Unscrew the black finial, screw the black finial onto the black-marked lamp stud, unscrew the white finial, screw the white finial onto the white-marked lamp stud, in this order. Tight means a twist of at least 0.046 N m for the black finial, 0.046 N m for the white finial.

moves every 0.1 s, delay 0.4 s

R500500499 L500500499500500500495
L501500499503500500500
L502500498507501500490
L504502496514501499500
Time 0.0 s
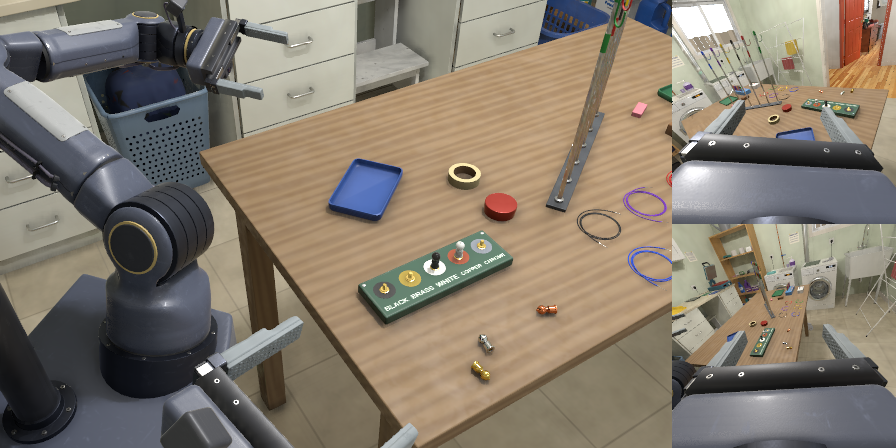C543 R501605319570516570568513428110e388565281 L476629487595507469468536412110e378606443

R501500500 L507503493522502498485
L510504491532504497500
L512506489541507496496
L514508486548510496500
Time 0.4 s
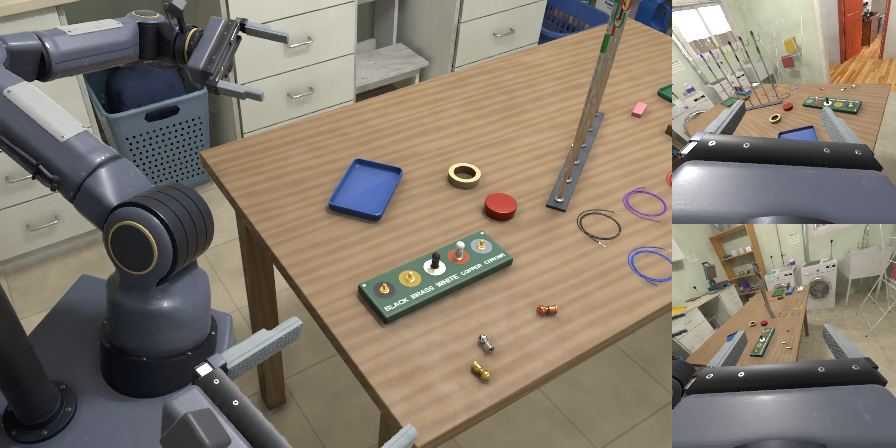C543 R501605319570516570568513428110e388565281 L476629486594509468468542415106e378606443

L517509483553512496495
R500500499 L519510481554515497500e498510505
L521511480555519499495e502507509
L523512479555522500500
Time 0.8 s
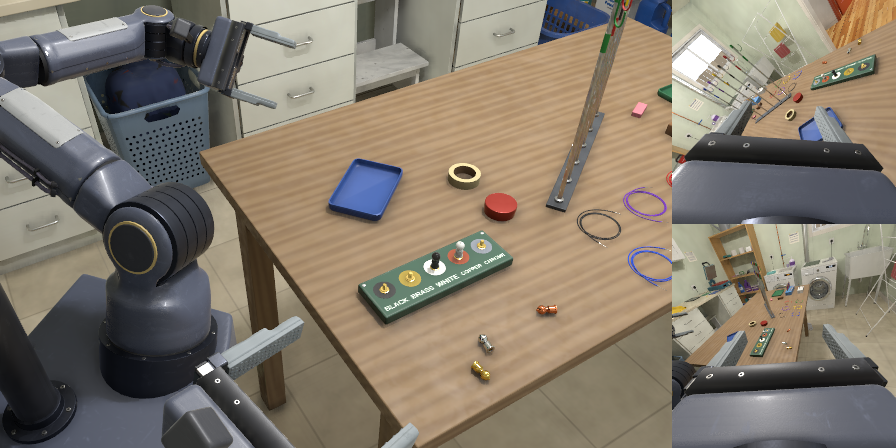C543 R501605319570516570568513428110e388565281 L481632482593520468467581452091e376609442

L523512478552525501495
L522511477549528501500
L522511478547529501495
L523512478547532501500
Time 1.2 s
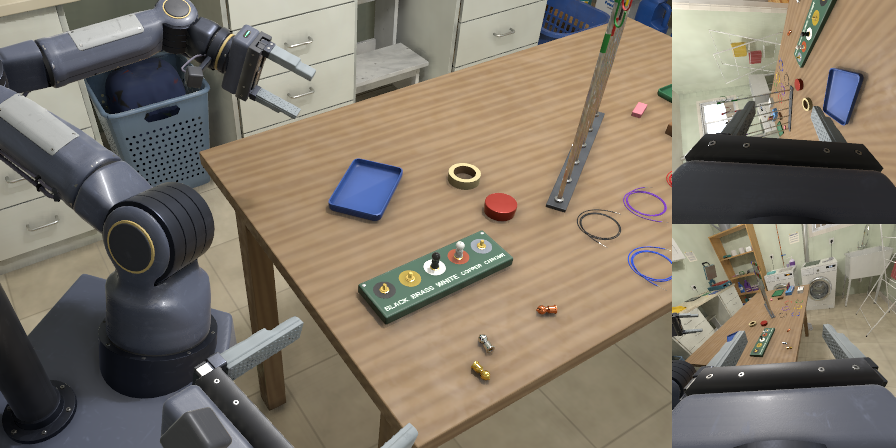C543 R501605319570516570568513428110e388565281 L488636475588538470469592526081e375613445

L522512479544534502496
L521511479542536503500
L522511478541538504495e533486523
L522510479539539505500e538484522
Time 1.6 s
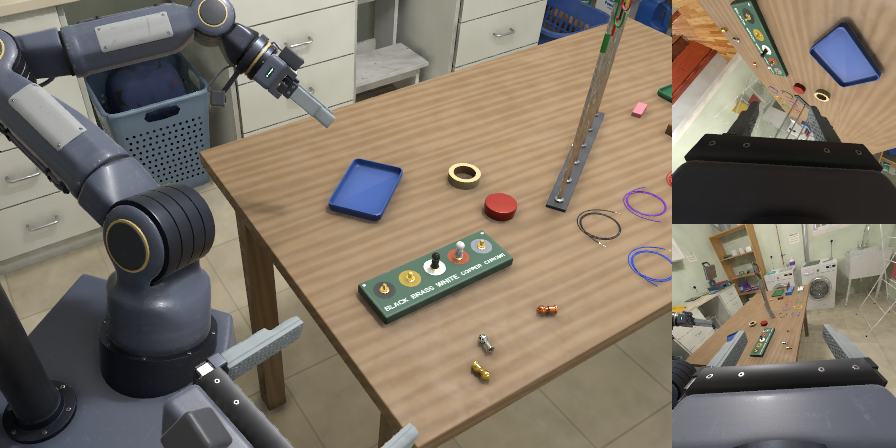C543 R501605319570516570568513428110e388565281 L499642464574562474502536593071e381611451

L521511480537540505495e542483519
L521511479536542506500e545481516
L521512480534543507495
L521513480533545508500
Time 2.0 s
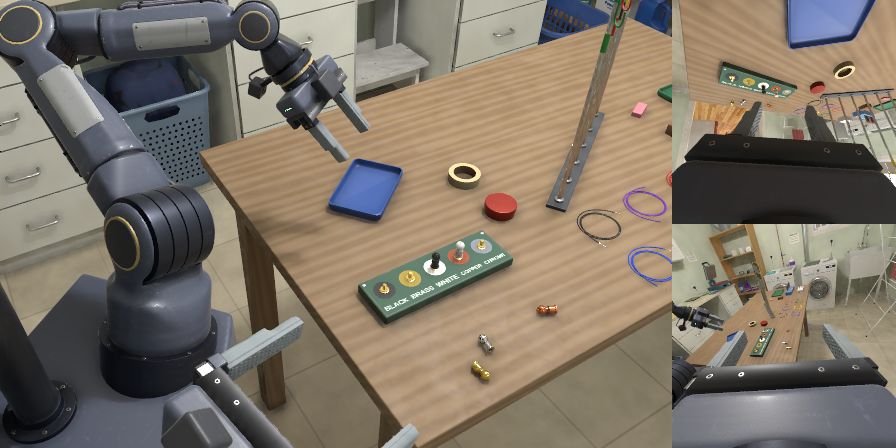C543 R501605319570516570568513428110e388565281 L508647456561577481549483586062e394605461

L521513480531547507496
L521514481529548507500e549485502
L521515482528548507495e548487499
L520516482527550507500e546489495
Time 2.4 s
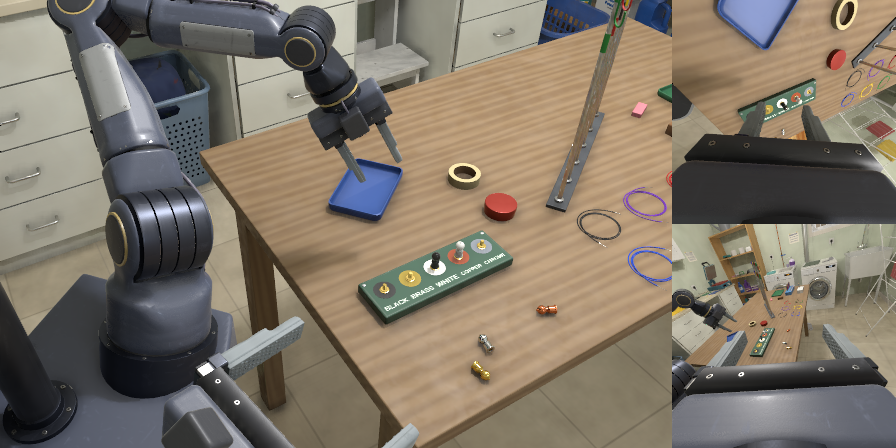C543 R501605319570516570568513428110e388565281 L518653446544590495590457511052e414597468

L519517483526550507495e542492494
L518517484525551507500e540498496
L515516486523551507500e534504500
L513516489522549507500e529508502
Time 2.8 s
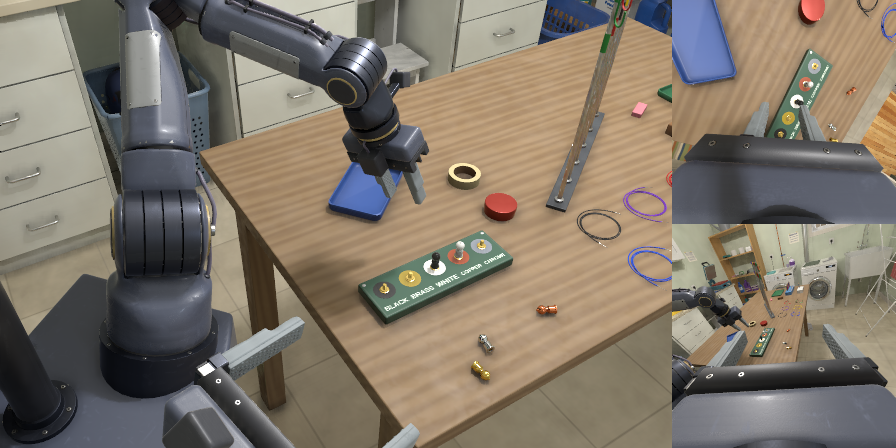C543 R501605319570516569568513428110e388565281 L528659437535593508570479432043e437589468

L510514491520544507500e525509503
L507512492517538506500
L505510494514531505500
L504507496510523504500
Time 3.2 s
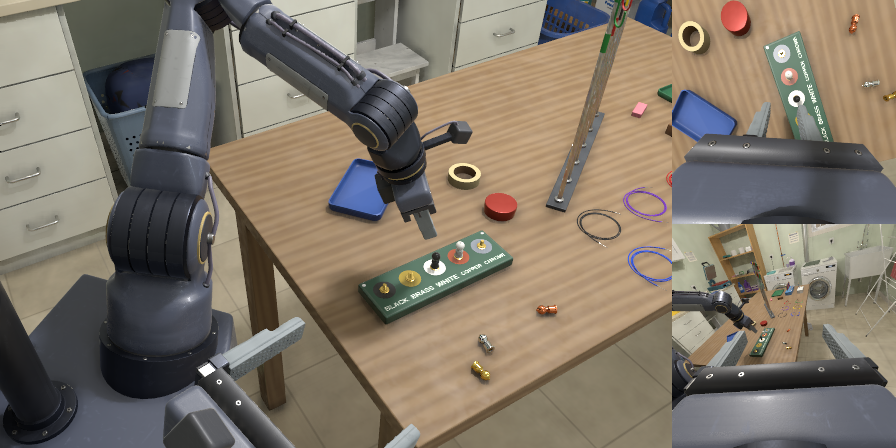C543 R501605319570517570568513428110e388565281 L535667431534592516501517401038e454588466

L502504497506514502500
L500502499504507501500
hold
hold
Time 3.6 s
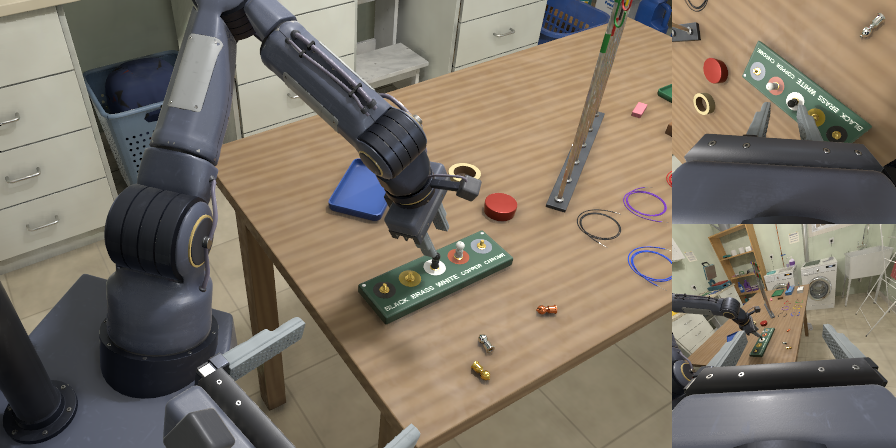C543 R501605319570517570568513428110e388565281 L539673428536591520449537422038e464592466

hold
hold
L499498500
hold
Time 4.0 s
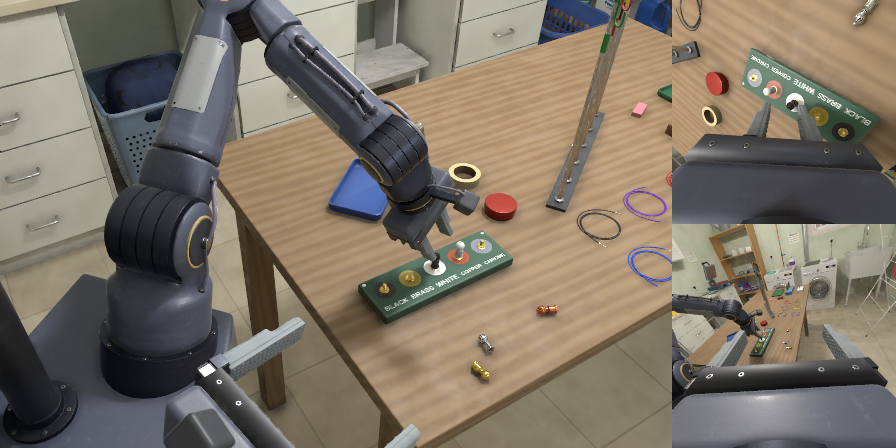C543 R501605319570516570568514428110e388565281 L539674427537591521442540429038e466592466

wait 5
L499503499500500500489
L499507499
L499510499
L499511499
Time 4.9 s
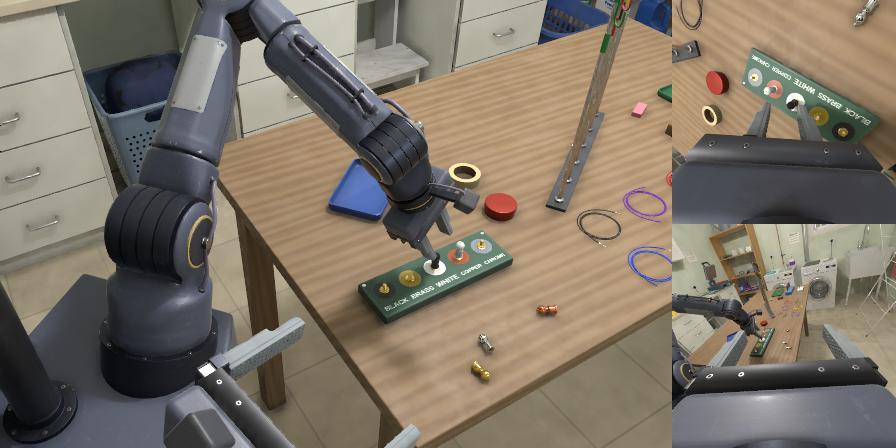C543 R501605319570516570568514428110e388565281 L539673427537591521442540429038e465592466

L499510500499500500500
L499509500
L499506500
L499503499
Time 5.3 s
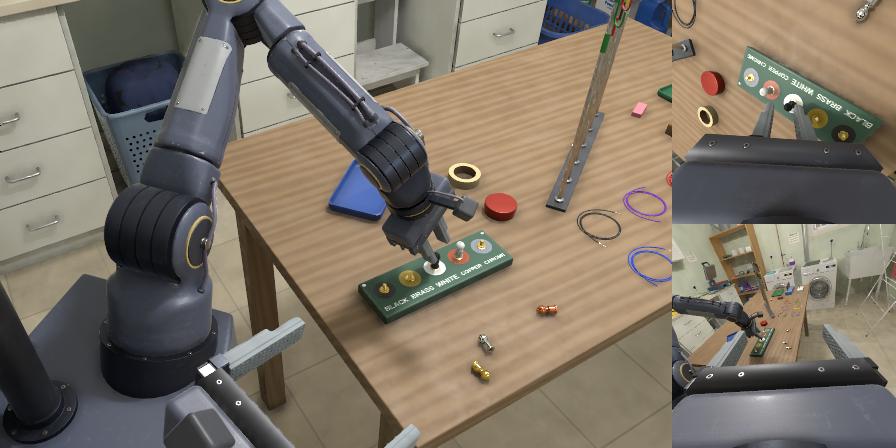C543 R501605319570517570568514428110e388565281 L539677427537591521442540429027e467594467

hold
hold
L499499500500500500473
hold
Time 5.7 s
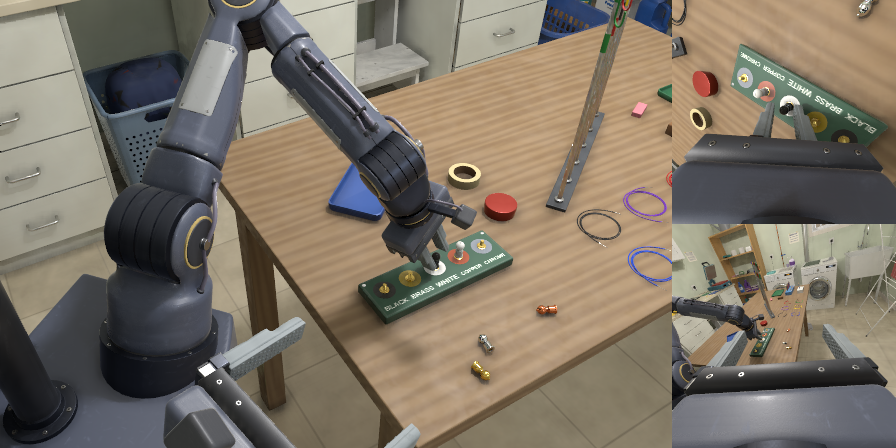C543 R501605319570517570568513428110e388565281 L539681427537591520442539429027e469596468

hold
hold
hold
hold
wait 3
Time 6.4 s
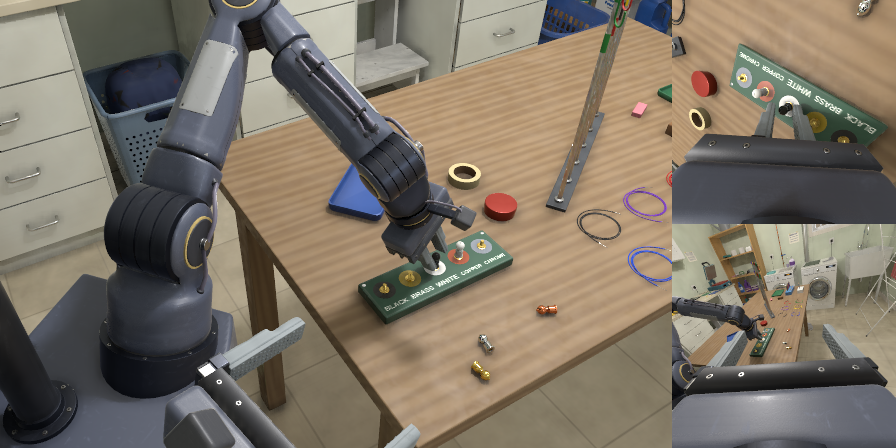C543 R501605319570516570568514428110e388565281 L539681427537591520442539429017e469596468

hold
L499499499494485496500
L499499499487469493500
L499499499483457490500
L498499500480450488500e500504502
L498499499478448488500
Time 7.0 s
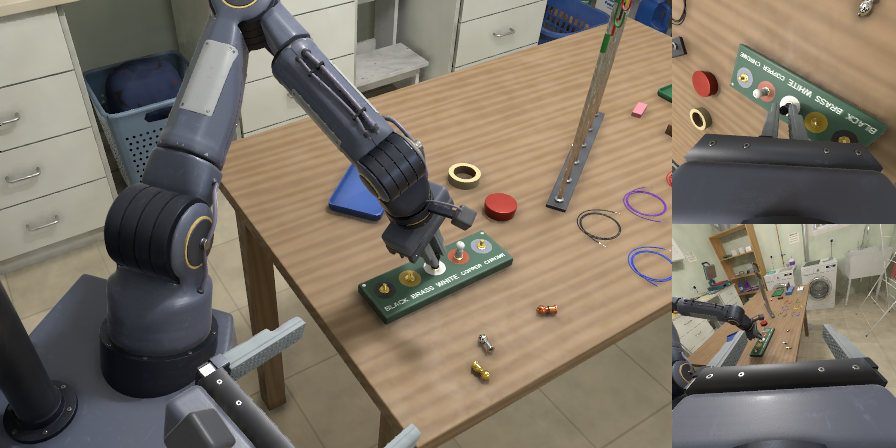C543 R501605319570517570568514428110e388565281 L539681427537591520444539427012e469596468

L498500499478448488500
L499500499478446488500
L499499499479446488500
L499499499478445487500
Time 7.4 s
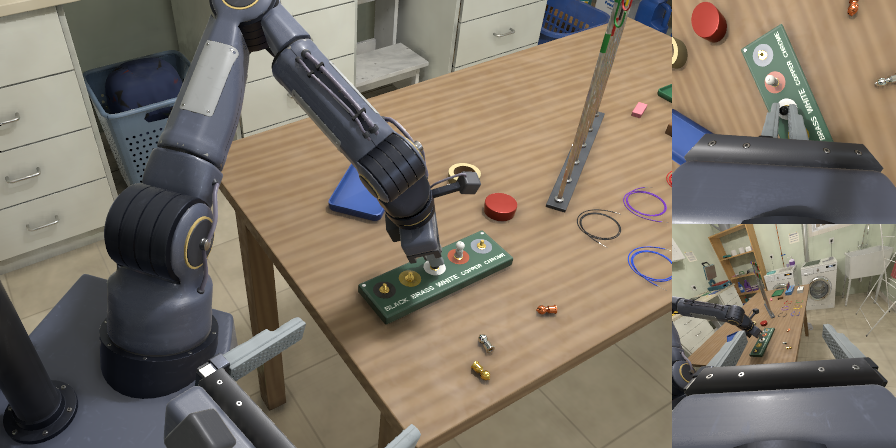C543 R501605319570517570568514428110e388565281 L539681427537591521510518402012e469597468

L499499499478447487500e498504503
L499499499478447487500
L499499500478446487500
L498499500479447487500e499503503
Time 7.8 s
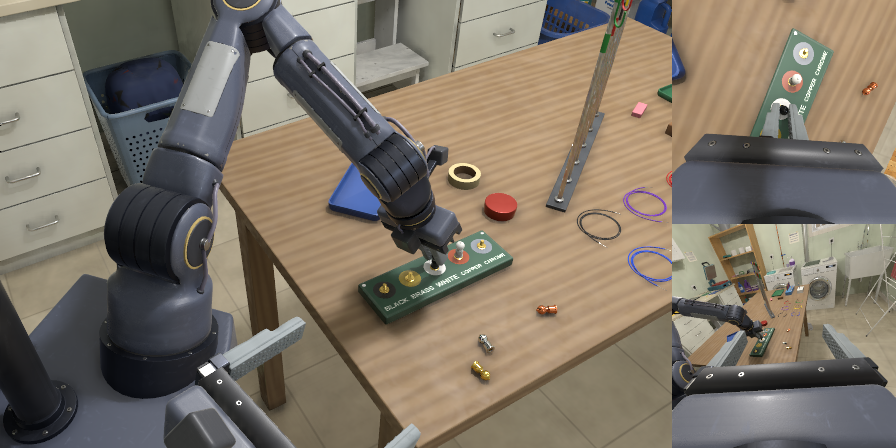C543 R501605319570517570568514428110e388565281 L539681427536591521579482441012e469597468

L498499500479447487500
L498499500478446488500
L498499499478446488500
L498499499478447488500e501504502
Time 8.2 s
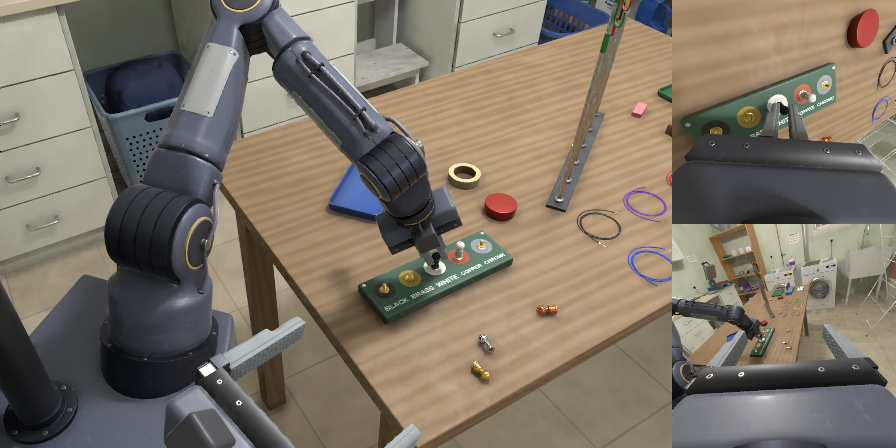C543 R501605319570516570568514428110e388565281 L539681427537591520588459524013e469599469

L498499499478447488500
L498499499478447488500
L498499499478447488500
L498500499478447488500e500506503
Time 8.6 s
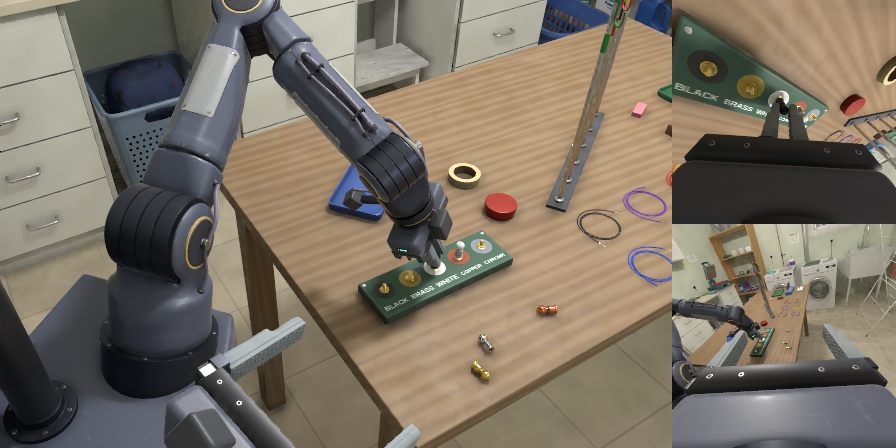C543 R501605319570517570568513428110e388565281 L539681427537590521531467589013e469600470

L498500499478446487500
L499499499478447487500
L499499499478448488500e500506503
L498499499480451488500
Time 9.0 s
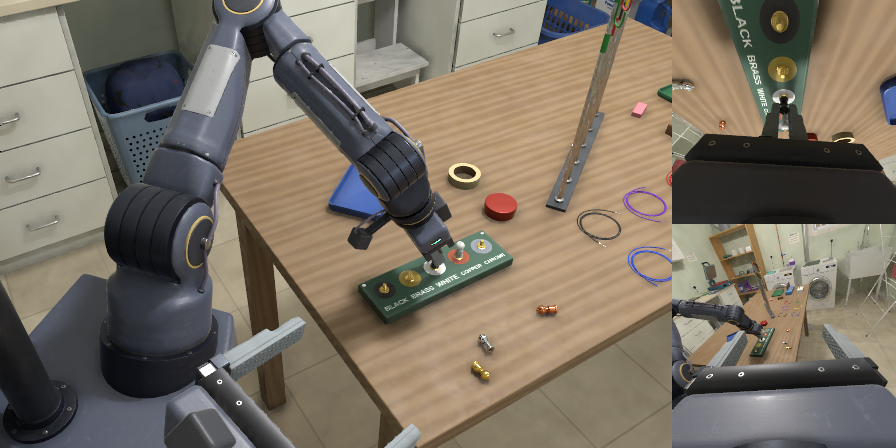C543 R501605319570517570568514428110e388565281 L539681427537591521451500587012e469601471

L498499500483457489500
L498499500486464491500
L498499500489473494510
L498499499494485497500
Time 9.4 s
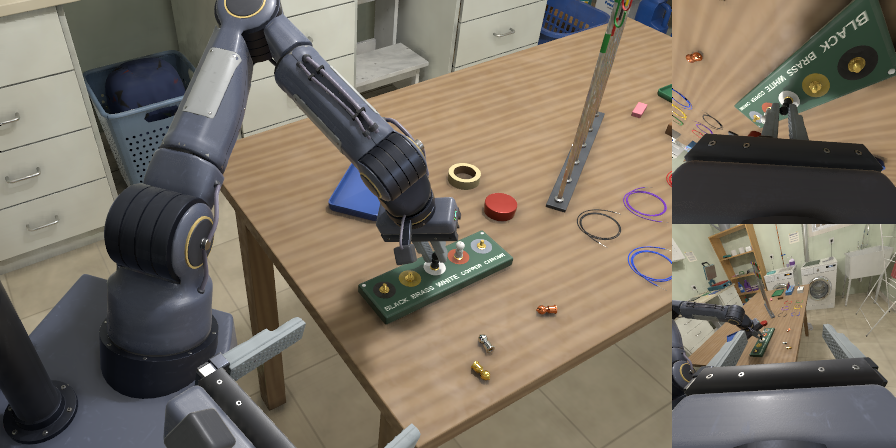C543 R501605319570517570568514428110e388565281 L539681427536591520410529531013e470603472

L498499499498495499500
hold
L499499500
hold
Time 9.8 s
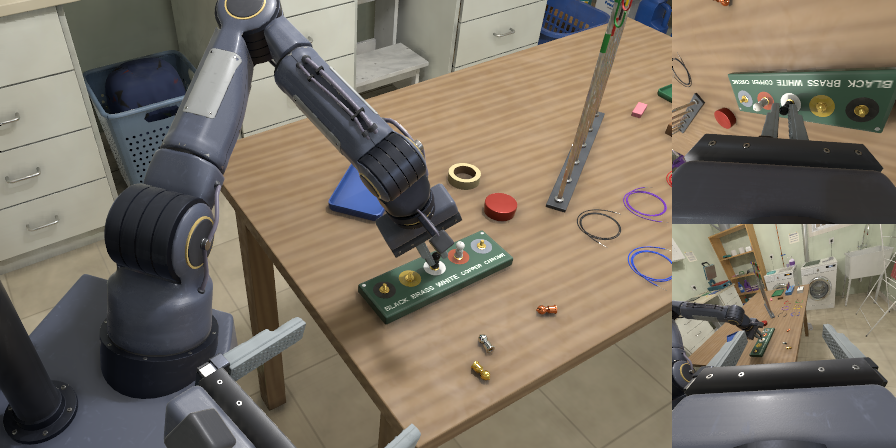C543 R501605319570517570568514428110e388565281 L539681427537591520414541470012e470604472

hold
hold
L499499500506514503500e500502501
L499499500512530507500
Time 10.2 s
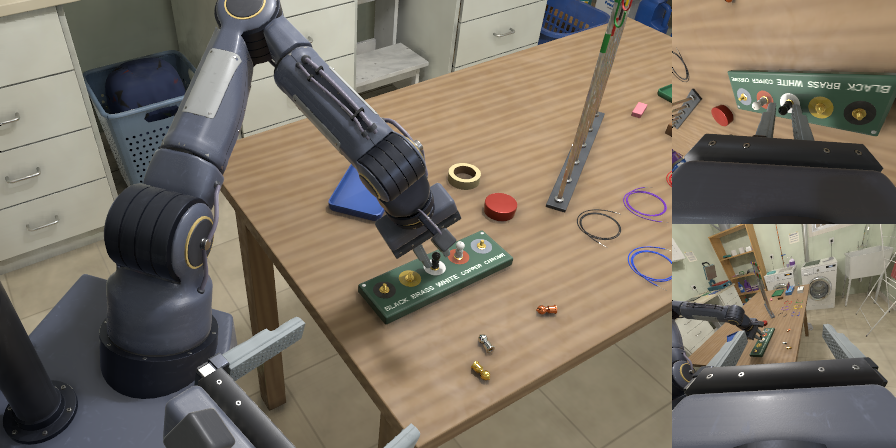C543 R501605319570516570568513428110e388565281 L539681427537591520415542468023e470604472

L499499500516542510500
L499499500520550511500
L499499499521552512500
L499499499522554513500e501498499
L499500500521554512500
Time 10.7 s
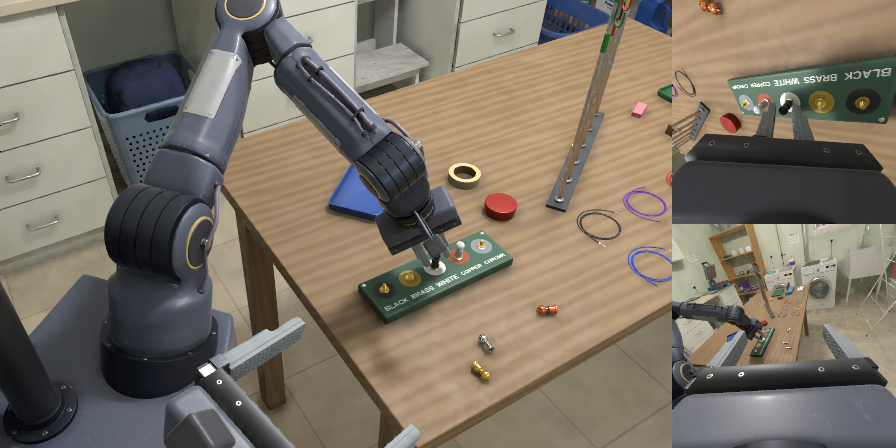C543 R501605319570517570568514428110e388565281 L539681427537591521408539491023e470604472

L499500500522554512500
L499499500522552512500
L500499499522554513500
L499499500522554513500e500499499
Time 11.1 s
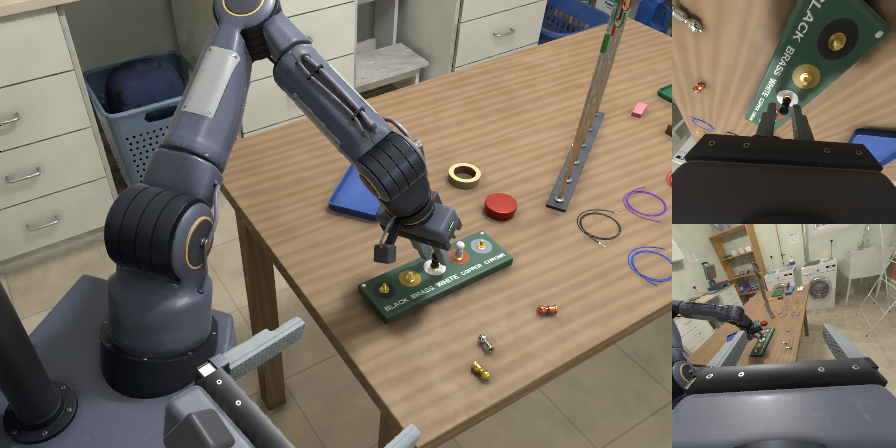C543 R501605319570516570568513428110e388565281 L539680427537591521428514568023e469602471

L499499500521553513500
L499499500522554513500
L500499500522555512500
L499499500521553512500
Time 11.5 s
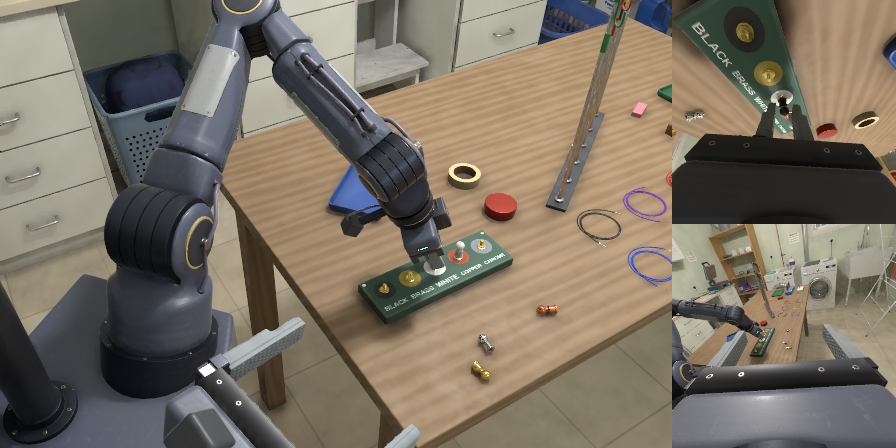C543 R501605319570516570568514428110e388565281 L539681427537591520502477597023e469600470

L499499500522553512500
L499499500522553512500e501500500
L499499500522554513500
L499499500521553513500
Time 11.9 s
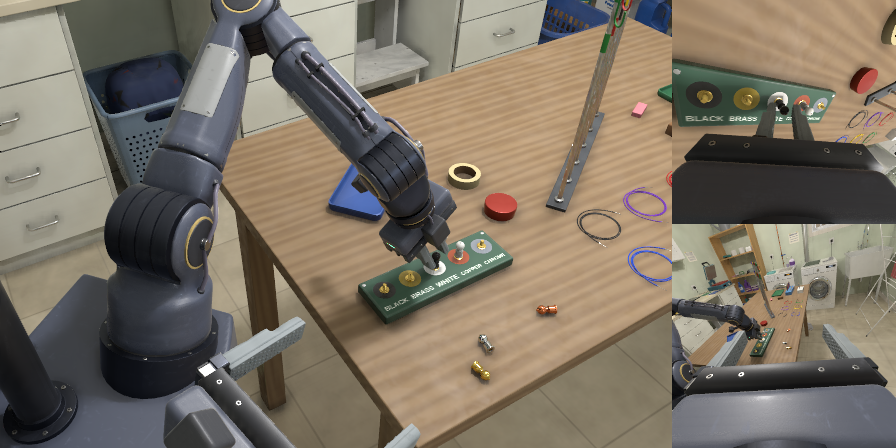C543 R501605319570516570568514428110e388565281 L539681427537591520574458553023e469599470

L499499499522554512500
L499499499521554512500
L500499500522554513500
L500499500522554512500
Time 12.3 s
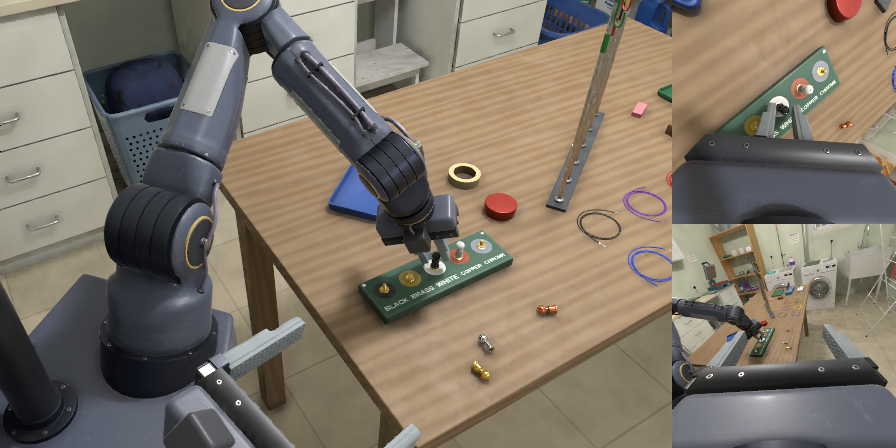C543 R501605319570516570568513428110e388565281 L539681427537591521592467480023e469598469

L499499499521552512500e499501501
L499499500519547511500
L499499500517542510500
L499499500513533508500
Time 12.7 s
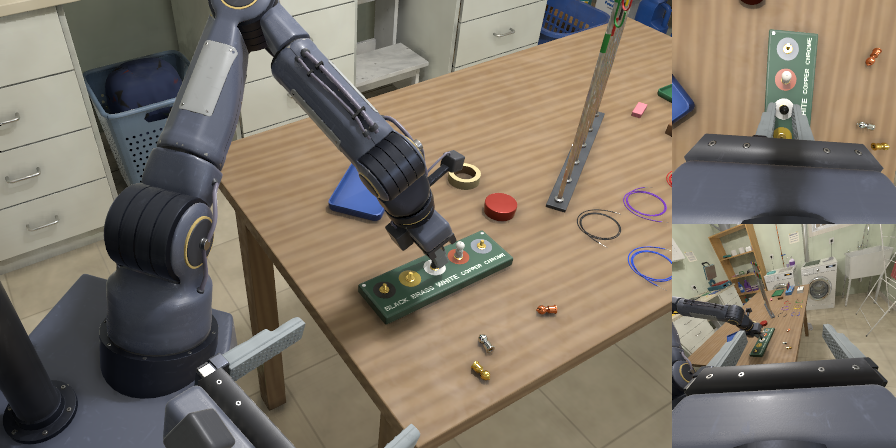C543 R501605319570516570568513428110e388565281 L539681427537591520548500412023e469597468

L499500500510526506478
L499500500506515503500
hold
hold
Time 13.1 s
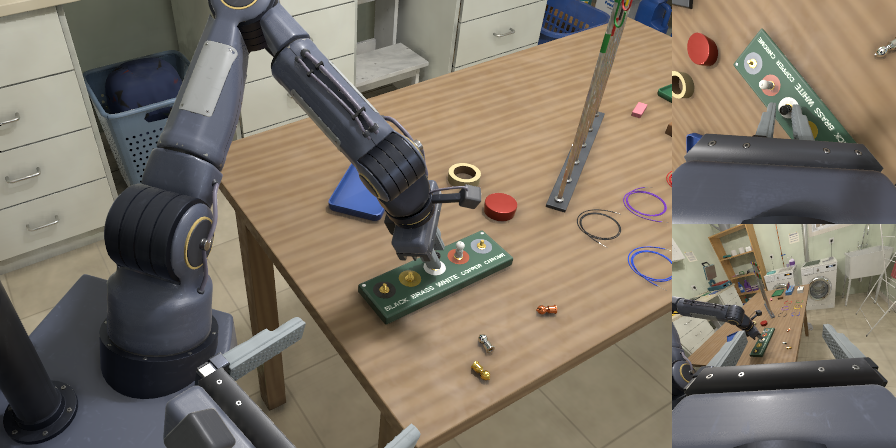C543 R501605319570517570568514428110e388565281 L539681427537591521467534412023e469597468

hold
hold
hold
hold
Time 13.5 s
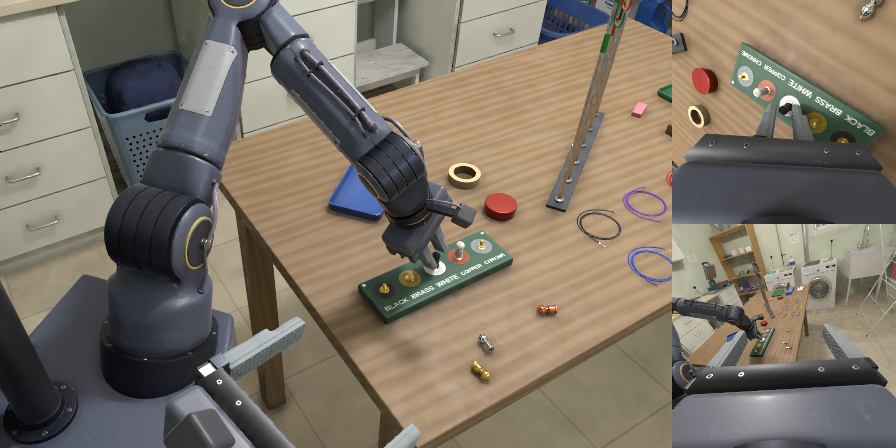C543 R501605319570516570568514428110e388565281 L539681427537591520444539427016e469596468

L499499499494486497500
L499499499488470493500
L499499499483458490500
L499499499480451488500
L499499500478447487500
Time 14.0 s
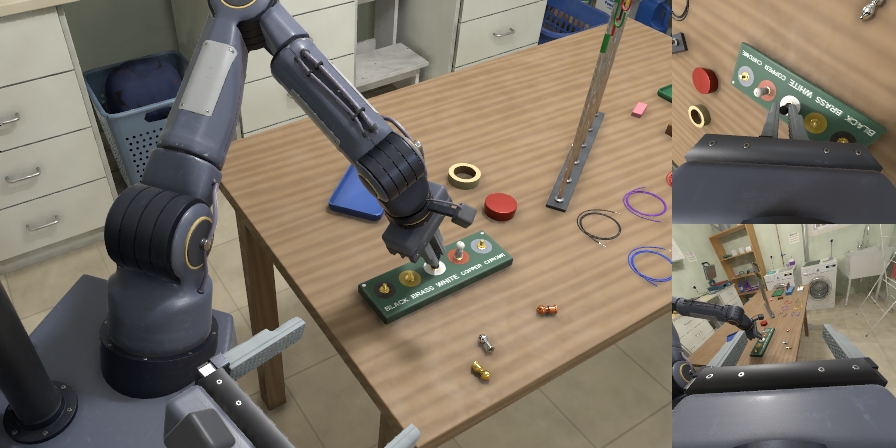C543 R501605319570517570568514428110e388565281 L539681427537591521447539425012e469596468

L499499500478447487500e499505504
L499499500478447488500
L499499500478446487500
L499499500478445487500
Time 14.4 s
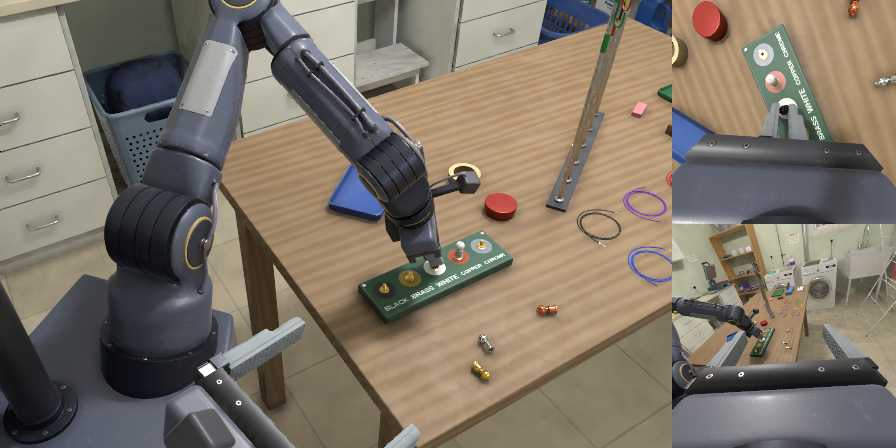C543 R501605319570516570568514428110e388565281 L539681427537590521512518402012e469596468

L499499500478446487500
L499499500478446487500
L499499500479447487500e500504503
L499499500479446487500
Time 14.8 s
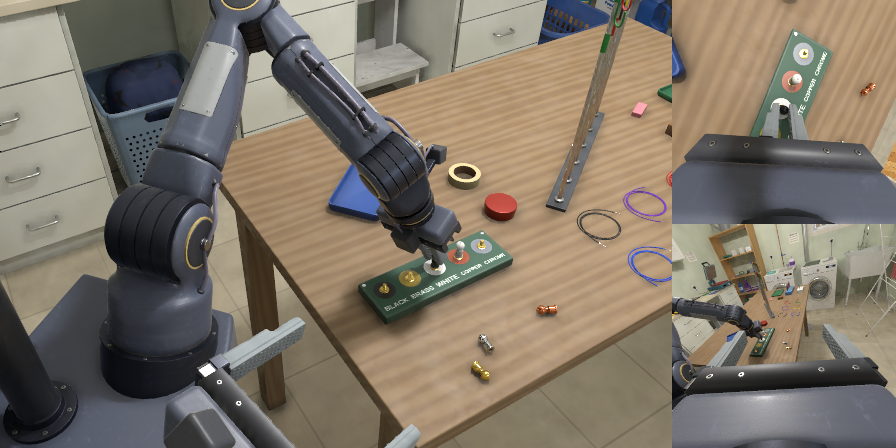C543 R501605319570516570568514428110e388565281 L539681427537591521579481441012e469598469

L499499500478445487500
L499499500478446487500
L498499500478447488500
L498499500478447488500e500505503
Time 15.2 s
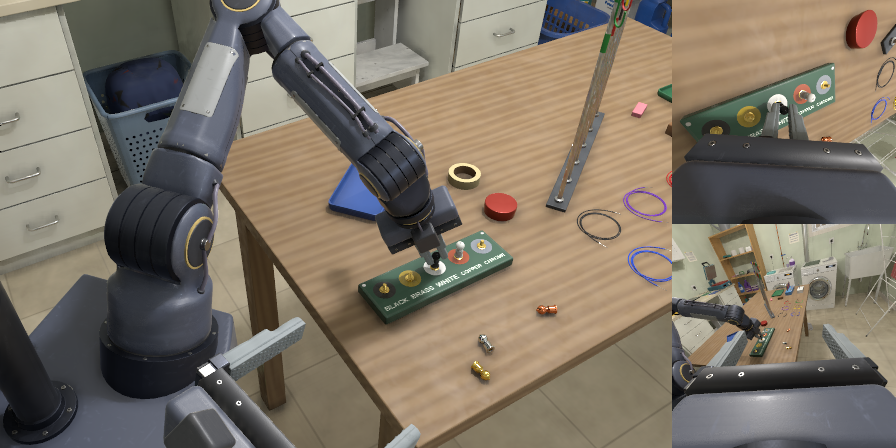C543 R501605319570516570568514428110e388565281 L539680427537591521588459525012e469598469

L498499500478447488500
L499499500478447487500
L499500500478446487500
L499499499479447488500e501505503
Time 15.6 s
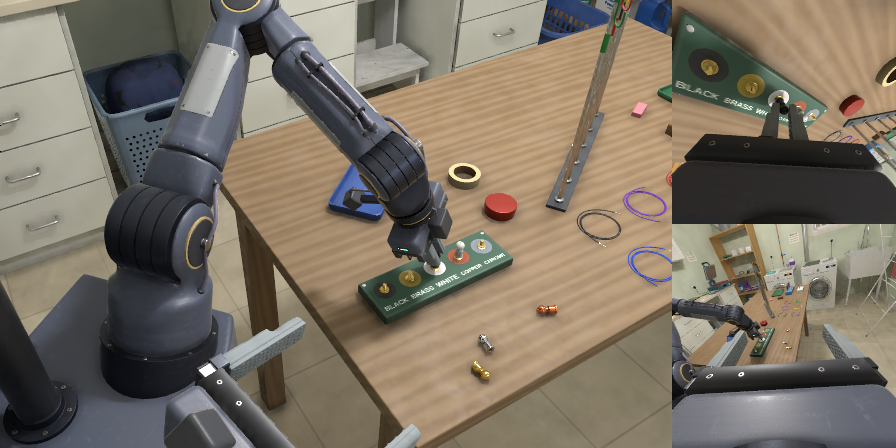C543 R501605319570517570568514428110e388565281 L539680427537591521530468590013e469599470

L499499499478446488500
L499499500478447487500
L499499500478447487500
L499499500481453488500e499505503
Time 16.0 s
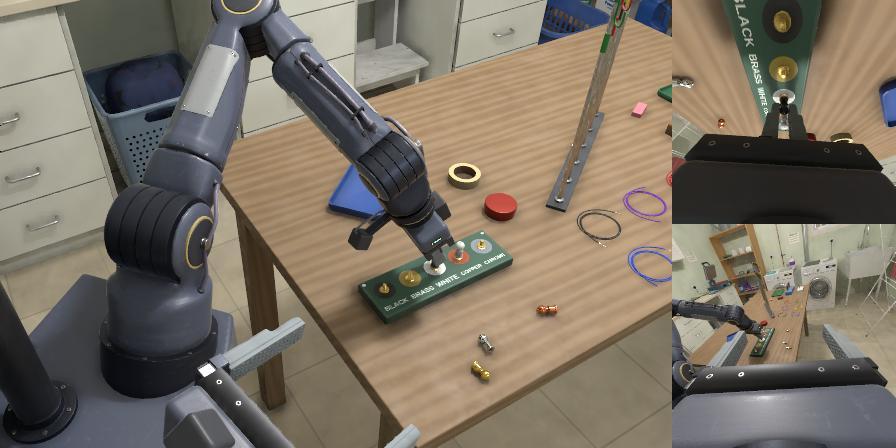C543 R501605319570516570568514428110e388565281 L539680427537591521449501586012e469601471

L499499500484458489500
L499499500486465491500
L499499500489474493510
L499499500494485496500
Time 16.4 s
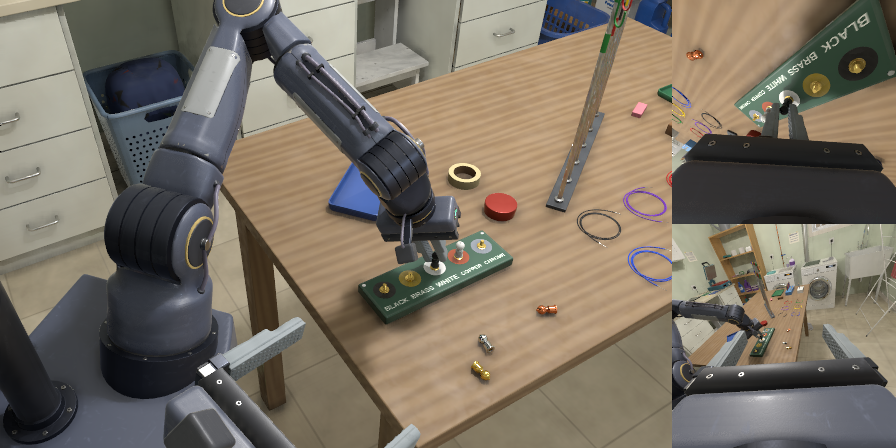C543 R501605319570516570568514428110e388565281 L539680427536591520408532520013e469602471

hold
L499499499
L499499499500500500500
hold
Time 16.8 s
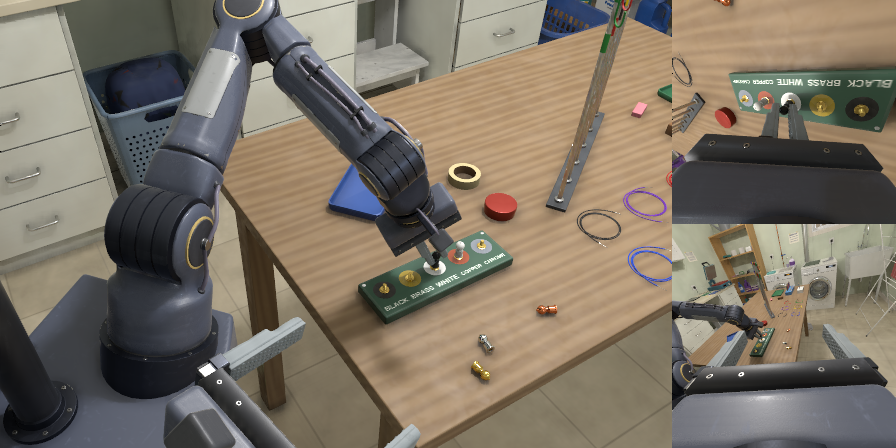C543 R501605319570516570568514428110e388565281 L539680427537591520414542470014e469603472

hold
L499500500505512503500
L499500500510526506500
L499499500515538509500e500499500
L499499500520548511500
L499499499521553512500
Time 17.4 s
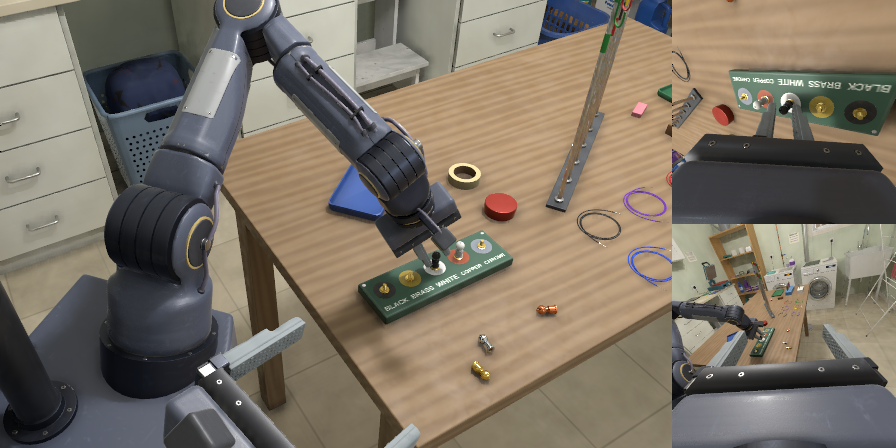C543 R501605319570516570568514428110e388565281 L539680427537591521415542468023e469603472

L499499499522554513500
L499499500522553513500e500499499
L500499500521554513500
L499500500522555513500
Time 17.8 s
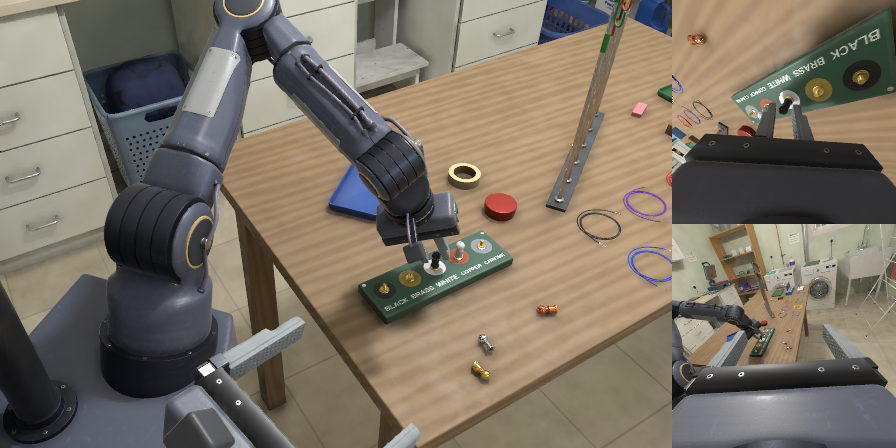C543 R501605319570516570568513428110e388565281 L539680427537591521407534515023e469602472

L499499500522554512500
L499499500522554512500
L499499500522554513500
L499500500522554513500e501499500
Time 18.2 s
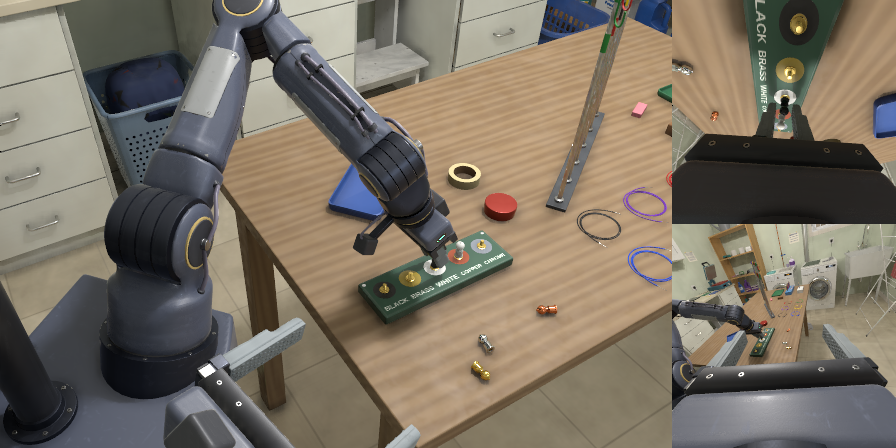C543 R501605319570517570568514428110e388566281 L539680427537591520457497590023e469601471

L500499500522554513500
L499499500522554512500
L499499499522554512500
L499500500522554513500e500500499
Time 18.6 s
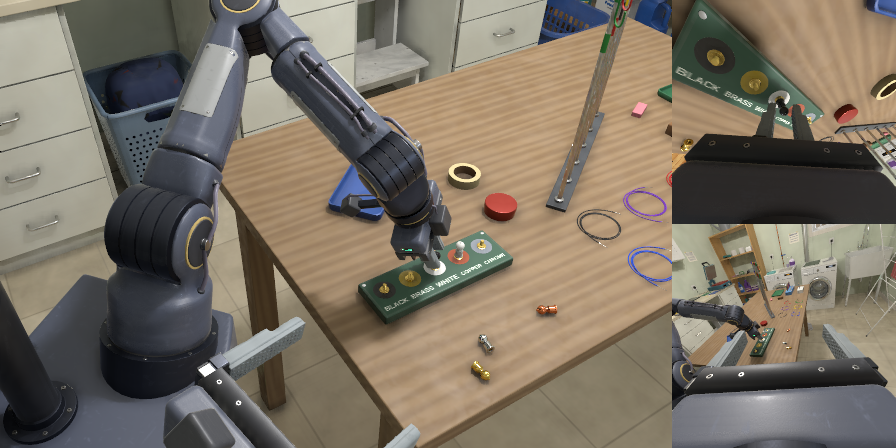C543 R501605319570516570568513428110e388565281 L539680427537591521537465586023e469599470

L499499500522554513500
L499499500521553512500
L499499499521553512500
L499500500522553513500
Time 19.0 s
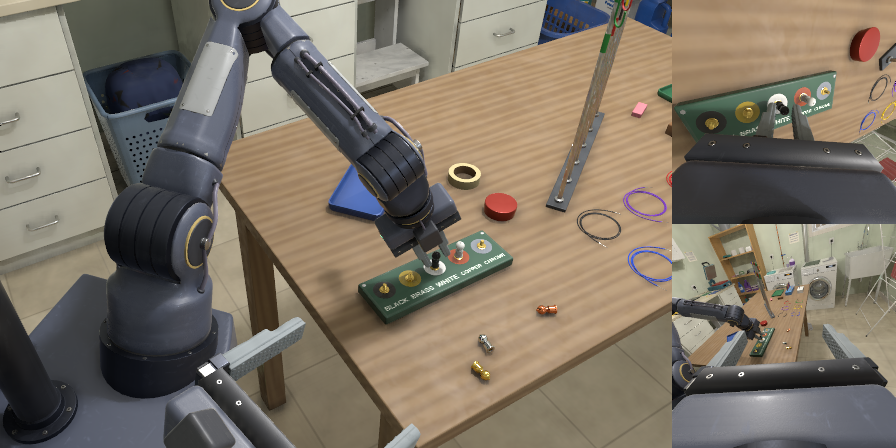C543 R501605319570516570568513428110e388565281 L539680427537591521590459517023e469598469

L500499500521552512500
L500499499519548511500
L499499499516539509500e501501501
L499499500513532507500
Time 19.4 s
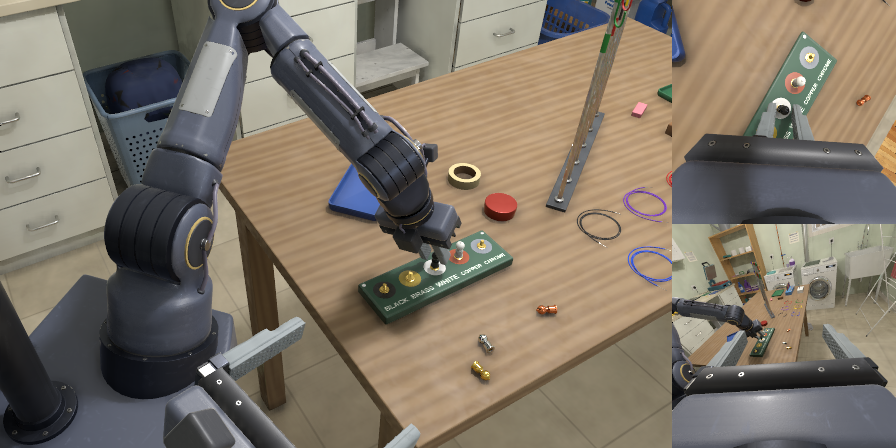C543 R501605319570516570568514428110e388566281 L539681427537591520580480444023e468597469

L499499500510525506478
L499499500506515504500
hold
hold
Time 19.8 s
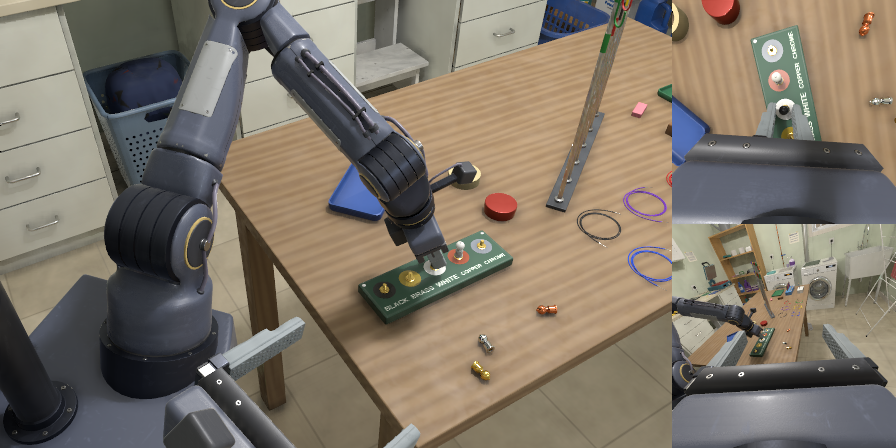C543 R501605319570516570568513428110e388565281 L539681427537591521514517402023e469597468

hold
hold
hold
hold
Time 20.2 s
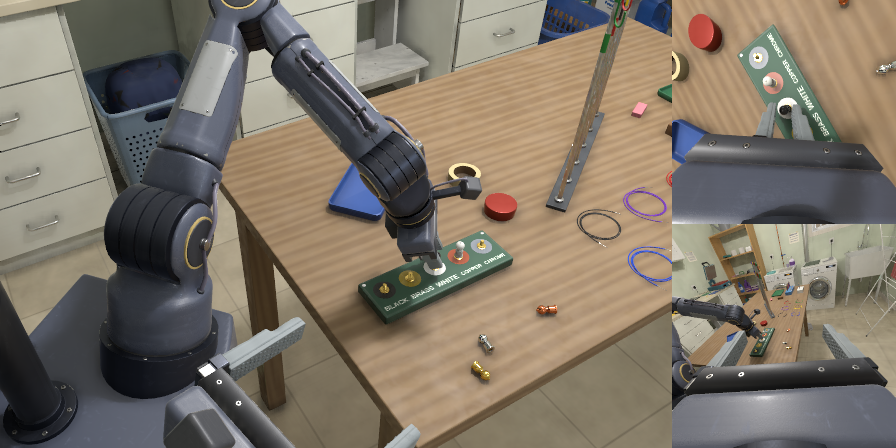C543 R501605319570516570568514428110e388565281 L539681427537591521489526404022e469597468

L499499499495488497500
L499499499490474493500
L499499499484461490500
L499499500480453489500
L499500500478448488500e500504503
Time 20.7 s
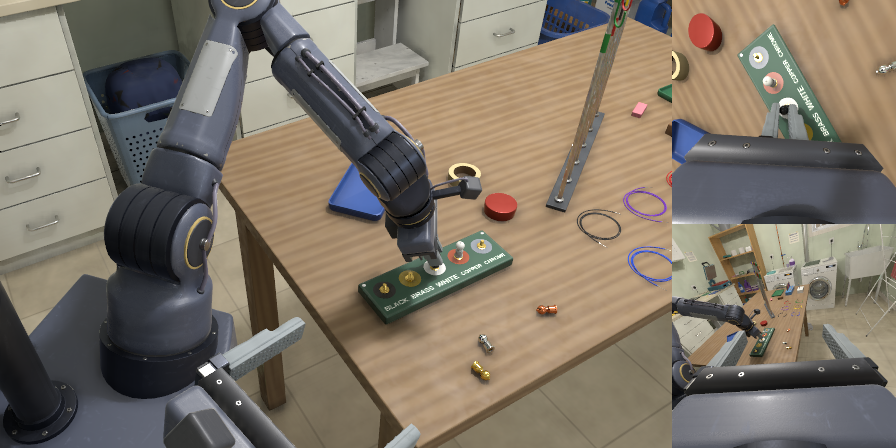C543 R501605319570516570568514428110e388565281 L539681427537591521490526404012e469597468

L499500500479446487500
L499499500479447487500
L499499500478447487500
L499499500478446487500
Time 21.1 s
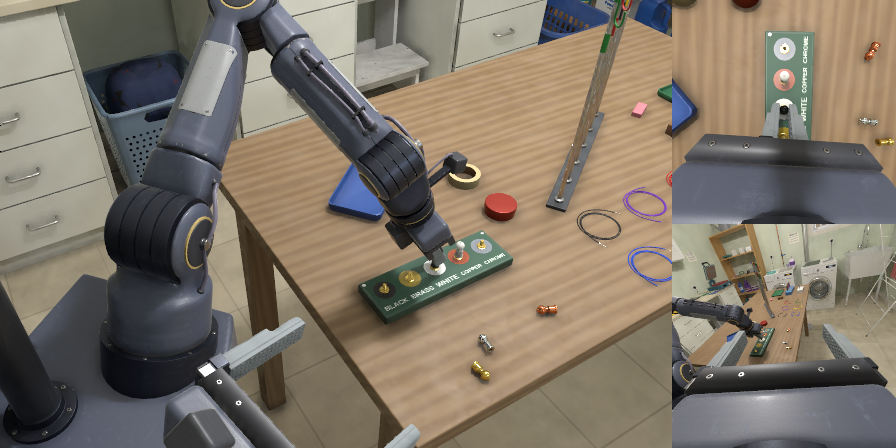C543 R501605319570516570568513428110e388565281 L539680427537591520553497415012e469597468

L499499500478446487500e500505502
L498499500478445487500
L498499500479447488500
L498499500479447488500
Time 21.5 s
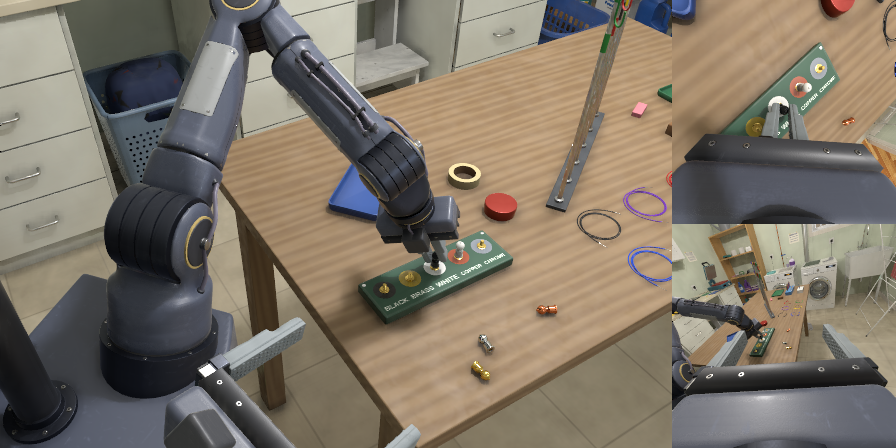C543 R501605319570516570568514428110e388565281 L539681427537591520591469474013e469598469

L498499500478446488500e500504503
L498499500478447488500
L498500500478447487500
L498500500478447487500
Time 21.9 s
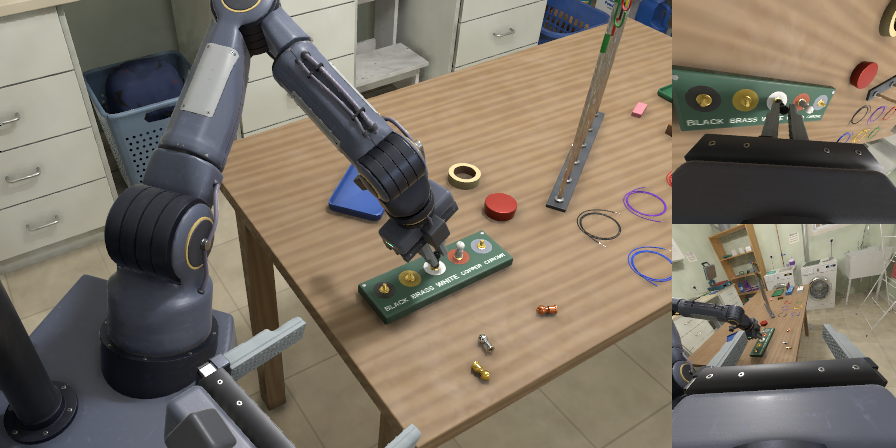C543 R501605319570517570568514428110e388565281 L539680427537590521563459566013e469599469

L498499499478447488500
L498499499478447488500e501505503
L498499499478446487500
L498499499478446487500
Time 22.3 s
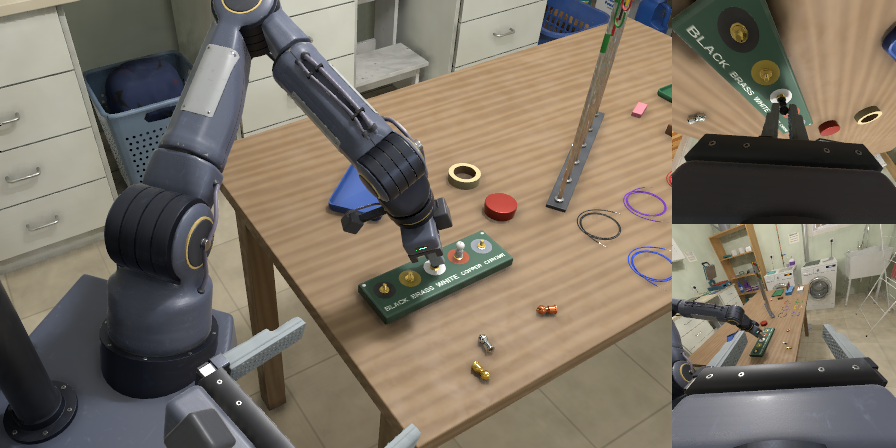C543 R501605319570516570568514428110e388565281 L539680427538590521486483598012e469600470

L498499499478447487500
L498499499481455489500e499506503
L498499499484462491500
L498499499487468492500
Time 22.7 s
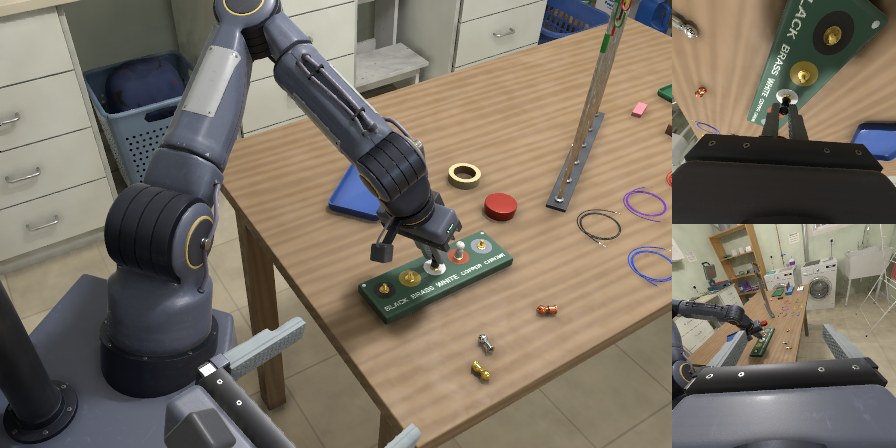C543 R501605319570517570568513428110e388565281 L539680427537590521419520555012e470601471

L498499499490474494510
L498499499494485496500
hold
L498499499499500500500
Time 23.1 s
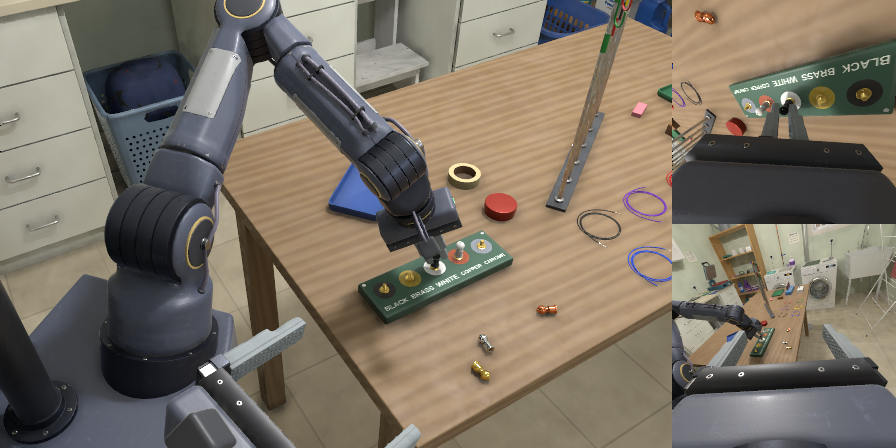C543 R501605319570517570568514428110e388565281 L539680427537591521409540488012e469603472

hold
L499499500
hold
hold
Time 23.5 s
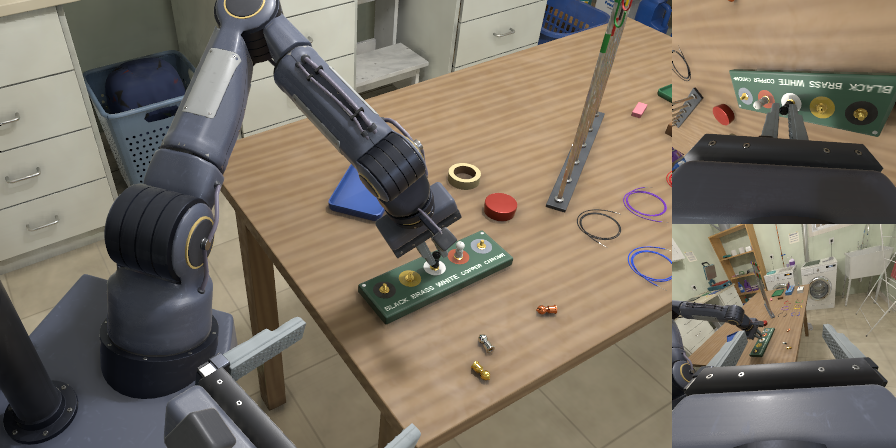C543 R501605319570517570568514428110e388565281 L539680427537591521415542468018e469603472

L500499500505512503500
L500499500511525506500
L499499499516539509500
L499500499519548511500e499499500
L499500500521552512500
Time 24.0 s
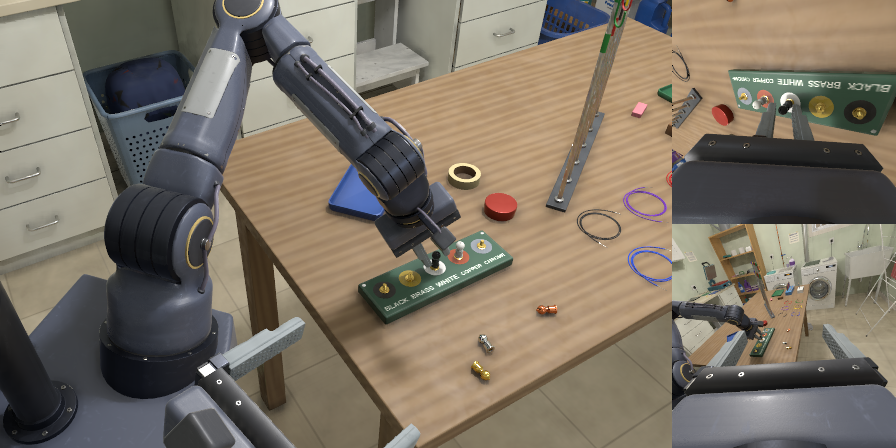C543 R501605319570516570568513428110e388565281 L539680427537591520415542468023e469603472

L499499500522554513500
L499499500521553513500
L499499500522554513500e500498500
L499499500522554512500
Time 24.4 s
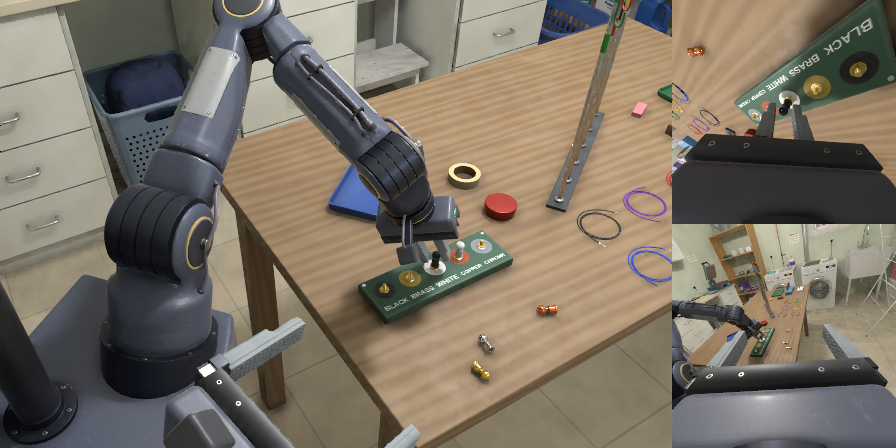C543 R501605319570517570568514428110e388565281 L539680427537591521411528537023e469602471

L499499499521554512500
L499499500522553513500
L499499500522554513500
L500499500521553512500e499500500
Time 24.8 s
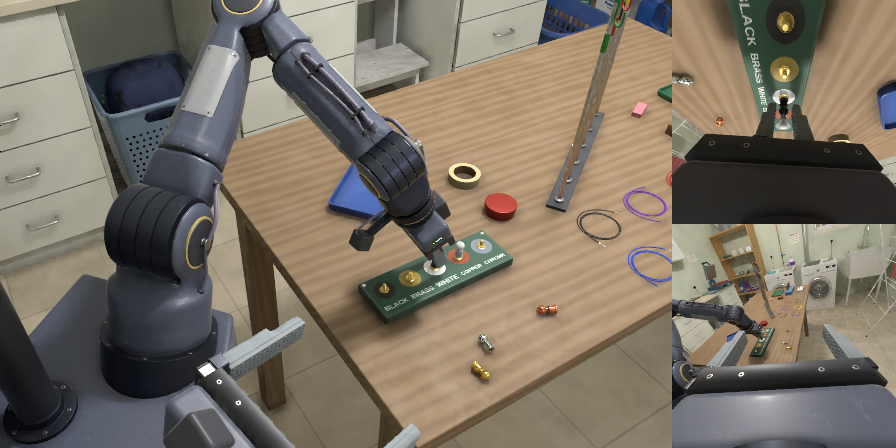C543 R501605319570516570568513428110e388565281 L539680427537591521466492594023e469601471

L500499500522553512500
L499499500522553512500
L499499500522553513500
L499499500522553513500e501500499
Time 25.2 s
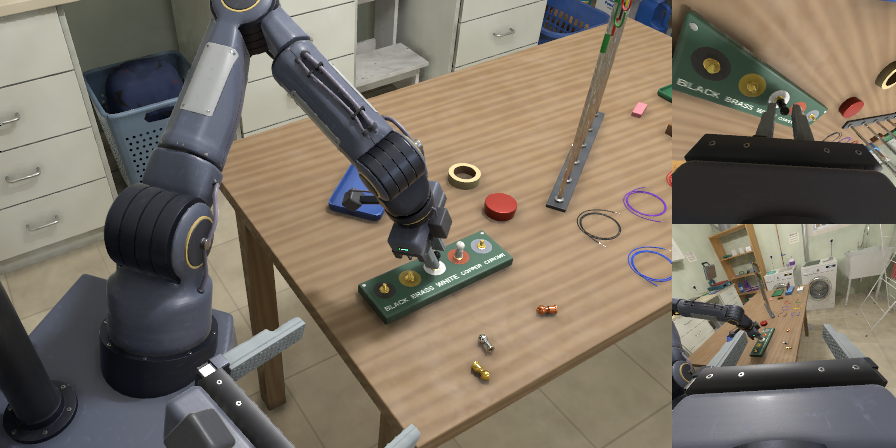C543 R501605319570516570568514428110e388565281 L539680427537591520547463580023e469599470

L499499499522554513500
L499499499521553512500
L499499500521553512500
L499500500521553513500
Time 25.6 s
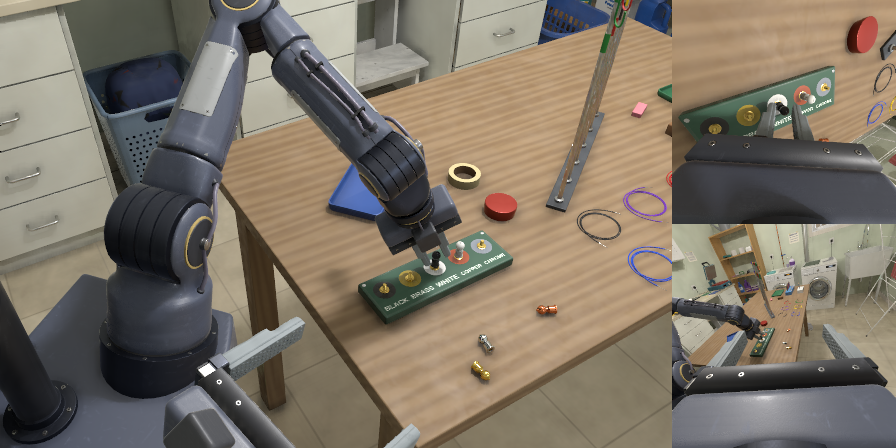C543 R501605319570516570568514428110e388565281 L539680427537591521592461507023e469598469

L499500500521553513500
L500499500519547511500
L499499500516539509500
L499499499513532507500
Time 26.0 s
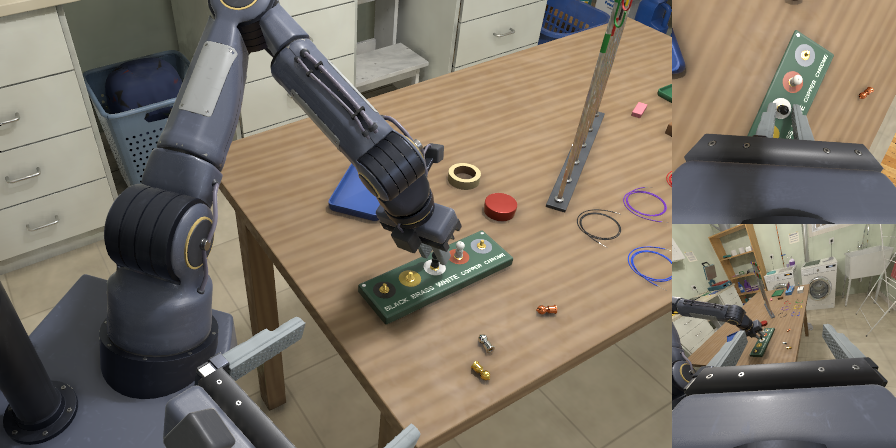C543 R501605319570516570568514428110e388565281 L539680427537591521569488428023e469597468

L499499499510526506478e500502502
L499499500506514503500
L500499500502504501500
hold
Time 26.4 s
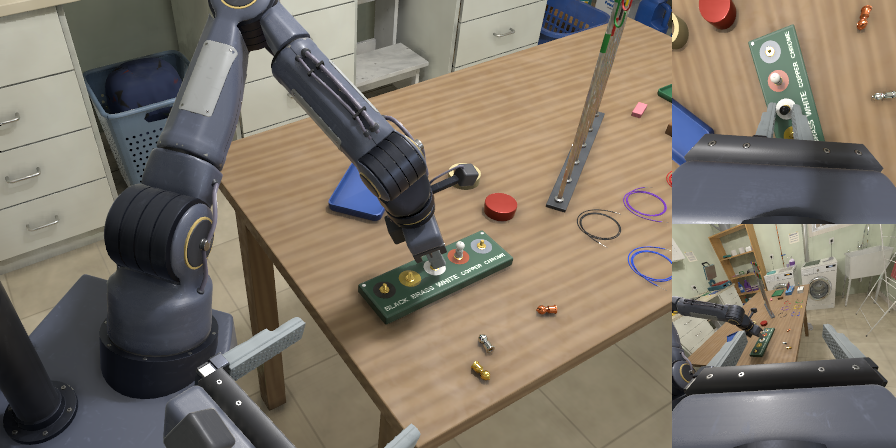C543 R501605319570516570568514428110e388565281 L539680427537591521509519402023e469596468

hold
hold
hold
hold
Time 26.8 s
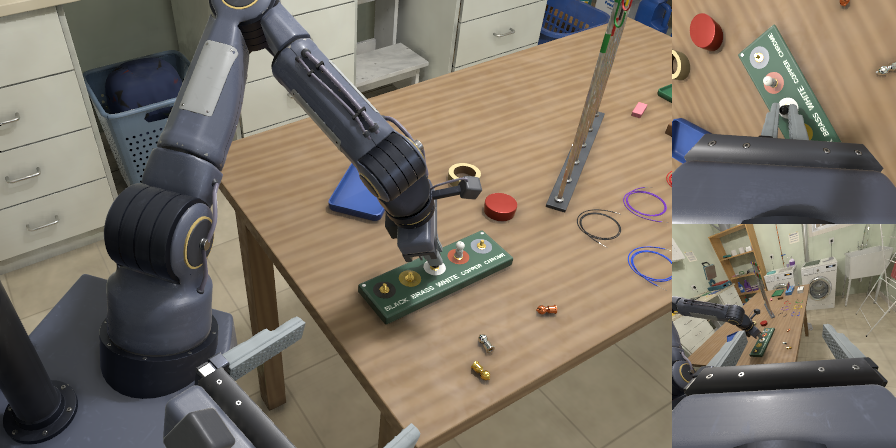C543 R501605319570516570568513428110e388565281 L539680427536591521490526404012e469597468

L499499499495488497500
L499499499490475493500
L500499499484462490500
L500499500480452488500
L499499500478447487500
L499499500479447487500
L499499500478446487500e500505503
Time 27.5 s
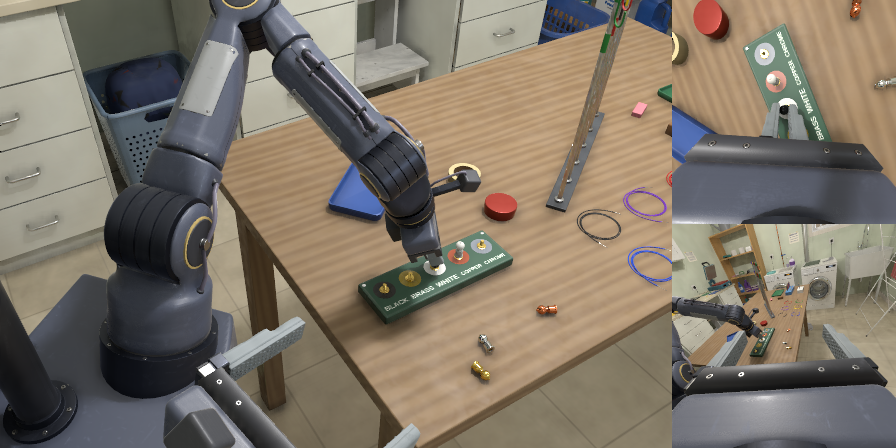C543 R501605319570517570568513428110e388565281 L539680427537591521509519402012e469597468

L499499500478446487500
L499500500479447487500
L499500500478445487500
L499500500478447487500
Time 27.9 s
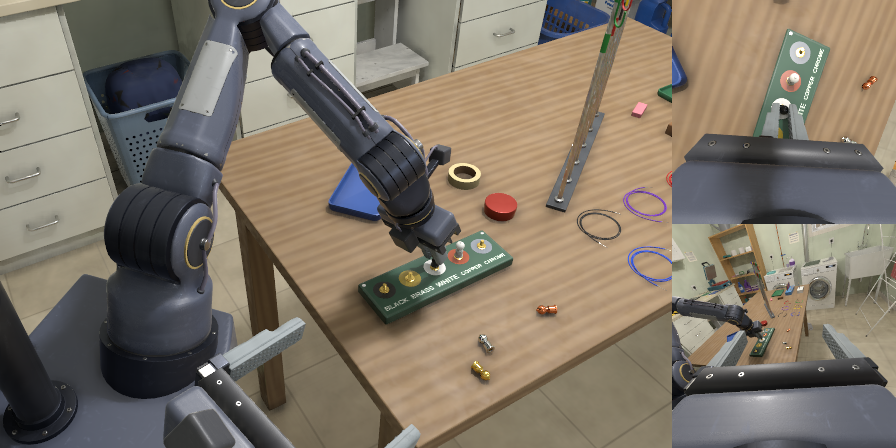C543 R501605319570516570568514428110e388565281 L539680427537591521575484436012e469597468

L499499500479447487500
L499500500479447488500e501504502
L498500500478447488500
L498500500477445487500
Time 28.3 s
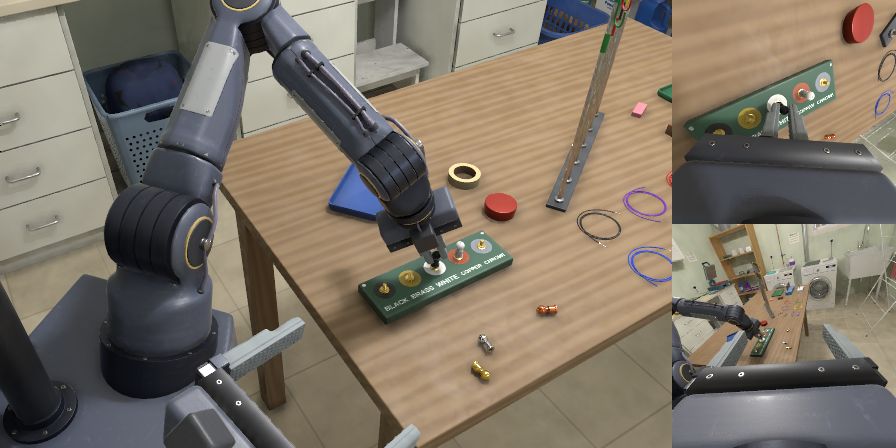C543 R501605319570516570568514428110e388565281 L539680427537591521590459518013e469598469

L498500500478445487500e501504503
L498499499478446487500
L498499499478446487500
L499499499478447488500
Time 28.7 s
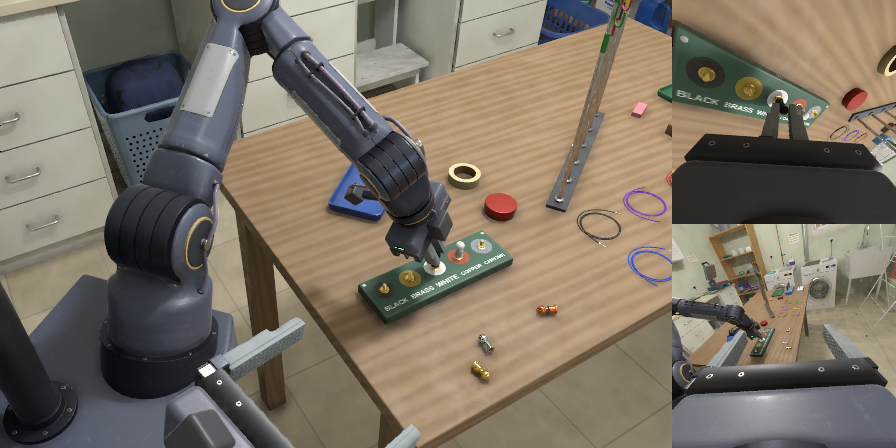C543 R501605319570517570568514428110e388565281 L539680427537590521538465586013e469599469

L499499499478446487500e500505503
L499499499478446486500
L499499499478448486500
L499499500481454488500
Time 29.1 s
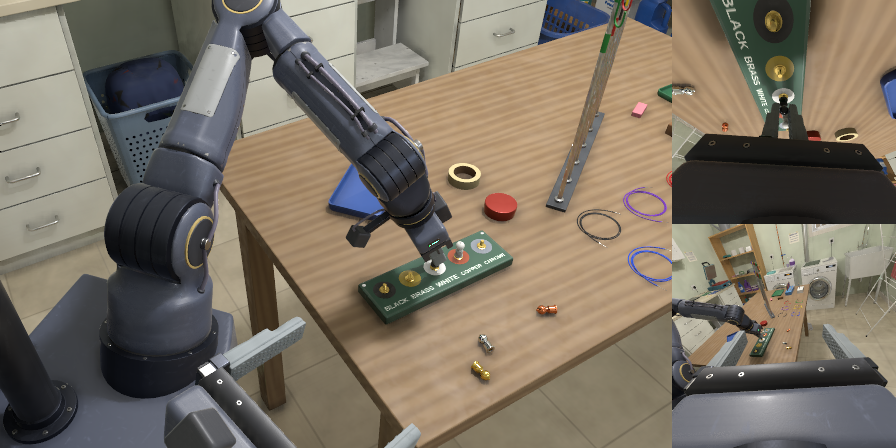C543 R501605319570517570568513428110e388565281 L539680427537590521466492594012e469600470

L498499500484462491500
L498499500487468492500
L498499500490474493510e500504503
L498499500494485496500
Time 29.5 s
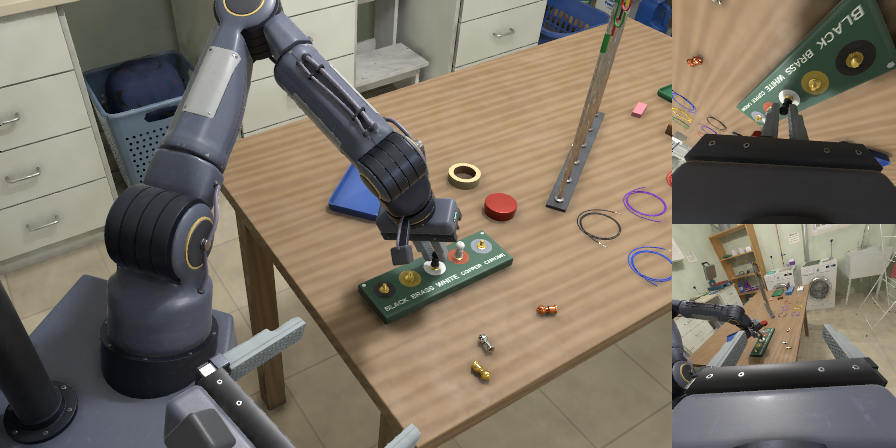C543 R501605319570517570568514428110e388565281 L539680427537591521409531526013e470602471

L498499499498495499500
hold
L500499500500500500500
hold
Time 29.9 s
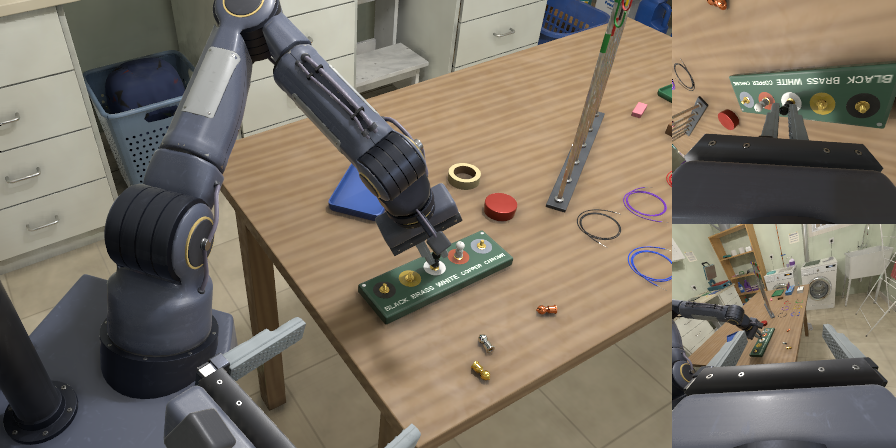C543 R501605319570516570568513428110e388565281 L539680427537590521413542473012e469603472

hold
hold
L499499500505512503500
L499499500510526506500
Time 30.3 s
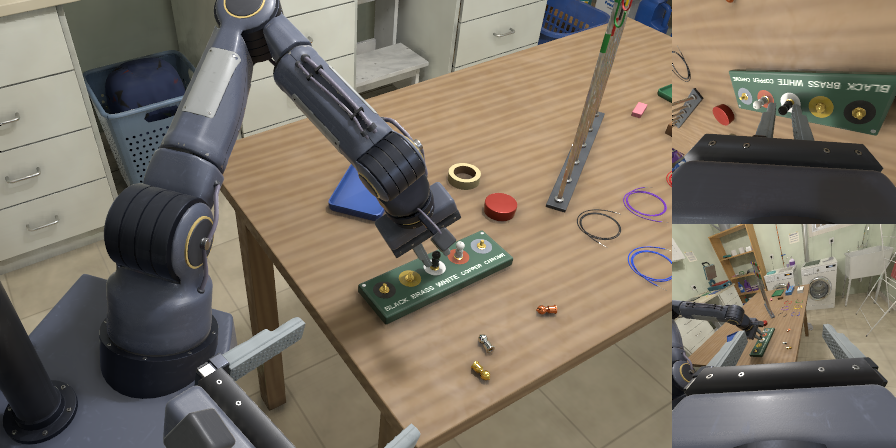C543 R501605319570516570568513428110e388565281 L539680427537591521415542469023e470603472

L499499499515538509500
L499499499519548511500
L499499499521552512500
L499500500522553513500e501499499
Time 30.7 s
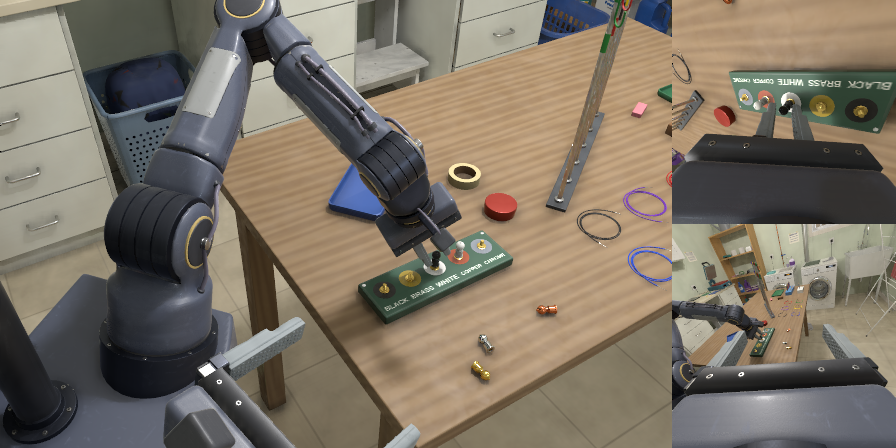C543 R501605319570517570568514428110e388565281 L539680427537591521412541476023e469603472

L499499500522554513500
L499499500521553512500
L499499500522555513500
L499500500522554513500
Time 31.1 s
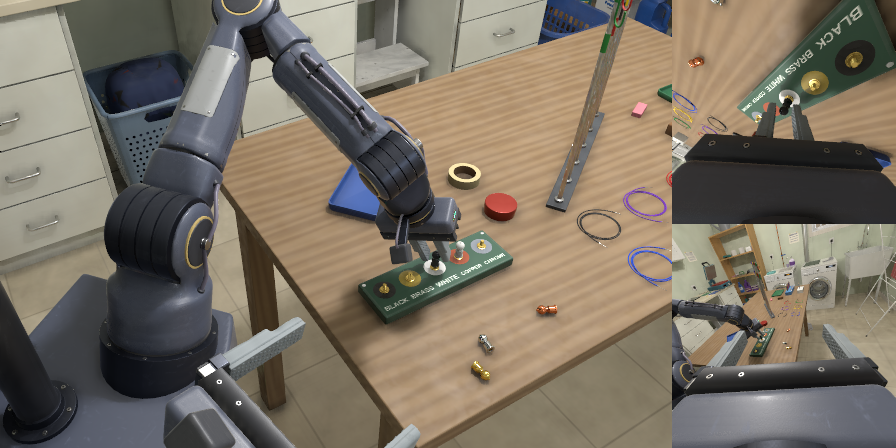C543 R501605319570516570568513428110e388565281 L539680427537591521415524546023e469601471

L499499500522553513500e501499500
L499499500522554513500
L500499499521553512500
L500499499522554513500
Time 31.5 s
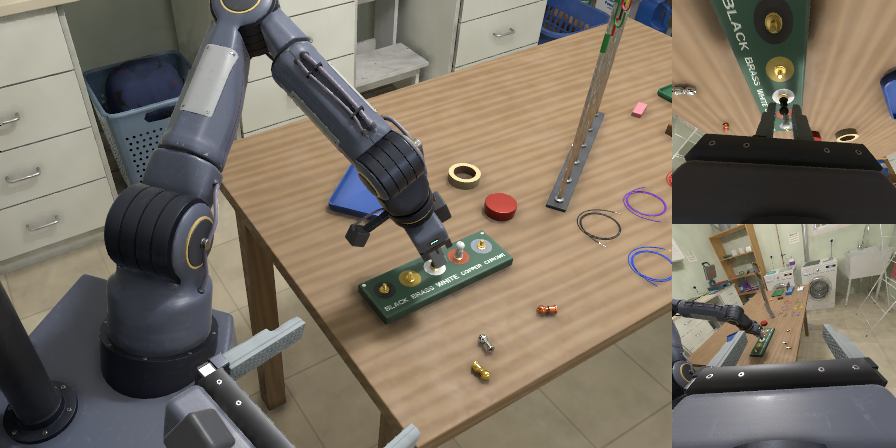C543 R501605319570516570568514428110e388565281 L539680427537591520466493594023e469600470

L499499500522554513500
L499499500521554513500e498500500
L499499500521554512500
L499499500521553512500
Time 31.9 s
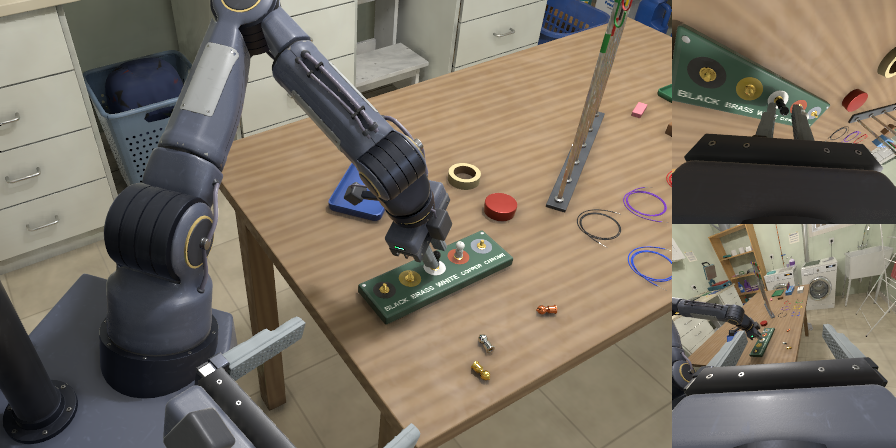C543 R501605319570516570568513428110e388565281 L539680427537591521555461574023e469599470

L499499500522553512500
L499500500522554513500
L499500499521553512500
L499499499521552512500e500500501
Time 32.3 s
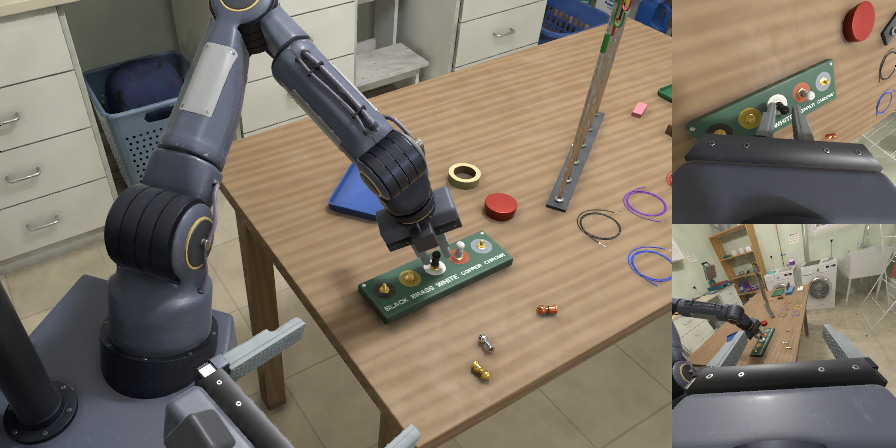C543 R501605319570517570568514428110e388565281 L539680427537591520593463495023e469598469

L499498500519547511500
L499499500515538509500
L499499500513532507500
L499499500511526506478
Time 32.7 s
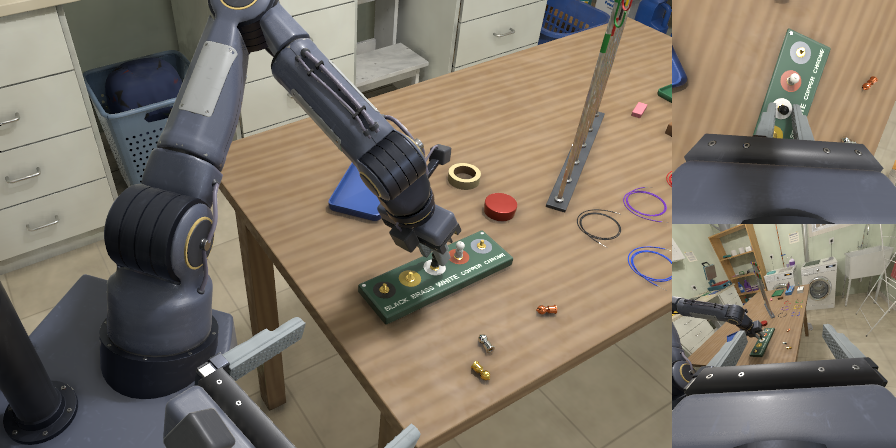C543 R501605319570516570568514428110e388565281 L539680427537591520561493421023e469597468

L499499499506515503500
hold
hold
hold
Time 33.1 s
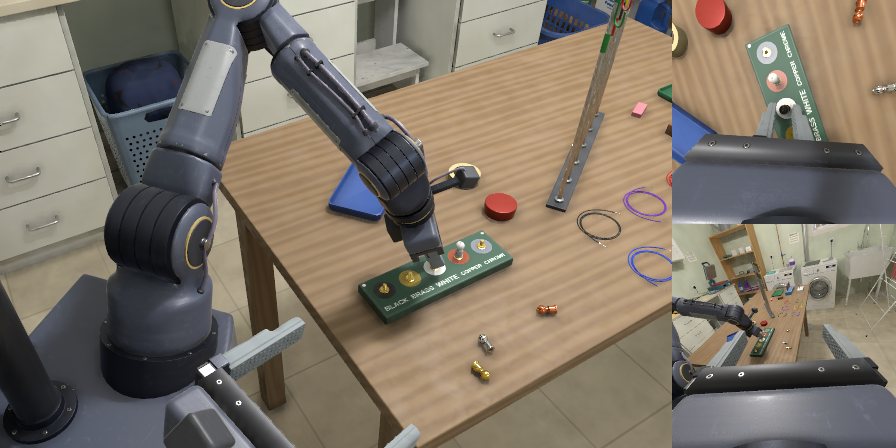C543 R501605319570516570568513428110e388565281 L539680427537591521503521402023e469597468

hold
hold
hold
L500500499495488498500
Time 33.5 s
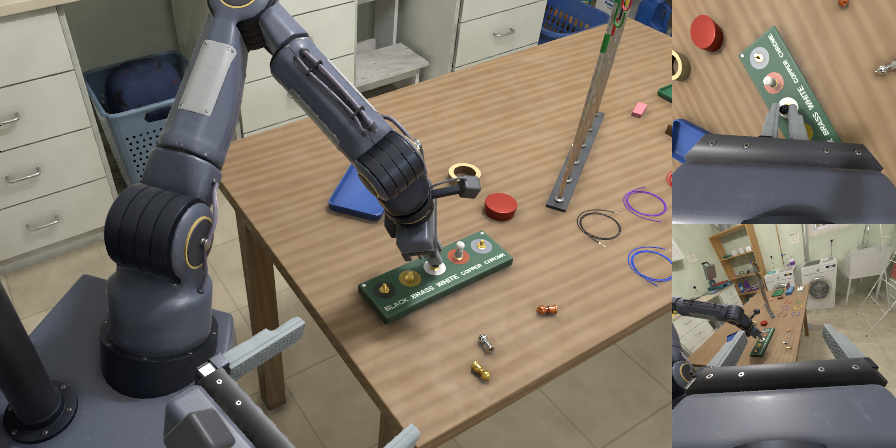C543 R501605319570517570568513428110e388565281 L539680427537590521490526404012e468596468

L500500499489475494500
L499499499484462490500
L499499499480452488500
L499499500479448488500e500504503
L499499500478446488500
L499499500478447487500
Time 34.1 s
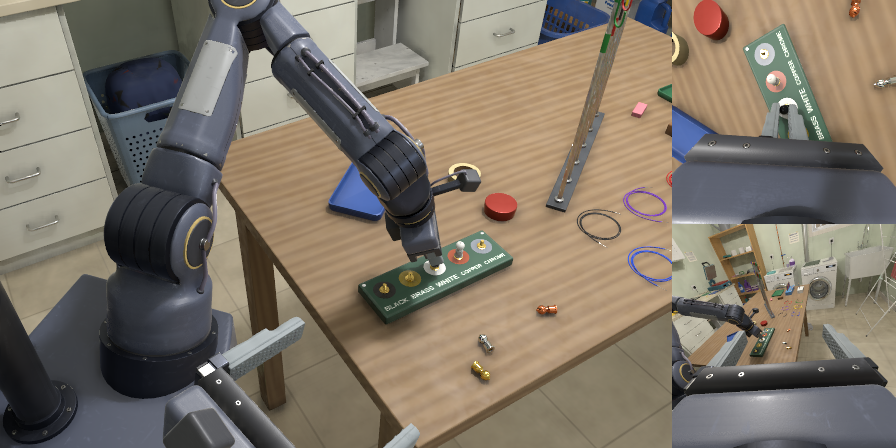C543 R501605319570516570568513428110e388565281 L539680427537591521508519402012e469596468

L499500500479447487500
L499500500479446487500
L499499500479447487500e500504503
L499499500478446487500
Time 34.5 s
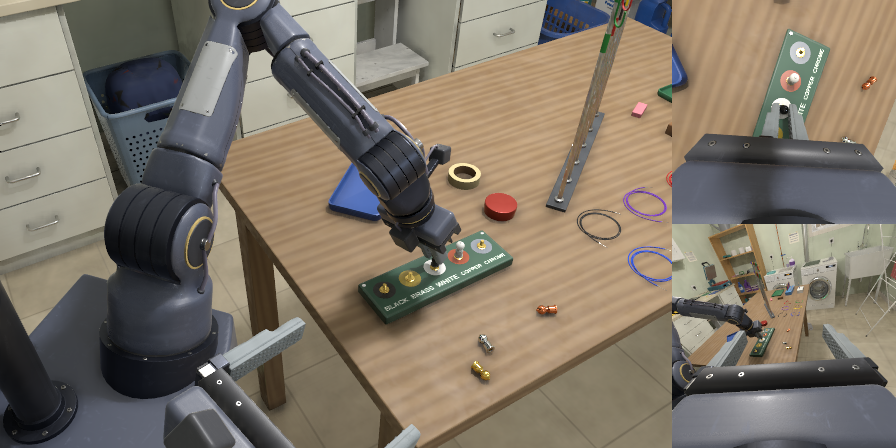C543 R501605319570517570568514428110e388565281 L539680427536591521575484436012e469597469

L498499500478447488500
L498500500478446487500
L498500500478446487500
L498500500478447488500
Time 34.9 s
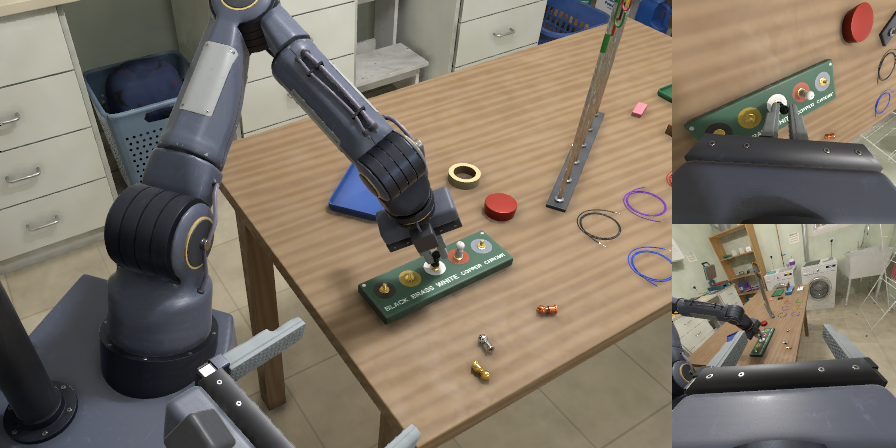C543 R501605319570516570568514428110e388565281 L539680427537591521592461507013e469598469

L498500499477446488500e500505503
L498500499478446488500
L498499499478447488500
L498499499478447487500e499504503
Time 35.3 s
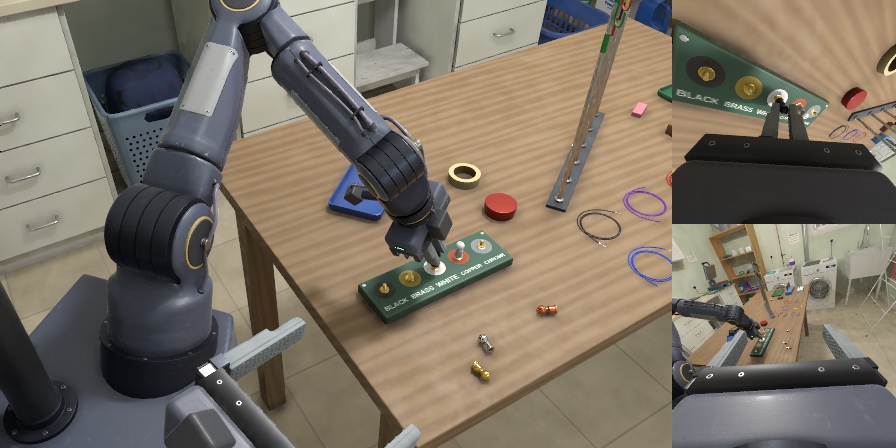C543 R501605319570516570568514428110e388565281 L539680427538590521546462580013e469598469

L498499499478448487500
L498499499477446487500
L498499499478447487500
L498499499481454489500e500504503
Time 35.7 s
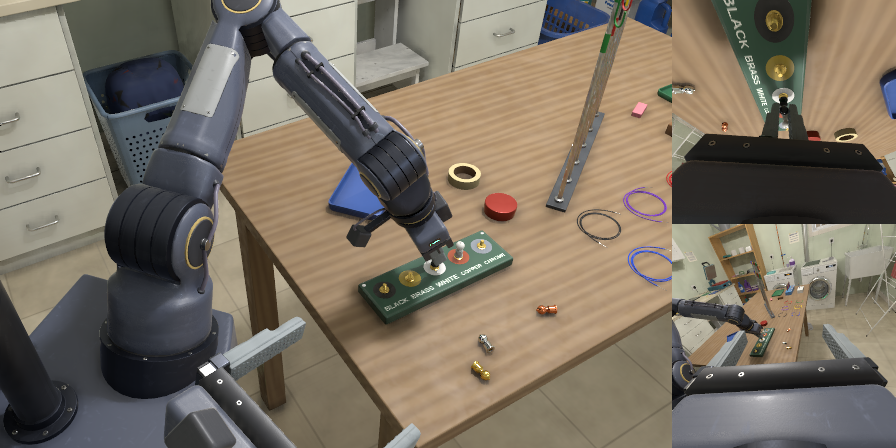C543 R501605319570517570568514428110e388565281 L539680427537591521456497590012e469600470

L498499499484461491500
L498499499487468492500
L498499499490474493510
L498499499494485497500
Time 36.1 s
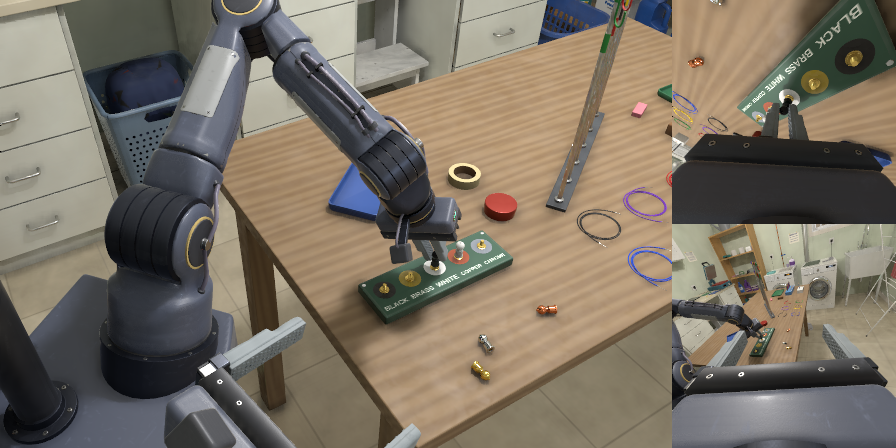C543 R501605319570517570568514428110e388565281 L539680427537591521409531527013e469601471

hold
hold
hold
hold
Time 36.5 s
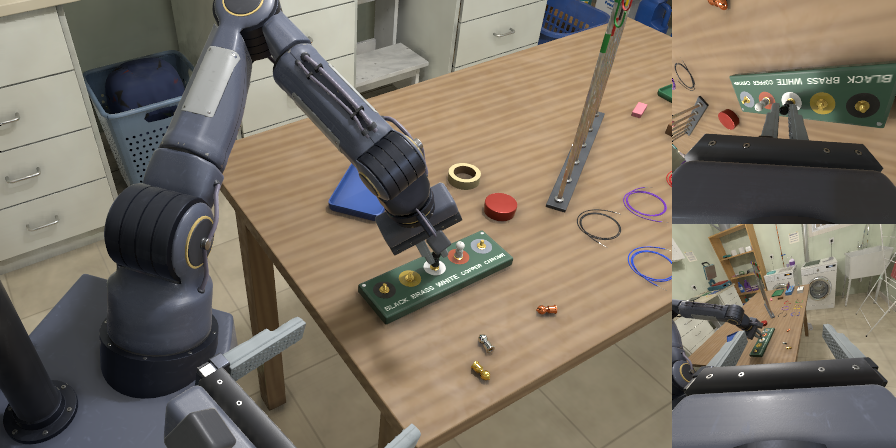C543 R501605319570517570568513428110e388565281 L539680427537590521413542473012e469602471

hold
hold
L500499500504512502500
L500499500509526505500
L499499500514539508500e495501502
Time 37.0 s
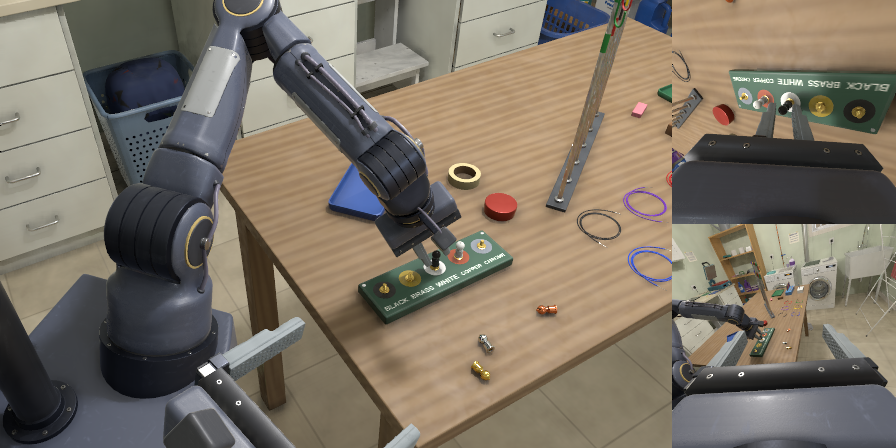C543 R501605319570516570568514428110e388565281 L539680427536591521415541469023e469602471

L499500500517549510500
L499500500519554510500
L499499500520554509500
L499499499520555509500e495501503
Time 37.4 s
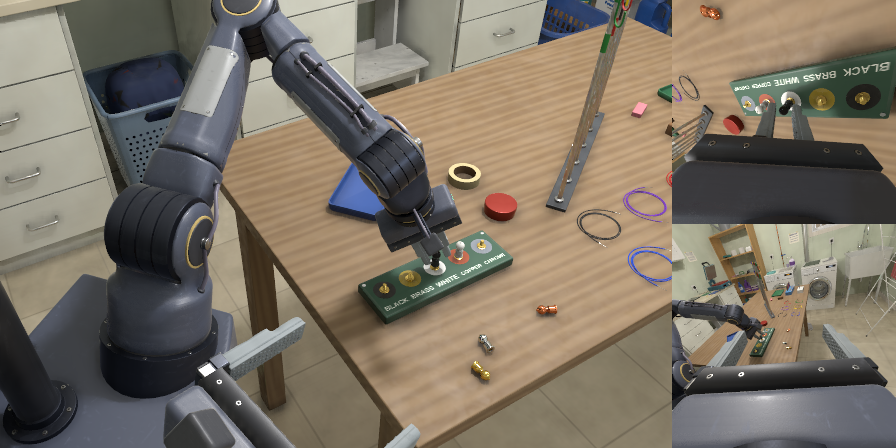C543 R501605319570516570568514428110e388565281 L539680427537591520408539496023e469602471

L499499499520555509500
L500499500520555508500
L500499500520554507500e496503502
L499499500521554507500
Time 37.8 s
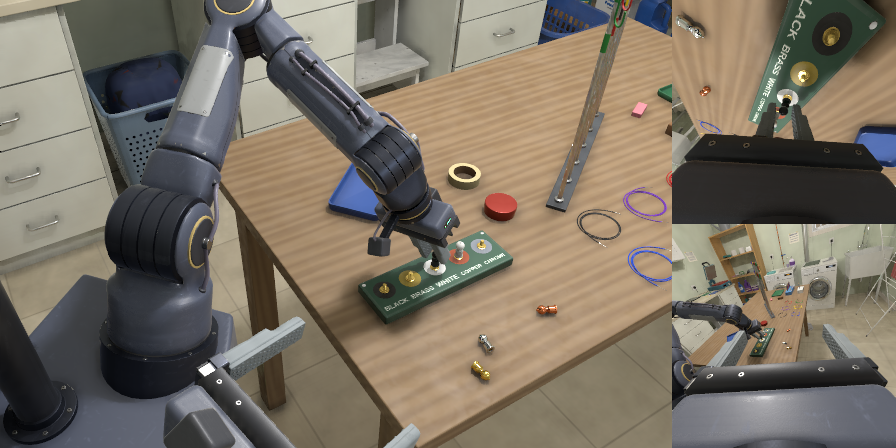C543 R501605319570516570568513428110e388566281 L539680427539591516433516573023e466601472

L499500500521555506500
L500499500521555505500e495504503
L499499500521555505500
L499499500521554504500
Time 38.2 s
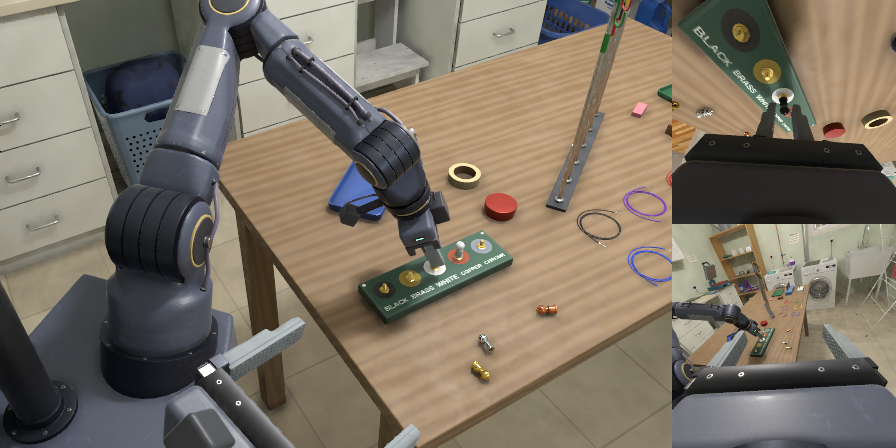C543 R501605319570516570568514428110e388565281 L539680427539591511509484598023e464602473

L499499499522555504500e496504504
L499500499522555503500
L500500500522554502500
L500499500522554502500e496505503
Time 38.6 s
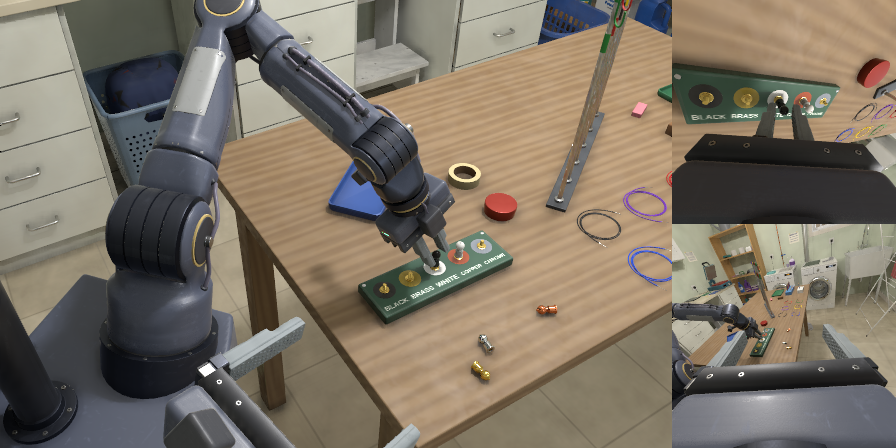C543 R501605319570517570568514428110e388565281 L539680427540591507577462551023e462604475

L499499500522555502500
L499499500522554501500
L500499500521553500500e496506504
L500499499519547499500
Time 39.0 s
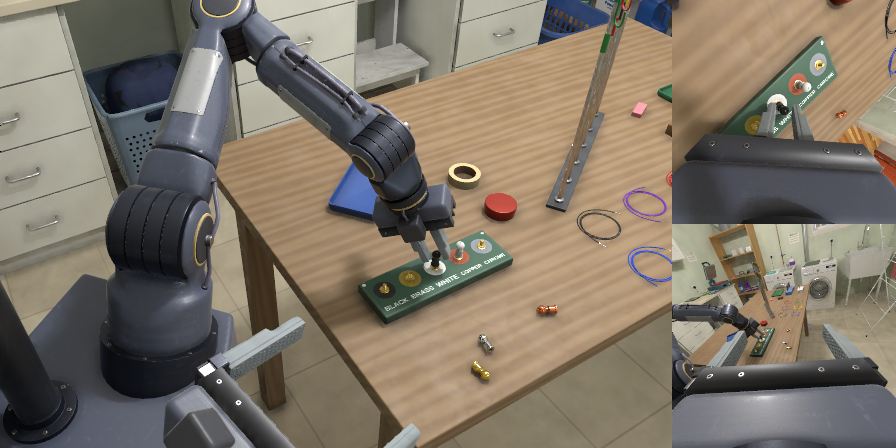C543 R501605319570516570568513428110e388565281 L539680427541591504586463465023e460605476

L499499499517540499500
L499499499514532499500
L499499500511526499478e497506503
L499500500506515500500
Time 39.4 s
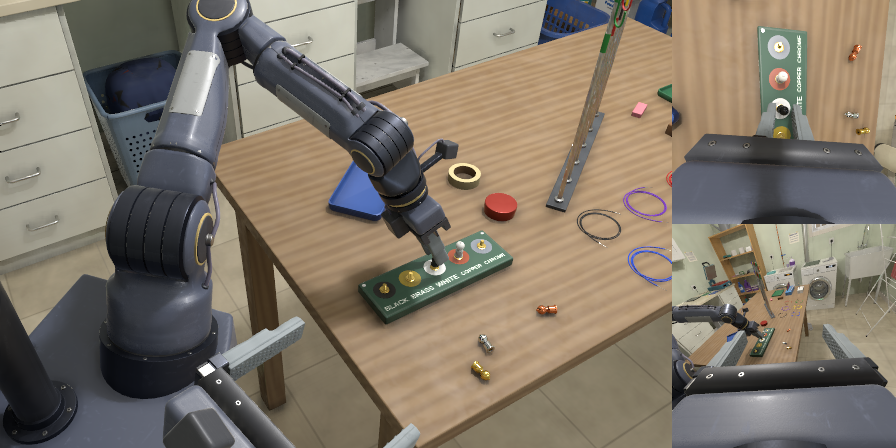C543 R501605319570516570568513428110e388565281 L540680427542591499531485406023e458607477

L499500500502505500500
hold
hold
hold
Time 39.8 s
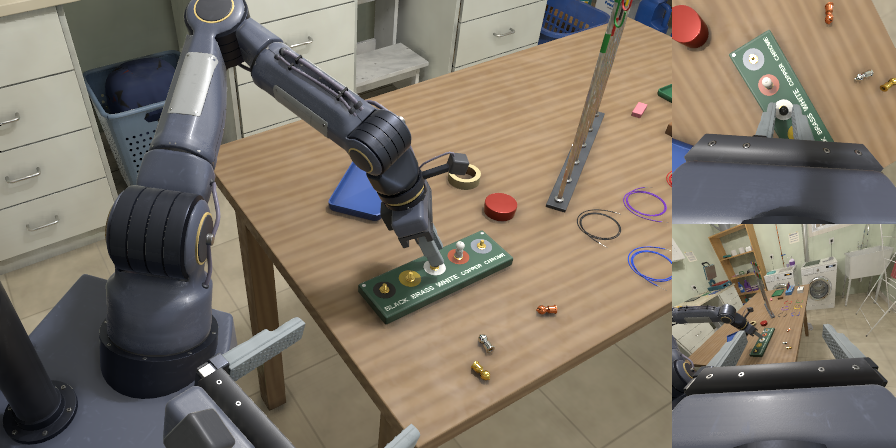C543 R501605319570517570568514428110e388565281 L539680427543590498487504401023e457609478

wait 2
L499499500490479501500
L499499500480458501500
L499499500477450501500e500498499
L499499500476448501500
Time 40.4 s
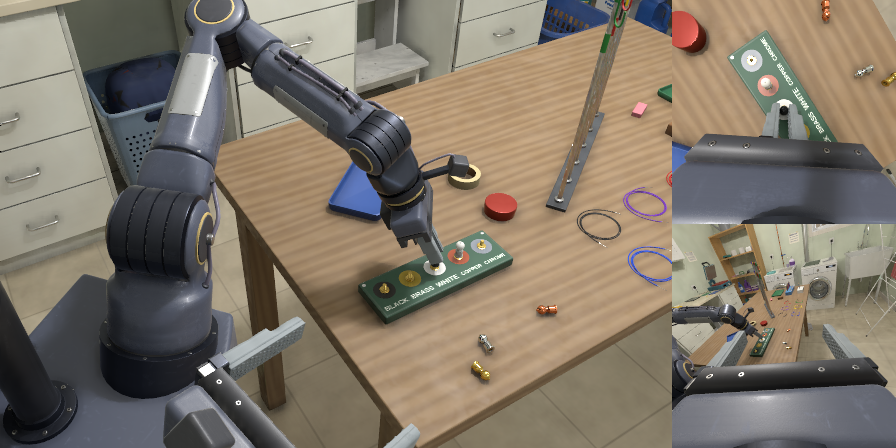C543 R501605319570516570568513428110e388565281 L539680427543590497485504401012e457609479

L499499500475447501500
L499499500475447500500e499499500
L499499500475447500500
L499499500475447501500
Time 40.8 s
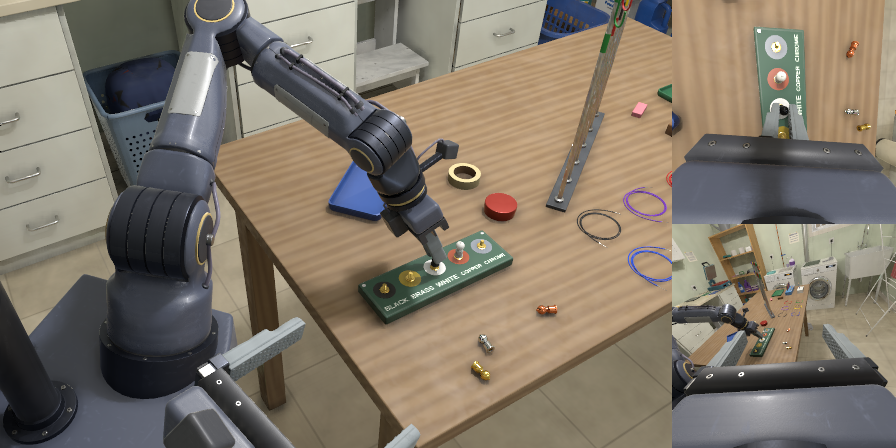C543 R501605319570517570568514428110e388565281 L539680427542591498544477413012e457608478

L499499500475448501500
L499499500475447501500e499498499
L499499500475447501500
L499499500475447502500
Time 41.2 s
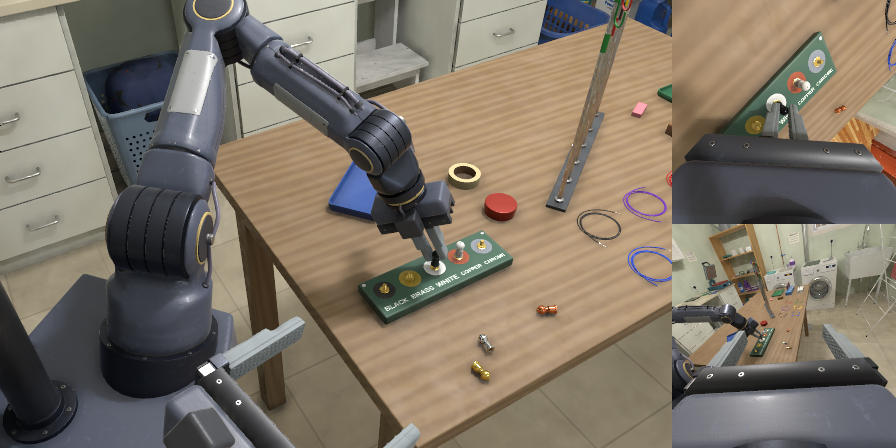C543 R501605319570516570568513428110e388565281 L539680427542590497589458485012e457607478

L499499499474446502500e501495497
L499499499475446501500
L499499500475447501500e500496498
L499499500474446501500
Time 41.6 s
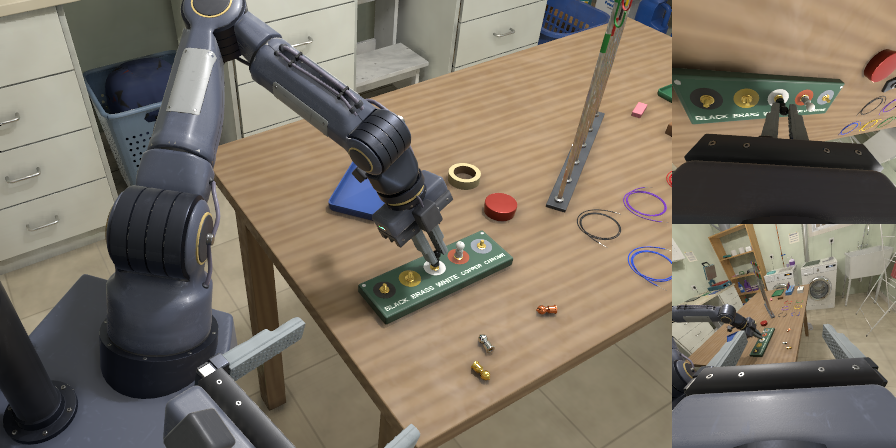C543 R501605319570517570568514428110e388565281 L539680427543590497574467558013e456605477

L499499500475447501500
L499499500478450501500e501493495
L499499500486454500500
L499499500494459499500e518482484
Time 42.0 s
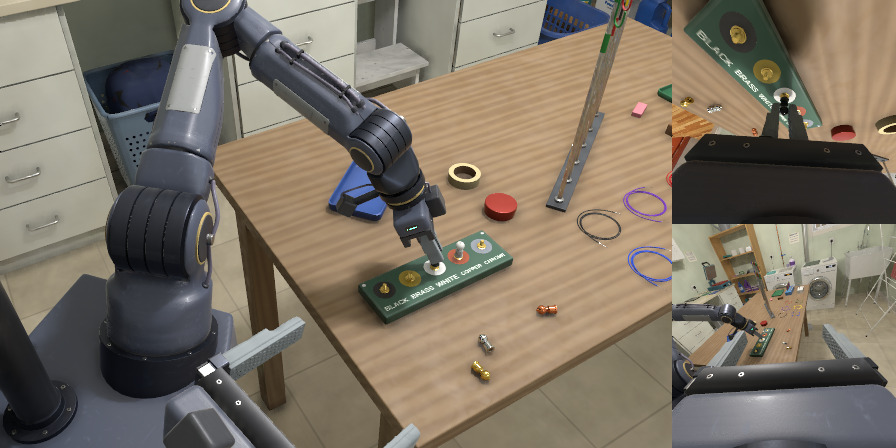C543 R501605319570516570568513428110e388565281 L539680427542591497495505600012e457603475

L499499500499461499500
L499498500500462499500
L499498501499462500500
L498498501499463500500
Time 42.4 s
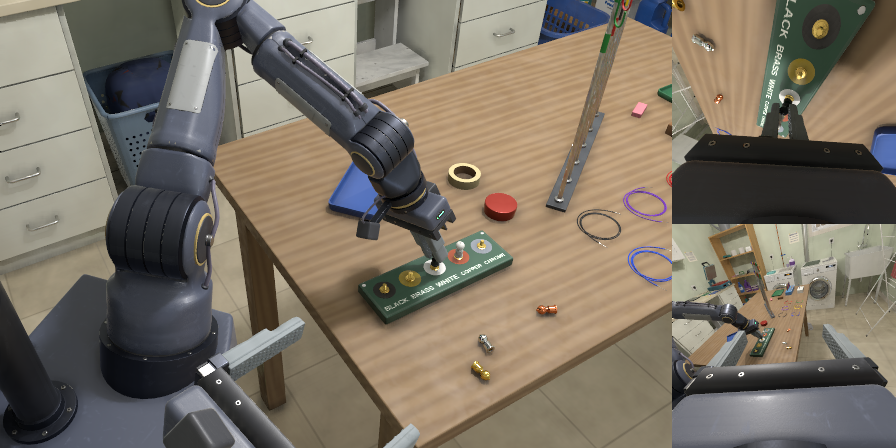C543 R501605319570517570568514428110e388565281 L539680427541591502437527573012e459598472

L498498500500462500500
L498498500501465500500
L499498500500479500500
L499499500500493499500
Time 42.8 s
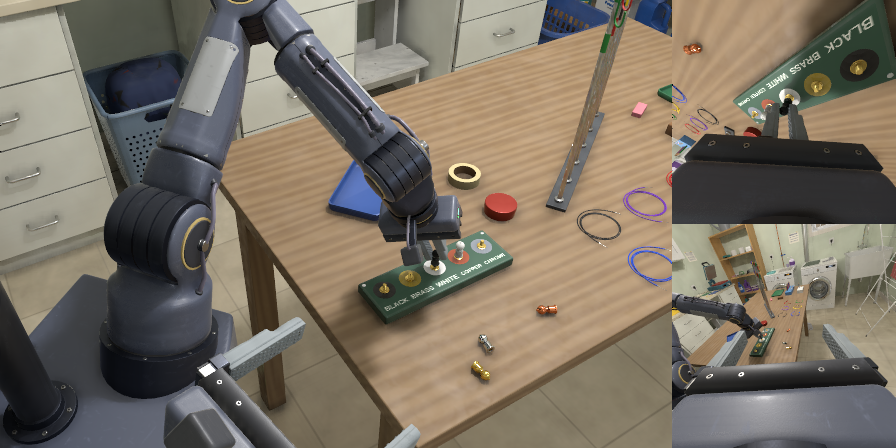C543 R501605319570517570568513428110e388565281 L539679427532591526406528518012e470592464

L499499500500499499500
hold
hold
L499498500
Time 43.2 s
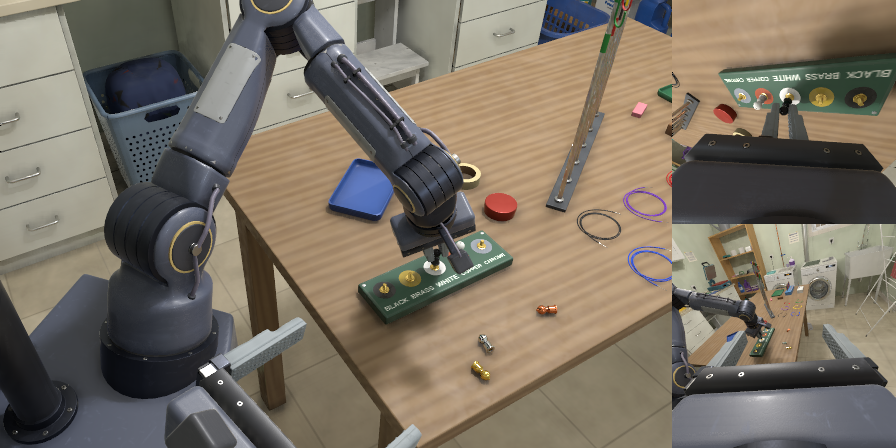C543 R501605319570517570568514428110e388565281 L539679427519591537406528480012e481594460

L499495499
L498492499500501500500
L495489498
L490491495500503500500
L484494491500505500500
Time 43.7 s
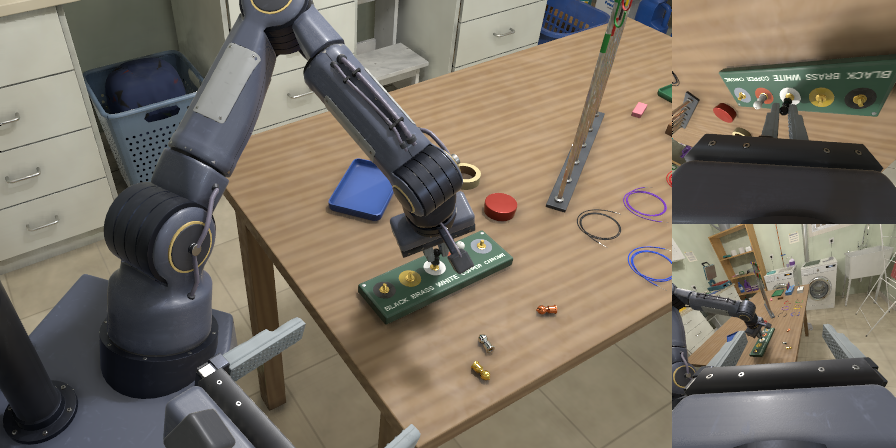C543 R501605319570516570568514428110e388565281 L539679427519591537406528480012e481594460

L480496488500505500500
L476498486500505500500
L475499485500505500500
L475499486500504500500
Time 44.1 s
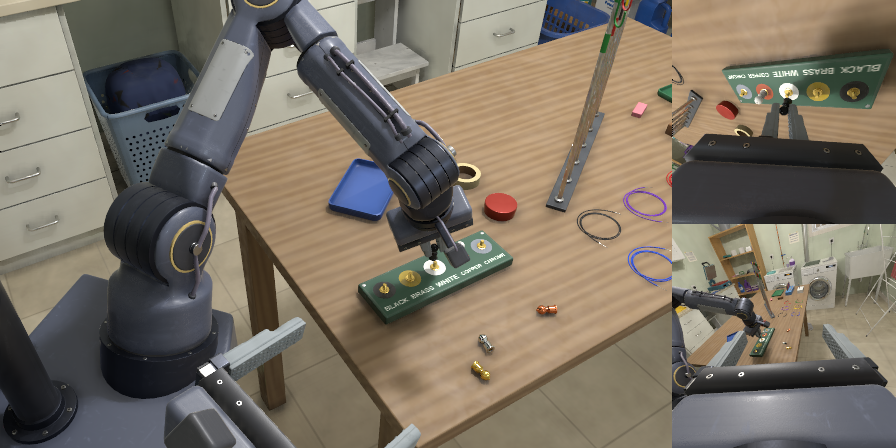C543 R501605319570516570568514428110e388565281 L537675426520591537406528482012e478591459

L477500487500505500500
L481501489500505500500
L487503492500505500500
L491505495499504501500
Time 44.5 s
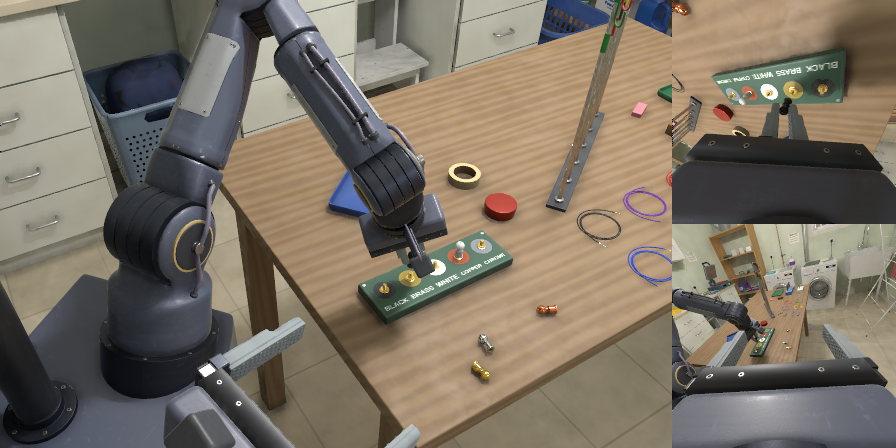C543 R501605319570516570568514428110e388565281 L529675422523591536405529488012e473586457

L495505497499503501500
L498504499500503500500
hold
hold
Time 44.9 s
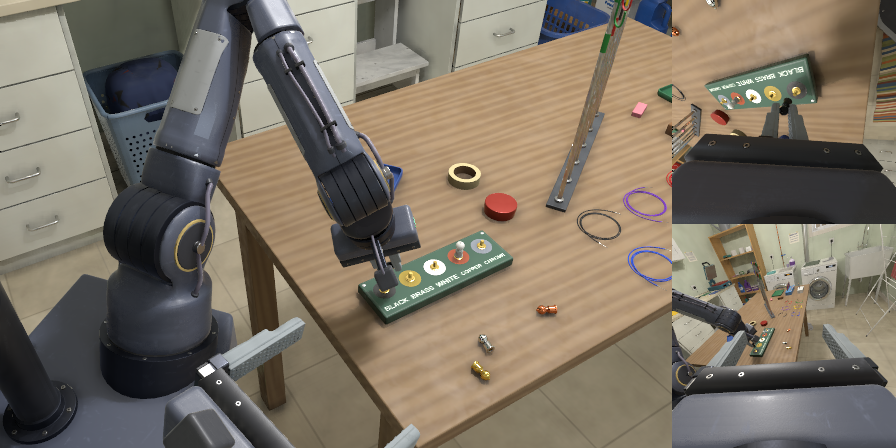C543 R501605319570516570568514428110e388565281 L519675416526590534404529497012e470583455

hold
L499501500
L499503500
L500504500
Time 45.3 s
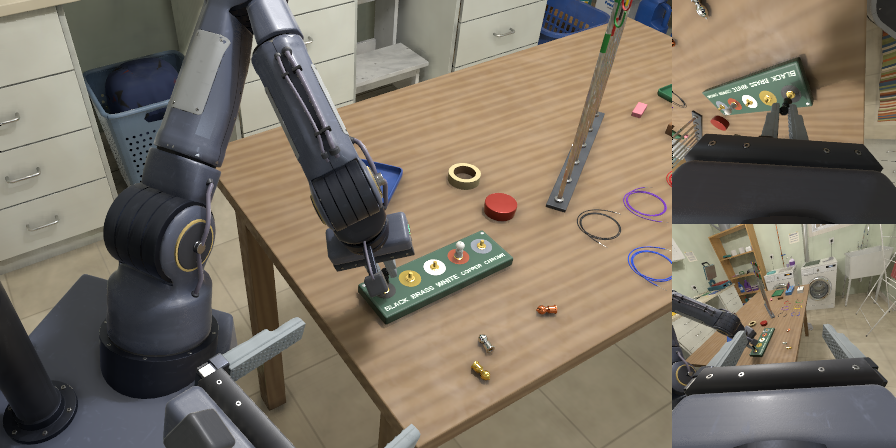C543 R501605319570516570568514428110e388565281 L518677416527591532404528501012e471584456

L500504499
L499503499
L499503500
L499502500
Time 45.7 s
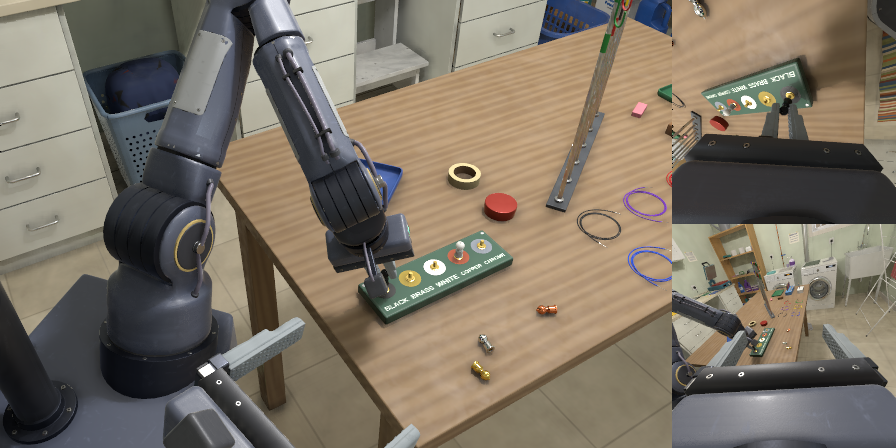C543 R501605319570516570568514428110e388565281 L518678416527591532404528500012e471584456

L499502500
hold
hold
L499502500500516500500e487501508
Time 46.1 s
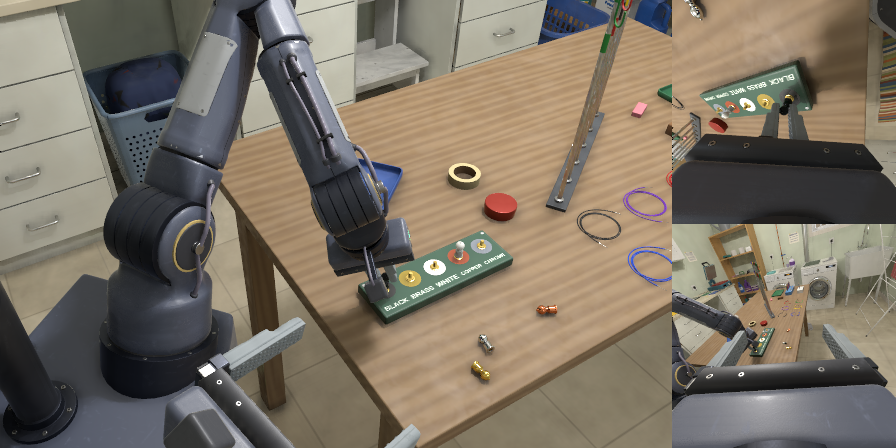C543 R501605319570516570568514428110e388565281 L518680415527591532404528500012e473586457

L499502500500532500500
L499502500499537500500
L499502499500537501500e464511521
L499502499500539501500
L499502499500538500500
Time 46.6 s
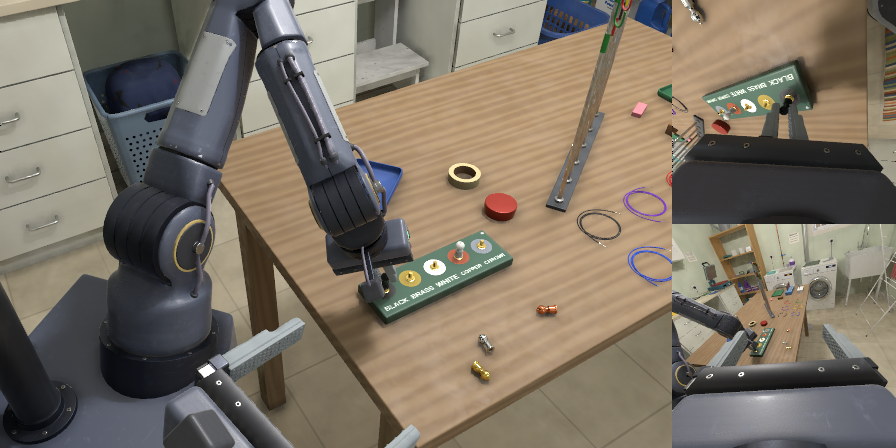C543 R501605319570516570568514428110e388565281 L518680415530590530405529510012e471586458

L499502499500538500500e470530526
L499502499502538500500
L499502499507537499500e487523515
L499502499513536497500
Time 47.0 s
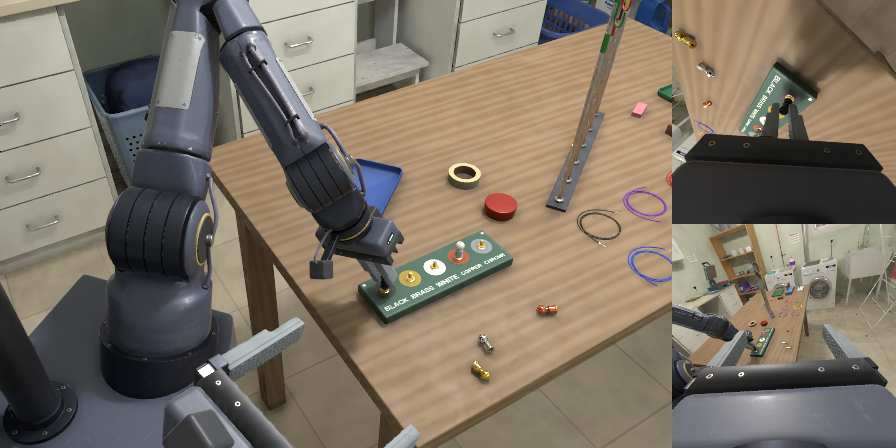C543 R501605319570516570568514428110e388566281 L518680415541591512421529554012e454590467

L499502499519542496500e502508504
L499501499523549494500
L499501499524553494500e502509505
L499500499525554494500
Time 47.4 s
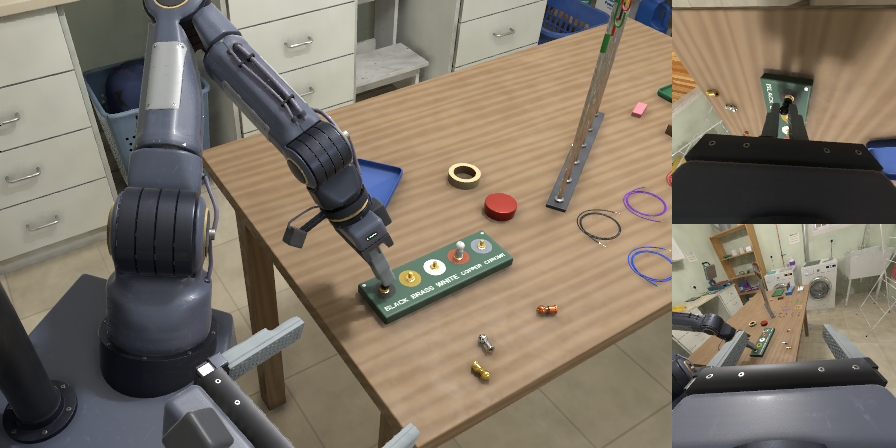C543 R501605319570516570568513428110e388565281 L518680415541590488469526592012e444602476

L499500499525554493500e502508504
L499500499525554493500
L499499499525554493500e502507502
L499500499525554493500
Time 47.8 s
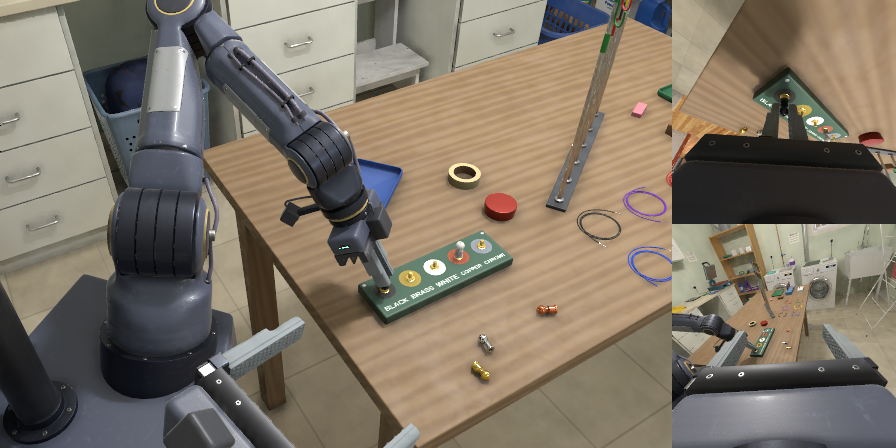C543 R501605319570516570568513428110e388565281 L518680415541590488538495592012e444605478

L499500499525555493500e501508503
L499500499525555493500
L499500499524554494500e501507503
L499500499525554494500
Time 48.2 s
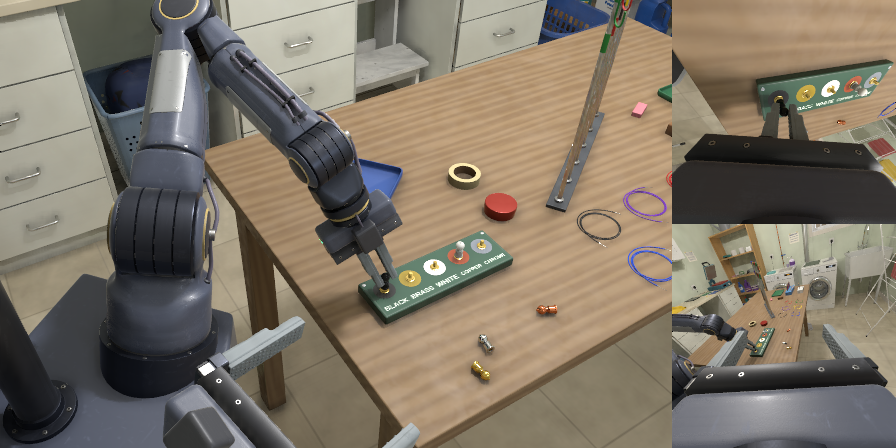C543 R501605319570517570568513428110e388565281 L519680415541591488588464530013e445608479

L499500499525554493500e501506503
L499499499525554493500
L498499499524552494500e501505502
L498498499524553494500
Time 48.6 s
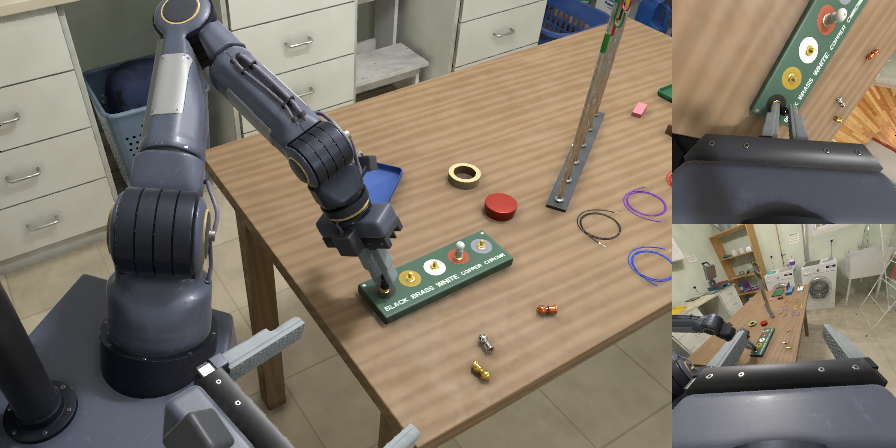C543 R501605319570516570568514428110e388565281 L519680415541591488572460444013e445611481

L499498499521548495500e501506502
L499498500519543495500
L499499500516534495500
L499499500513526496510e501502501
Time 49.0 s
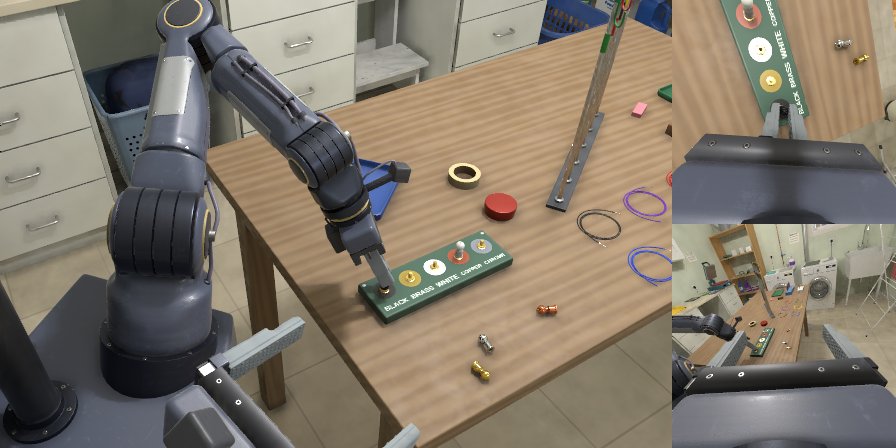C543 R501605319570516570568513428110e388565281 L519680415541590488501487401012e446613481

L499499500507514498500
L499499500503505499500
hold
L499499500500500500500
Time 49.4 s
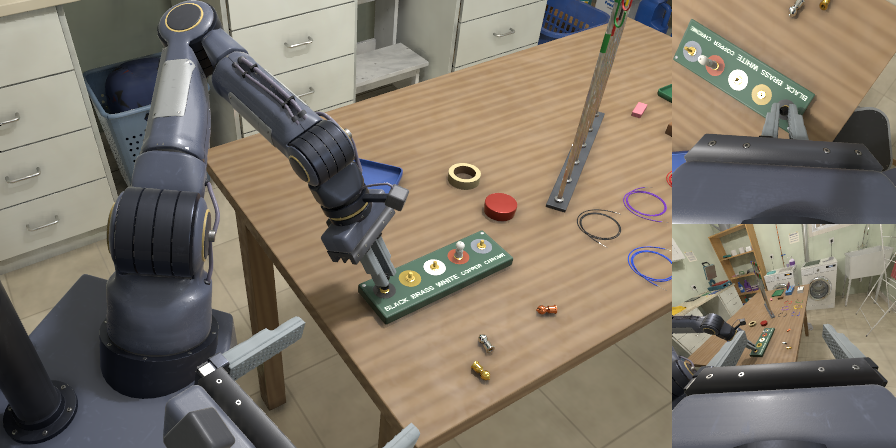C543 R501605319570517570568513428110e388565281 L519680415540591487445513417012e446615482

hold
hold
hold
hold
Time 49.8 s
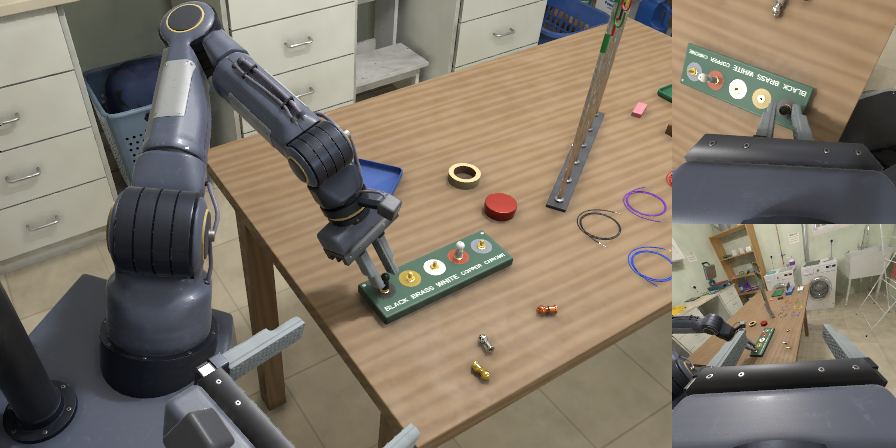C543 R501605319570516570568513428110e388565281 L518680415541591488432522430022e446615482

hold
L500500499
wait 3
L499499499497490501500
L499499499492478502500
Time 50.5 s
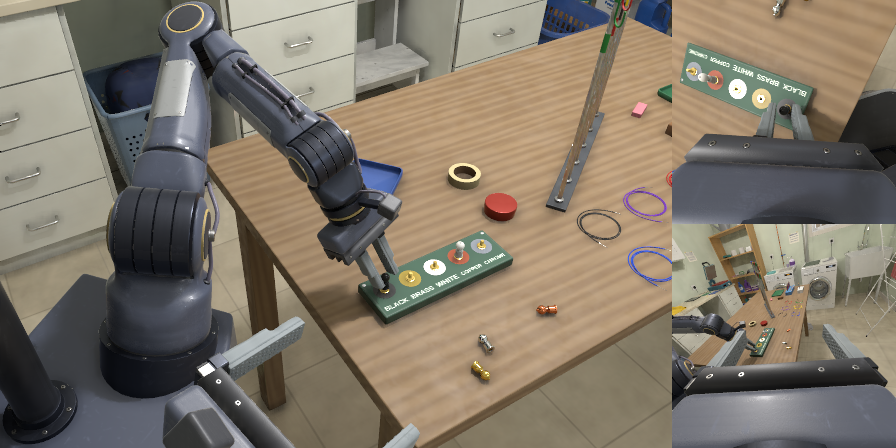C543 R501605319570516570568513428110e388565281 L518680415541591488432521430022e446615482

L500500500486464504500e504494497
L500500500482453505500
L499499500480447504500e507490495
L499499500480445504500
L499500500480446503500e508490495
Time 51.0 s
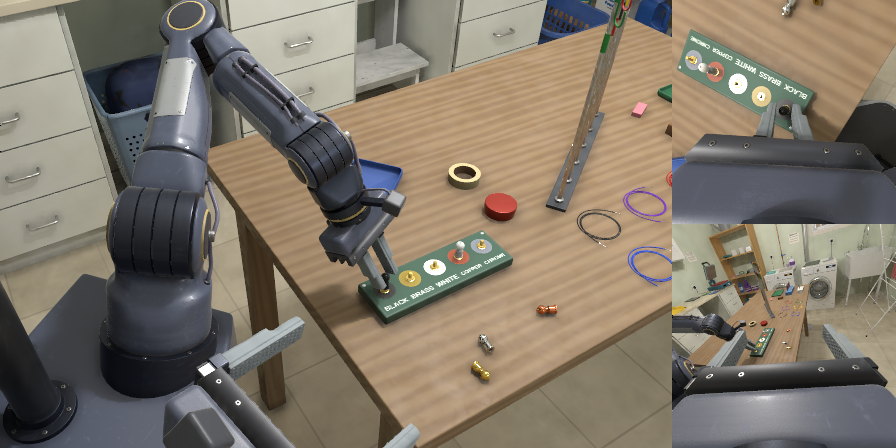C543 R501605319570516570568513428110e388565281 L518680415541591489440518422022e447613482

L500500499479445502500
L499499500479445501500e506492495
L499499500480446501500
L499499499480445500500e509491495
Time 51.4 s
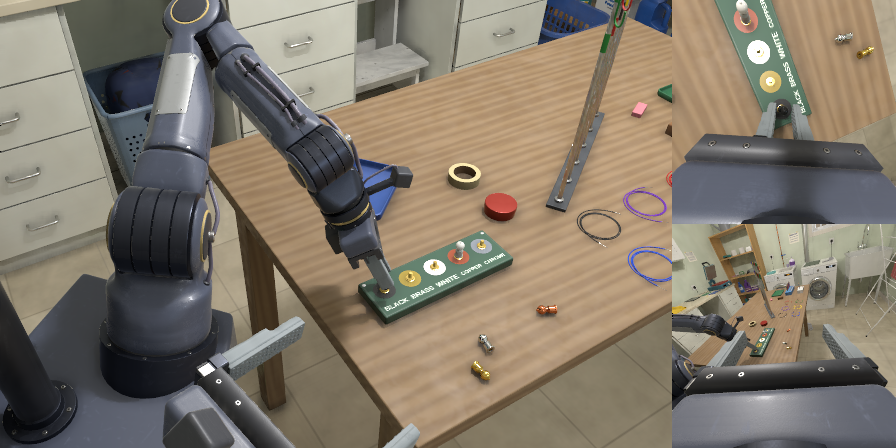C543 R501605319570516570568513428110e388565281 L519680415540591494516487402022e450609480

L500499500480444499500
L500500500480445498500e508493495
L499500500481446497500
L499499500481446497500e509494495
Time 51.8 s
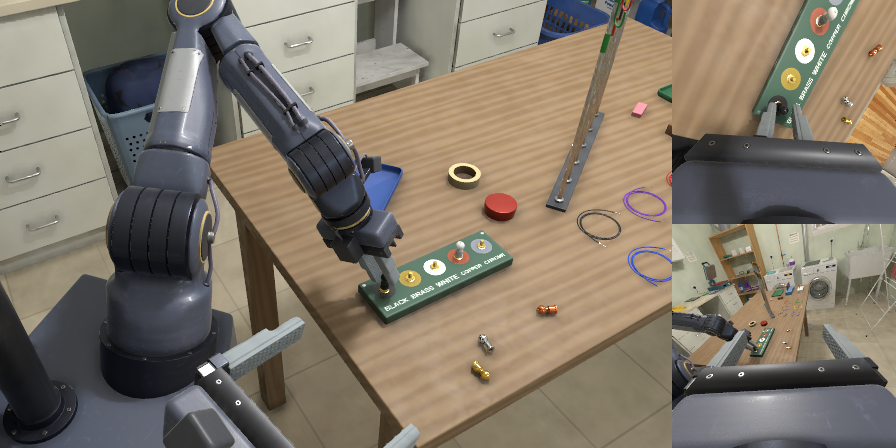C543 R501605319570516570568513428110e388565281 L518680415540592500581465453022e452605477

L499499500480446496500
L500500500480444494500e509496497
L499499500481445494500
L499499499480445493500e508495495
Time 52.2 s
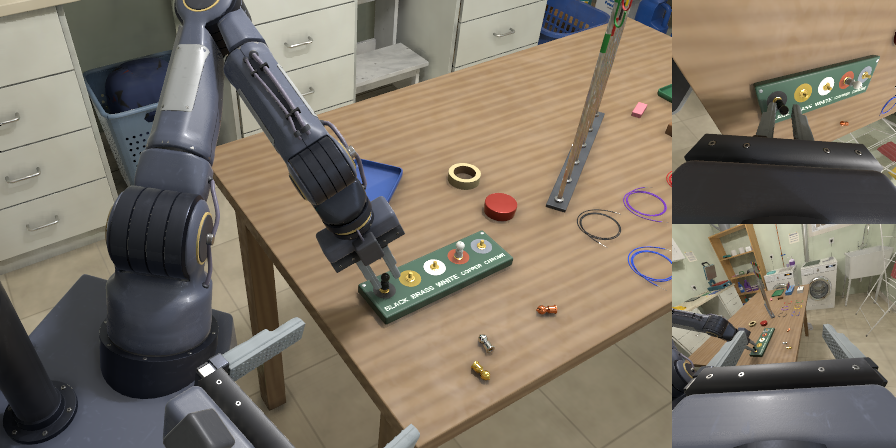C543 R501605319570517570568514428110e388565281 L519680415540592505587461529022e456601474

L499499500481447492500
L500500500484454493500e508497497
L500500500487463494500
L499499500489470494500
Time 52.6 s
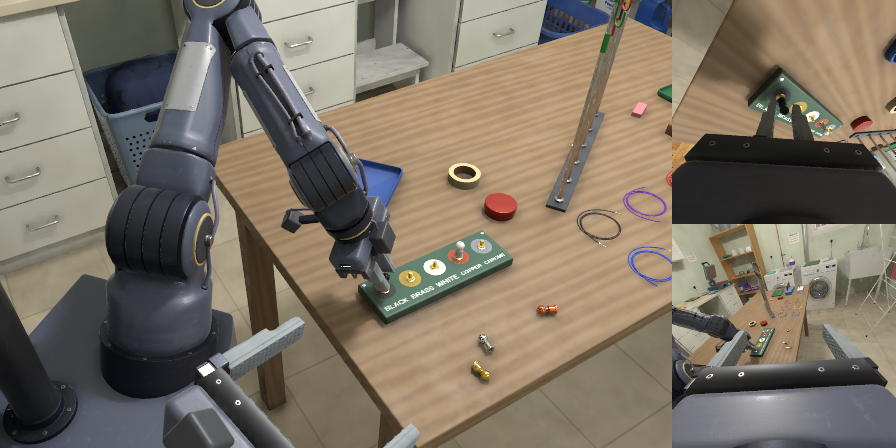C543 R501605319570516570568513428110e388565281 L519680415539591511531476592022e460599472

L499499500491475495478
L499499500495485497500
L499500500498495499500e502502501
hold
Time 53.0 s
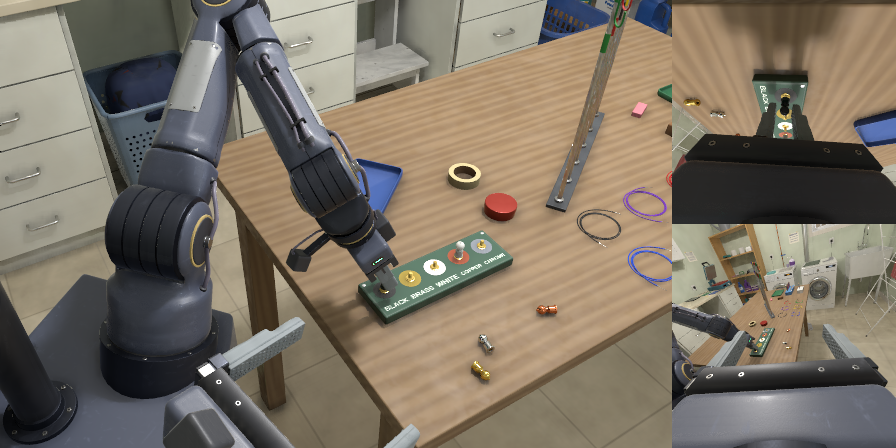C543 R501605319570516570568513428110e388565281 L519680415539591516453504588022e463597470

hold
hold
hold
hold
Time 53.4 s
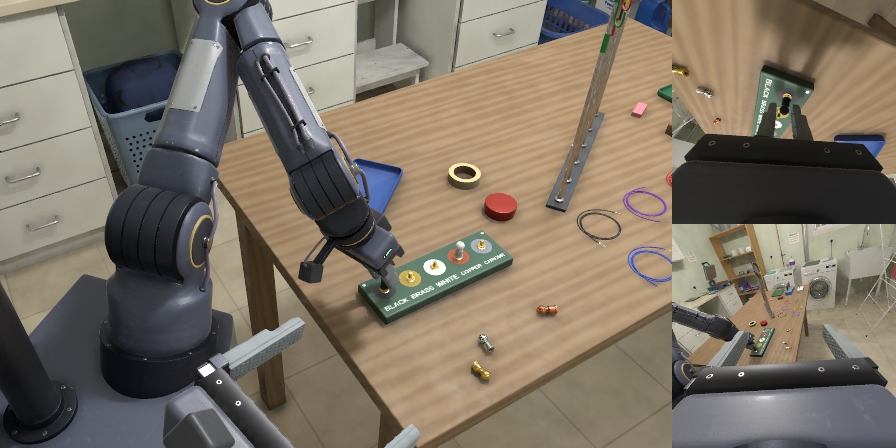C543 R501605319570516570568513428110e388565281 L519680415539590518434514574021e464596470

L500499499508518504500
L500499499516538508500e500499499
L500499499520547509500
L500499499522551510500e500498499
L500499499523554511500
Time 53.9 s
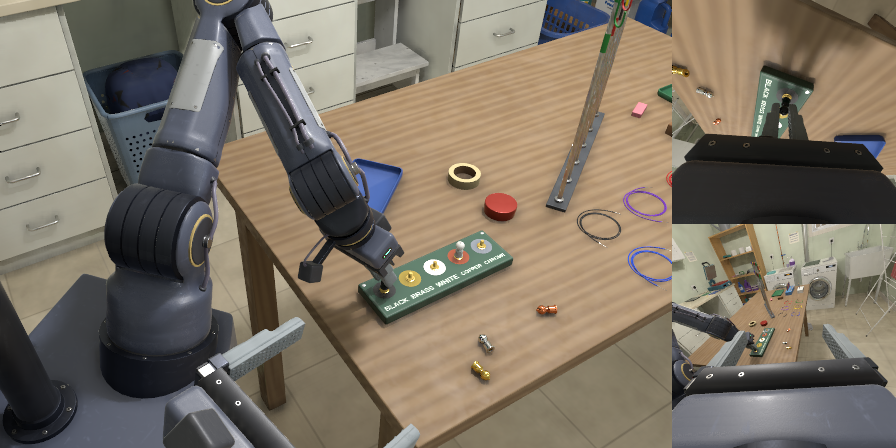C543 R501605319570516570568513428110e388565281 L518680415539591517437512577012e464597470

L500499499523554511500e500498500
L500499499523554510500
L500499499523555510500e500499499
L500499499523554511500
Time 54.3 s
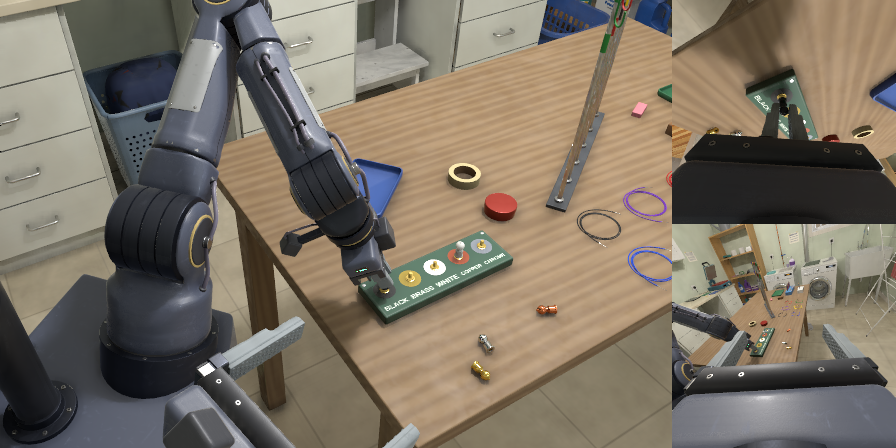C543 R501605319570516570568514428110e388565281 L518680415538591517504479598012e464596469

L500499499523554511500e501499500
L500499499522553510500
L500499499522553510500
L500499499523553510500e500499499
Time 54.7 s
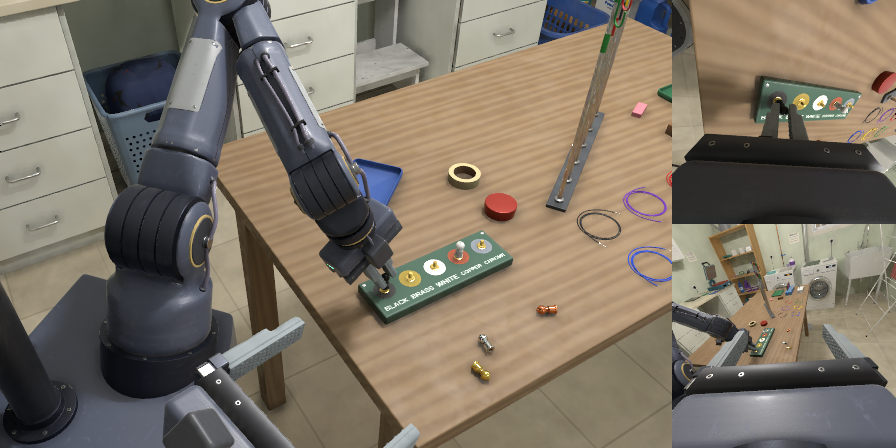C543 R501605319570516570568513428110e388565281 L519680415538591517575458551013e464595469

L500499499523553511500
L500499500522554511500
L500499500522554510500e498499500
L500499499522553510500e501500501
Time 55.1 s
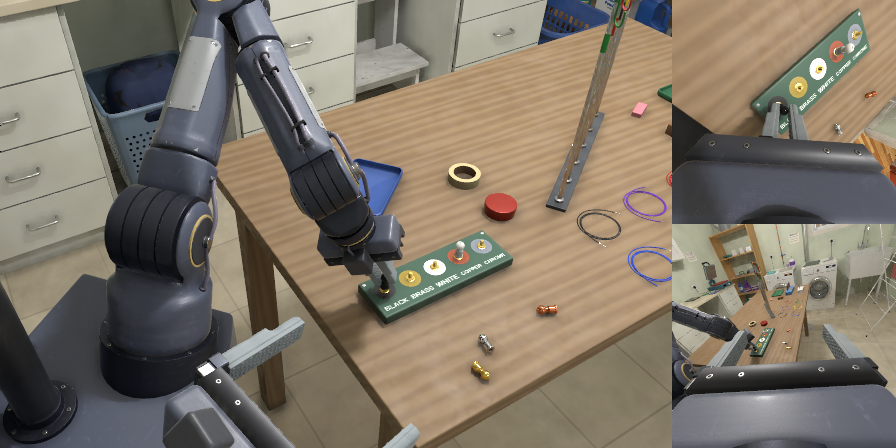C543 R501605319570516570568513428110e388565281 L519680415539591518589469466013e463594468

L500499499523554511500
L500499499523553510500e500499499
L500499499523553510500
L500499499522552510500e500499500
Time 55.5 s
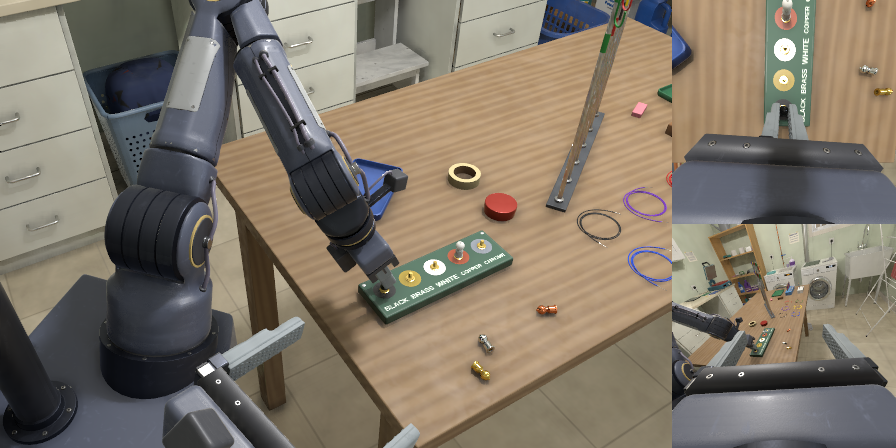C543 R501605319570516570568513428110e388565281 L518680415539591517545498411012e463594468

L500499499520547509500
L500499499516538507500
L500499499512528506510e501500500
L500499499506515503500
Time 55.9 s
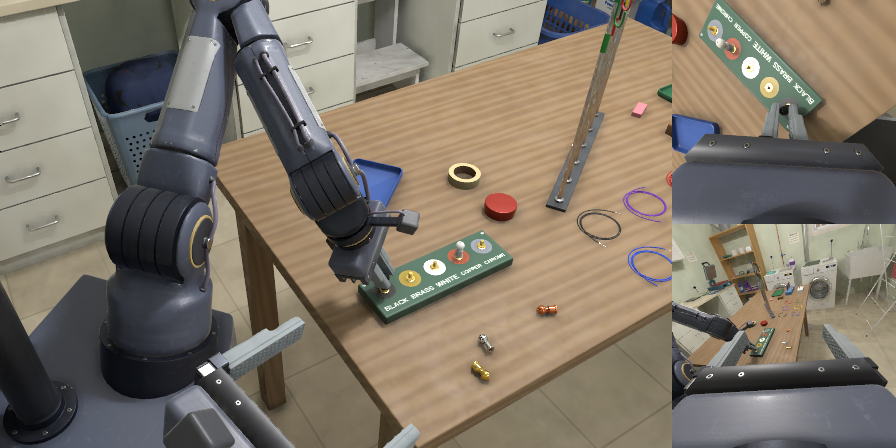C543 R501605319570517570568514428110e388566281 L519680415539591518465532412013e463593467

hold
hold
L500499499500500500500
L499499500
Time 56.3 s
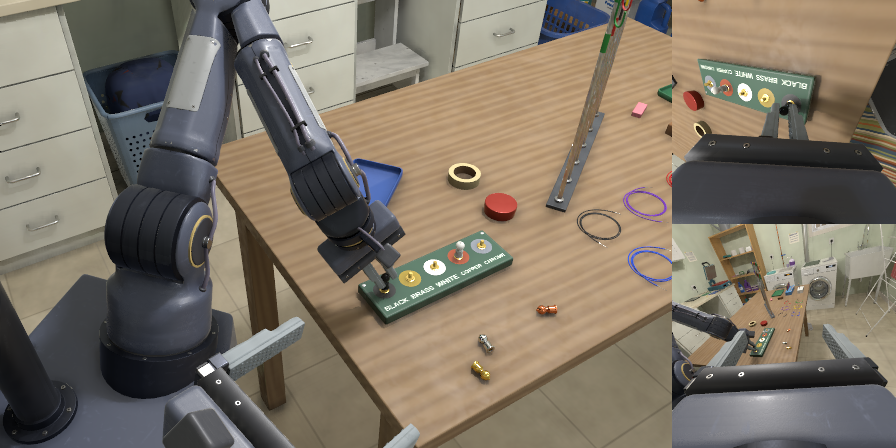C543 R501605319570516570568513428110e388565281 L519680415538591518420542458012e463593467

hold
hold
hold
hold
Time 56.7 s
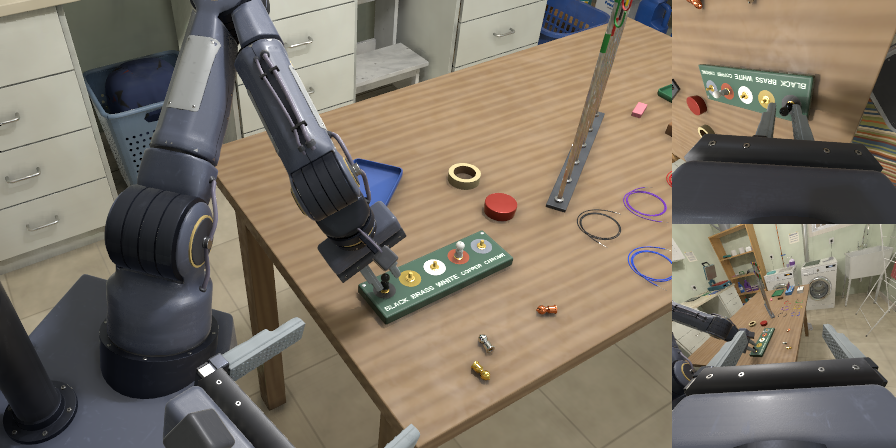C543 R501605319570516570568514428110e388565281 L519680415539591517419542460023e463593467

L499500500494486497500
L499500500487470494500
L499499500483459492500e500502501
L500499500480451490500
L500499500478446489500e501502502
L499499500477446489500
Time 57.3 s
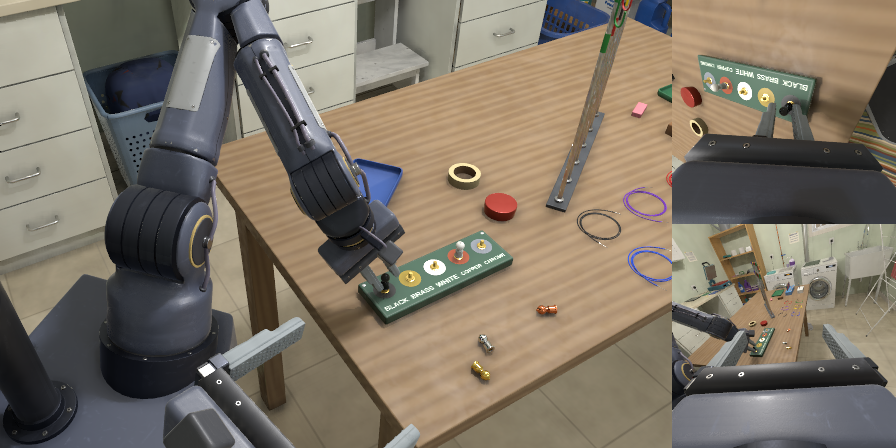C543 R501605319570516570568514428110e388565281 L519680415539591517423542451023e463593467

L499500500477446489500e501502502
L499500500478447489500
L499500499478447489500e501502501
L499499499477446489500
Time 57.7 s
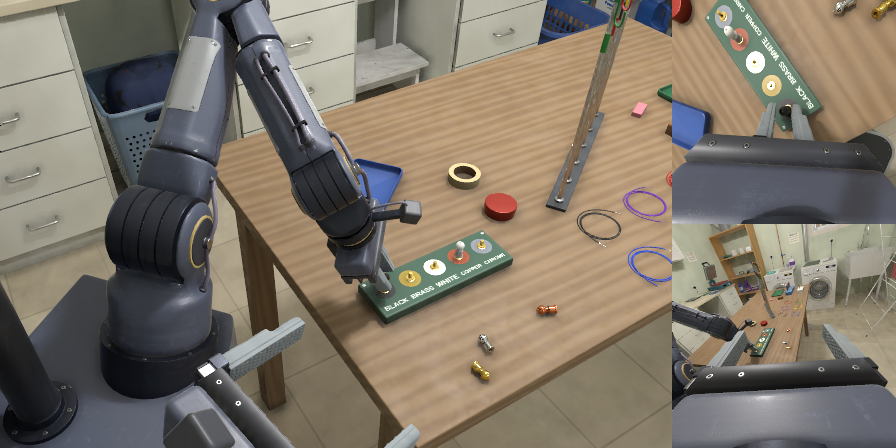C543 R501605319570516570568514428110e388566281 L519680415538591518492522403023e463593467

L499499500478447489500e501503502
L500499500478447489500
L500500500477446489500
L499499500477446489500e501502501
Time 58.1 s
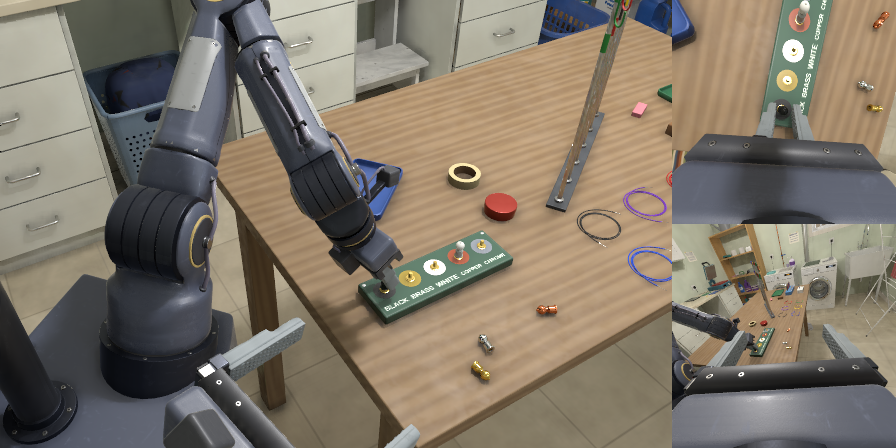C543 R501605319570516570568514428110e388565281 L519680415539591517567485427023e463594468

L499499500477446489500
L499500500478447489500e501503502
L499500500477446490500
L500499499477446489500e501503502
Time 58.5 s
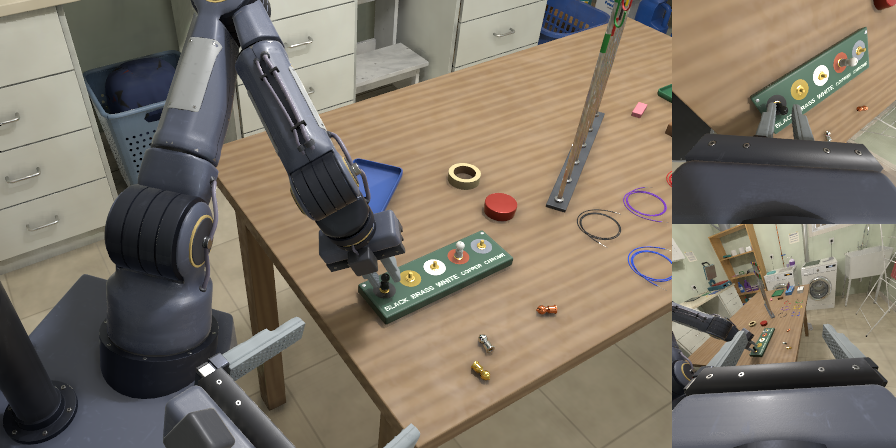C543 R501605319570516570568513428110e388565281 L519680415539590517591460506023e464594468

L500499500477446489500
L499500500477446489500e501502502
L499499500477446489500
L499499499478447489500e502503502
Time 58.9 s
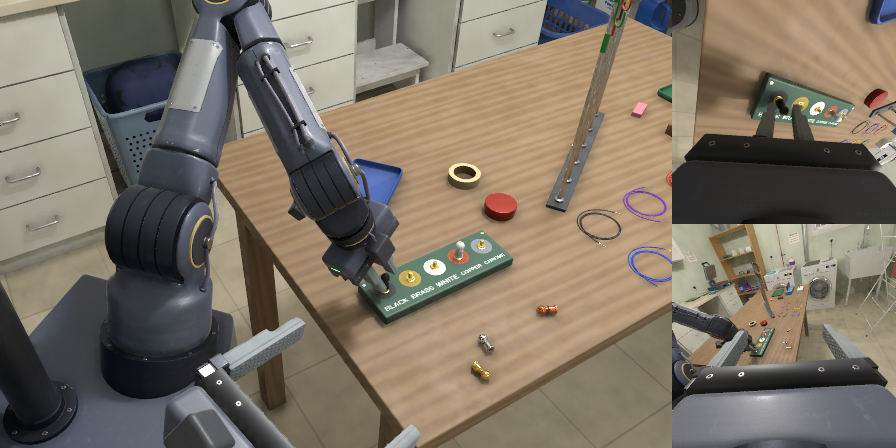C543 R501605319570516570568514428110e388565281 L519680415538591517548464580023e464596469

L499499499477446489500
L500500500478448489500
L500500500480453490500e501503502
L499499499482459492500
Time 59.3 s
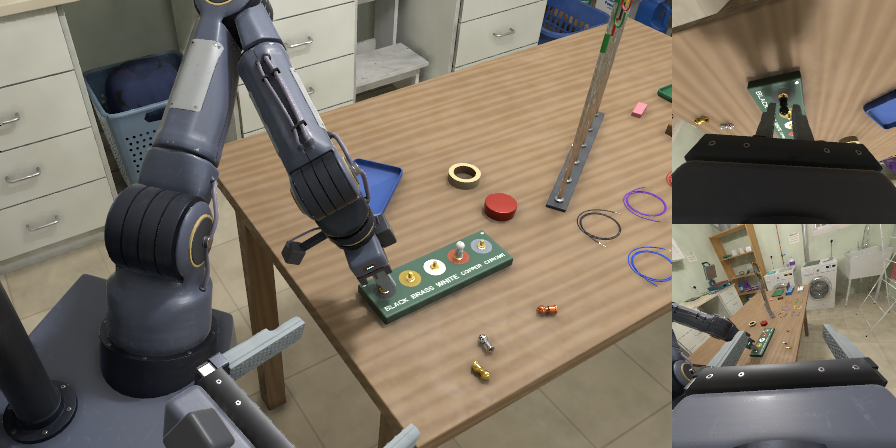C543 R501605319570516570568513428110e388565281 L519680415539591518468495595023e464596470

L499499500486466493500
L499499500489474495478
L499500500494486497500
L499500500498495499500
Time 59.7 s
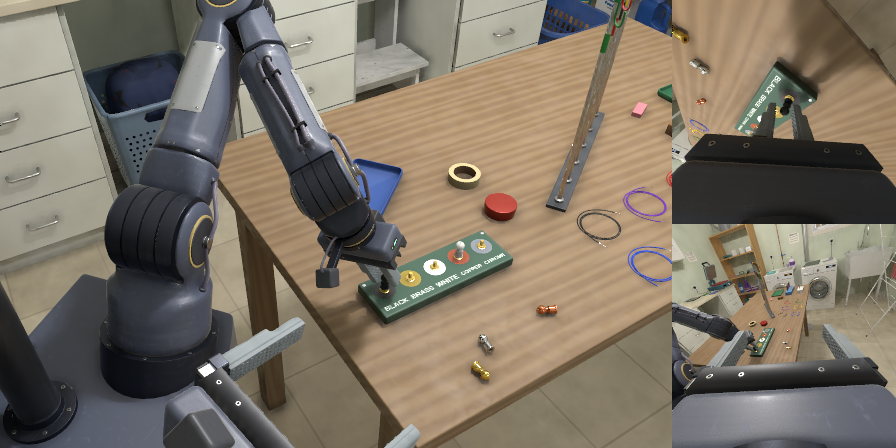C543 R501605319570516570568514428110e388565281 L519680415539591517415528544023e465598470

Le501503502
hold
hold
hold
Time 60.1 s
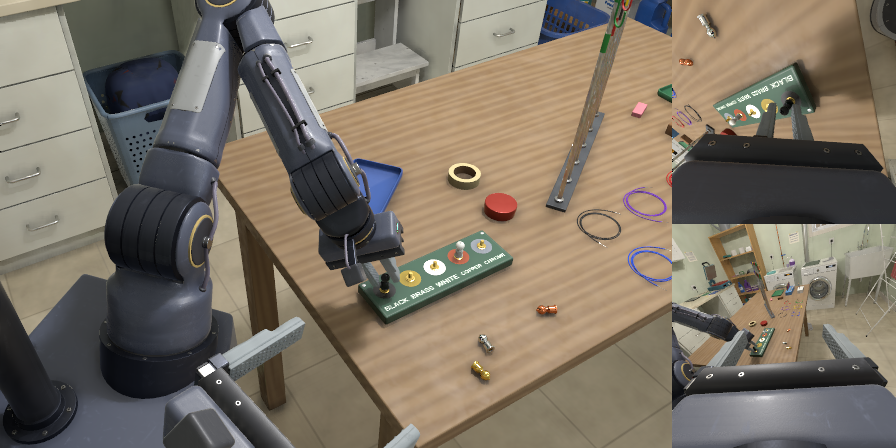C543 R501605319570516570568513428110e388565281 L519680415538591518408537510015e465598470

hold
L500499499506515503500
L500499499513531506500
L500499500518542508500e499498499
L500499500521550510500
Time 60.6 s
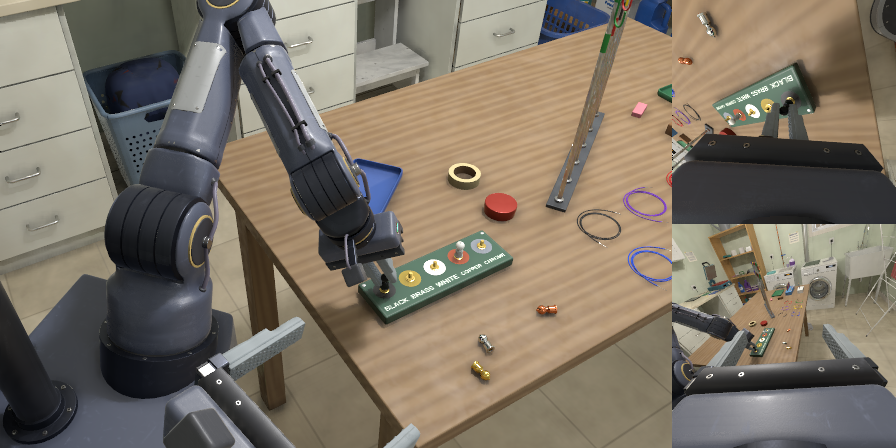C543 R501605319570516570568513428110e388565281 L519680415538591518408537510012e465598471

L500499500522553511500e500498499
L500499499523553511500
L500499499523553510500e501498498
L500499499523554510500
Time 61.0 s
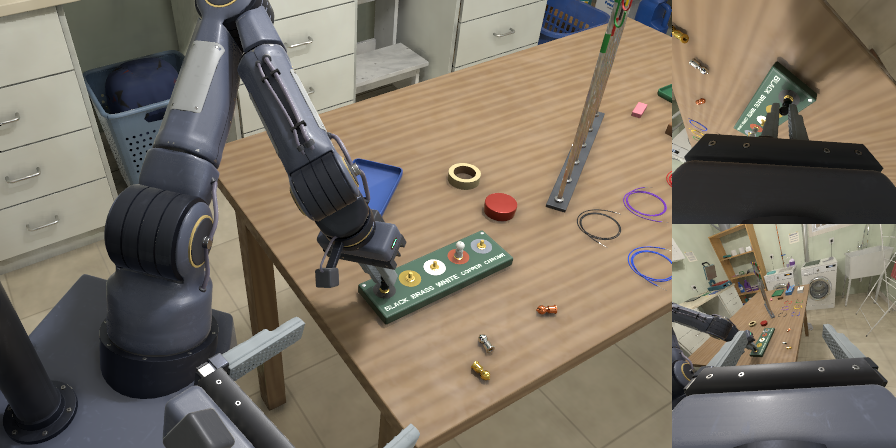C543 R501605319570516570568514428110e388565281 L519680415539591517423522560012e464598470

L500499500523553511500e499497500
L500499500523554511500
L500499500523554511500e500498499
L500499500523553510500
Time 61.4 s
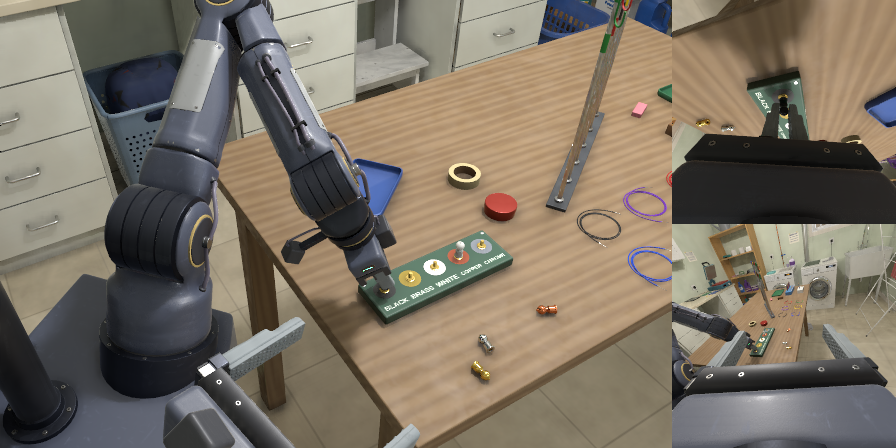C543 R501605319570517570568514428110e388565281 L519680415539591517491485598012e464597470

L500499500523553510500e500497498
L500499500523553510500
L500499500523555511500e500498499
L500499500523555511500
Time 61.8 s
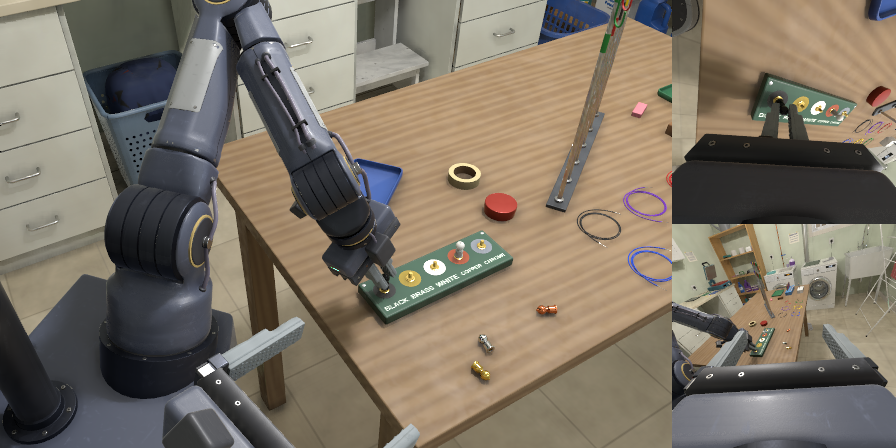C543 R501605319570516570568513428110e388565281 L519680415538591517566460563013e464596469

L500499500522553510500e499499499
L500499500523553510500
L500499500523554510500e500498498
L500499500523554510500
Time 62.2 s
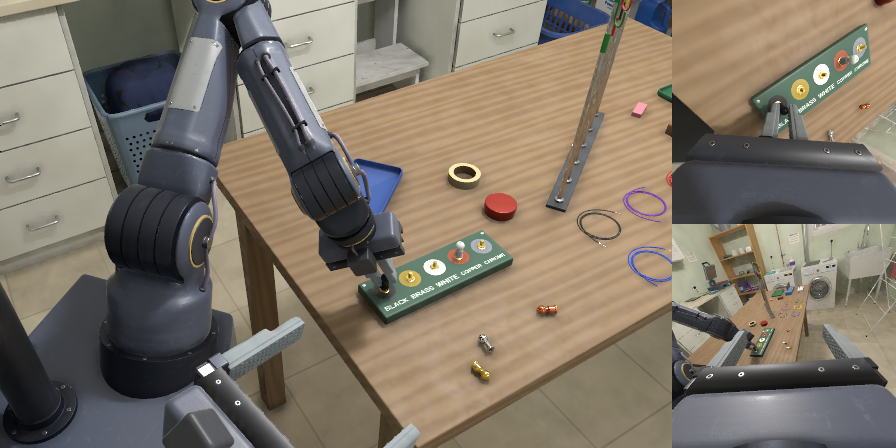C543 R501605319570516570568513428110e388565281 L519680415538591517592465480013e464595468

L500499500523554511500e500499499
L500499500523553511500
L500499500523554511500
L500499500522552510500e500499499
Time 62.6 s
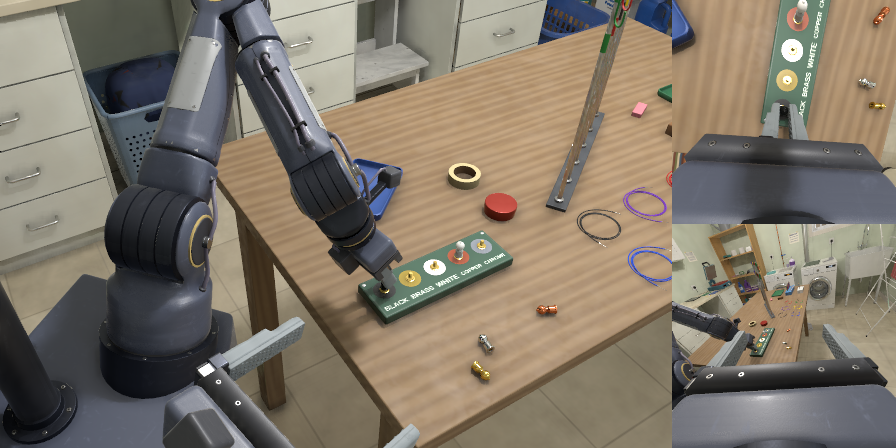C543 R501605319570516570568513428110e388565281 L519680415538591517548496413012e464594468

L500499500521548509500
L500499500518542508500
L500499500515535507500
L500499500511527505510e500502501
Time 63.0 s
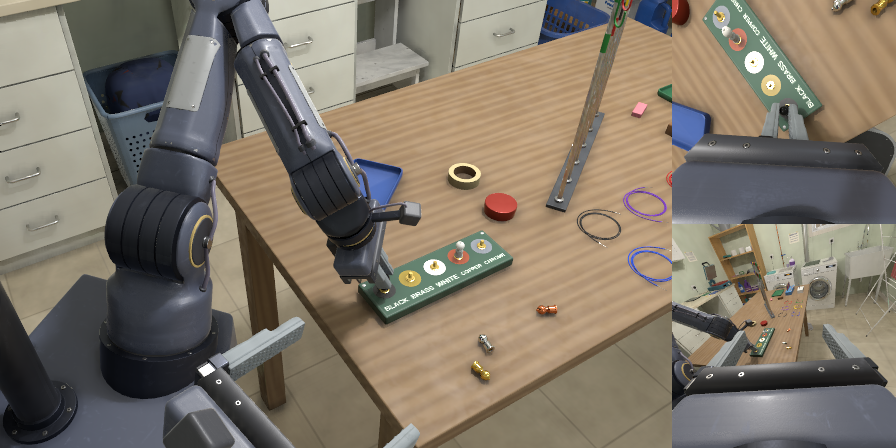C543 R501605319570516570568514428110e388565281 L519680415538591517469530410013e463593467

L500499500506515503500
hold
hold
hold
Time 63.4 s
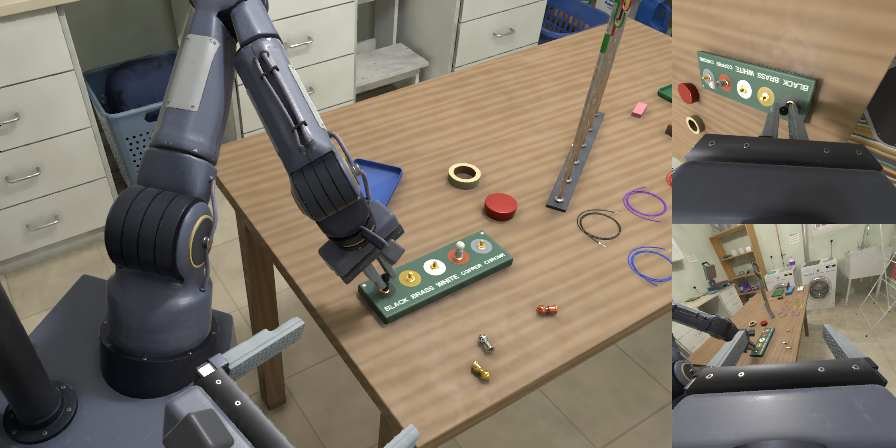C543 R501605319570516570568513428110e388565281 L519680415538591518425542448012e463592466

hold
hold
hold
L499500500494486497500
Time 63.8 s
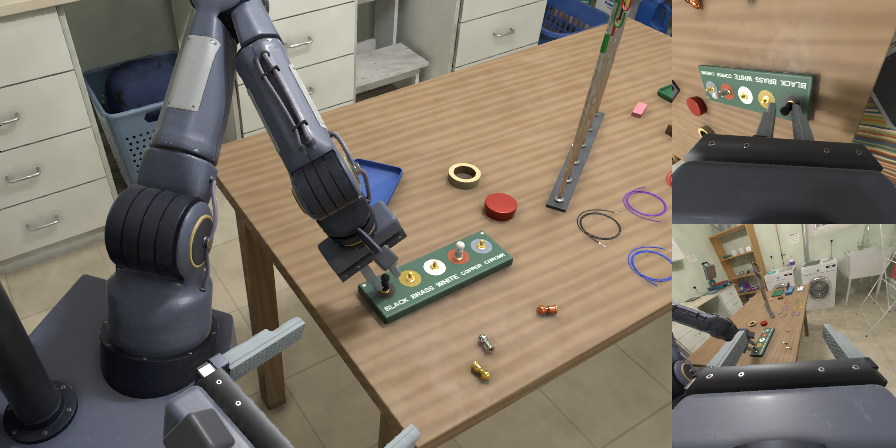C543 R501605319570516570568513428110e388565281 L519680415538591517418542461022e463593467

L499500500488471494500
L499499500483458491500e501501501
L499499499479450489500
L500500499478448489500
L499500500477446489500e501503501
L499499500477446489500
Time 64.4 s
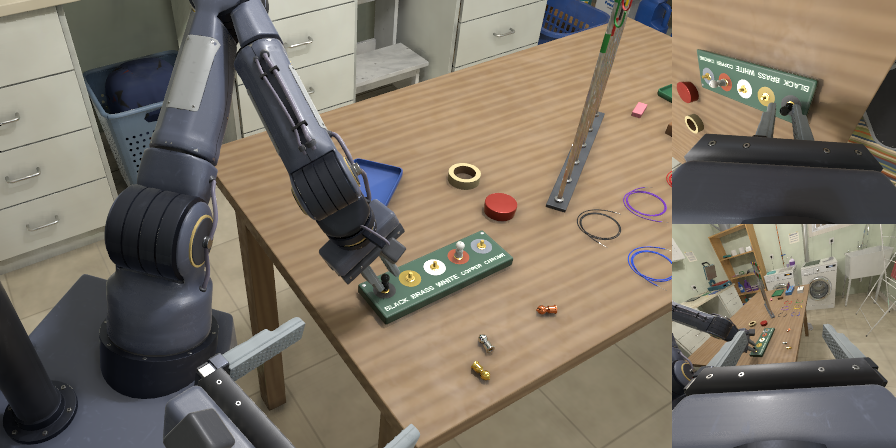C543 R501605319570516570568514428110e388565281 L519680415538591517426541447022e463592467

L499499500478447489500e501503502
L500499500477446489500
L500500500477447489500
L499500500477446489500e502502501
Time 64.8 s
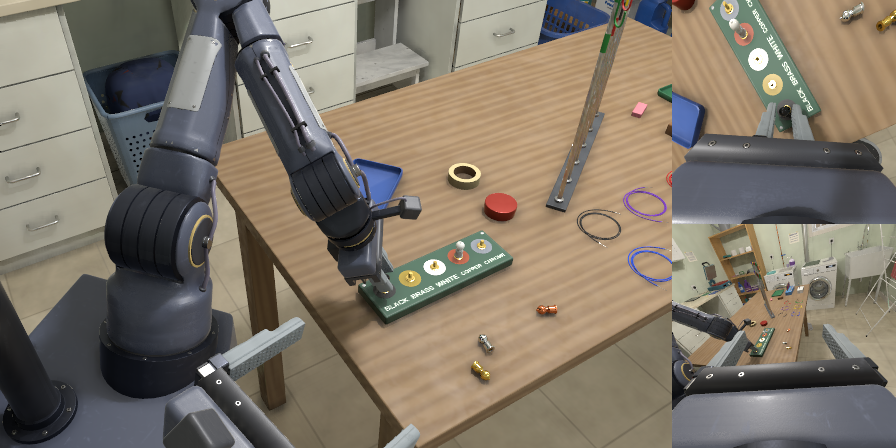C543 R501605319570516570568514428110e388565281 L519680415539590518501519402022e464593467

L499499499478447490500
L499499500478447490500e501503502
L499499500478447489500
L499500500477446489500e500503501
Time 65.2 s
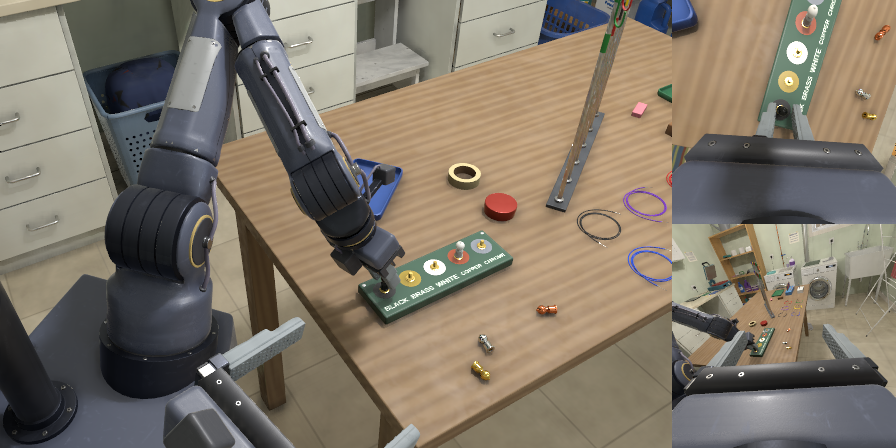C543 R501605319570516570568514428110e388565281 L519680415539591517566486426022e463594468

L500499500477446489500e501504502
L500499500478447489500
L499500499478447489500e502503502
L499500499478447489500
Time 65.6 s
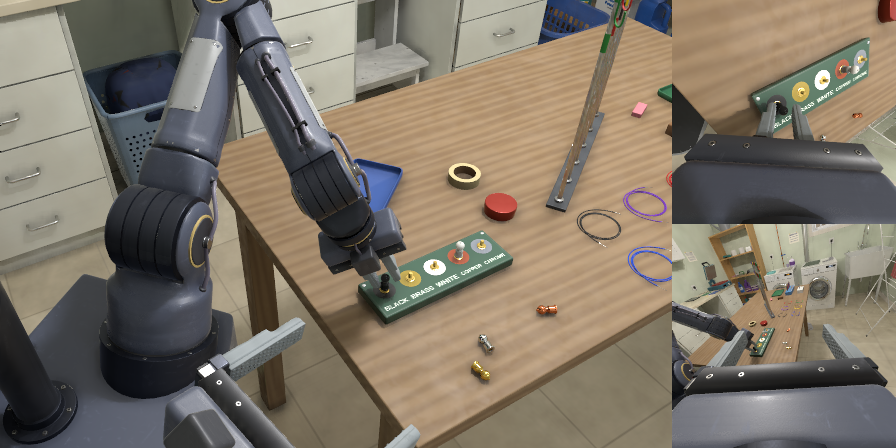C543 R501605319570517570568514428110e388565281 L519680415539591518590459515022e464595469

L499499500477446489500e500504502
L499499500477446489500
L499500500477447489500e500504503
L500499500478447489500
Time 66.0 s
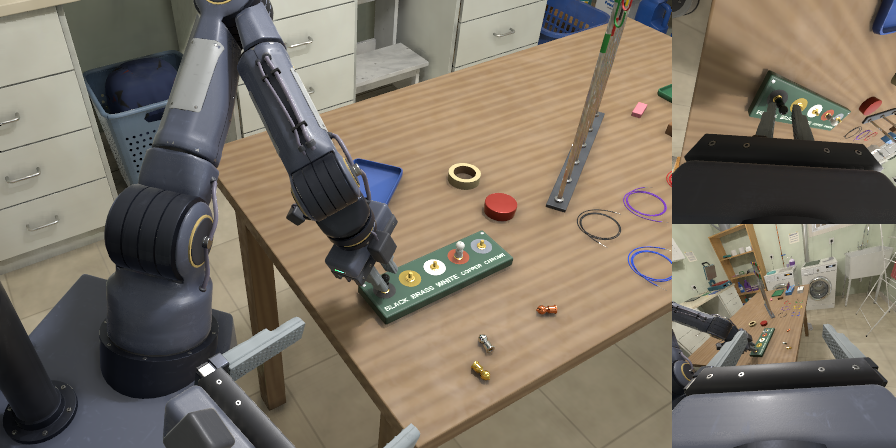C543 R501605319570516570568513428110e388565281 L519680415539590518549463579022e464596469

L500499500478448489500e501504502
L499499499480453490500
L499500500483459491500
L499499500486466493500e501503502
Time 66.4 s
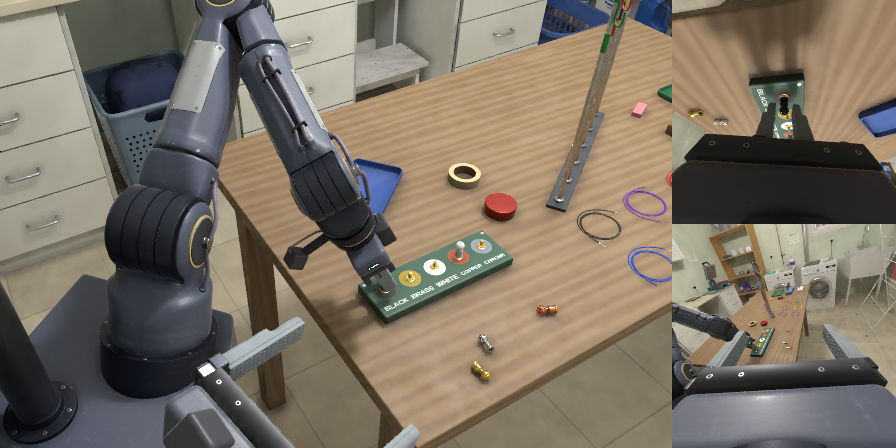C543 R501605319570516570568513428110e388565281 L519680415539591518459500591022e465597470

L499499500489474495478
L500500500493486497500
L500500500498495498500
hold
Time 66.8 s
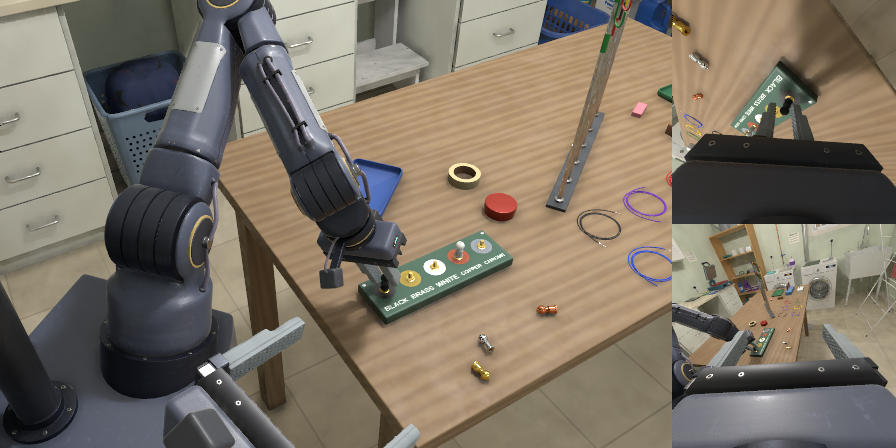C543 R501605319570516570568514428110e388565281 L519680415539590518412530538022e465598470

hold
hold
hold
hold
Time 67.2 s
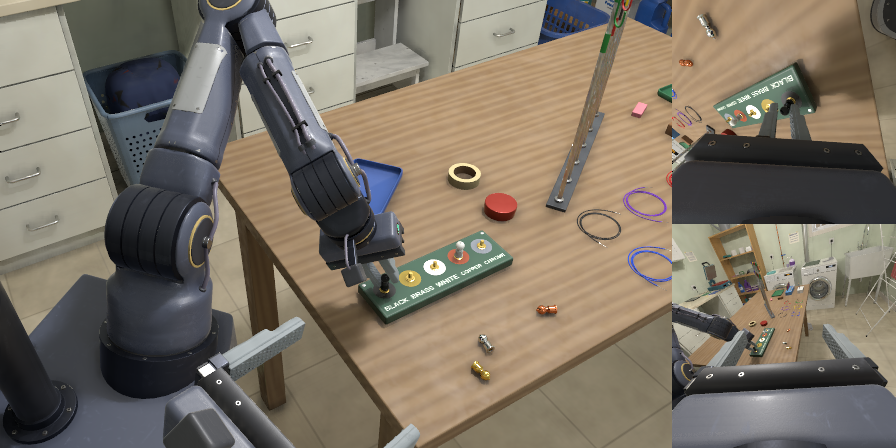C543 R501605319570516570568513428110e388565281 L519681416539591518408537511013e465599471

L500499499506515503500
L500499499513531506500
L500499499518543509500e500498499
L500499499521550510500
L500499499523554511500e499497500
L500498499523553511500
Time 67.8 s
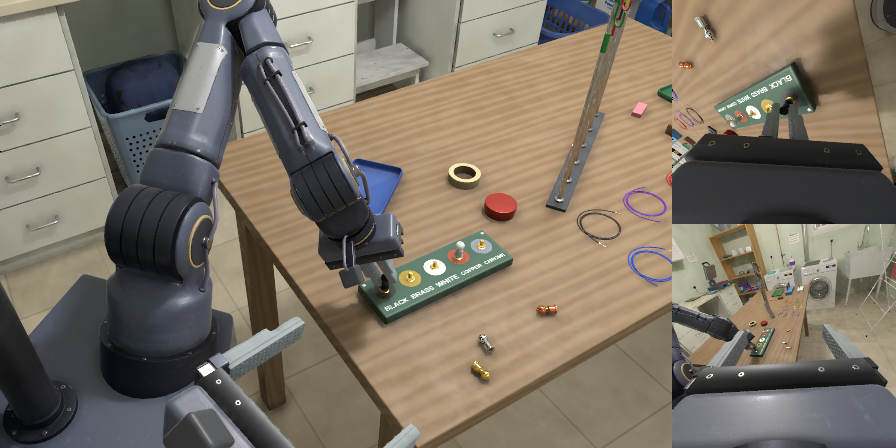C543 R501605319570516570568513428110e388565281 L519681416539590518408536514012e465599471

L500499499523553511500e500496498
L500499499522554510500
L500499500523554511500e499498499
L500499500524555511500
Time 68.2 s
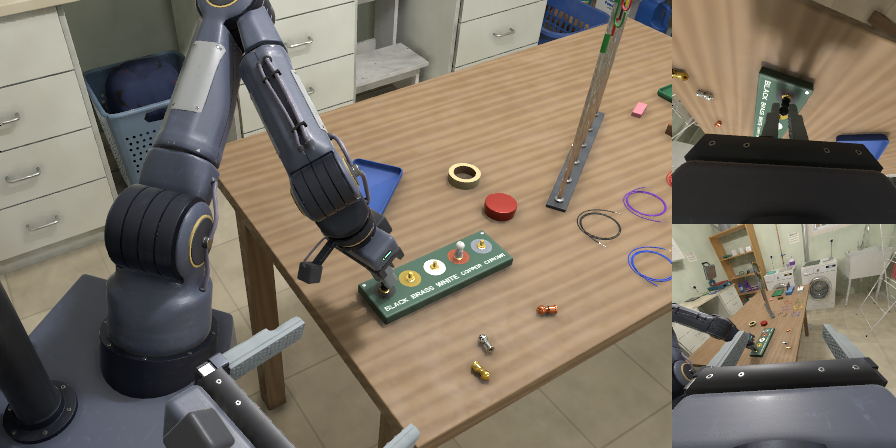C543 R501605319570516570568513428110e388565281 L519681415539591518444508583012e465598470

L500499500523553510500e501496498
L500499500524554510500
L500499500524554511500e501497498
L500499500523554511500
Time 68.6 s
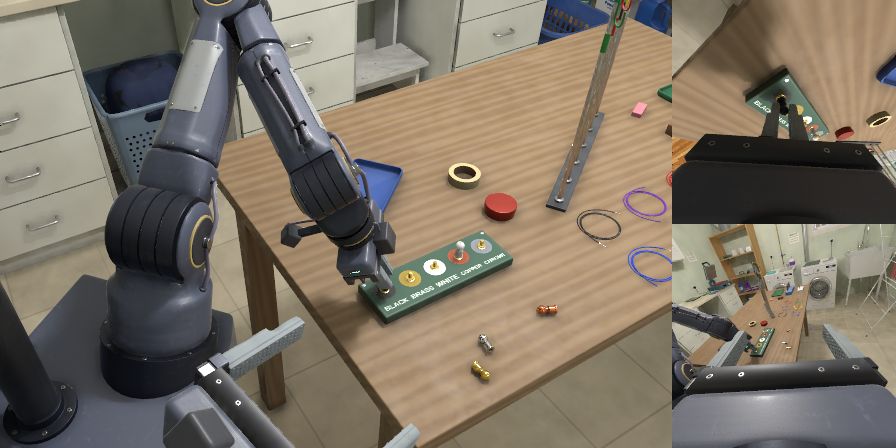C543 R501605319570516570568514428110e388565281 L519681415539591517512477597013e464597470

L500499500523554510500
L500499500523554510500e500497499
L500499501523554511500
L501499501523554511500e500498499
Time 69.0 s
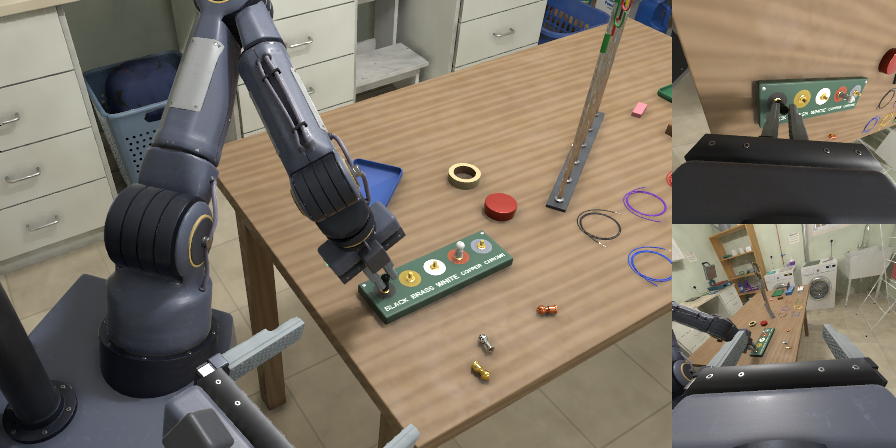C543 R501605319570516570568513428110e388565281 L519681415538591518584458534013e464595469

L501499500524554510500
L501499500523553510500e500498498
L501499500522553511500
L501499500522553511500
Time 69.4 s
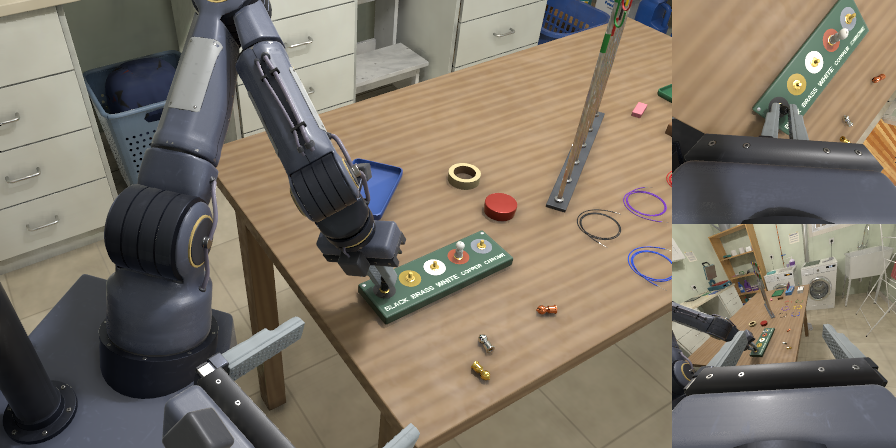C543 R501605319570516570568513428110e388565281 L518681415538591517583475450013e464594468

L501498500523554510500e500498499
L501499500523554510500
L500499500521549509500
L500499500518542508500e500499499
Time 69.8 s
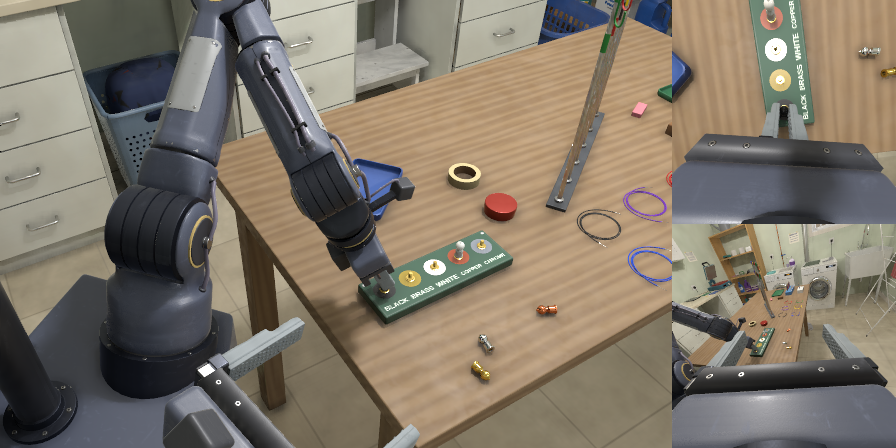C543 R501605319570516570568514428110e388565281 L518681415538591517519511402012e464593467

L500499500515534506500
L500499500511526505510
L500499500507515503500
hold
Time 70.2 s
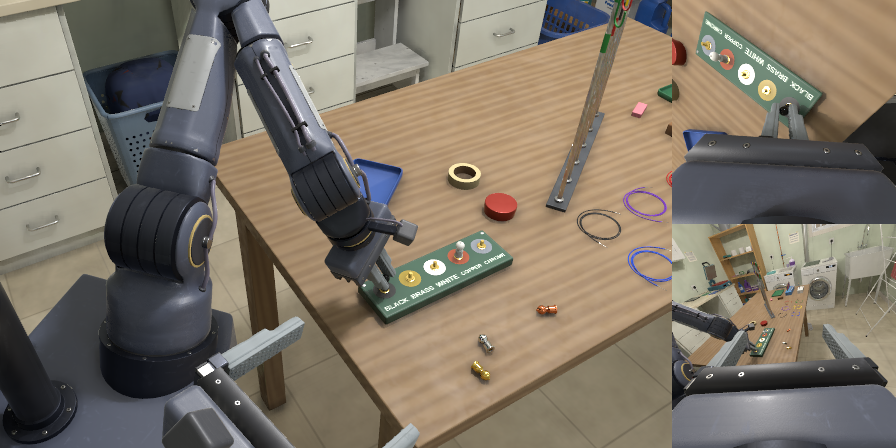C543 R501605319570516570568513428110e388565281 L519681415538591517444538427013e463592467

hold
L499499500500500500500
hold
L499500500
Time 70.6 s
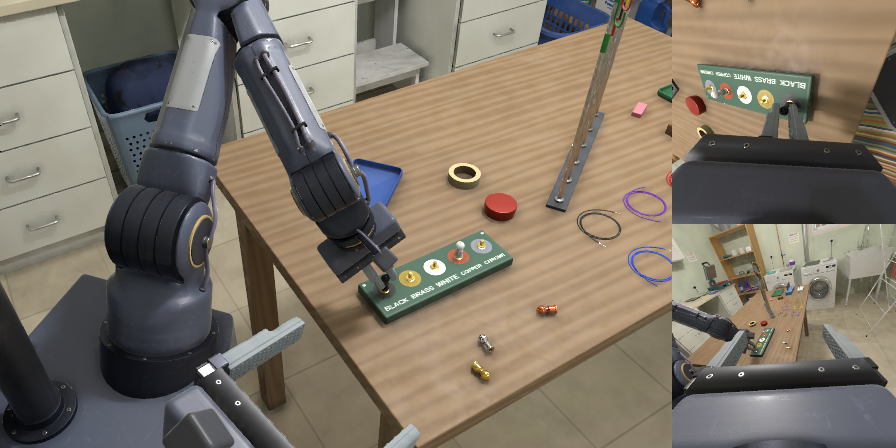C543 R501605319570516570568513428110e388565281 L519681415538591518418542461012e463592466

hold
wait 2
L499499500495488497500
L500499500489475495500
L500499499483462492500e501504503
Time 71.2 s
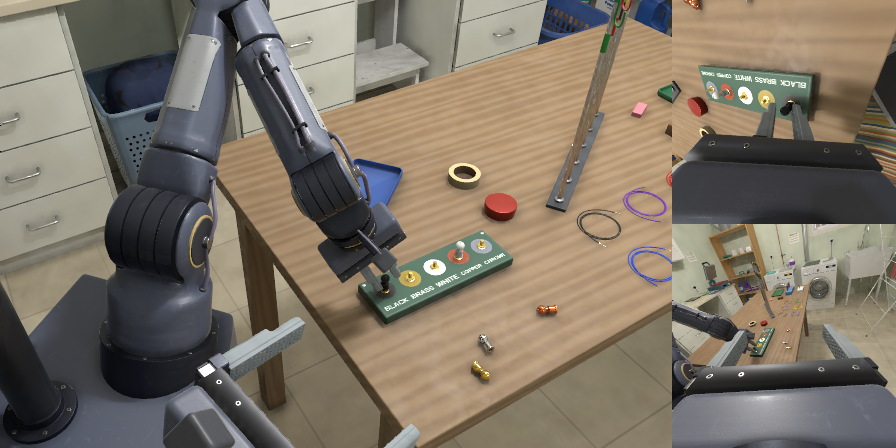C543 R501605319570516570568513428110e388565281 L519681415539590518418543462023e464591466

L499500499480452490500
L499500500478448489500
L499499500477446489500e499503502
L499499500477446489500
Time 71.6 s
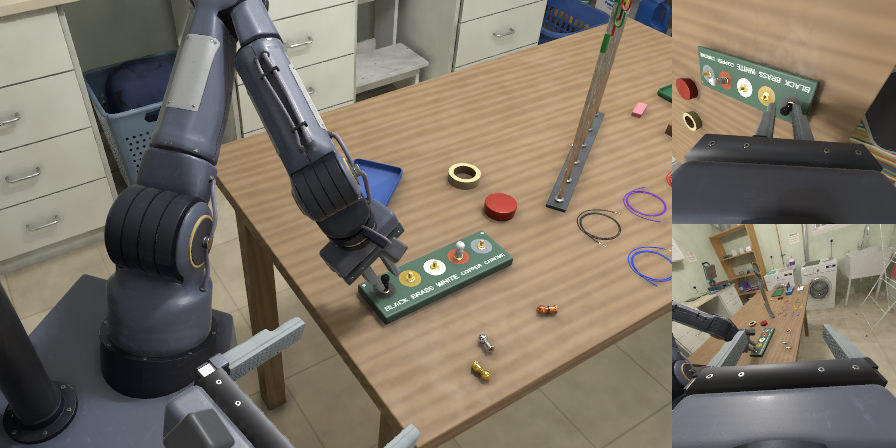C543 R501605319570516570568513428110e388565281 L519681415538591518433541438023e463591466

L499499500477445489500e501503502
L499499500477446489500
L500499500477446489500e501504501
L500499500478446489500
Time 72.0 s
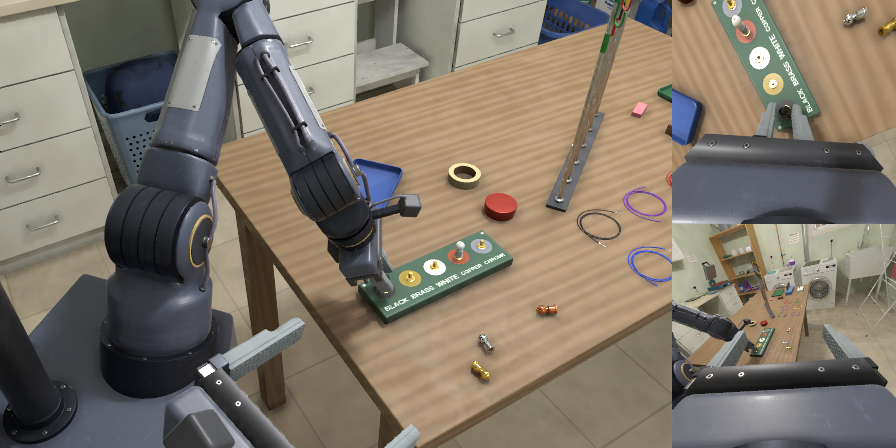C543 R501605319570516570568514428110e388565281 L519681415539591517505517402023e464593467

L499499499478446489500e502503501
L499499500477446489500
L499500500477448489500
L499500500478447489500e502502502
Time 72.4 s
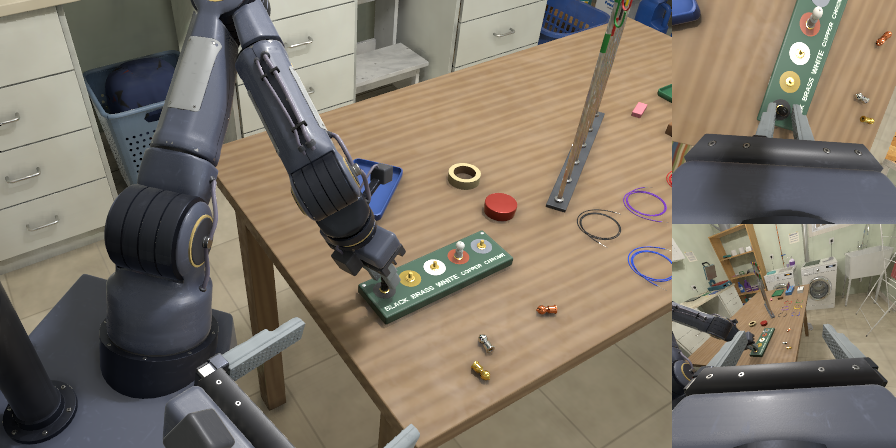C543 R501605319570516570568514428110e388565281 L519680415539591517569484429023e464594468

L499499500478447490500
L500499500477447489500e501503501
L499499500477446489500
L499500499477446489500e502504502
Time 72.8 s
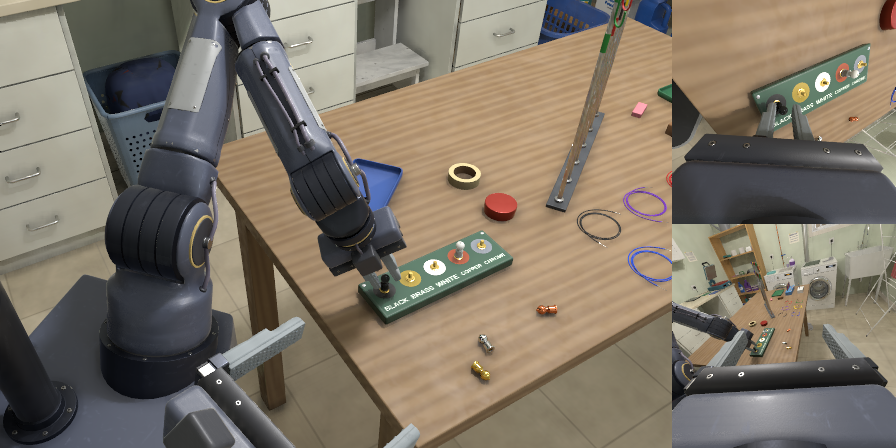C543 R501605319570516570568513428110e388566281 L519680415539590517588458521023e463595468

L499499499477446489500
L499499500477446489500e501504503
L499499500478449490500
L500500500480454491500
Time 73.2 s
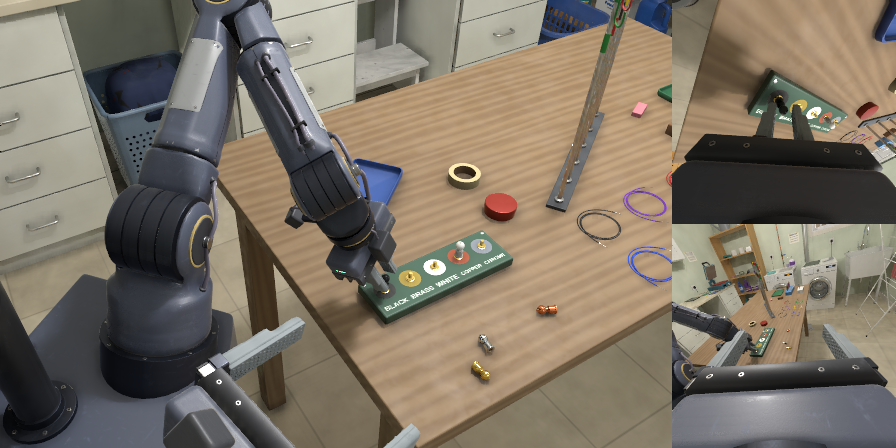C543 R501605319570516570568513428110e388565281 L519680415539591518535468588023e464595469

L500500500484461492500e501503501
L499499500487468493500
L499499499489474494478
L499499499494485497500
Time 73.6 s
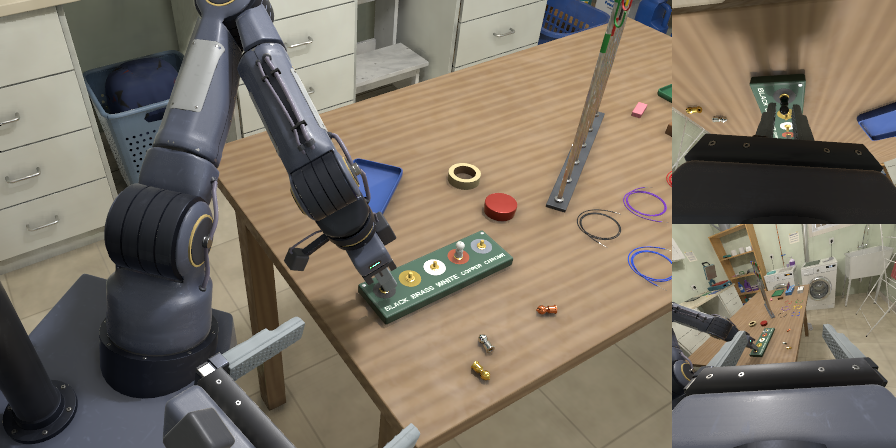C543 R501605319570516570568513428110e388565281 L519680415538591517457501590023e464597470

L500500500498495499500
hold
L500499499
hold
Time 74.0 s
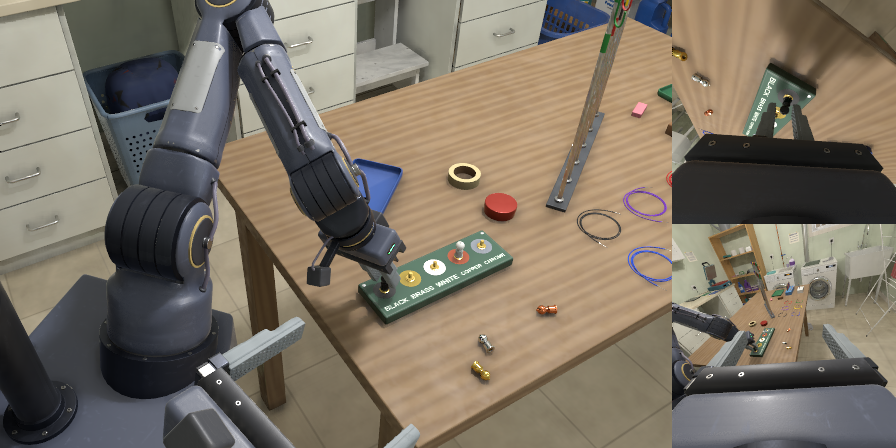C543 R501605319570516570568514428110e388565281 L519680415539590518424521561023e464598470

L500499499
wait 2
L500499499504512502500e500502502
L500499499510525505500
L500499499516539508500e500499499
L500499499520548509500
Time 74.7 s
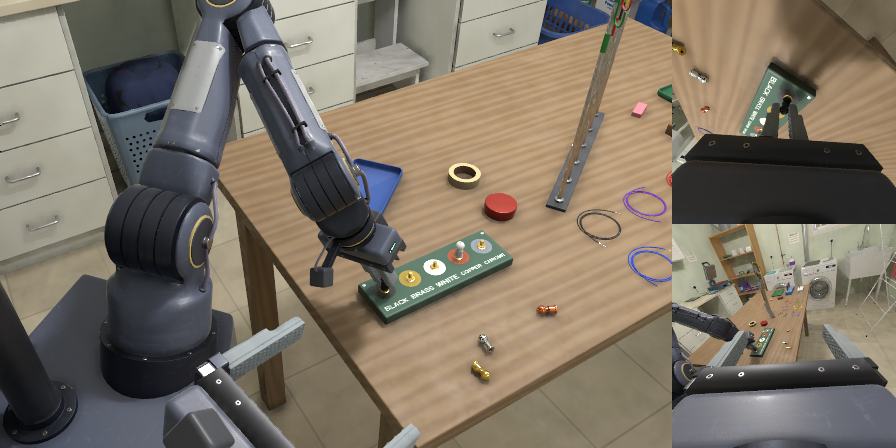C543 R501605319570516570568513428110e388565281 L519680416538591518422521559012e465597470

L500499499522553510500e499498499
L500499500523554511500
L500499500524554511500e501497498
L500499500524554510500
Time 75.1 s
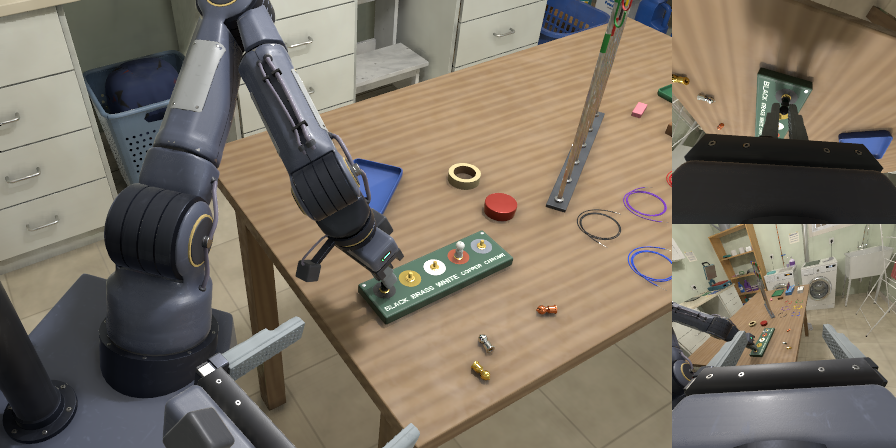C543 R501605319570517570568513428110e388565281 L519681415538591517446506584012e465597470

L500499500523554510500
L500499500523553510500e500498498
L500499500523554510500
L500499501523554510500e500499499
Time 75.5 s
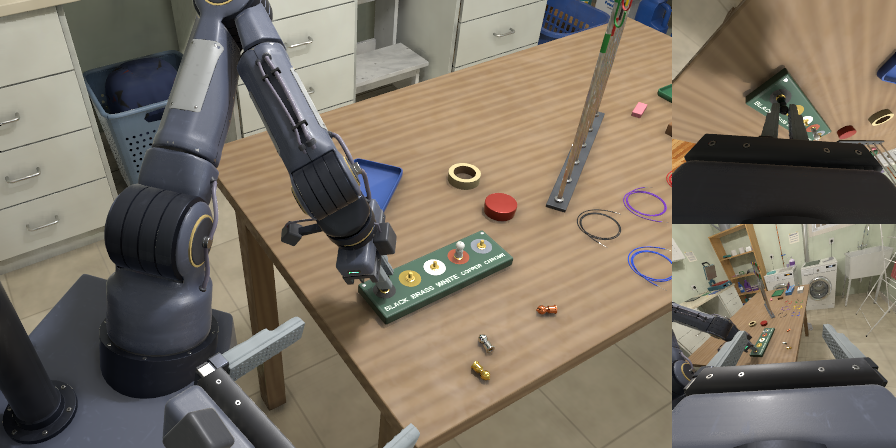C543 R501605319570516570568513428110e388565281 L519681415538591517515476596013e464596470

L500499501523553510500
L500499501523553510500
L501499501523552510500e501498498
L501499501524553511500
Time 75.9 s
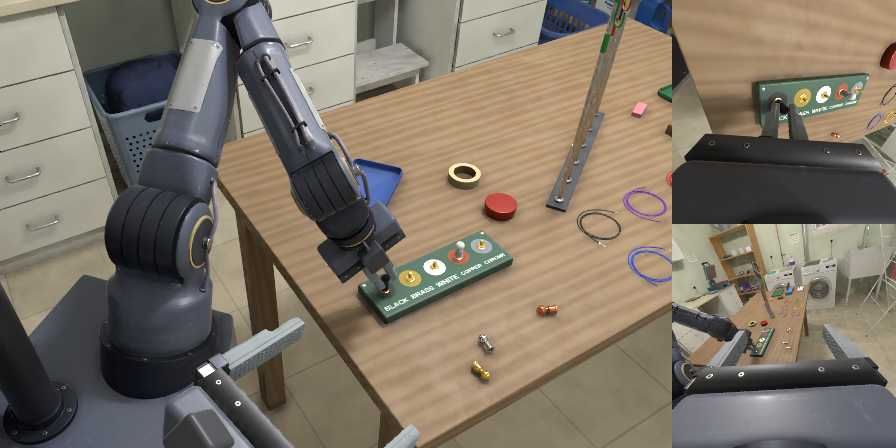C543 R501605319570516570568514428110e388566281 L519681415538591517581458541012e464595469

L501499501523553510500e500498498
L501498500523554510500
L501499500523555510500e499499499
L501499500523554511500
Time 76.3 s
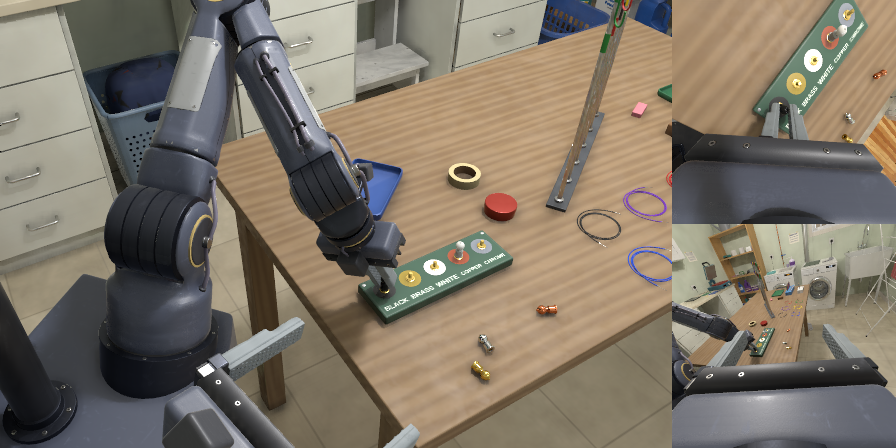C543 R501605319570516570568513428110e388565281 L518681415538591517581476447013e464594468

L501499500523554511500e500499499
L501499500522552510500
L501499500520547508500
L501499500516539507500e500500500
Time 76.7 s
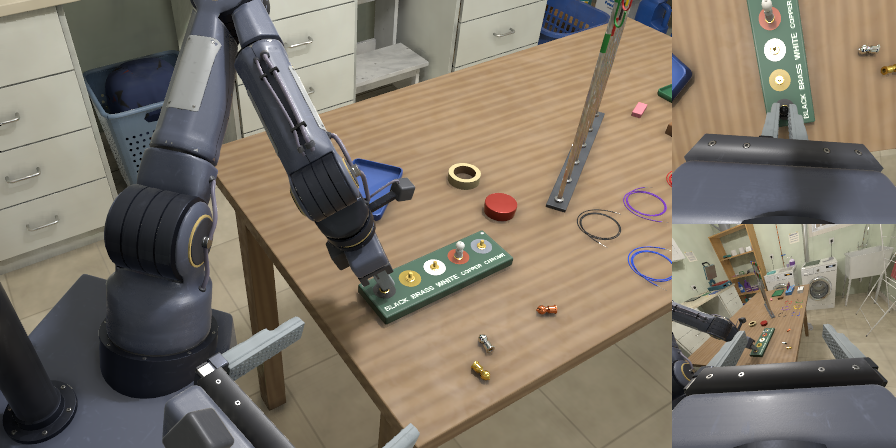C543 R501605319570516570568513428110e388565281 L518681415538591518527507404012e463593467

L501499500514532506500
L501499500511525505510
L501499500506515502500
L501499500502505500500
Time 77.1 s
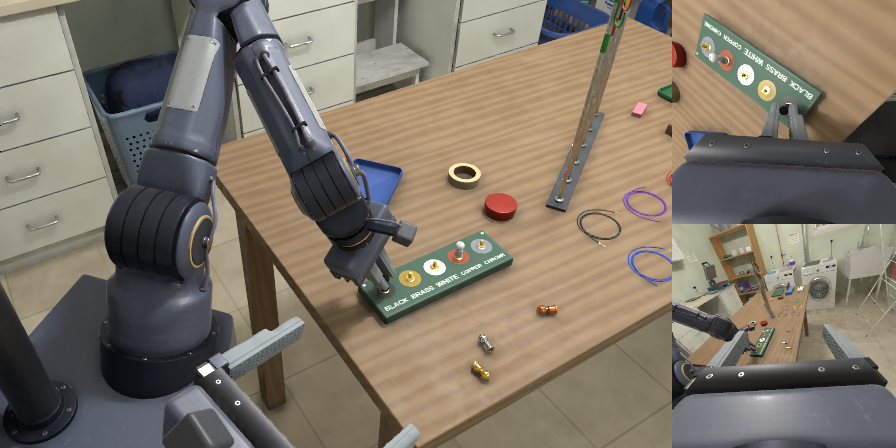C543 R501605319570516570568514428110e388565281 L518681415538591517443538427013e463592467

hold
hold
hold
L498499500500500500500
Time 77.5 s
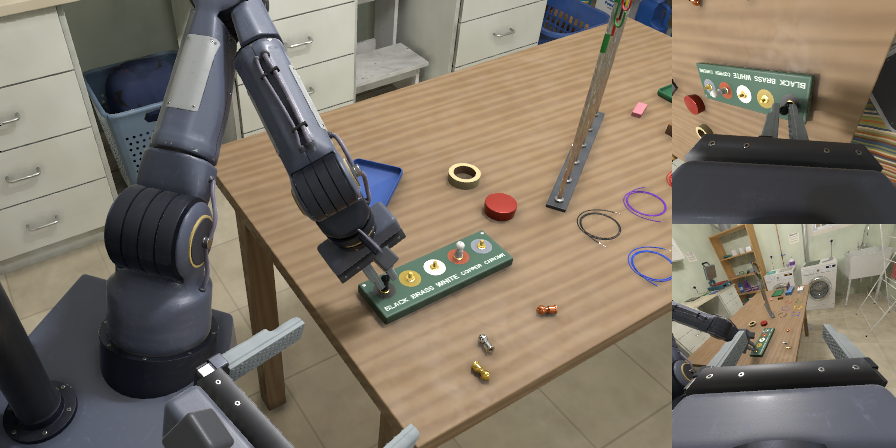C543 R501605319570516570568513428110e388565281 L518681415538591518419542459012e463592466

hold
hold
hold
L500500500495488498500
L500500500490474496500e504502500
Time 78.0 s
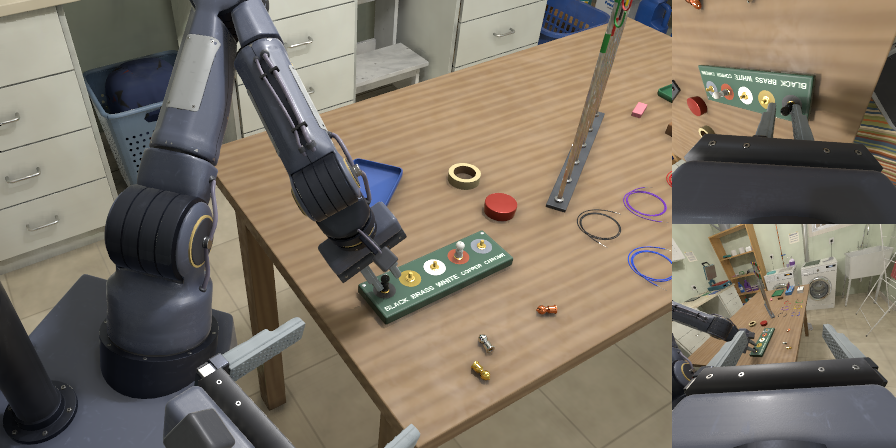C543 R501605319570516570568514428110e388565281 L519681415539591518418543461022e463592466

L499499499486461493500
L499499500482451491500e506501498
L499499500481447490500
L499500500481446489500
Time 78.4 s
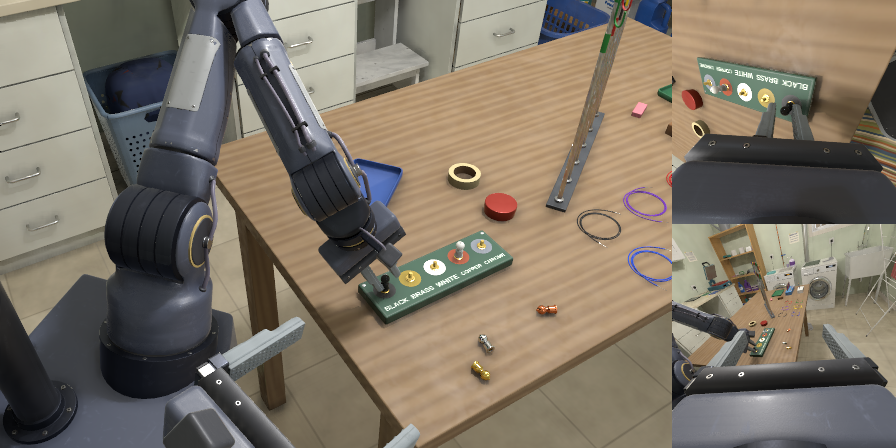C543 R501605319570516570568513428110e388565281 L519681415538591518422542454022e463592466

L499500500481445488500e507499496
L499499500482446489500
L499499500482446488500
L499499500483445487500
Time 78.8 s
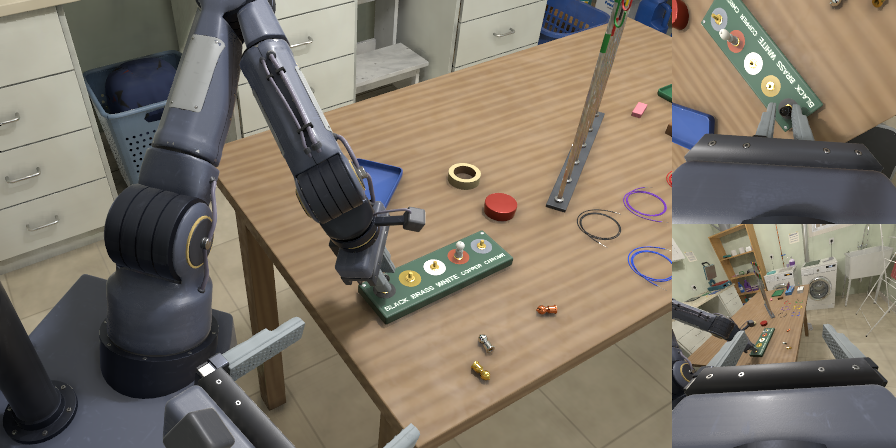C543 R501605319570516570568513428110e388565281 L519681415536591520486527405022e466592465

L499500500483445487500e506499496
L499500500483445487500
L499499500484446486500
L500499500485446486500
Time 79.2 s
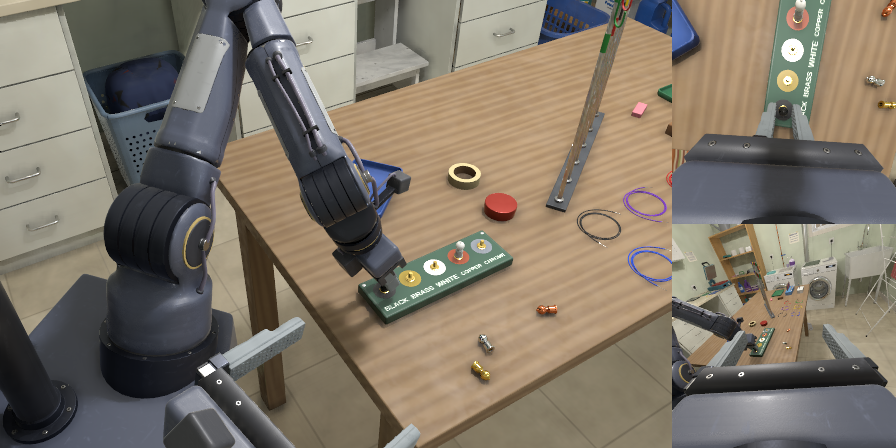C543 R501605319570516570568513428110e388565281 L519681415534591523556501417022e468590464

L499499499484445485500e506499496
L499499500485445485500
L499500500485445484500
L499500500486447484500
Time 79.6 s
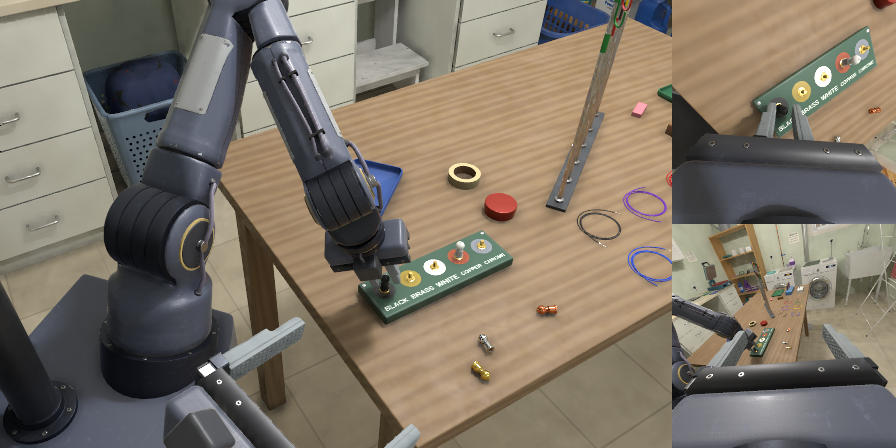C543 R501605319570516570568514428110e388565281 L519681416531591527595469499022e470589461

L499499500486445483500
L499499500487446483500
L499499500487447483500
L499499500487447483500
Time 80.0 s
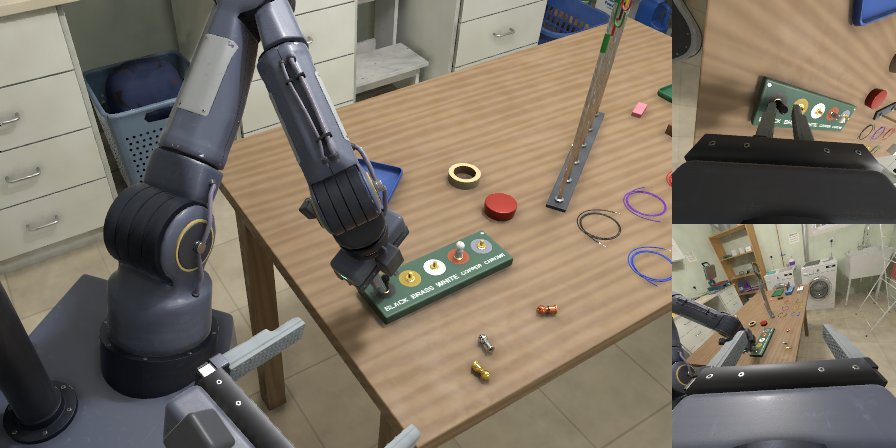C543 R501605319570516570568513428110e388565281 L519681415528591530563459567022e473588459

L499500500489454484500
L499500500491460486500
L499499500493467489500
L499499499495474491478
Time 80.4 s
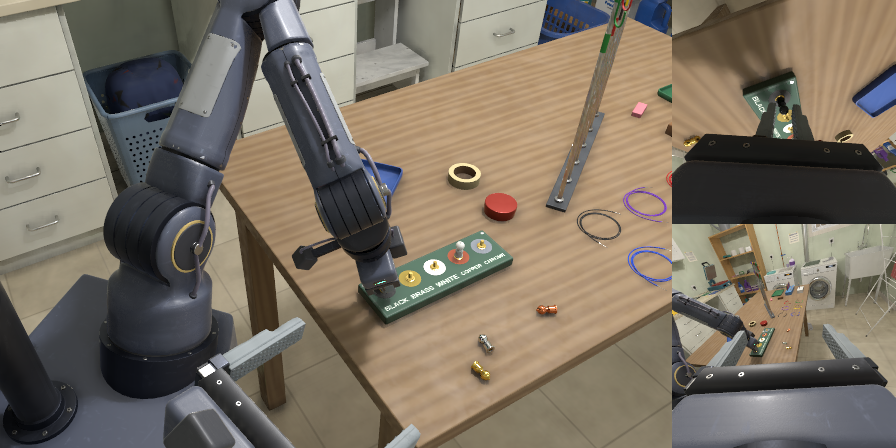C543 R501605319570516570568514428110e388565281 L519681416525591533481471594022e474586457

L499499500497485495500
hold
hold
hold
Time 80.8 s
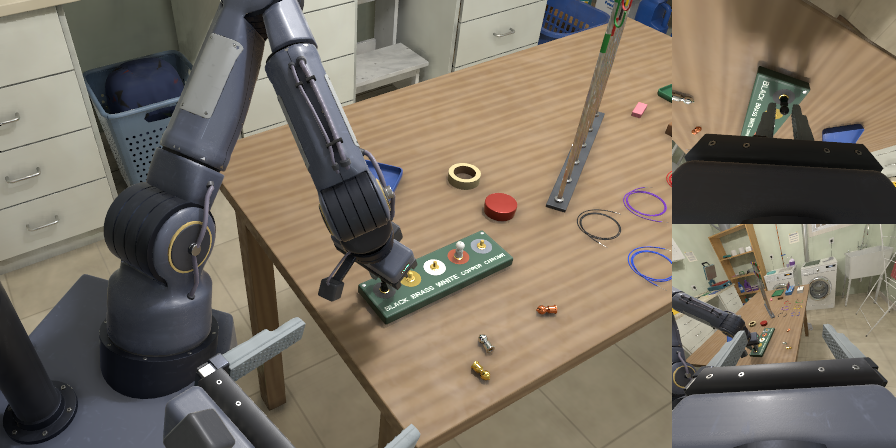C543 R501605319570516570568514428110e388565281 L519681416523591535423495563022e476586455

hold
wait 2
L500500499506523508500
L500500499511545517500
L499499500513553521500
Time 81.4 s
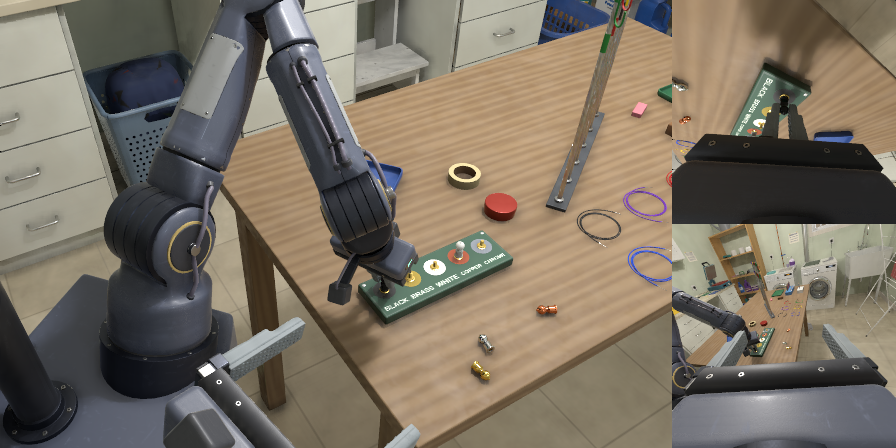C543 R501605319570516570568514428110e388565281 L518681416522591535418498557012e476585454

L499499500513553521500
L499499500514554522500
L499499500514555522500
L499500500514553521500
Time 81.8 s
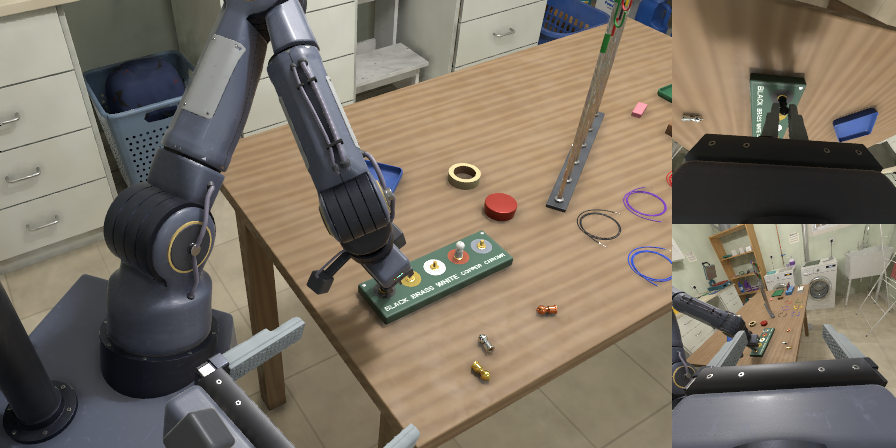C543 R501605319570516570568513428110e388565281 L518681416523591535450480584012e477587455

L499500500514553521500
L500499500513553521500
L500499501513554521500
L500499501513553521500
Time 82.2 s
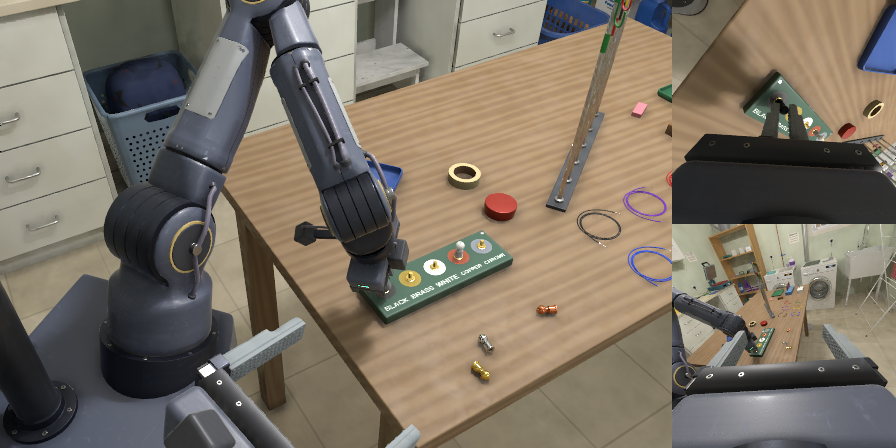C543 R501605319570516570568514428110e388565281 L519681415523591535525460588013e478589457

L500499501513553521500
L500499501513553521500
L500499501513553520500
L500499501514554521500
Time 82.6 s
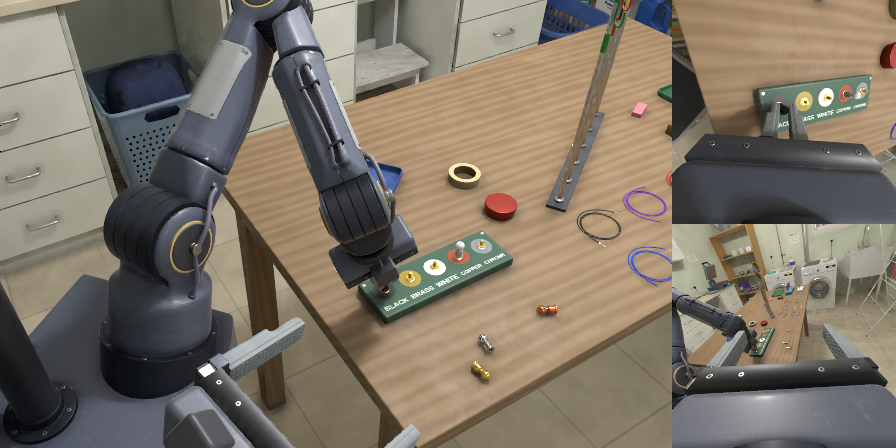C543 R501605319570516570568514428110e388565281 L518681415523591535593469520013e479592459

L500499501513553519500
L501499500509547512500
L501500500504541504500
L501500500501538500500
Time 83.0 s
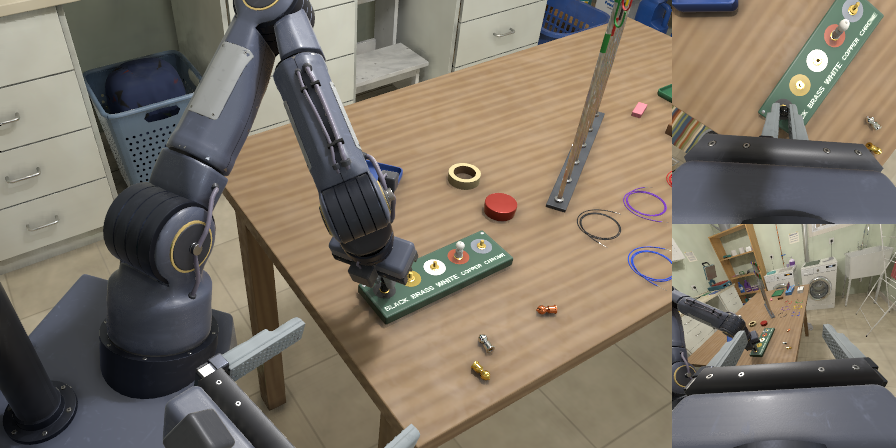C543 R501605319570516570568514428110e388565281 L518681415523591535581502441012e479594460

L501500500501539499500e463508521
L501500500501538500500
L501500499501538500500e462520523
L501500499500538500500
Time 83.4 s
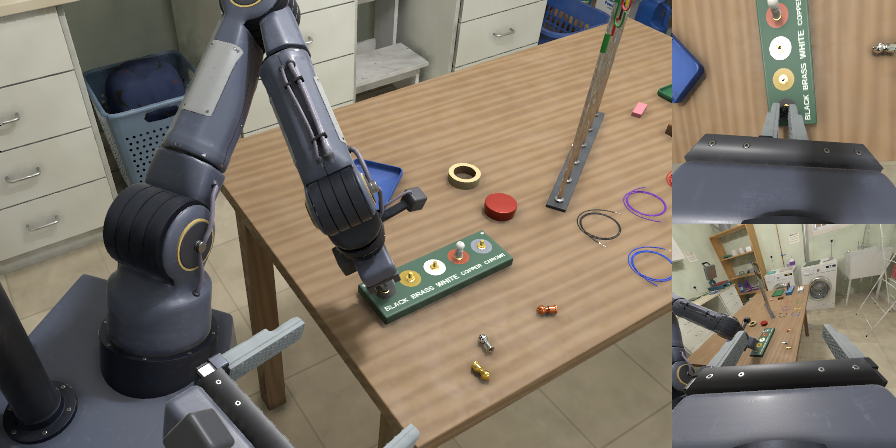C543 R501605319570516570568514428110e388565281 L518681415532591527524519405012e474594464

L500499499500536500500e466527519
L499499500501522499500
L500499500501508499500
hold
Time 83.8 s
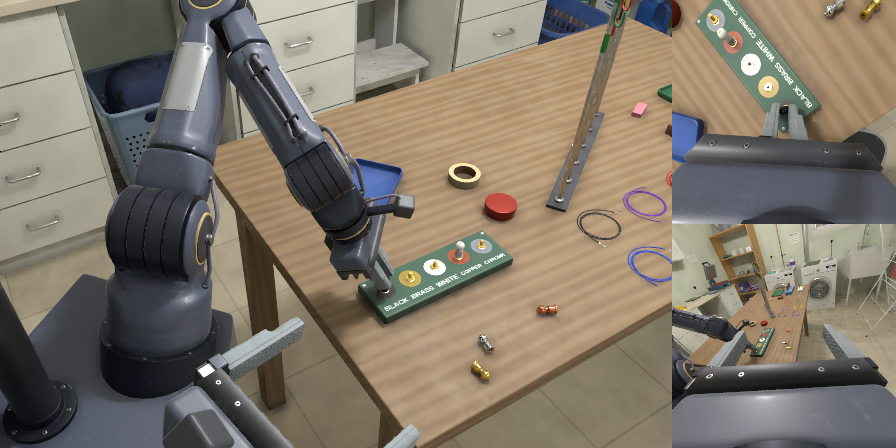C543 R501605319570516570568514428110e388565281 L519681415542591508476520405013e458600474

hold
L500499500500500500510
hold
hold
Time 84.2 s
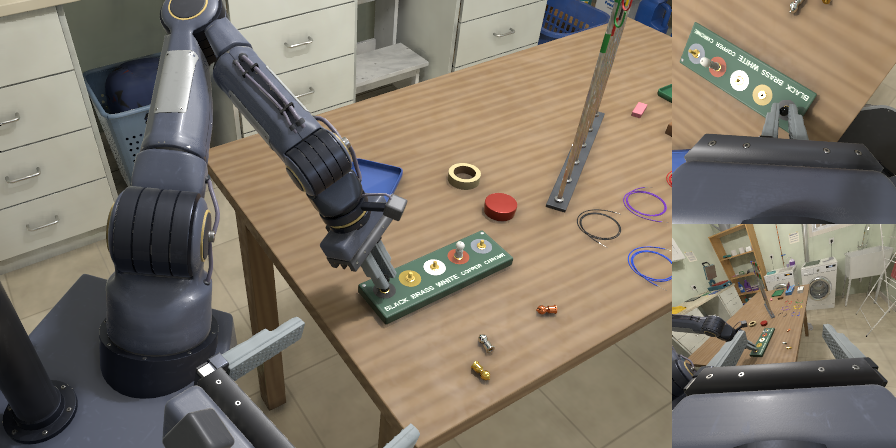C543 R501605319570516570568513428110e388565281 L519681415542590494445520419012e449608479

hold
L499500500
hold
hold
hold
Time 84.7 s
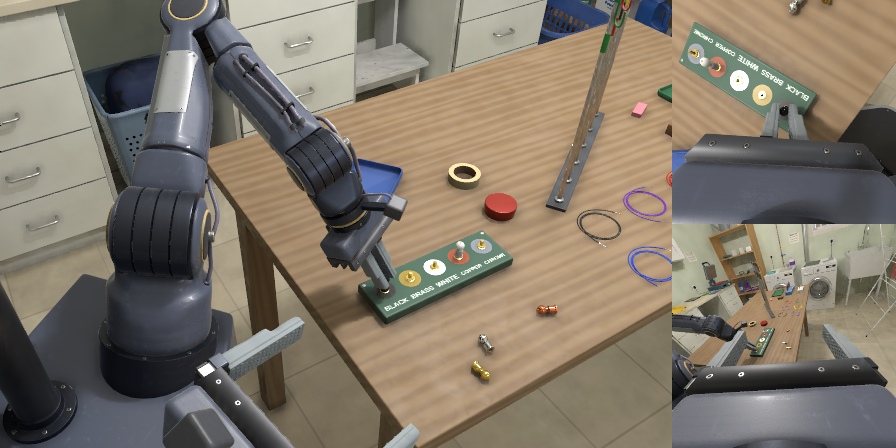C543 R501605319570516570568513428110e388565281 L519681415542591493445520419012e449608479

L499496500500500500516
L499492500
L500487500
L502483500501500500500
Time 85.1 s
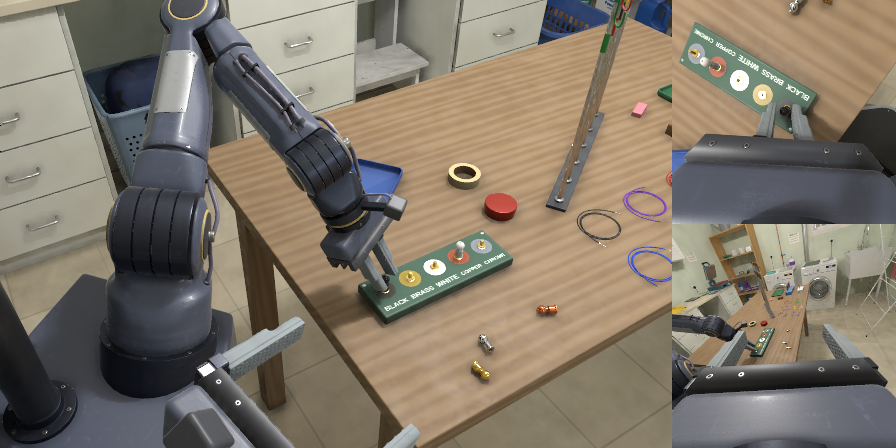C543 R501605319570516570568513428110e388565281 L519681415542590494445520419022e448608479

L510482506503499501500
L519484512506499501500
L526491516508500502500e520489492
L530497519509499502500e525492493
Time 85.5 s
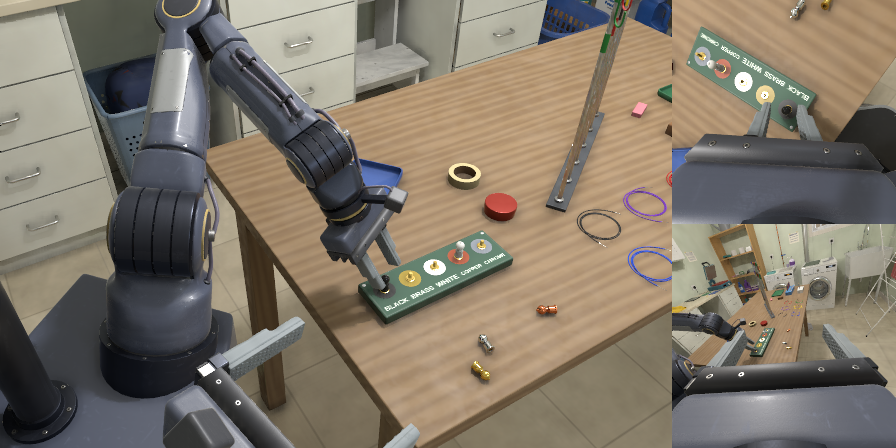C543 R501605319570516570568513428110e388565281 L519678415542590493445520419037e447606479

L533499520509499502500
L532499520509499502500
L529499519509499501500
L528498518508499501500
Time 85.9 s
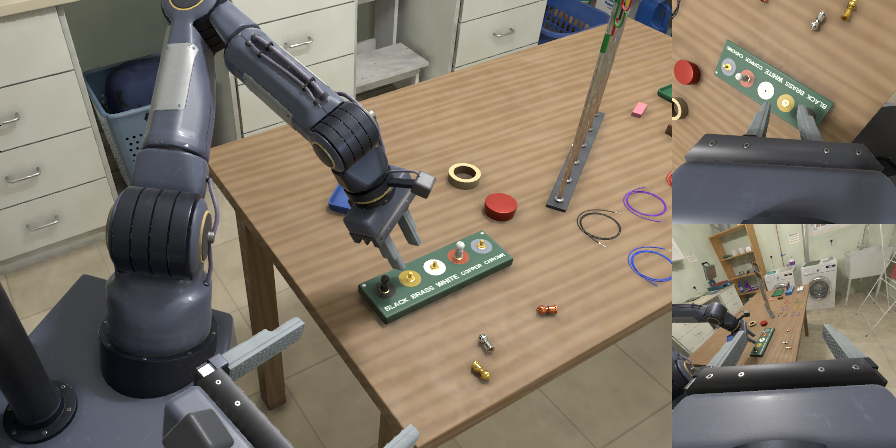C543 R501605319570516570568514428110e388565281 L526672420541591501445525420038e451601476

L522499514506499501500
L518501511505500501500
L510502507504500500500
L504503503502500500500
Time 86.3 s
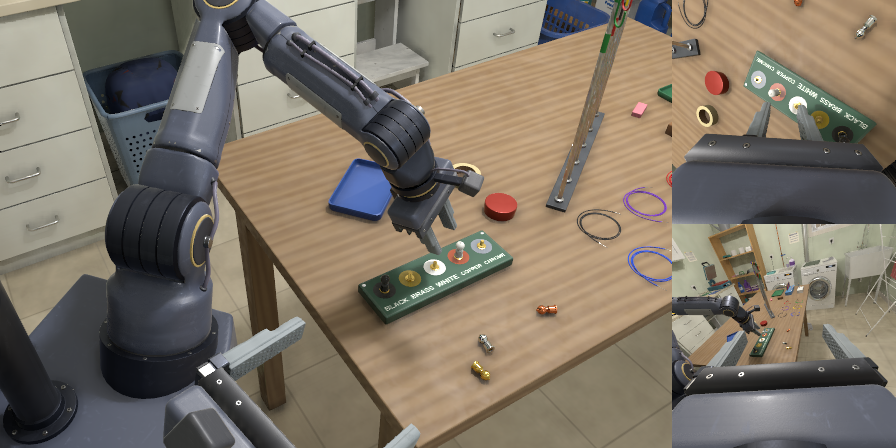C543 R501605319570517570568513428110e388565281 L542672429538591515445535424038e463599471

L501502501
hold
hold
hold
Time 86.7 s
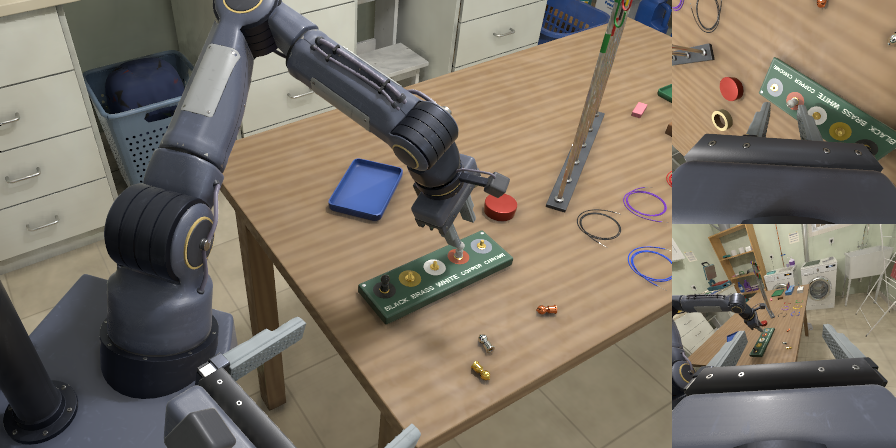C543 R501605319570517570568514428110e388565281 L549672433536591521445539426038e470599469

L499499499
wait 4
L499503499500500500489
L499507499
L499510499
L499511500
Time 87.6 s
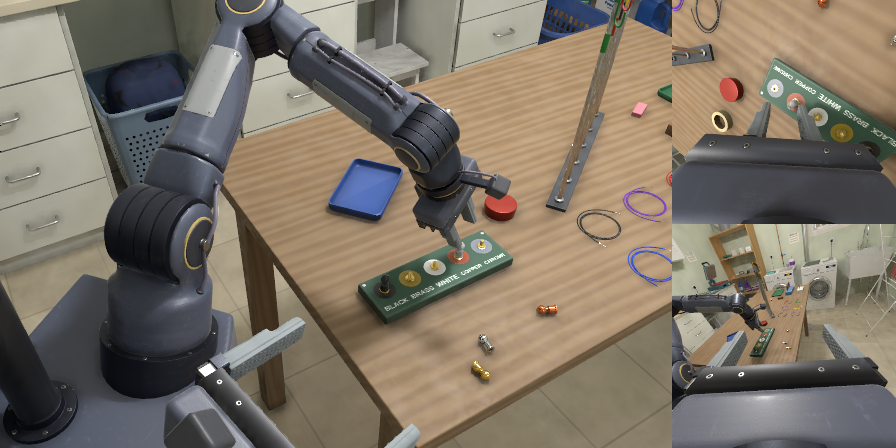C543 R501605319570517570568514428110e388565281 L550673433536591522445539426038e471600469

L499511500
L500509499500500499500
L499506499
L499502500
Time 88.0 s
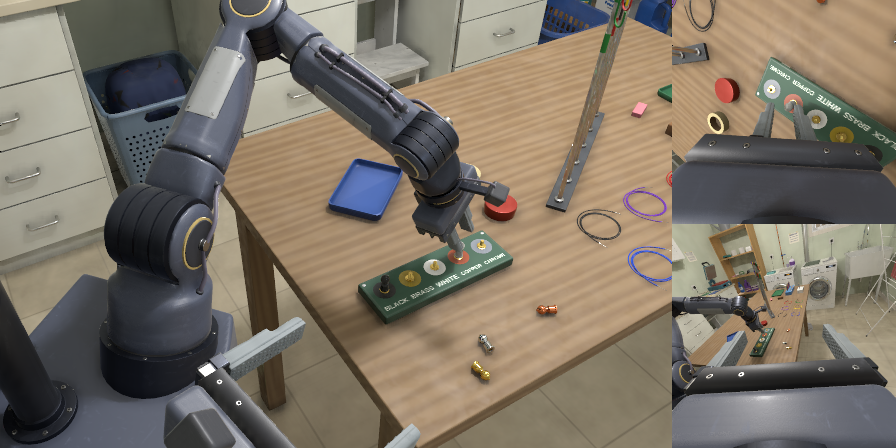C543 R501605319570517570568514428110e388565281 L550677433536591522445539426027e472601470

hold
L499500500
L499499500500500500473
hold
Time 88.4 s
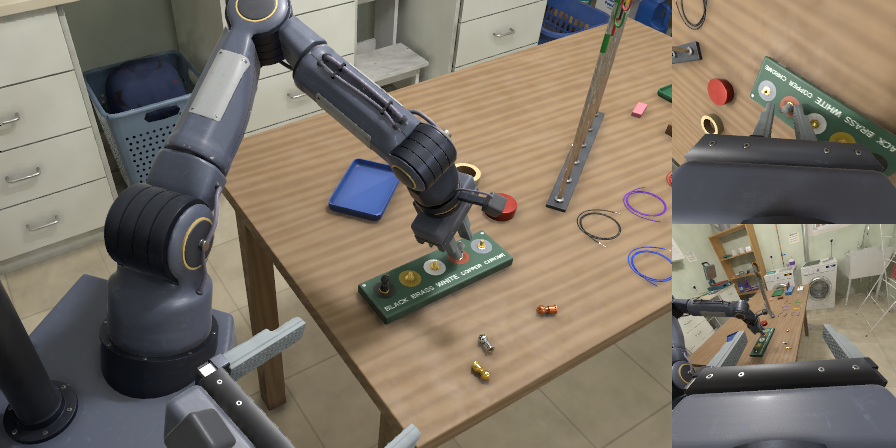C543 R501605319570517570568514428110e388565281 L550681433537591522445540426027e473604471

L499499500
hold
hold
hold
hold
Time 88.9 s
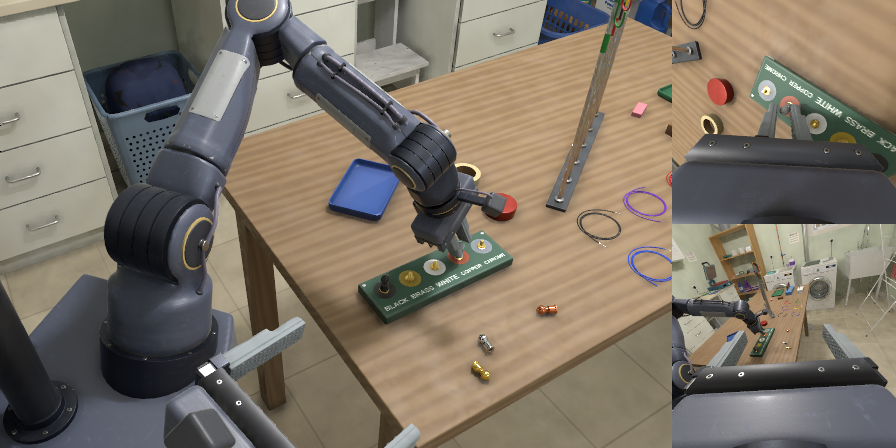C543 R501605319570517570568514428110e388565281 L550681433537591522445540426019e473604471

hold
L499499500493482495500e500504502
L499499500486463491500
L499499500481452488500
L499499500479448487500
L499499500479447486500e500506503
L499499500478445486500
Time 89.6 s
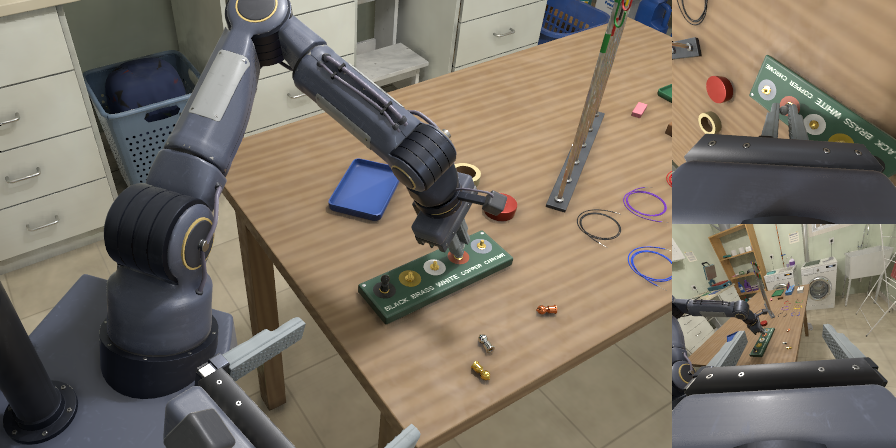C543 R501605319570516570568514428110e388565281 L550681433537591522448539424012e473604471

L499499500478446486500
L499499500479447487500
L499499500479446486500e501506503
L499499499478446486500
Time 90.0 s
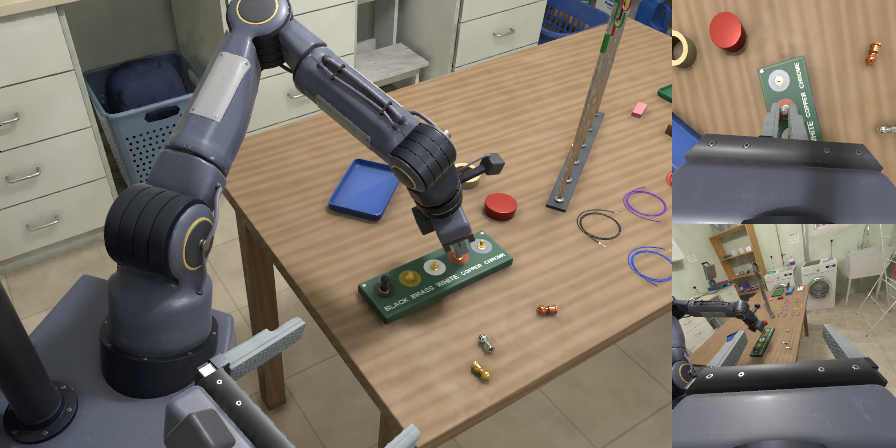C543 R501605319570516570568514428110e388565281 L550681433536591522519516403012e473606472

L499499499478447486500
L499499500479446486500
L499499500479447487500e501507503
L499499500479448487500
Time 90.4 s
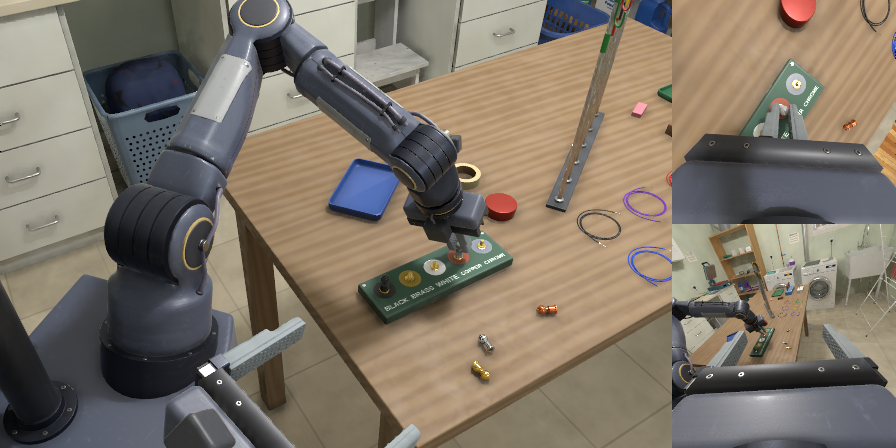C543 R501605319570516570568513428110e388565281 L550681433536590522588475459013e474608473

L499499499479447486500
L499499499479447486500e501509503
L499499499478447486500
L499499500478447487500
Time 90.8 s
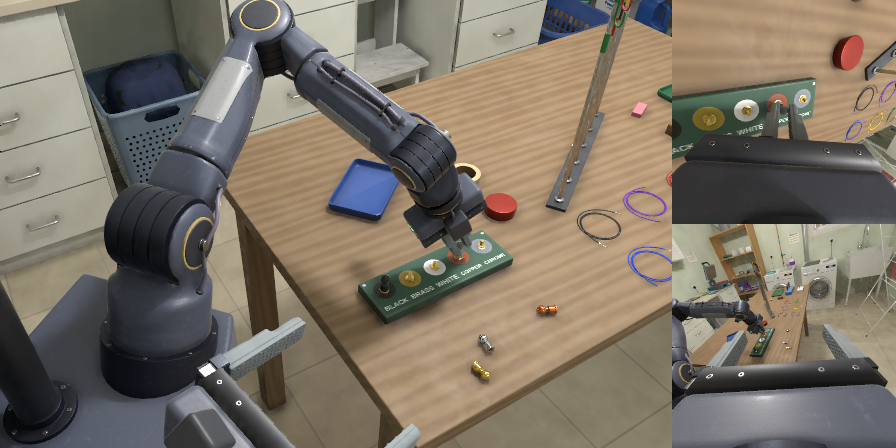C543 R501605319570516570568513428110e388565281 L550681433536591522579458544012e474610474

L499499500478447487500
L499499500478446486500e500511504
L499499500478446486500
L499499500478446486500
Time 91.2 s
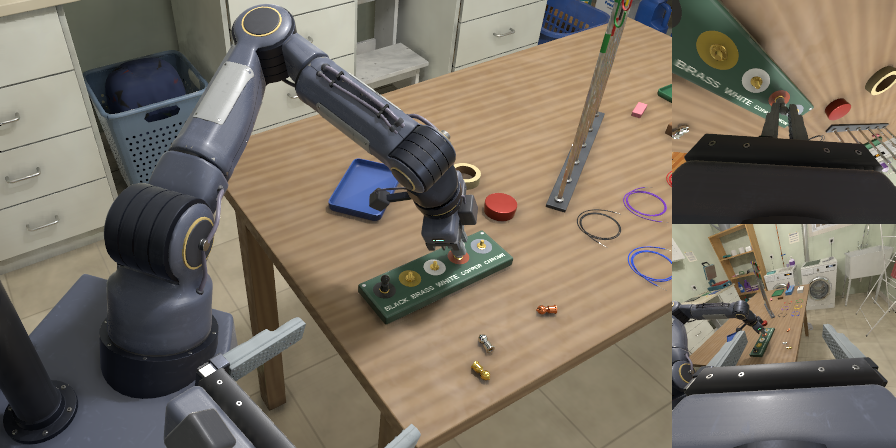C543 R501605319570517570568514428110e388565281 L550681433537590523511472595013e474613475

L499499500479447486500e501510503
L499499500479446486500
L499499500480450487500
L499499500481453487500e500511503
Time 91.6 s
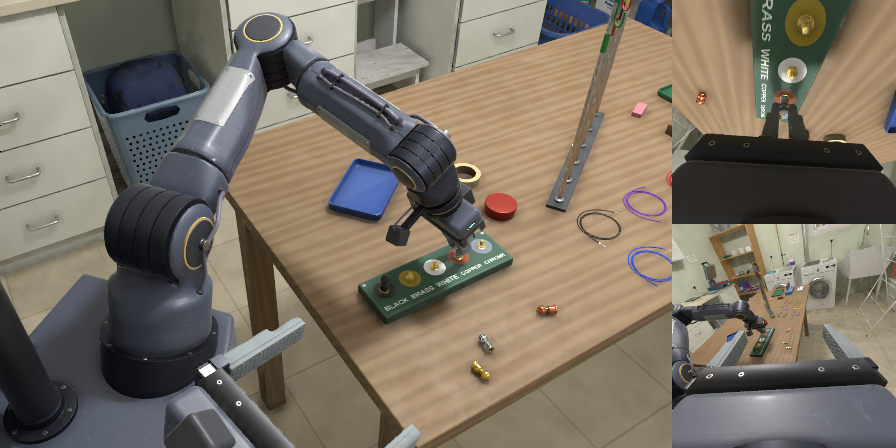C543 R501605319570517570568514428110e388565281 L550681433536591522435508575012e475617476

L499499500485462489500
L499499500489473493510
L499499500494486496500
L499499500498495499500
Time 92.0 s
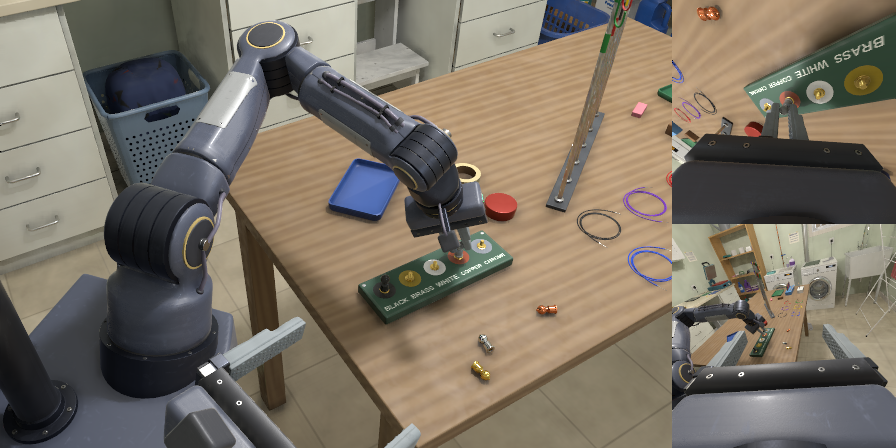C543 R501605319570516570568513428110e388565281 L550681433536591522407534510013e475621477

L499499499500499500500
hold
hold
hold
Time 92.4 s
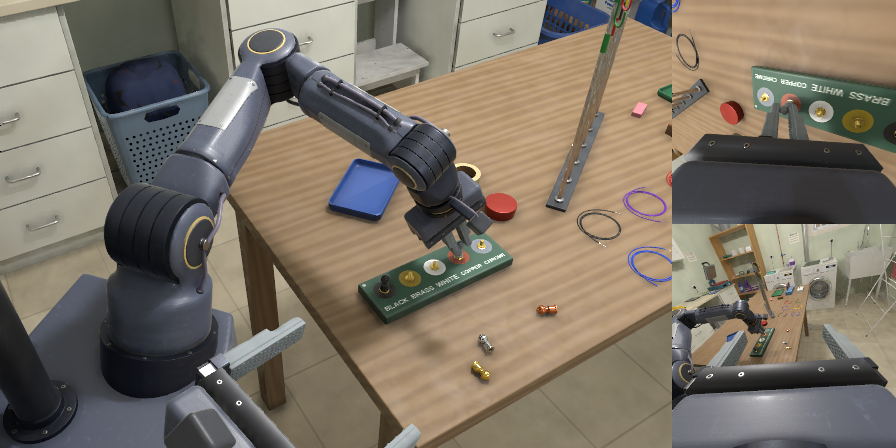C543 R501605319570517570568514428110e388565281 L550681433536591522420542457013e475624478

L499499500506514503500
L499499500512530507500e498494499
L499499500516542511500
L499499499520550513500e499492498
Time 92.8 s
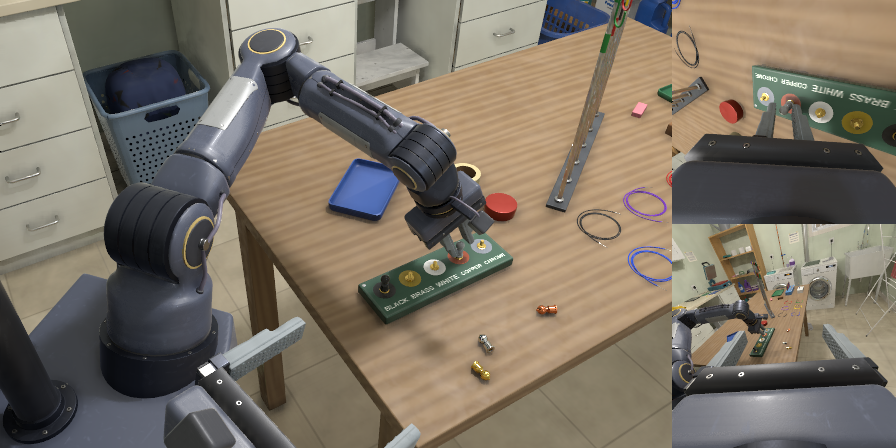C543 R501605319570517570568514428110e388565281 L550681433536590522421543455023e476624478

L499499499521552513500
L499499500521553513500
L499499500521553513500e498491498
L499499500521553513500
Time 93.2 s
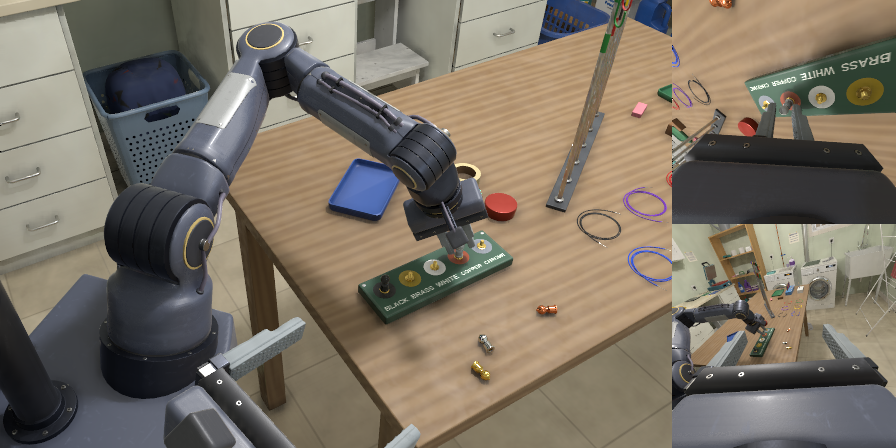C543 R501605319570517570568514428110e388565281 L550680433536591522407536506023e475621477

L499499499521553514500
L499499499522554514500e500492497
L499499499521553513500
L499499500522554513500
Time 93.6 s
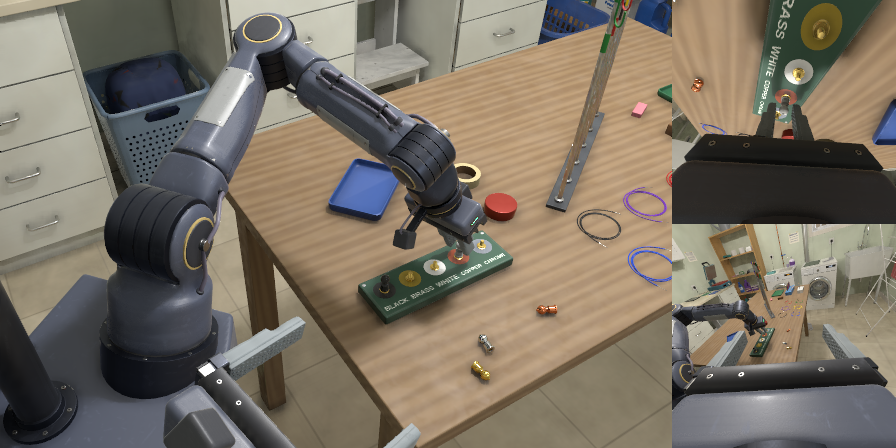C543 R501605319570516570568513428110e388565281 L550681433537590522440505580023e474617476

L499499500521553513500e499494498
L499499499521554514500
L499499500521553513500
L499499500522554513500e500495498
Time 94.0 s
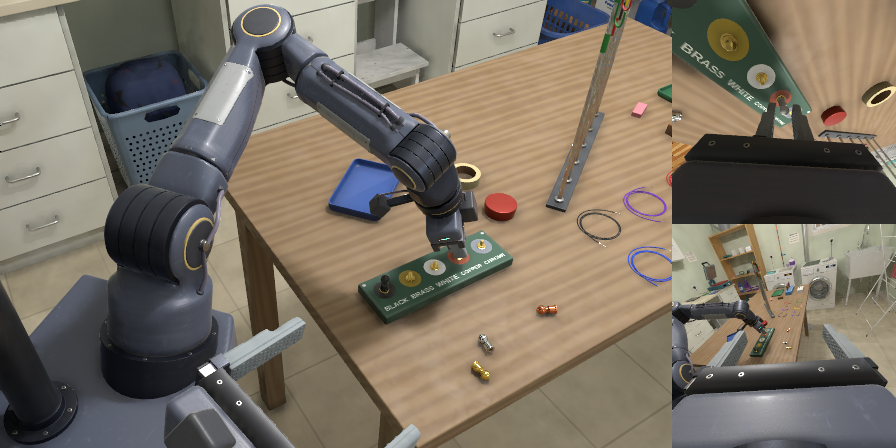C543 R501605319570517570568514428110e388566281 L550681433536591522518470594023e474613475

L499499500522554513500
L499499500521553513500
L499499500521553513500
L499499499521553513500e500497498
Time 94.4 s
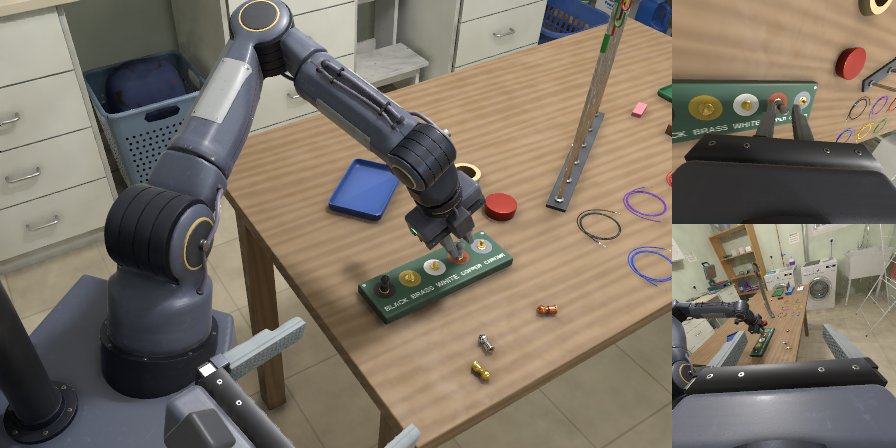C543 R501605319570516570568513428110e388565281 L550681433537591522583458537023e474610474

L499499499522554513500
L499499500521553513500
L499499500521553513500
L500499500521553513500e500498499
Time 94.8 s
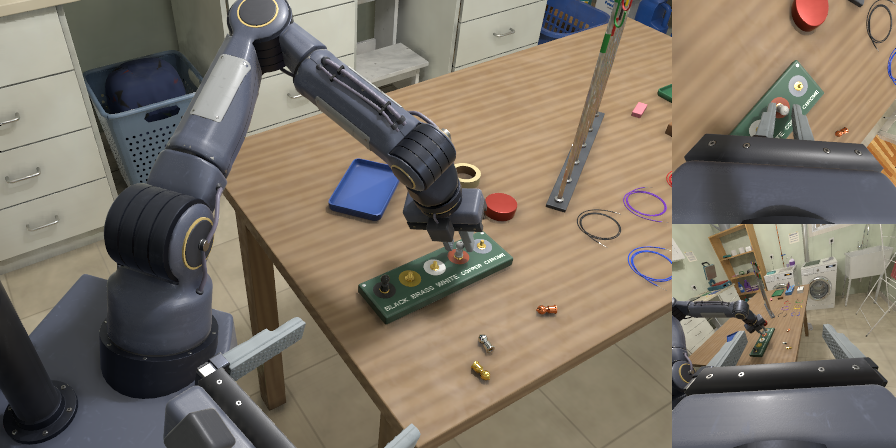C543 R501605319570517570568514428110e388565281 L550681433536591522585477452023e473608473

L499499500519548512500
L499499500516541510500
L499499500514534508500
L499499499511526506478
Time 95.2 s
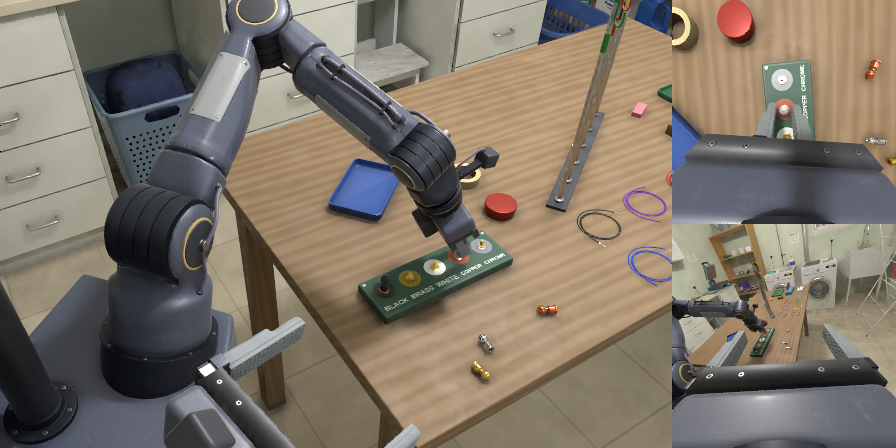C543 R501605319570516570568514428110e388565281 L550681433537591522523514404023e473606472

L499499499506514504500
hold
hold
hold
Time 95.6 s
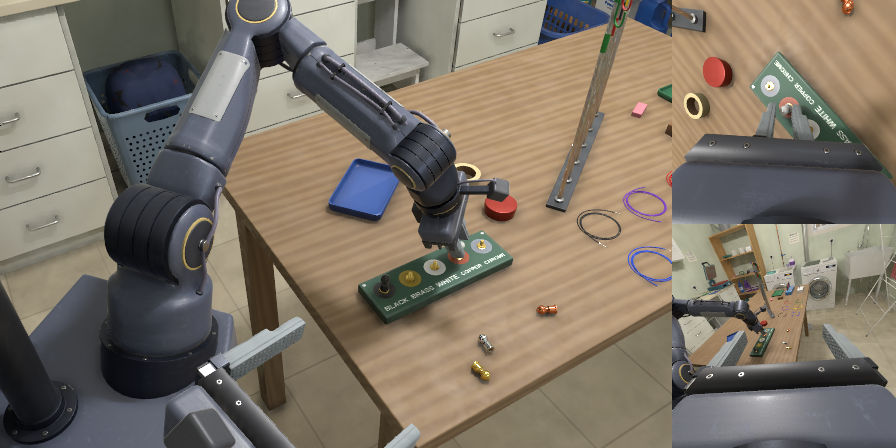C543 R501605319570516570568514428110e388565281 L550681433537590522464535414023e473605471

hold
hold
hold
L499499500494487496500
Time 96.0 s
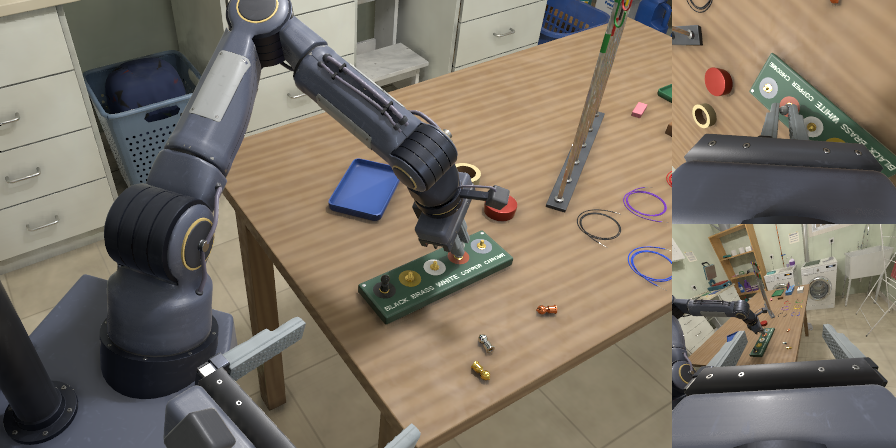C543 R501605319570517570568514428110e388565281 L550681433536591522457537418013e474604471

L499499500488471492500
L499499499483459489500e500505503
L499499499480450488500
L499499499478447487500
L499499499478446486500
L499499499478446486500e500506503
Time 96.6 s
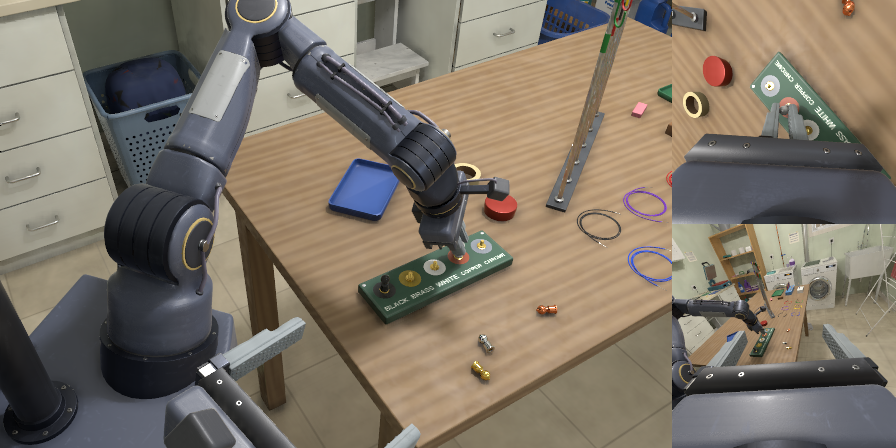C543 R501605319570517570568514428110e388565281 L550681433537590522477532408012e473604471

L499499499479447487500
L499499499478446487500
L499499499478446486500e500507503
L499499499478446485500
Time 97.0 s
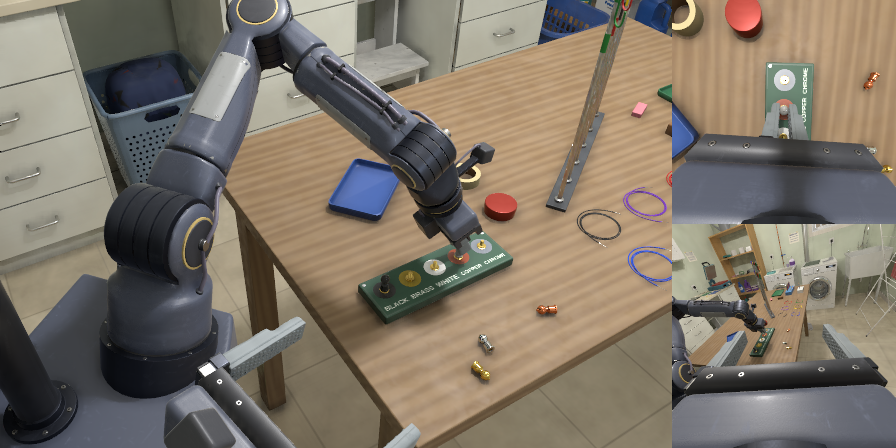C543 R501605319570517570568513428110e388565281 L550680433537590522554499416012e473606472

L499499499479447486500
L499499499478446487500
L499499499479447487500e501507503
L499499499478446486500
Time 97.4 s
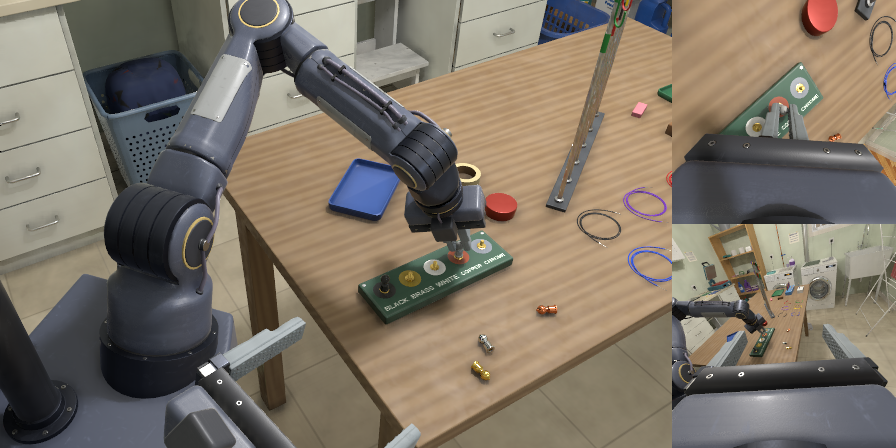C543 R501605319570517570568514428110e388565281 L550680433536591522592470475013e474608473

L499499499478446486500
L499499499478447487500e500509504
L499499499478447487500
L499499499478446486500
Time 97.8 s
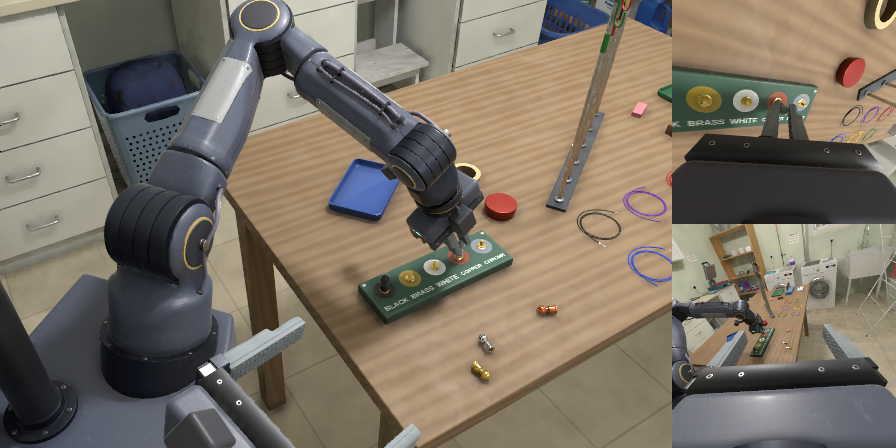C543 R501605319570517570568514428110e388565281 L550680433536590522563458566012e474610474

L499500499478447486500e500509504
L499500500478448487500
L499500499478447487500e500510504
L499499499479447487500
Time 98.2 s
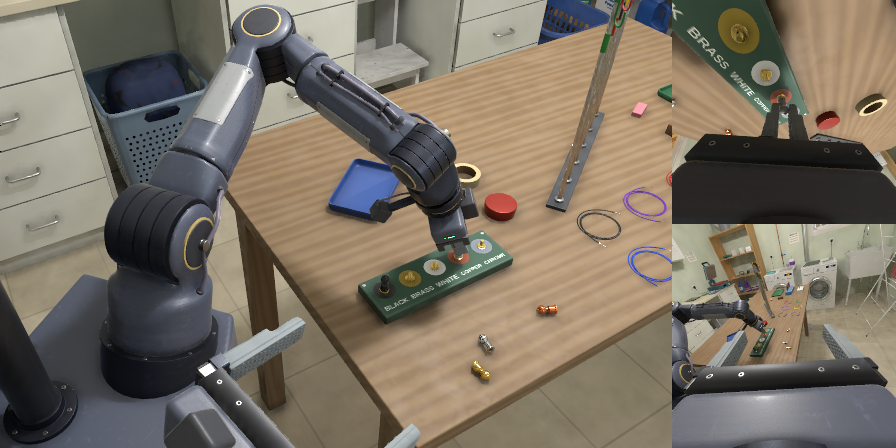C543 R501605319570517570568514428110e388565281 L550680433536590522485482597012e474614475

L499499499479447486500e501511503
L499499500481453487500
L499499500483459489500
L499499500486466491500
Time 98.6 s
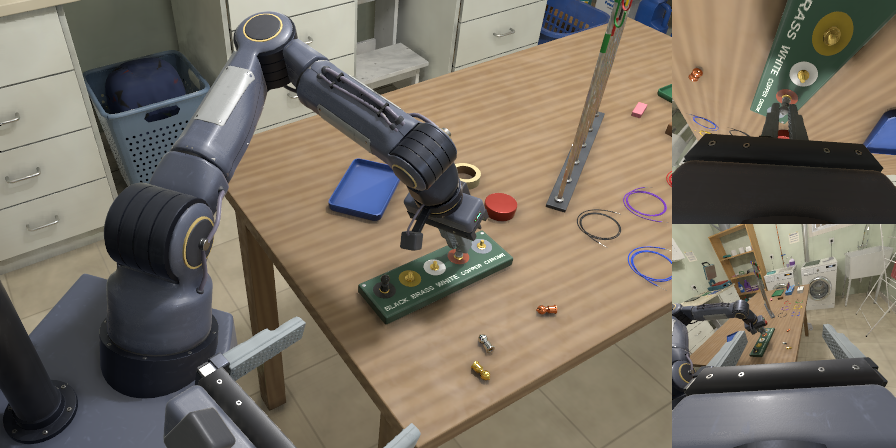C543 R501605319570517570568514428110e388565281 L550680433536591522419518556012e475617476

L499499500490474493510e500506502
L499499500494485496500
hold
hold
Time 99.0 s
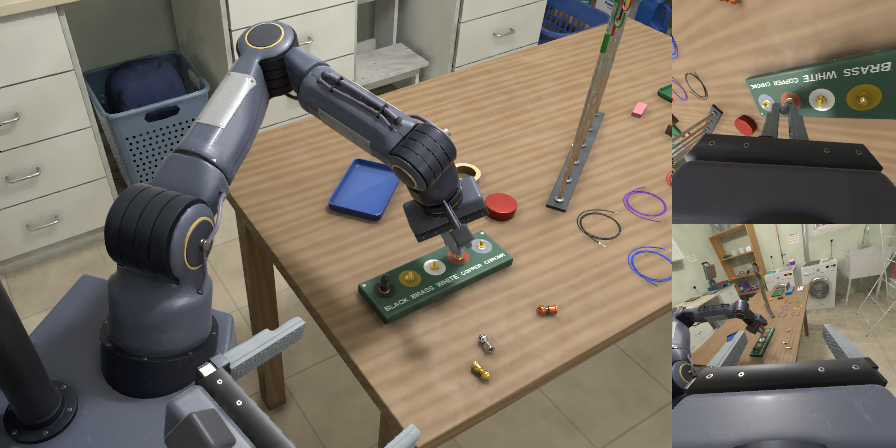C543 R501605319570517570568514428110e388565281 L550680433536591522410540481012e475621477

hold
hold
L499499499505511503500
L499499499510525506500
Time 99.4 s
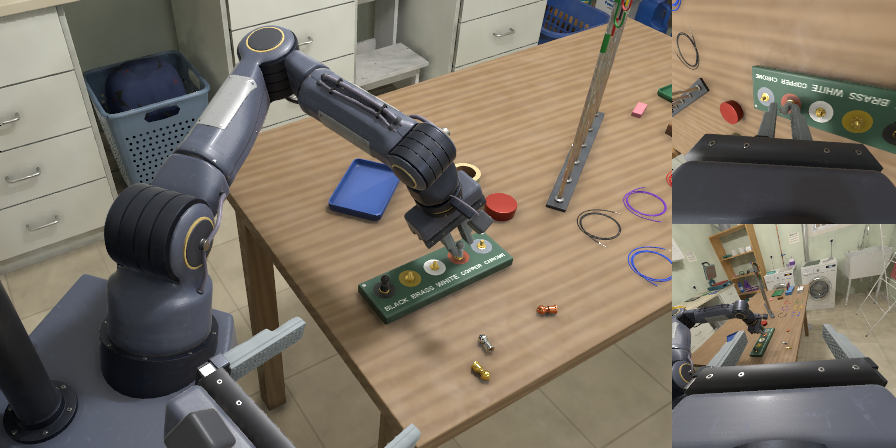C543 R501605319570516570568513428110e388565281 L550680433536591521421542456022e475623478

L499499499515539509500e498494499
L498499500519548512500
L499499500521552513500
L499499500522554513500e500492497
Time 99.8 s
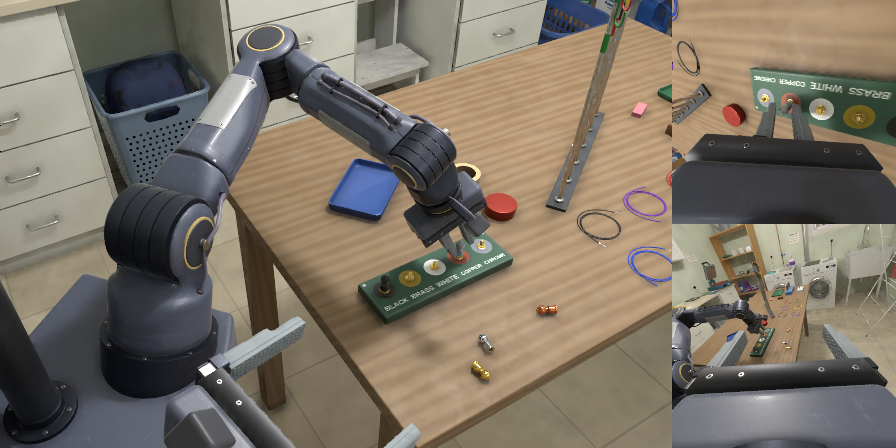C543 R501605319570517570568514428110e388565281 L550680433536591522415542468022e475622477

L499499500521553513500
L499499500521554513500
L499499500521553513500e500491496
L499499499522553513500
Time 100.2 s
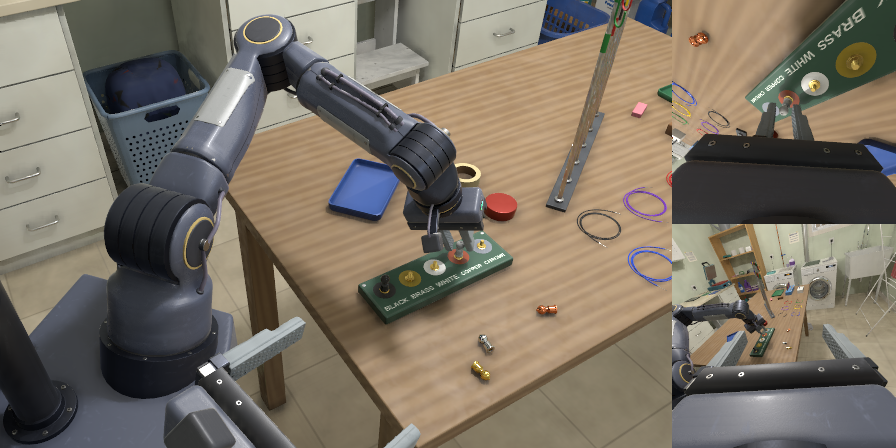C543 R501605319570517570568514428110e388565281 L550680433536591522410528534022e475618476

L499499499521552513500e500495498
L499499500521554513500
L499499500521553513500
L499499500522554514500
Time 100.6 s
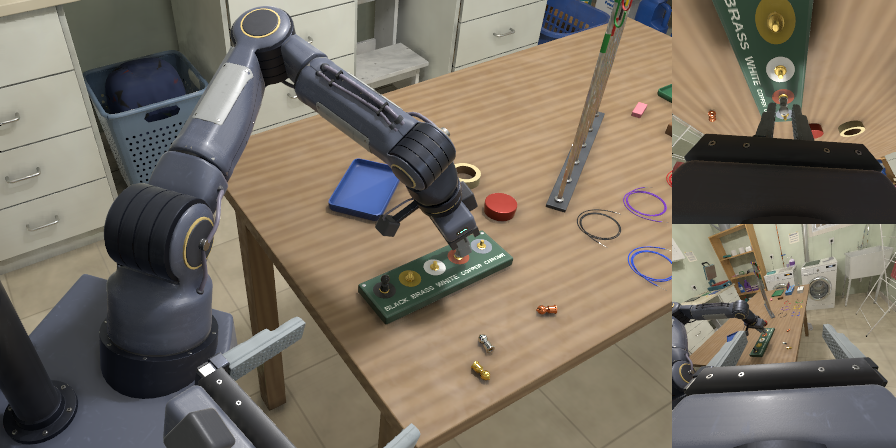C543 R501605319570516570568513428110e388565281 L550680433537591522473488596022e474614475

L499499499522553513500e501496498
L499499499522554513500
L499499500521553513500
L500498500521553513500
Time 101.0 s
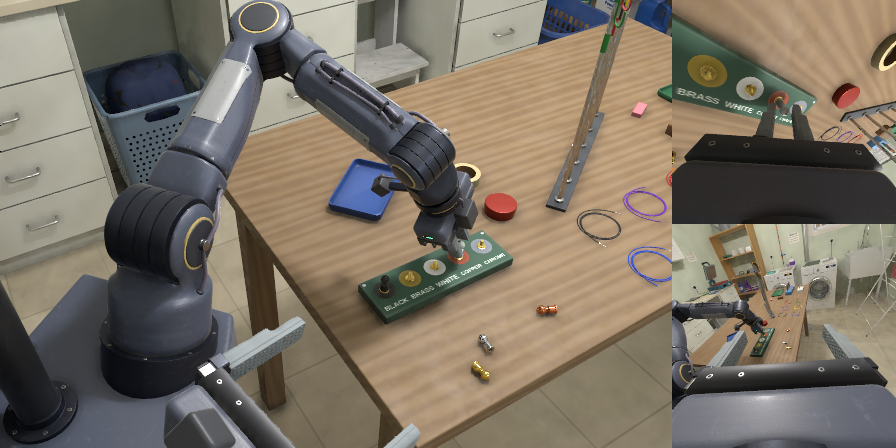C543 R501605319570517570568514428110e388565281 L550680433537591521544463582022e473611474

L499499500521553513500e500497498
L499499499521553513500
L499499500522554514500
L499499500521553513500
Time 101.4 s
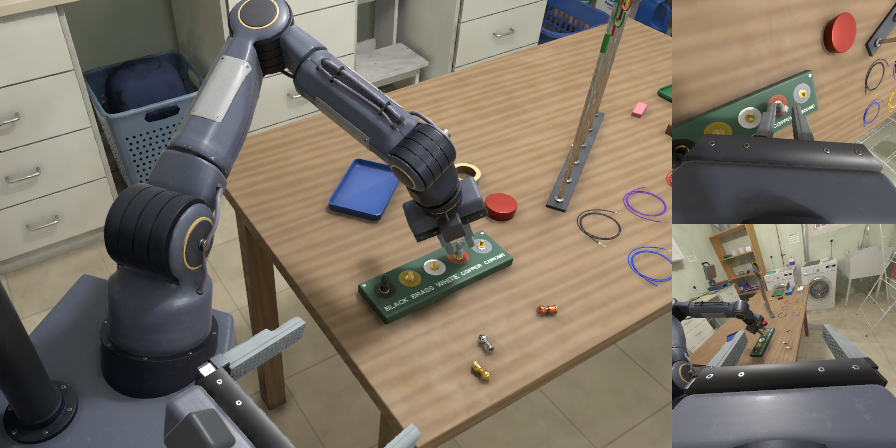C543 R501605319570516570568513428110e388565281 L550680433536591522593463498022e474609473

L499499500518546511500e499499500
L499499500515538509500
L499499499513532508500
L499499499510526506478
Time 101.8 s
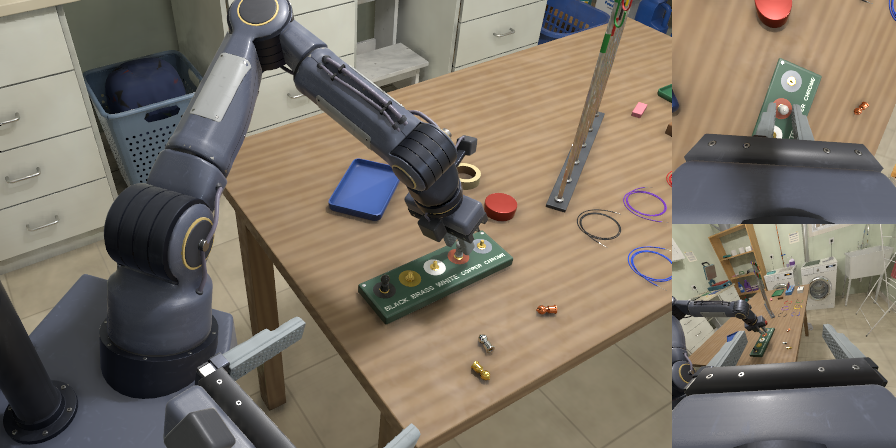C543 R501605319570517570568514428110e388565281 L550680433536591522563494422022e474606472

L499499500506515503500
hold
hold
hold
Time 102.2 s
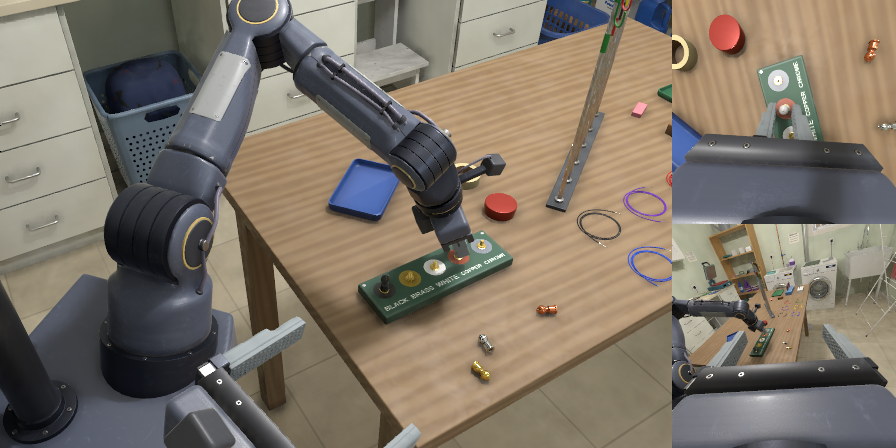C543 R501605319570517570568513428110e388565281 L550680433536591522512519403022e473605472

hold
hold
hold
L499499499495488497500
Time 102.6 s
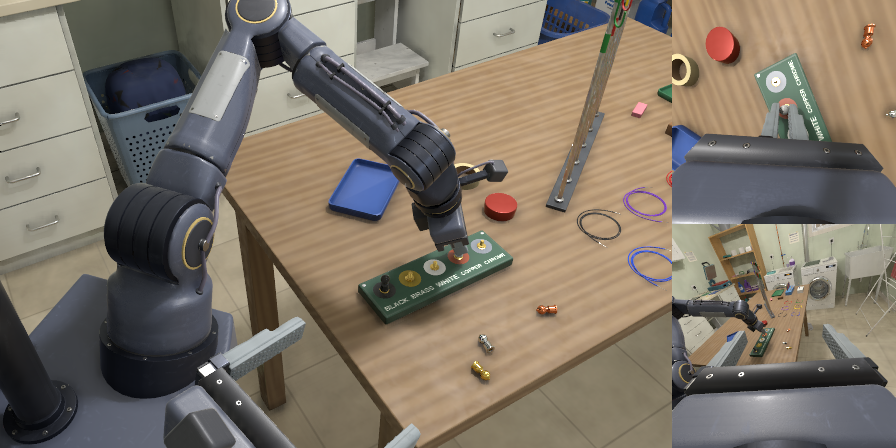C543 R501605319570517570568514428110e388565281 L550680433537590522503522403012e473605471

L499499499489474494500
L499499499484461490500
L499500500481452488500e500506503
L499500500479447487500
L499499500478446486500
L499499500478446486500e500506503
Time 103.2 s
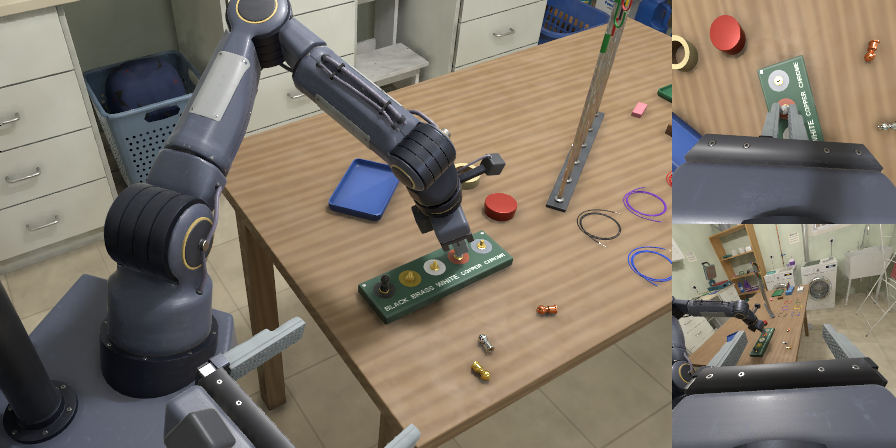C543 R501605319570517570568514428110e388565281 L550680433536591522523514404012e473605471

L499499500479447486500
L499499500479446486500
L499499500478446487500e500506503
L499499500478447487500
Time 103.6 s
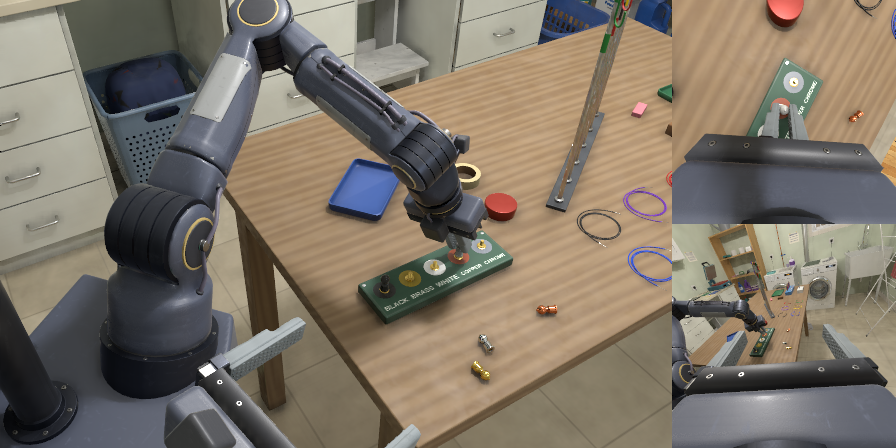C543 R501605319570517570568514428110e388565281 L550680433536591522583480448012e473607472

L498499500479446486500
L498499500479446487500e501507503
L498499499478446487500
L498499499478447487500
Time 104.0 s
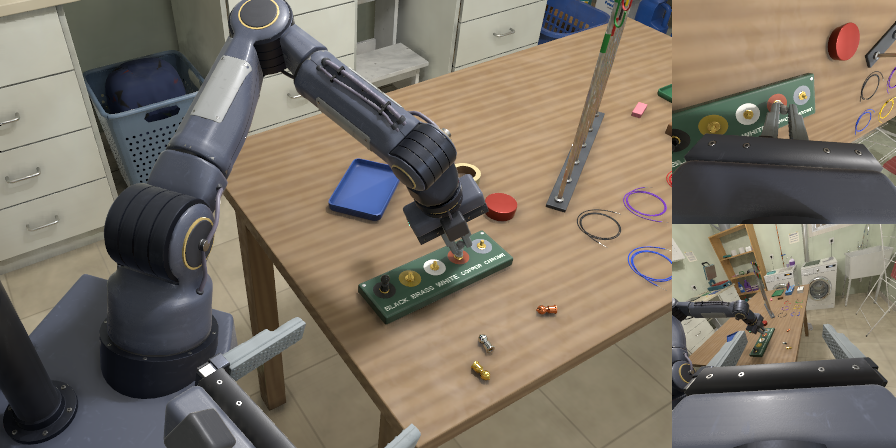C543 R501605319570516570568514428110e388565281 L550680433536591522585458531012e474609473

L498499499479447487500e500508503
L498499499479447487500
L499499499478448487500
L499499499478447486500e500509504
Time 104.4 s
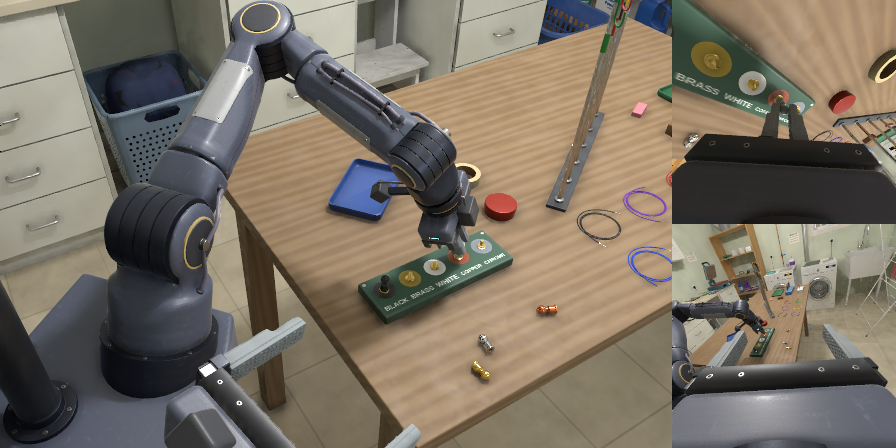C543 R501605319570517570568513428110e388565281 L550680433537590522523468592013e474612474

L499499499479446486500
L499499499479447486500
L499499499478448486500e499512504
L499499500480453487500
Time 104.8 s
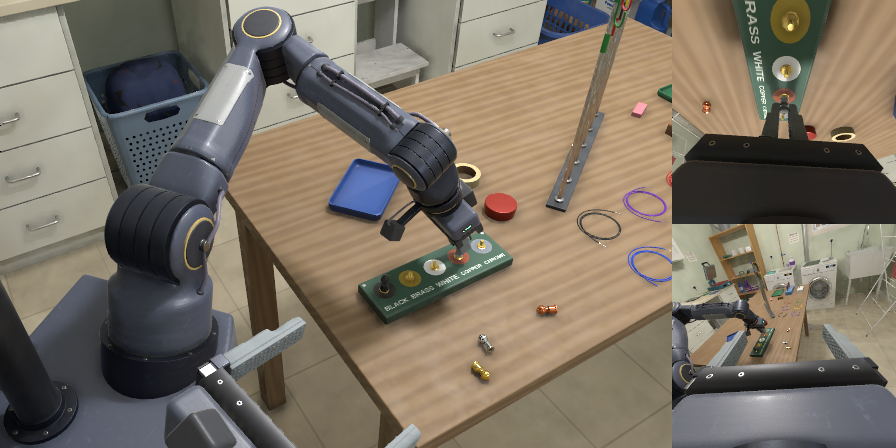C543 R501605319570517570568514428110e388566281 L550680433536591522445502583012e474615475

L498499500484460490500
L498499500487467492500
L498499500490474493510e500506502
L498499499495485496500
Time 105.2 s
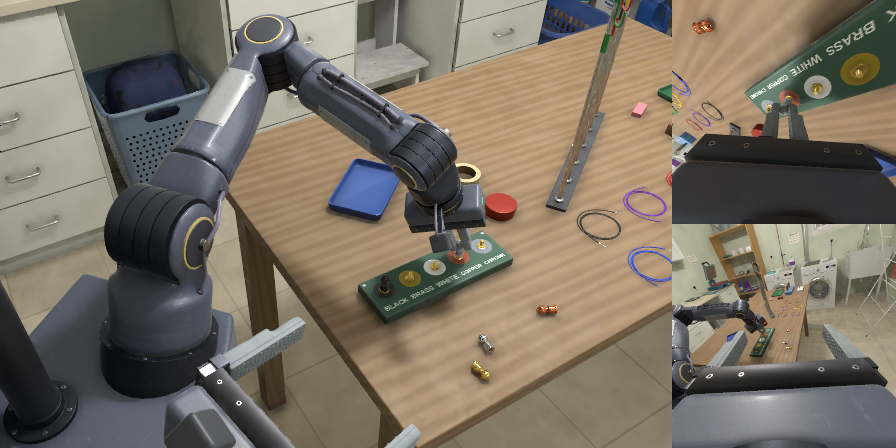C543 R501605319570517570568514428110e388565281 L550680433536591522407534513013e475619477

L498499499498495499500
hold
hold
L499499500
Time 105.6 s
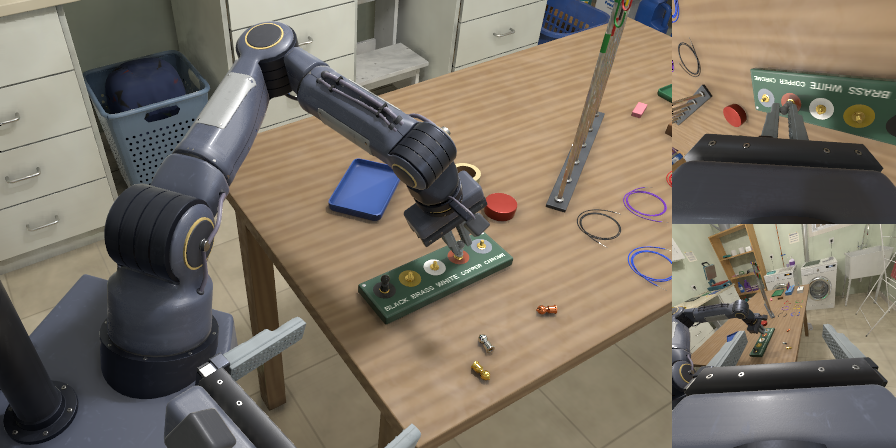C543 R501605319570517570568513428110e388565281 L550680433537591522419542459012e475621477

hold
hold
L500499500505512503500
L500499500510526506500
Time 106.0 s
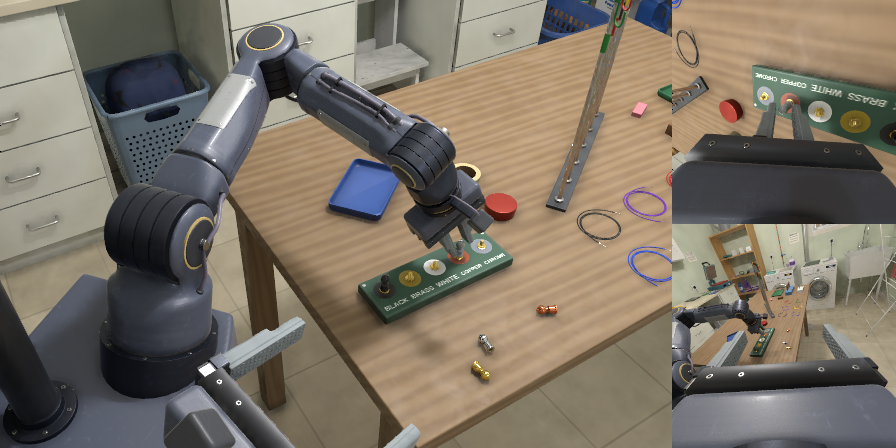C543 R501605319570517570568514428110e388565281 L549680433536591522422542455022e475622477

L499499499515538509500e499494499
L498499500520548512500
L499499500521553513500
L499499499521553513500e499493498
L499499499521553513500
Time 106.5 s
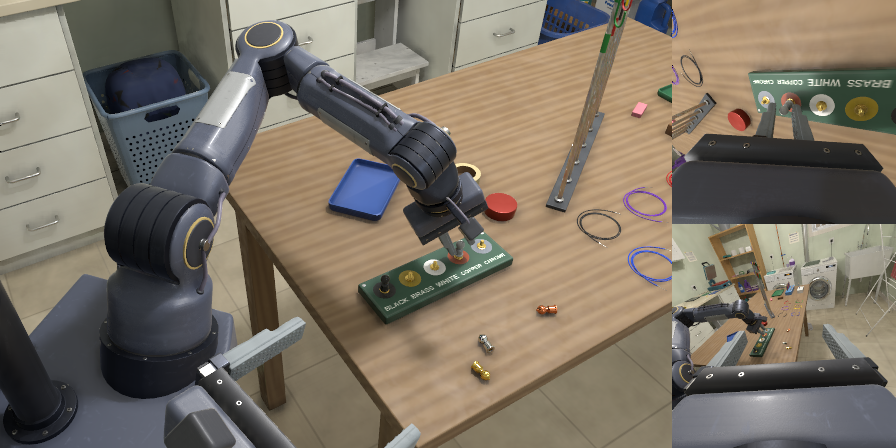C543 R501605319570517570568513428110e388565281 L550680433536591521411540481022e475620477

L499500500521553514500
L499499500521553513500e499493497
L500499499521553513500
L499499500522554513500
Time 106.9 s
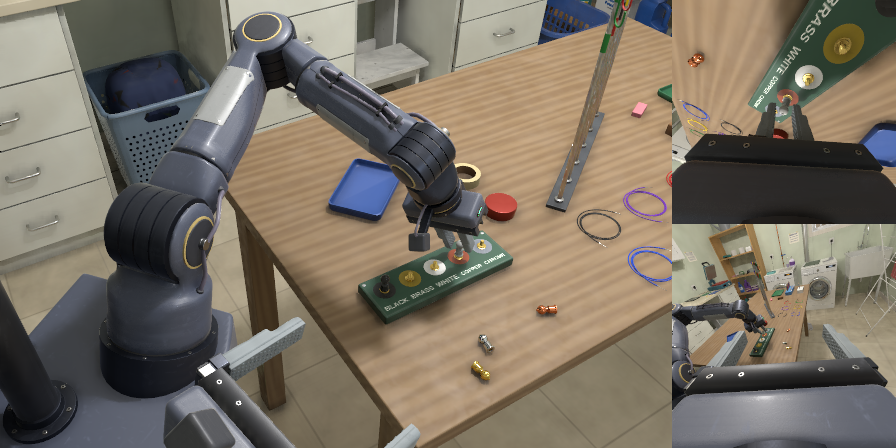C543 R501605319570517570568513428110e388565281 L549680433537590522423516562022e474617476

L499499500522554513500e499494498
L499499500522554514500
L500499500522554514500
L500499499521554513500e500495498
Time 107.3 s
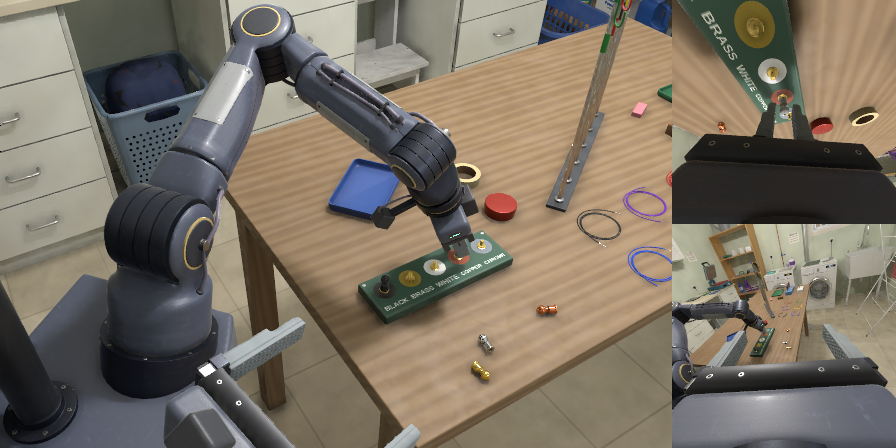C543 R501605319570517570568514428110e388565281 L550680433536591522492480598022e474613475

L499499499521553513500
L499499500521554513500
L499499500521553513500e499497498
L499499500522554513500
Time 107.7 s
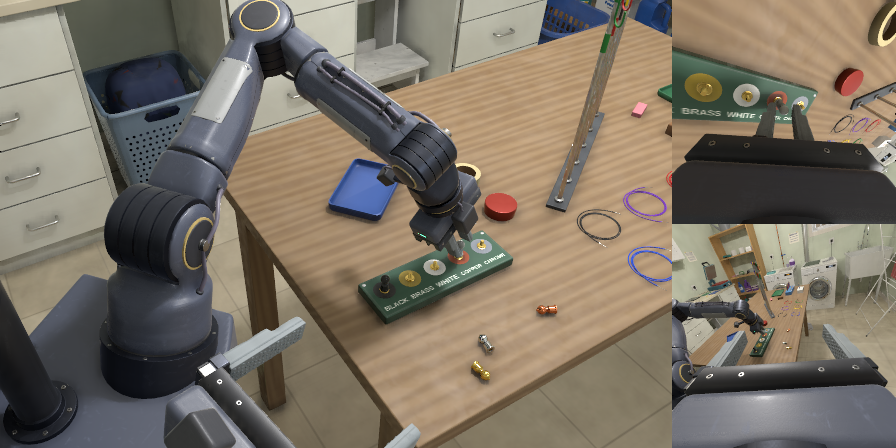C543 R501605319570516570568513428110e388565281 L550680433536590522568458560022e474610474

L499499499522554513500
L499499500521553513500
L499499500521551513500e501498499
L499499500519546511500
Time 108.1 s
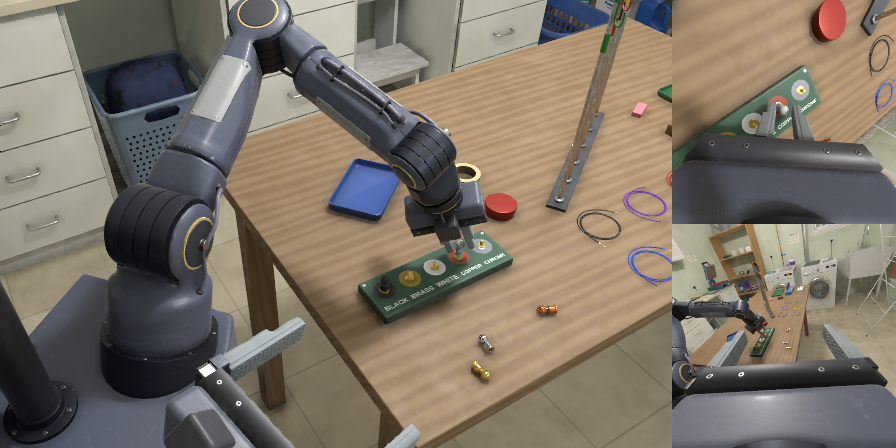C543 R501605319570517570568514428110e388565281 L550680433536591522592468478022e473608473

L499499499515539510500
L499499500513532508500
L499499500510525506478
L499499500506515504500
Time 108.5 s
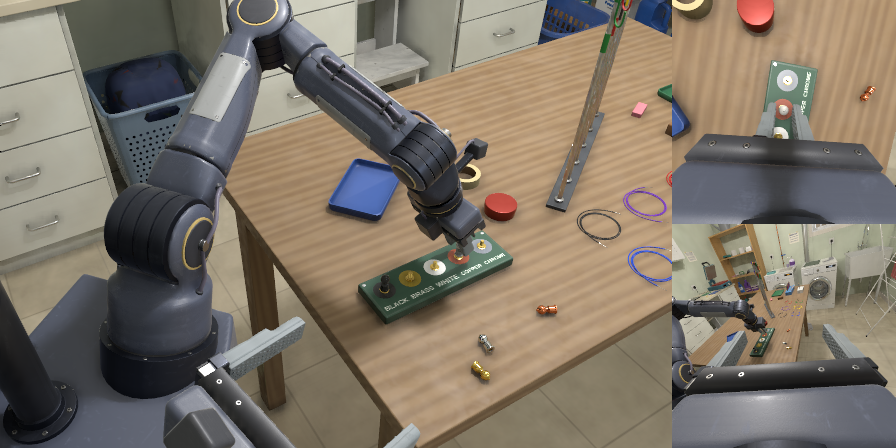C543 R501605319570516570568513428110e388565281 L550680433536590522549501413022e473606472

hold
hold
hold
hold
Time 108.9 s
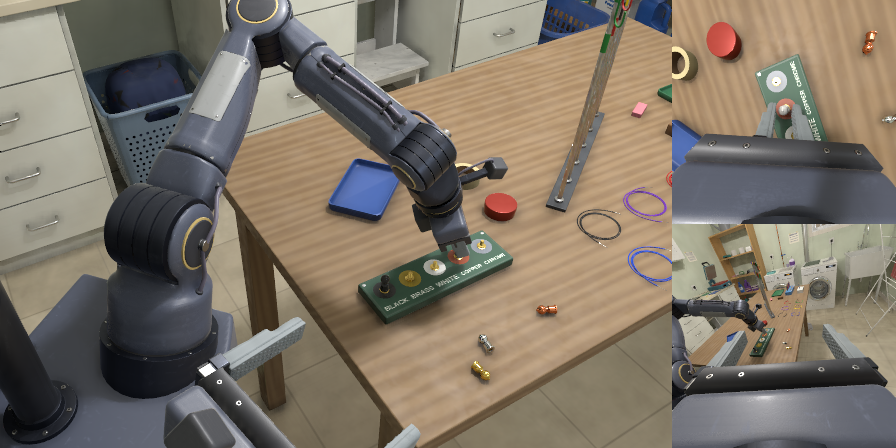C543 R501605319570517570568514428110e388565281 L550680433536590522506521402022e473605471

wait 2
L499500499495489497500
L499500499490475493500
L499499499484461490500e500506503
L499499499480453488500
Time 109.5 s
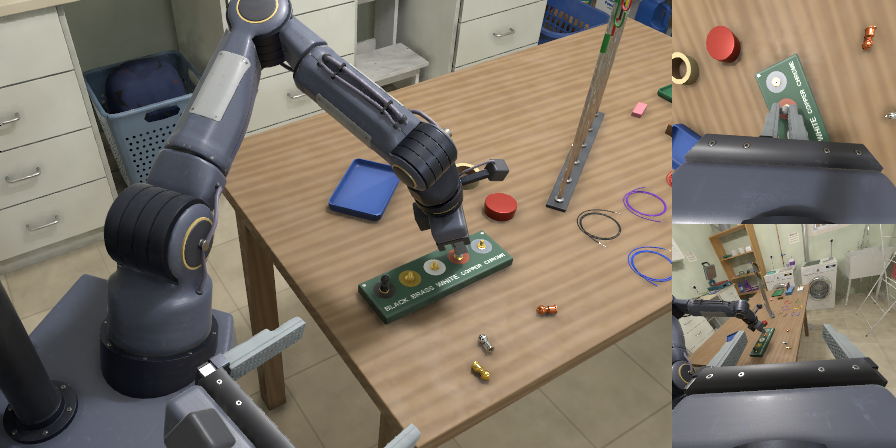C543 R501605319570517570568514428110e388565281 L550680433536591522504522403012e473605471

L499500499479448487500
L499499499479446486500
L499499499478445486500e500506503
L499499499478446486500
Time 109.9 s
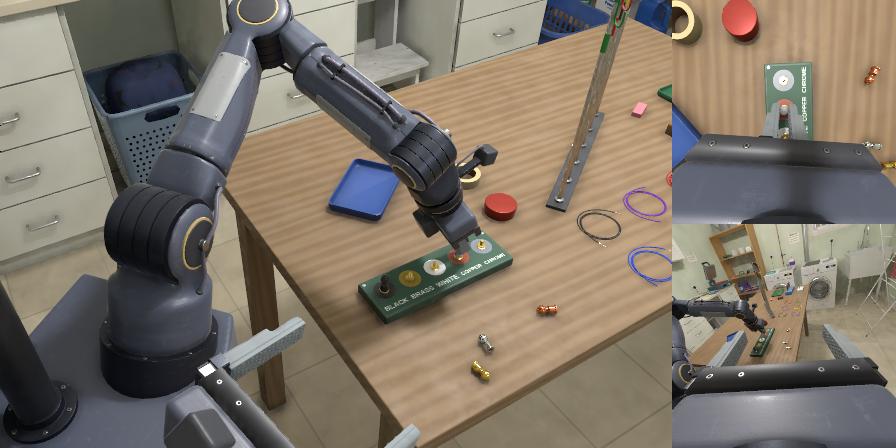C543 R501605319570517570568514428110e388565281 L550680433536591522547502412012e473606472

L499499499478446486500
L499499499478446486500e500506503
L499499499479447486500
L499499499479447486500
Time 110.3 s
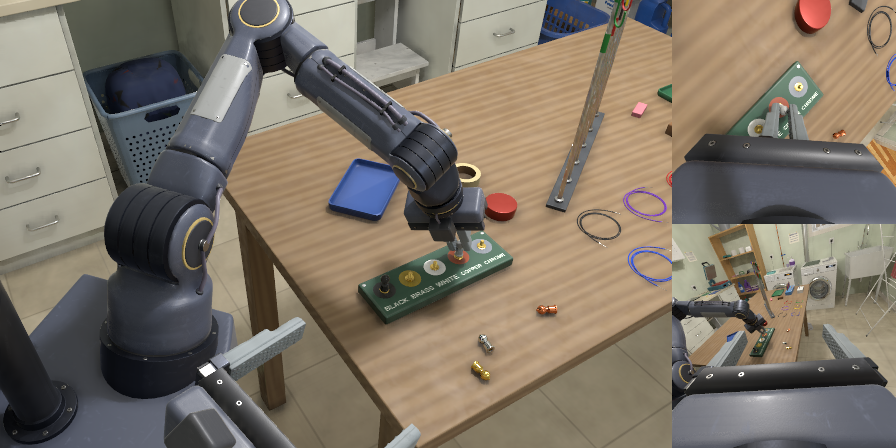C543 R501605319570517570568514428110e388565281 L550680433536591522592469478013e474607472

L499499499478446487500e500507503
L499499499478447487500
L499499499478446486500e500508504
L499499499478447486500
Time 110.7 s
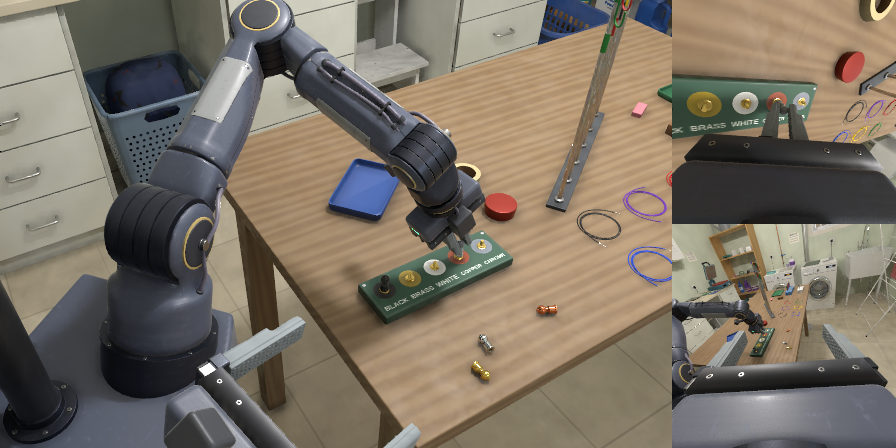C543 R501605319570517570568513428110e388565281 L550680433537590522567458561012e474610473

L499499499478446486500
L499499499478446487500e501509503
L499499499478446487500
L499499499478447486500
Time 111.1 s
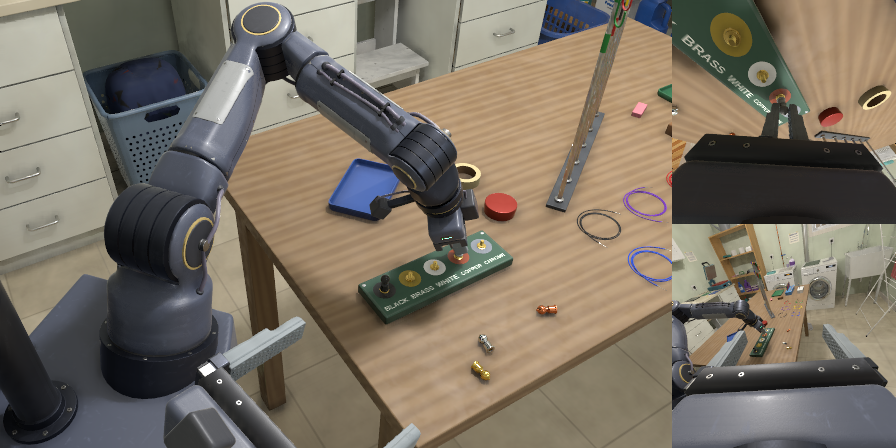C543 R501605319570516570568513428110e388565281 L550680433537590523493479597013e474612474

L499499499479447485500e499511505
L499499499478447485500
L499499499481454488500
L499499499484461490500
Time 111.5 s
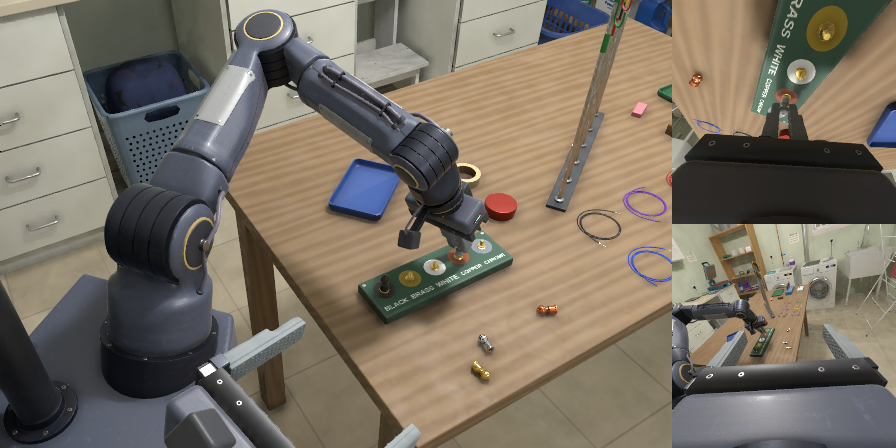C543 R501605319570517570568514428110e388565281 L550680433535591523423515562012e475615475

L499499499487467491500
L499499499490475493510e501506501
L499499499494486496500
L499499499498496499500
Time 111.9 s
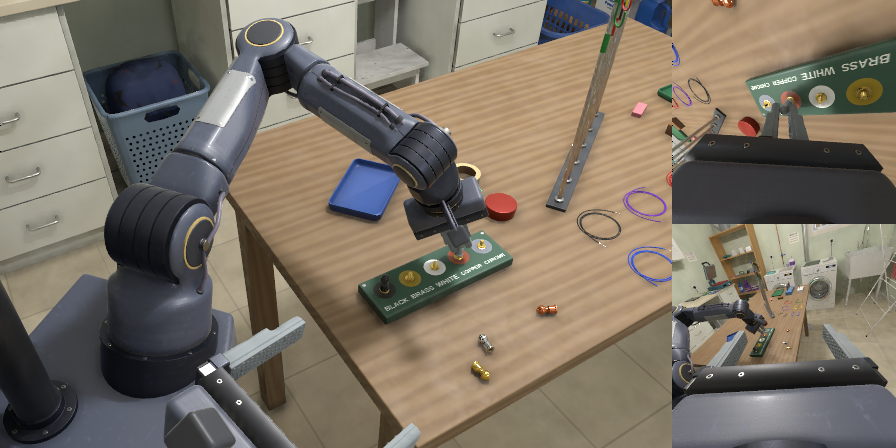C543 R501605319570517570568513428110e388565281 L550680433536591522408538495013e475619477

hold
L499499500500500500500
L499499500
hold
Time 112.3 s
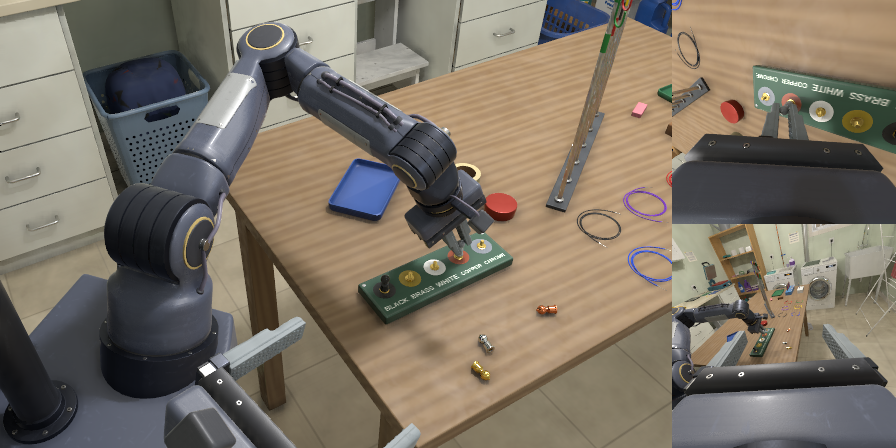C543 R501605319570517570568514428110e388565281 L550680433536590522421543455016e475621477

hold
L499499500505512503500
L499499500510525506500
L499499499515538509500e499495499
L499499500519548512500
L499499500521553513500
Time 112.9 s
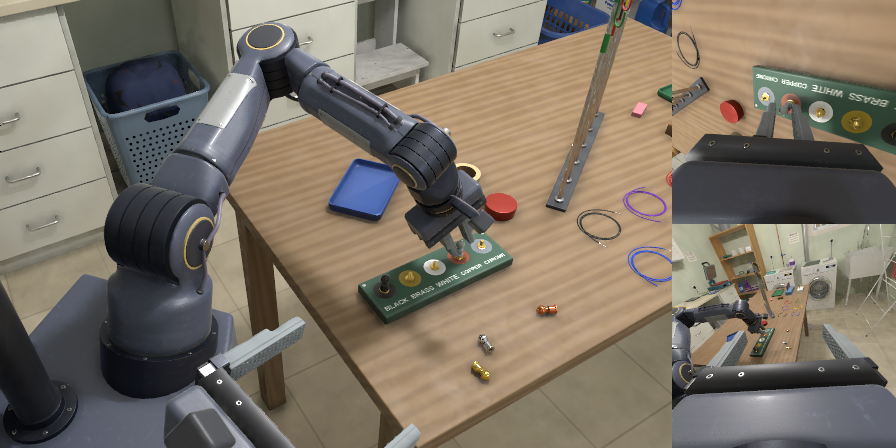C543 R501605319570517570568514428110e388565281 L550680433536591522420542457022e475621477

L499499500521553513500e499492497
L499499499521553513500
L499499500522554514500
L499499500522554514500e500493498
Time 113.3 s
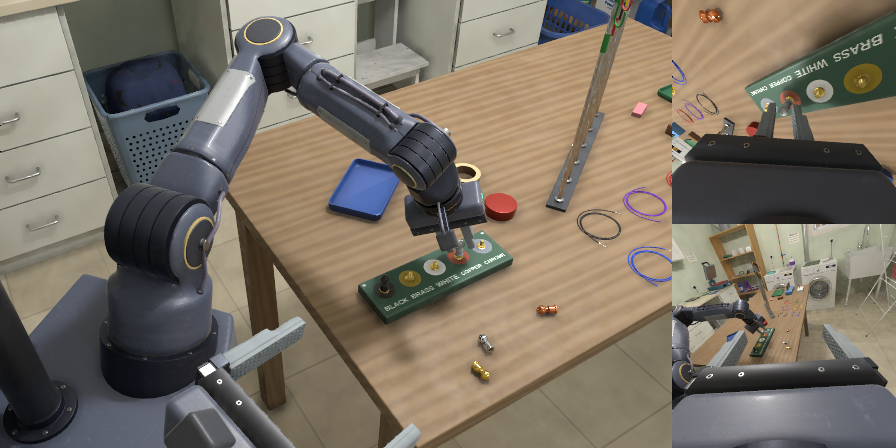C543 R501605319570517570568513428110e388565281 L550680433536591522408531523022e475618477

L499499499521553513500
L499499499521553513500
L499499500521553513500e499494498
L499499500521553513500
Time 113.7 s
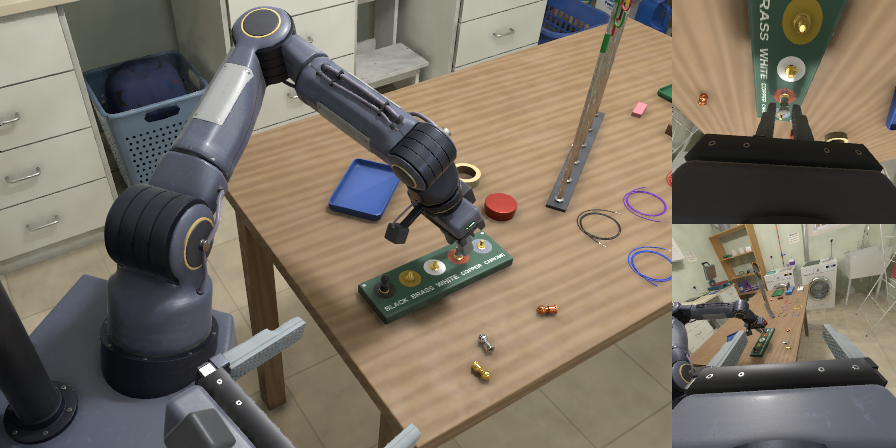C543 R501605319570516570568514428110e388565281 L550680433536591522454497589022e474614475

L499499500521553513500
L499499499522554513500e500495497
L499499499521553513500
L499499500521553514500
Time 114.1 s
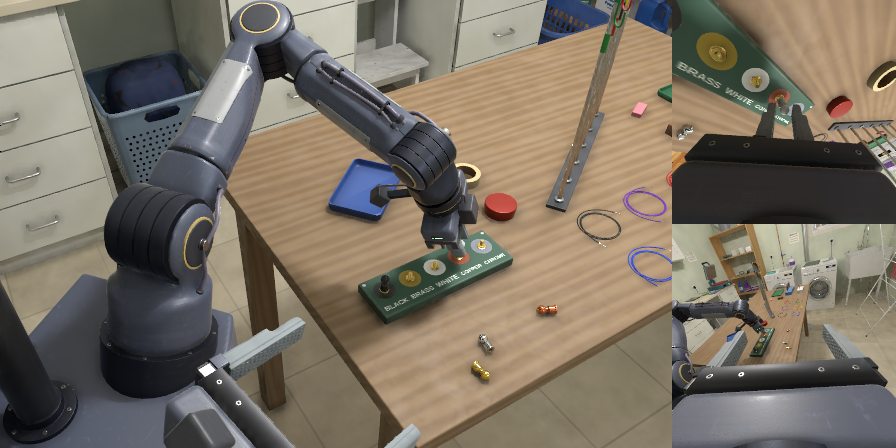C543 R501605319570516570568513428110e388565281 L550680433537591522534466588022e474611474

L499499500521552513500
L499499500521553513500e500498499
L499499500521553513500
L499499500521553513500
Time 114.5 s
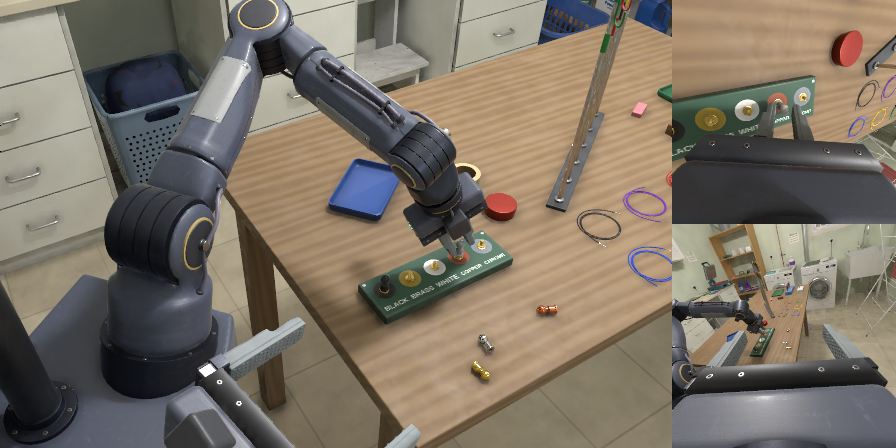C543 R501605319570517570568514428110e388565281 L550680433536591521589460520022e473609473

L499499499521553513500
L499499499519547511500
L499499500516540509500
L499499500512532508500e500501501
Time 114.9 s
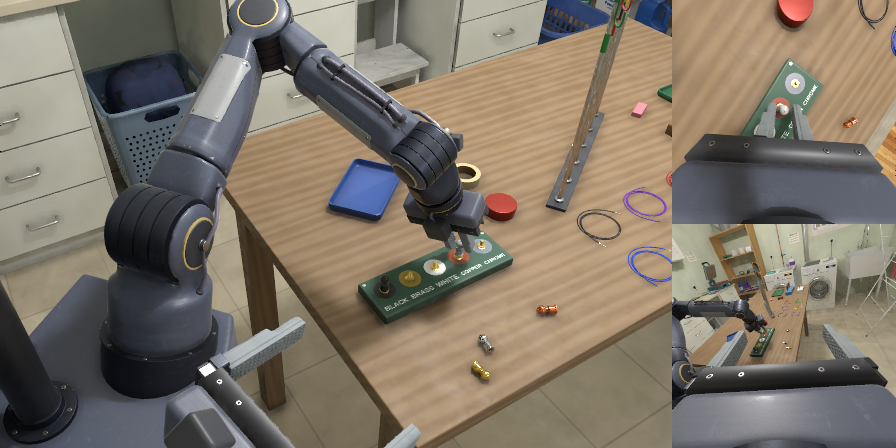C543 R501605319570517570568514428110e388565281 L550680433536591522583480448022e473607472

L499499500510525507478
L499499500506514503500
hold
L499499500500501500500
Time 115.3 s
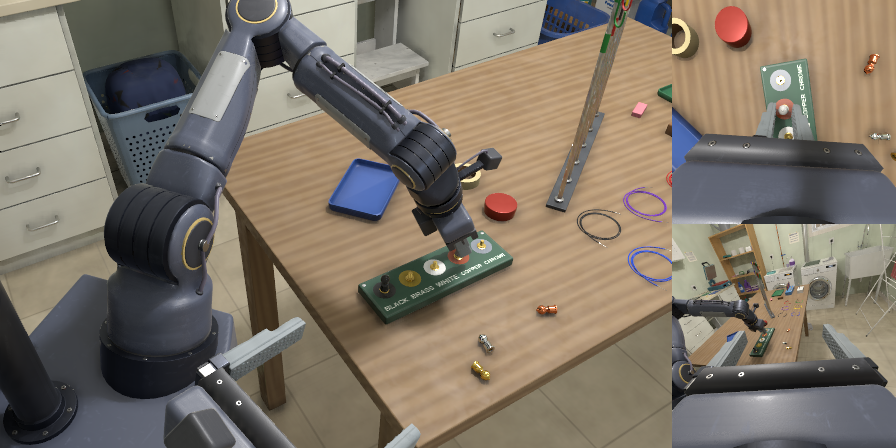C543 R501605319570516570568513428110e388565281 L550680433537590522522514404022e473605471

hold
hold
hold
hold
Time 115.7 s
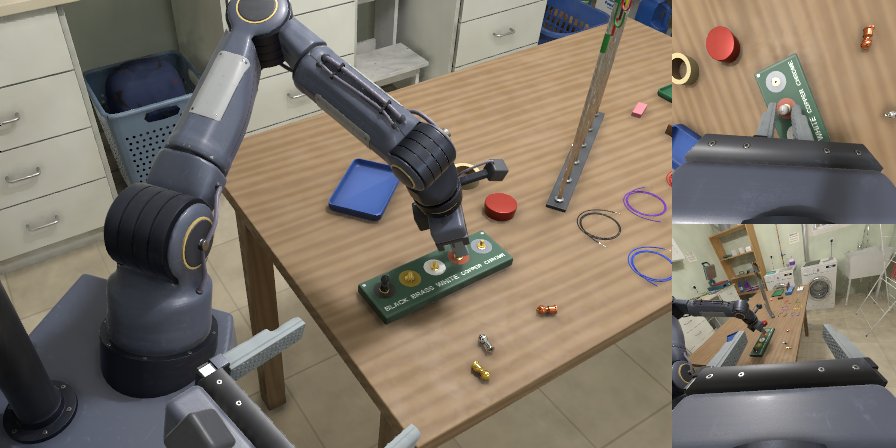C543 R501605319570517570568513428110e388565281 L550680433537590522504522403015e473605471

L499500499495488497500
L499500499490474494500
L499500499484461490500
L499499499480452487500
L499499499479448487500e500506503
L499499499478446487500
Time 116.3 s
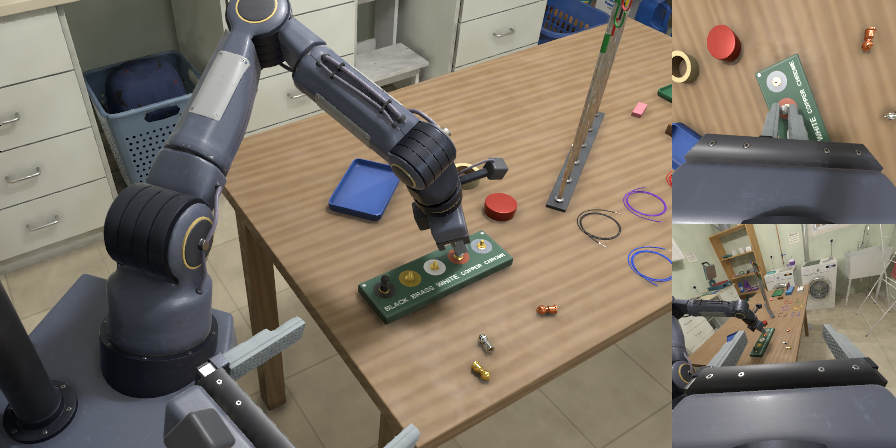C543 R501605319570517570568513428110e388565281 L550680433536590522510520402012e473605471

L499499499479447486500
L499499499478446486500
L499499499479447486500e500507504
L499499500479447486500
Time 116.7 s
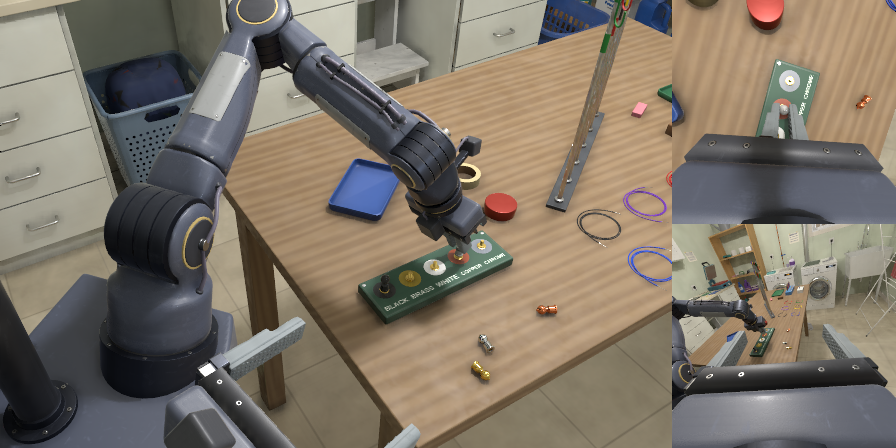C543 R501605319570517570568514428110e388565281 L550680433536591522572488431012e474606472

L499499500478446486500
L499499499478447487500
L498499499478446487500e501508503
L498499499478446487500
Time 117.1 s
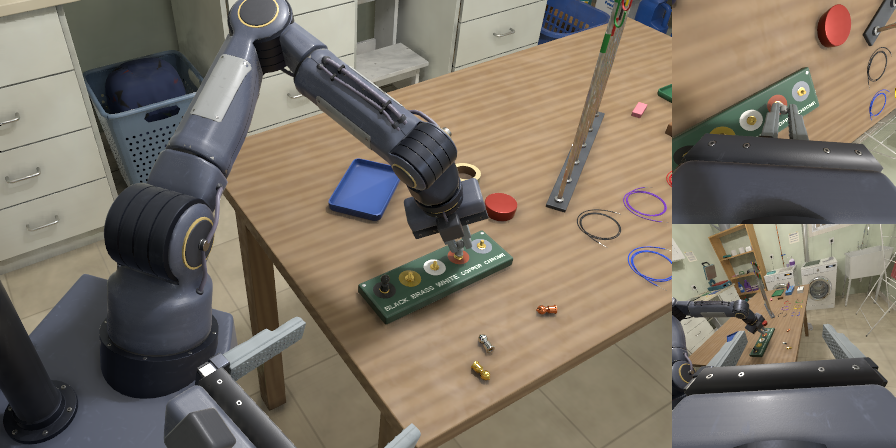C543 R501605319570517570568513428110e388565281 L550680433536590522591461510013e474608473

L498499499478447487500
L498499499478447487500
L498500499478446487500e501509503
L498500499478446487500
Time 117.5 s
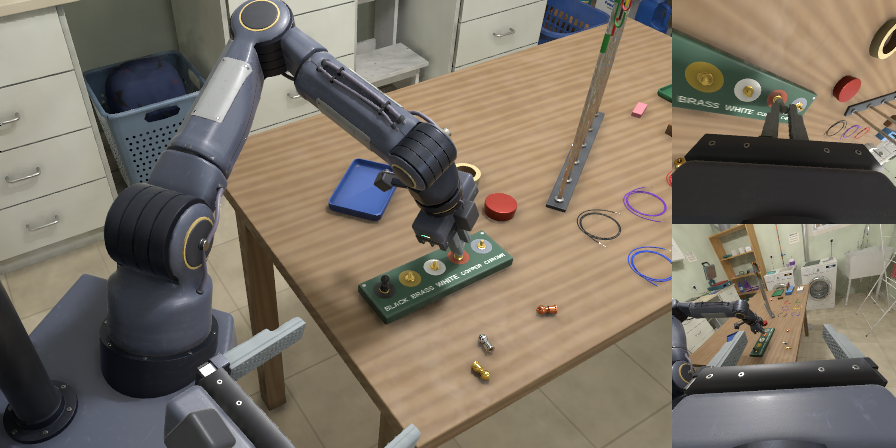C543 R501605319570517570568514428110e388565281 L550680433537590522542462582013e474611474

L498499499478447487500
L499499498479447486500e501510504
L499499499479447486500
L499499499478448486500
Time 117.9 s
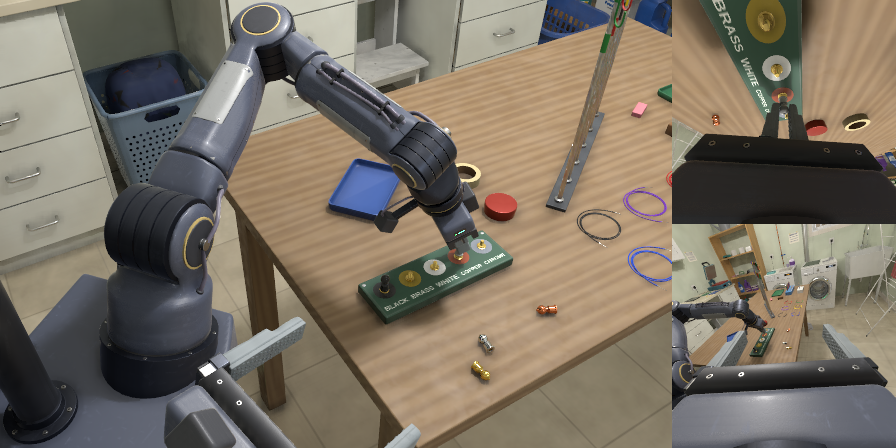C543 R501605319570517570568514428110e388565281 L550680433536590522462493592012e474613475

L499499499480453487500
L499499499484460489500e500509503
L499499499487468492500
L499499499490474494510
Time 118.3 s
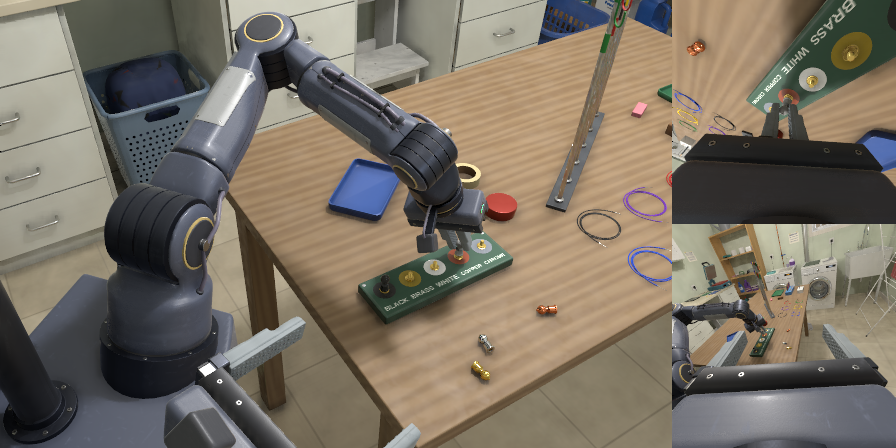C543 R501605319570517570568513428110e388565281 L550680433536591523410527533013e475617476

L499499499494485496500
hold
hold
L499499500500500500500
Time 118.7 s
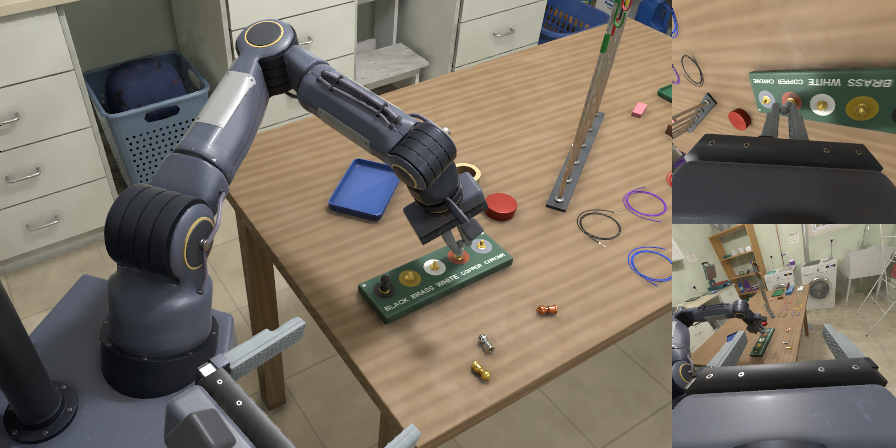C543 R501605319570517570568514428110e388565281 L550680433536591522415542468012e475620477

hold
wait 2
L499499499504512503500
L499499499509526506500
L499499500514539508500e496497501
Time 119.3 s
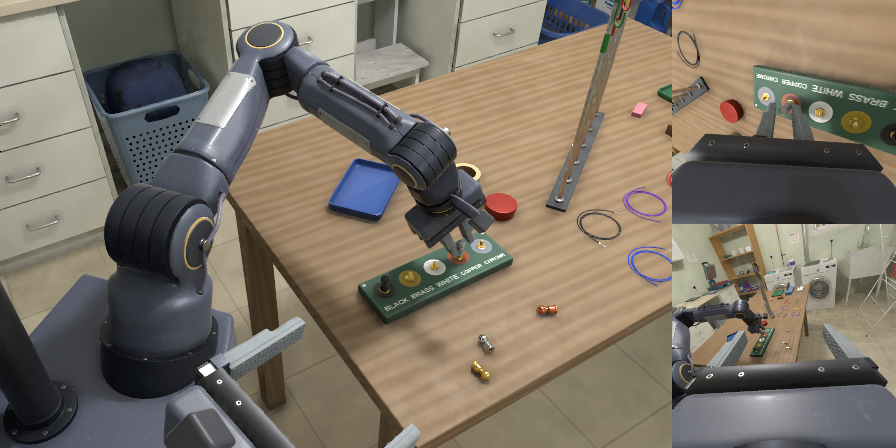C543 R501605319570517570568513428110e388565281 L550680433536591522422542455022e475621477

L499499500517549510500
L499499500519553511500
L499499499519553510500e495496500
L499499499519554510500
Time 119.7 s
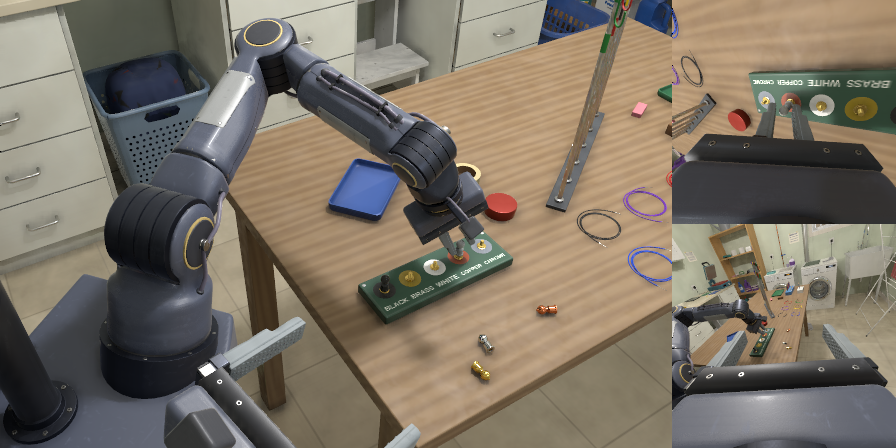C543 R501605319570516570568513428110e388565281 L550680433537591521411540481022e475619477

L499499500520555510500
L499499500520554508500e495497501
L499499500520555508500
L499499500520554508500e495499501
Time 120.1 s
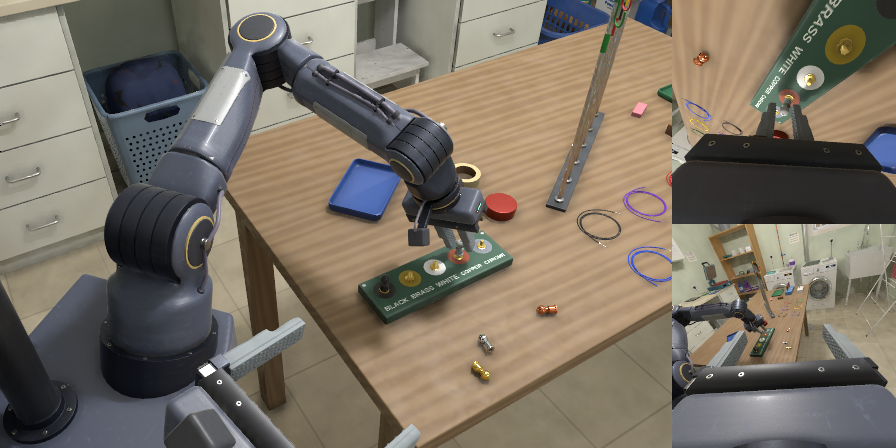C543 R501605319570517570568514428110e388565281 L550680433538591517424520561022e472617477

L499499500521555507500
L499499499521554506500
L499499499521553506500e496500502
L499499499521554505500
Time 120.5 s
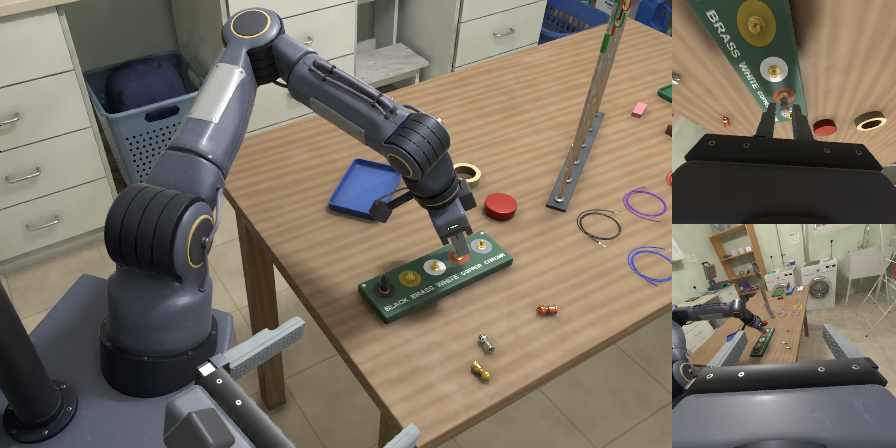C543 R501605319570517570568513428110e388565281 L550680433539591513494489599022e470616478

L499499500521555505500
L499499500521554504500e496501502
L500499499521555504500
L500499499522555503500e496504503
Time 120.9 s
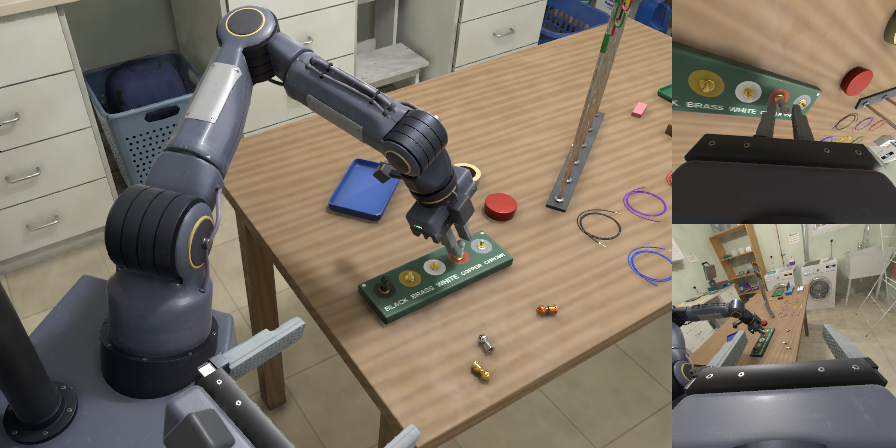C543 R501605319570516570568514428110e388566281 L550680433540591509568464563022e468615478

L499499500522554502500
L499499500522555502500
L499499500522554501500e496503502
L499499500519548500500
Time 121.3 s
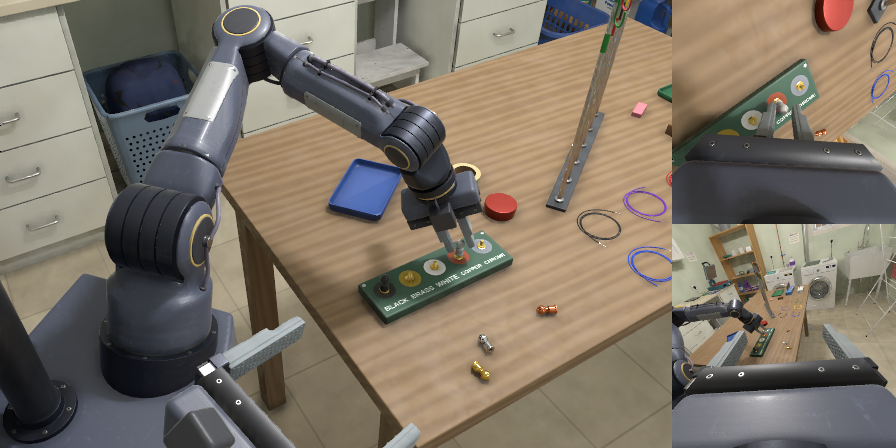C543 R501605319570516570568513428110e388565281 L550680433540591505590461481022e466615479

L499499500516540500500
L499499500513532500500
L499499499511526500478
L500499499506515499500
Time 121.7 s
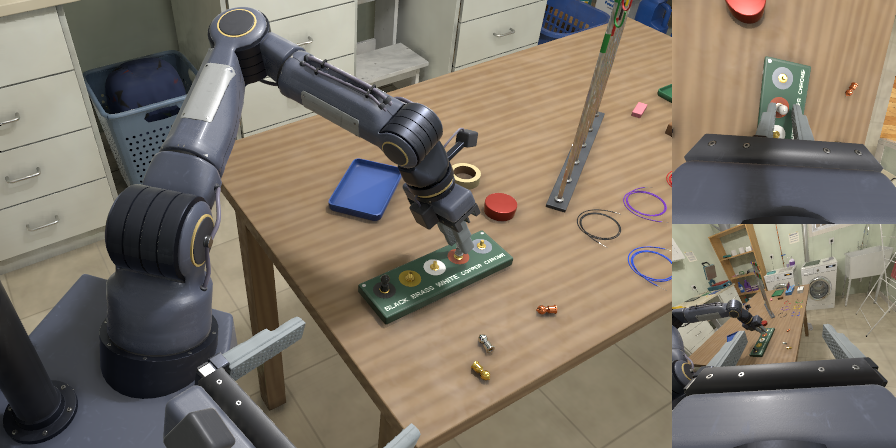C543 R501605319570516570568513428110e388565281 L550680433542591501544481412022e464616480

hold
hold
hold
hold
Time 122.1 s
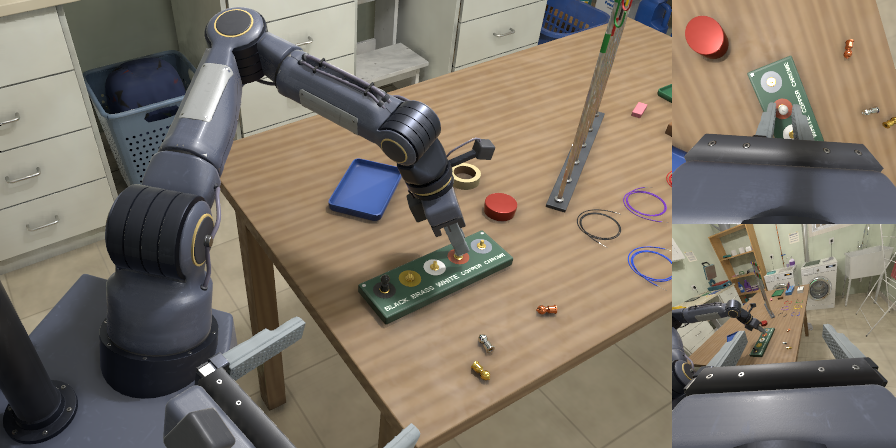C543 R501605319570517570568513428110e388565281 L550680433542591499504497400022e463616480

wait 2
L499499499492482500500e501504501
L499499499483464500500
L499499498478454500500
L499499498475449500500e499501501
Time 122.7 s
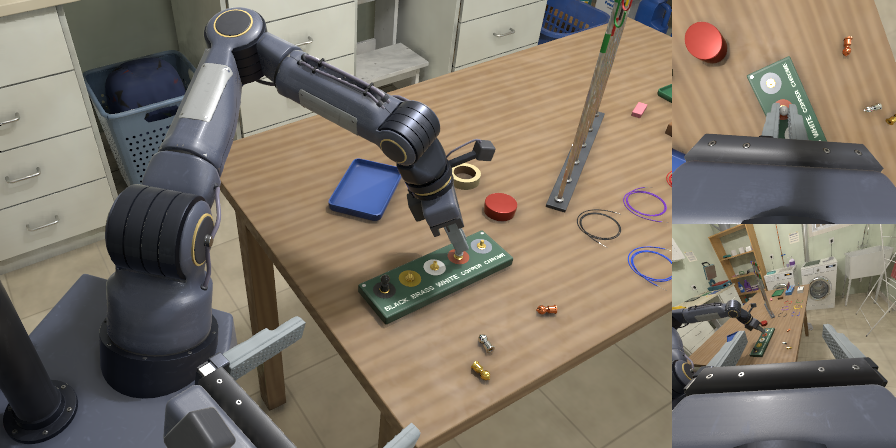C543 R501605319570517570568513428110e388565281 L550680433542591499500499400012e463617480

L499499498474447500500
L499499498474447500500
L499499498474446500500e499501501
L499499498474446499500
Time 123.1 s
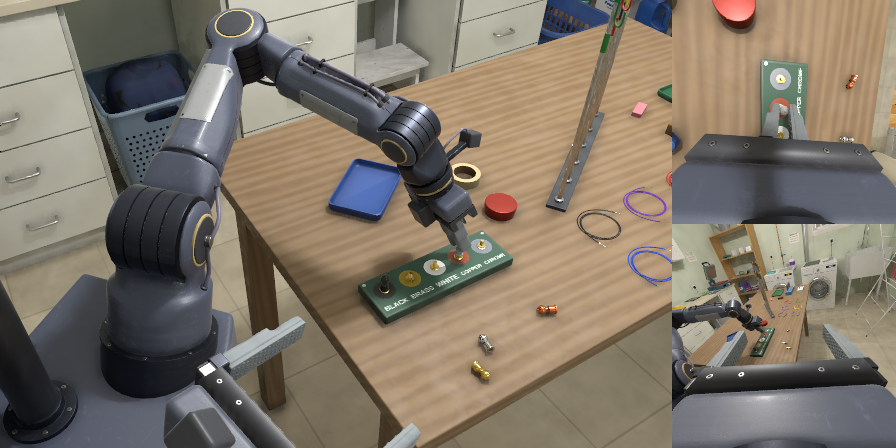C543 R501605319570517570568514428110e388565281 L550680433542591500543480412012e463617480

L499499498474446500500e499502501
L499499498475447500500
L499499498474446501500e500500500
L499499498474446501500
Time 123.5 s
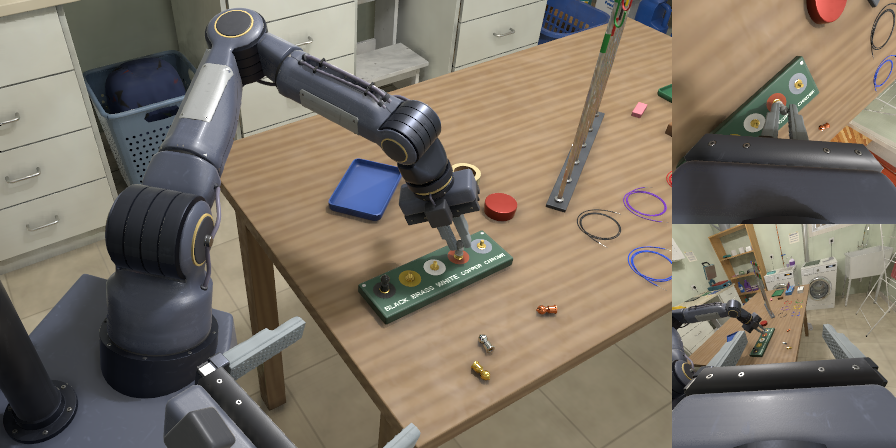C543 R501605319570517570568513428110e388565281 L550680433542591499591458493012e463617480

L499499499474447500500e500501500
L499499499475447500500
L499499499474446500500e499502501
L499500498475448500500
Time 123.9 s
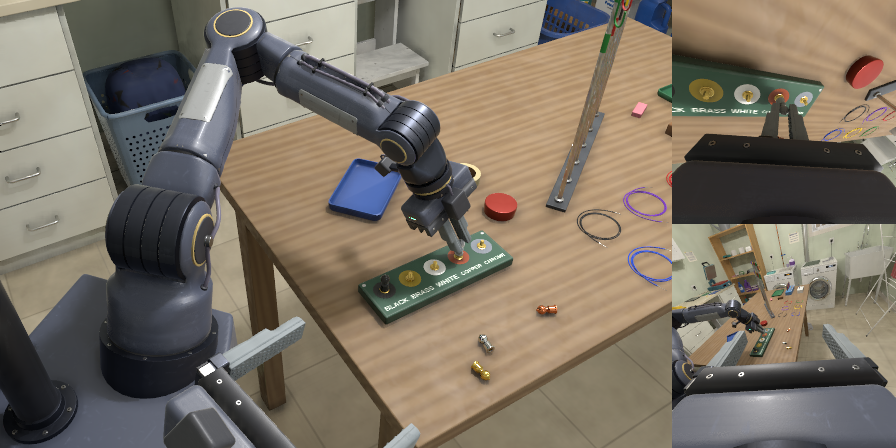C543 R501605319570517570568514428110e388565281 L550680433542591499568469566013e463617480

L499500498476451500500
L499499498478453500500e500499500
L499499499487458499500
L499499499495460499500
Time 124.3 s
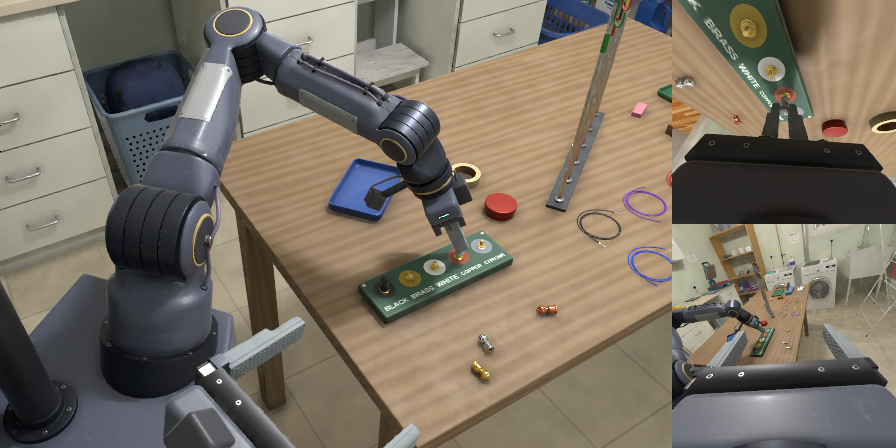C543 R501605319570517570568514428110e388565281 L550679433542591499486507599012e463616480

L499499499499461500500e524485487
L499498499499462500500
L499498499499463499500
L499497500500462499500
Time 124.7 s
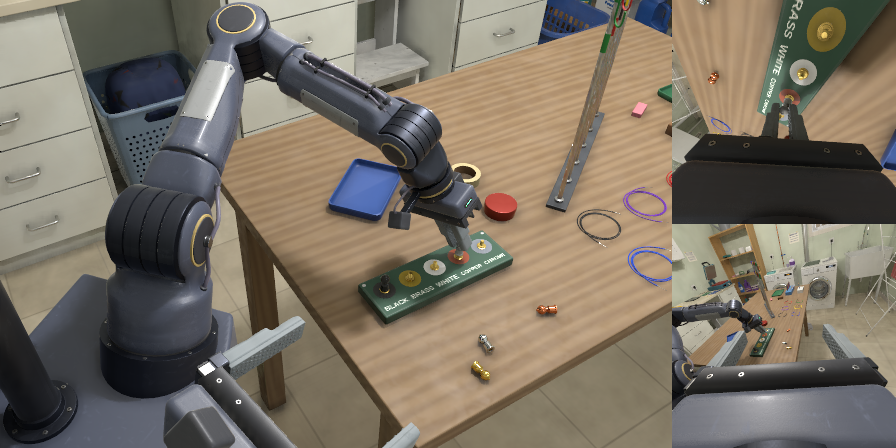C543 R501605319570517570568513428110e388565281 L550680433542591506428529564012e464614479

L498497500500462500500
L498498500500465500500
L498499500500478500500
hold
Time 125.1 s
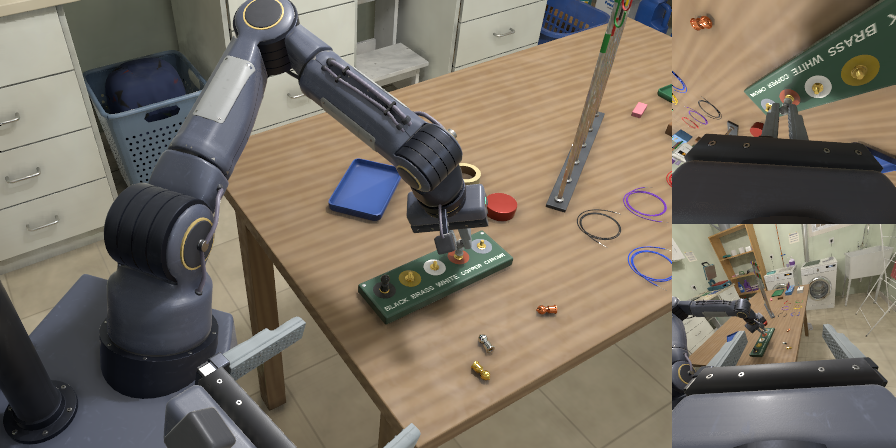C543 R501605319570517570568513428110e388565281 L550679433532591527405529514012e476608472

hold
L499497500
L498494499
L497491499
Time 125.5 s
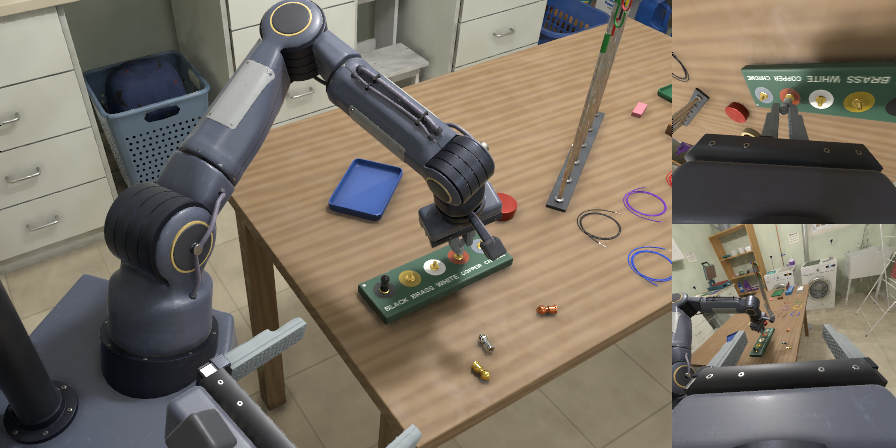C543 R502605319570517570568514428110e388565281 L550679433519591538408529475012e486607466

L496489498
L490490494500501500500
L484493491
L482496490500501500500e494496501
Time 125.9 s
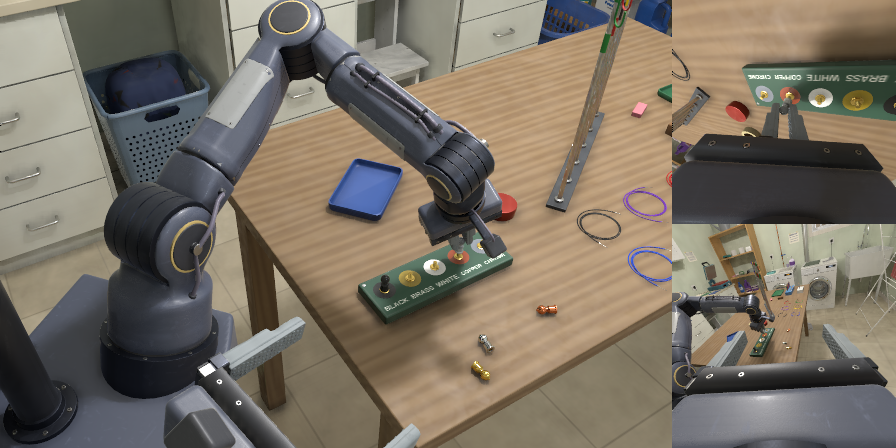C543 R501605319570516570568514428110e388565281 L549678433518591538408529475012e485607466

L482499489
L485503492500501500500
L490505494
L495506497500501500500
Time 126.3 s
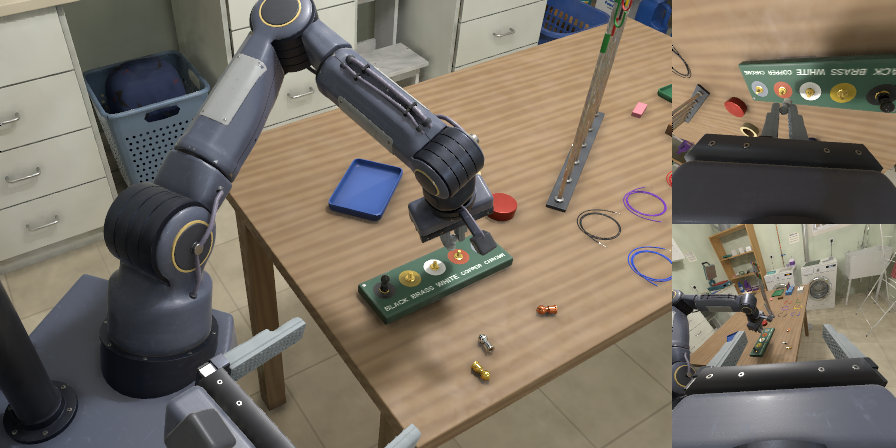C543 R501605319570517570568514428110e388565281 L545674431519591538408529476012e483603465

L498504499
hold
L499500499
hold
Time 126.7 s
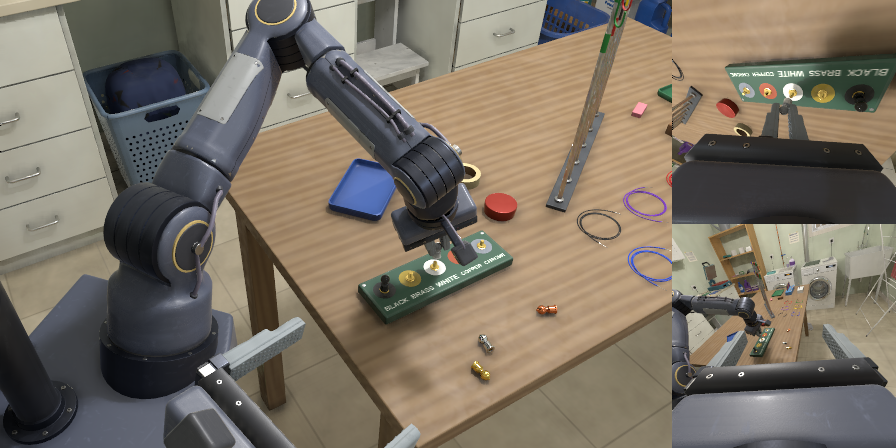C543 R501605319570516570568514428110e388565281 L539676427519591538407529477012e482603466

hold
L499501501
L499502501
L499503500
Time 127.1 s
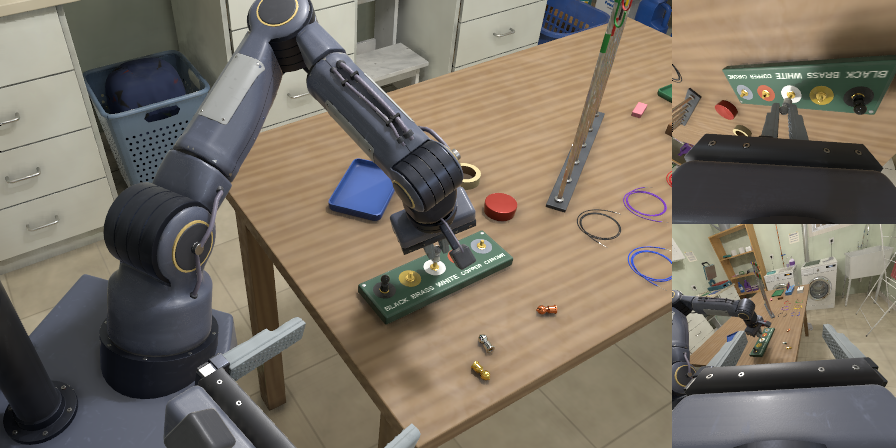C543 R501605319570516570568514428110e388565281 L539677427520591537407529478012e482604466

L499503500
L499503500
L498503500
L499503500
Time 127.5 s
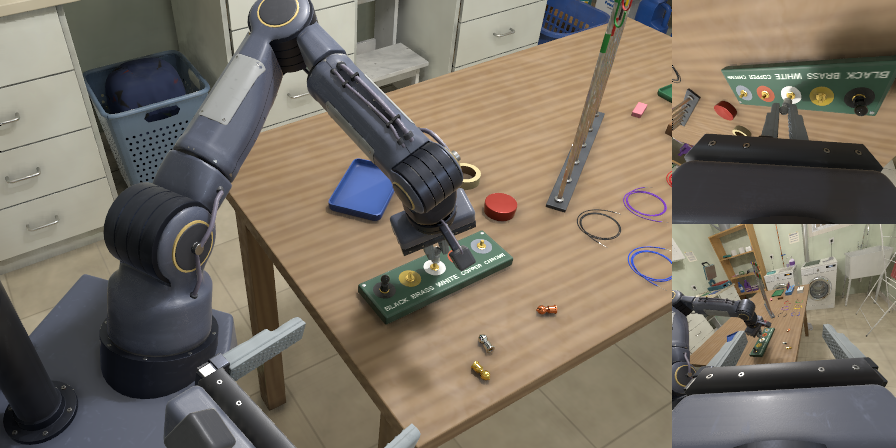C543 R501605319570517570568514428110e388565281 L539678427520591537407529478012e482604466

hold
hold
hold
L499501500500516500500
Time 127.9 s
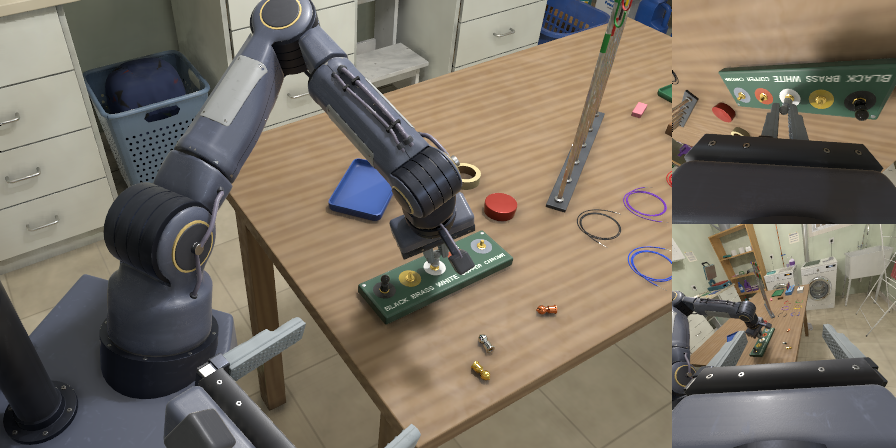C543 R501605319570517570568514428110e388565281 L539679427520591537407529478012e483605466

L499501500500532500500
L499501500500538500500e469504518
L499501499500538501500
L499501499500538501500
L499501499500539500500
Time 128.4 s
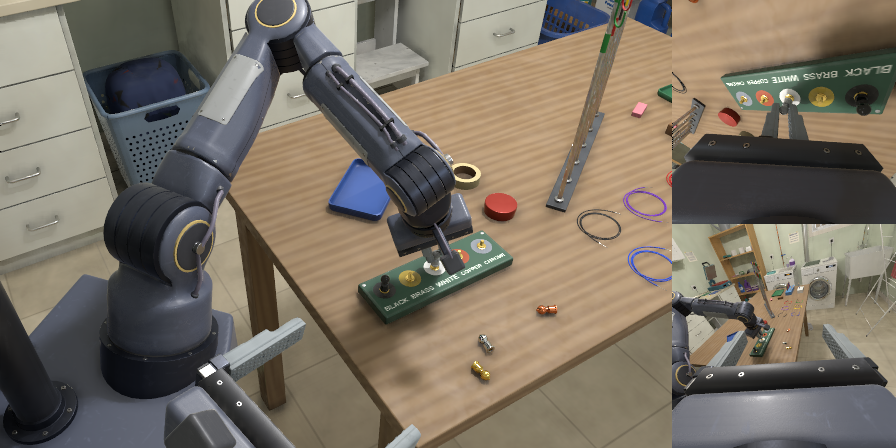C543 R501605319570516570568514428110e388565281 L539679427526591534405530493012e481605467

L499501499500539500500e471520516
L499501499502539501500
L499501499508539501500
L499501499516541500500e497507503
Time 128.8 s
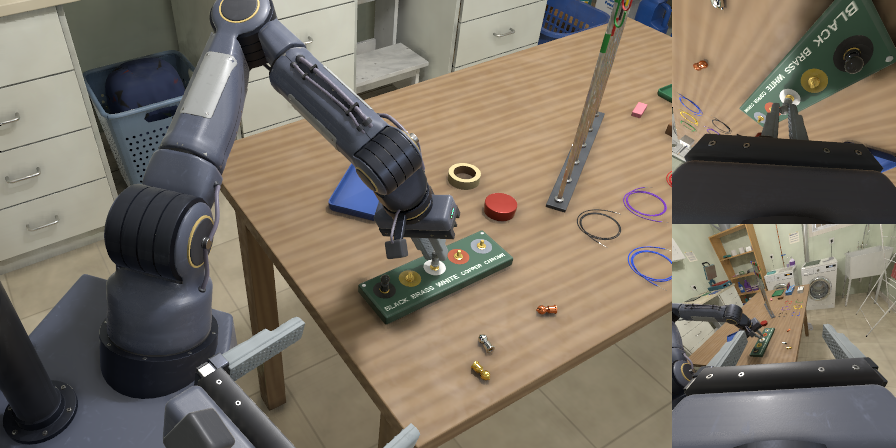C543 R501605319570516570568513428110e388565281 L539680427540591514416530546012e467607475

L499501499522546499500
L499500499524551499500
L499500499525554499500e500502501
L499499499525554499500
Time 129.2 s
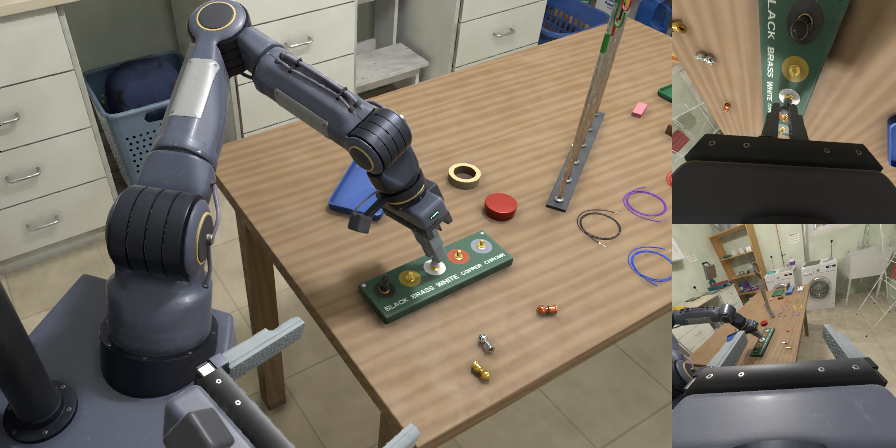C543 R501605319570516570568513428110e388565281 L539680427542591497456524587012e457614480

L499499499526555499500e501501500
L499499499525553498500
L499499499525554498500e500500500
L499499498526554498500
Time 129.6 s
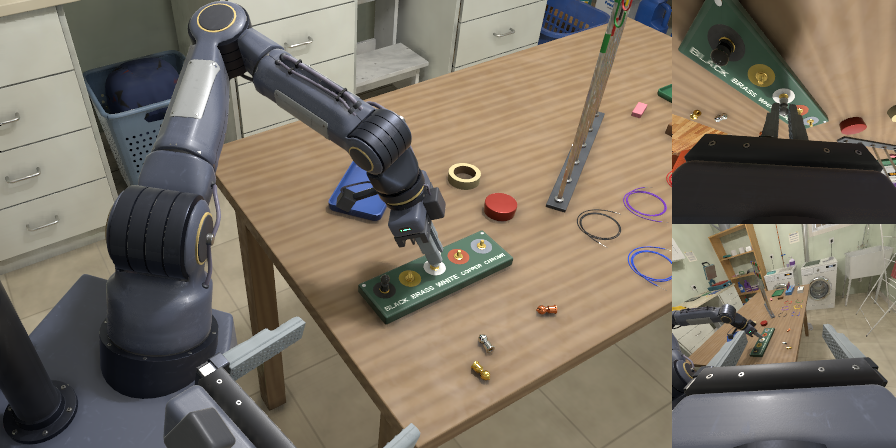C543 R501605319570517570568513428110e388565281 L539680427542591497531489594012e457614481

L499499498525553498500e501500500
L499499498525554499500
L498499498525554499500e501502500
L498499498525553499500
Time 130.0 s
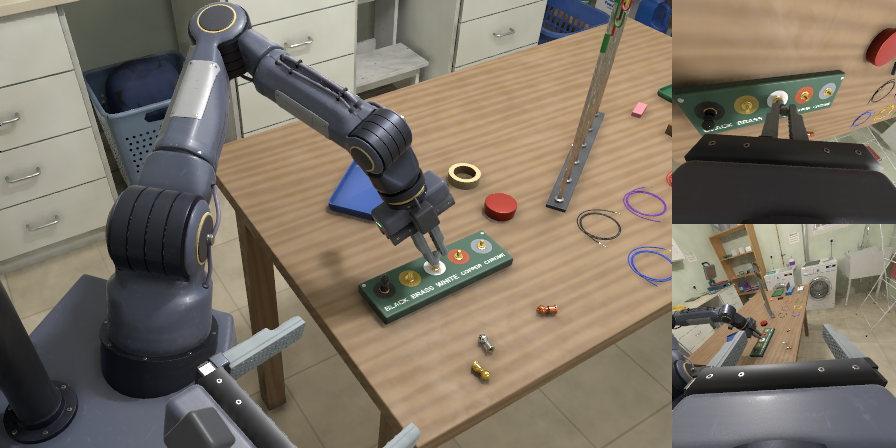C543 R501605319570517570568513428110e388565281 L539680427542591497586462534013e457615481

L498499498525554499500e500501500
L498499498525554499500
L498498499525554499500e500501500
L498498499525554499500
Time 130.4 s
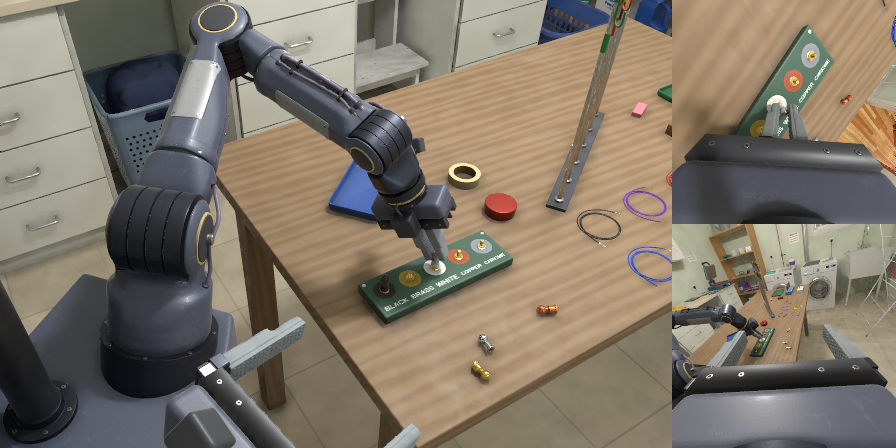C543 R501605319570517570568514428110e388565281 L540680427542591497581461457013e457615481

L498498499523549499500
L498499499521545499500e500500500
L498499499518537499500
L498499499513527499510
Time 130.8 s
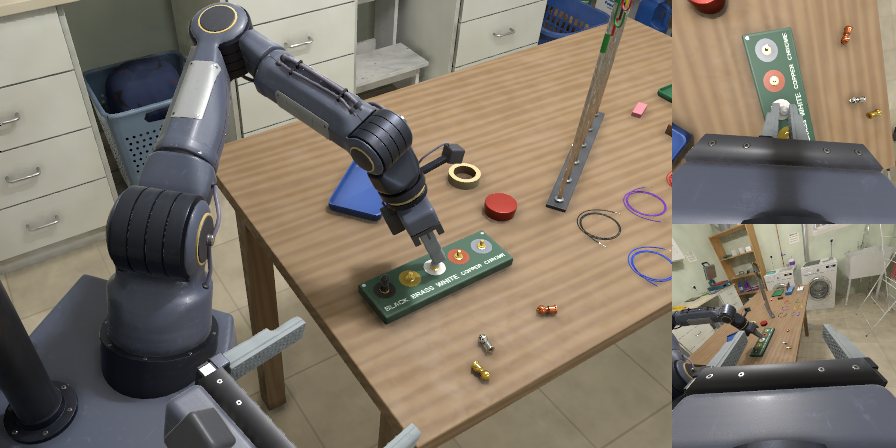C543 R501605319570517570568513428110e388565281 L540680427542591497509492401012e457615481

L499499499508516500500
hold
L499498500
hold
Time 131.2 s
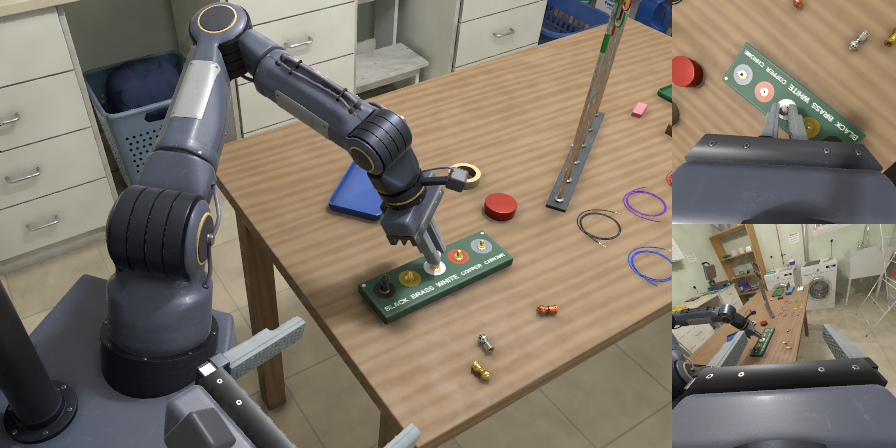C543 R501605319570517570568513428110e388565281 L539680427542591497455518412012e457615481

hold
hold
L499499499494486500500e501503501
L499499499488470500500
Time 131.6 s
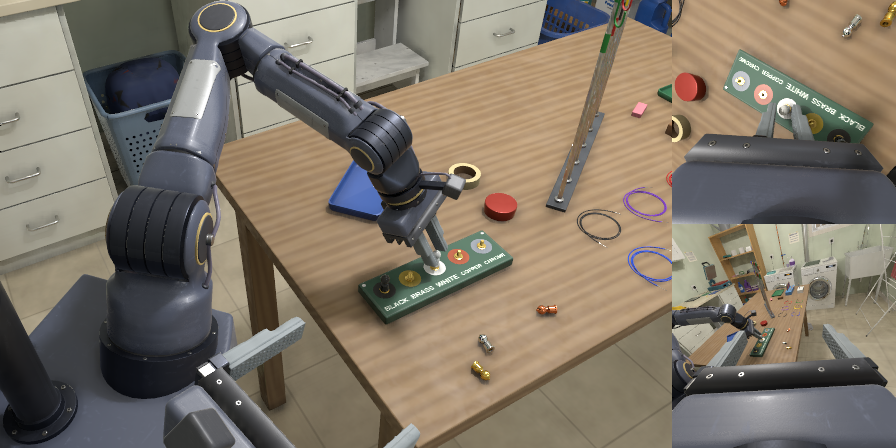C543 R501605319570517570568513428110e388565281 L539680427542591497443524421022e457614480

L500500500483459501500
L500500500479450501500e505498498
L499499500478446500500
L499499500478447499500e504498498
L499499499478445499500
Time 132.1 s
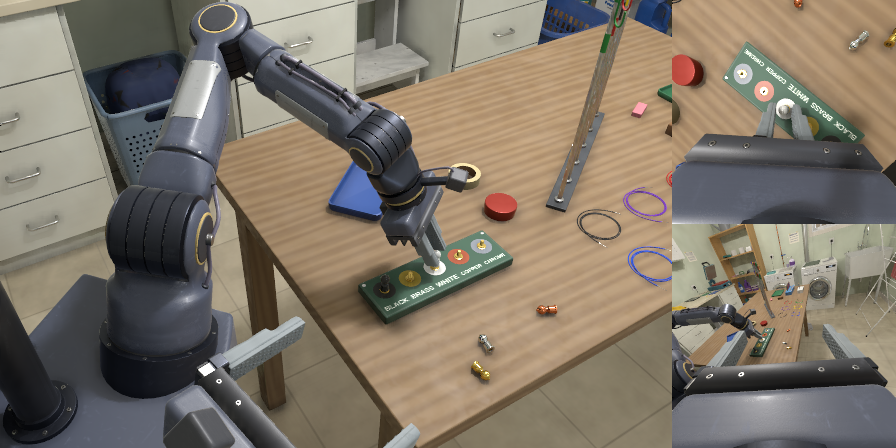C543 R501605319570516570568513428110e388565281 L539680427542591498456518412022e458614480

L499500499478445499500e505499499
L499499500478445498500
L499499500478446497500e503500499
L499499499479445497500
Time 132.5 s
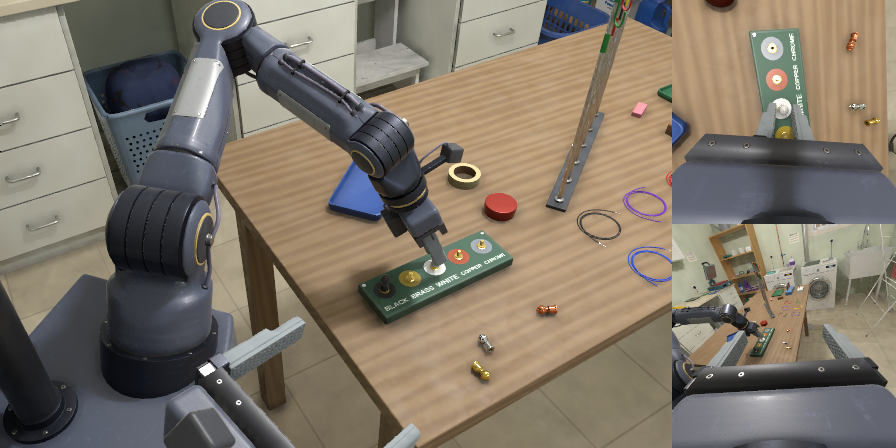C543 R501605319570516570568513428110e388565281 L539680427541591501538484409022e459613480

L500499499478445497500e506500498
L500499500478445496500
L499500500479445495500e505502500
L499499500479445495500
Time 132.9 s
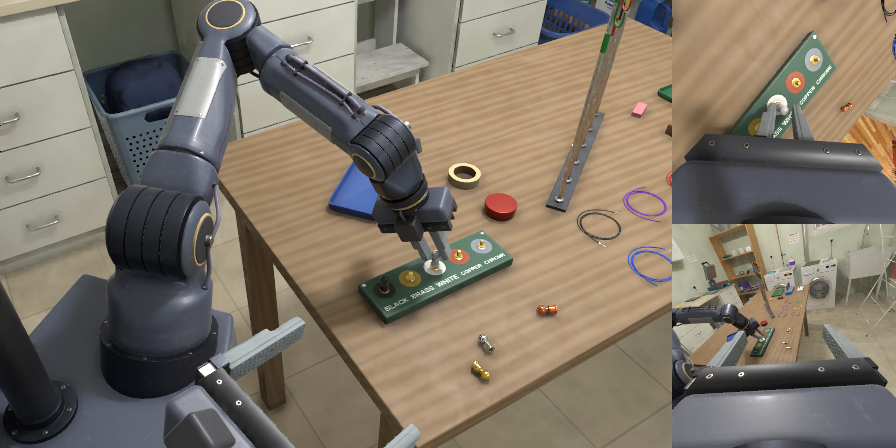C543 R501605319570517570568514428110e388565281 L539680427541591505589462474022e461612479

L499500500479445494500e505502500
L499500500479445494500
L499499500479445493500e506502499
L500499500479445493500
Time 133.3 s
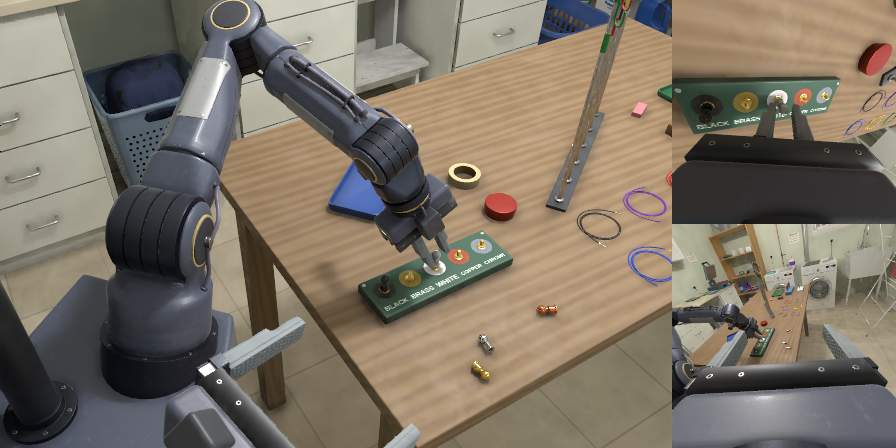C543 R501605319570516570568513428110e388565281 L539680427540591509572463558022e464612478

L499499499479446492500e505504500
L499499499480446491500
L499499500480446491500e505505500
L499499500480446491500
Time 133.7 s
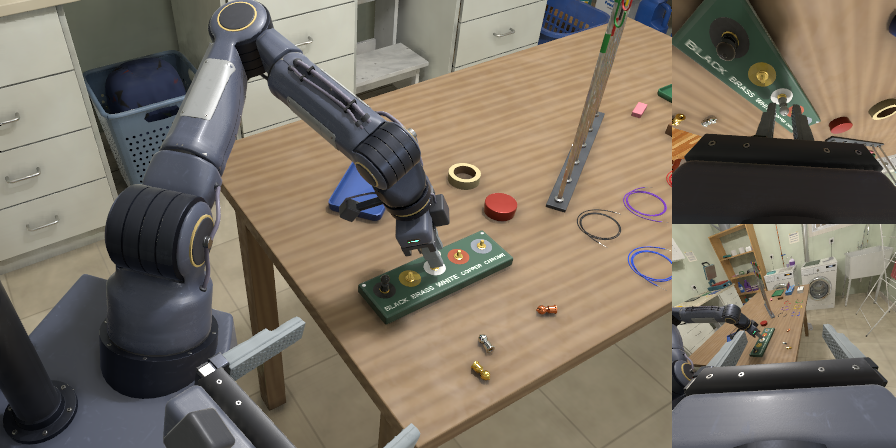C543 R501605319570516570568513428110e388565281 L539680427539591513499487599022e466613478

L500499500480447490500e506506500
L500499500482451490500
L499500500485458491500
L499500499488466493500e504505501
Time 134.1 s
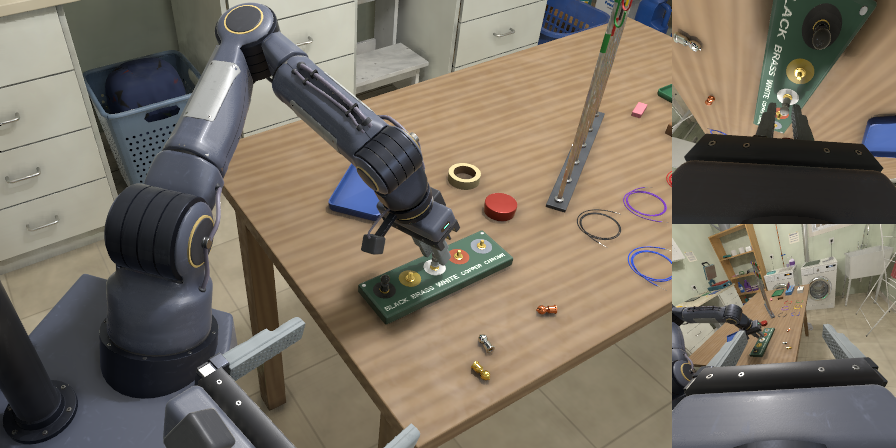C543 R501605319570517570568514428110e388565281 L539680427538591516427519566022e468614478

L499499499490473494478
L499499500494485497500
L499499500498495499500
hold
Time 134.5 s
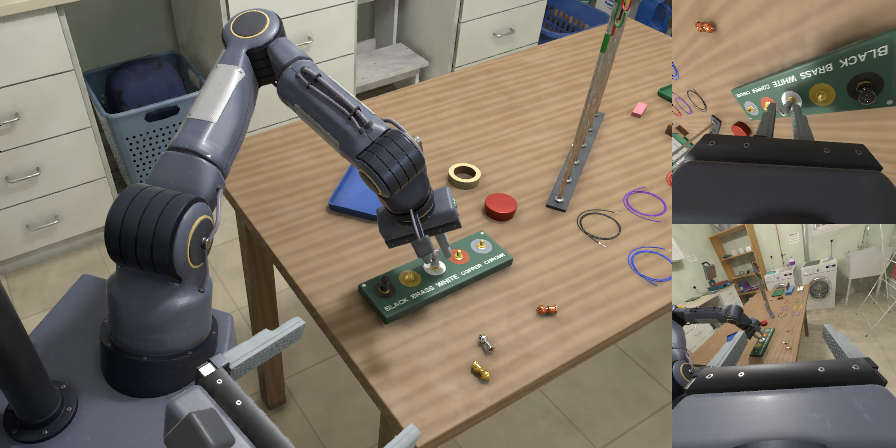C543 R501605319570517570568513428110e388565281 L540680427538591519408538502022e470616478

hold
hold
hold
hold
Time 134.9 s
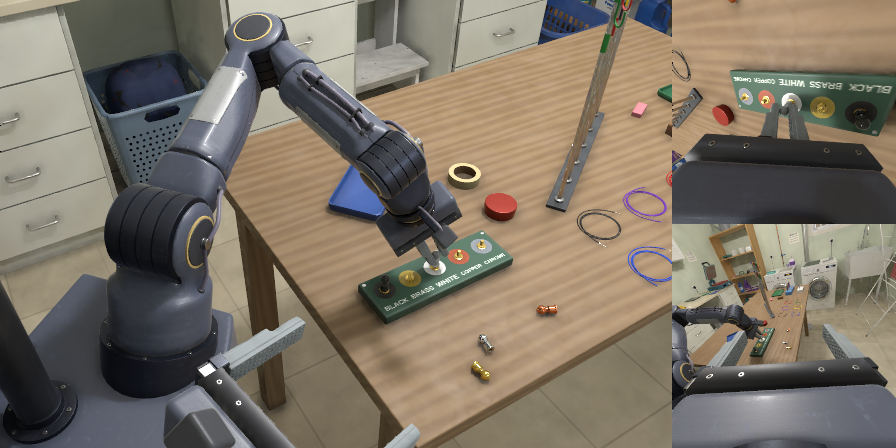C543 R501605319570517570568514428110e388565281 L539680427537591520415542467014e471617478

L499499499508520504500
L499499499517540509500e499492498
L499499500520549511500
L499499500521552513500e499492497
L500499500522552512500
L500499500523554512500e501492496
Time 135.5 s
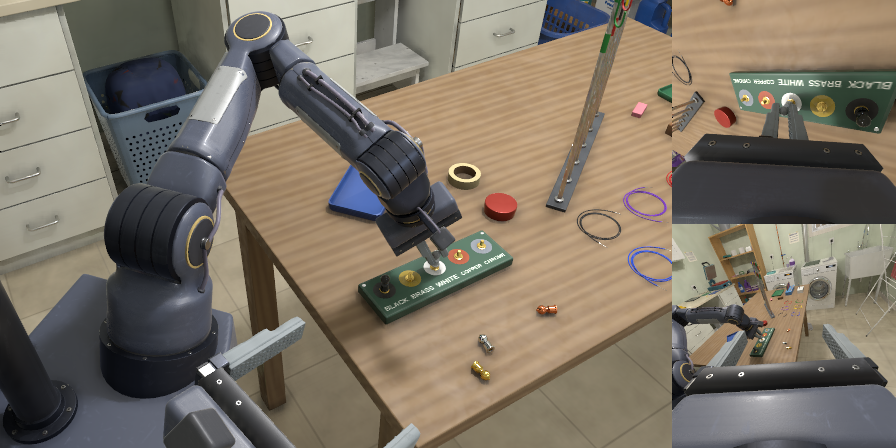C543 R501605319570516570568513428110e388565281 L539680427537591520414542471012e471617477

L500499500522554512500
L500499499522553513500e501493497
L500499499522554512500
L500499499522554512500
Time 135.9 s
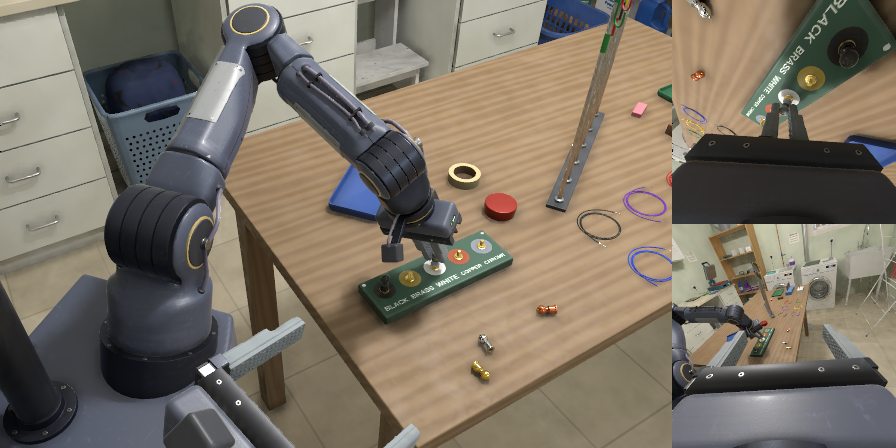C543 R501605319570516570568514428110e388565281 L539680427537591520421520558012e470613476

L500499499523555512500e500493497
L500499499523553512500
L500499499522553512500e500494498
L500499499522554512500
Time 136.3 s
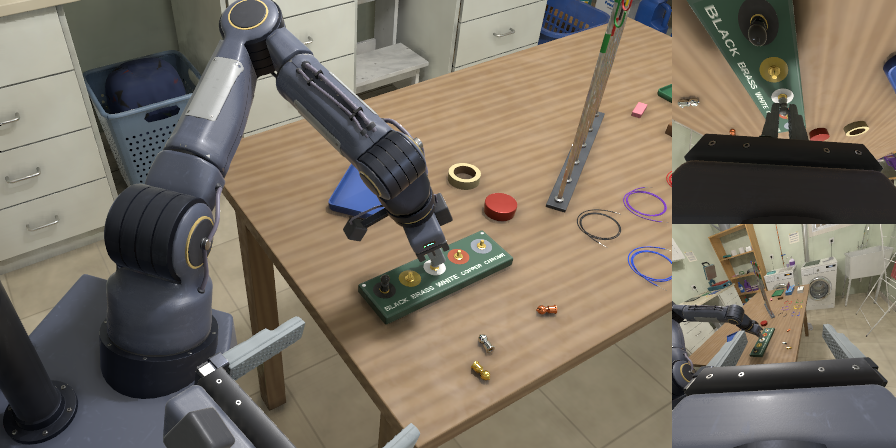C543 R501605319570517570568513428110e388565281 L539680427537591520488484598012e470610475

L500499499522554512500e500496498
L500499499522553512500
L500499499521552512500
L500499499521554512500e499496498
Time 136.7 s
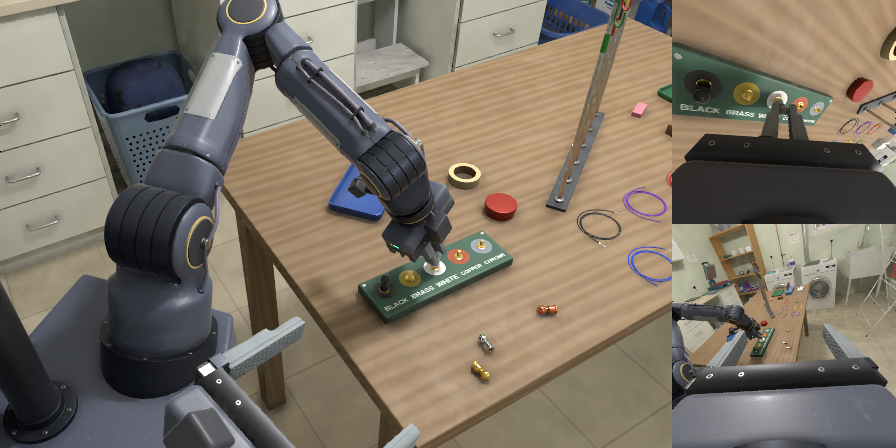C543 R501605319570516570568513428110e388565281 L539680427537591520566459563013e470607474

L500499499522554512500
L500499499522554512500
L500498499522554512500e499497499
L500498499521553512500
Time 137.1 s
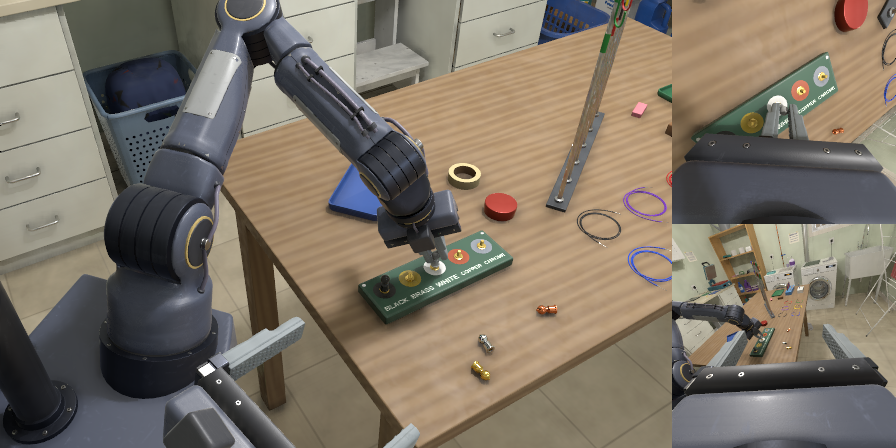C543 R501605319570517570568513428110e388565281 L539680427537591520592466482013e470604473

L500498499522554512500
L500499499522554512500
L500499499521551511500e500499499
L500499499520549511500
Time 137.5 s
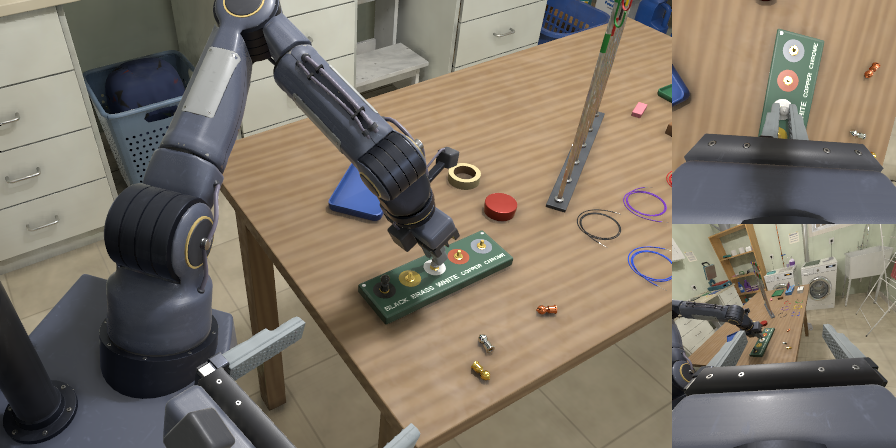C543 R501605319570516570568513428110e388565281 L539680427537591520550499413012e469603472

L500499499516540509500
L500499499511528506510
L500499499506515503500
hold
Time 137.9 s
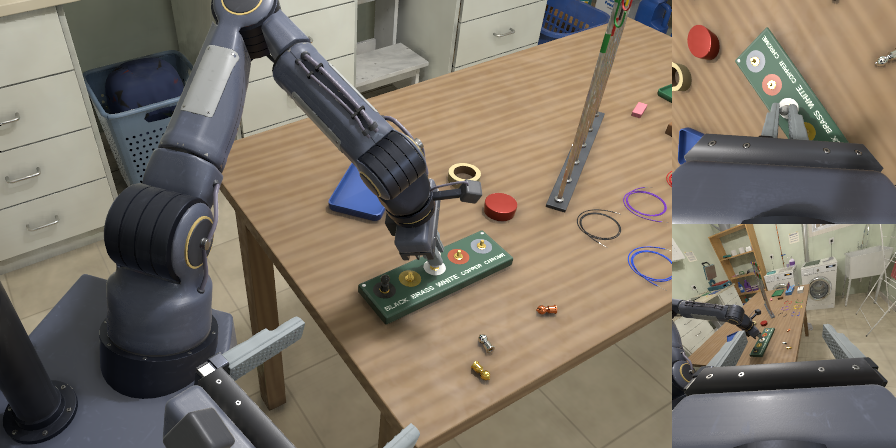C543 R501605319570517570568514428110e388565281 L539680427537591520471532410013e469601471

hold
hold
hold
hold
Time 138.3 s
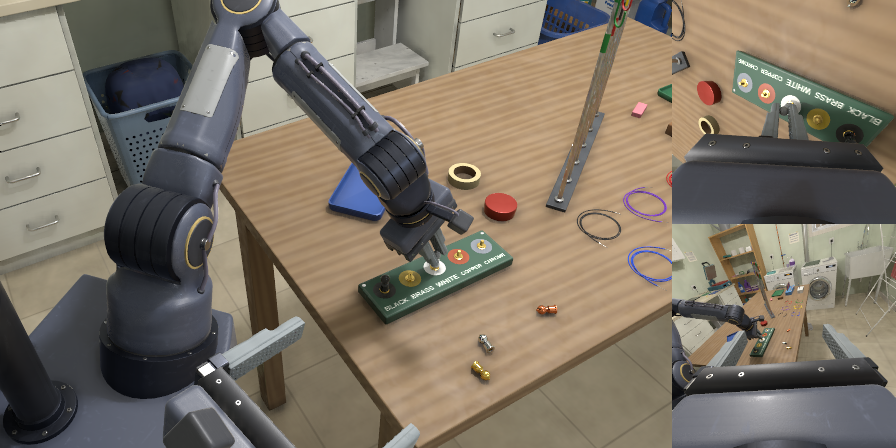C543 R501605319570516570568513428110e388565281 L539680427537591520433541438012e469600470

hold
L498499501
hold
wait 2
L499499500495488497500
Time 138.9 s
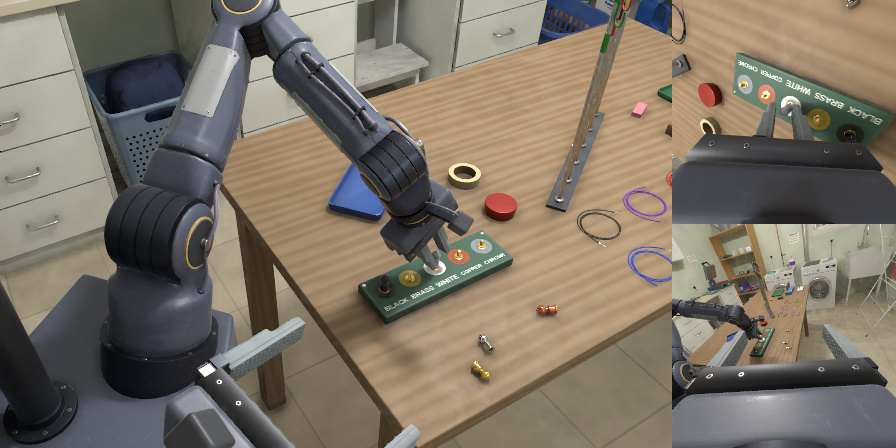C543 R501605319570516570568514428110e388565281 L540680427537591520433541439023e469600470

L499499500490475494500
L499500500485461491500e501505504
L499500499481452489500
L499499499479448488500
L499499500478447487500
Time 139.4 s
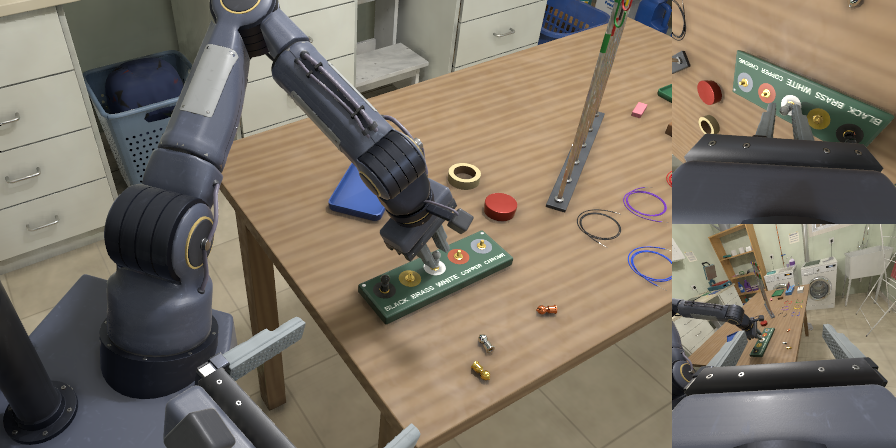C543 R501605319570516570568514428110e388565281 L539680427537591520438540433023e469600470

L499499500478446487500e500505503
L499499500478446488500
L500499500478446487500
L499499500479446487500e501505502
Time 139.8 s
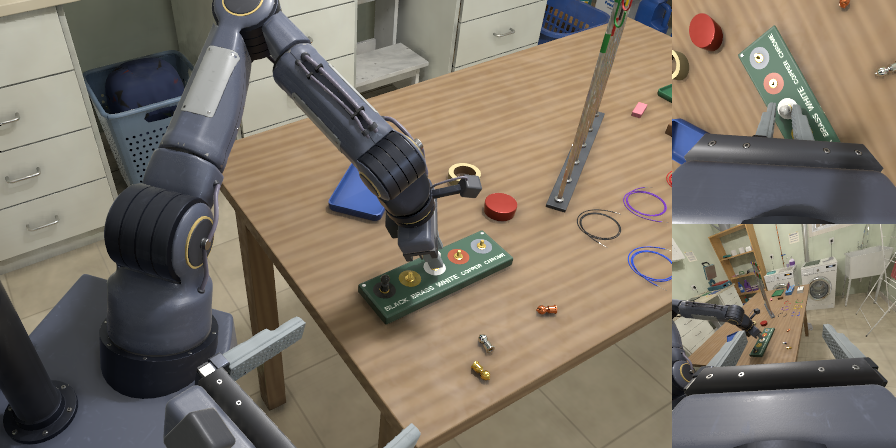C543 R501605319570517570568513428110e388565281 L539680427537591520491525404023e469602471

L499499499478446487500
L500499499478447488500
L499500500479447488500e502505502
L499500500479447488500
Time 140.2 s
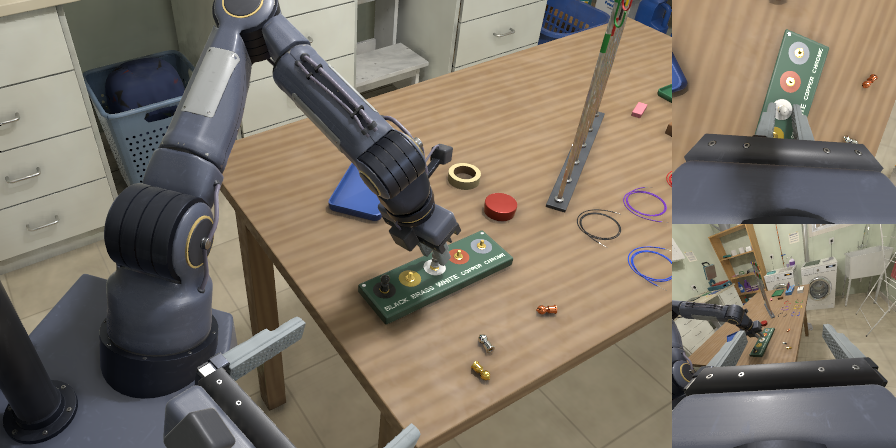C543 R501605319570517570568513428110e388565281 L539680427537591520573485433023e469603472

L499499499478446487500
L499499500479447488500e501506503
L499499500479447488500
L499499500478446487500
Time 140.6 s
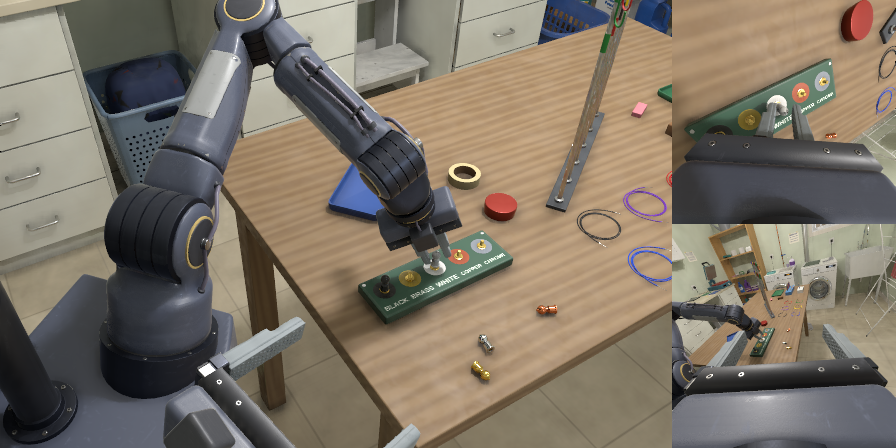C543 R501605319570516570568514428110e388565281 L539680427537591520590460515023e469605473

L499499499478447487500e500508504
L499499499478447487500
L500499500478446487500
L499500500479448488500e502508503
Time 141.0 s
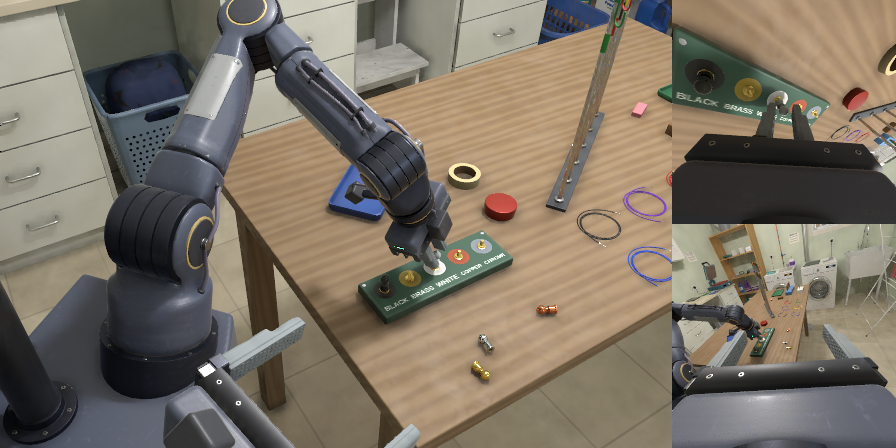C543 R501605319570517570568514428110e388565281 L539680427537591521539465585023e470608474

L499500500482454489500
L499499500484461491500
L499499499487468492500e501507502
L499499500490475494477
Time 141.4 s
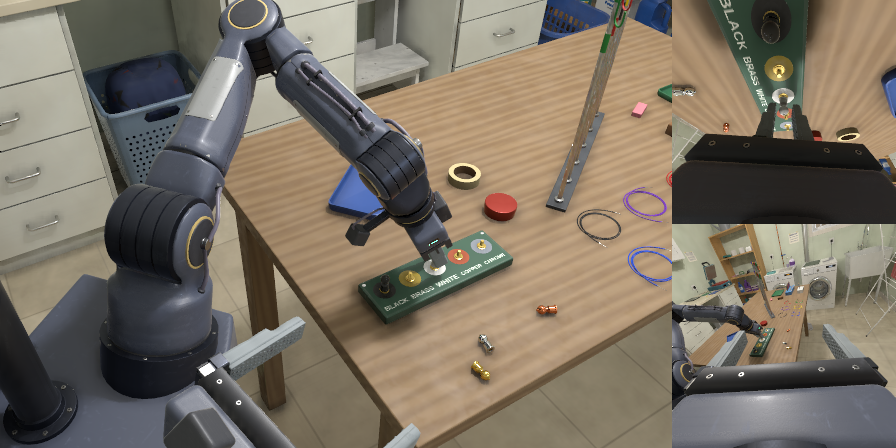C543 R501605319570516570568513428110e388565281 L539680427537591520467492594023e470610475

L499499500494486497500
hold
hold
L499500499500500500500
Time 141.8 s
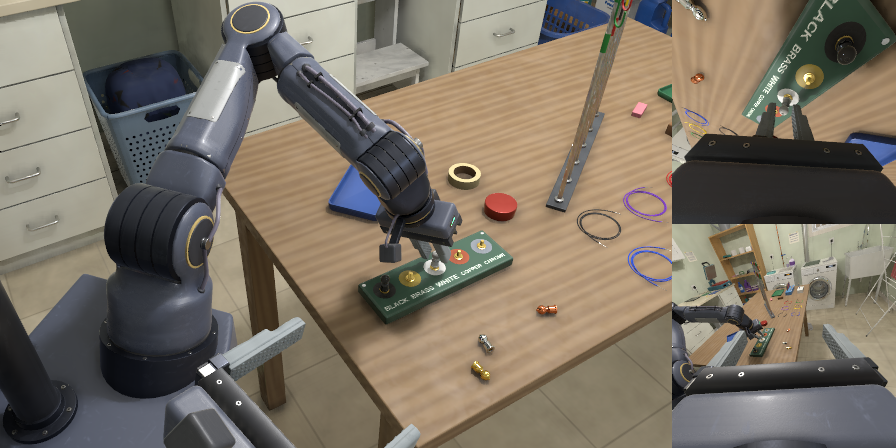C543 R501605319570517570568514428110e388565281 L539680427537591521415524548023e471614476

hold
hold
hold
L499500500505512502500
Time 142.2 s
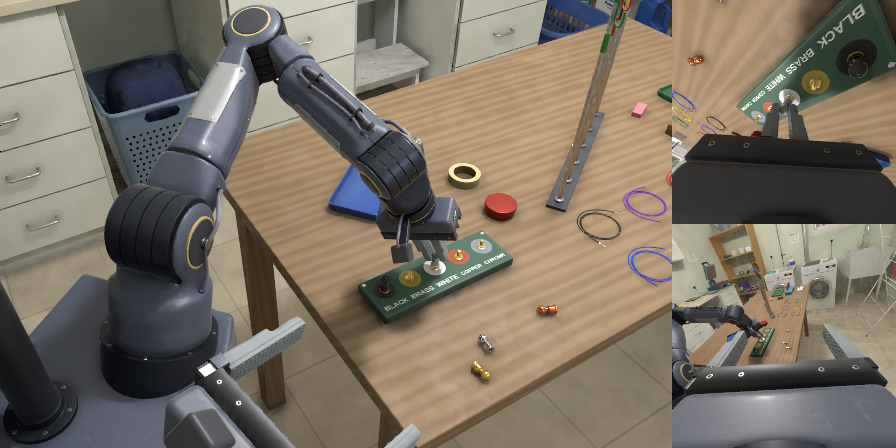C543 R501605319570516570568513428110e388565281 L539680427537591520411528535012e471614477

L499500500510525506500
L499500500516538509500
L499499500520549512500e500494498
L499499500522553513500
L499499500522553513500
L498499500522553512500e499494497
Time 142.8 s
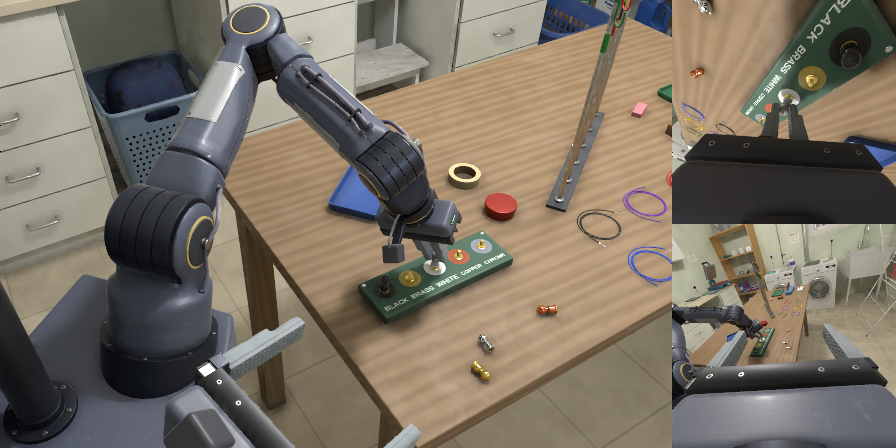C543 R501605319570516570568513428110e388565281 L539680427537590520418522552012e470613476

L498499500522554512500
L499500500523554513500
L499499500523553513500e502493496
L499499500523553512500
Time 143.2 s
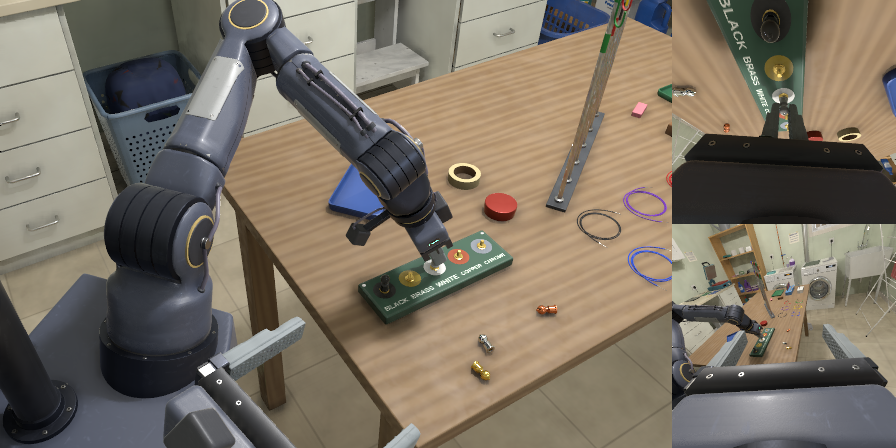C543 R501605319570516570568513428110e388565281 L540680427537591520468492594012e470610475

L499499501522553512500
L499499501522554512500e499495497
L499499501522554512500
L499499501522553512500e500496498
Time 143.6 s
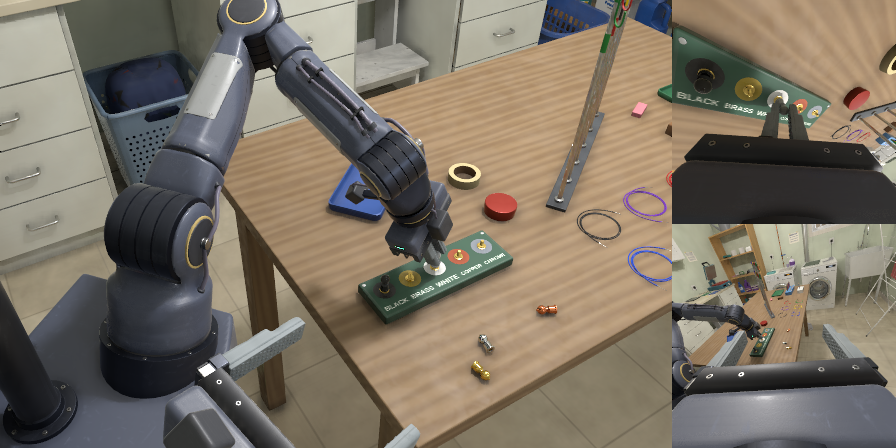C543 R501605319570516570568514428110e388565281 L539680427537591520557461572013e470607474

L499499501522552513500
L499499501523554513500
L499499500523555512500e500497498
L499499500522554512500
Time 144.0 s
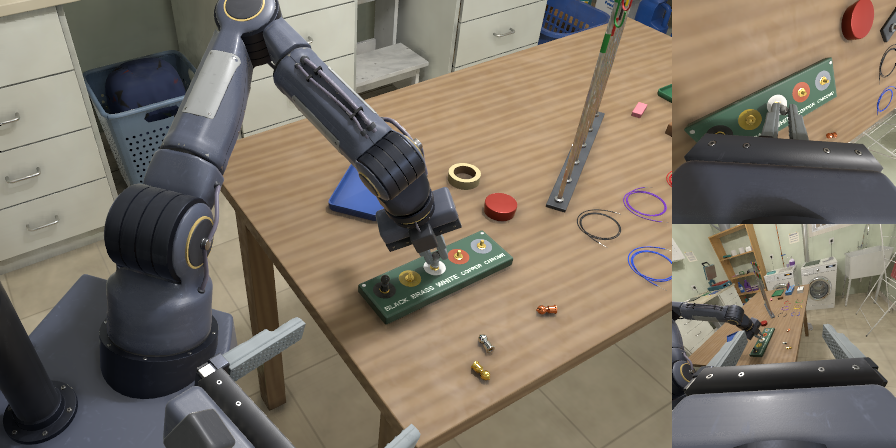C543 R501605319570516570568514428110e388565281 L539680427538591520593463493013e469605473

L500500500522553513500
L499499500522553513500
L499499500522552512500e500498498
L499499500519547510500
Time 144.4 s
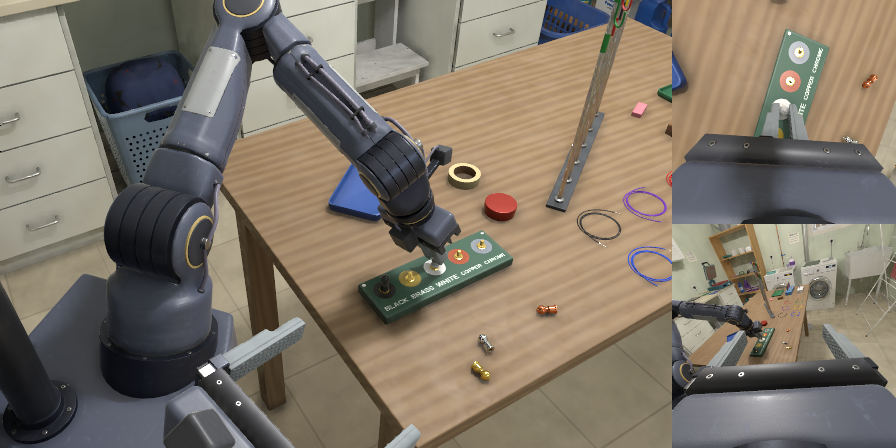C543 R501605319570516570568513428110e388565281 L539680427537591520559494419012e469603472

L499499500516540509500
L499499500513532508500
L499499500511525506510
L499499500507514503500
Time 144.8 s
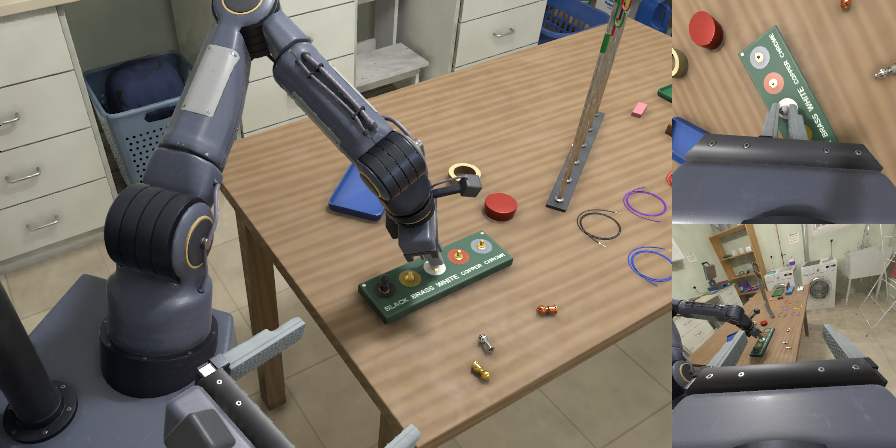C543 R501605319570517570568514428110e388565281 L539680427537591520482528406013e469601471

hold
L499499500500501500500
hold
hold
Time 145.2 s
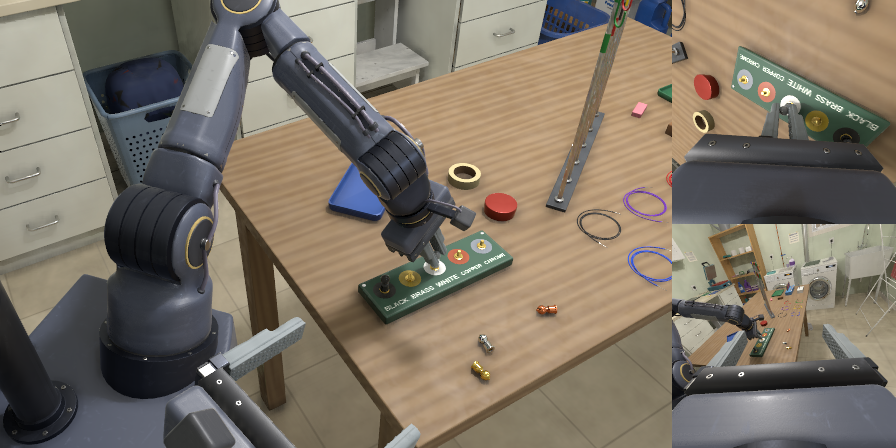C543 R501605319570516570568514428110e388565281 L539680427537591520436540435012e469600470

hold
hold
hold
hold
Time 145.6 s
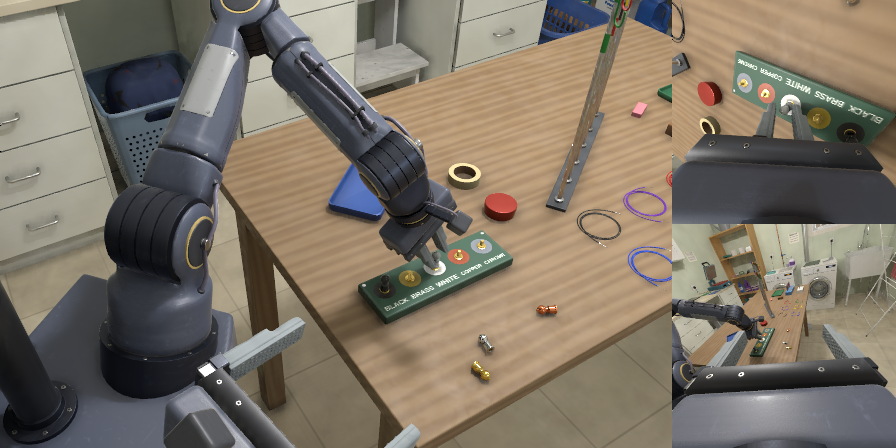C543 R501605319570516570568514428110e388565281 L539680427537591520433541438023e469600470

L500499499
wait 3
L499499500496488497500
L499499500490474494500
L499500500484462491500e500505503
L499500500481453489500
L499499500479448487500
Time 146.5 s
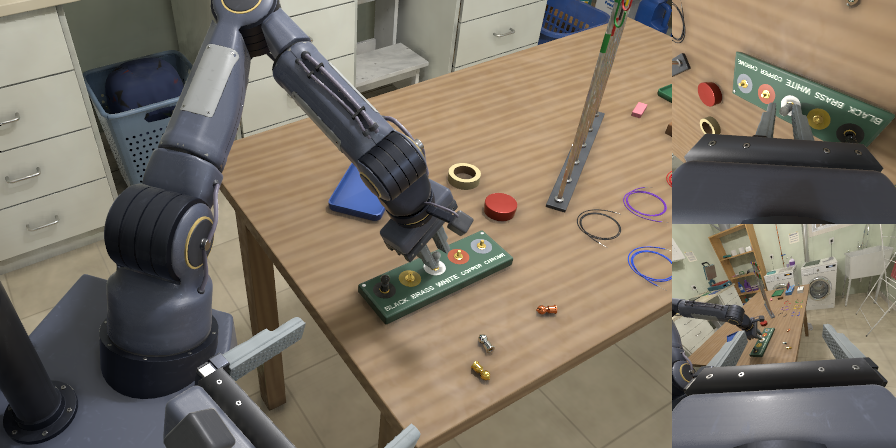C543 R501605319570516570568514428110e388565281 L540680427537591520433541438023e469600470

L500499499479447487500e501505503
L499499500478446487500
L499499500478445487500
L499499500479447488500
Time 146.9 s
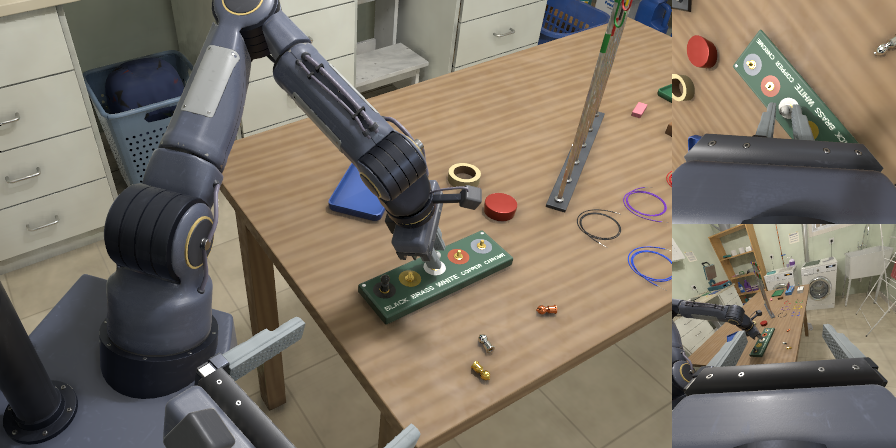C543 R501605319570516570568513428110e388565281 L539681427537591520481529406023e469601471

L499499499478446487500e501506503
L499500500478446487500
L499500500478446487500
L500499500479447488500e502506503
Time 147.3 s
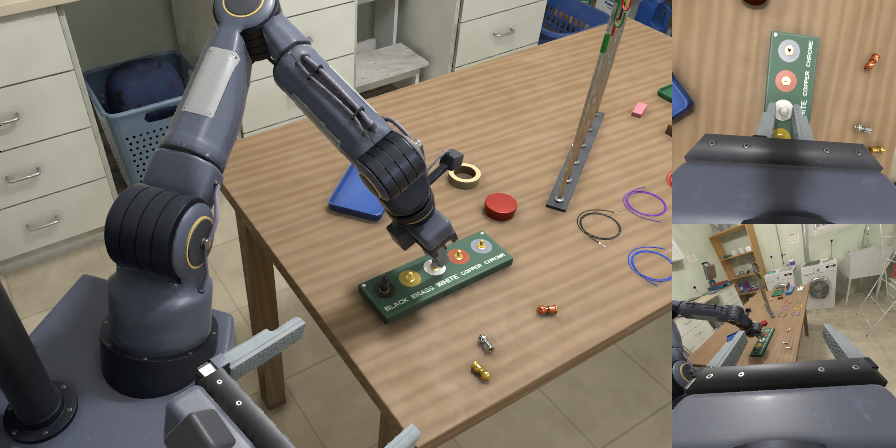C543 R501605319570517570568514428110e388565281 L540680427537590521559494420023e469602472

L499499499478446488500
L499499499479447487500
L499499500479447487500e501506503
L499499500478446487500
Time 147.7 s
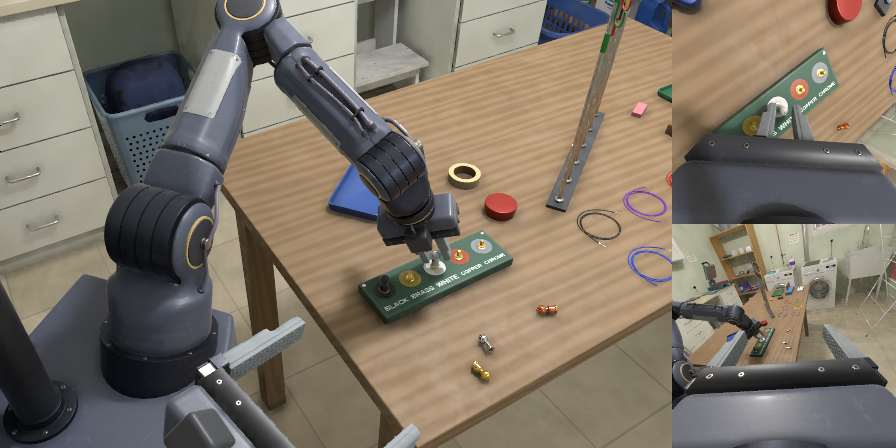C543 R501605319570517570568514428110e388565281 L540681427537590521593463494023e470604473

L499499500478447487500
L499499500478446487500e501508502
L499500500479447488500
L500500500478447487500
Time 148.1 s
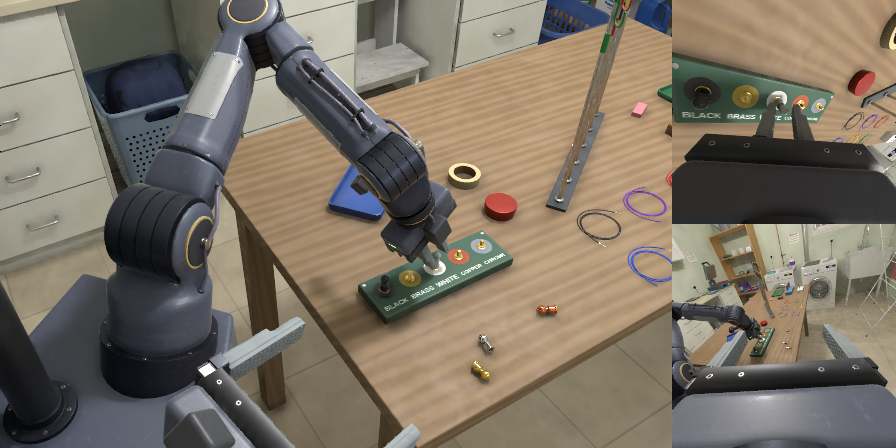C543 R501605319570516570568513428110e388565281 L540680427537590521556460573023e470607474

L500499499479449487500e501508503
L499499499481454489500
L499499500484461491500
L499499500487467492500e501506502
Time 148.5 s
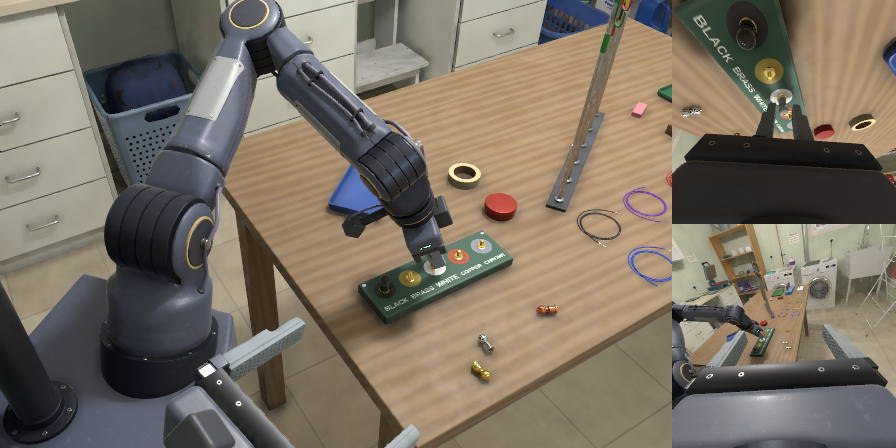C543 R501605319570517570568514428110e388565281 L539681427537591521477487596023e471610475

L499499500490475494478
L499499499494486497500
hold
hold
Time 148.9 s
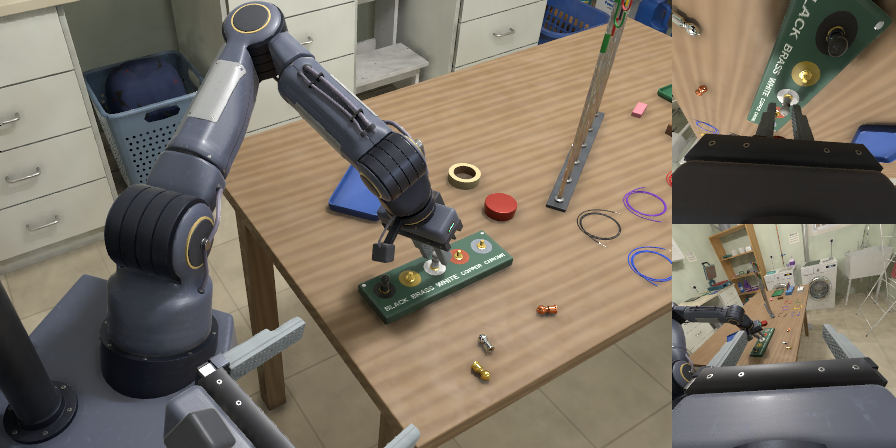C543 R501605319570517570568514428110e388565281 L540680427537591521424517563023e471613476

hold
hold
L500499499500500499500
hold
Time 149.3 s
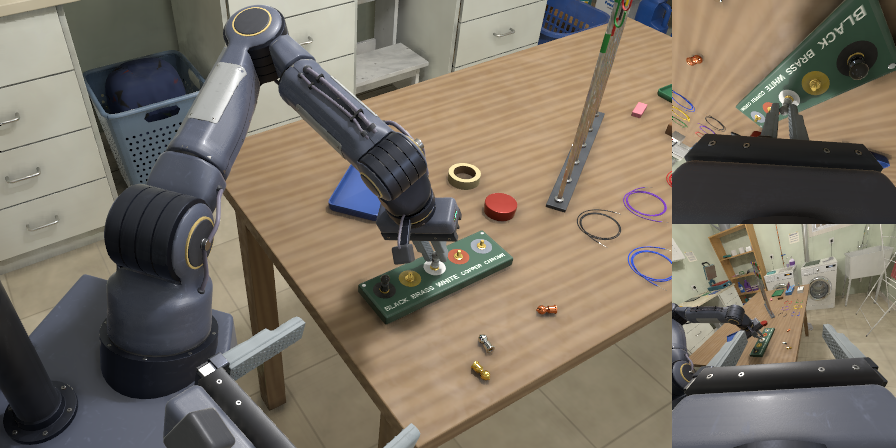C543 R501605319570516570568513428110e388565281 L539680427537591521410528534013e471614476

hold
L500499499505512502500
L500499499510526506500
L500499499516540509500e499495499
L500499499520549511500
L500499499521553512500e499493497
L499499500522555513500
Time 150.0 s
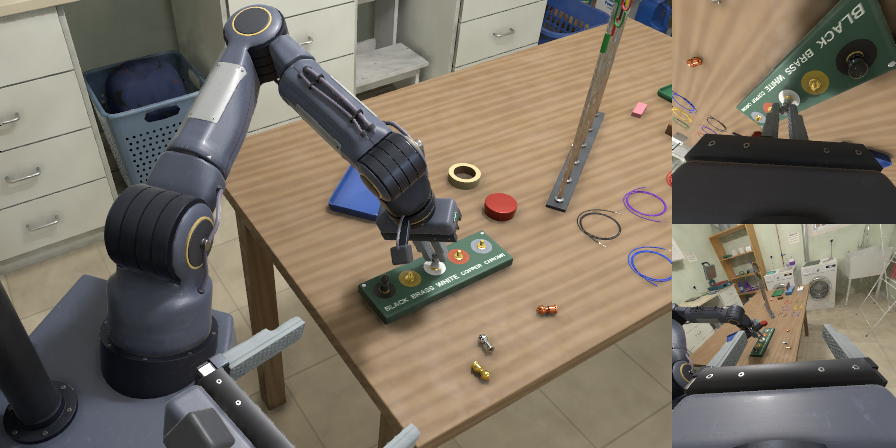C543 R501605319570517570568513428110e388565281 L539680427537591521413526541012e471614476

L499498500523554513500e500493497
L499499500523553513500
L499499500523554513500
L499499500522554512500e500494496
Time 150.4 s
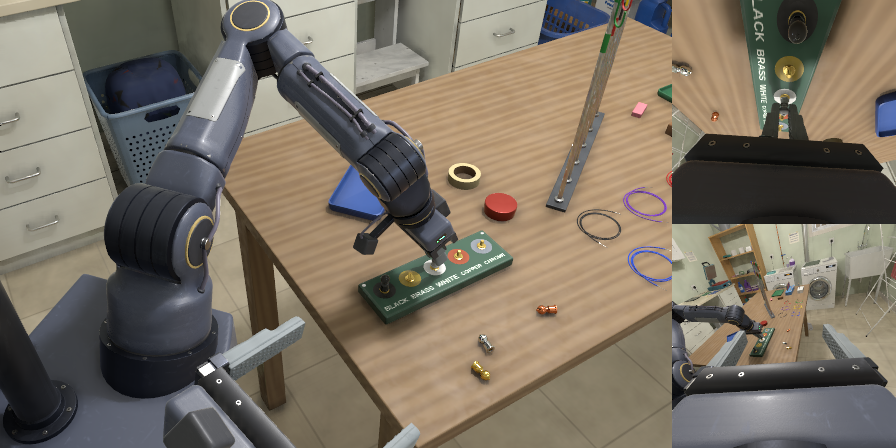C543 R501605319570516570568513428110e388565281 L540681427537591521449501586012e470611475

L500499500522553512500
L500499500522554512500
L500499500522553512500e500495498
L500499500522553512500
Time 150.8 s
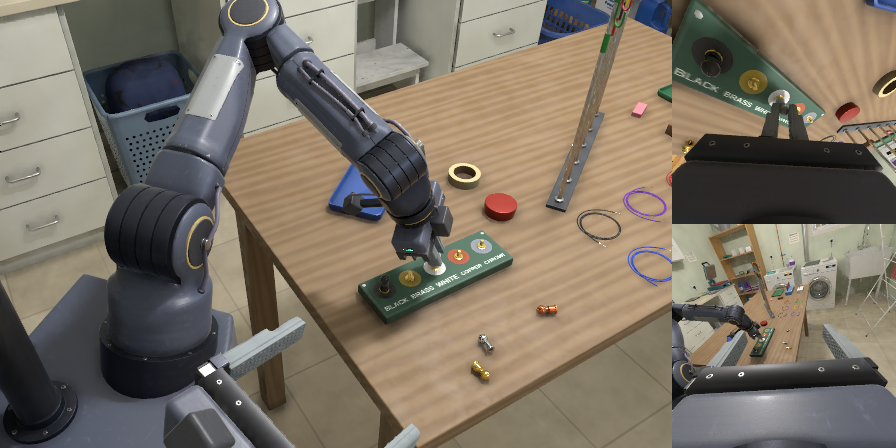C543 R501605319570516570568513428110e388565281 L540681427537591520539465585013e470608474

L500499500522554513500
L500499501522554513500e500496497
L500499501522553512500
L500499500522553512500
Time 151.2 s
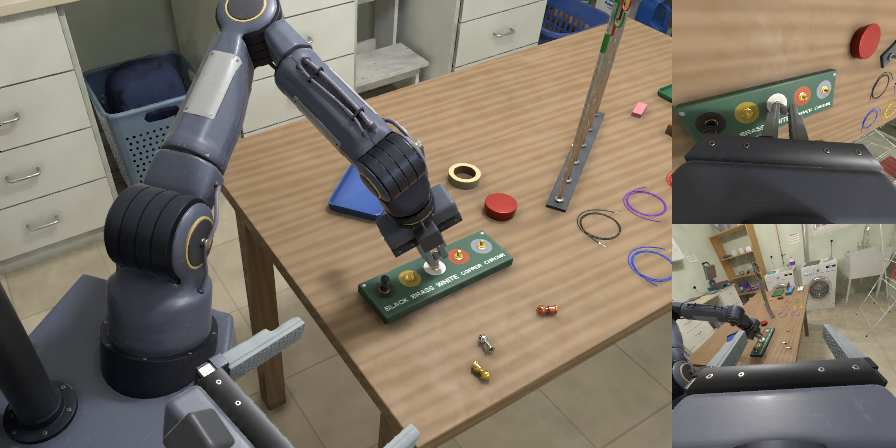C543 R501605319570516570568513428110e388565281 L539681427537591520590460515013e470605473

L500499500522554512500e500496498
L500499500521553512500
L500498500522553512500
L500499500522552512500e500497498
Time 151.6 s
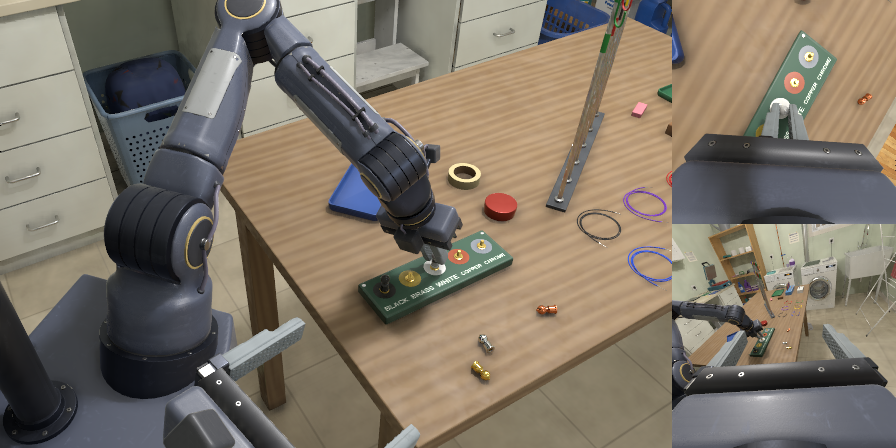C543 R501605319570516570568514428110e388565281 L539681427536591520580481443012e470603472

L500499500519546511500
L500499500516540509500
L500499500513533507500
L500499500511526506510
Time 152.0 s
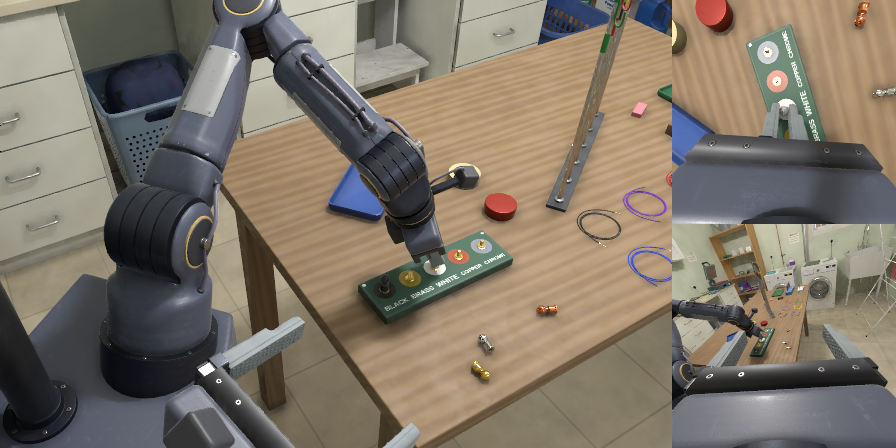C543 R501605319570516570568513428110e388565281 L539681427537591521501522402012e469601471

L500499500506515503500
hold
hold
hold
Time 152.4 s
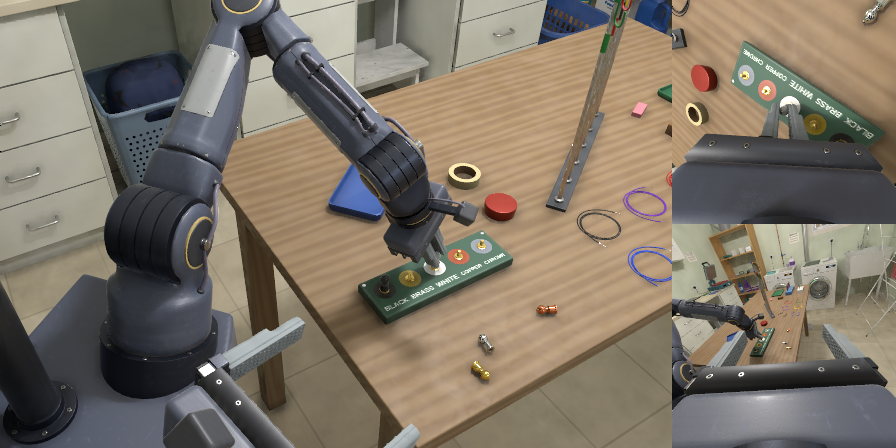C543 R501605319570516570568514428110e388565281 L539681427537591520447539424013e469600470

hold
hold
hold
L499499500496488497500
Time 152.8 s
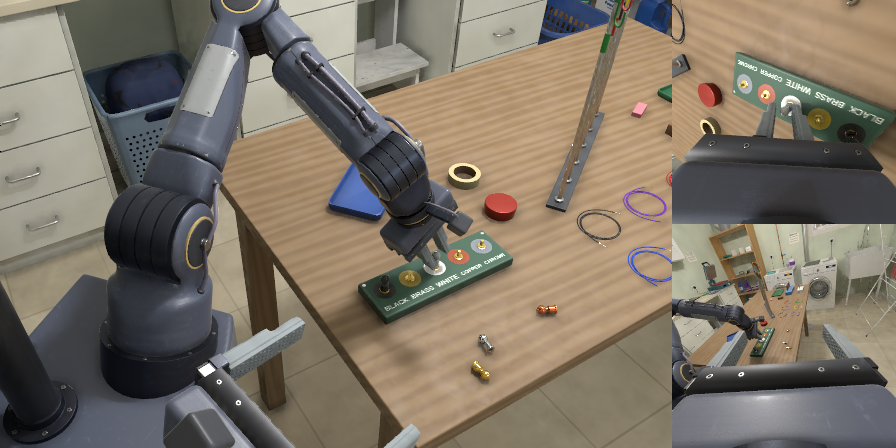C543 R501605319570516570568513428110e388565281 L540681427537591520433541439023e469600470

L499499500490474494500e502504502
L499499499484461491500
L499500500480452489500
L499499500479447487500
L499499500479446487500e501504502
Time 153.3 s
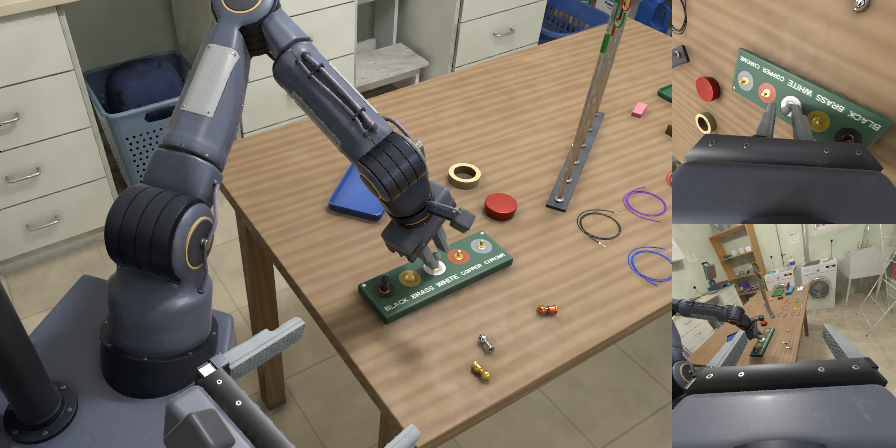C543 R501605319570516570568513428110e388565281 L540681427537590521442540429023e469599470

L499499499478446487500
L499499500478446487500
L499499500479447488500e501505502
L499499500479447488500
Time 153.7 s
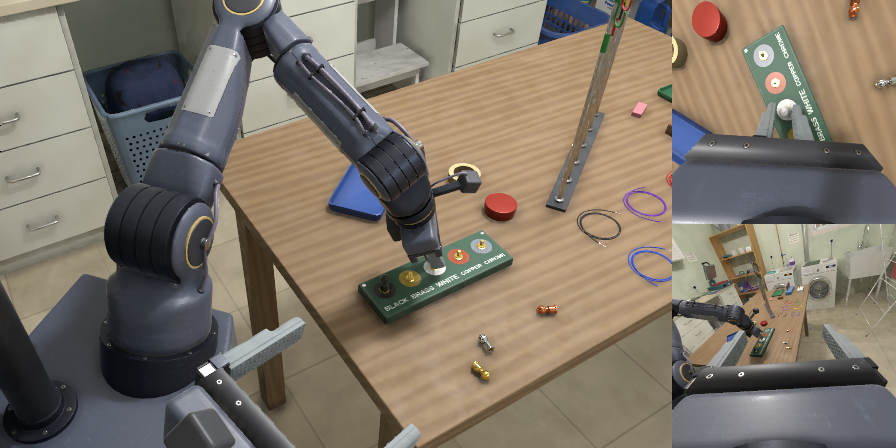C543 R501605319570516570568513428110e388565281 L540681427537590521511518402023e469601471

L499499500479447487500
L499499500479447487500e501505503
L499499499478446487500
L500499500479447487500
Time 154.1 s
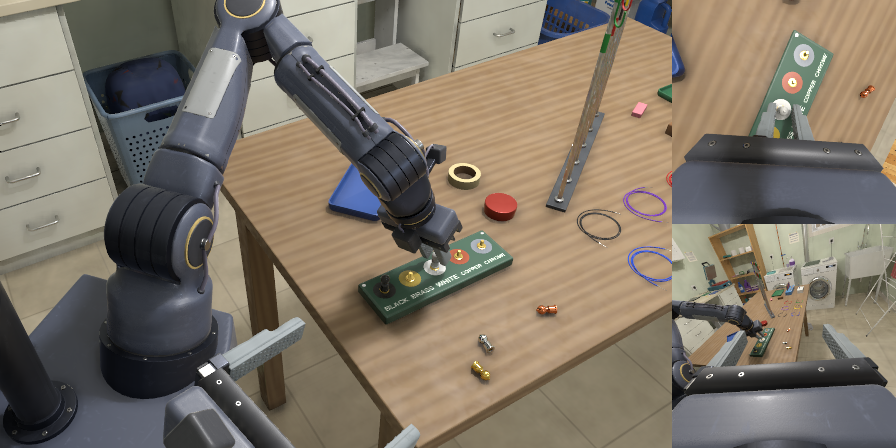C543 R501605319570516570568514428110e388565281 L540681427537591521574485434023e470603472

L499500500479448488500e501507503
L499500499479447488500
L499499500479447487500
L499499499479447487500e501507503
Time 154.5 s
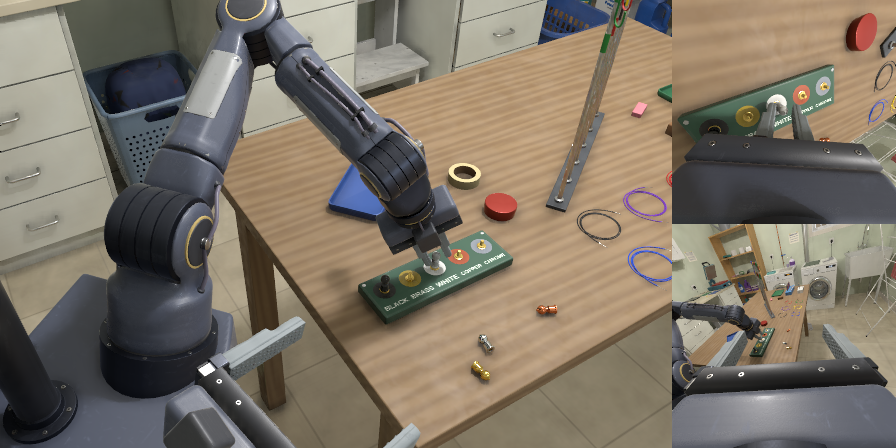C543 R501605319570516570568513428110e388565281 L540680427537591521590460516023e470605473

L499499499478447487500
L500499500478447487500
L499499501479447487500e501508503
L499499500479447487500
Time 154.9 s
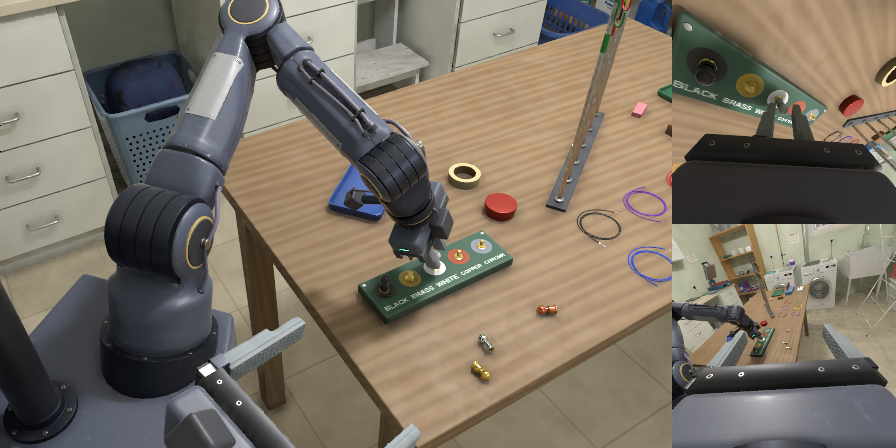C543 R501605319570517570568514428110e388565281 L540681427537590521529467590023e470607474

L499499499481454489500
L499499499484462491500e501506502
L499499500487467492500
L499500500490474494478
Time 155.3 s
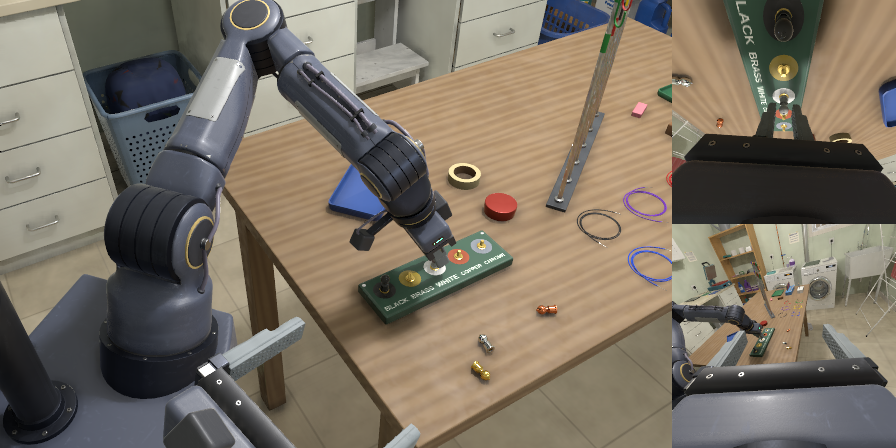C543 R501605319570516570568513428110e388565281 L540681427537591521449501586023e471610475

L499499499494486497500
L499499500498495499500
hold
hold
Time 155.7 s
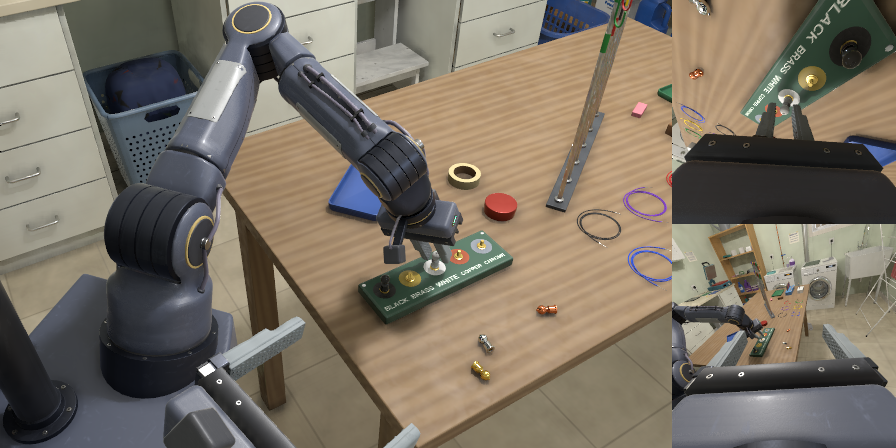C543 R501605319570516570568513428110e388565281 L540680427537591521415523548023e471613476

hold
hold
hold
L500499499505512502500
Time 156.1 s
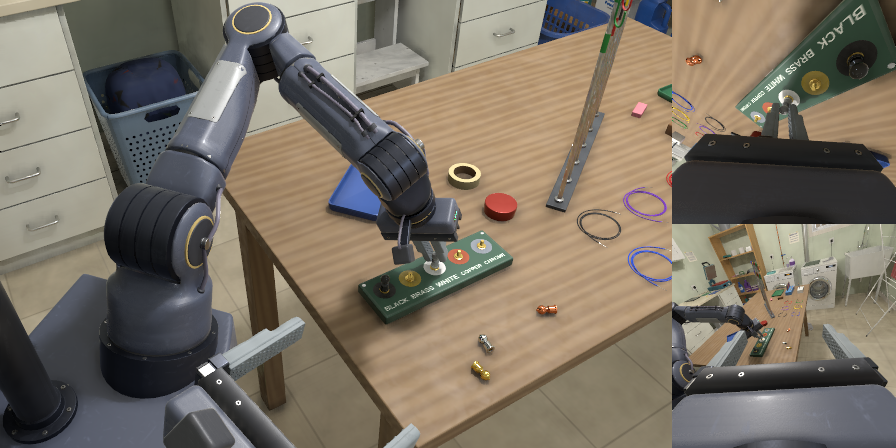C543 R501605319570517570568514428110e388565281 L539681427536591521410528535012e471613476

L500499499510526505500e500499499
L500499499516539509500
L500499499520549512500
L500499499521553513500e499494498
L499499500521553512500
L499499500522554512500
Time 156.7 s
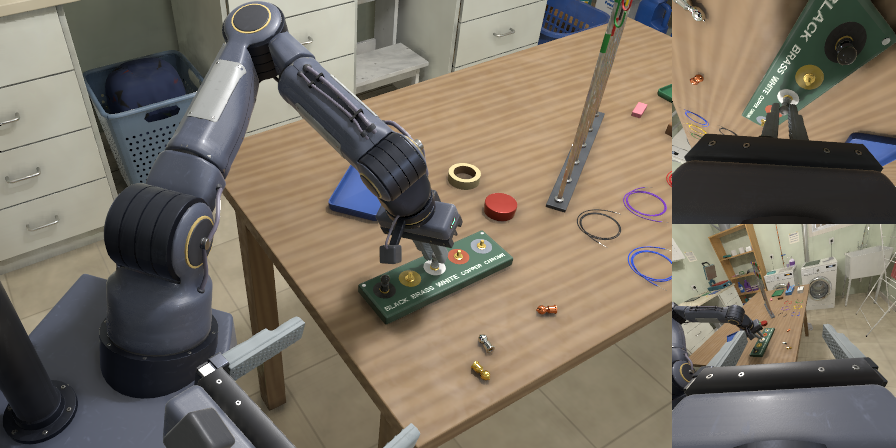C543 R501605319570516570568513428110e388565281 L539681427537591521418521553012e471613476

L499499500523554513500e501493497
L499499500522553513500
L499499500522553513500
L499499500522554512500e500495496
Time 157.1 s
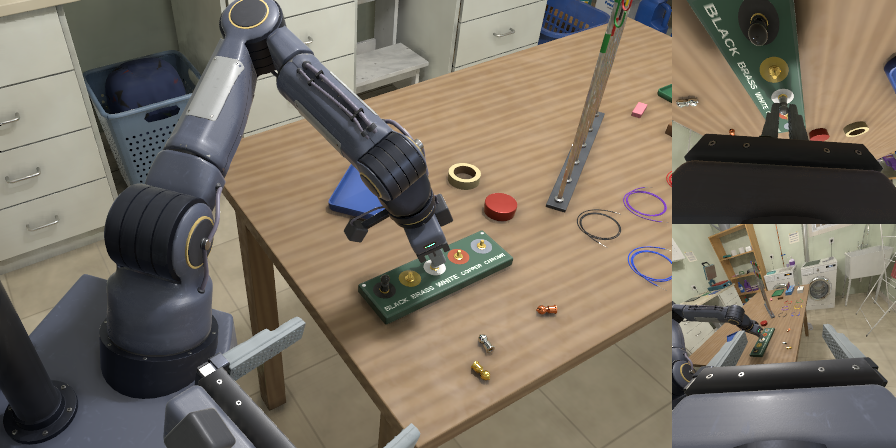C543 R501605319570517570568514428110e388565281 L540681427537591520489483598012e470610475

L500499500522554512500
L500499501522553512500
L500499501522553512500e500496498
L500499501522554513500
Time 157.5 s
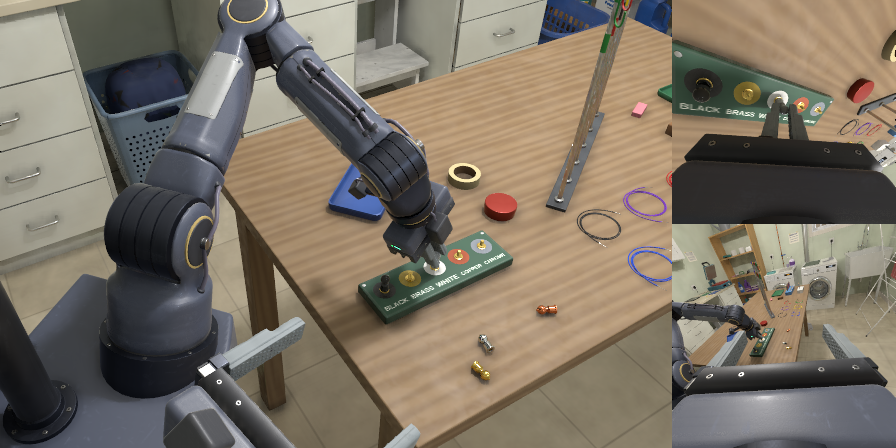C543 R501605319570516570568514428110e388565281 L540681427536591520565459564013e470606473

L500499501522554513500
L500498501522554512500e500496497
L500498501522553512500
L501499500522554512500
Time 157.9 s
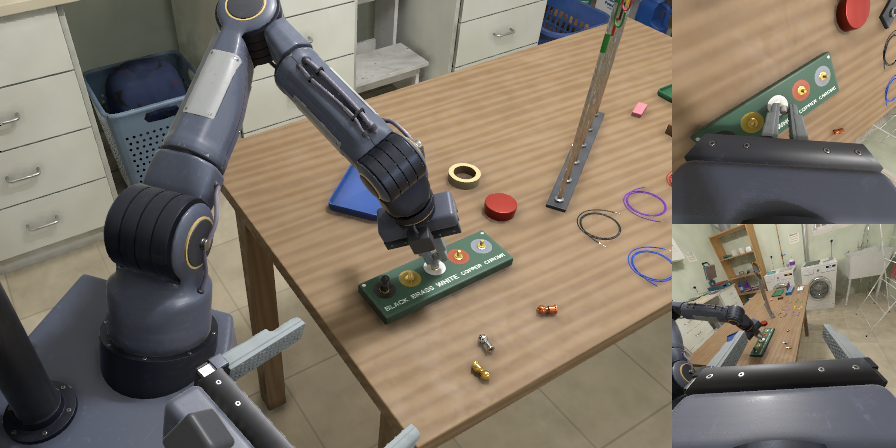C543 R501605319570516570568513428110e388565281 L539681427537591520593466482013e470604472

L501499500521553512500
L500499500522553512500e500498499
L500499500521552512500
L500499500519547511500
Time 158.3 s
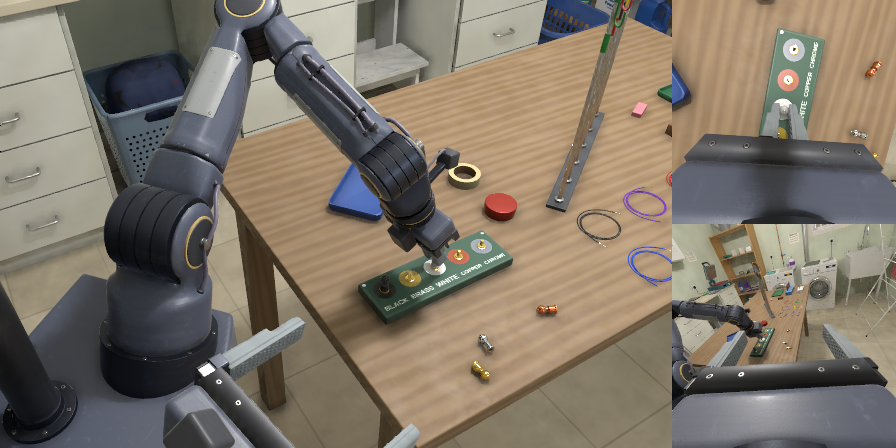C543 R501605319570516570568513428110e388565281 L539681427536591521558495419012e470602471

L500499500516539509500
L500499500513532507500
L500499500510525505510
L500499500506515503500
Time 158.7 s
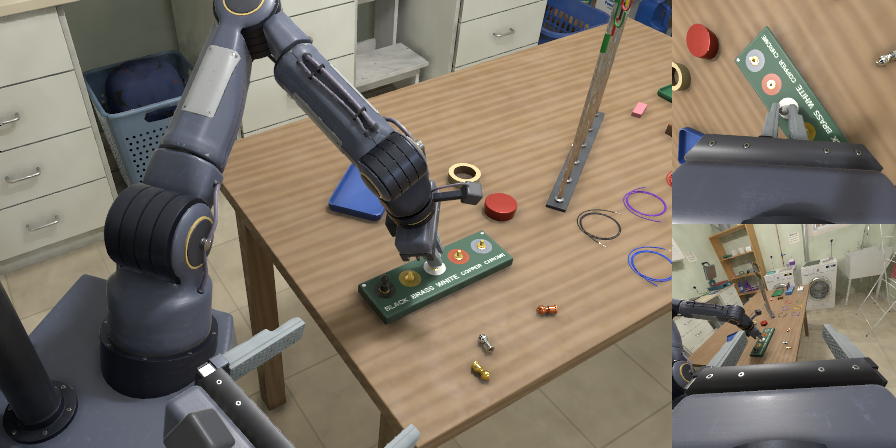C543 R501605319570517570568514428110e388565281 L539681427536591520472531409013e470601471

hold
hold
hold
hold
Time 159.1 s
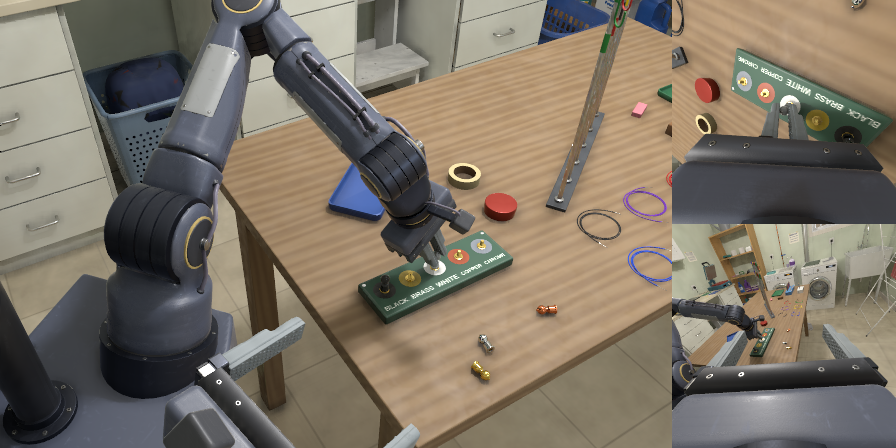C543 R501605319570516570568513428110e388565281 L539681427536591520436540435012e469600470

L499499500496488497500
L499499500491474494500e503504501
L499499500487461492500
L499500500483452490500
L499499500482447488500
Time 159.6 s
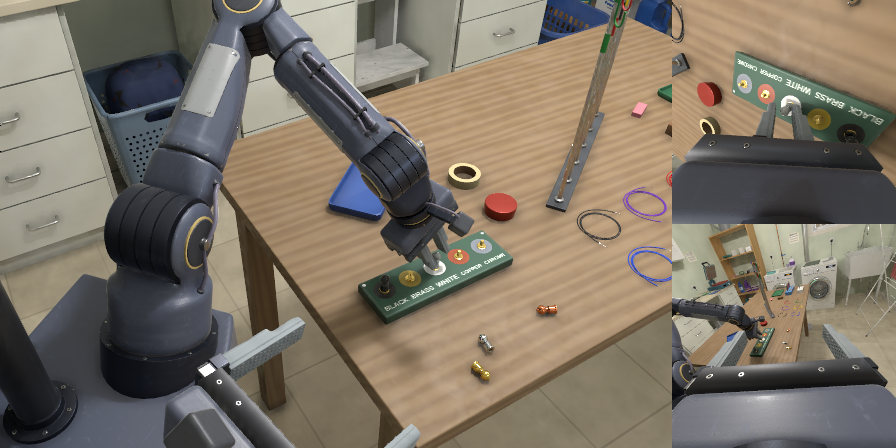C543 R501605319570516570568513428110e388565281 L540681427536591521434541437023e469599470

L499499500482445487500
L500499499482445487500e507504499
L499499500483446487500
L499499500483445486500
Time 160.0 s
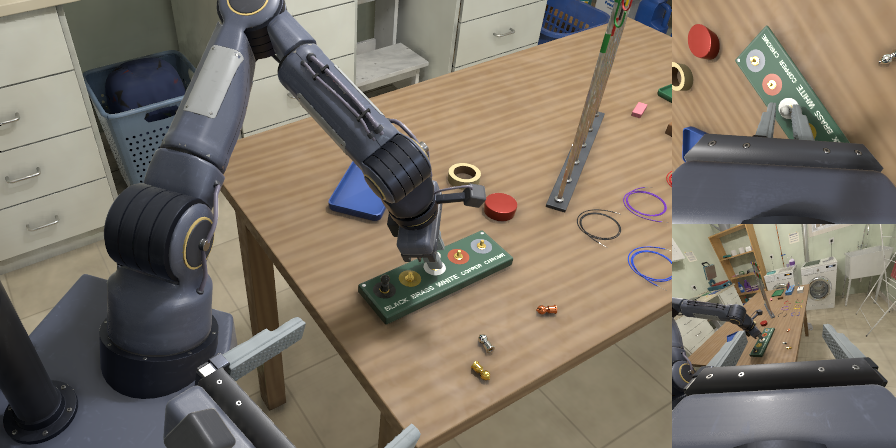C543 R501605319570517570568514428110e388565281 L540681427534591523490528404023e471600470

L499499500484445485500
L499500500485446485500e506503499
L499499499485446485500
L499499499484445485500
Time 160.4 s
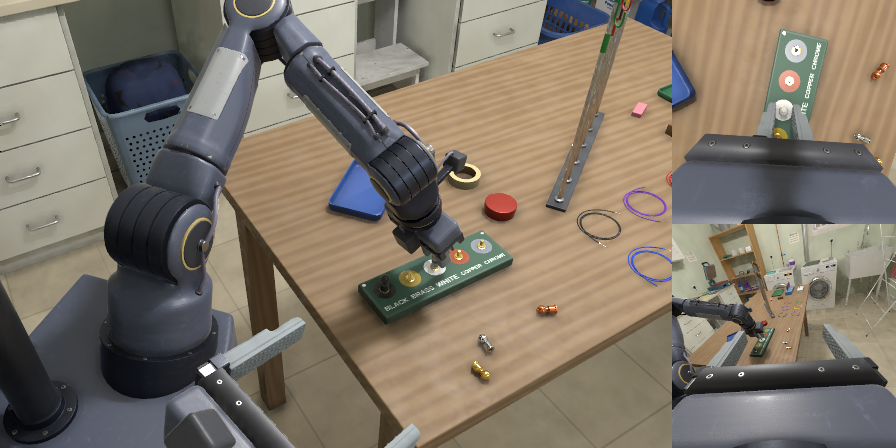C543 R501605319570517570568514428110e388565281 L540681427531591526568497427023e473601469

L499499500485445484500
L499499500486446484500
L499499500486446484500e506503499
L499500500487446483500
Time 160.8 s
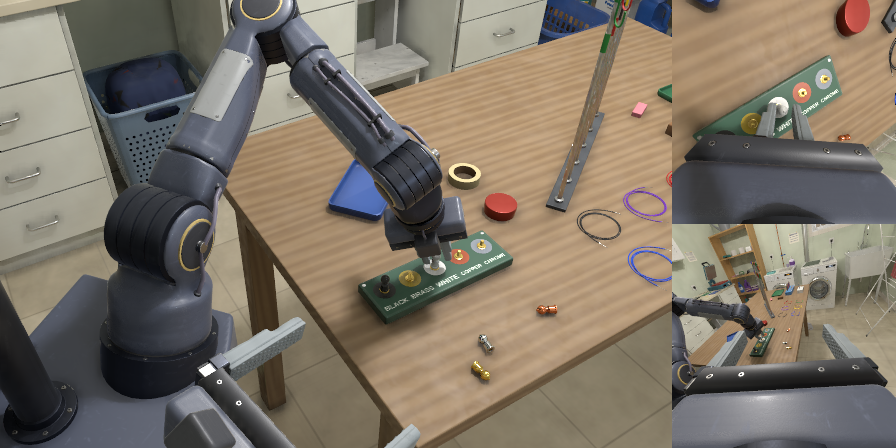C543 R501605319570517570568514428110e388565281 L540681427529591529596471492023e476602468

L499500500487445482500
L499499500488446482500
L499498500488446482500
L499499499488446481500
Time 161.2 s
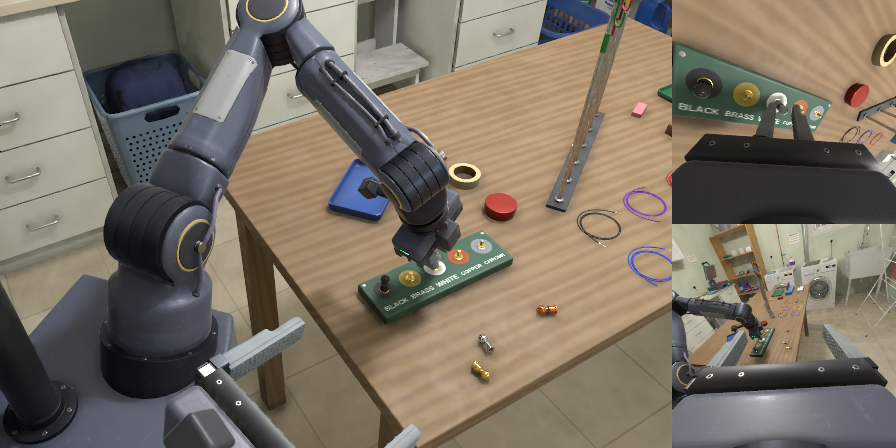C543 R501605319570516570568513428110e388565281 L539681427526591531550460577023e478602467

L498500500489448481500e505503498
L499499500491453483500
L499499500492460486500
L499499500494468488500
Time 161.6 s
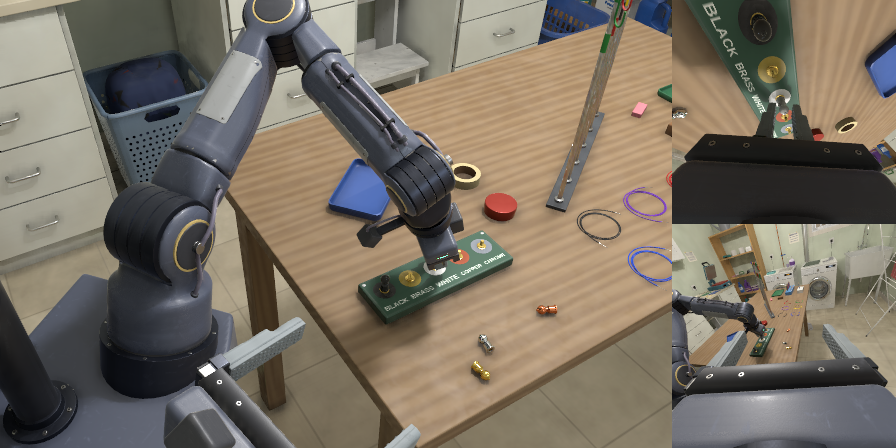C543 R501605319570517570568514428110e388565281 L540681427523591534476471593023e480602466

L499499500495474490478
L499499499497485494500
hold
hold
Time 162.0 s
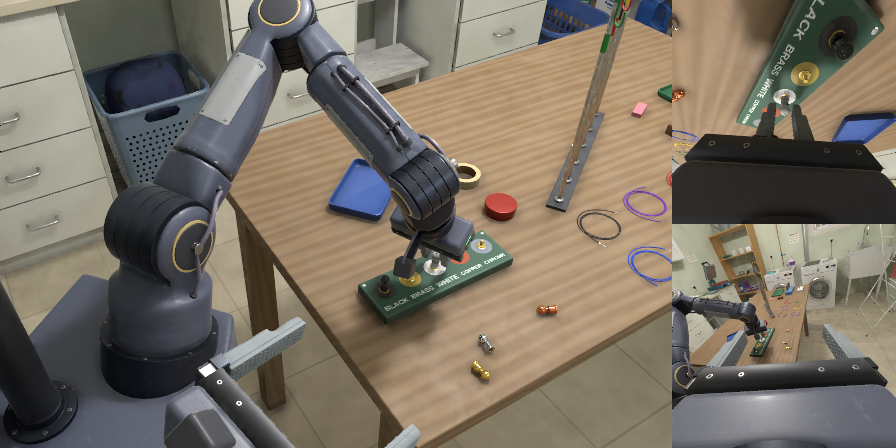C543 R501605319570517570568514428110e388565281 L539681427521591537414499550023e482603465

hold
hold
hold
hold
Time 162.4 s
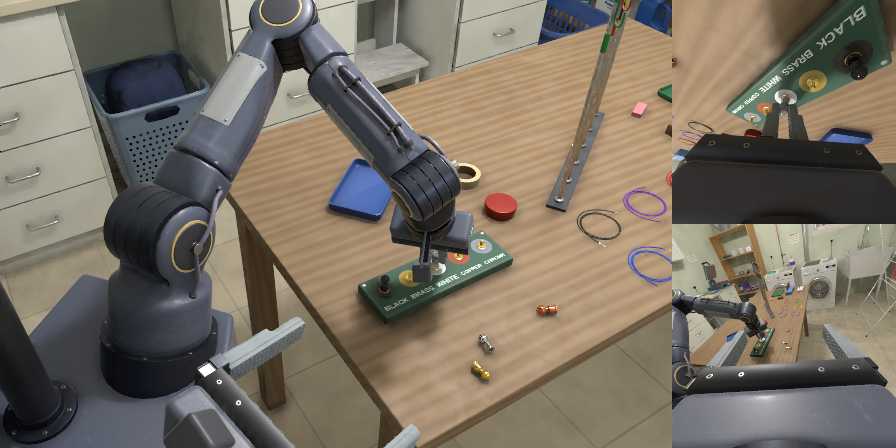C543 R501605319570516570568513428110e388565281 L539681427520591537406507533012e483602465

L500499500502510504500
L500499500505522509500
L500499500508536515500
L500499500510549520500
L500499500511554522500
L499498500512555523500
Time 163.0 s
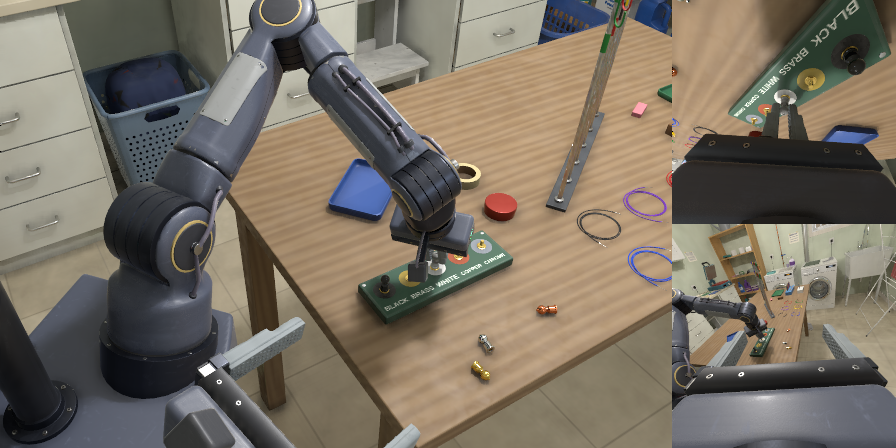C543 R501605319570516570568514428110e388565281 L539681427520591537410502543012e483602465

L499499500513554523500
L499499500512554522500
L499499500512554522500e501503501
L499499500512553522500
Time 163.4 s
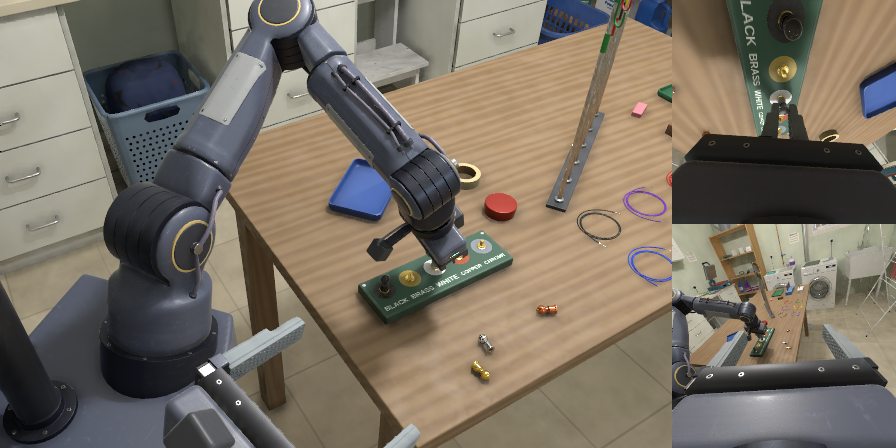C543 R501605319570516570568513428110e388565281 L539681427520591536463473589013e482602465

L499499500512553522500
L499499500511553522500
L500499500511553522500
L500499500511553522500
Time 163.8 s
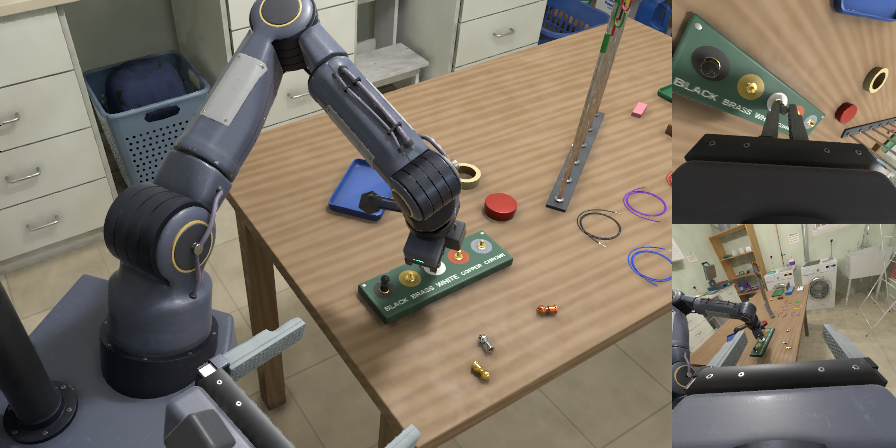C543 R501605319570516570568514428110e388565281 L539681427520591537539458582012e483603465

L500499500511553522500
L500498501511553522500
L500498500510546518500
L500499500508538513500
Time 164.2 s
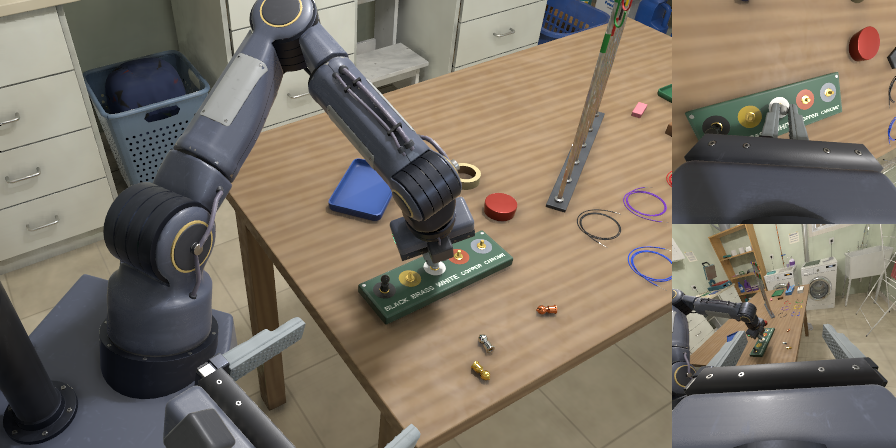C543 R501605319570516570568514428110e388565281 L539681427520591537597476507013e483603465

L500499500505536508500e490501507
L500499500502537503500
L501499500501538500500
L501499500501538500500
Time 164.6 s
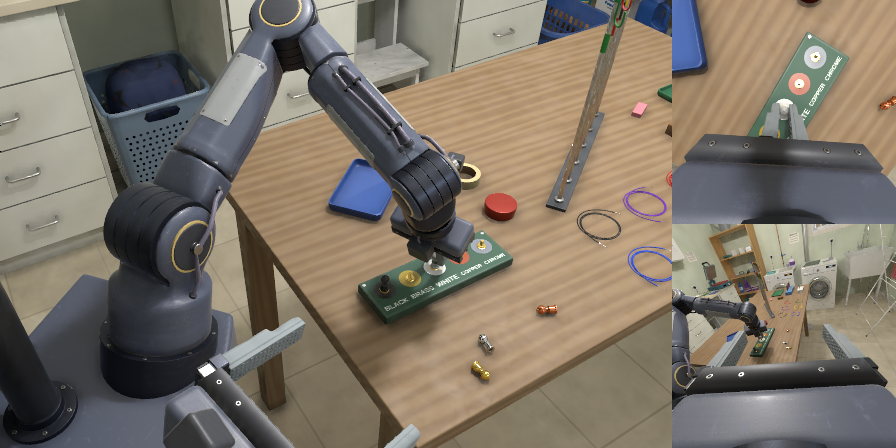C543 R501605319570516570568513428110e388565281 L539681427520591537578508438012e483603465

L501499500501538500500e468508517
L500499499501539499500
L500499499500538499500
L500499499500534500500e476518514
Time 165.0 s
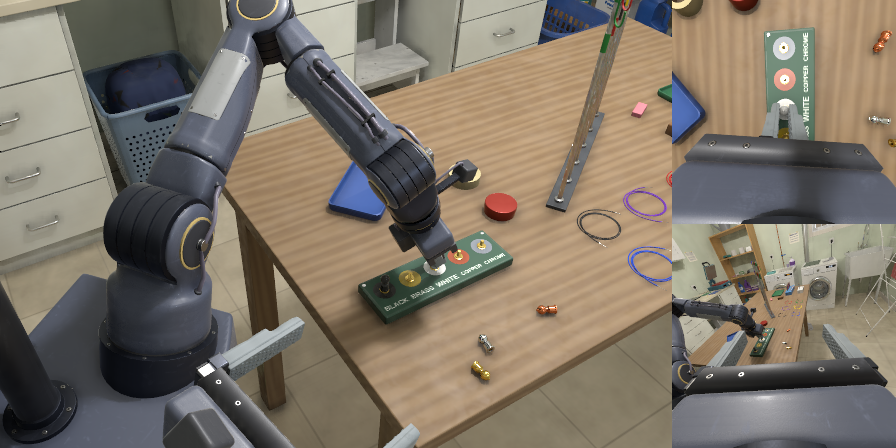C543 R501605319570516570568513428110e388565281 L539681427534591525533513407012e474603470

L500499499501522500500
hold
hold
hold
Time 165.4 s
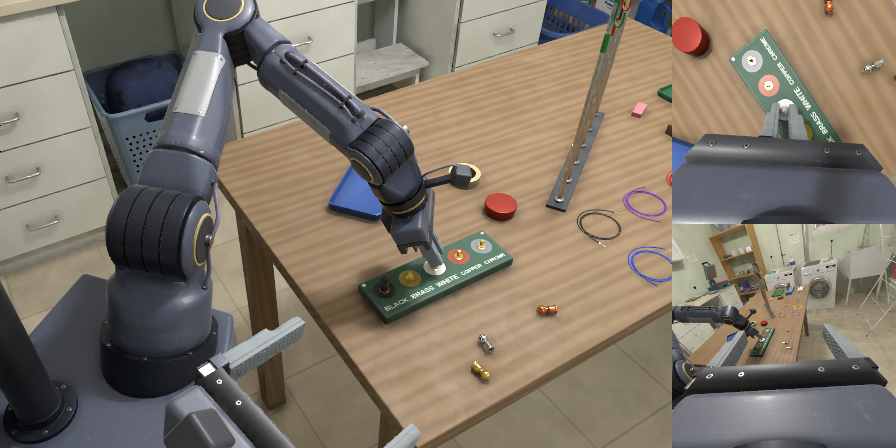C543 R501605319570516570568514428110e388565281 L540681427542591502478512403012e461607477

L499499500500500500510
hold
hold
hold
hold
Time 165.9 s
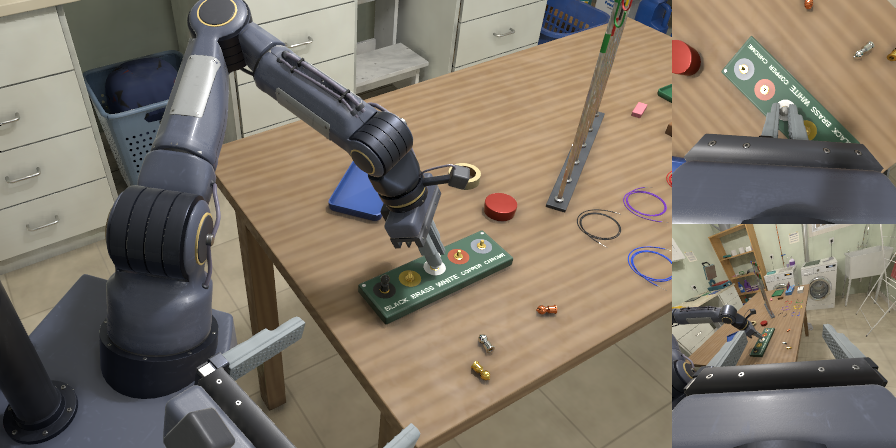C543 R501605319570516570568513428110e388565281 L540681427542591497465513407012e458611479

hold
hold
hold
L499495500500500500516
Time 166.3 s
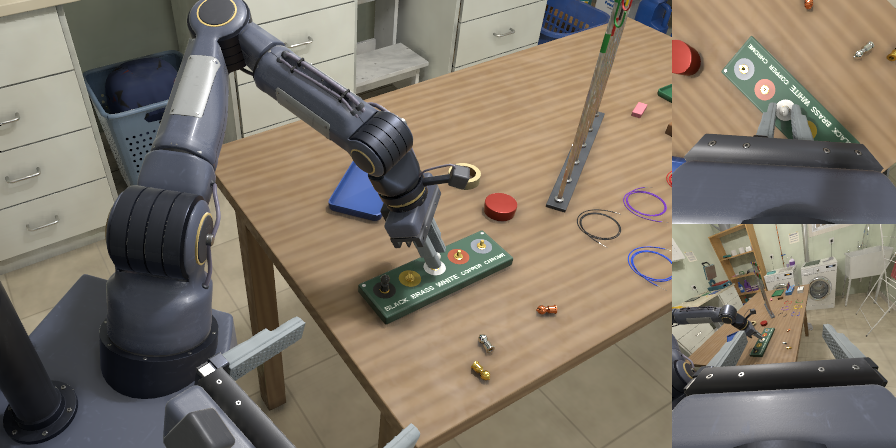C543 R501605319570516570568513428110e388565281 L540681427542591497465513407022e458611479

L499489499
L499479499501500499500
L499471500501500498530
L495464499503499496500e486483494
L489461497505498494500e481481493
L480462495506497492500e474481492
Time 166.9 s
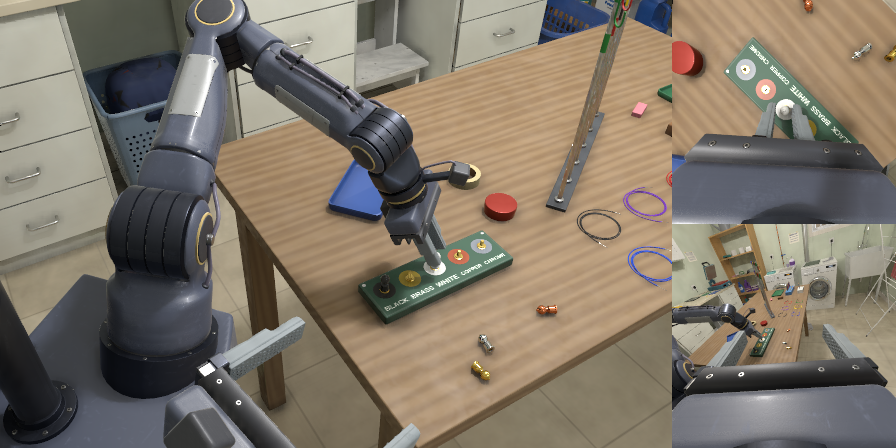C543 R501605319570516570568513428110e388565281 L539679427542591497465513407030e457610479

L474466494507496490500e471486493
L474473494507496490500e474492495
L478480495507497491500e480496496
L483486496506497493500e487498498
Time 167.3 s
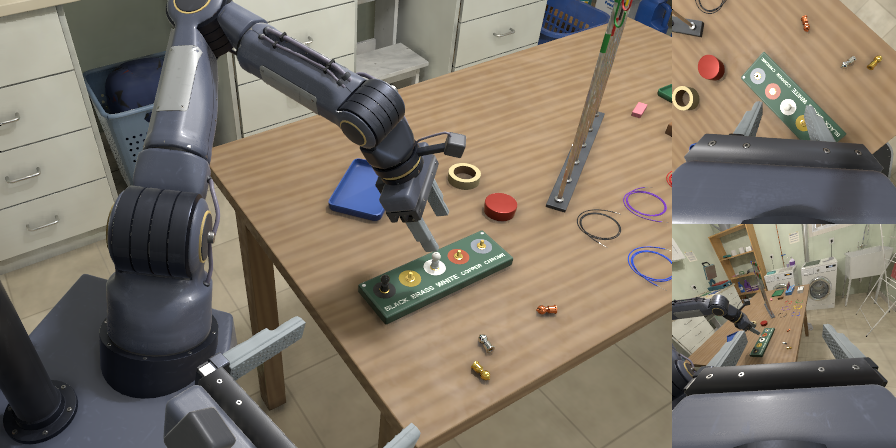C543 R501605319570516570568513428110e388565281 L537664427547588501467519407060e451602476

L490492498503498495500e493500499
L495497499501499498500
L498499500
hold
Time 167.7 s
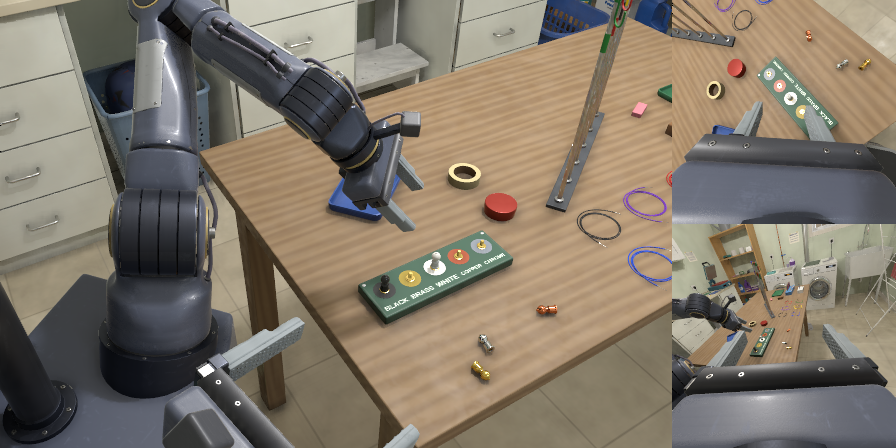C543 R501605319570516570568514428110e388565281 L527652424559579513476533409060e439598474

hold
hold
hold
hold
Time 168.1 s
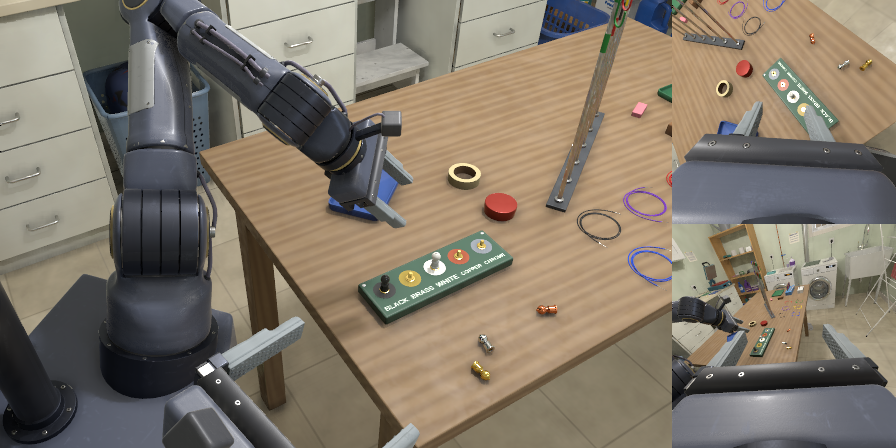C543 R501605319570516570568513428110e388565281 L524650424562576516479536409060e437598474

hold
hold
hold
hold
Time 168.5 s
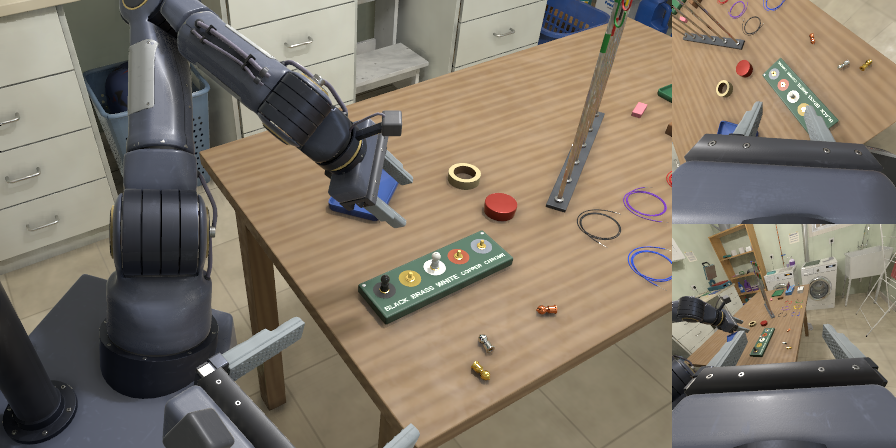C543 R501605319570516570568513428110e388565281 L524650424562577516479536409060e437598474

hold
hold
hold
hold
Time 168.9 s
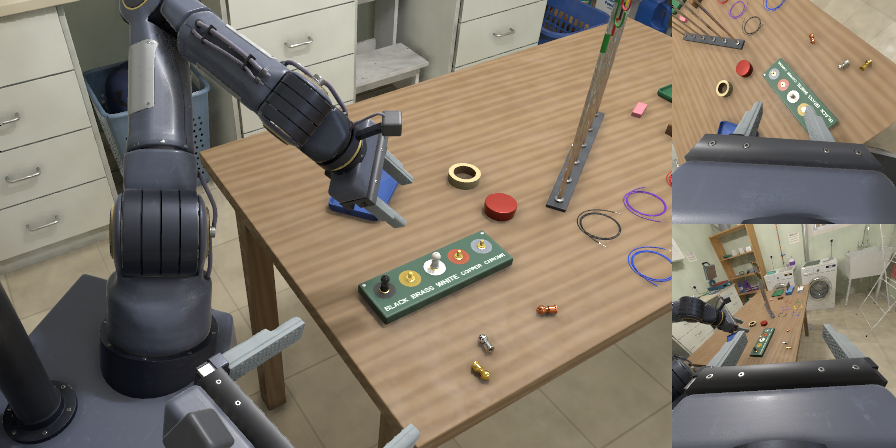C543 R501605319570516570568513428110e388565281 L524650424562577516479536409060e437598474

done
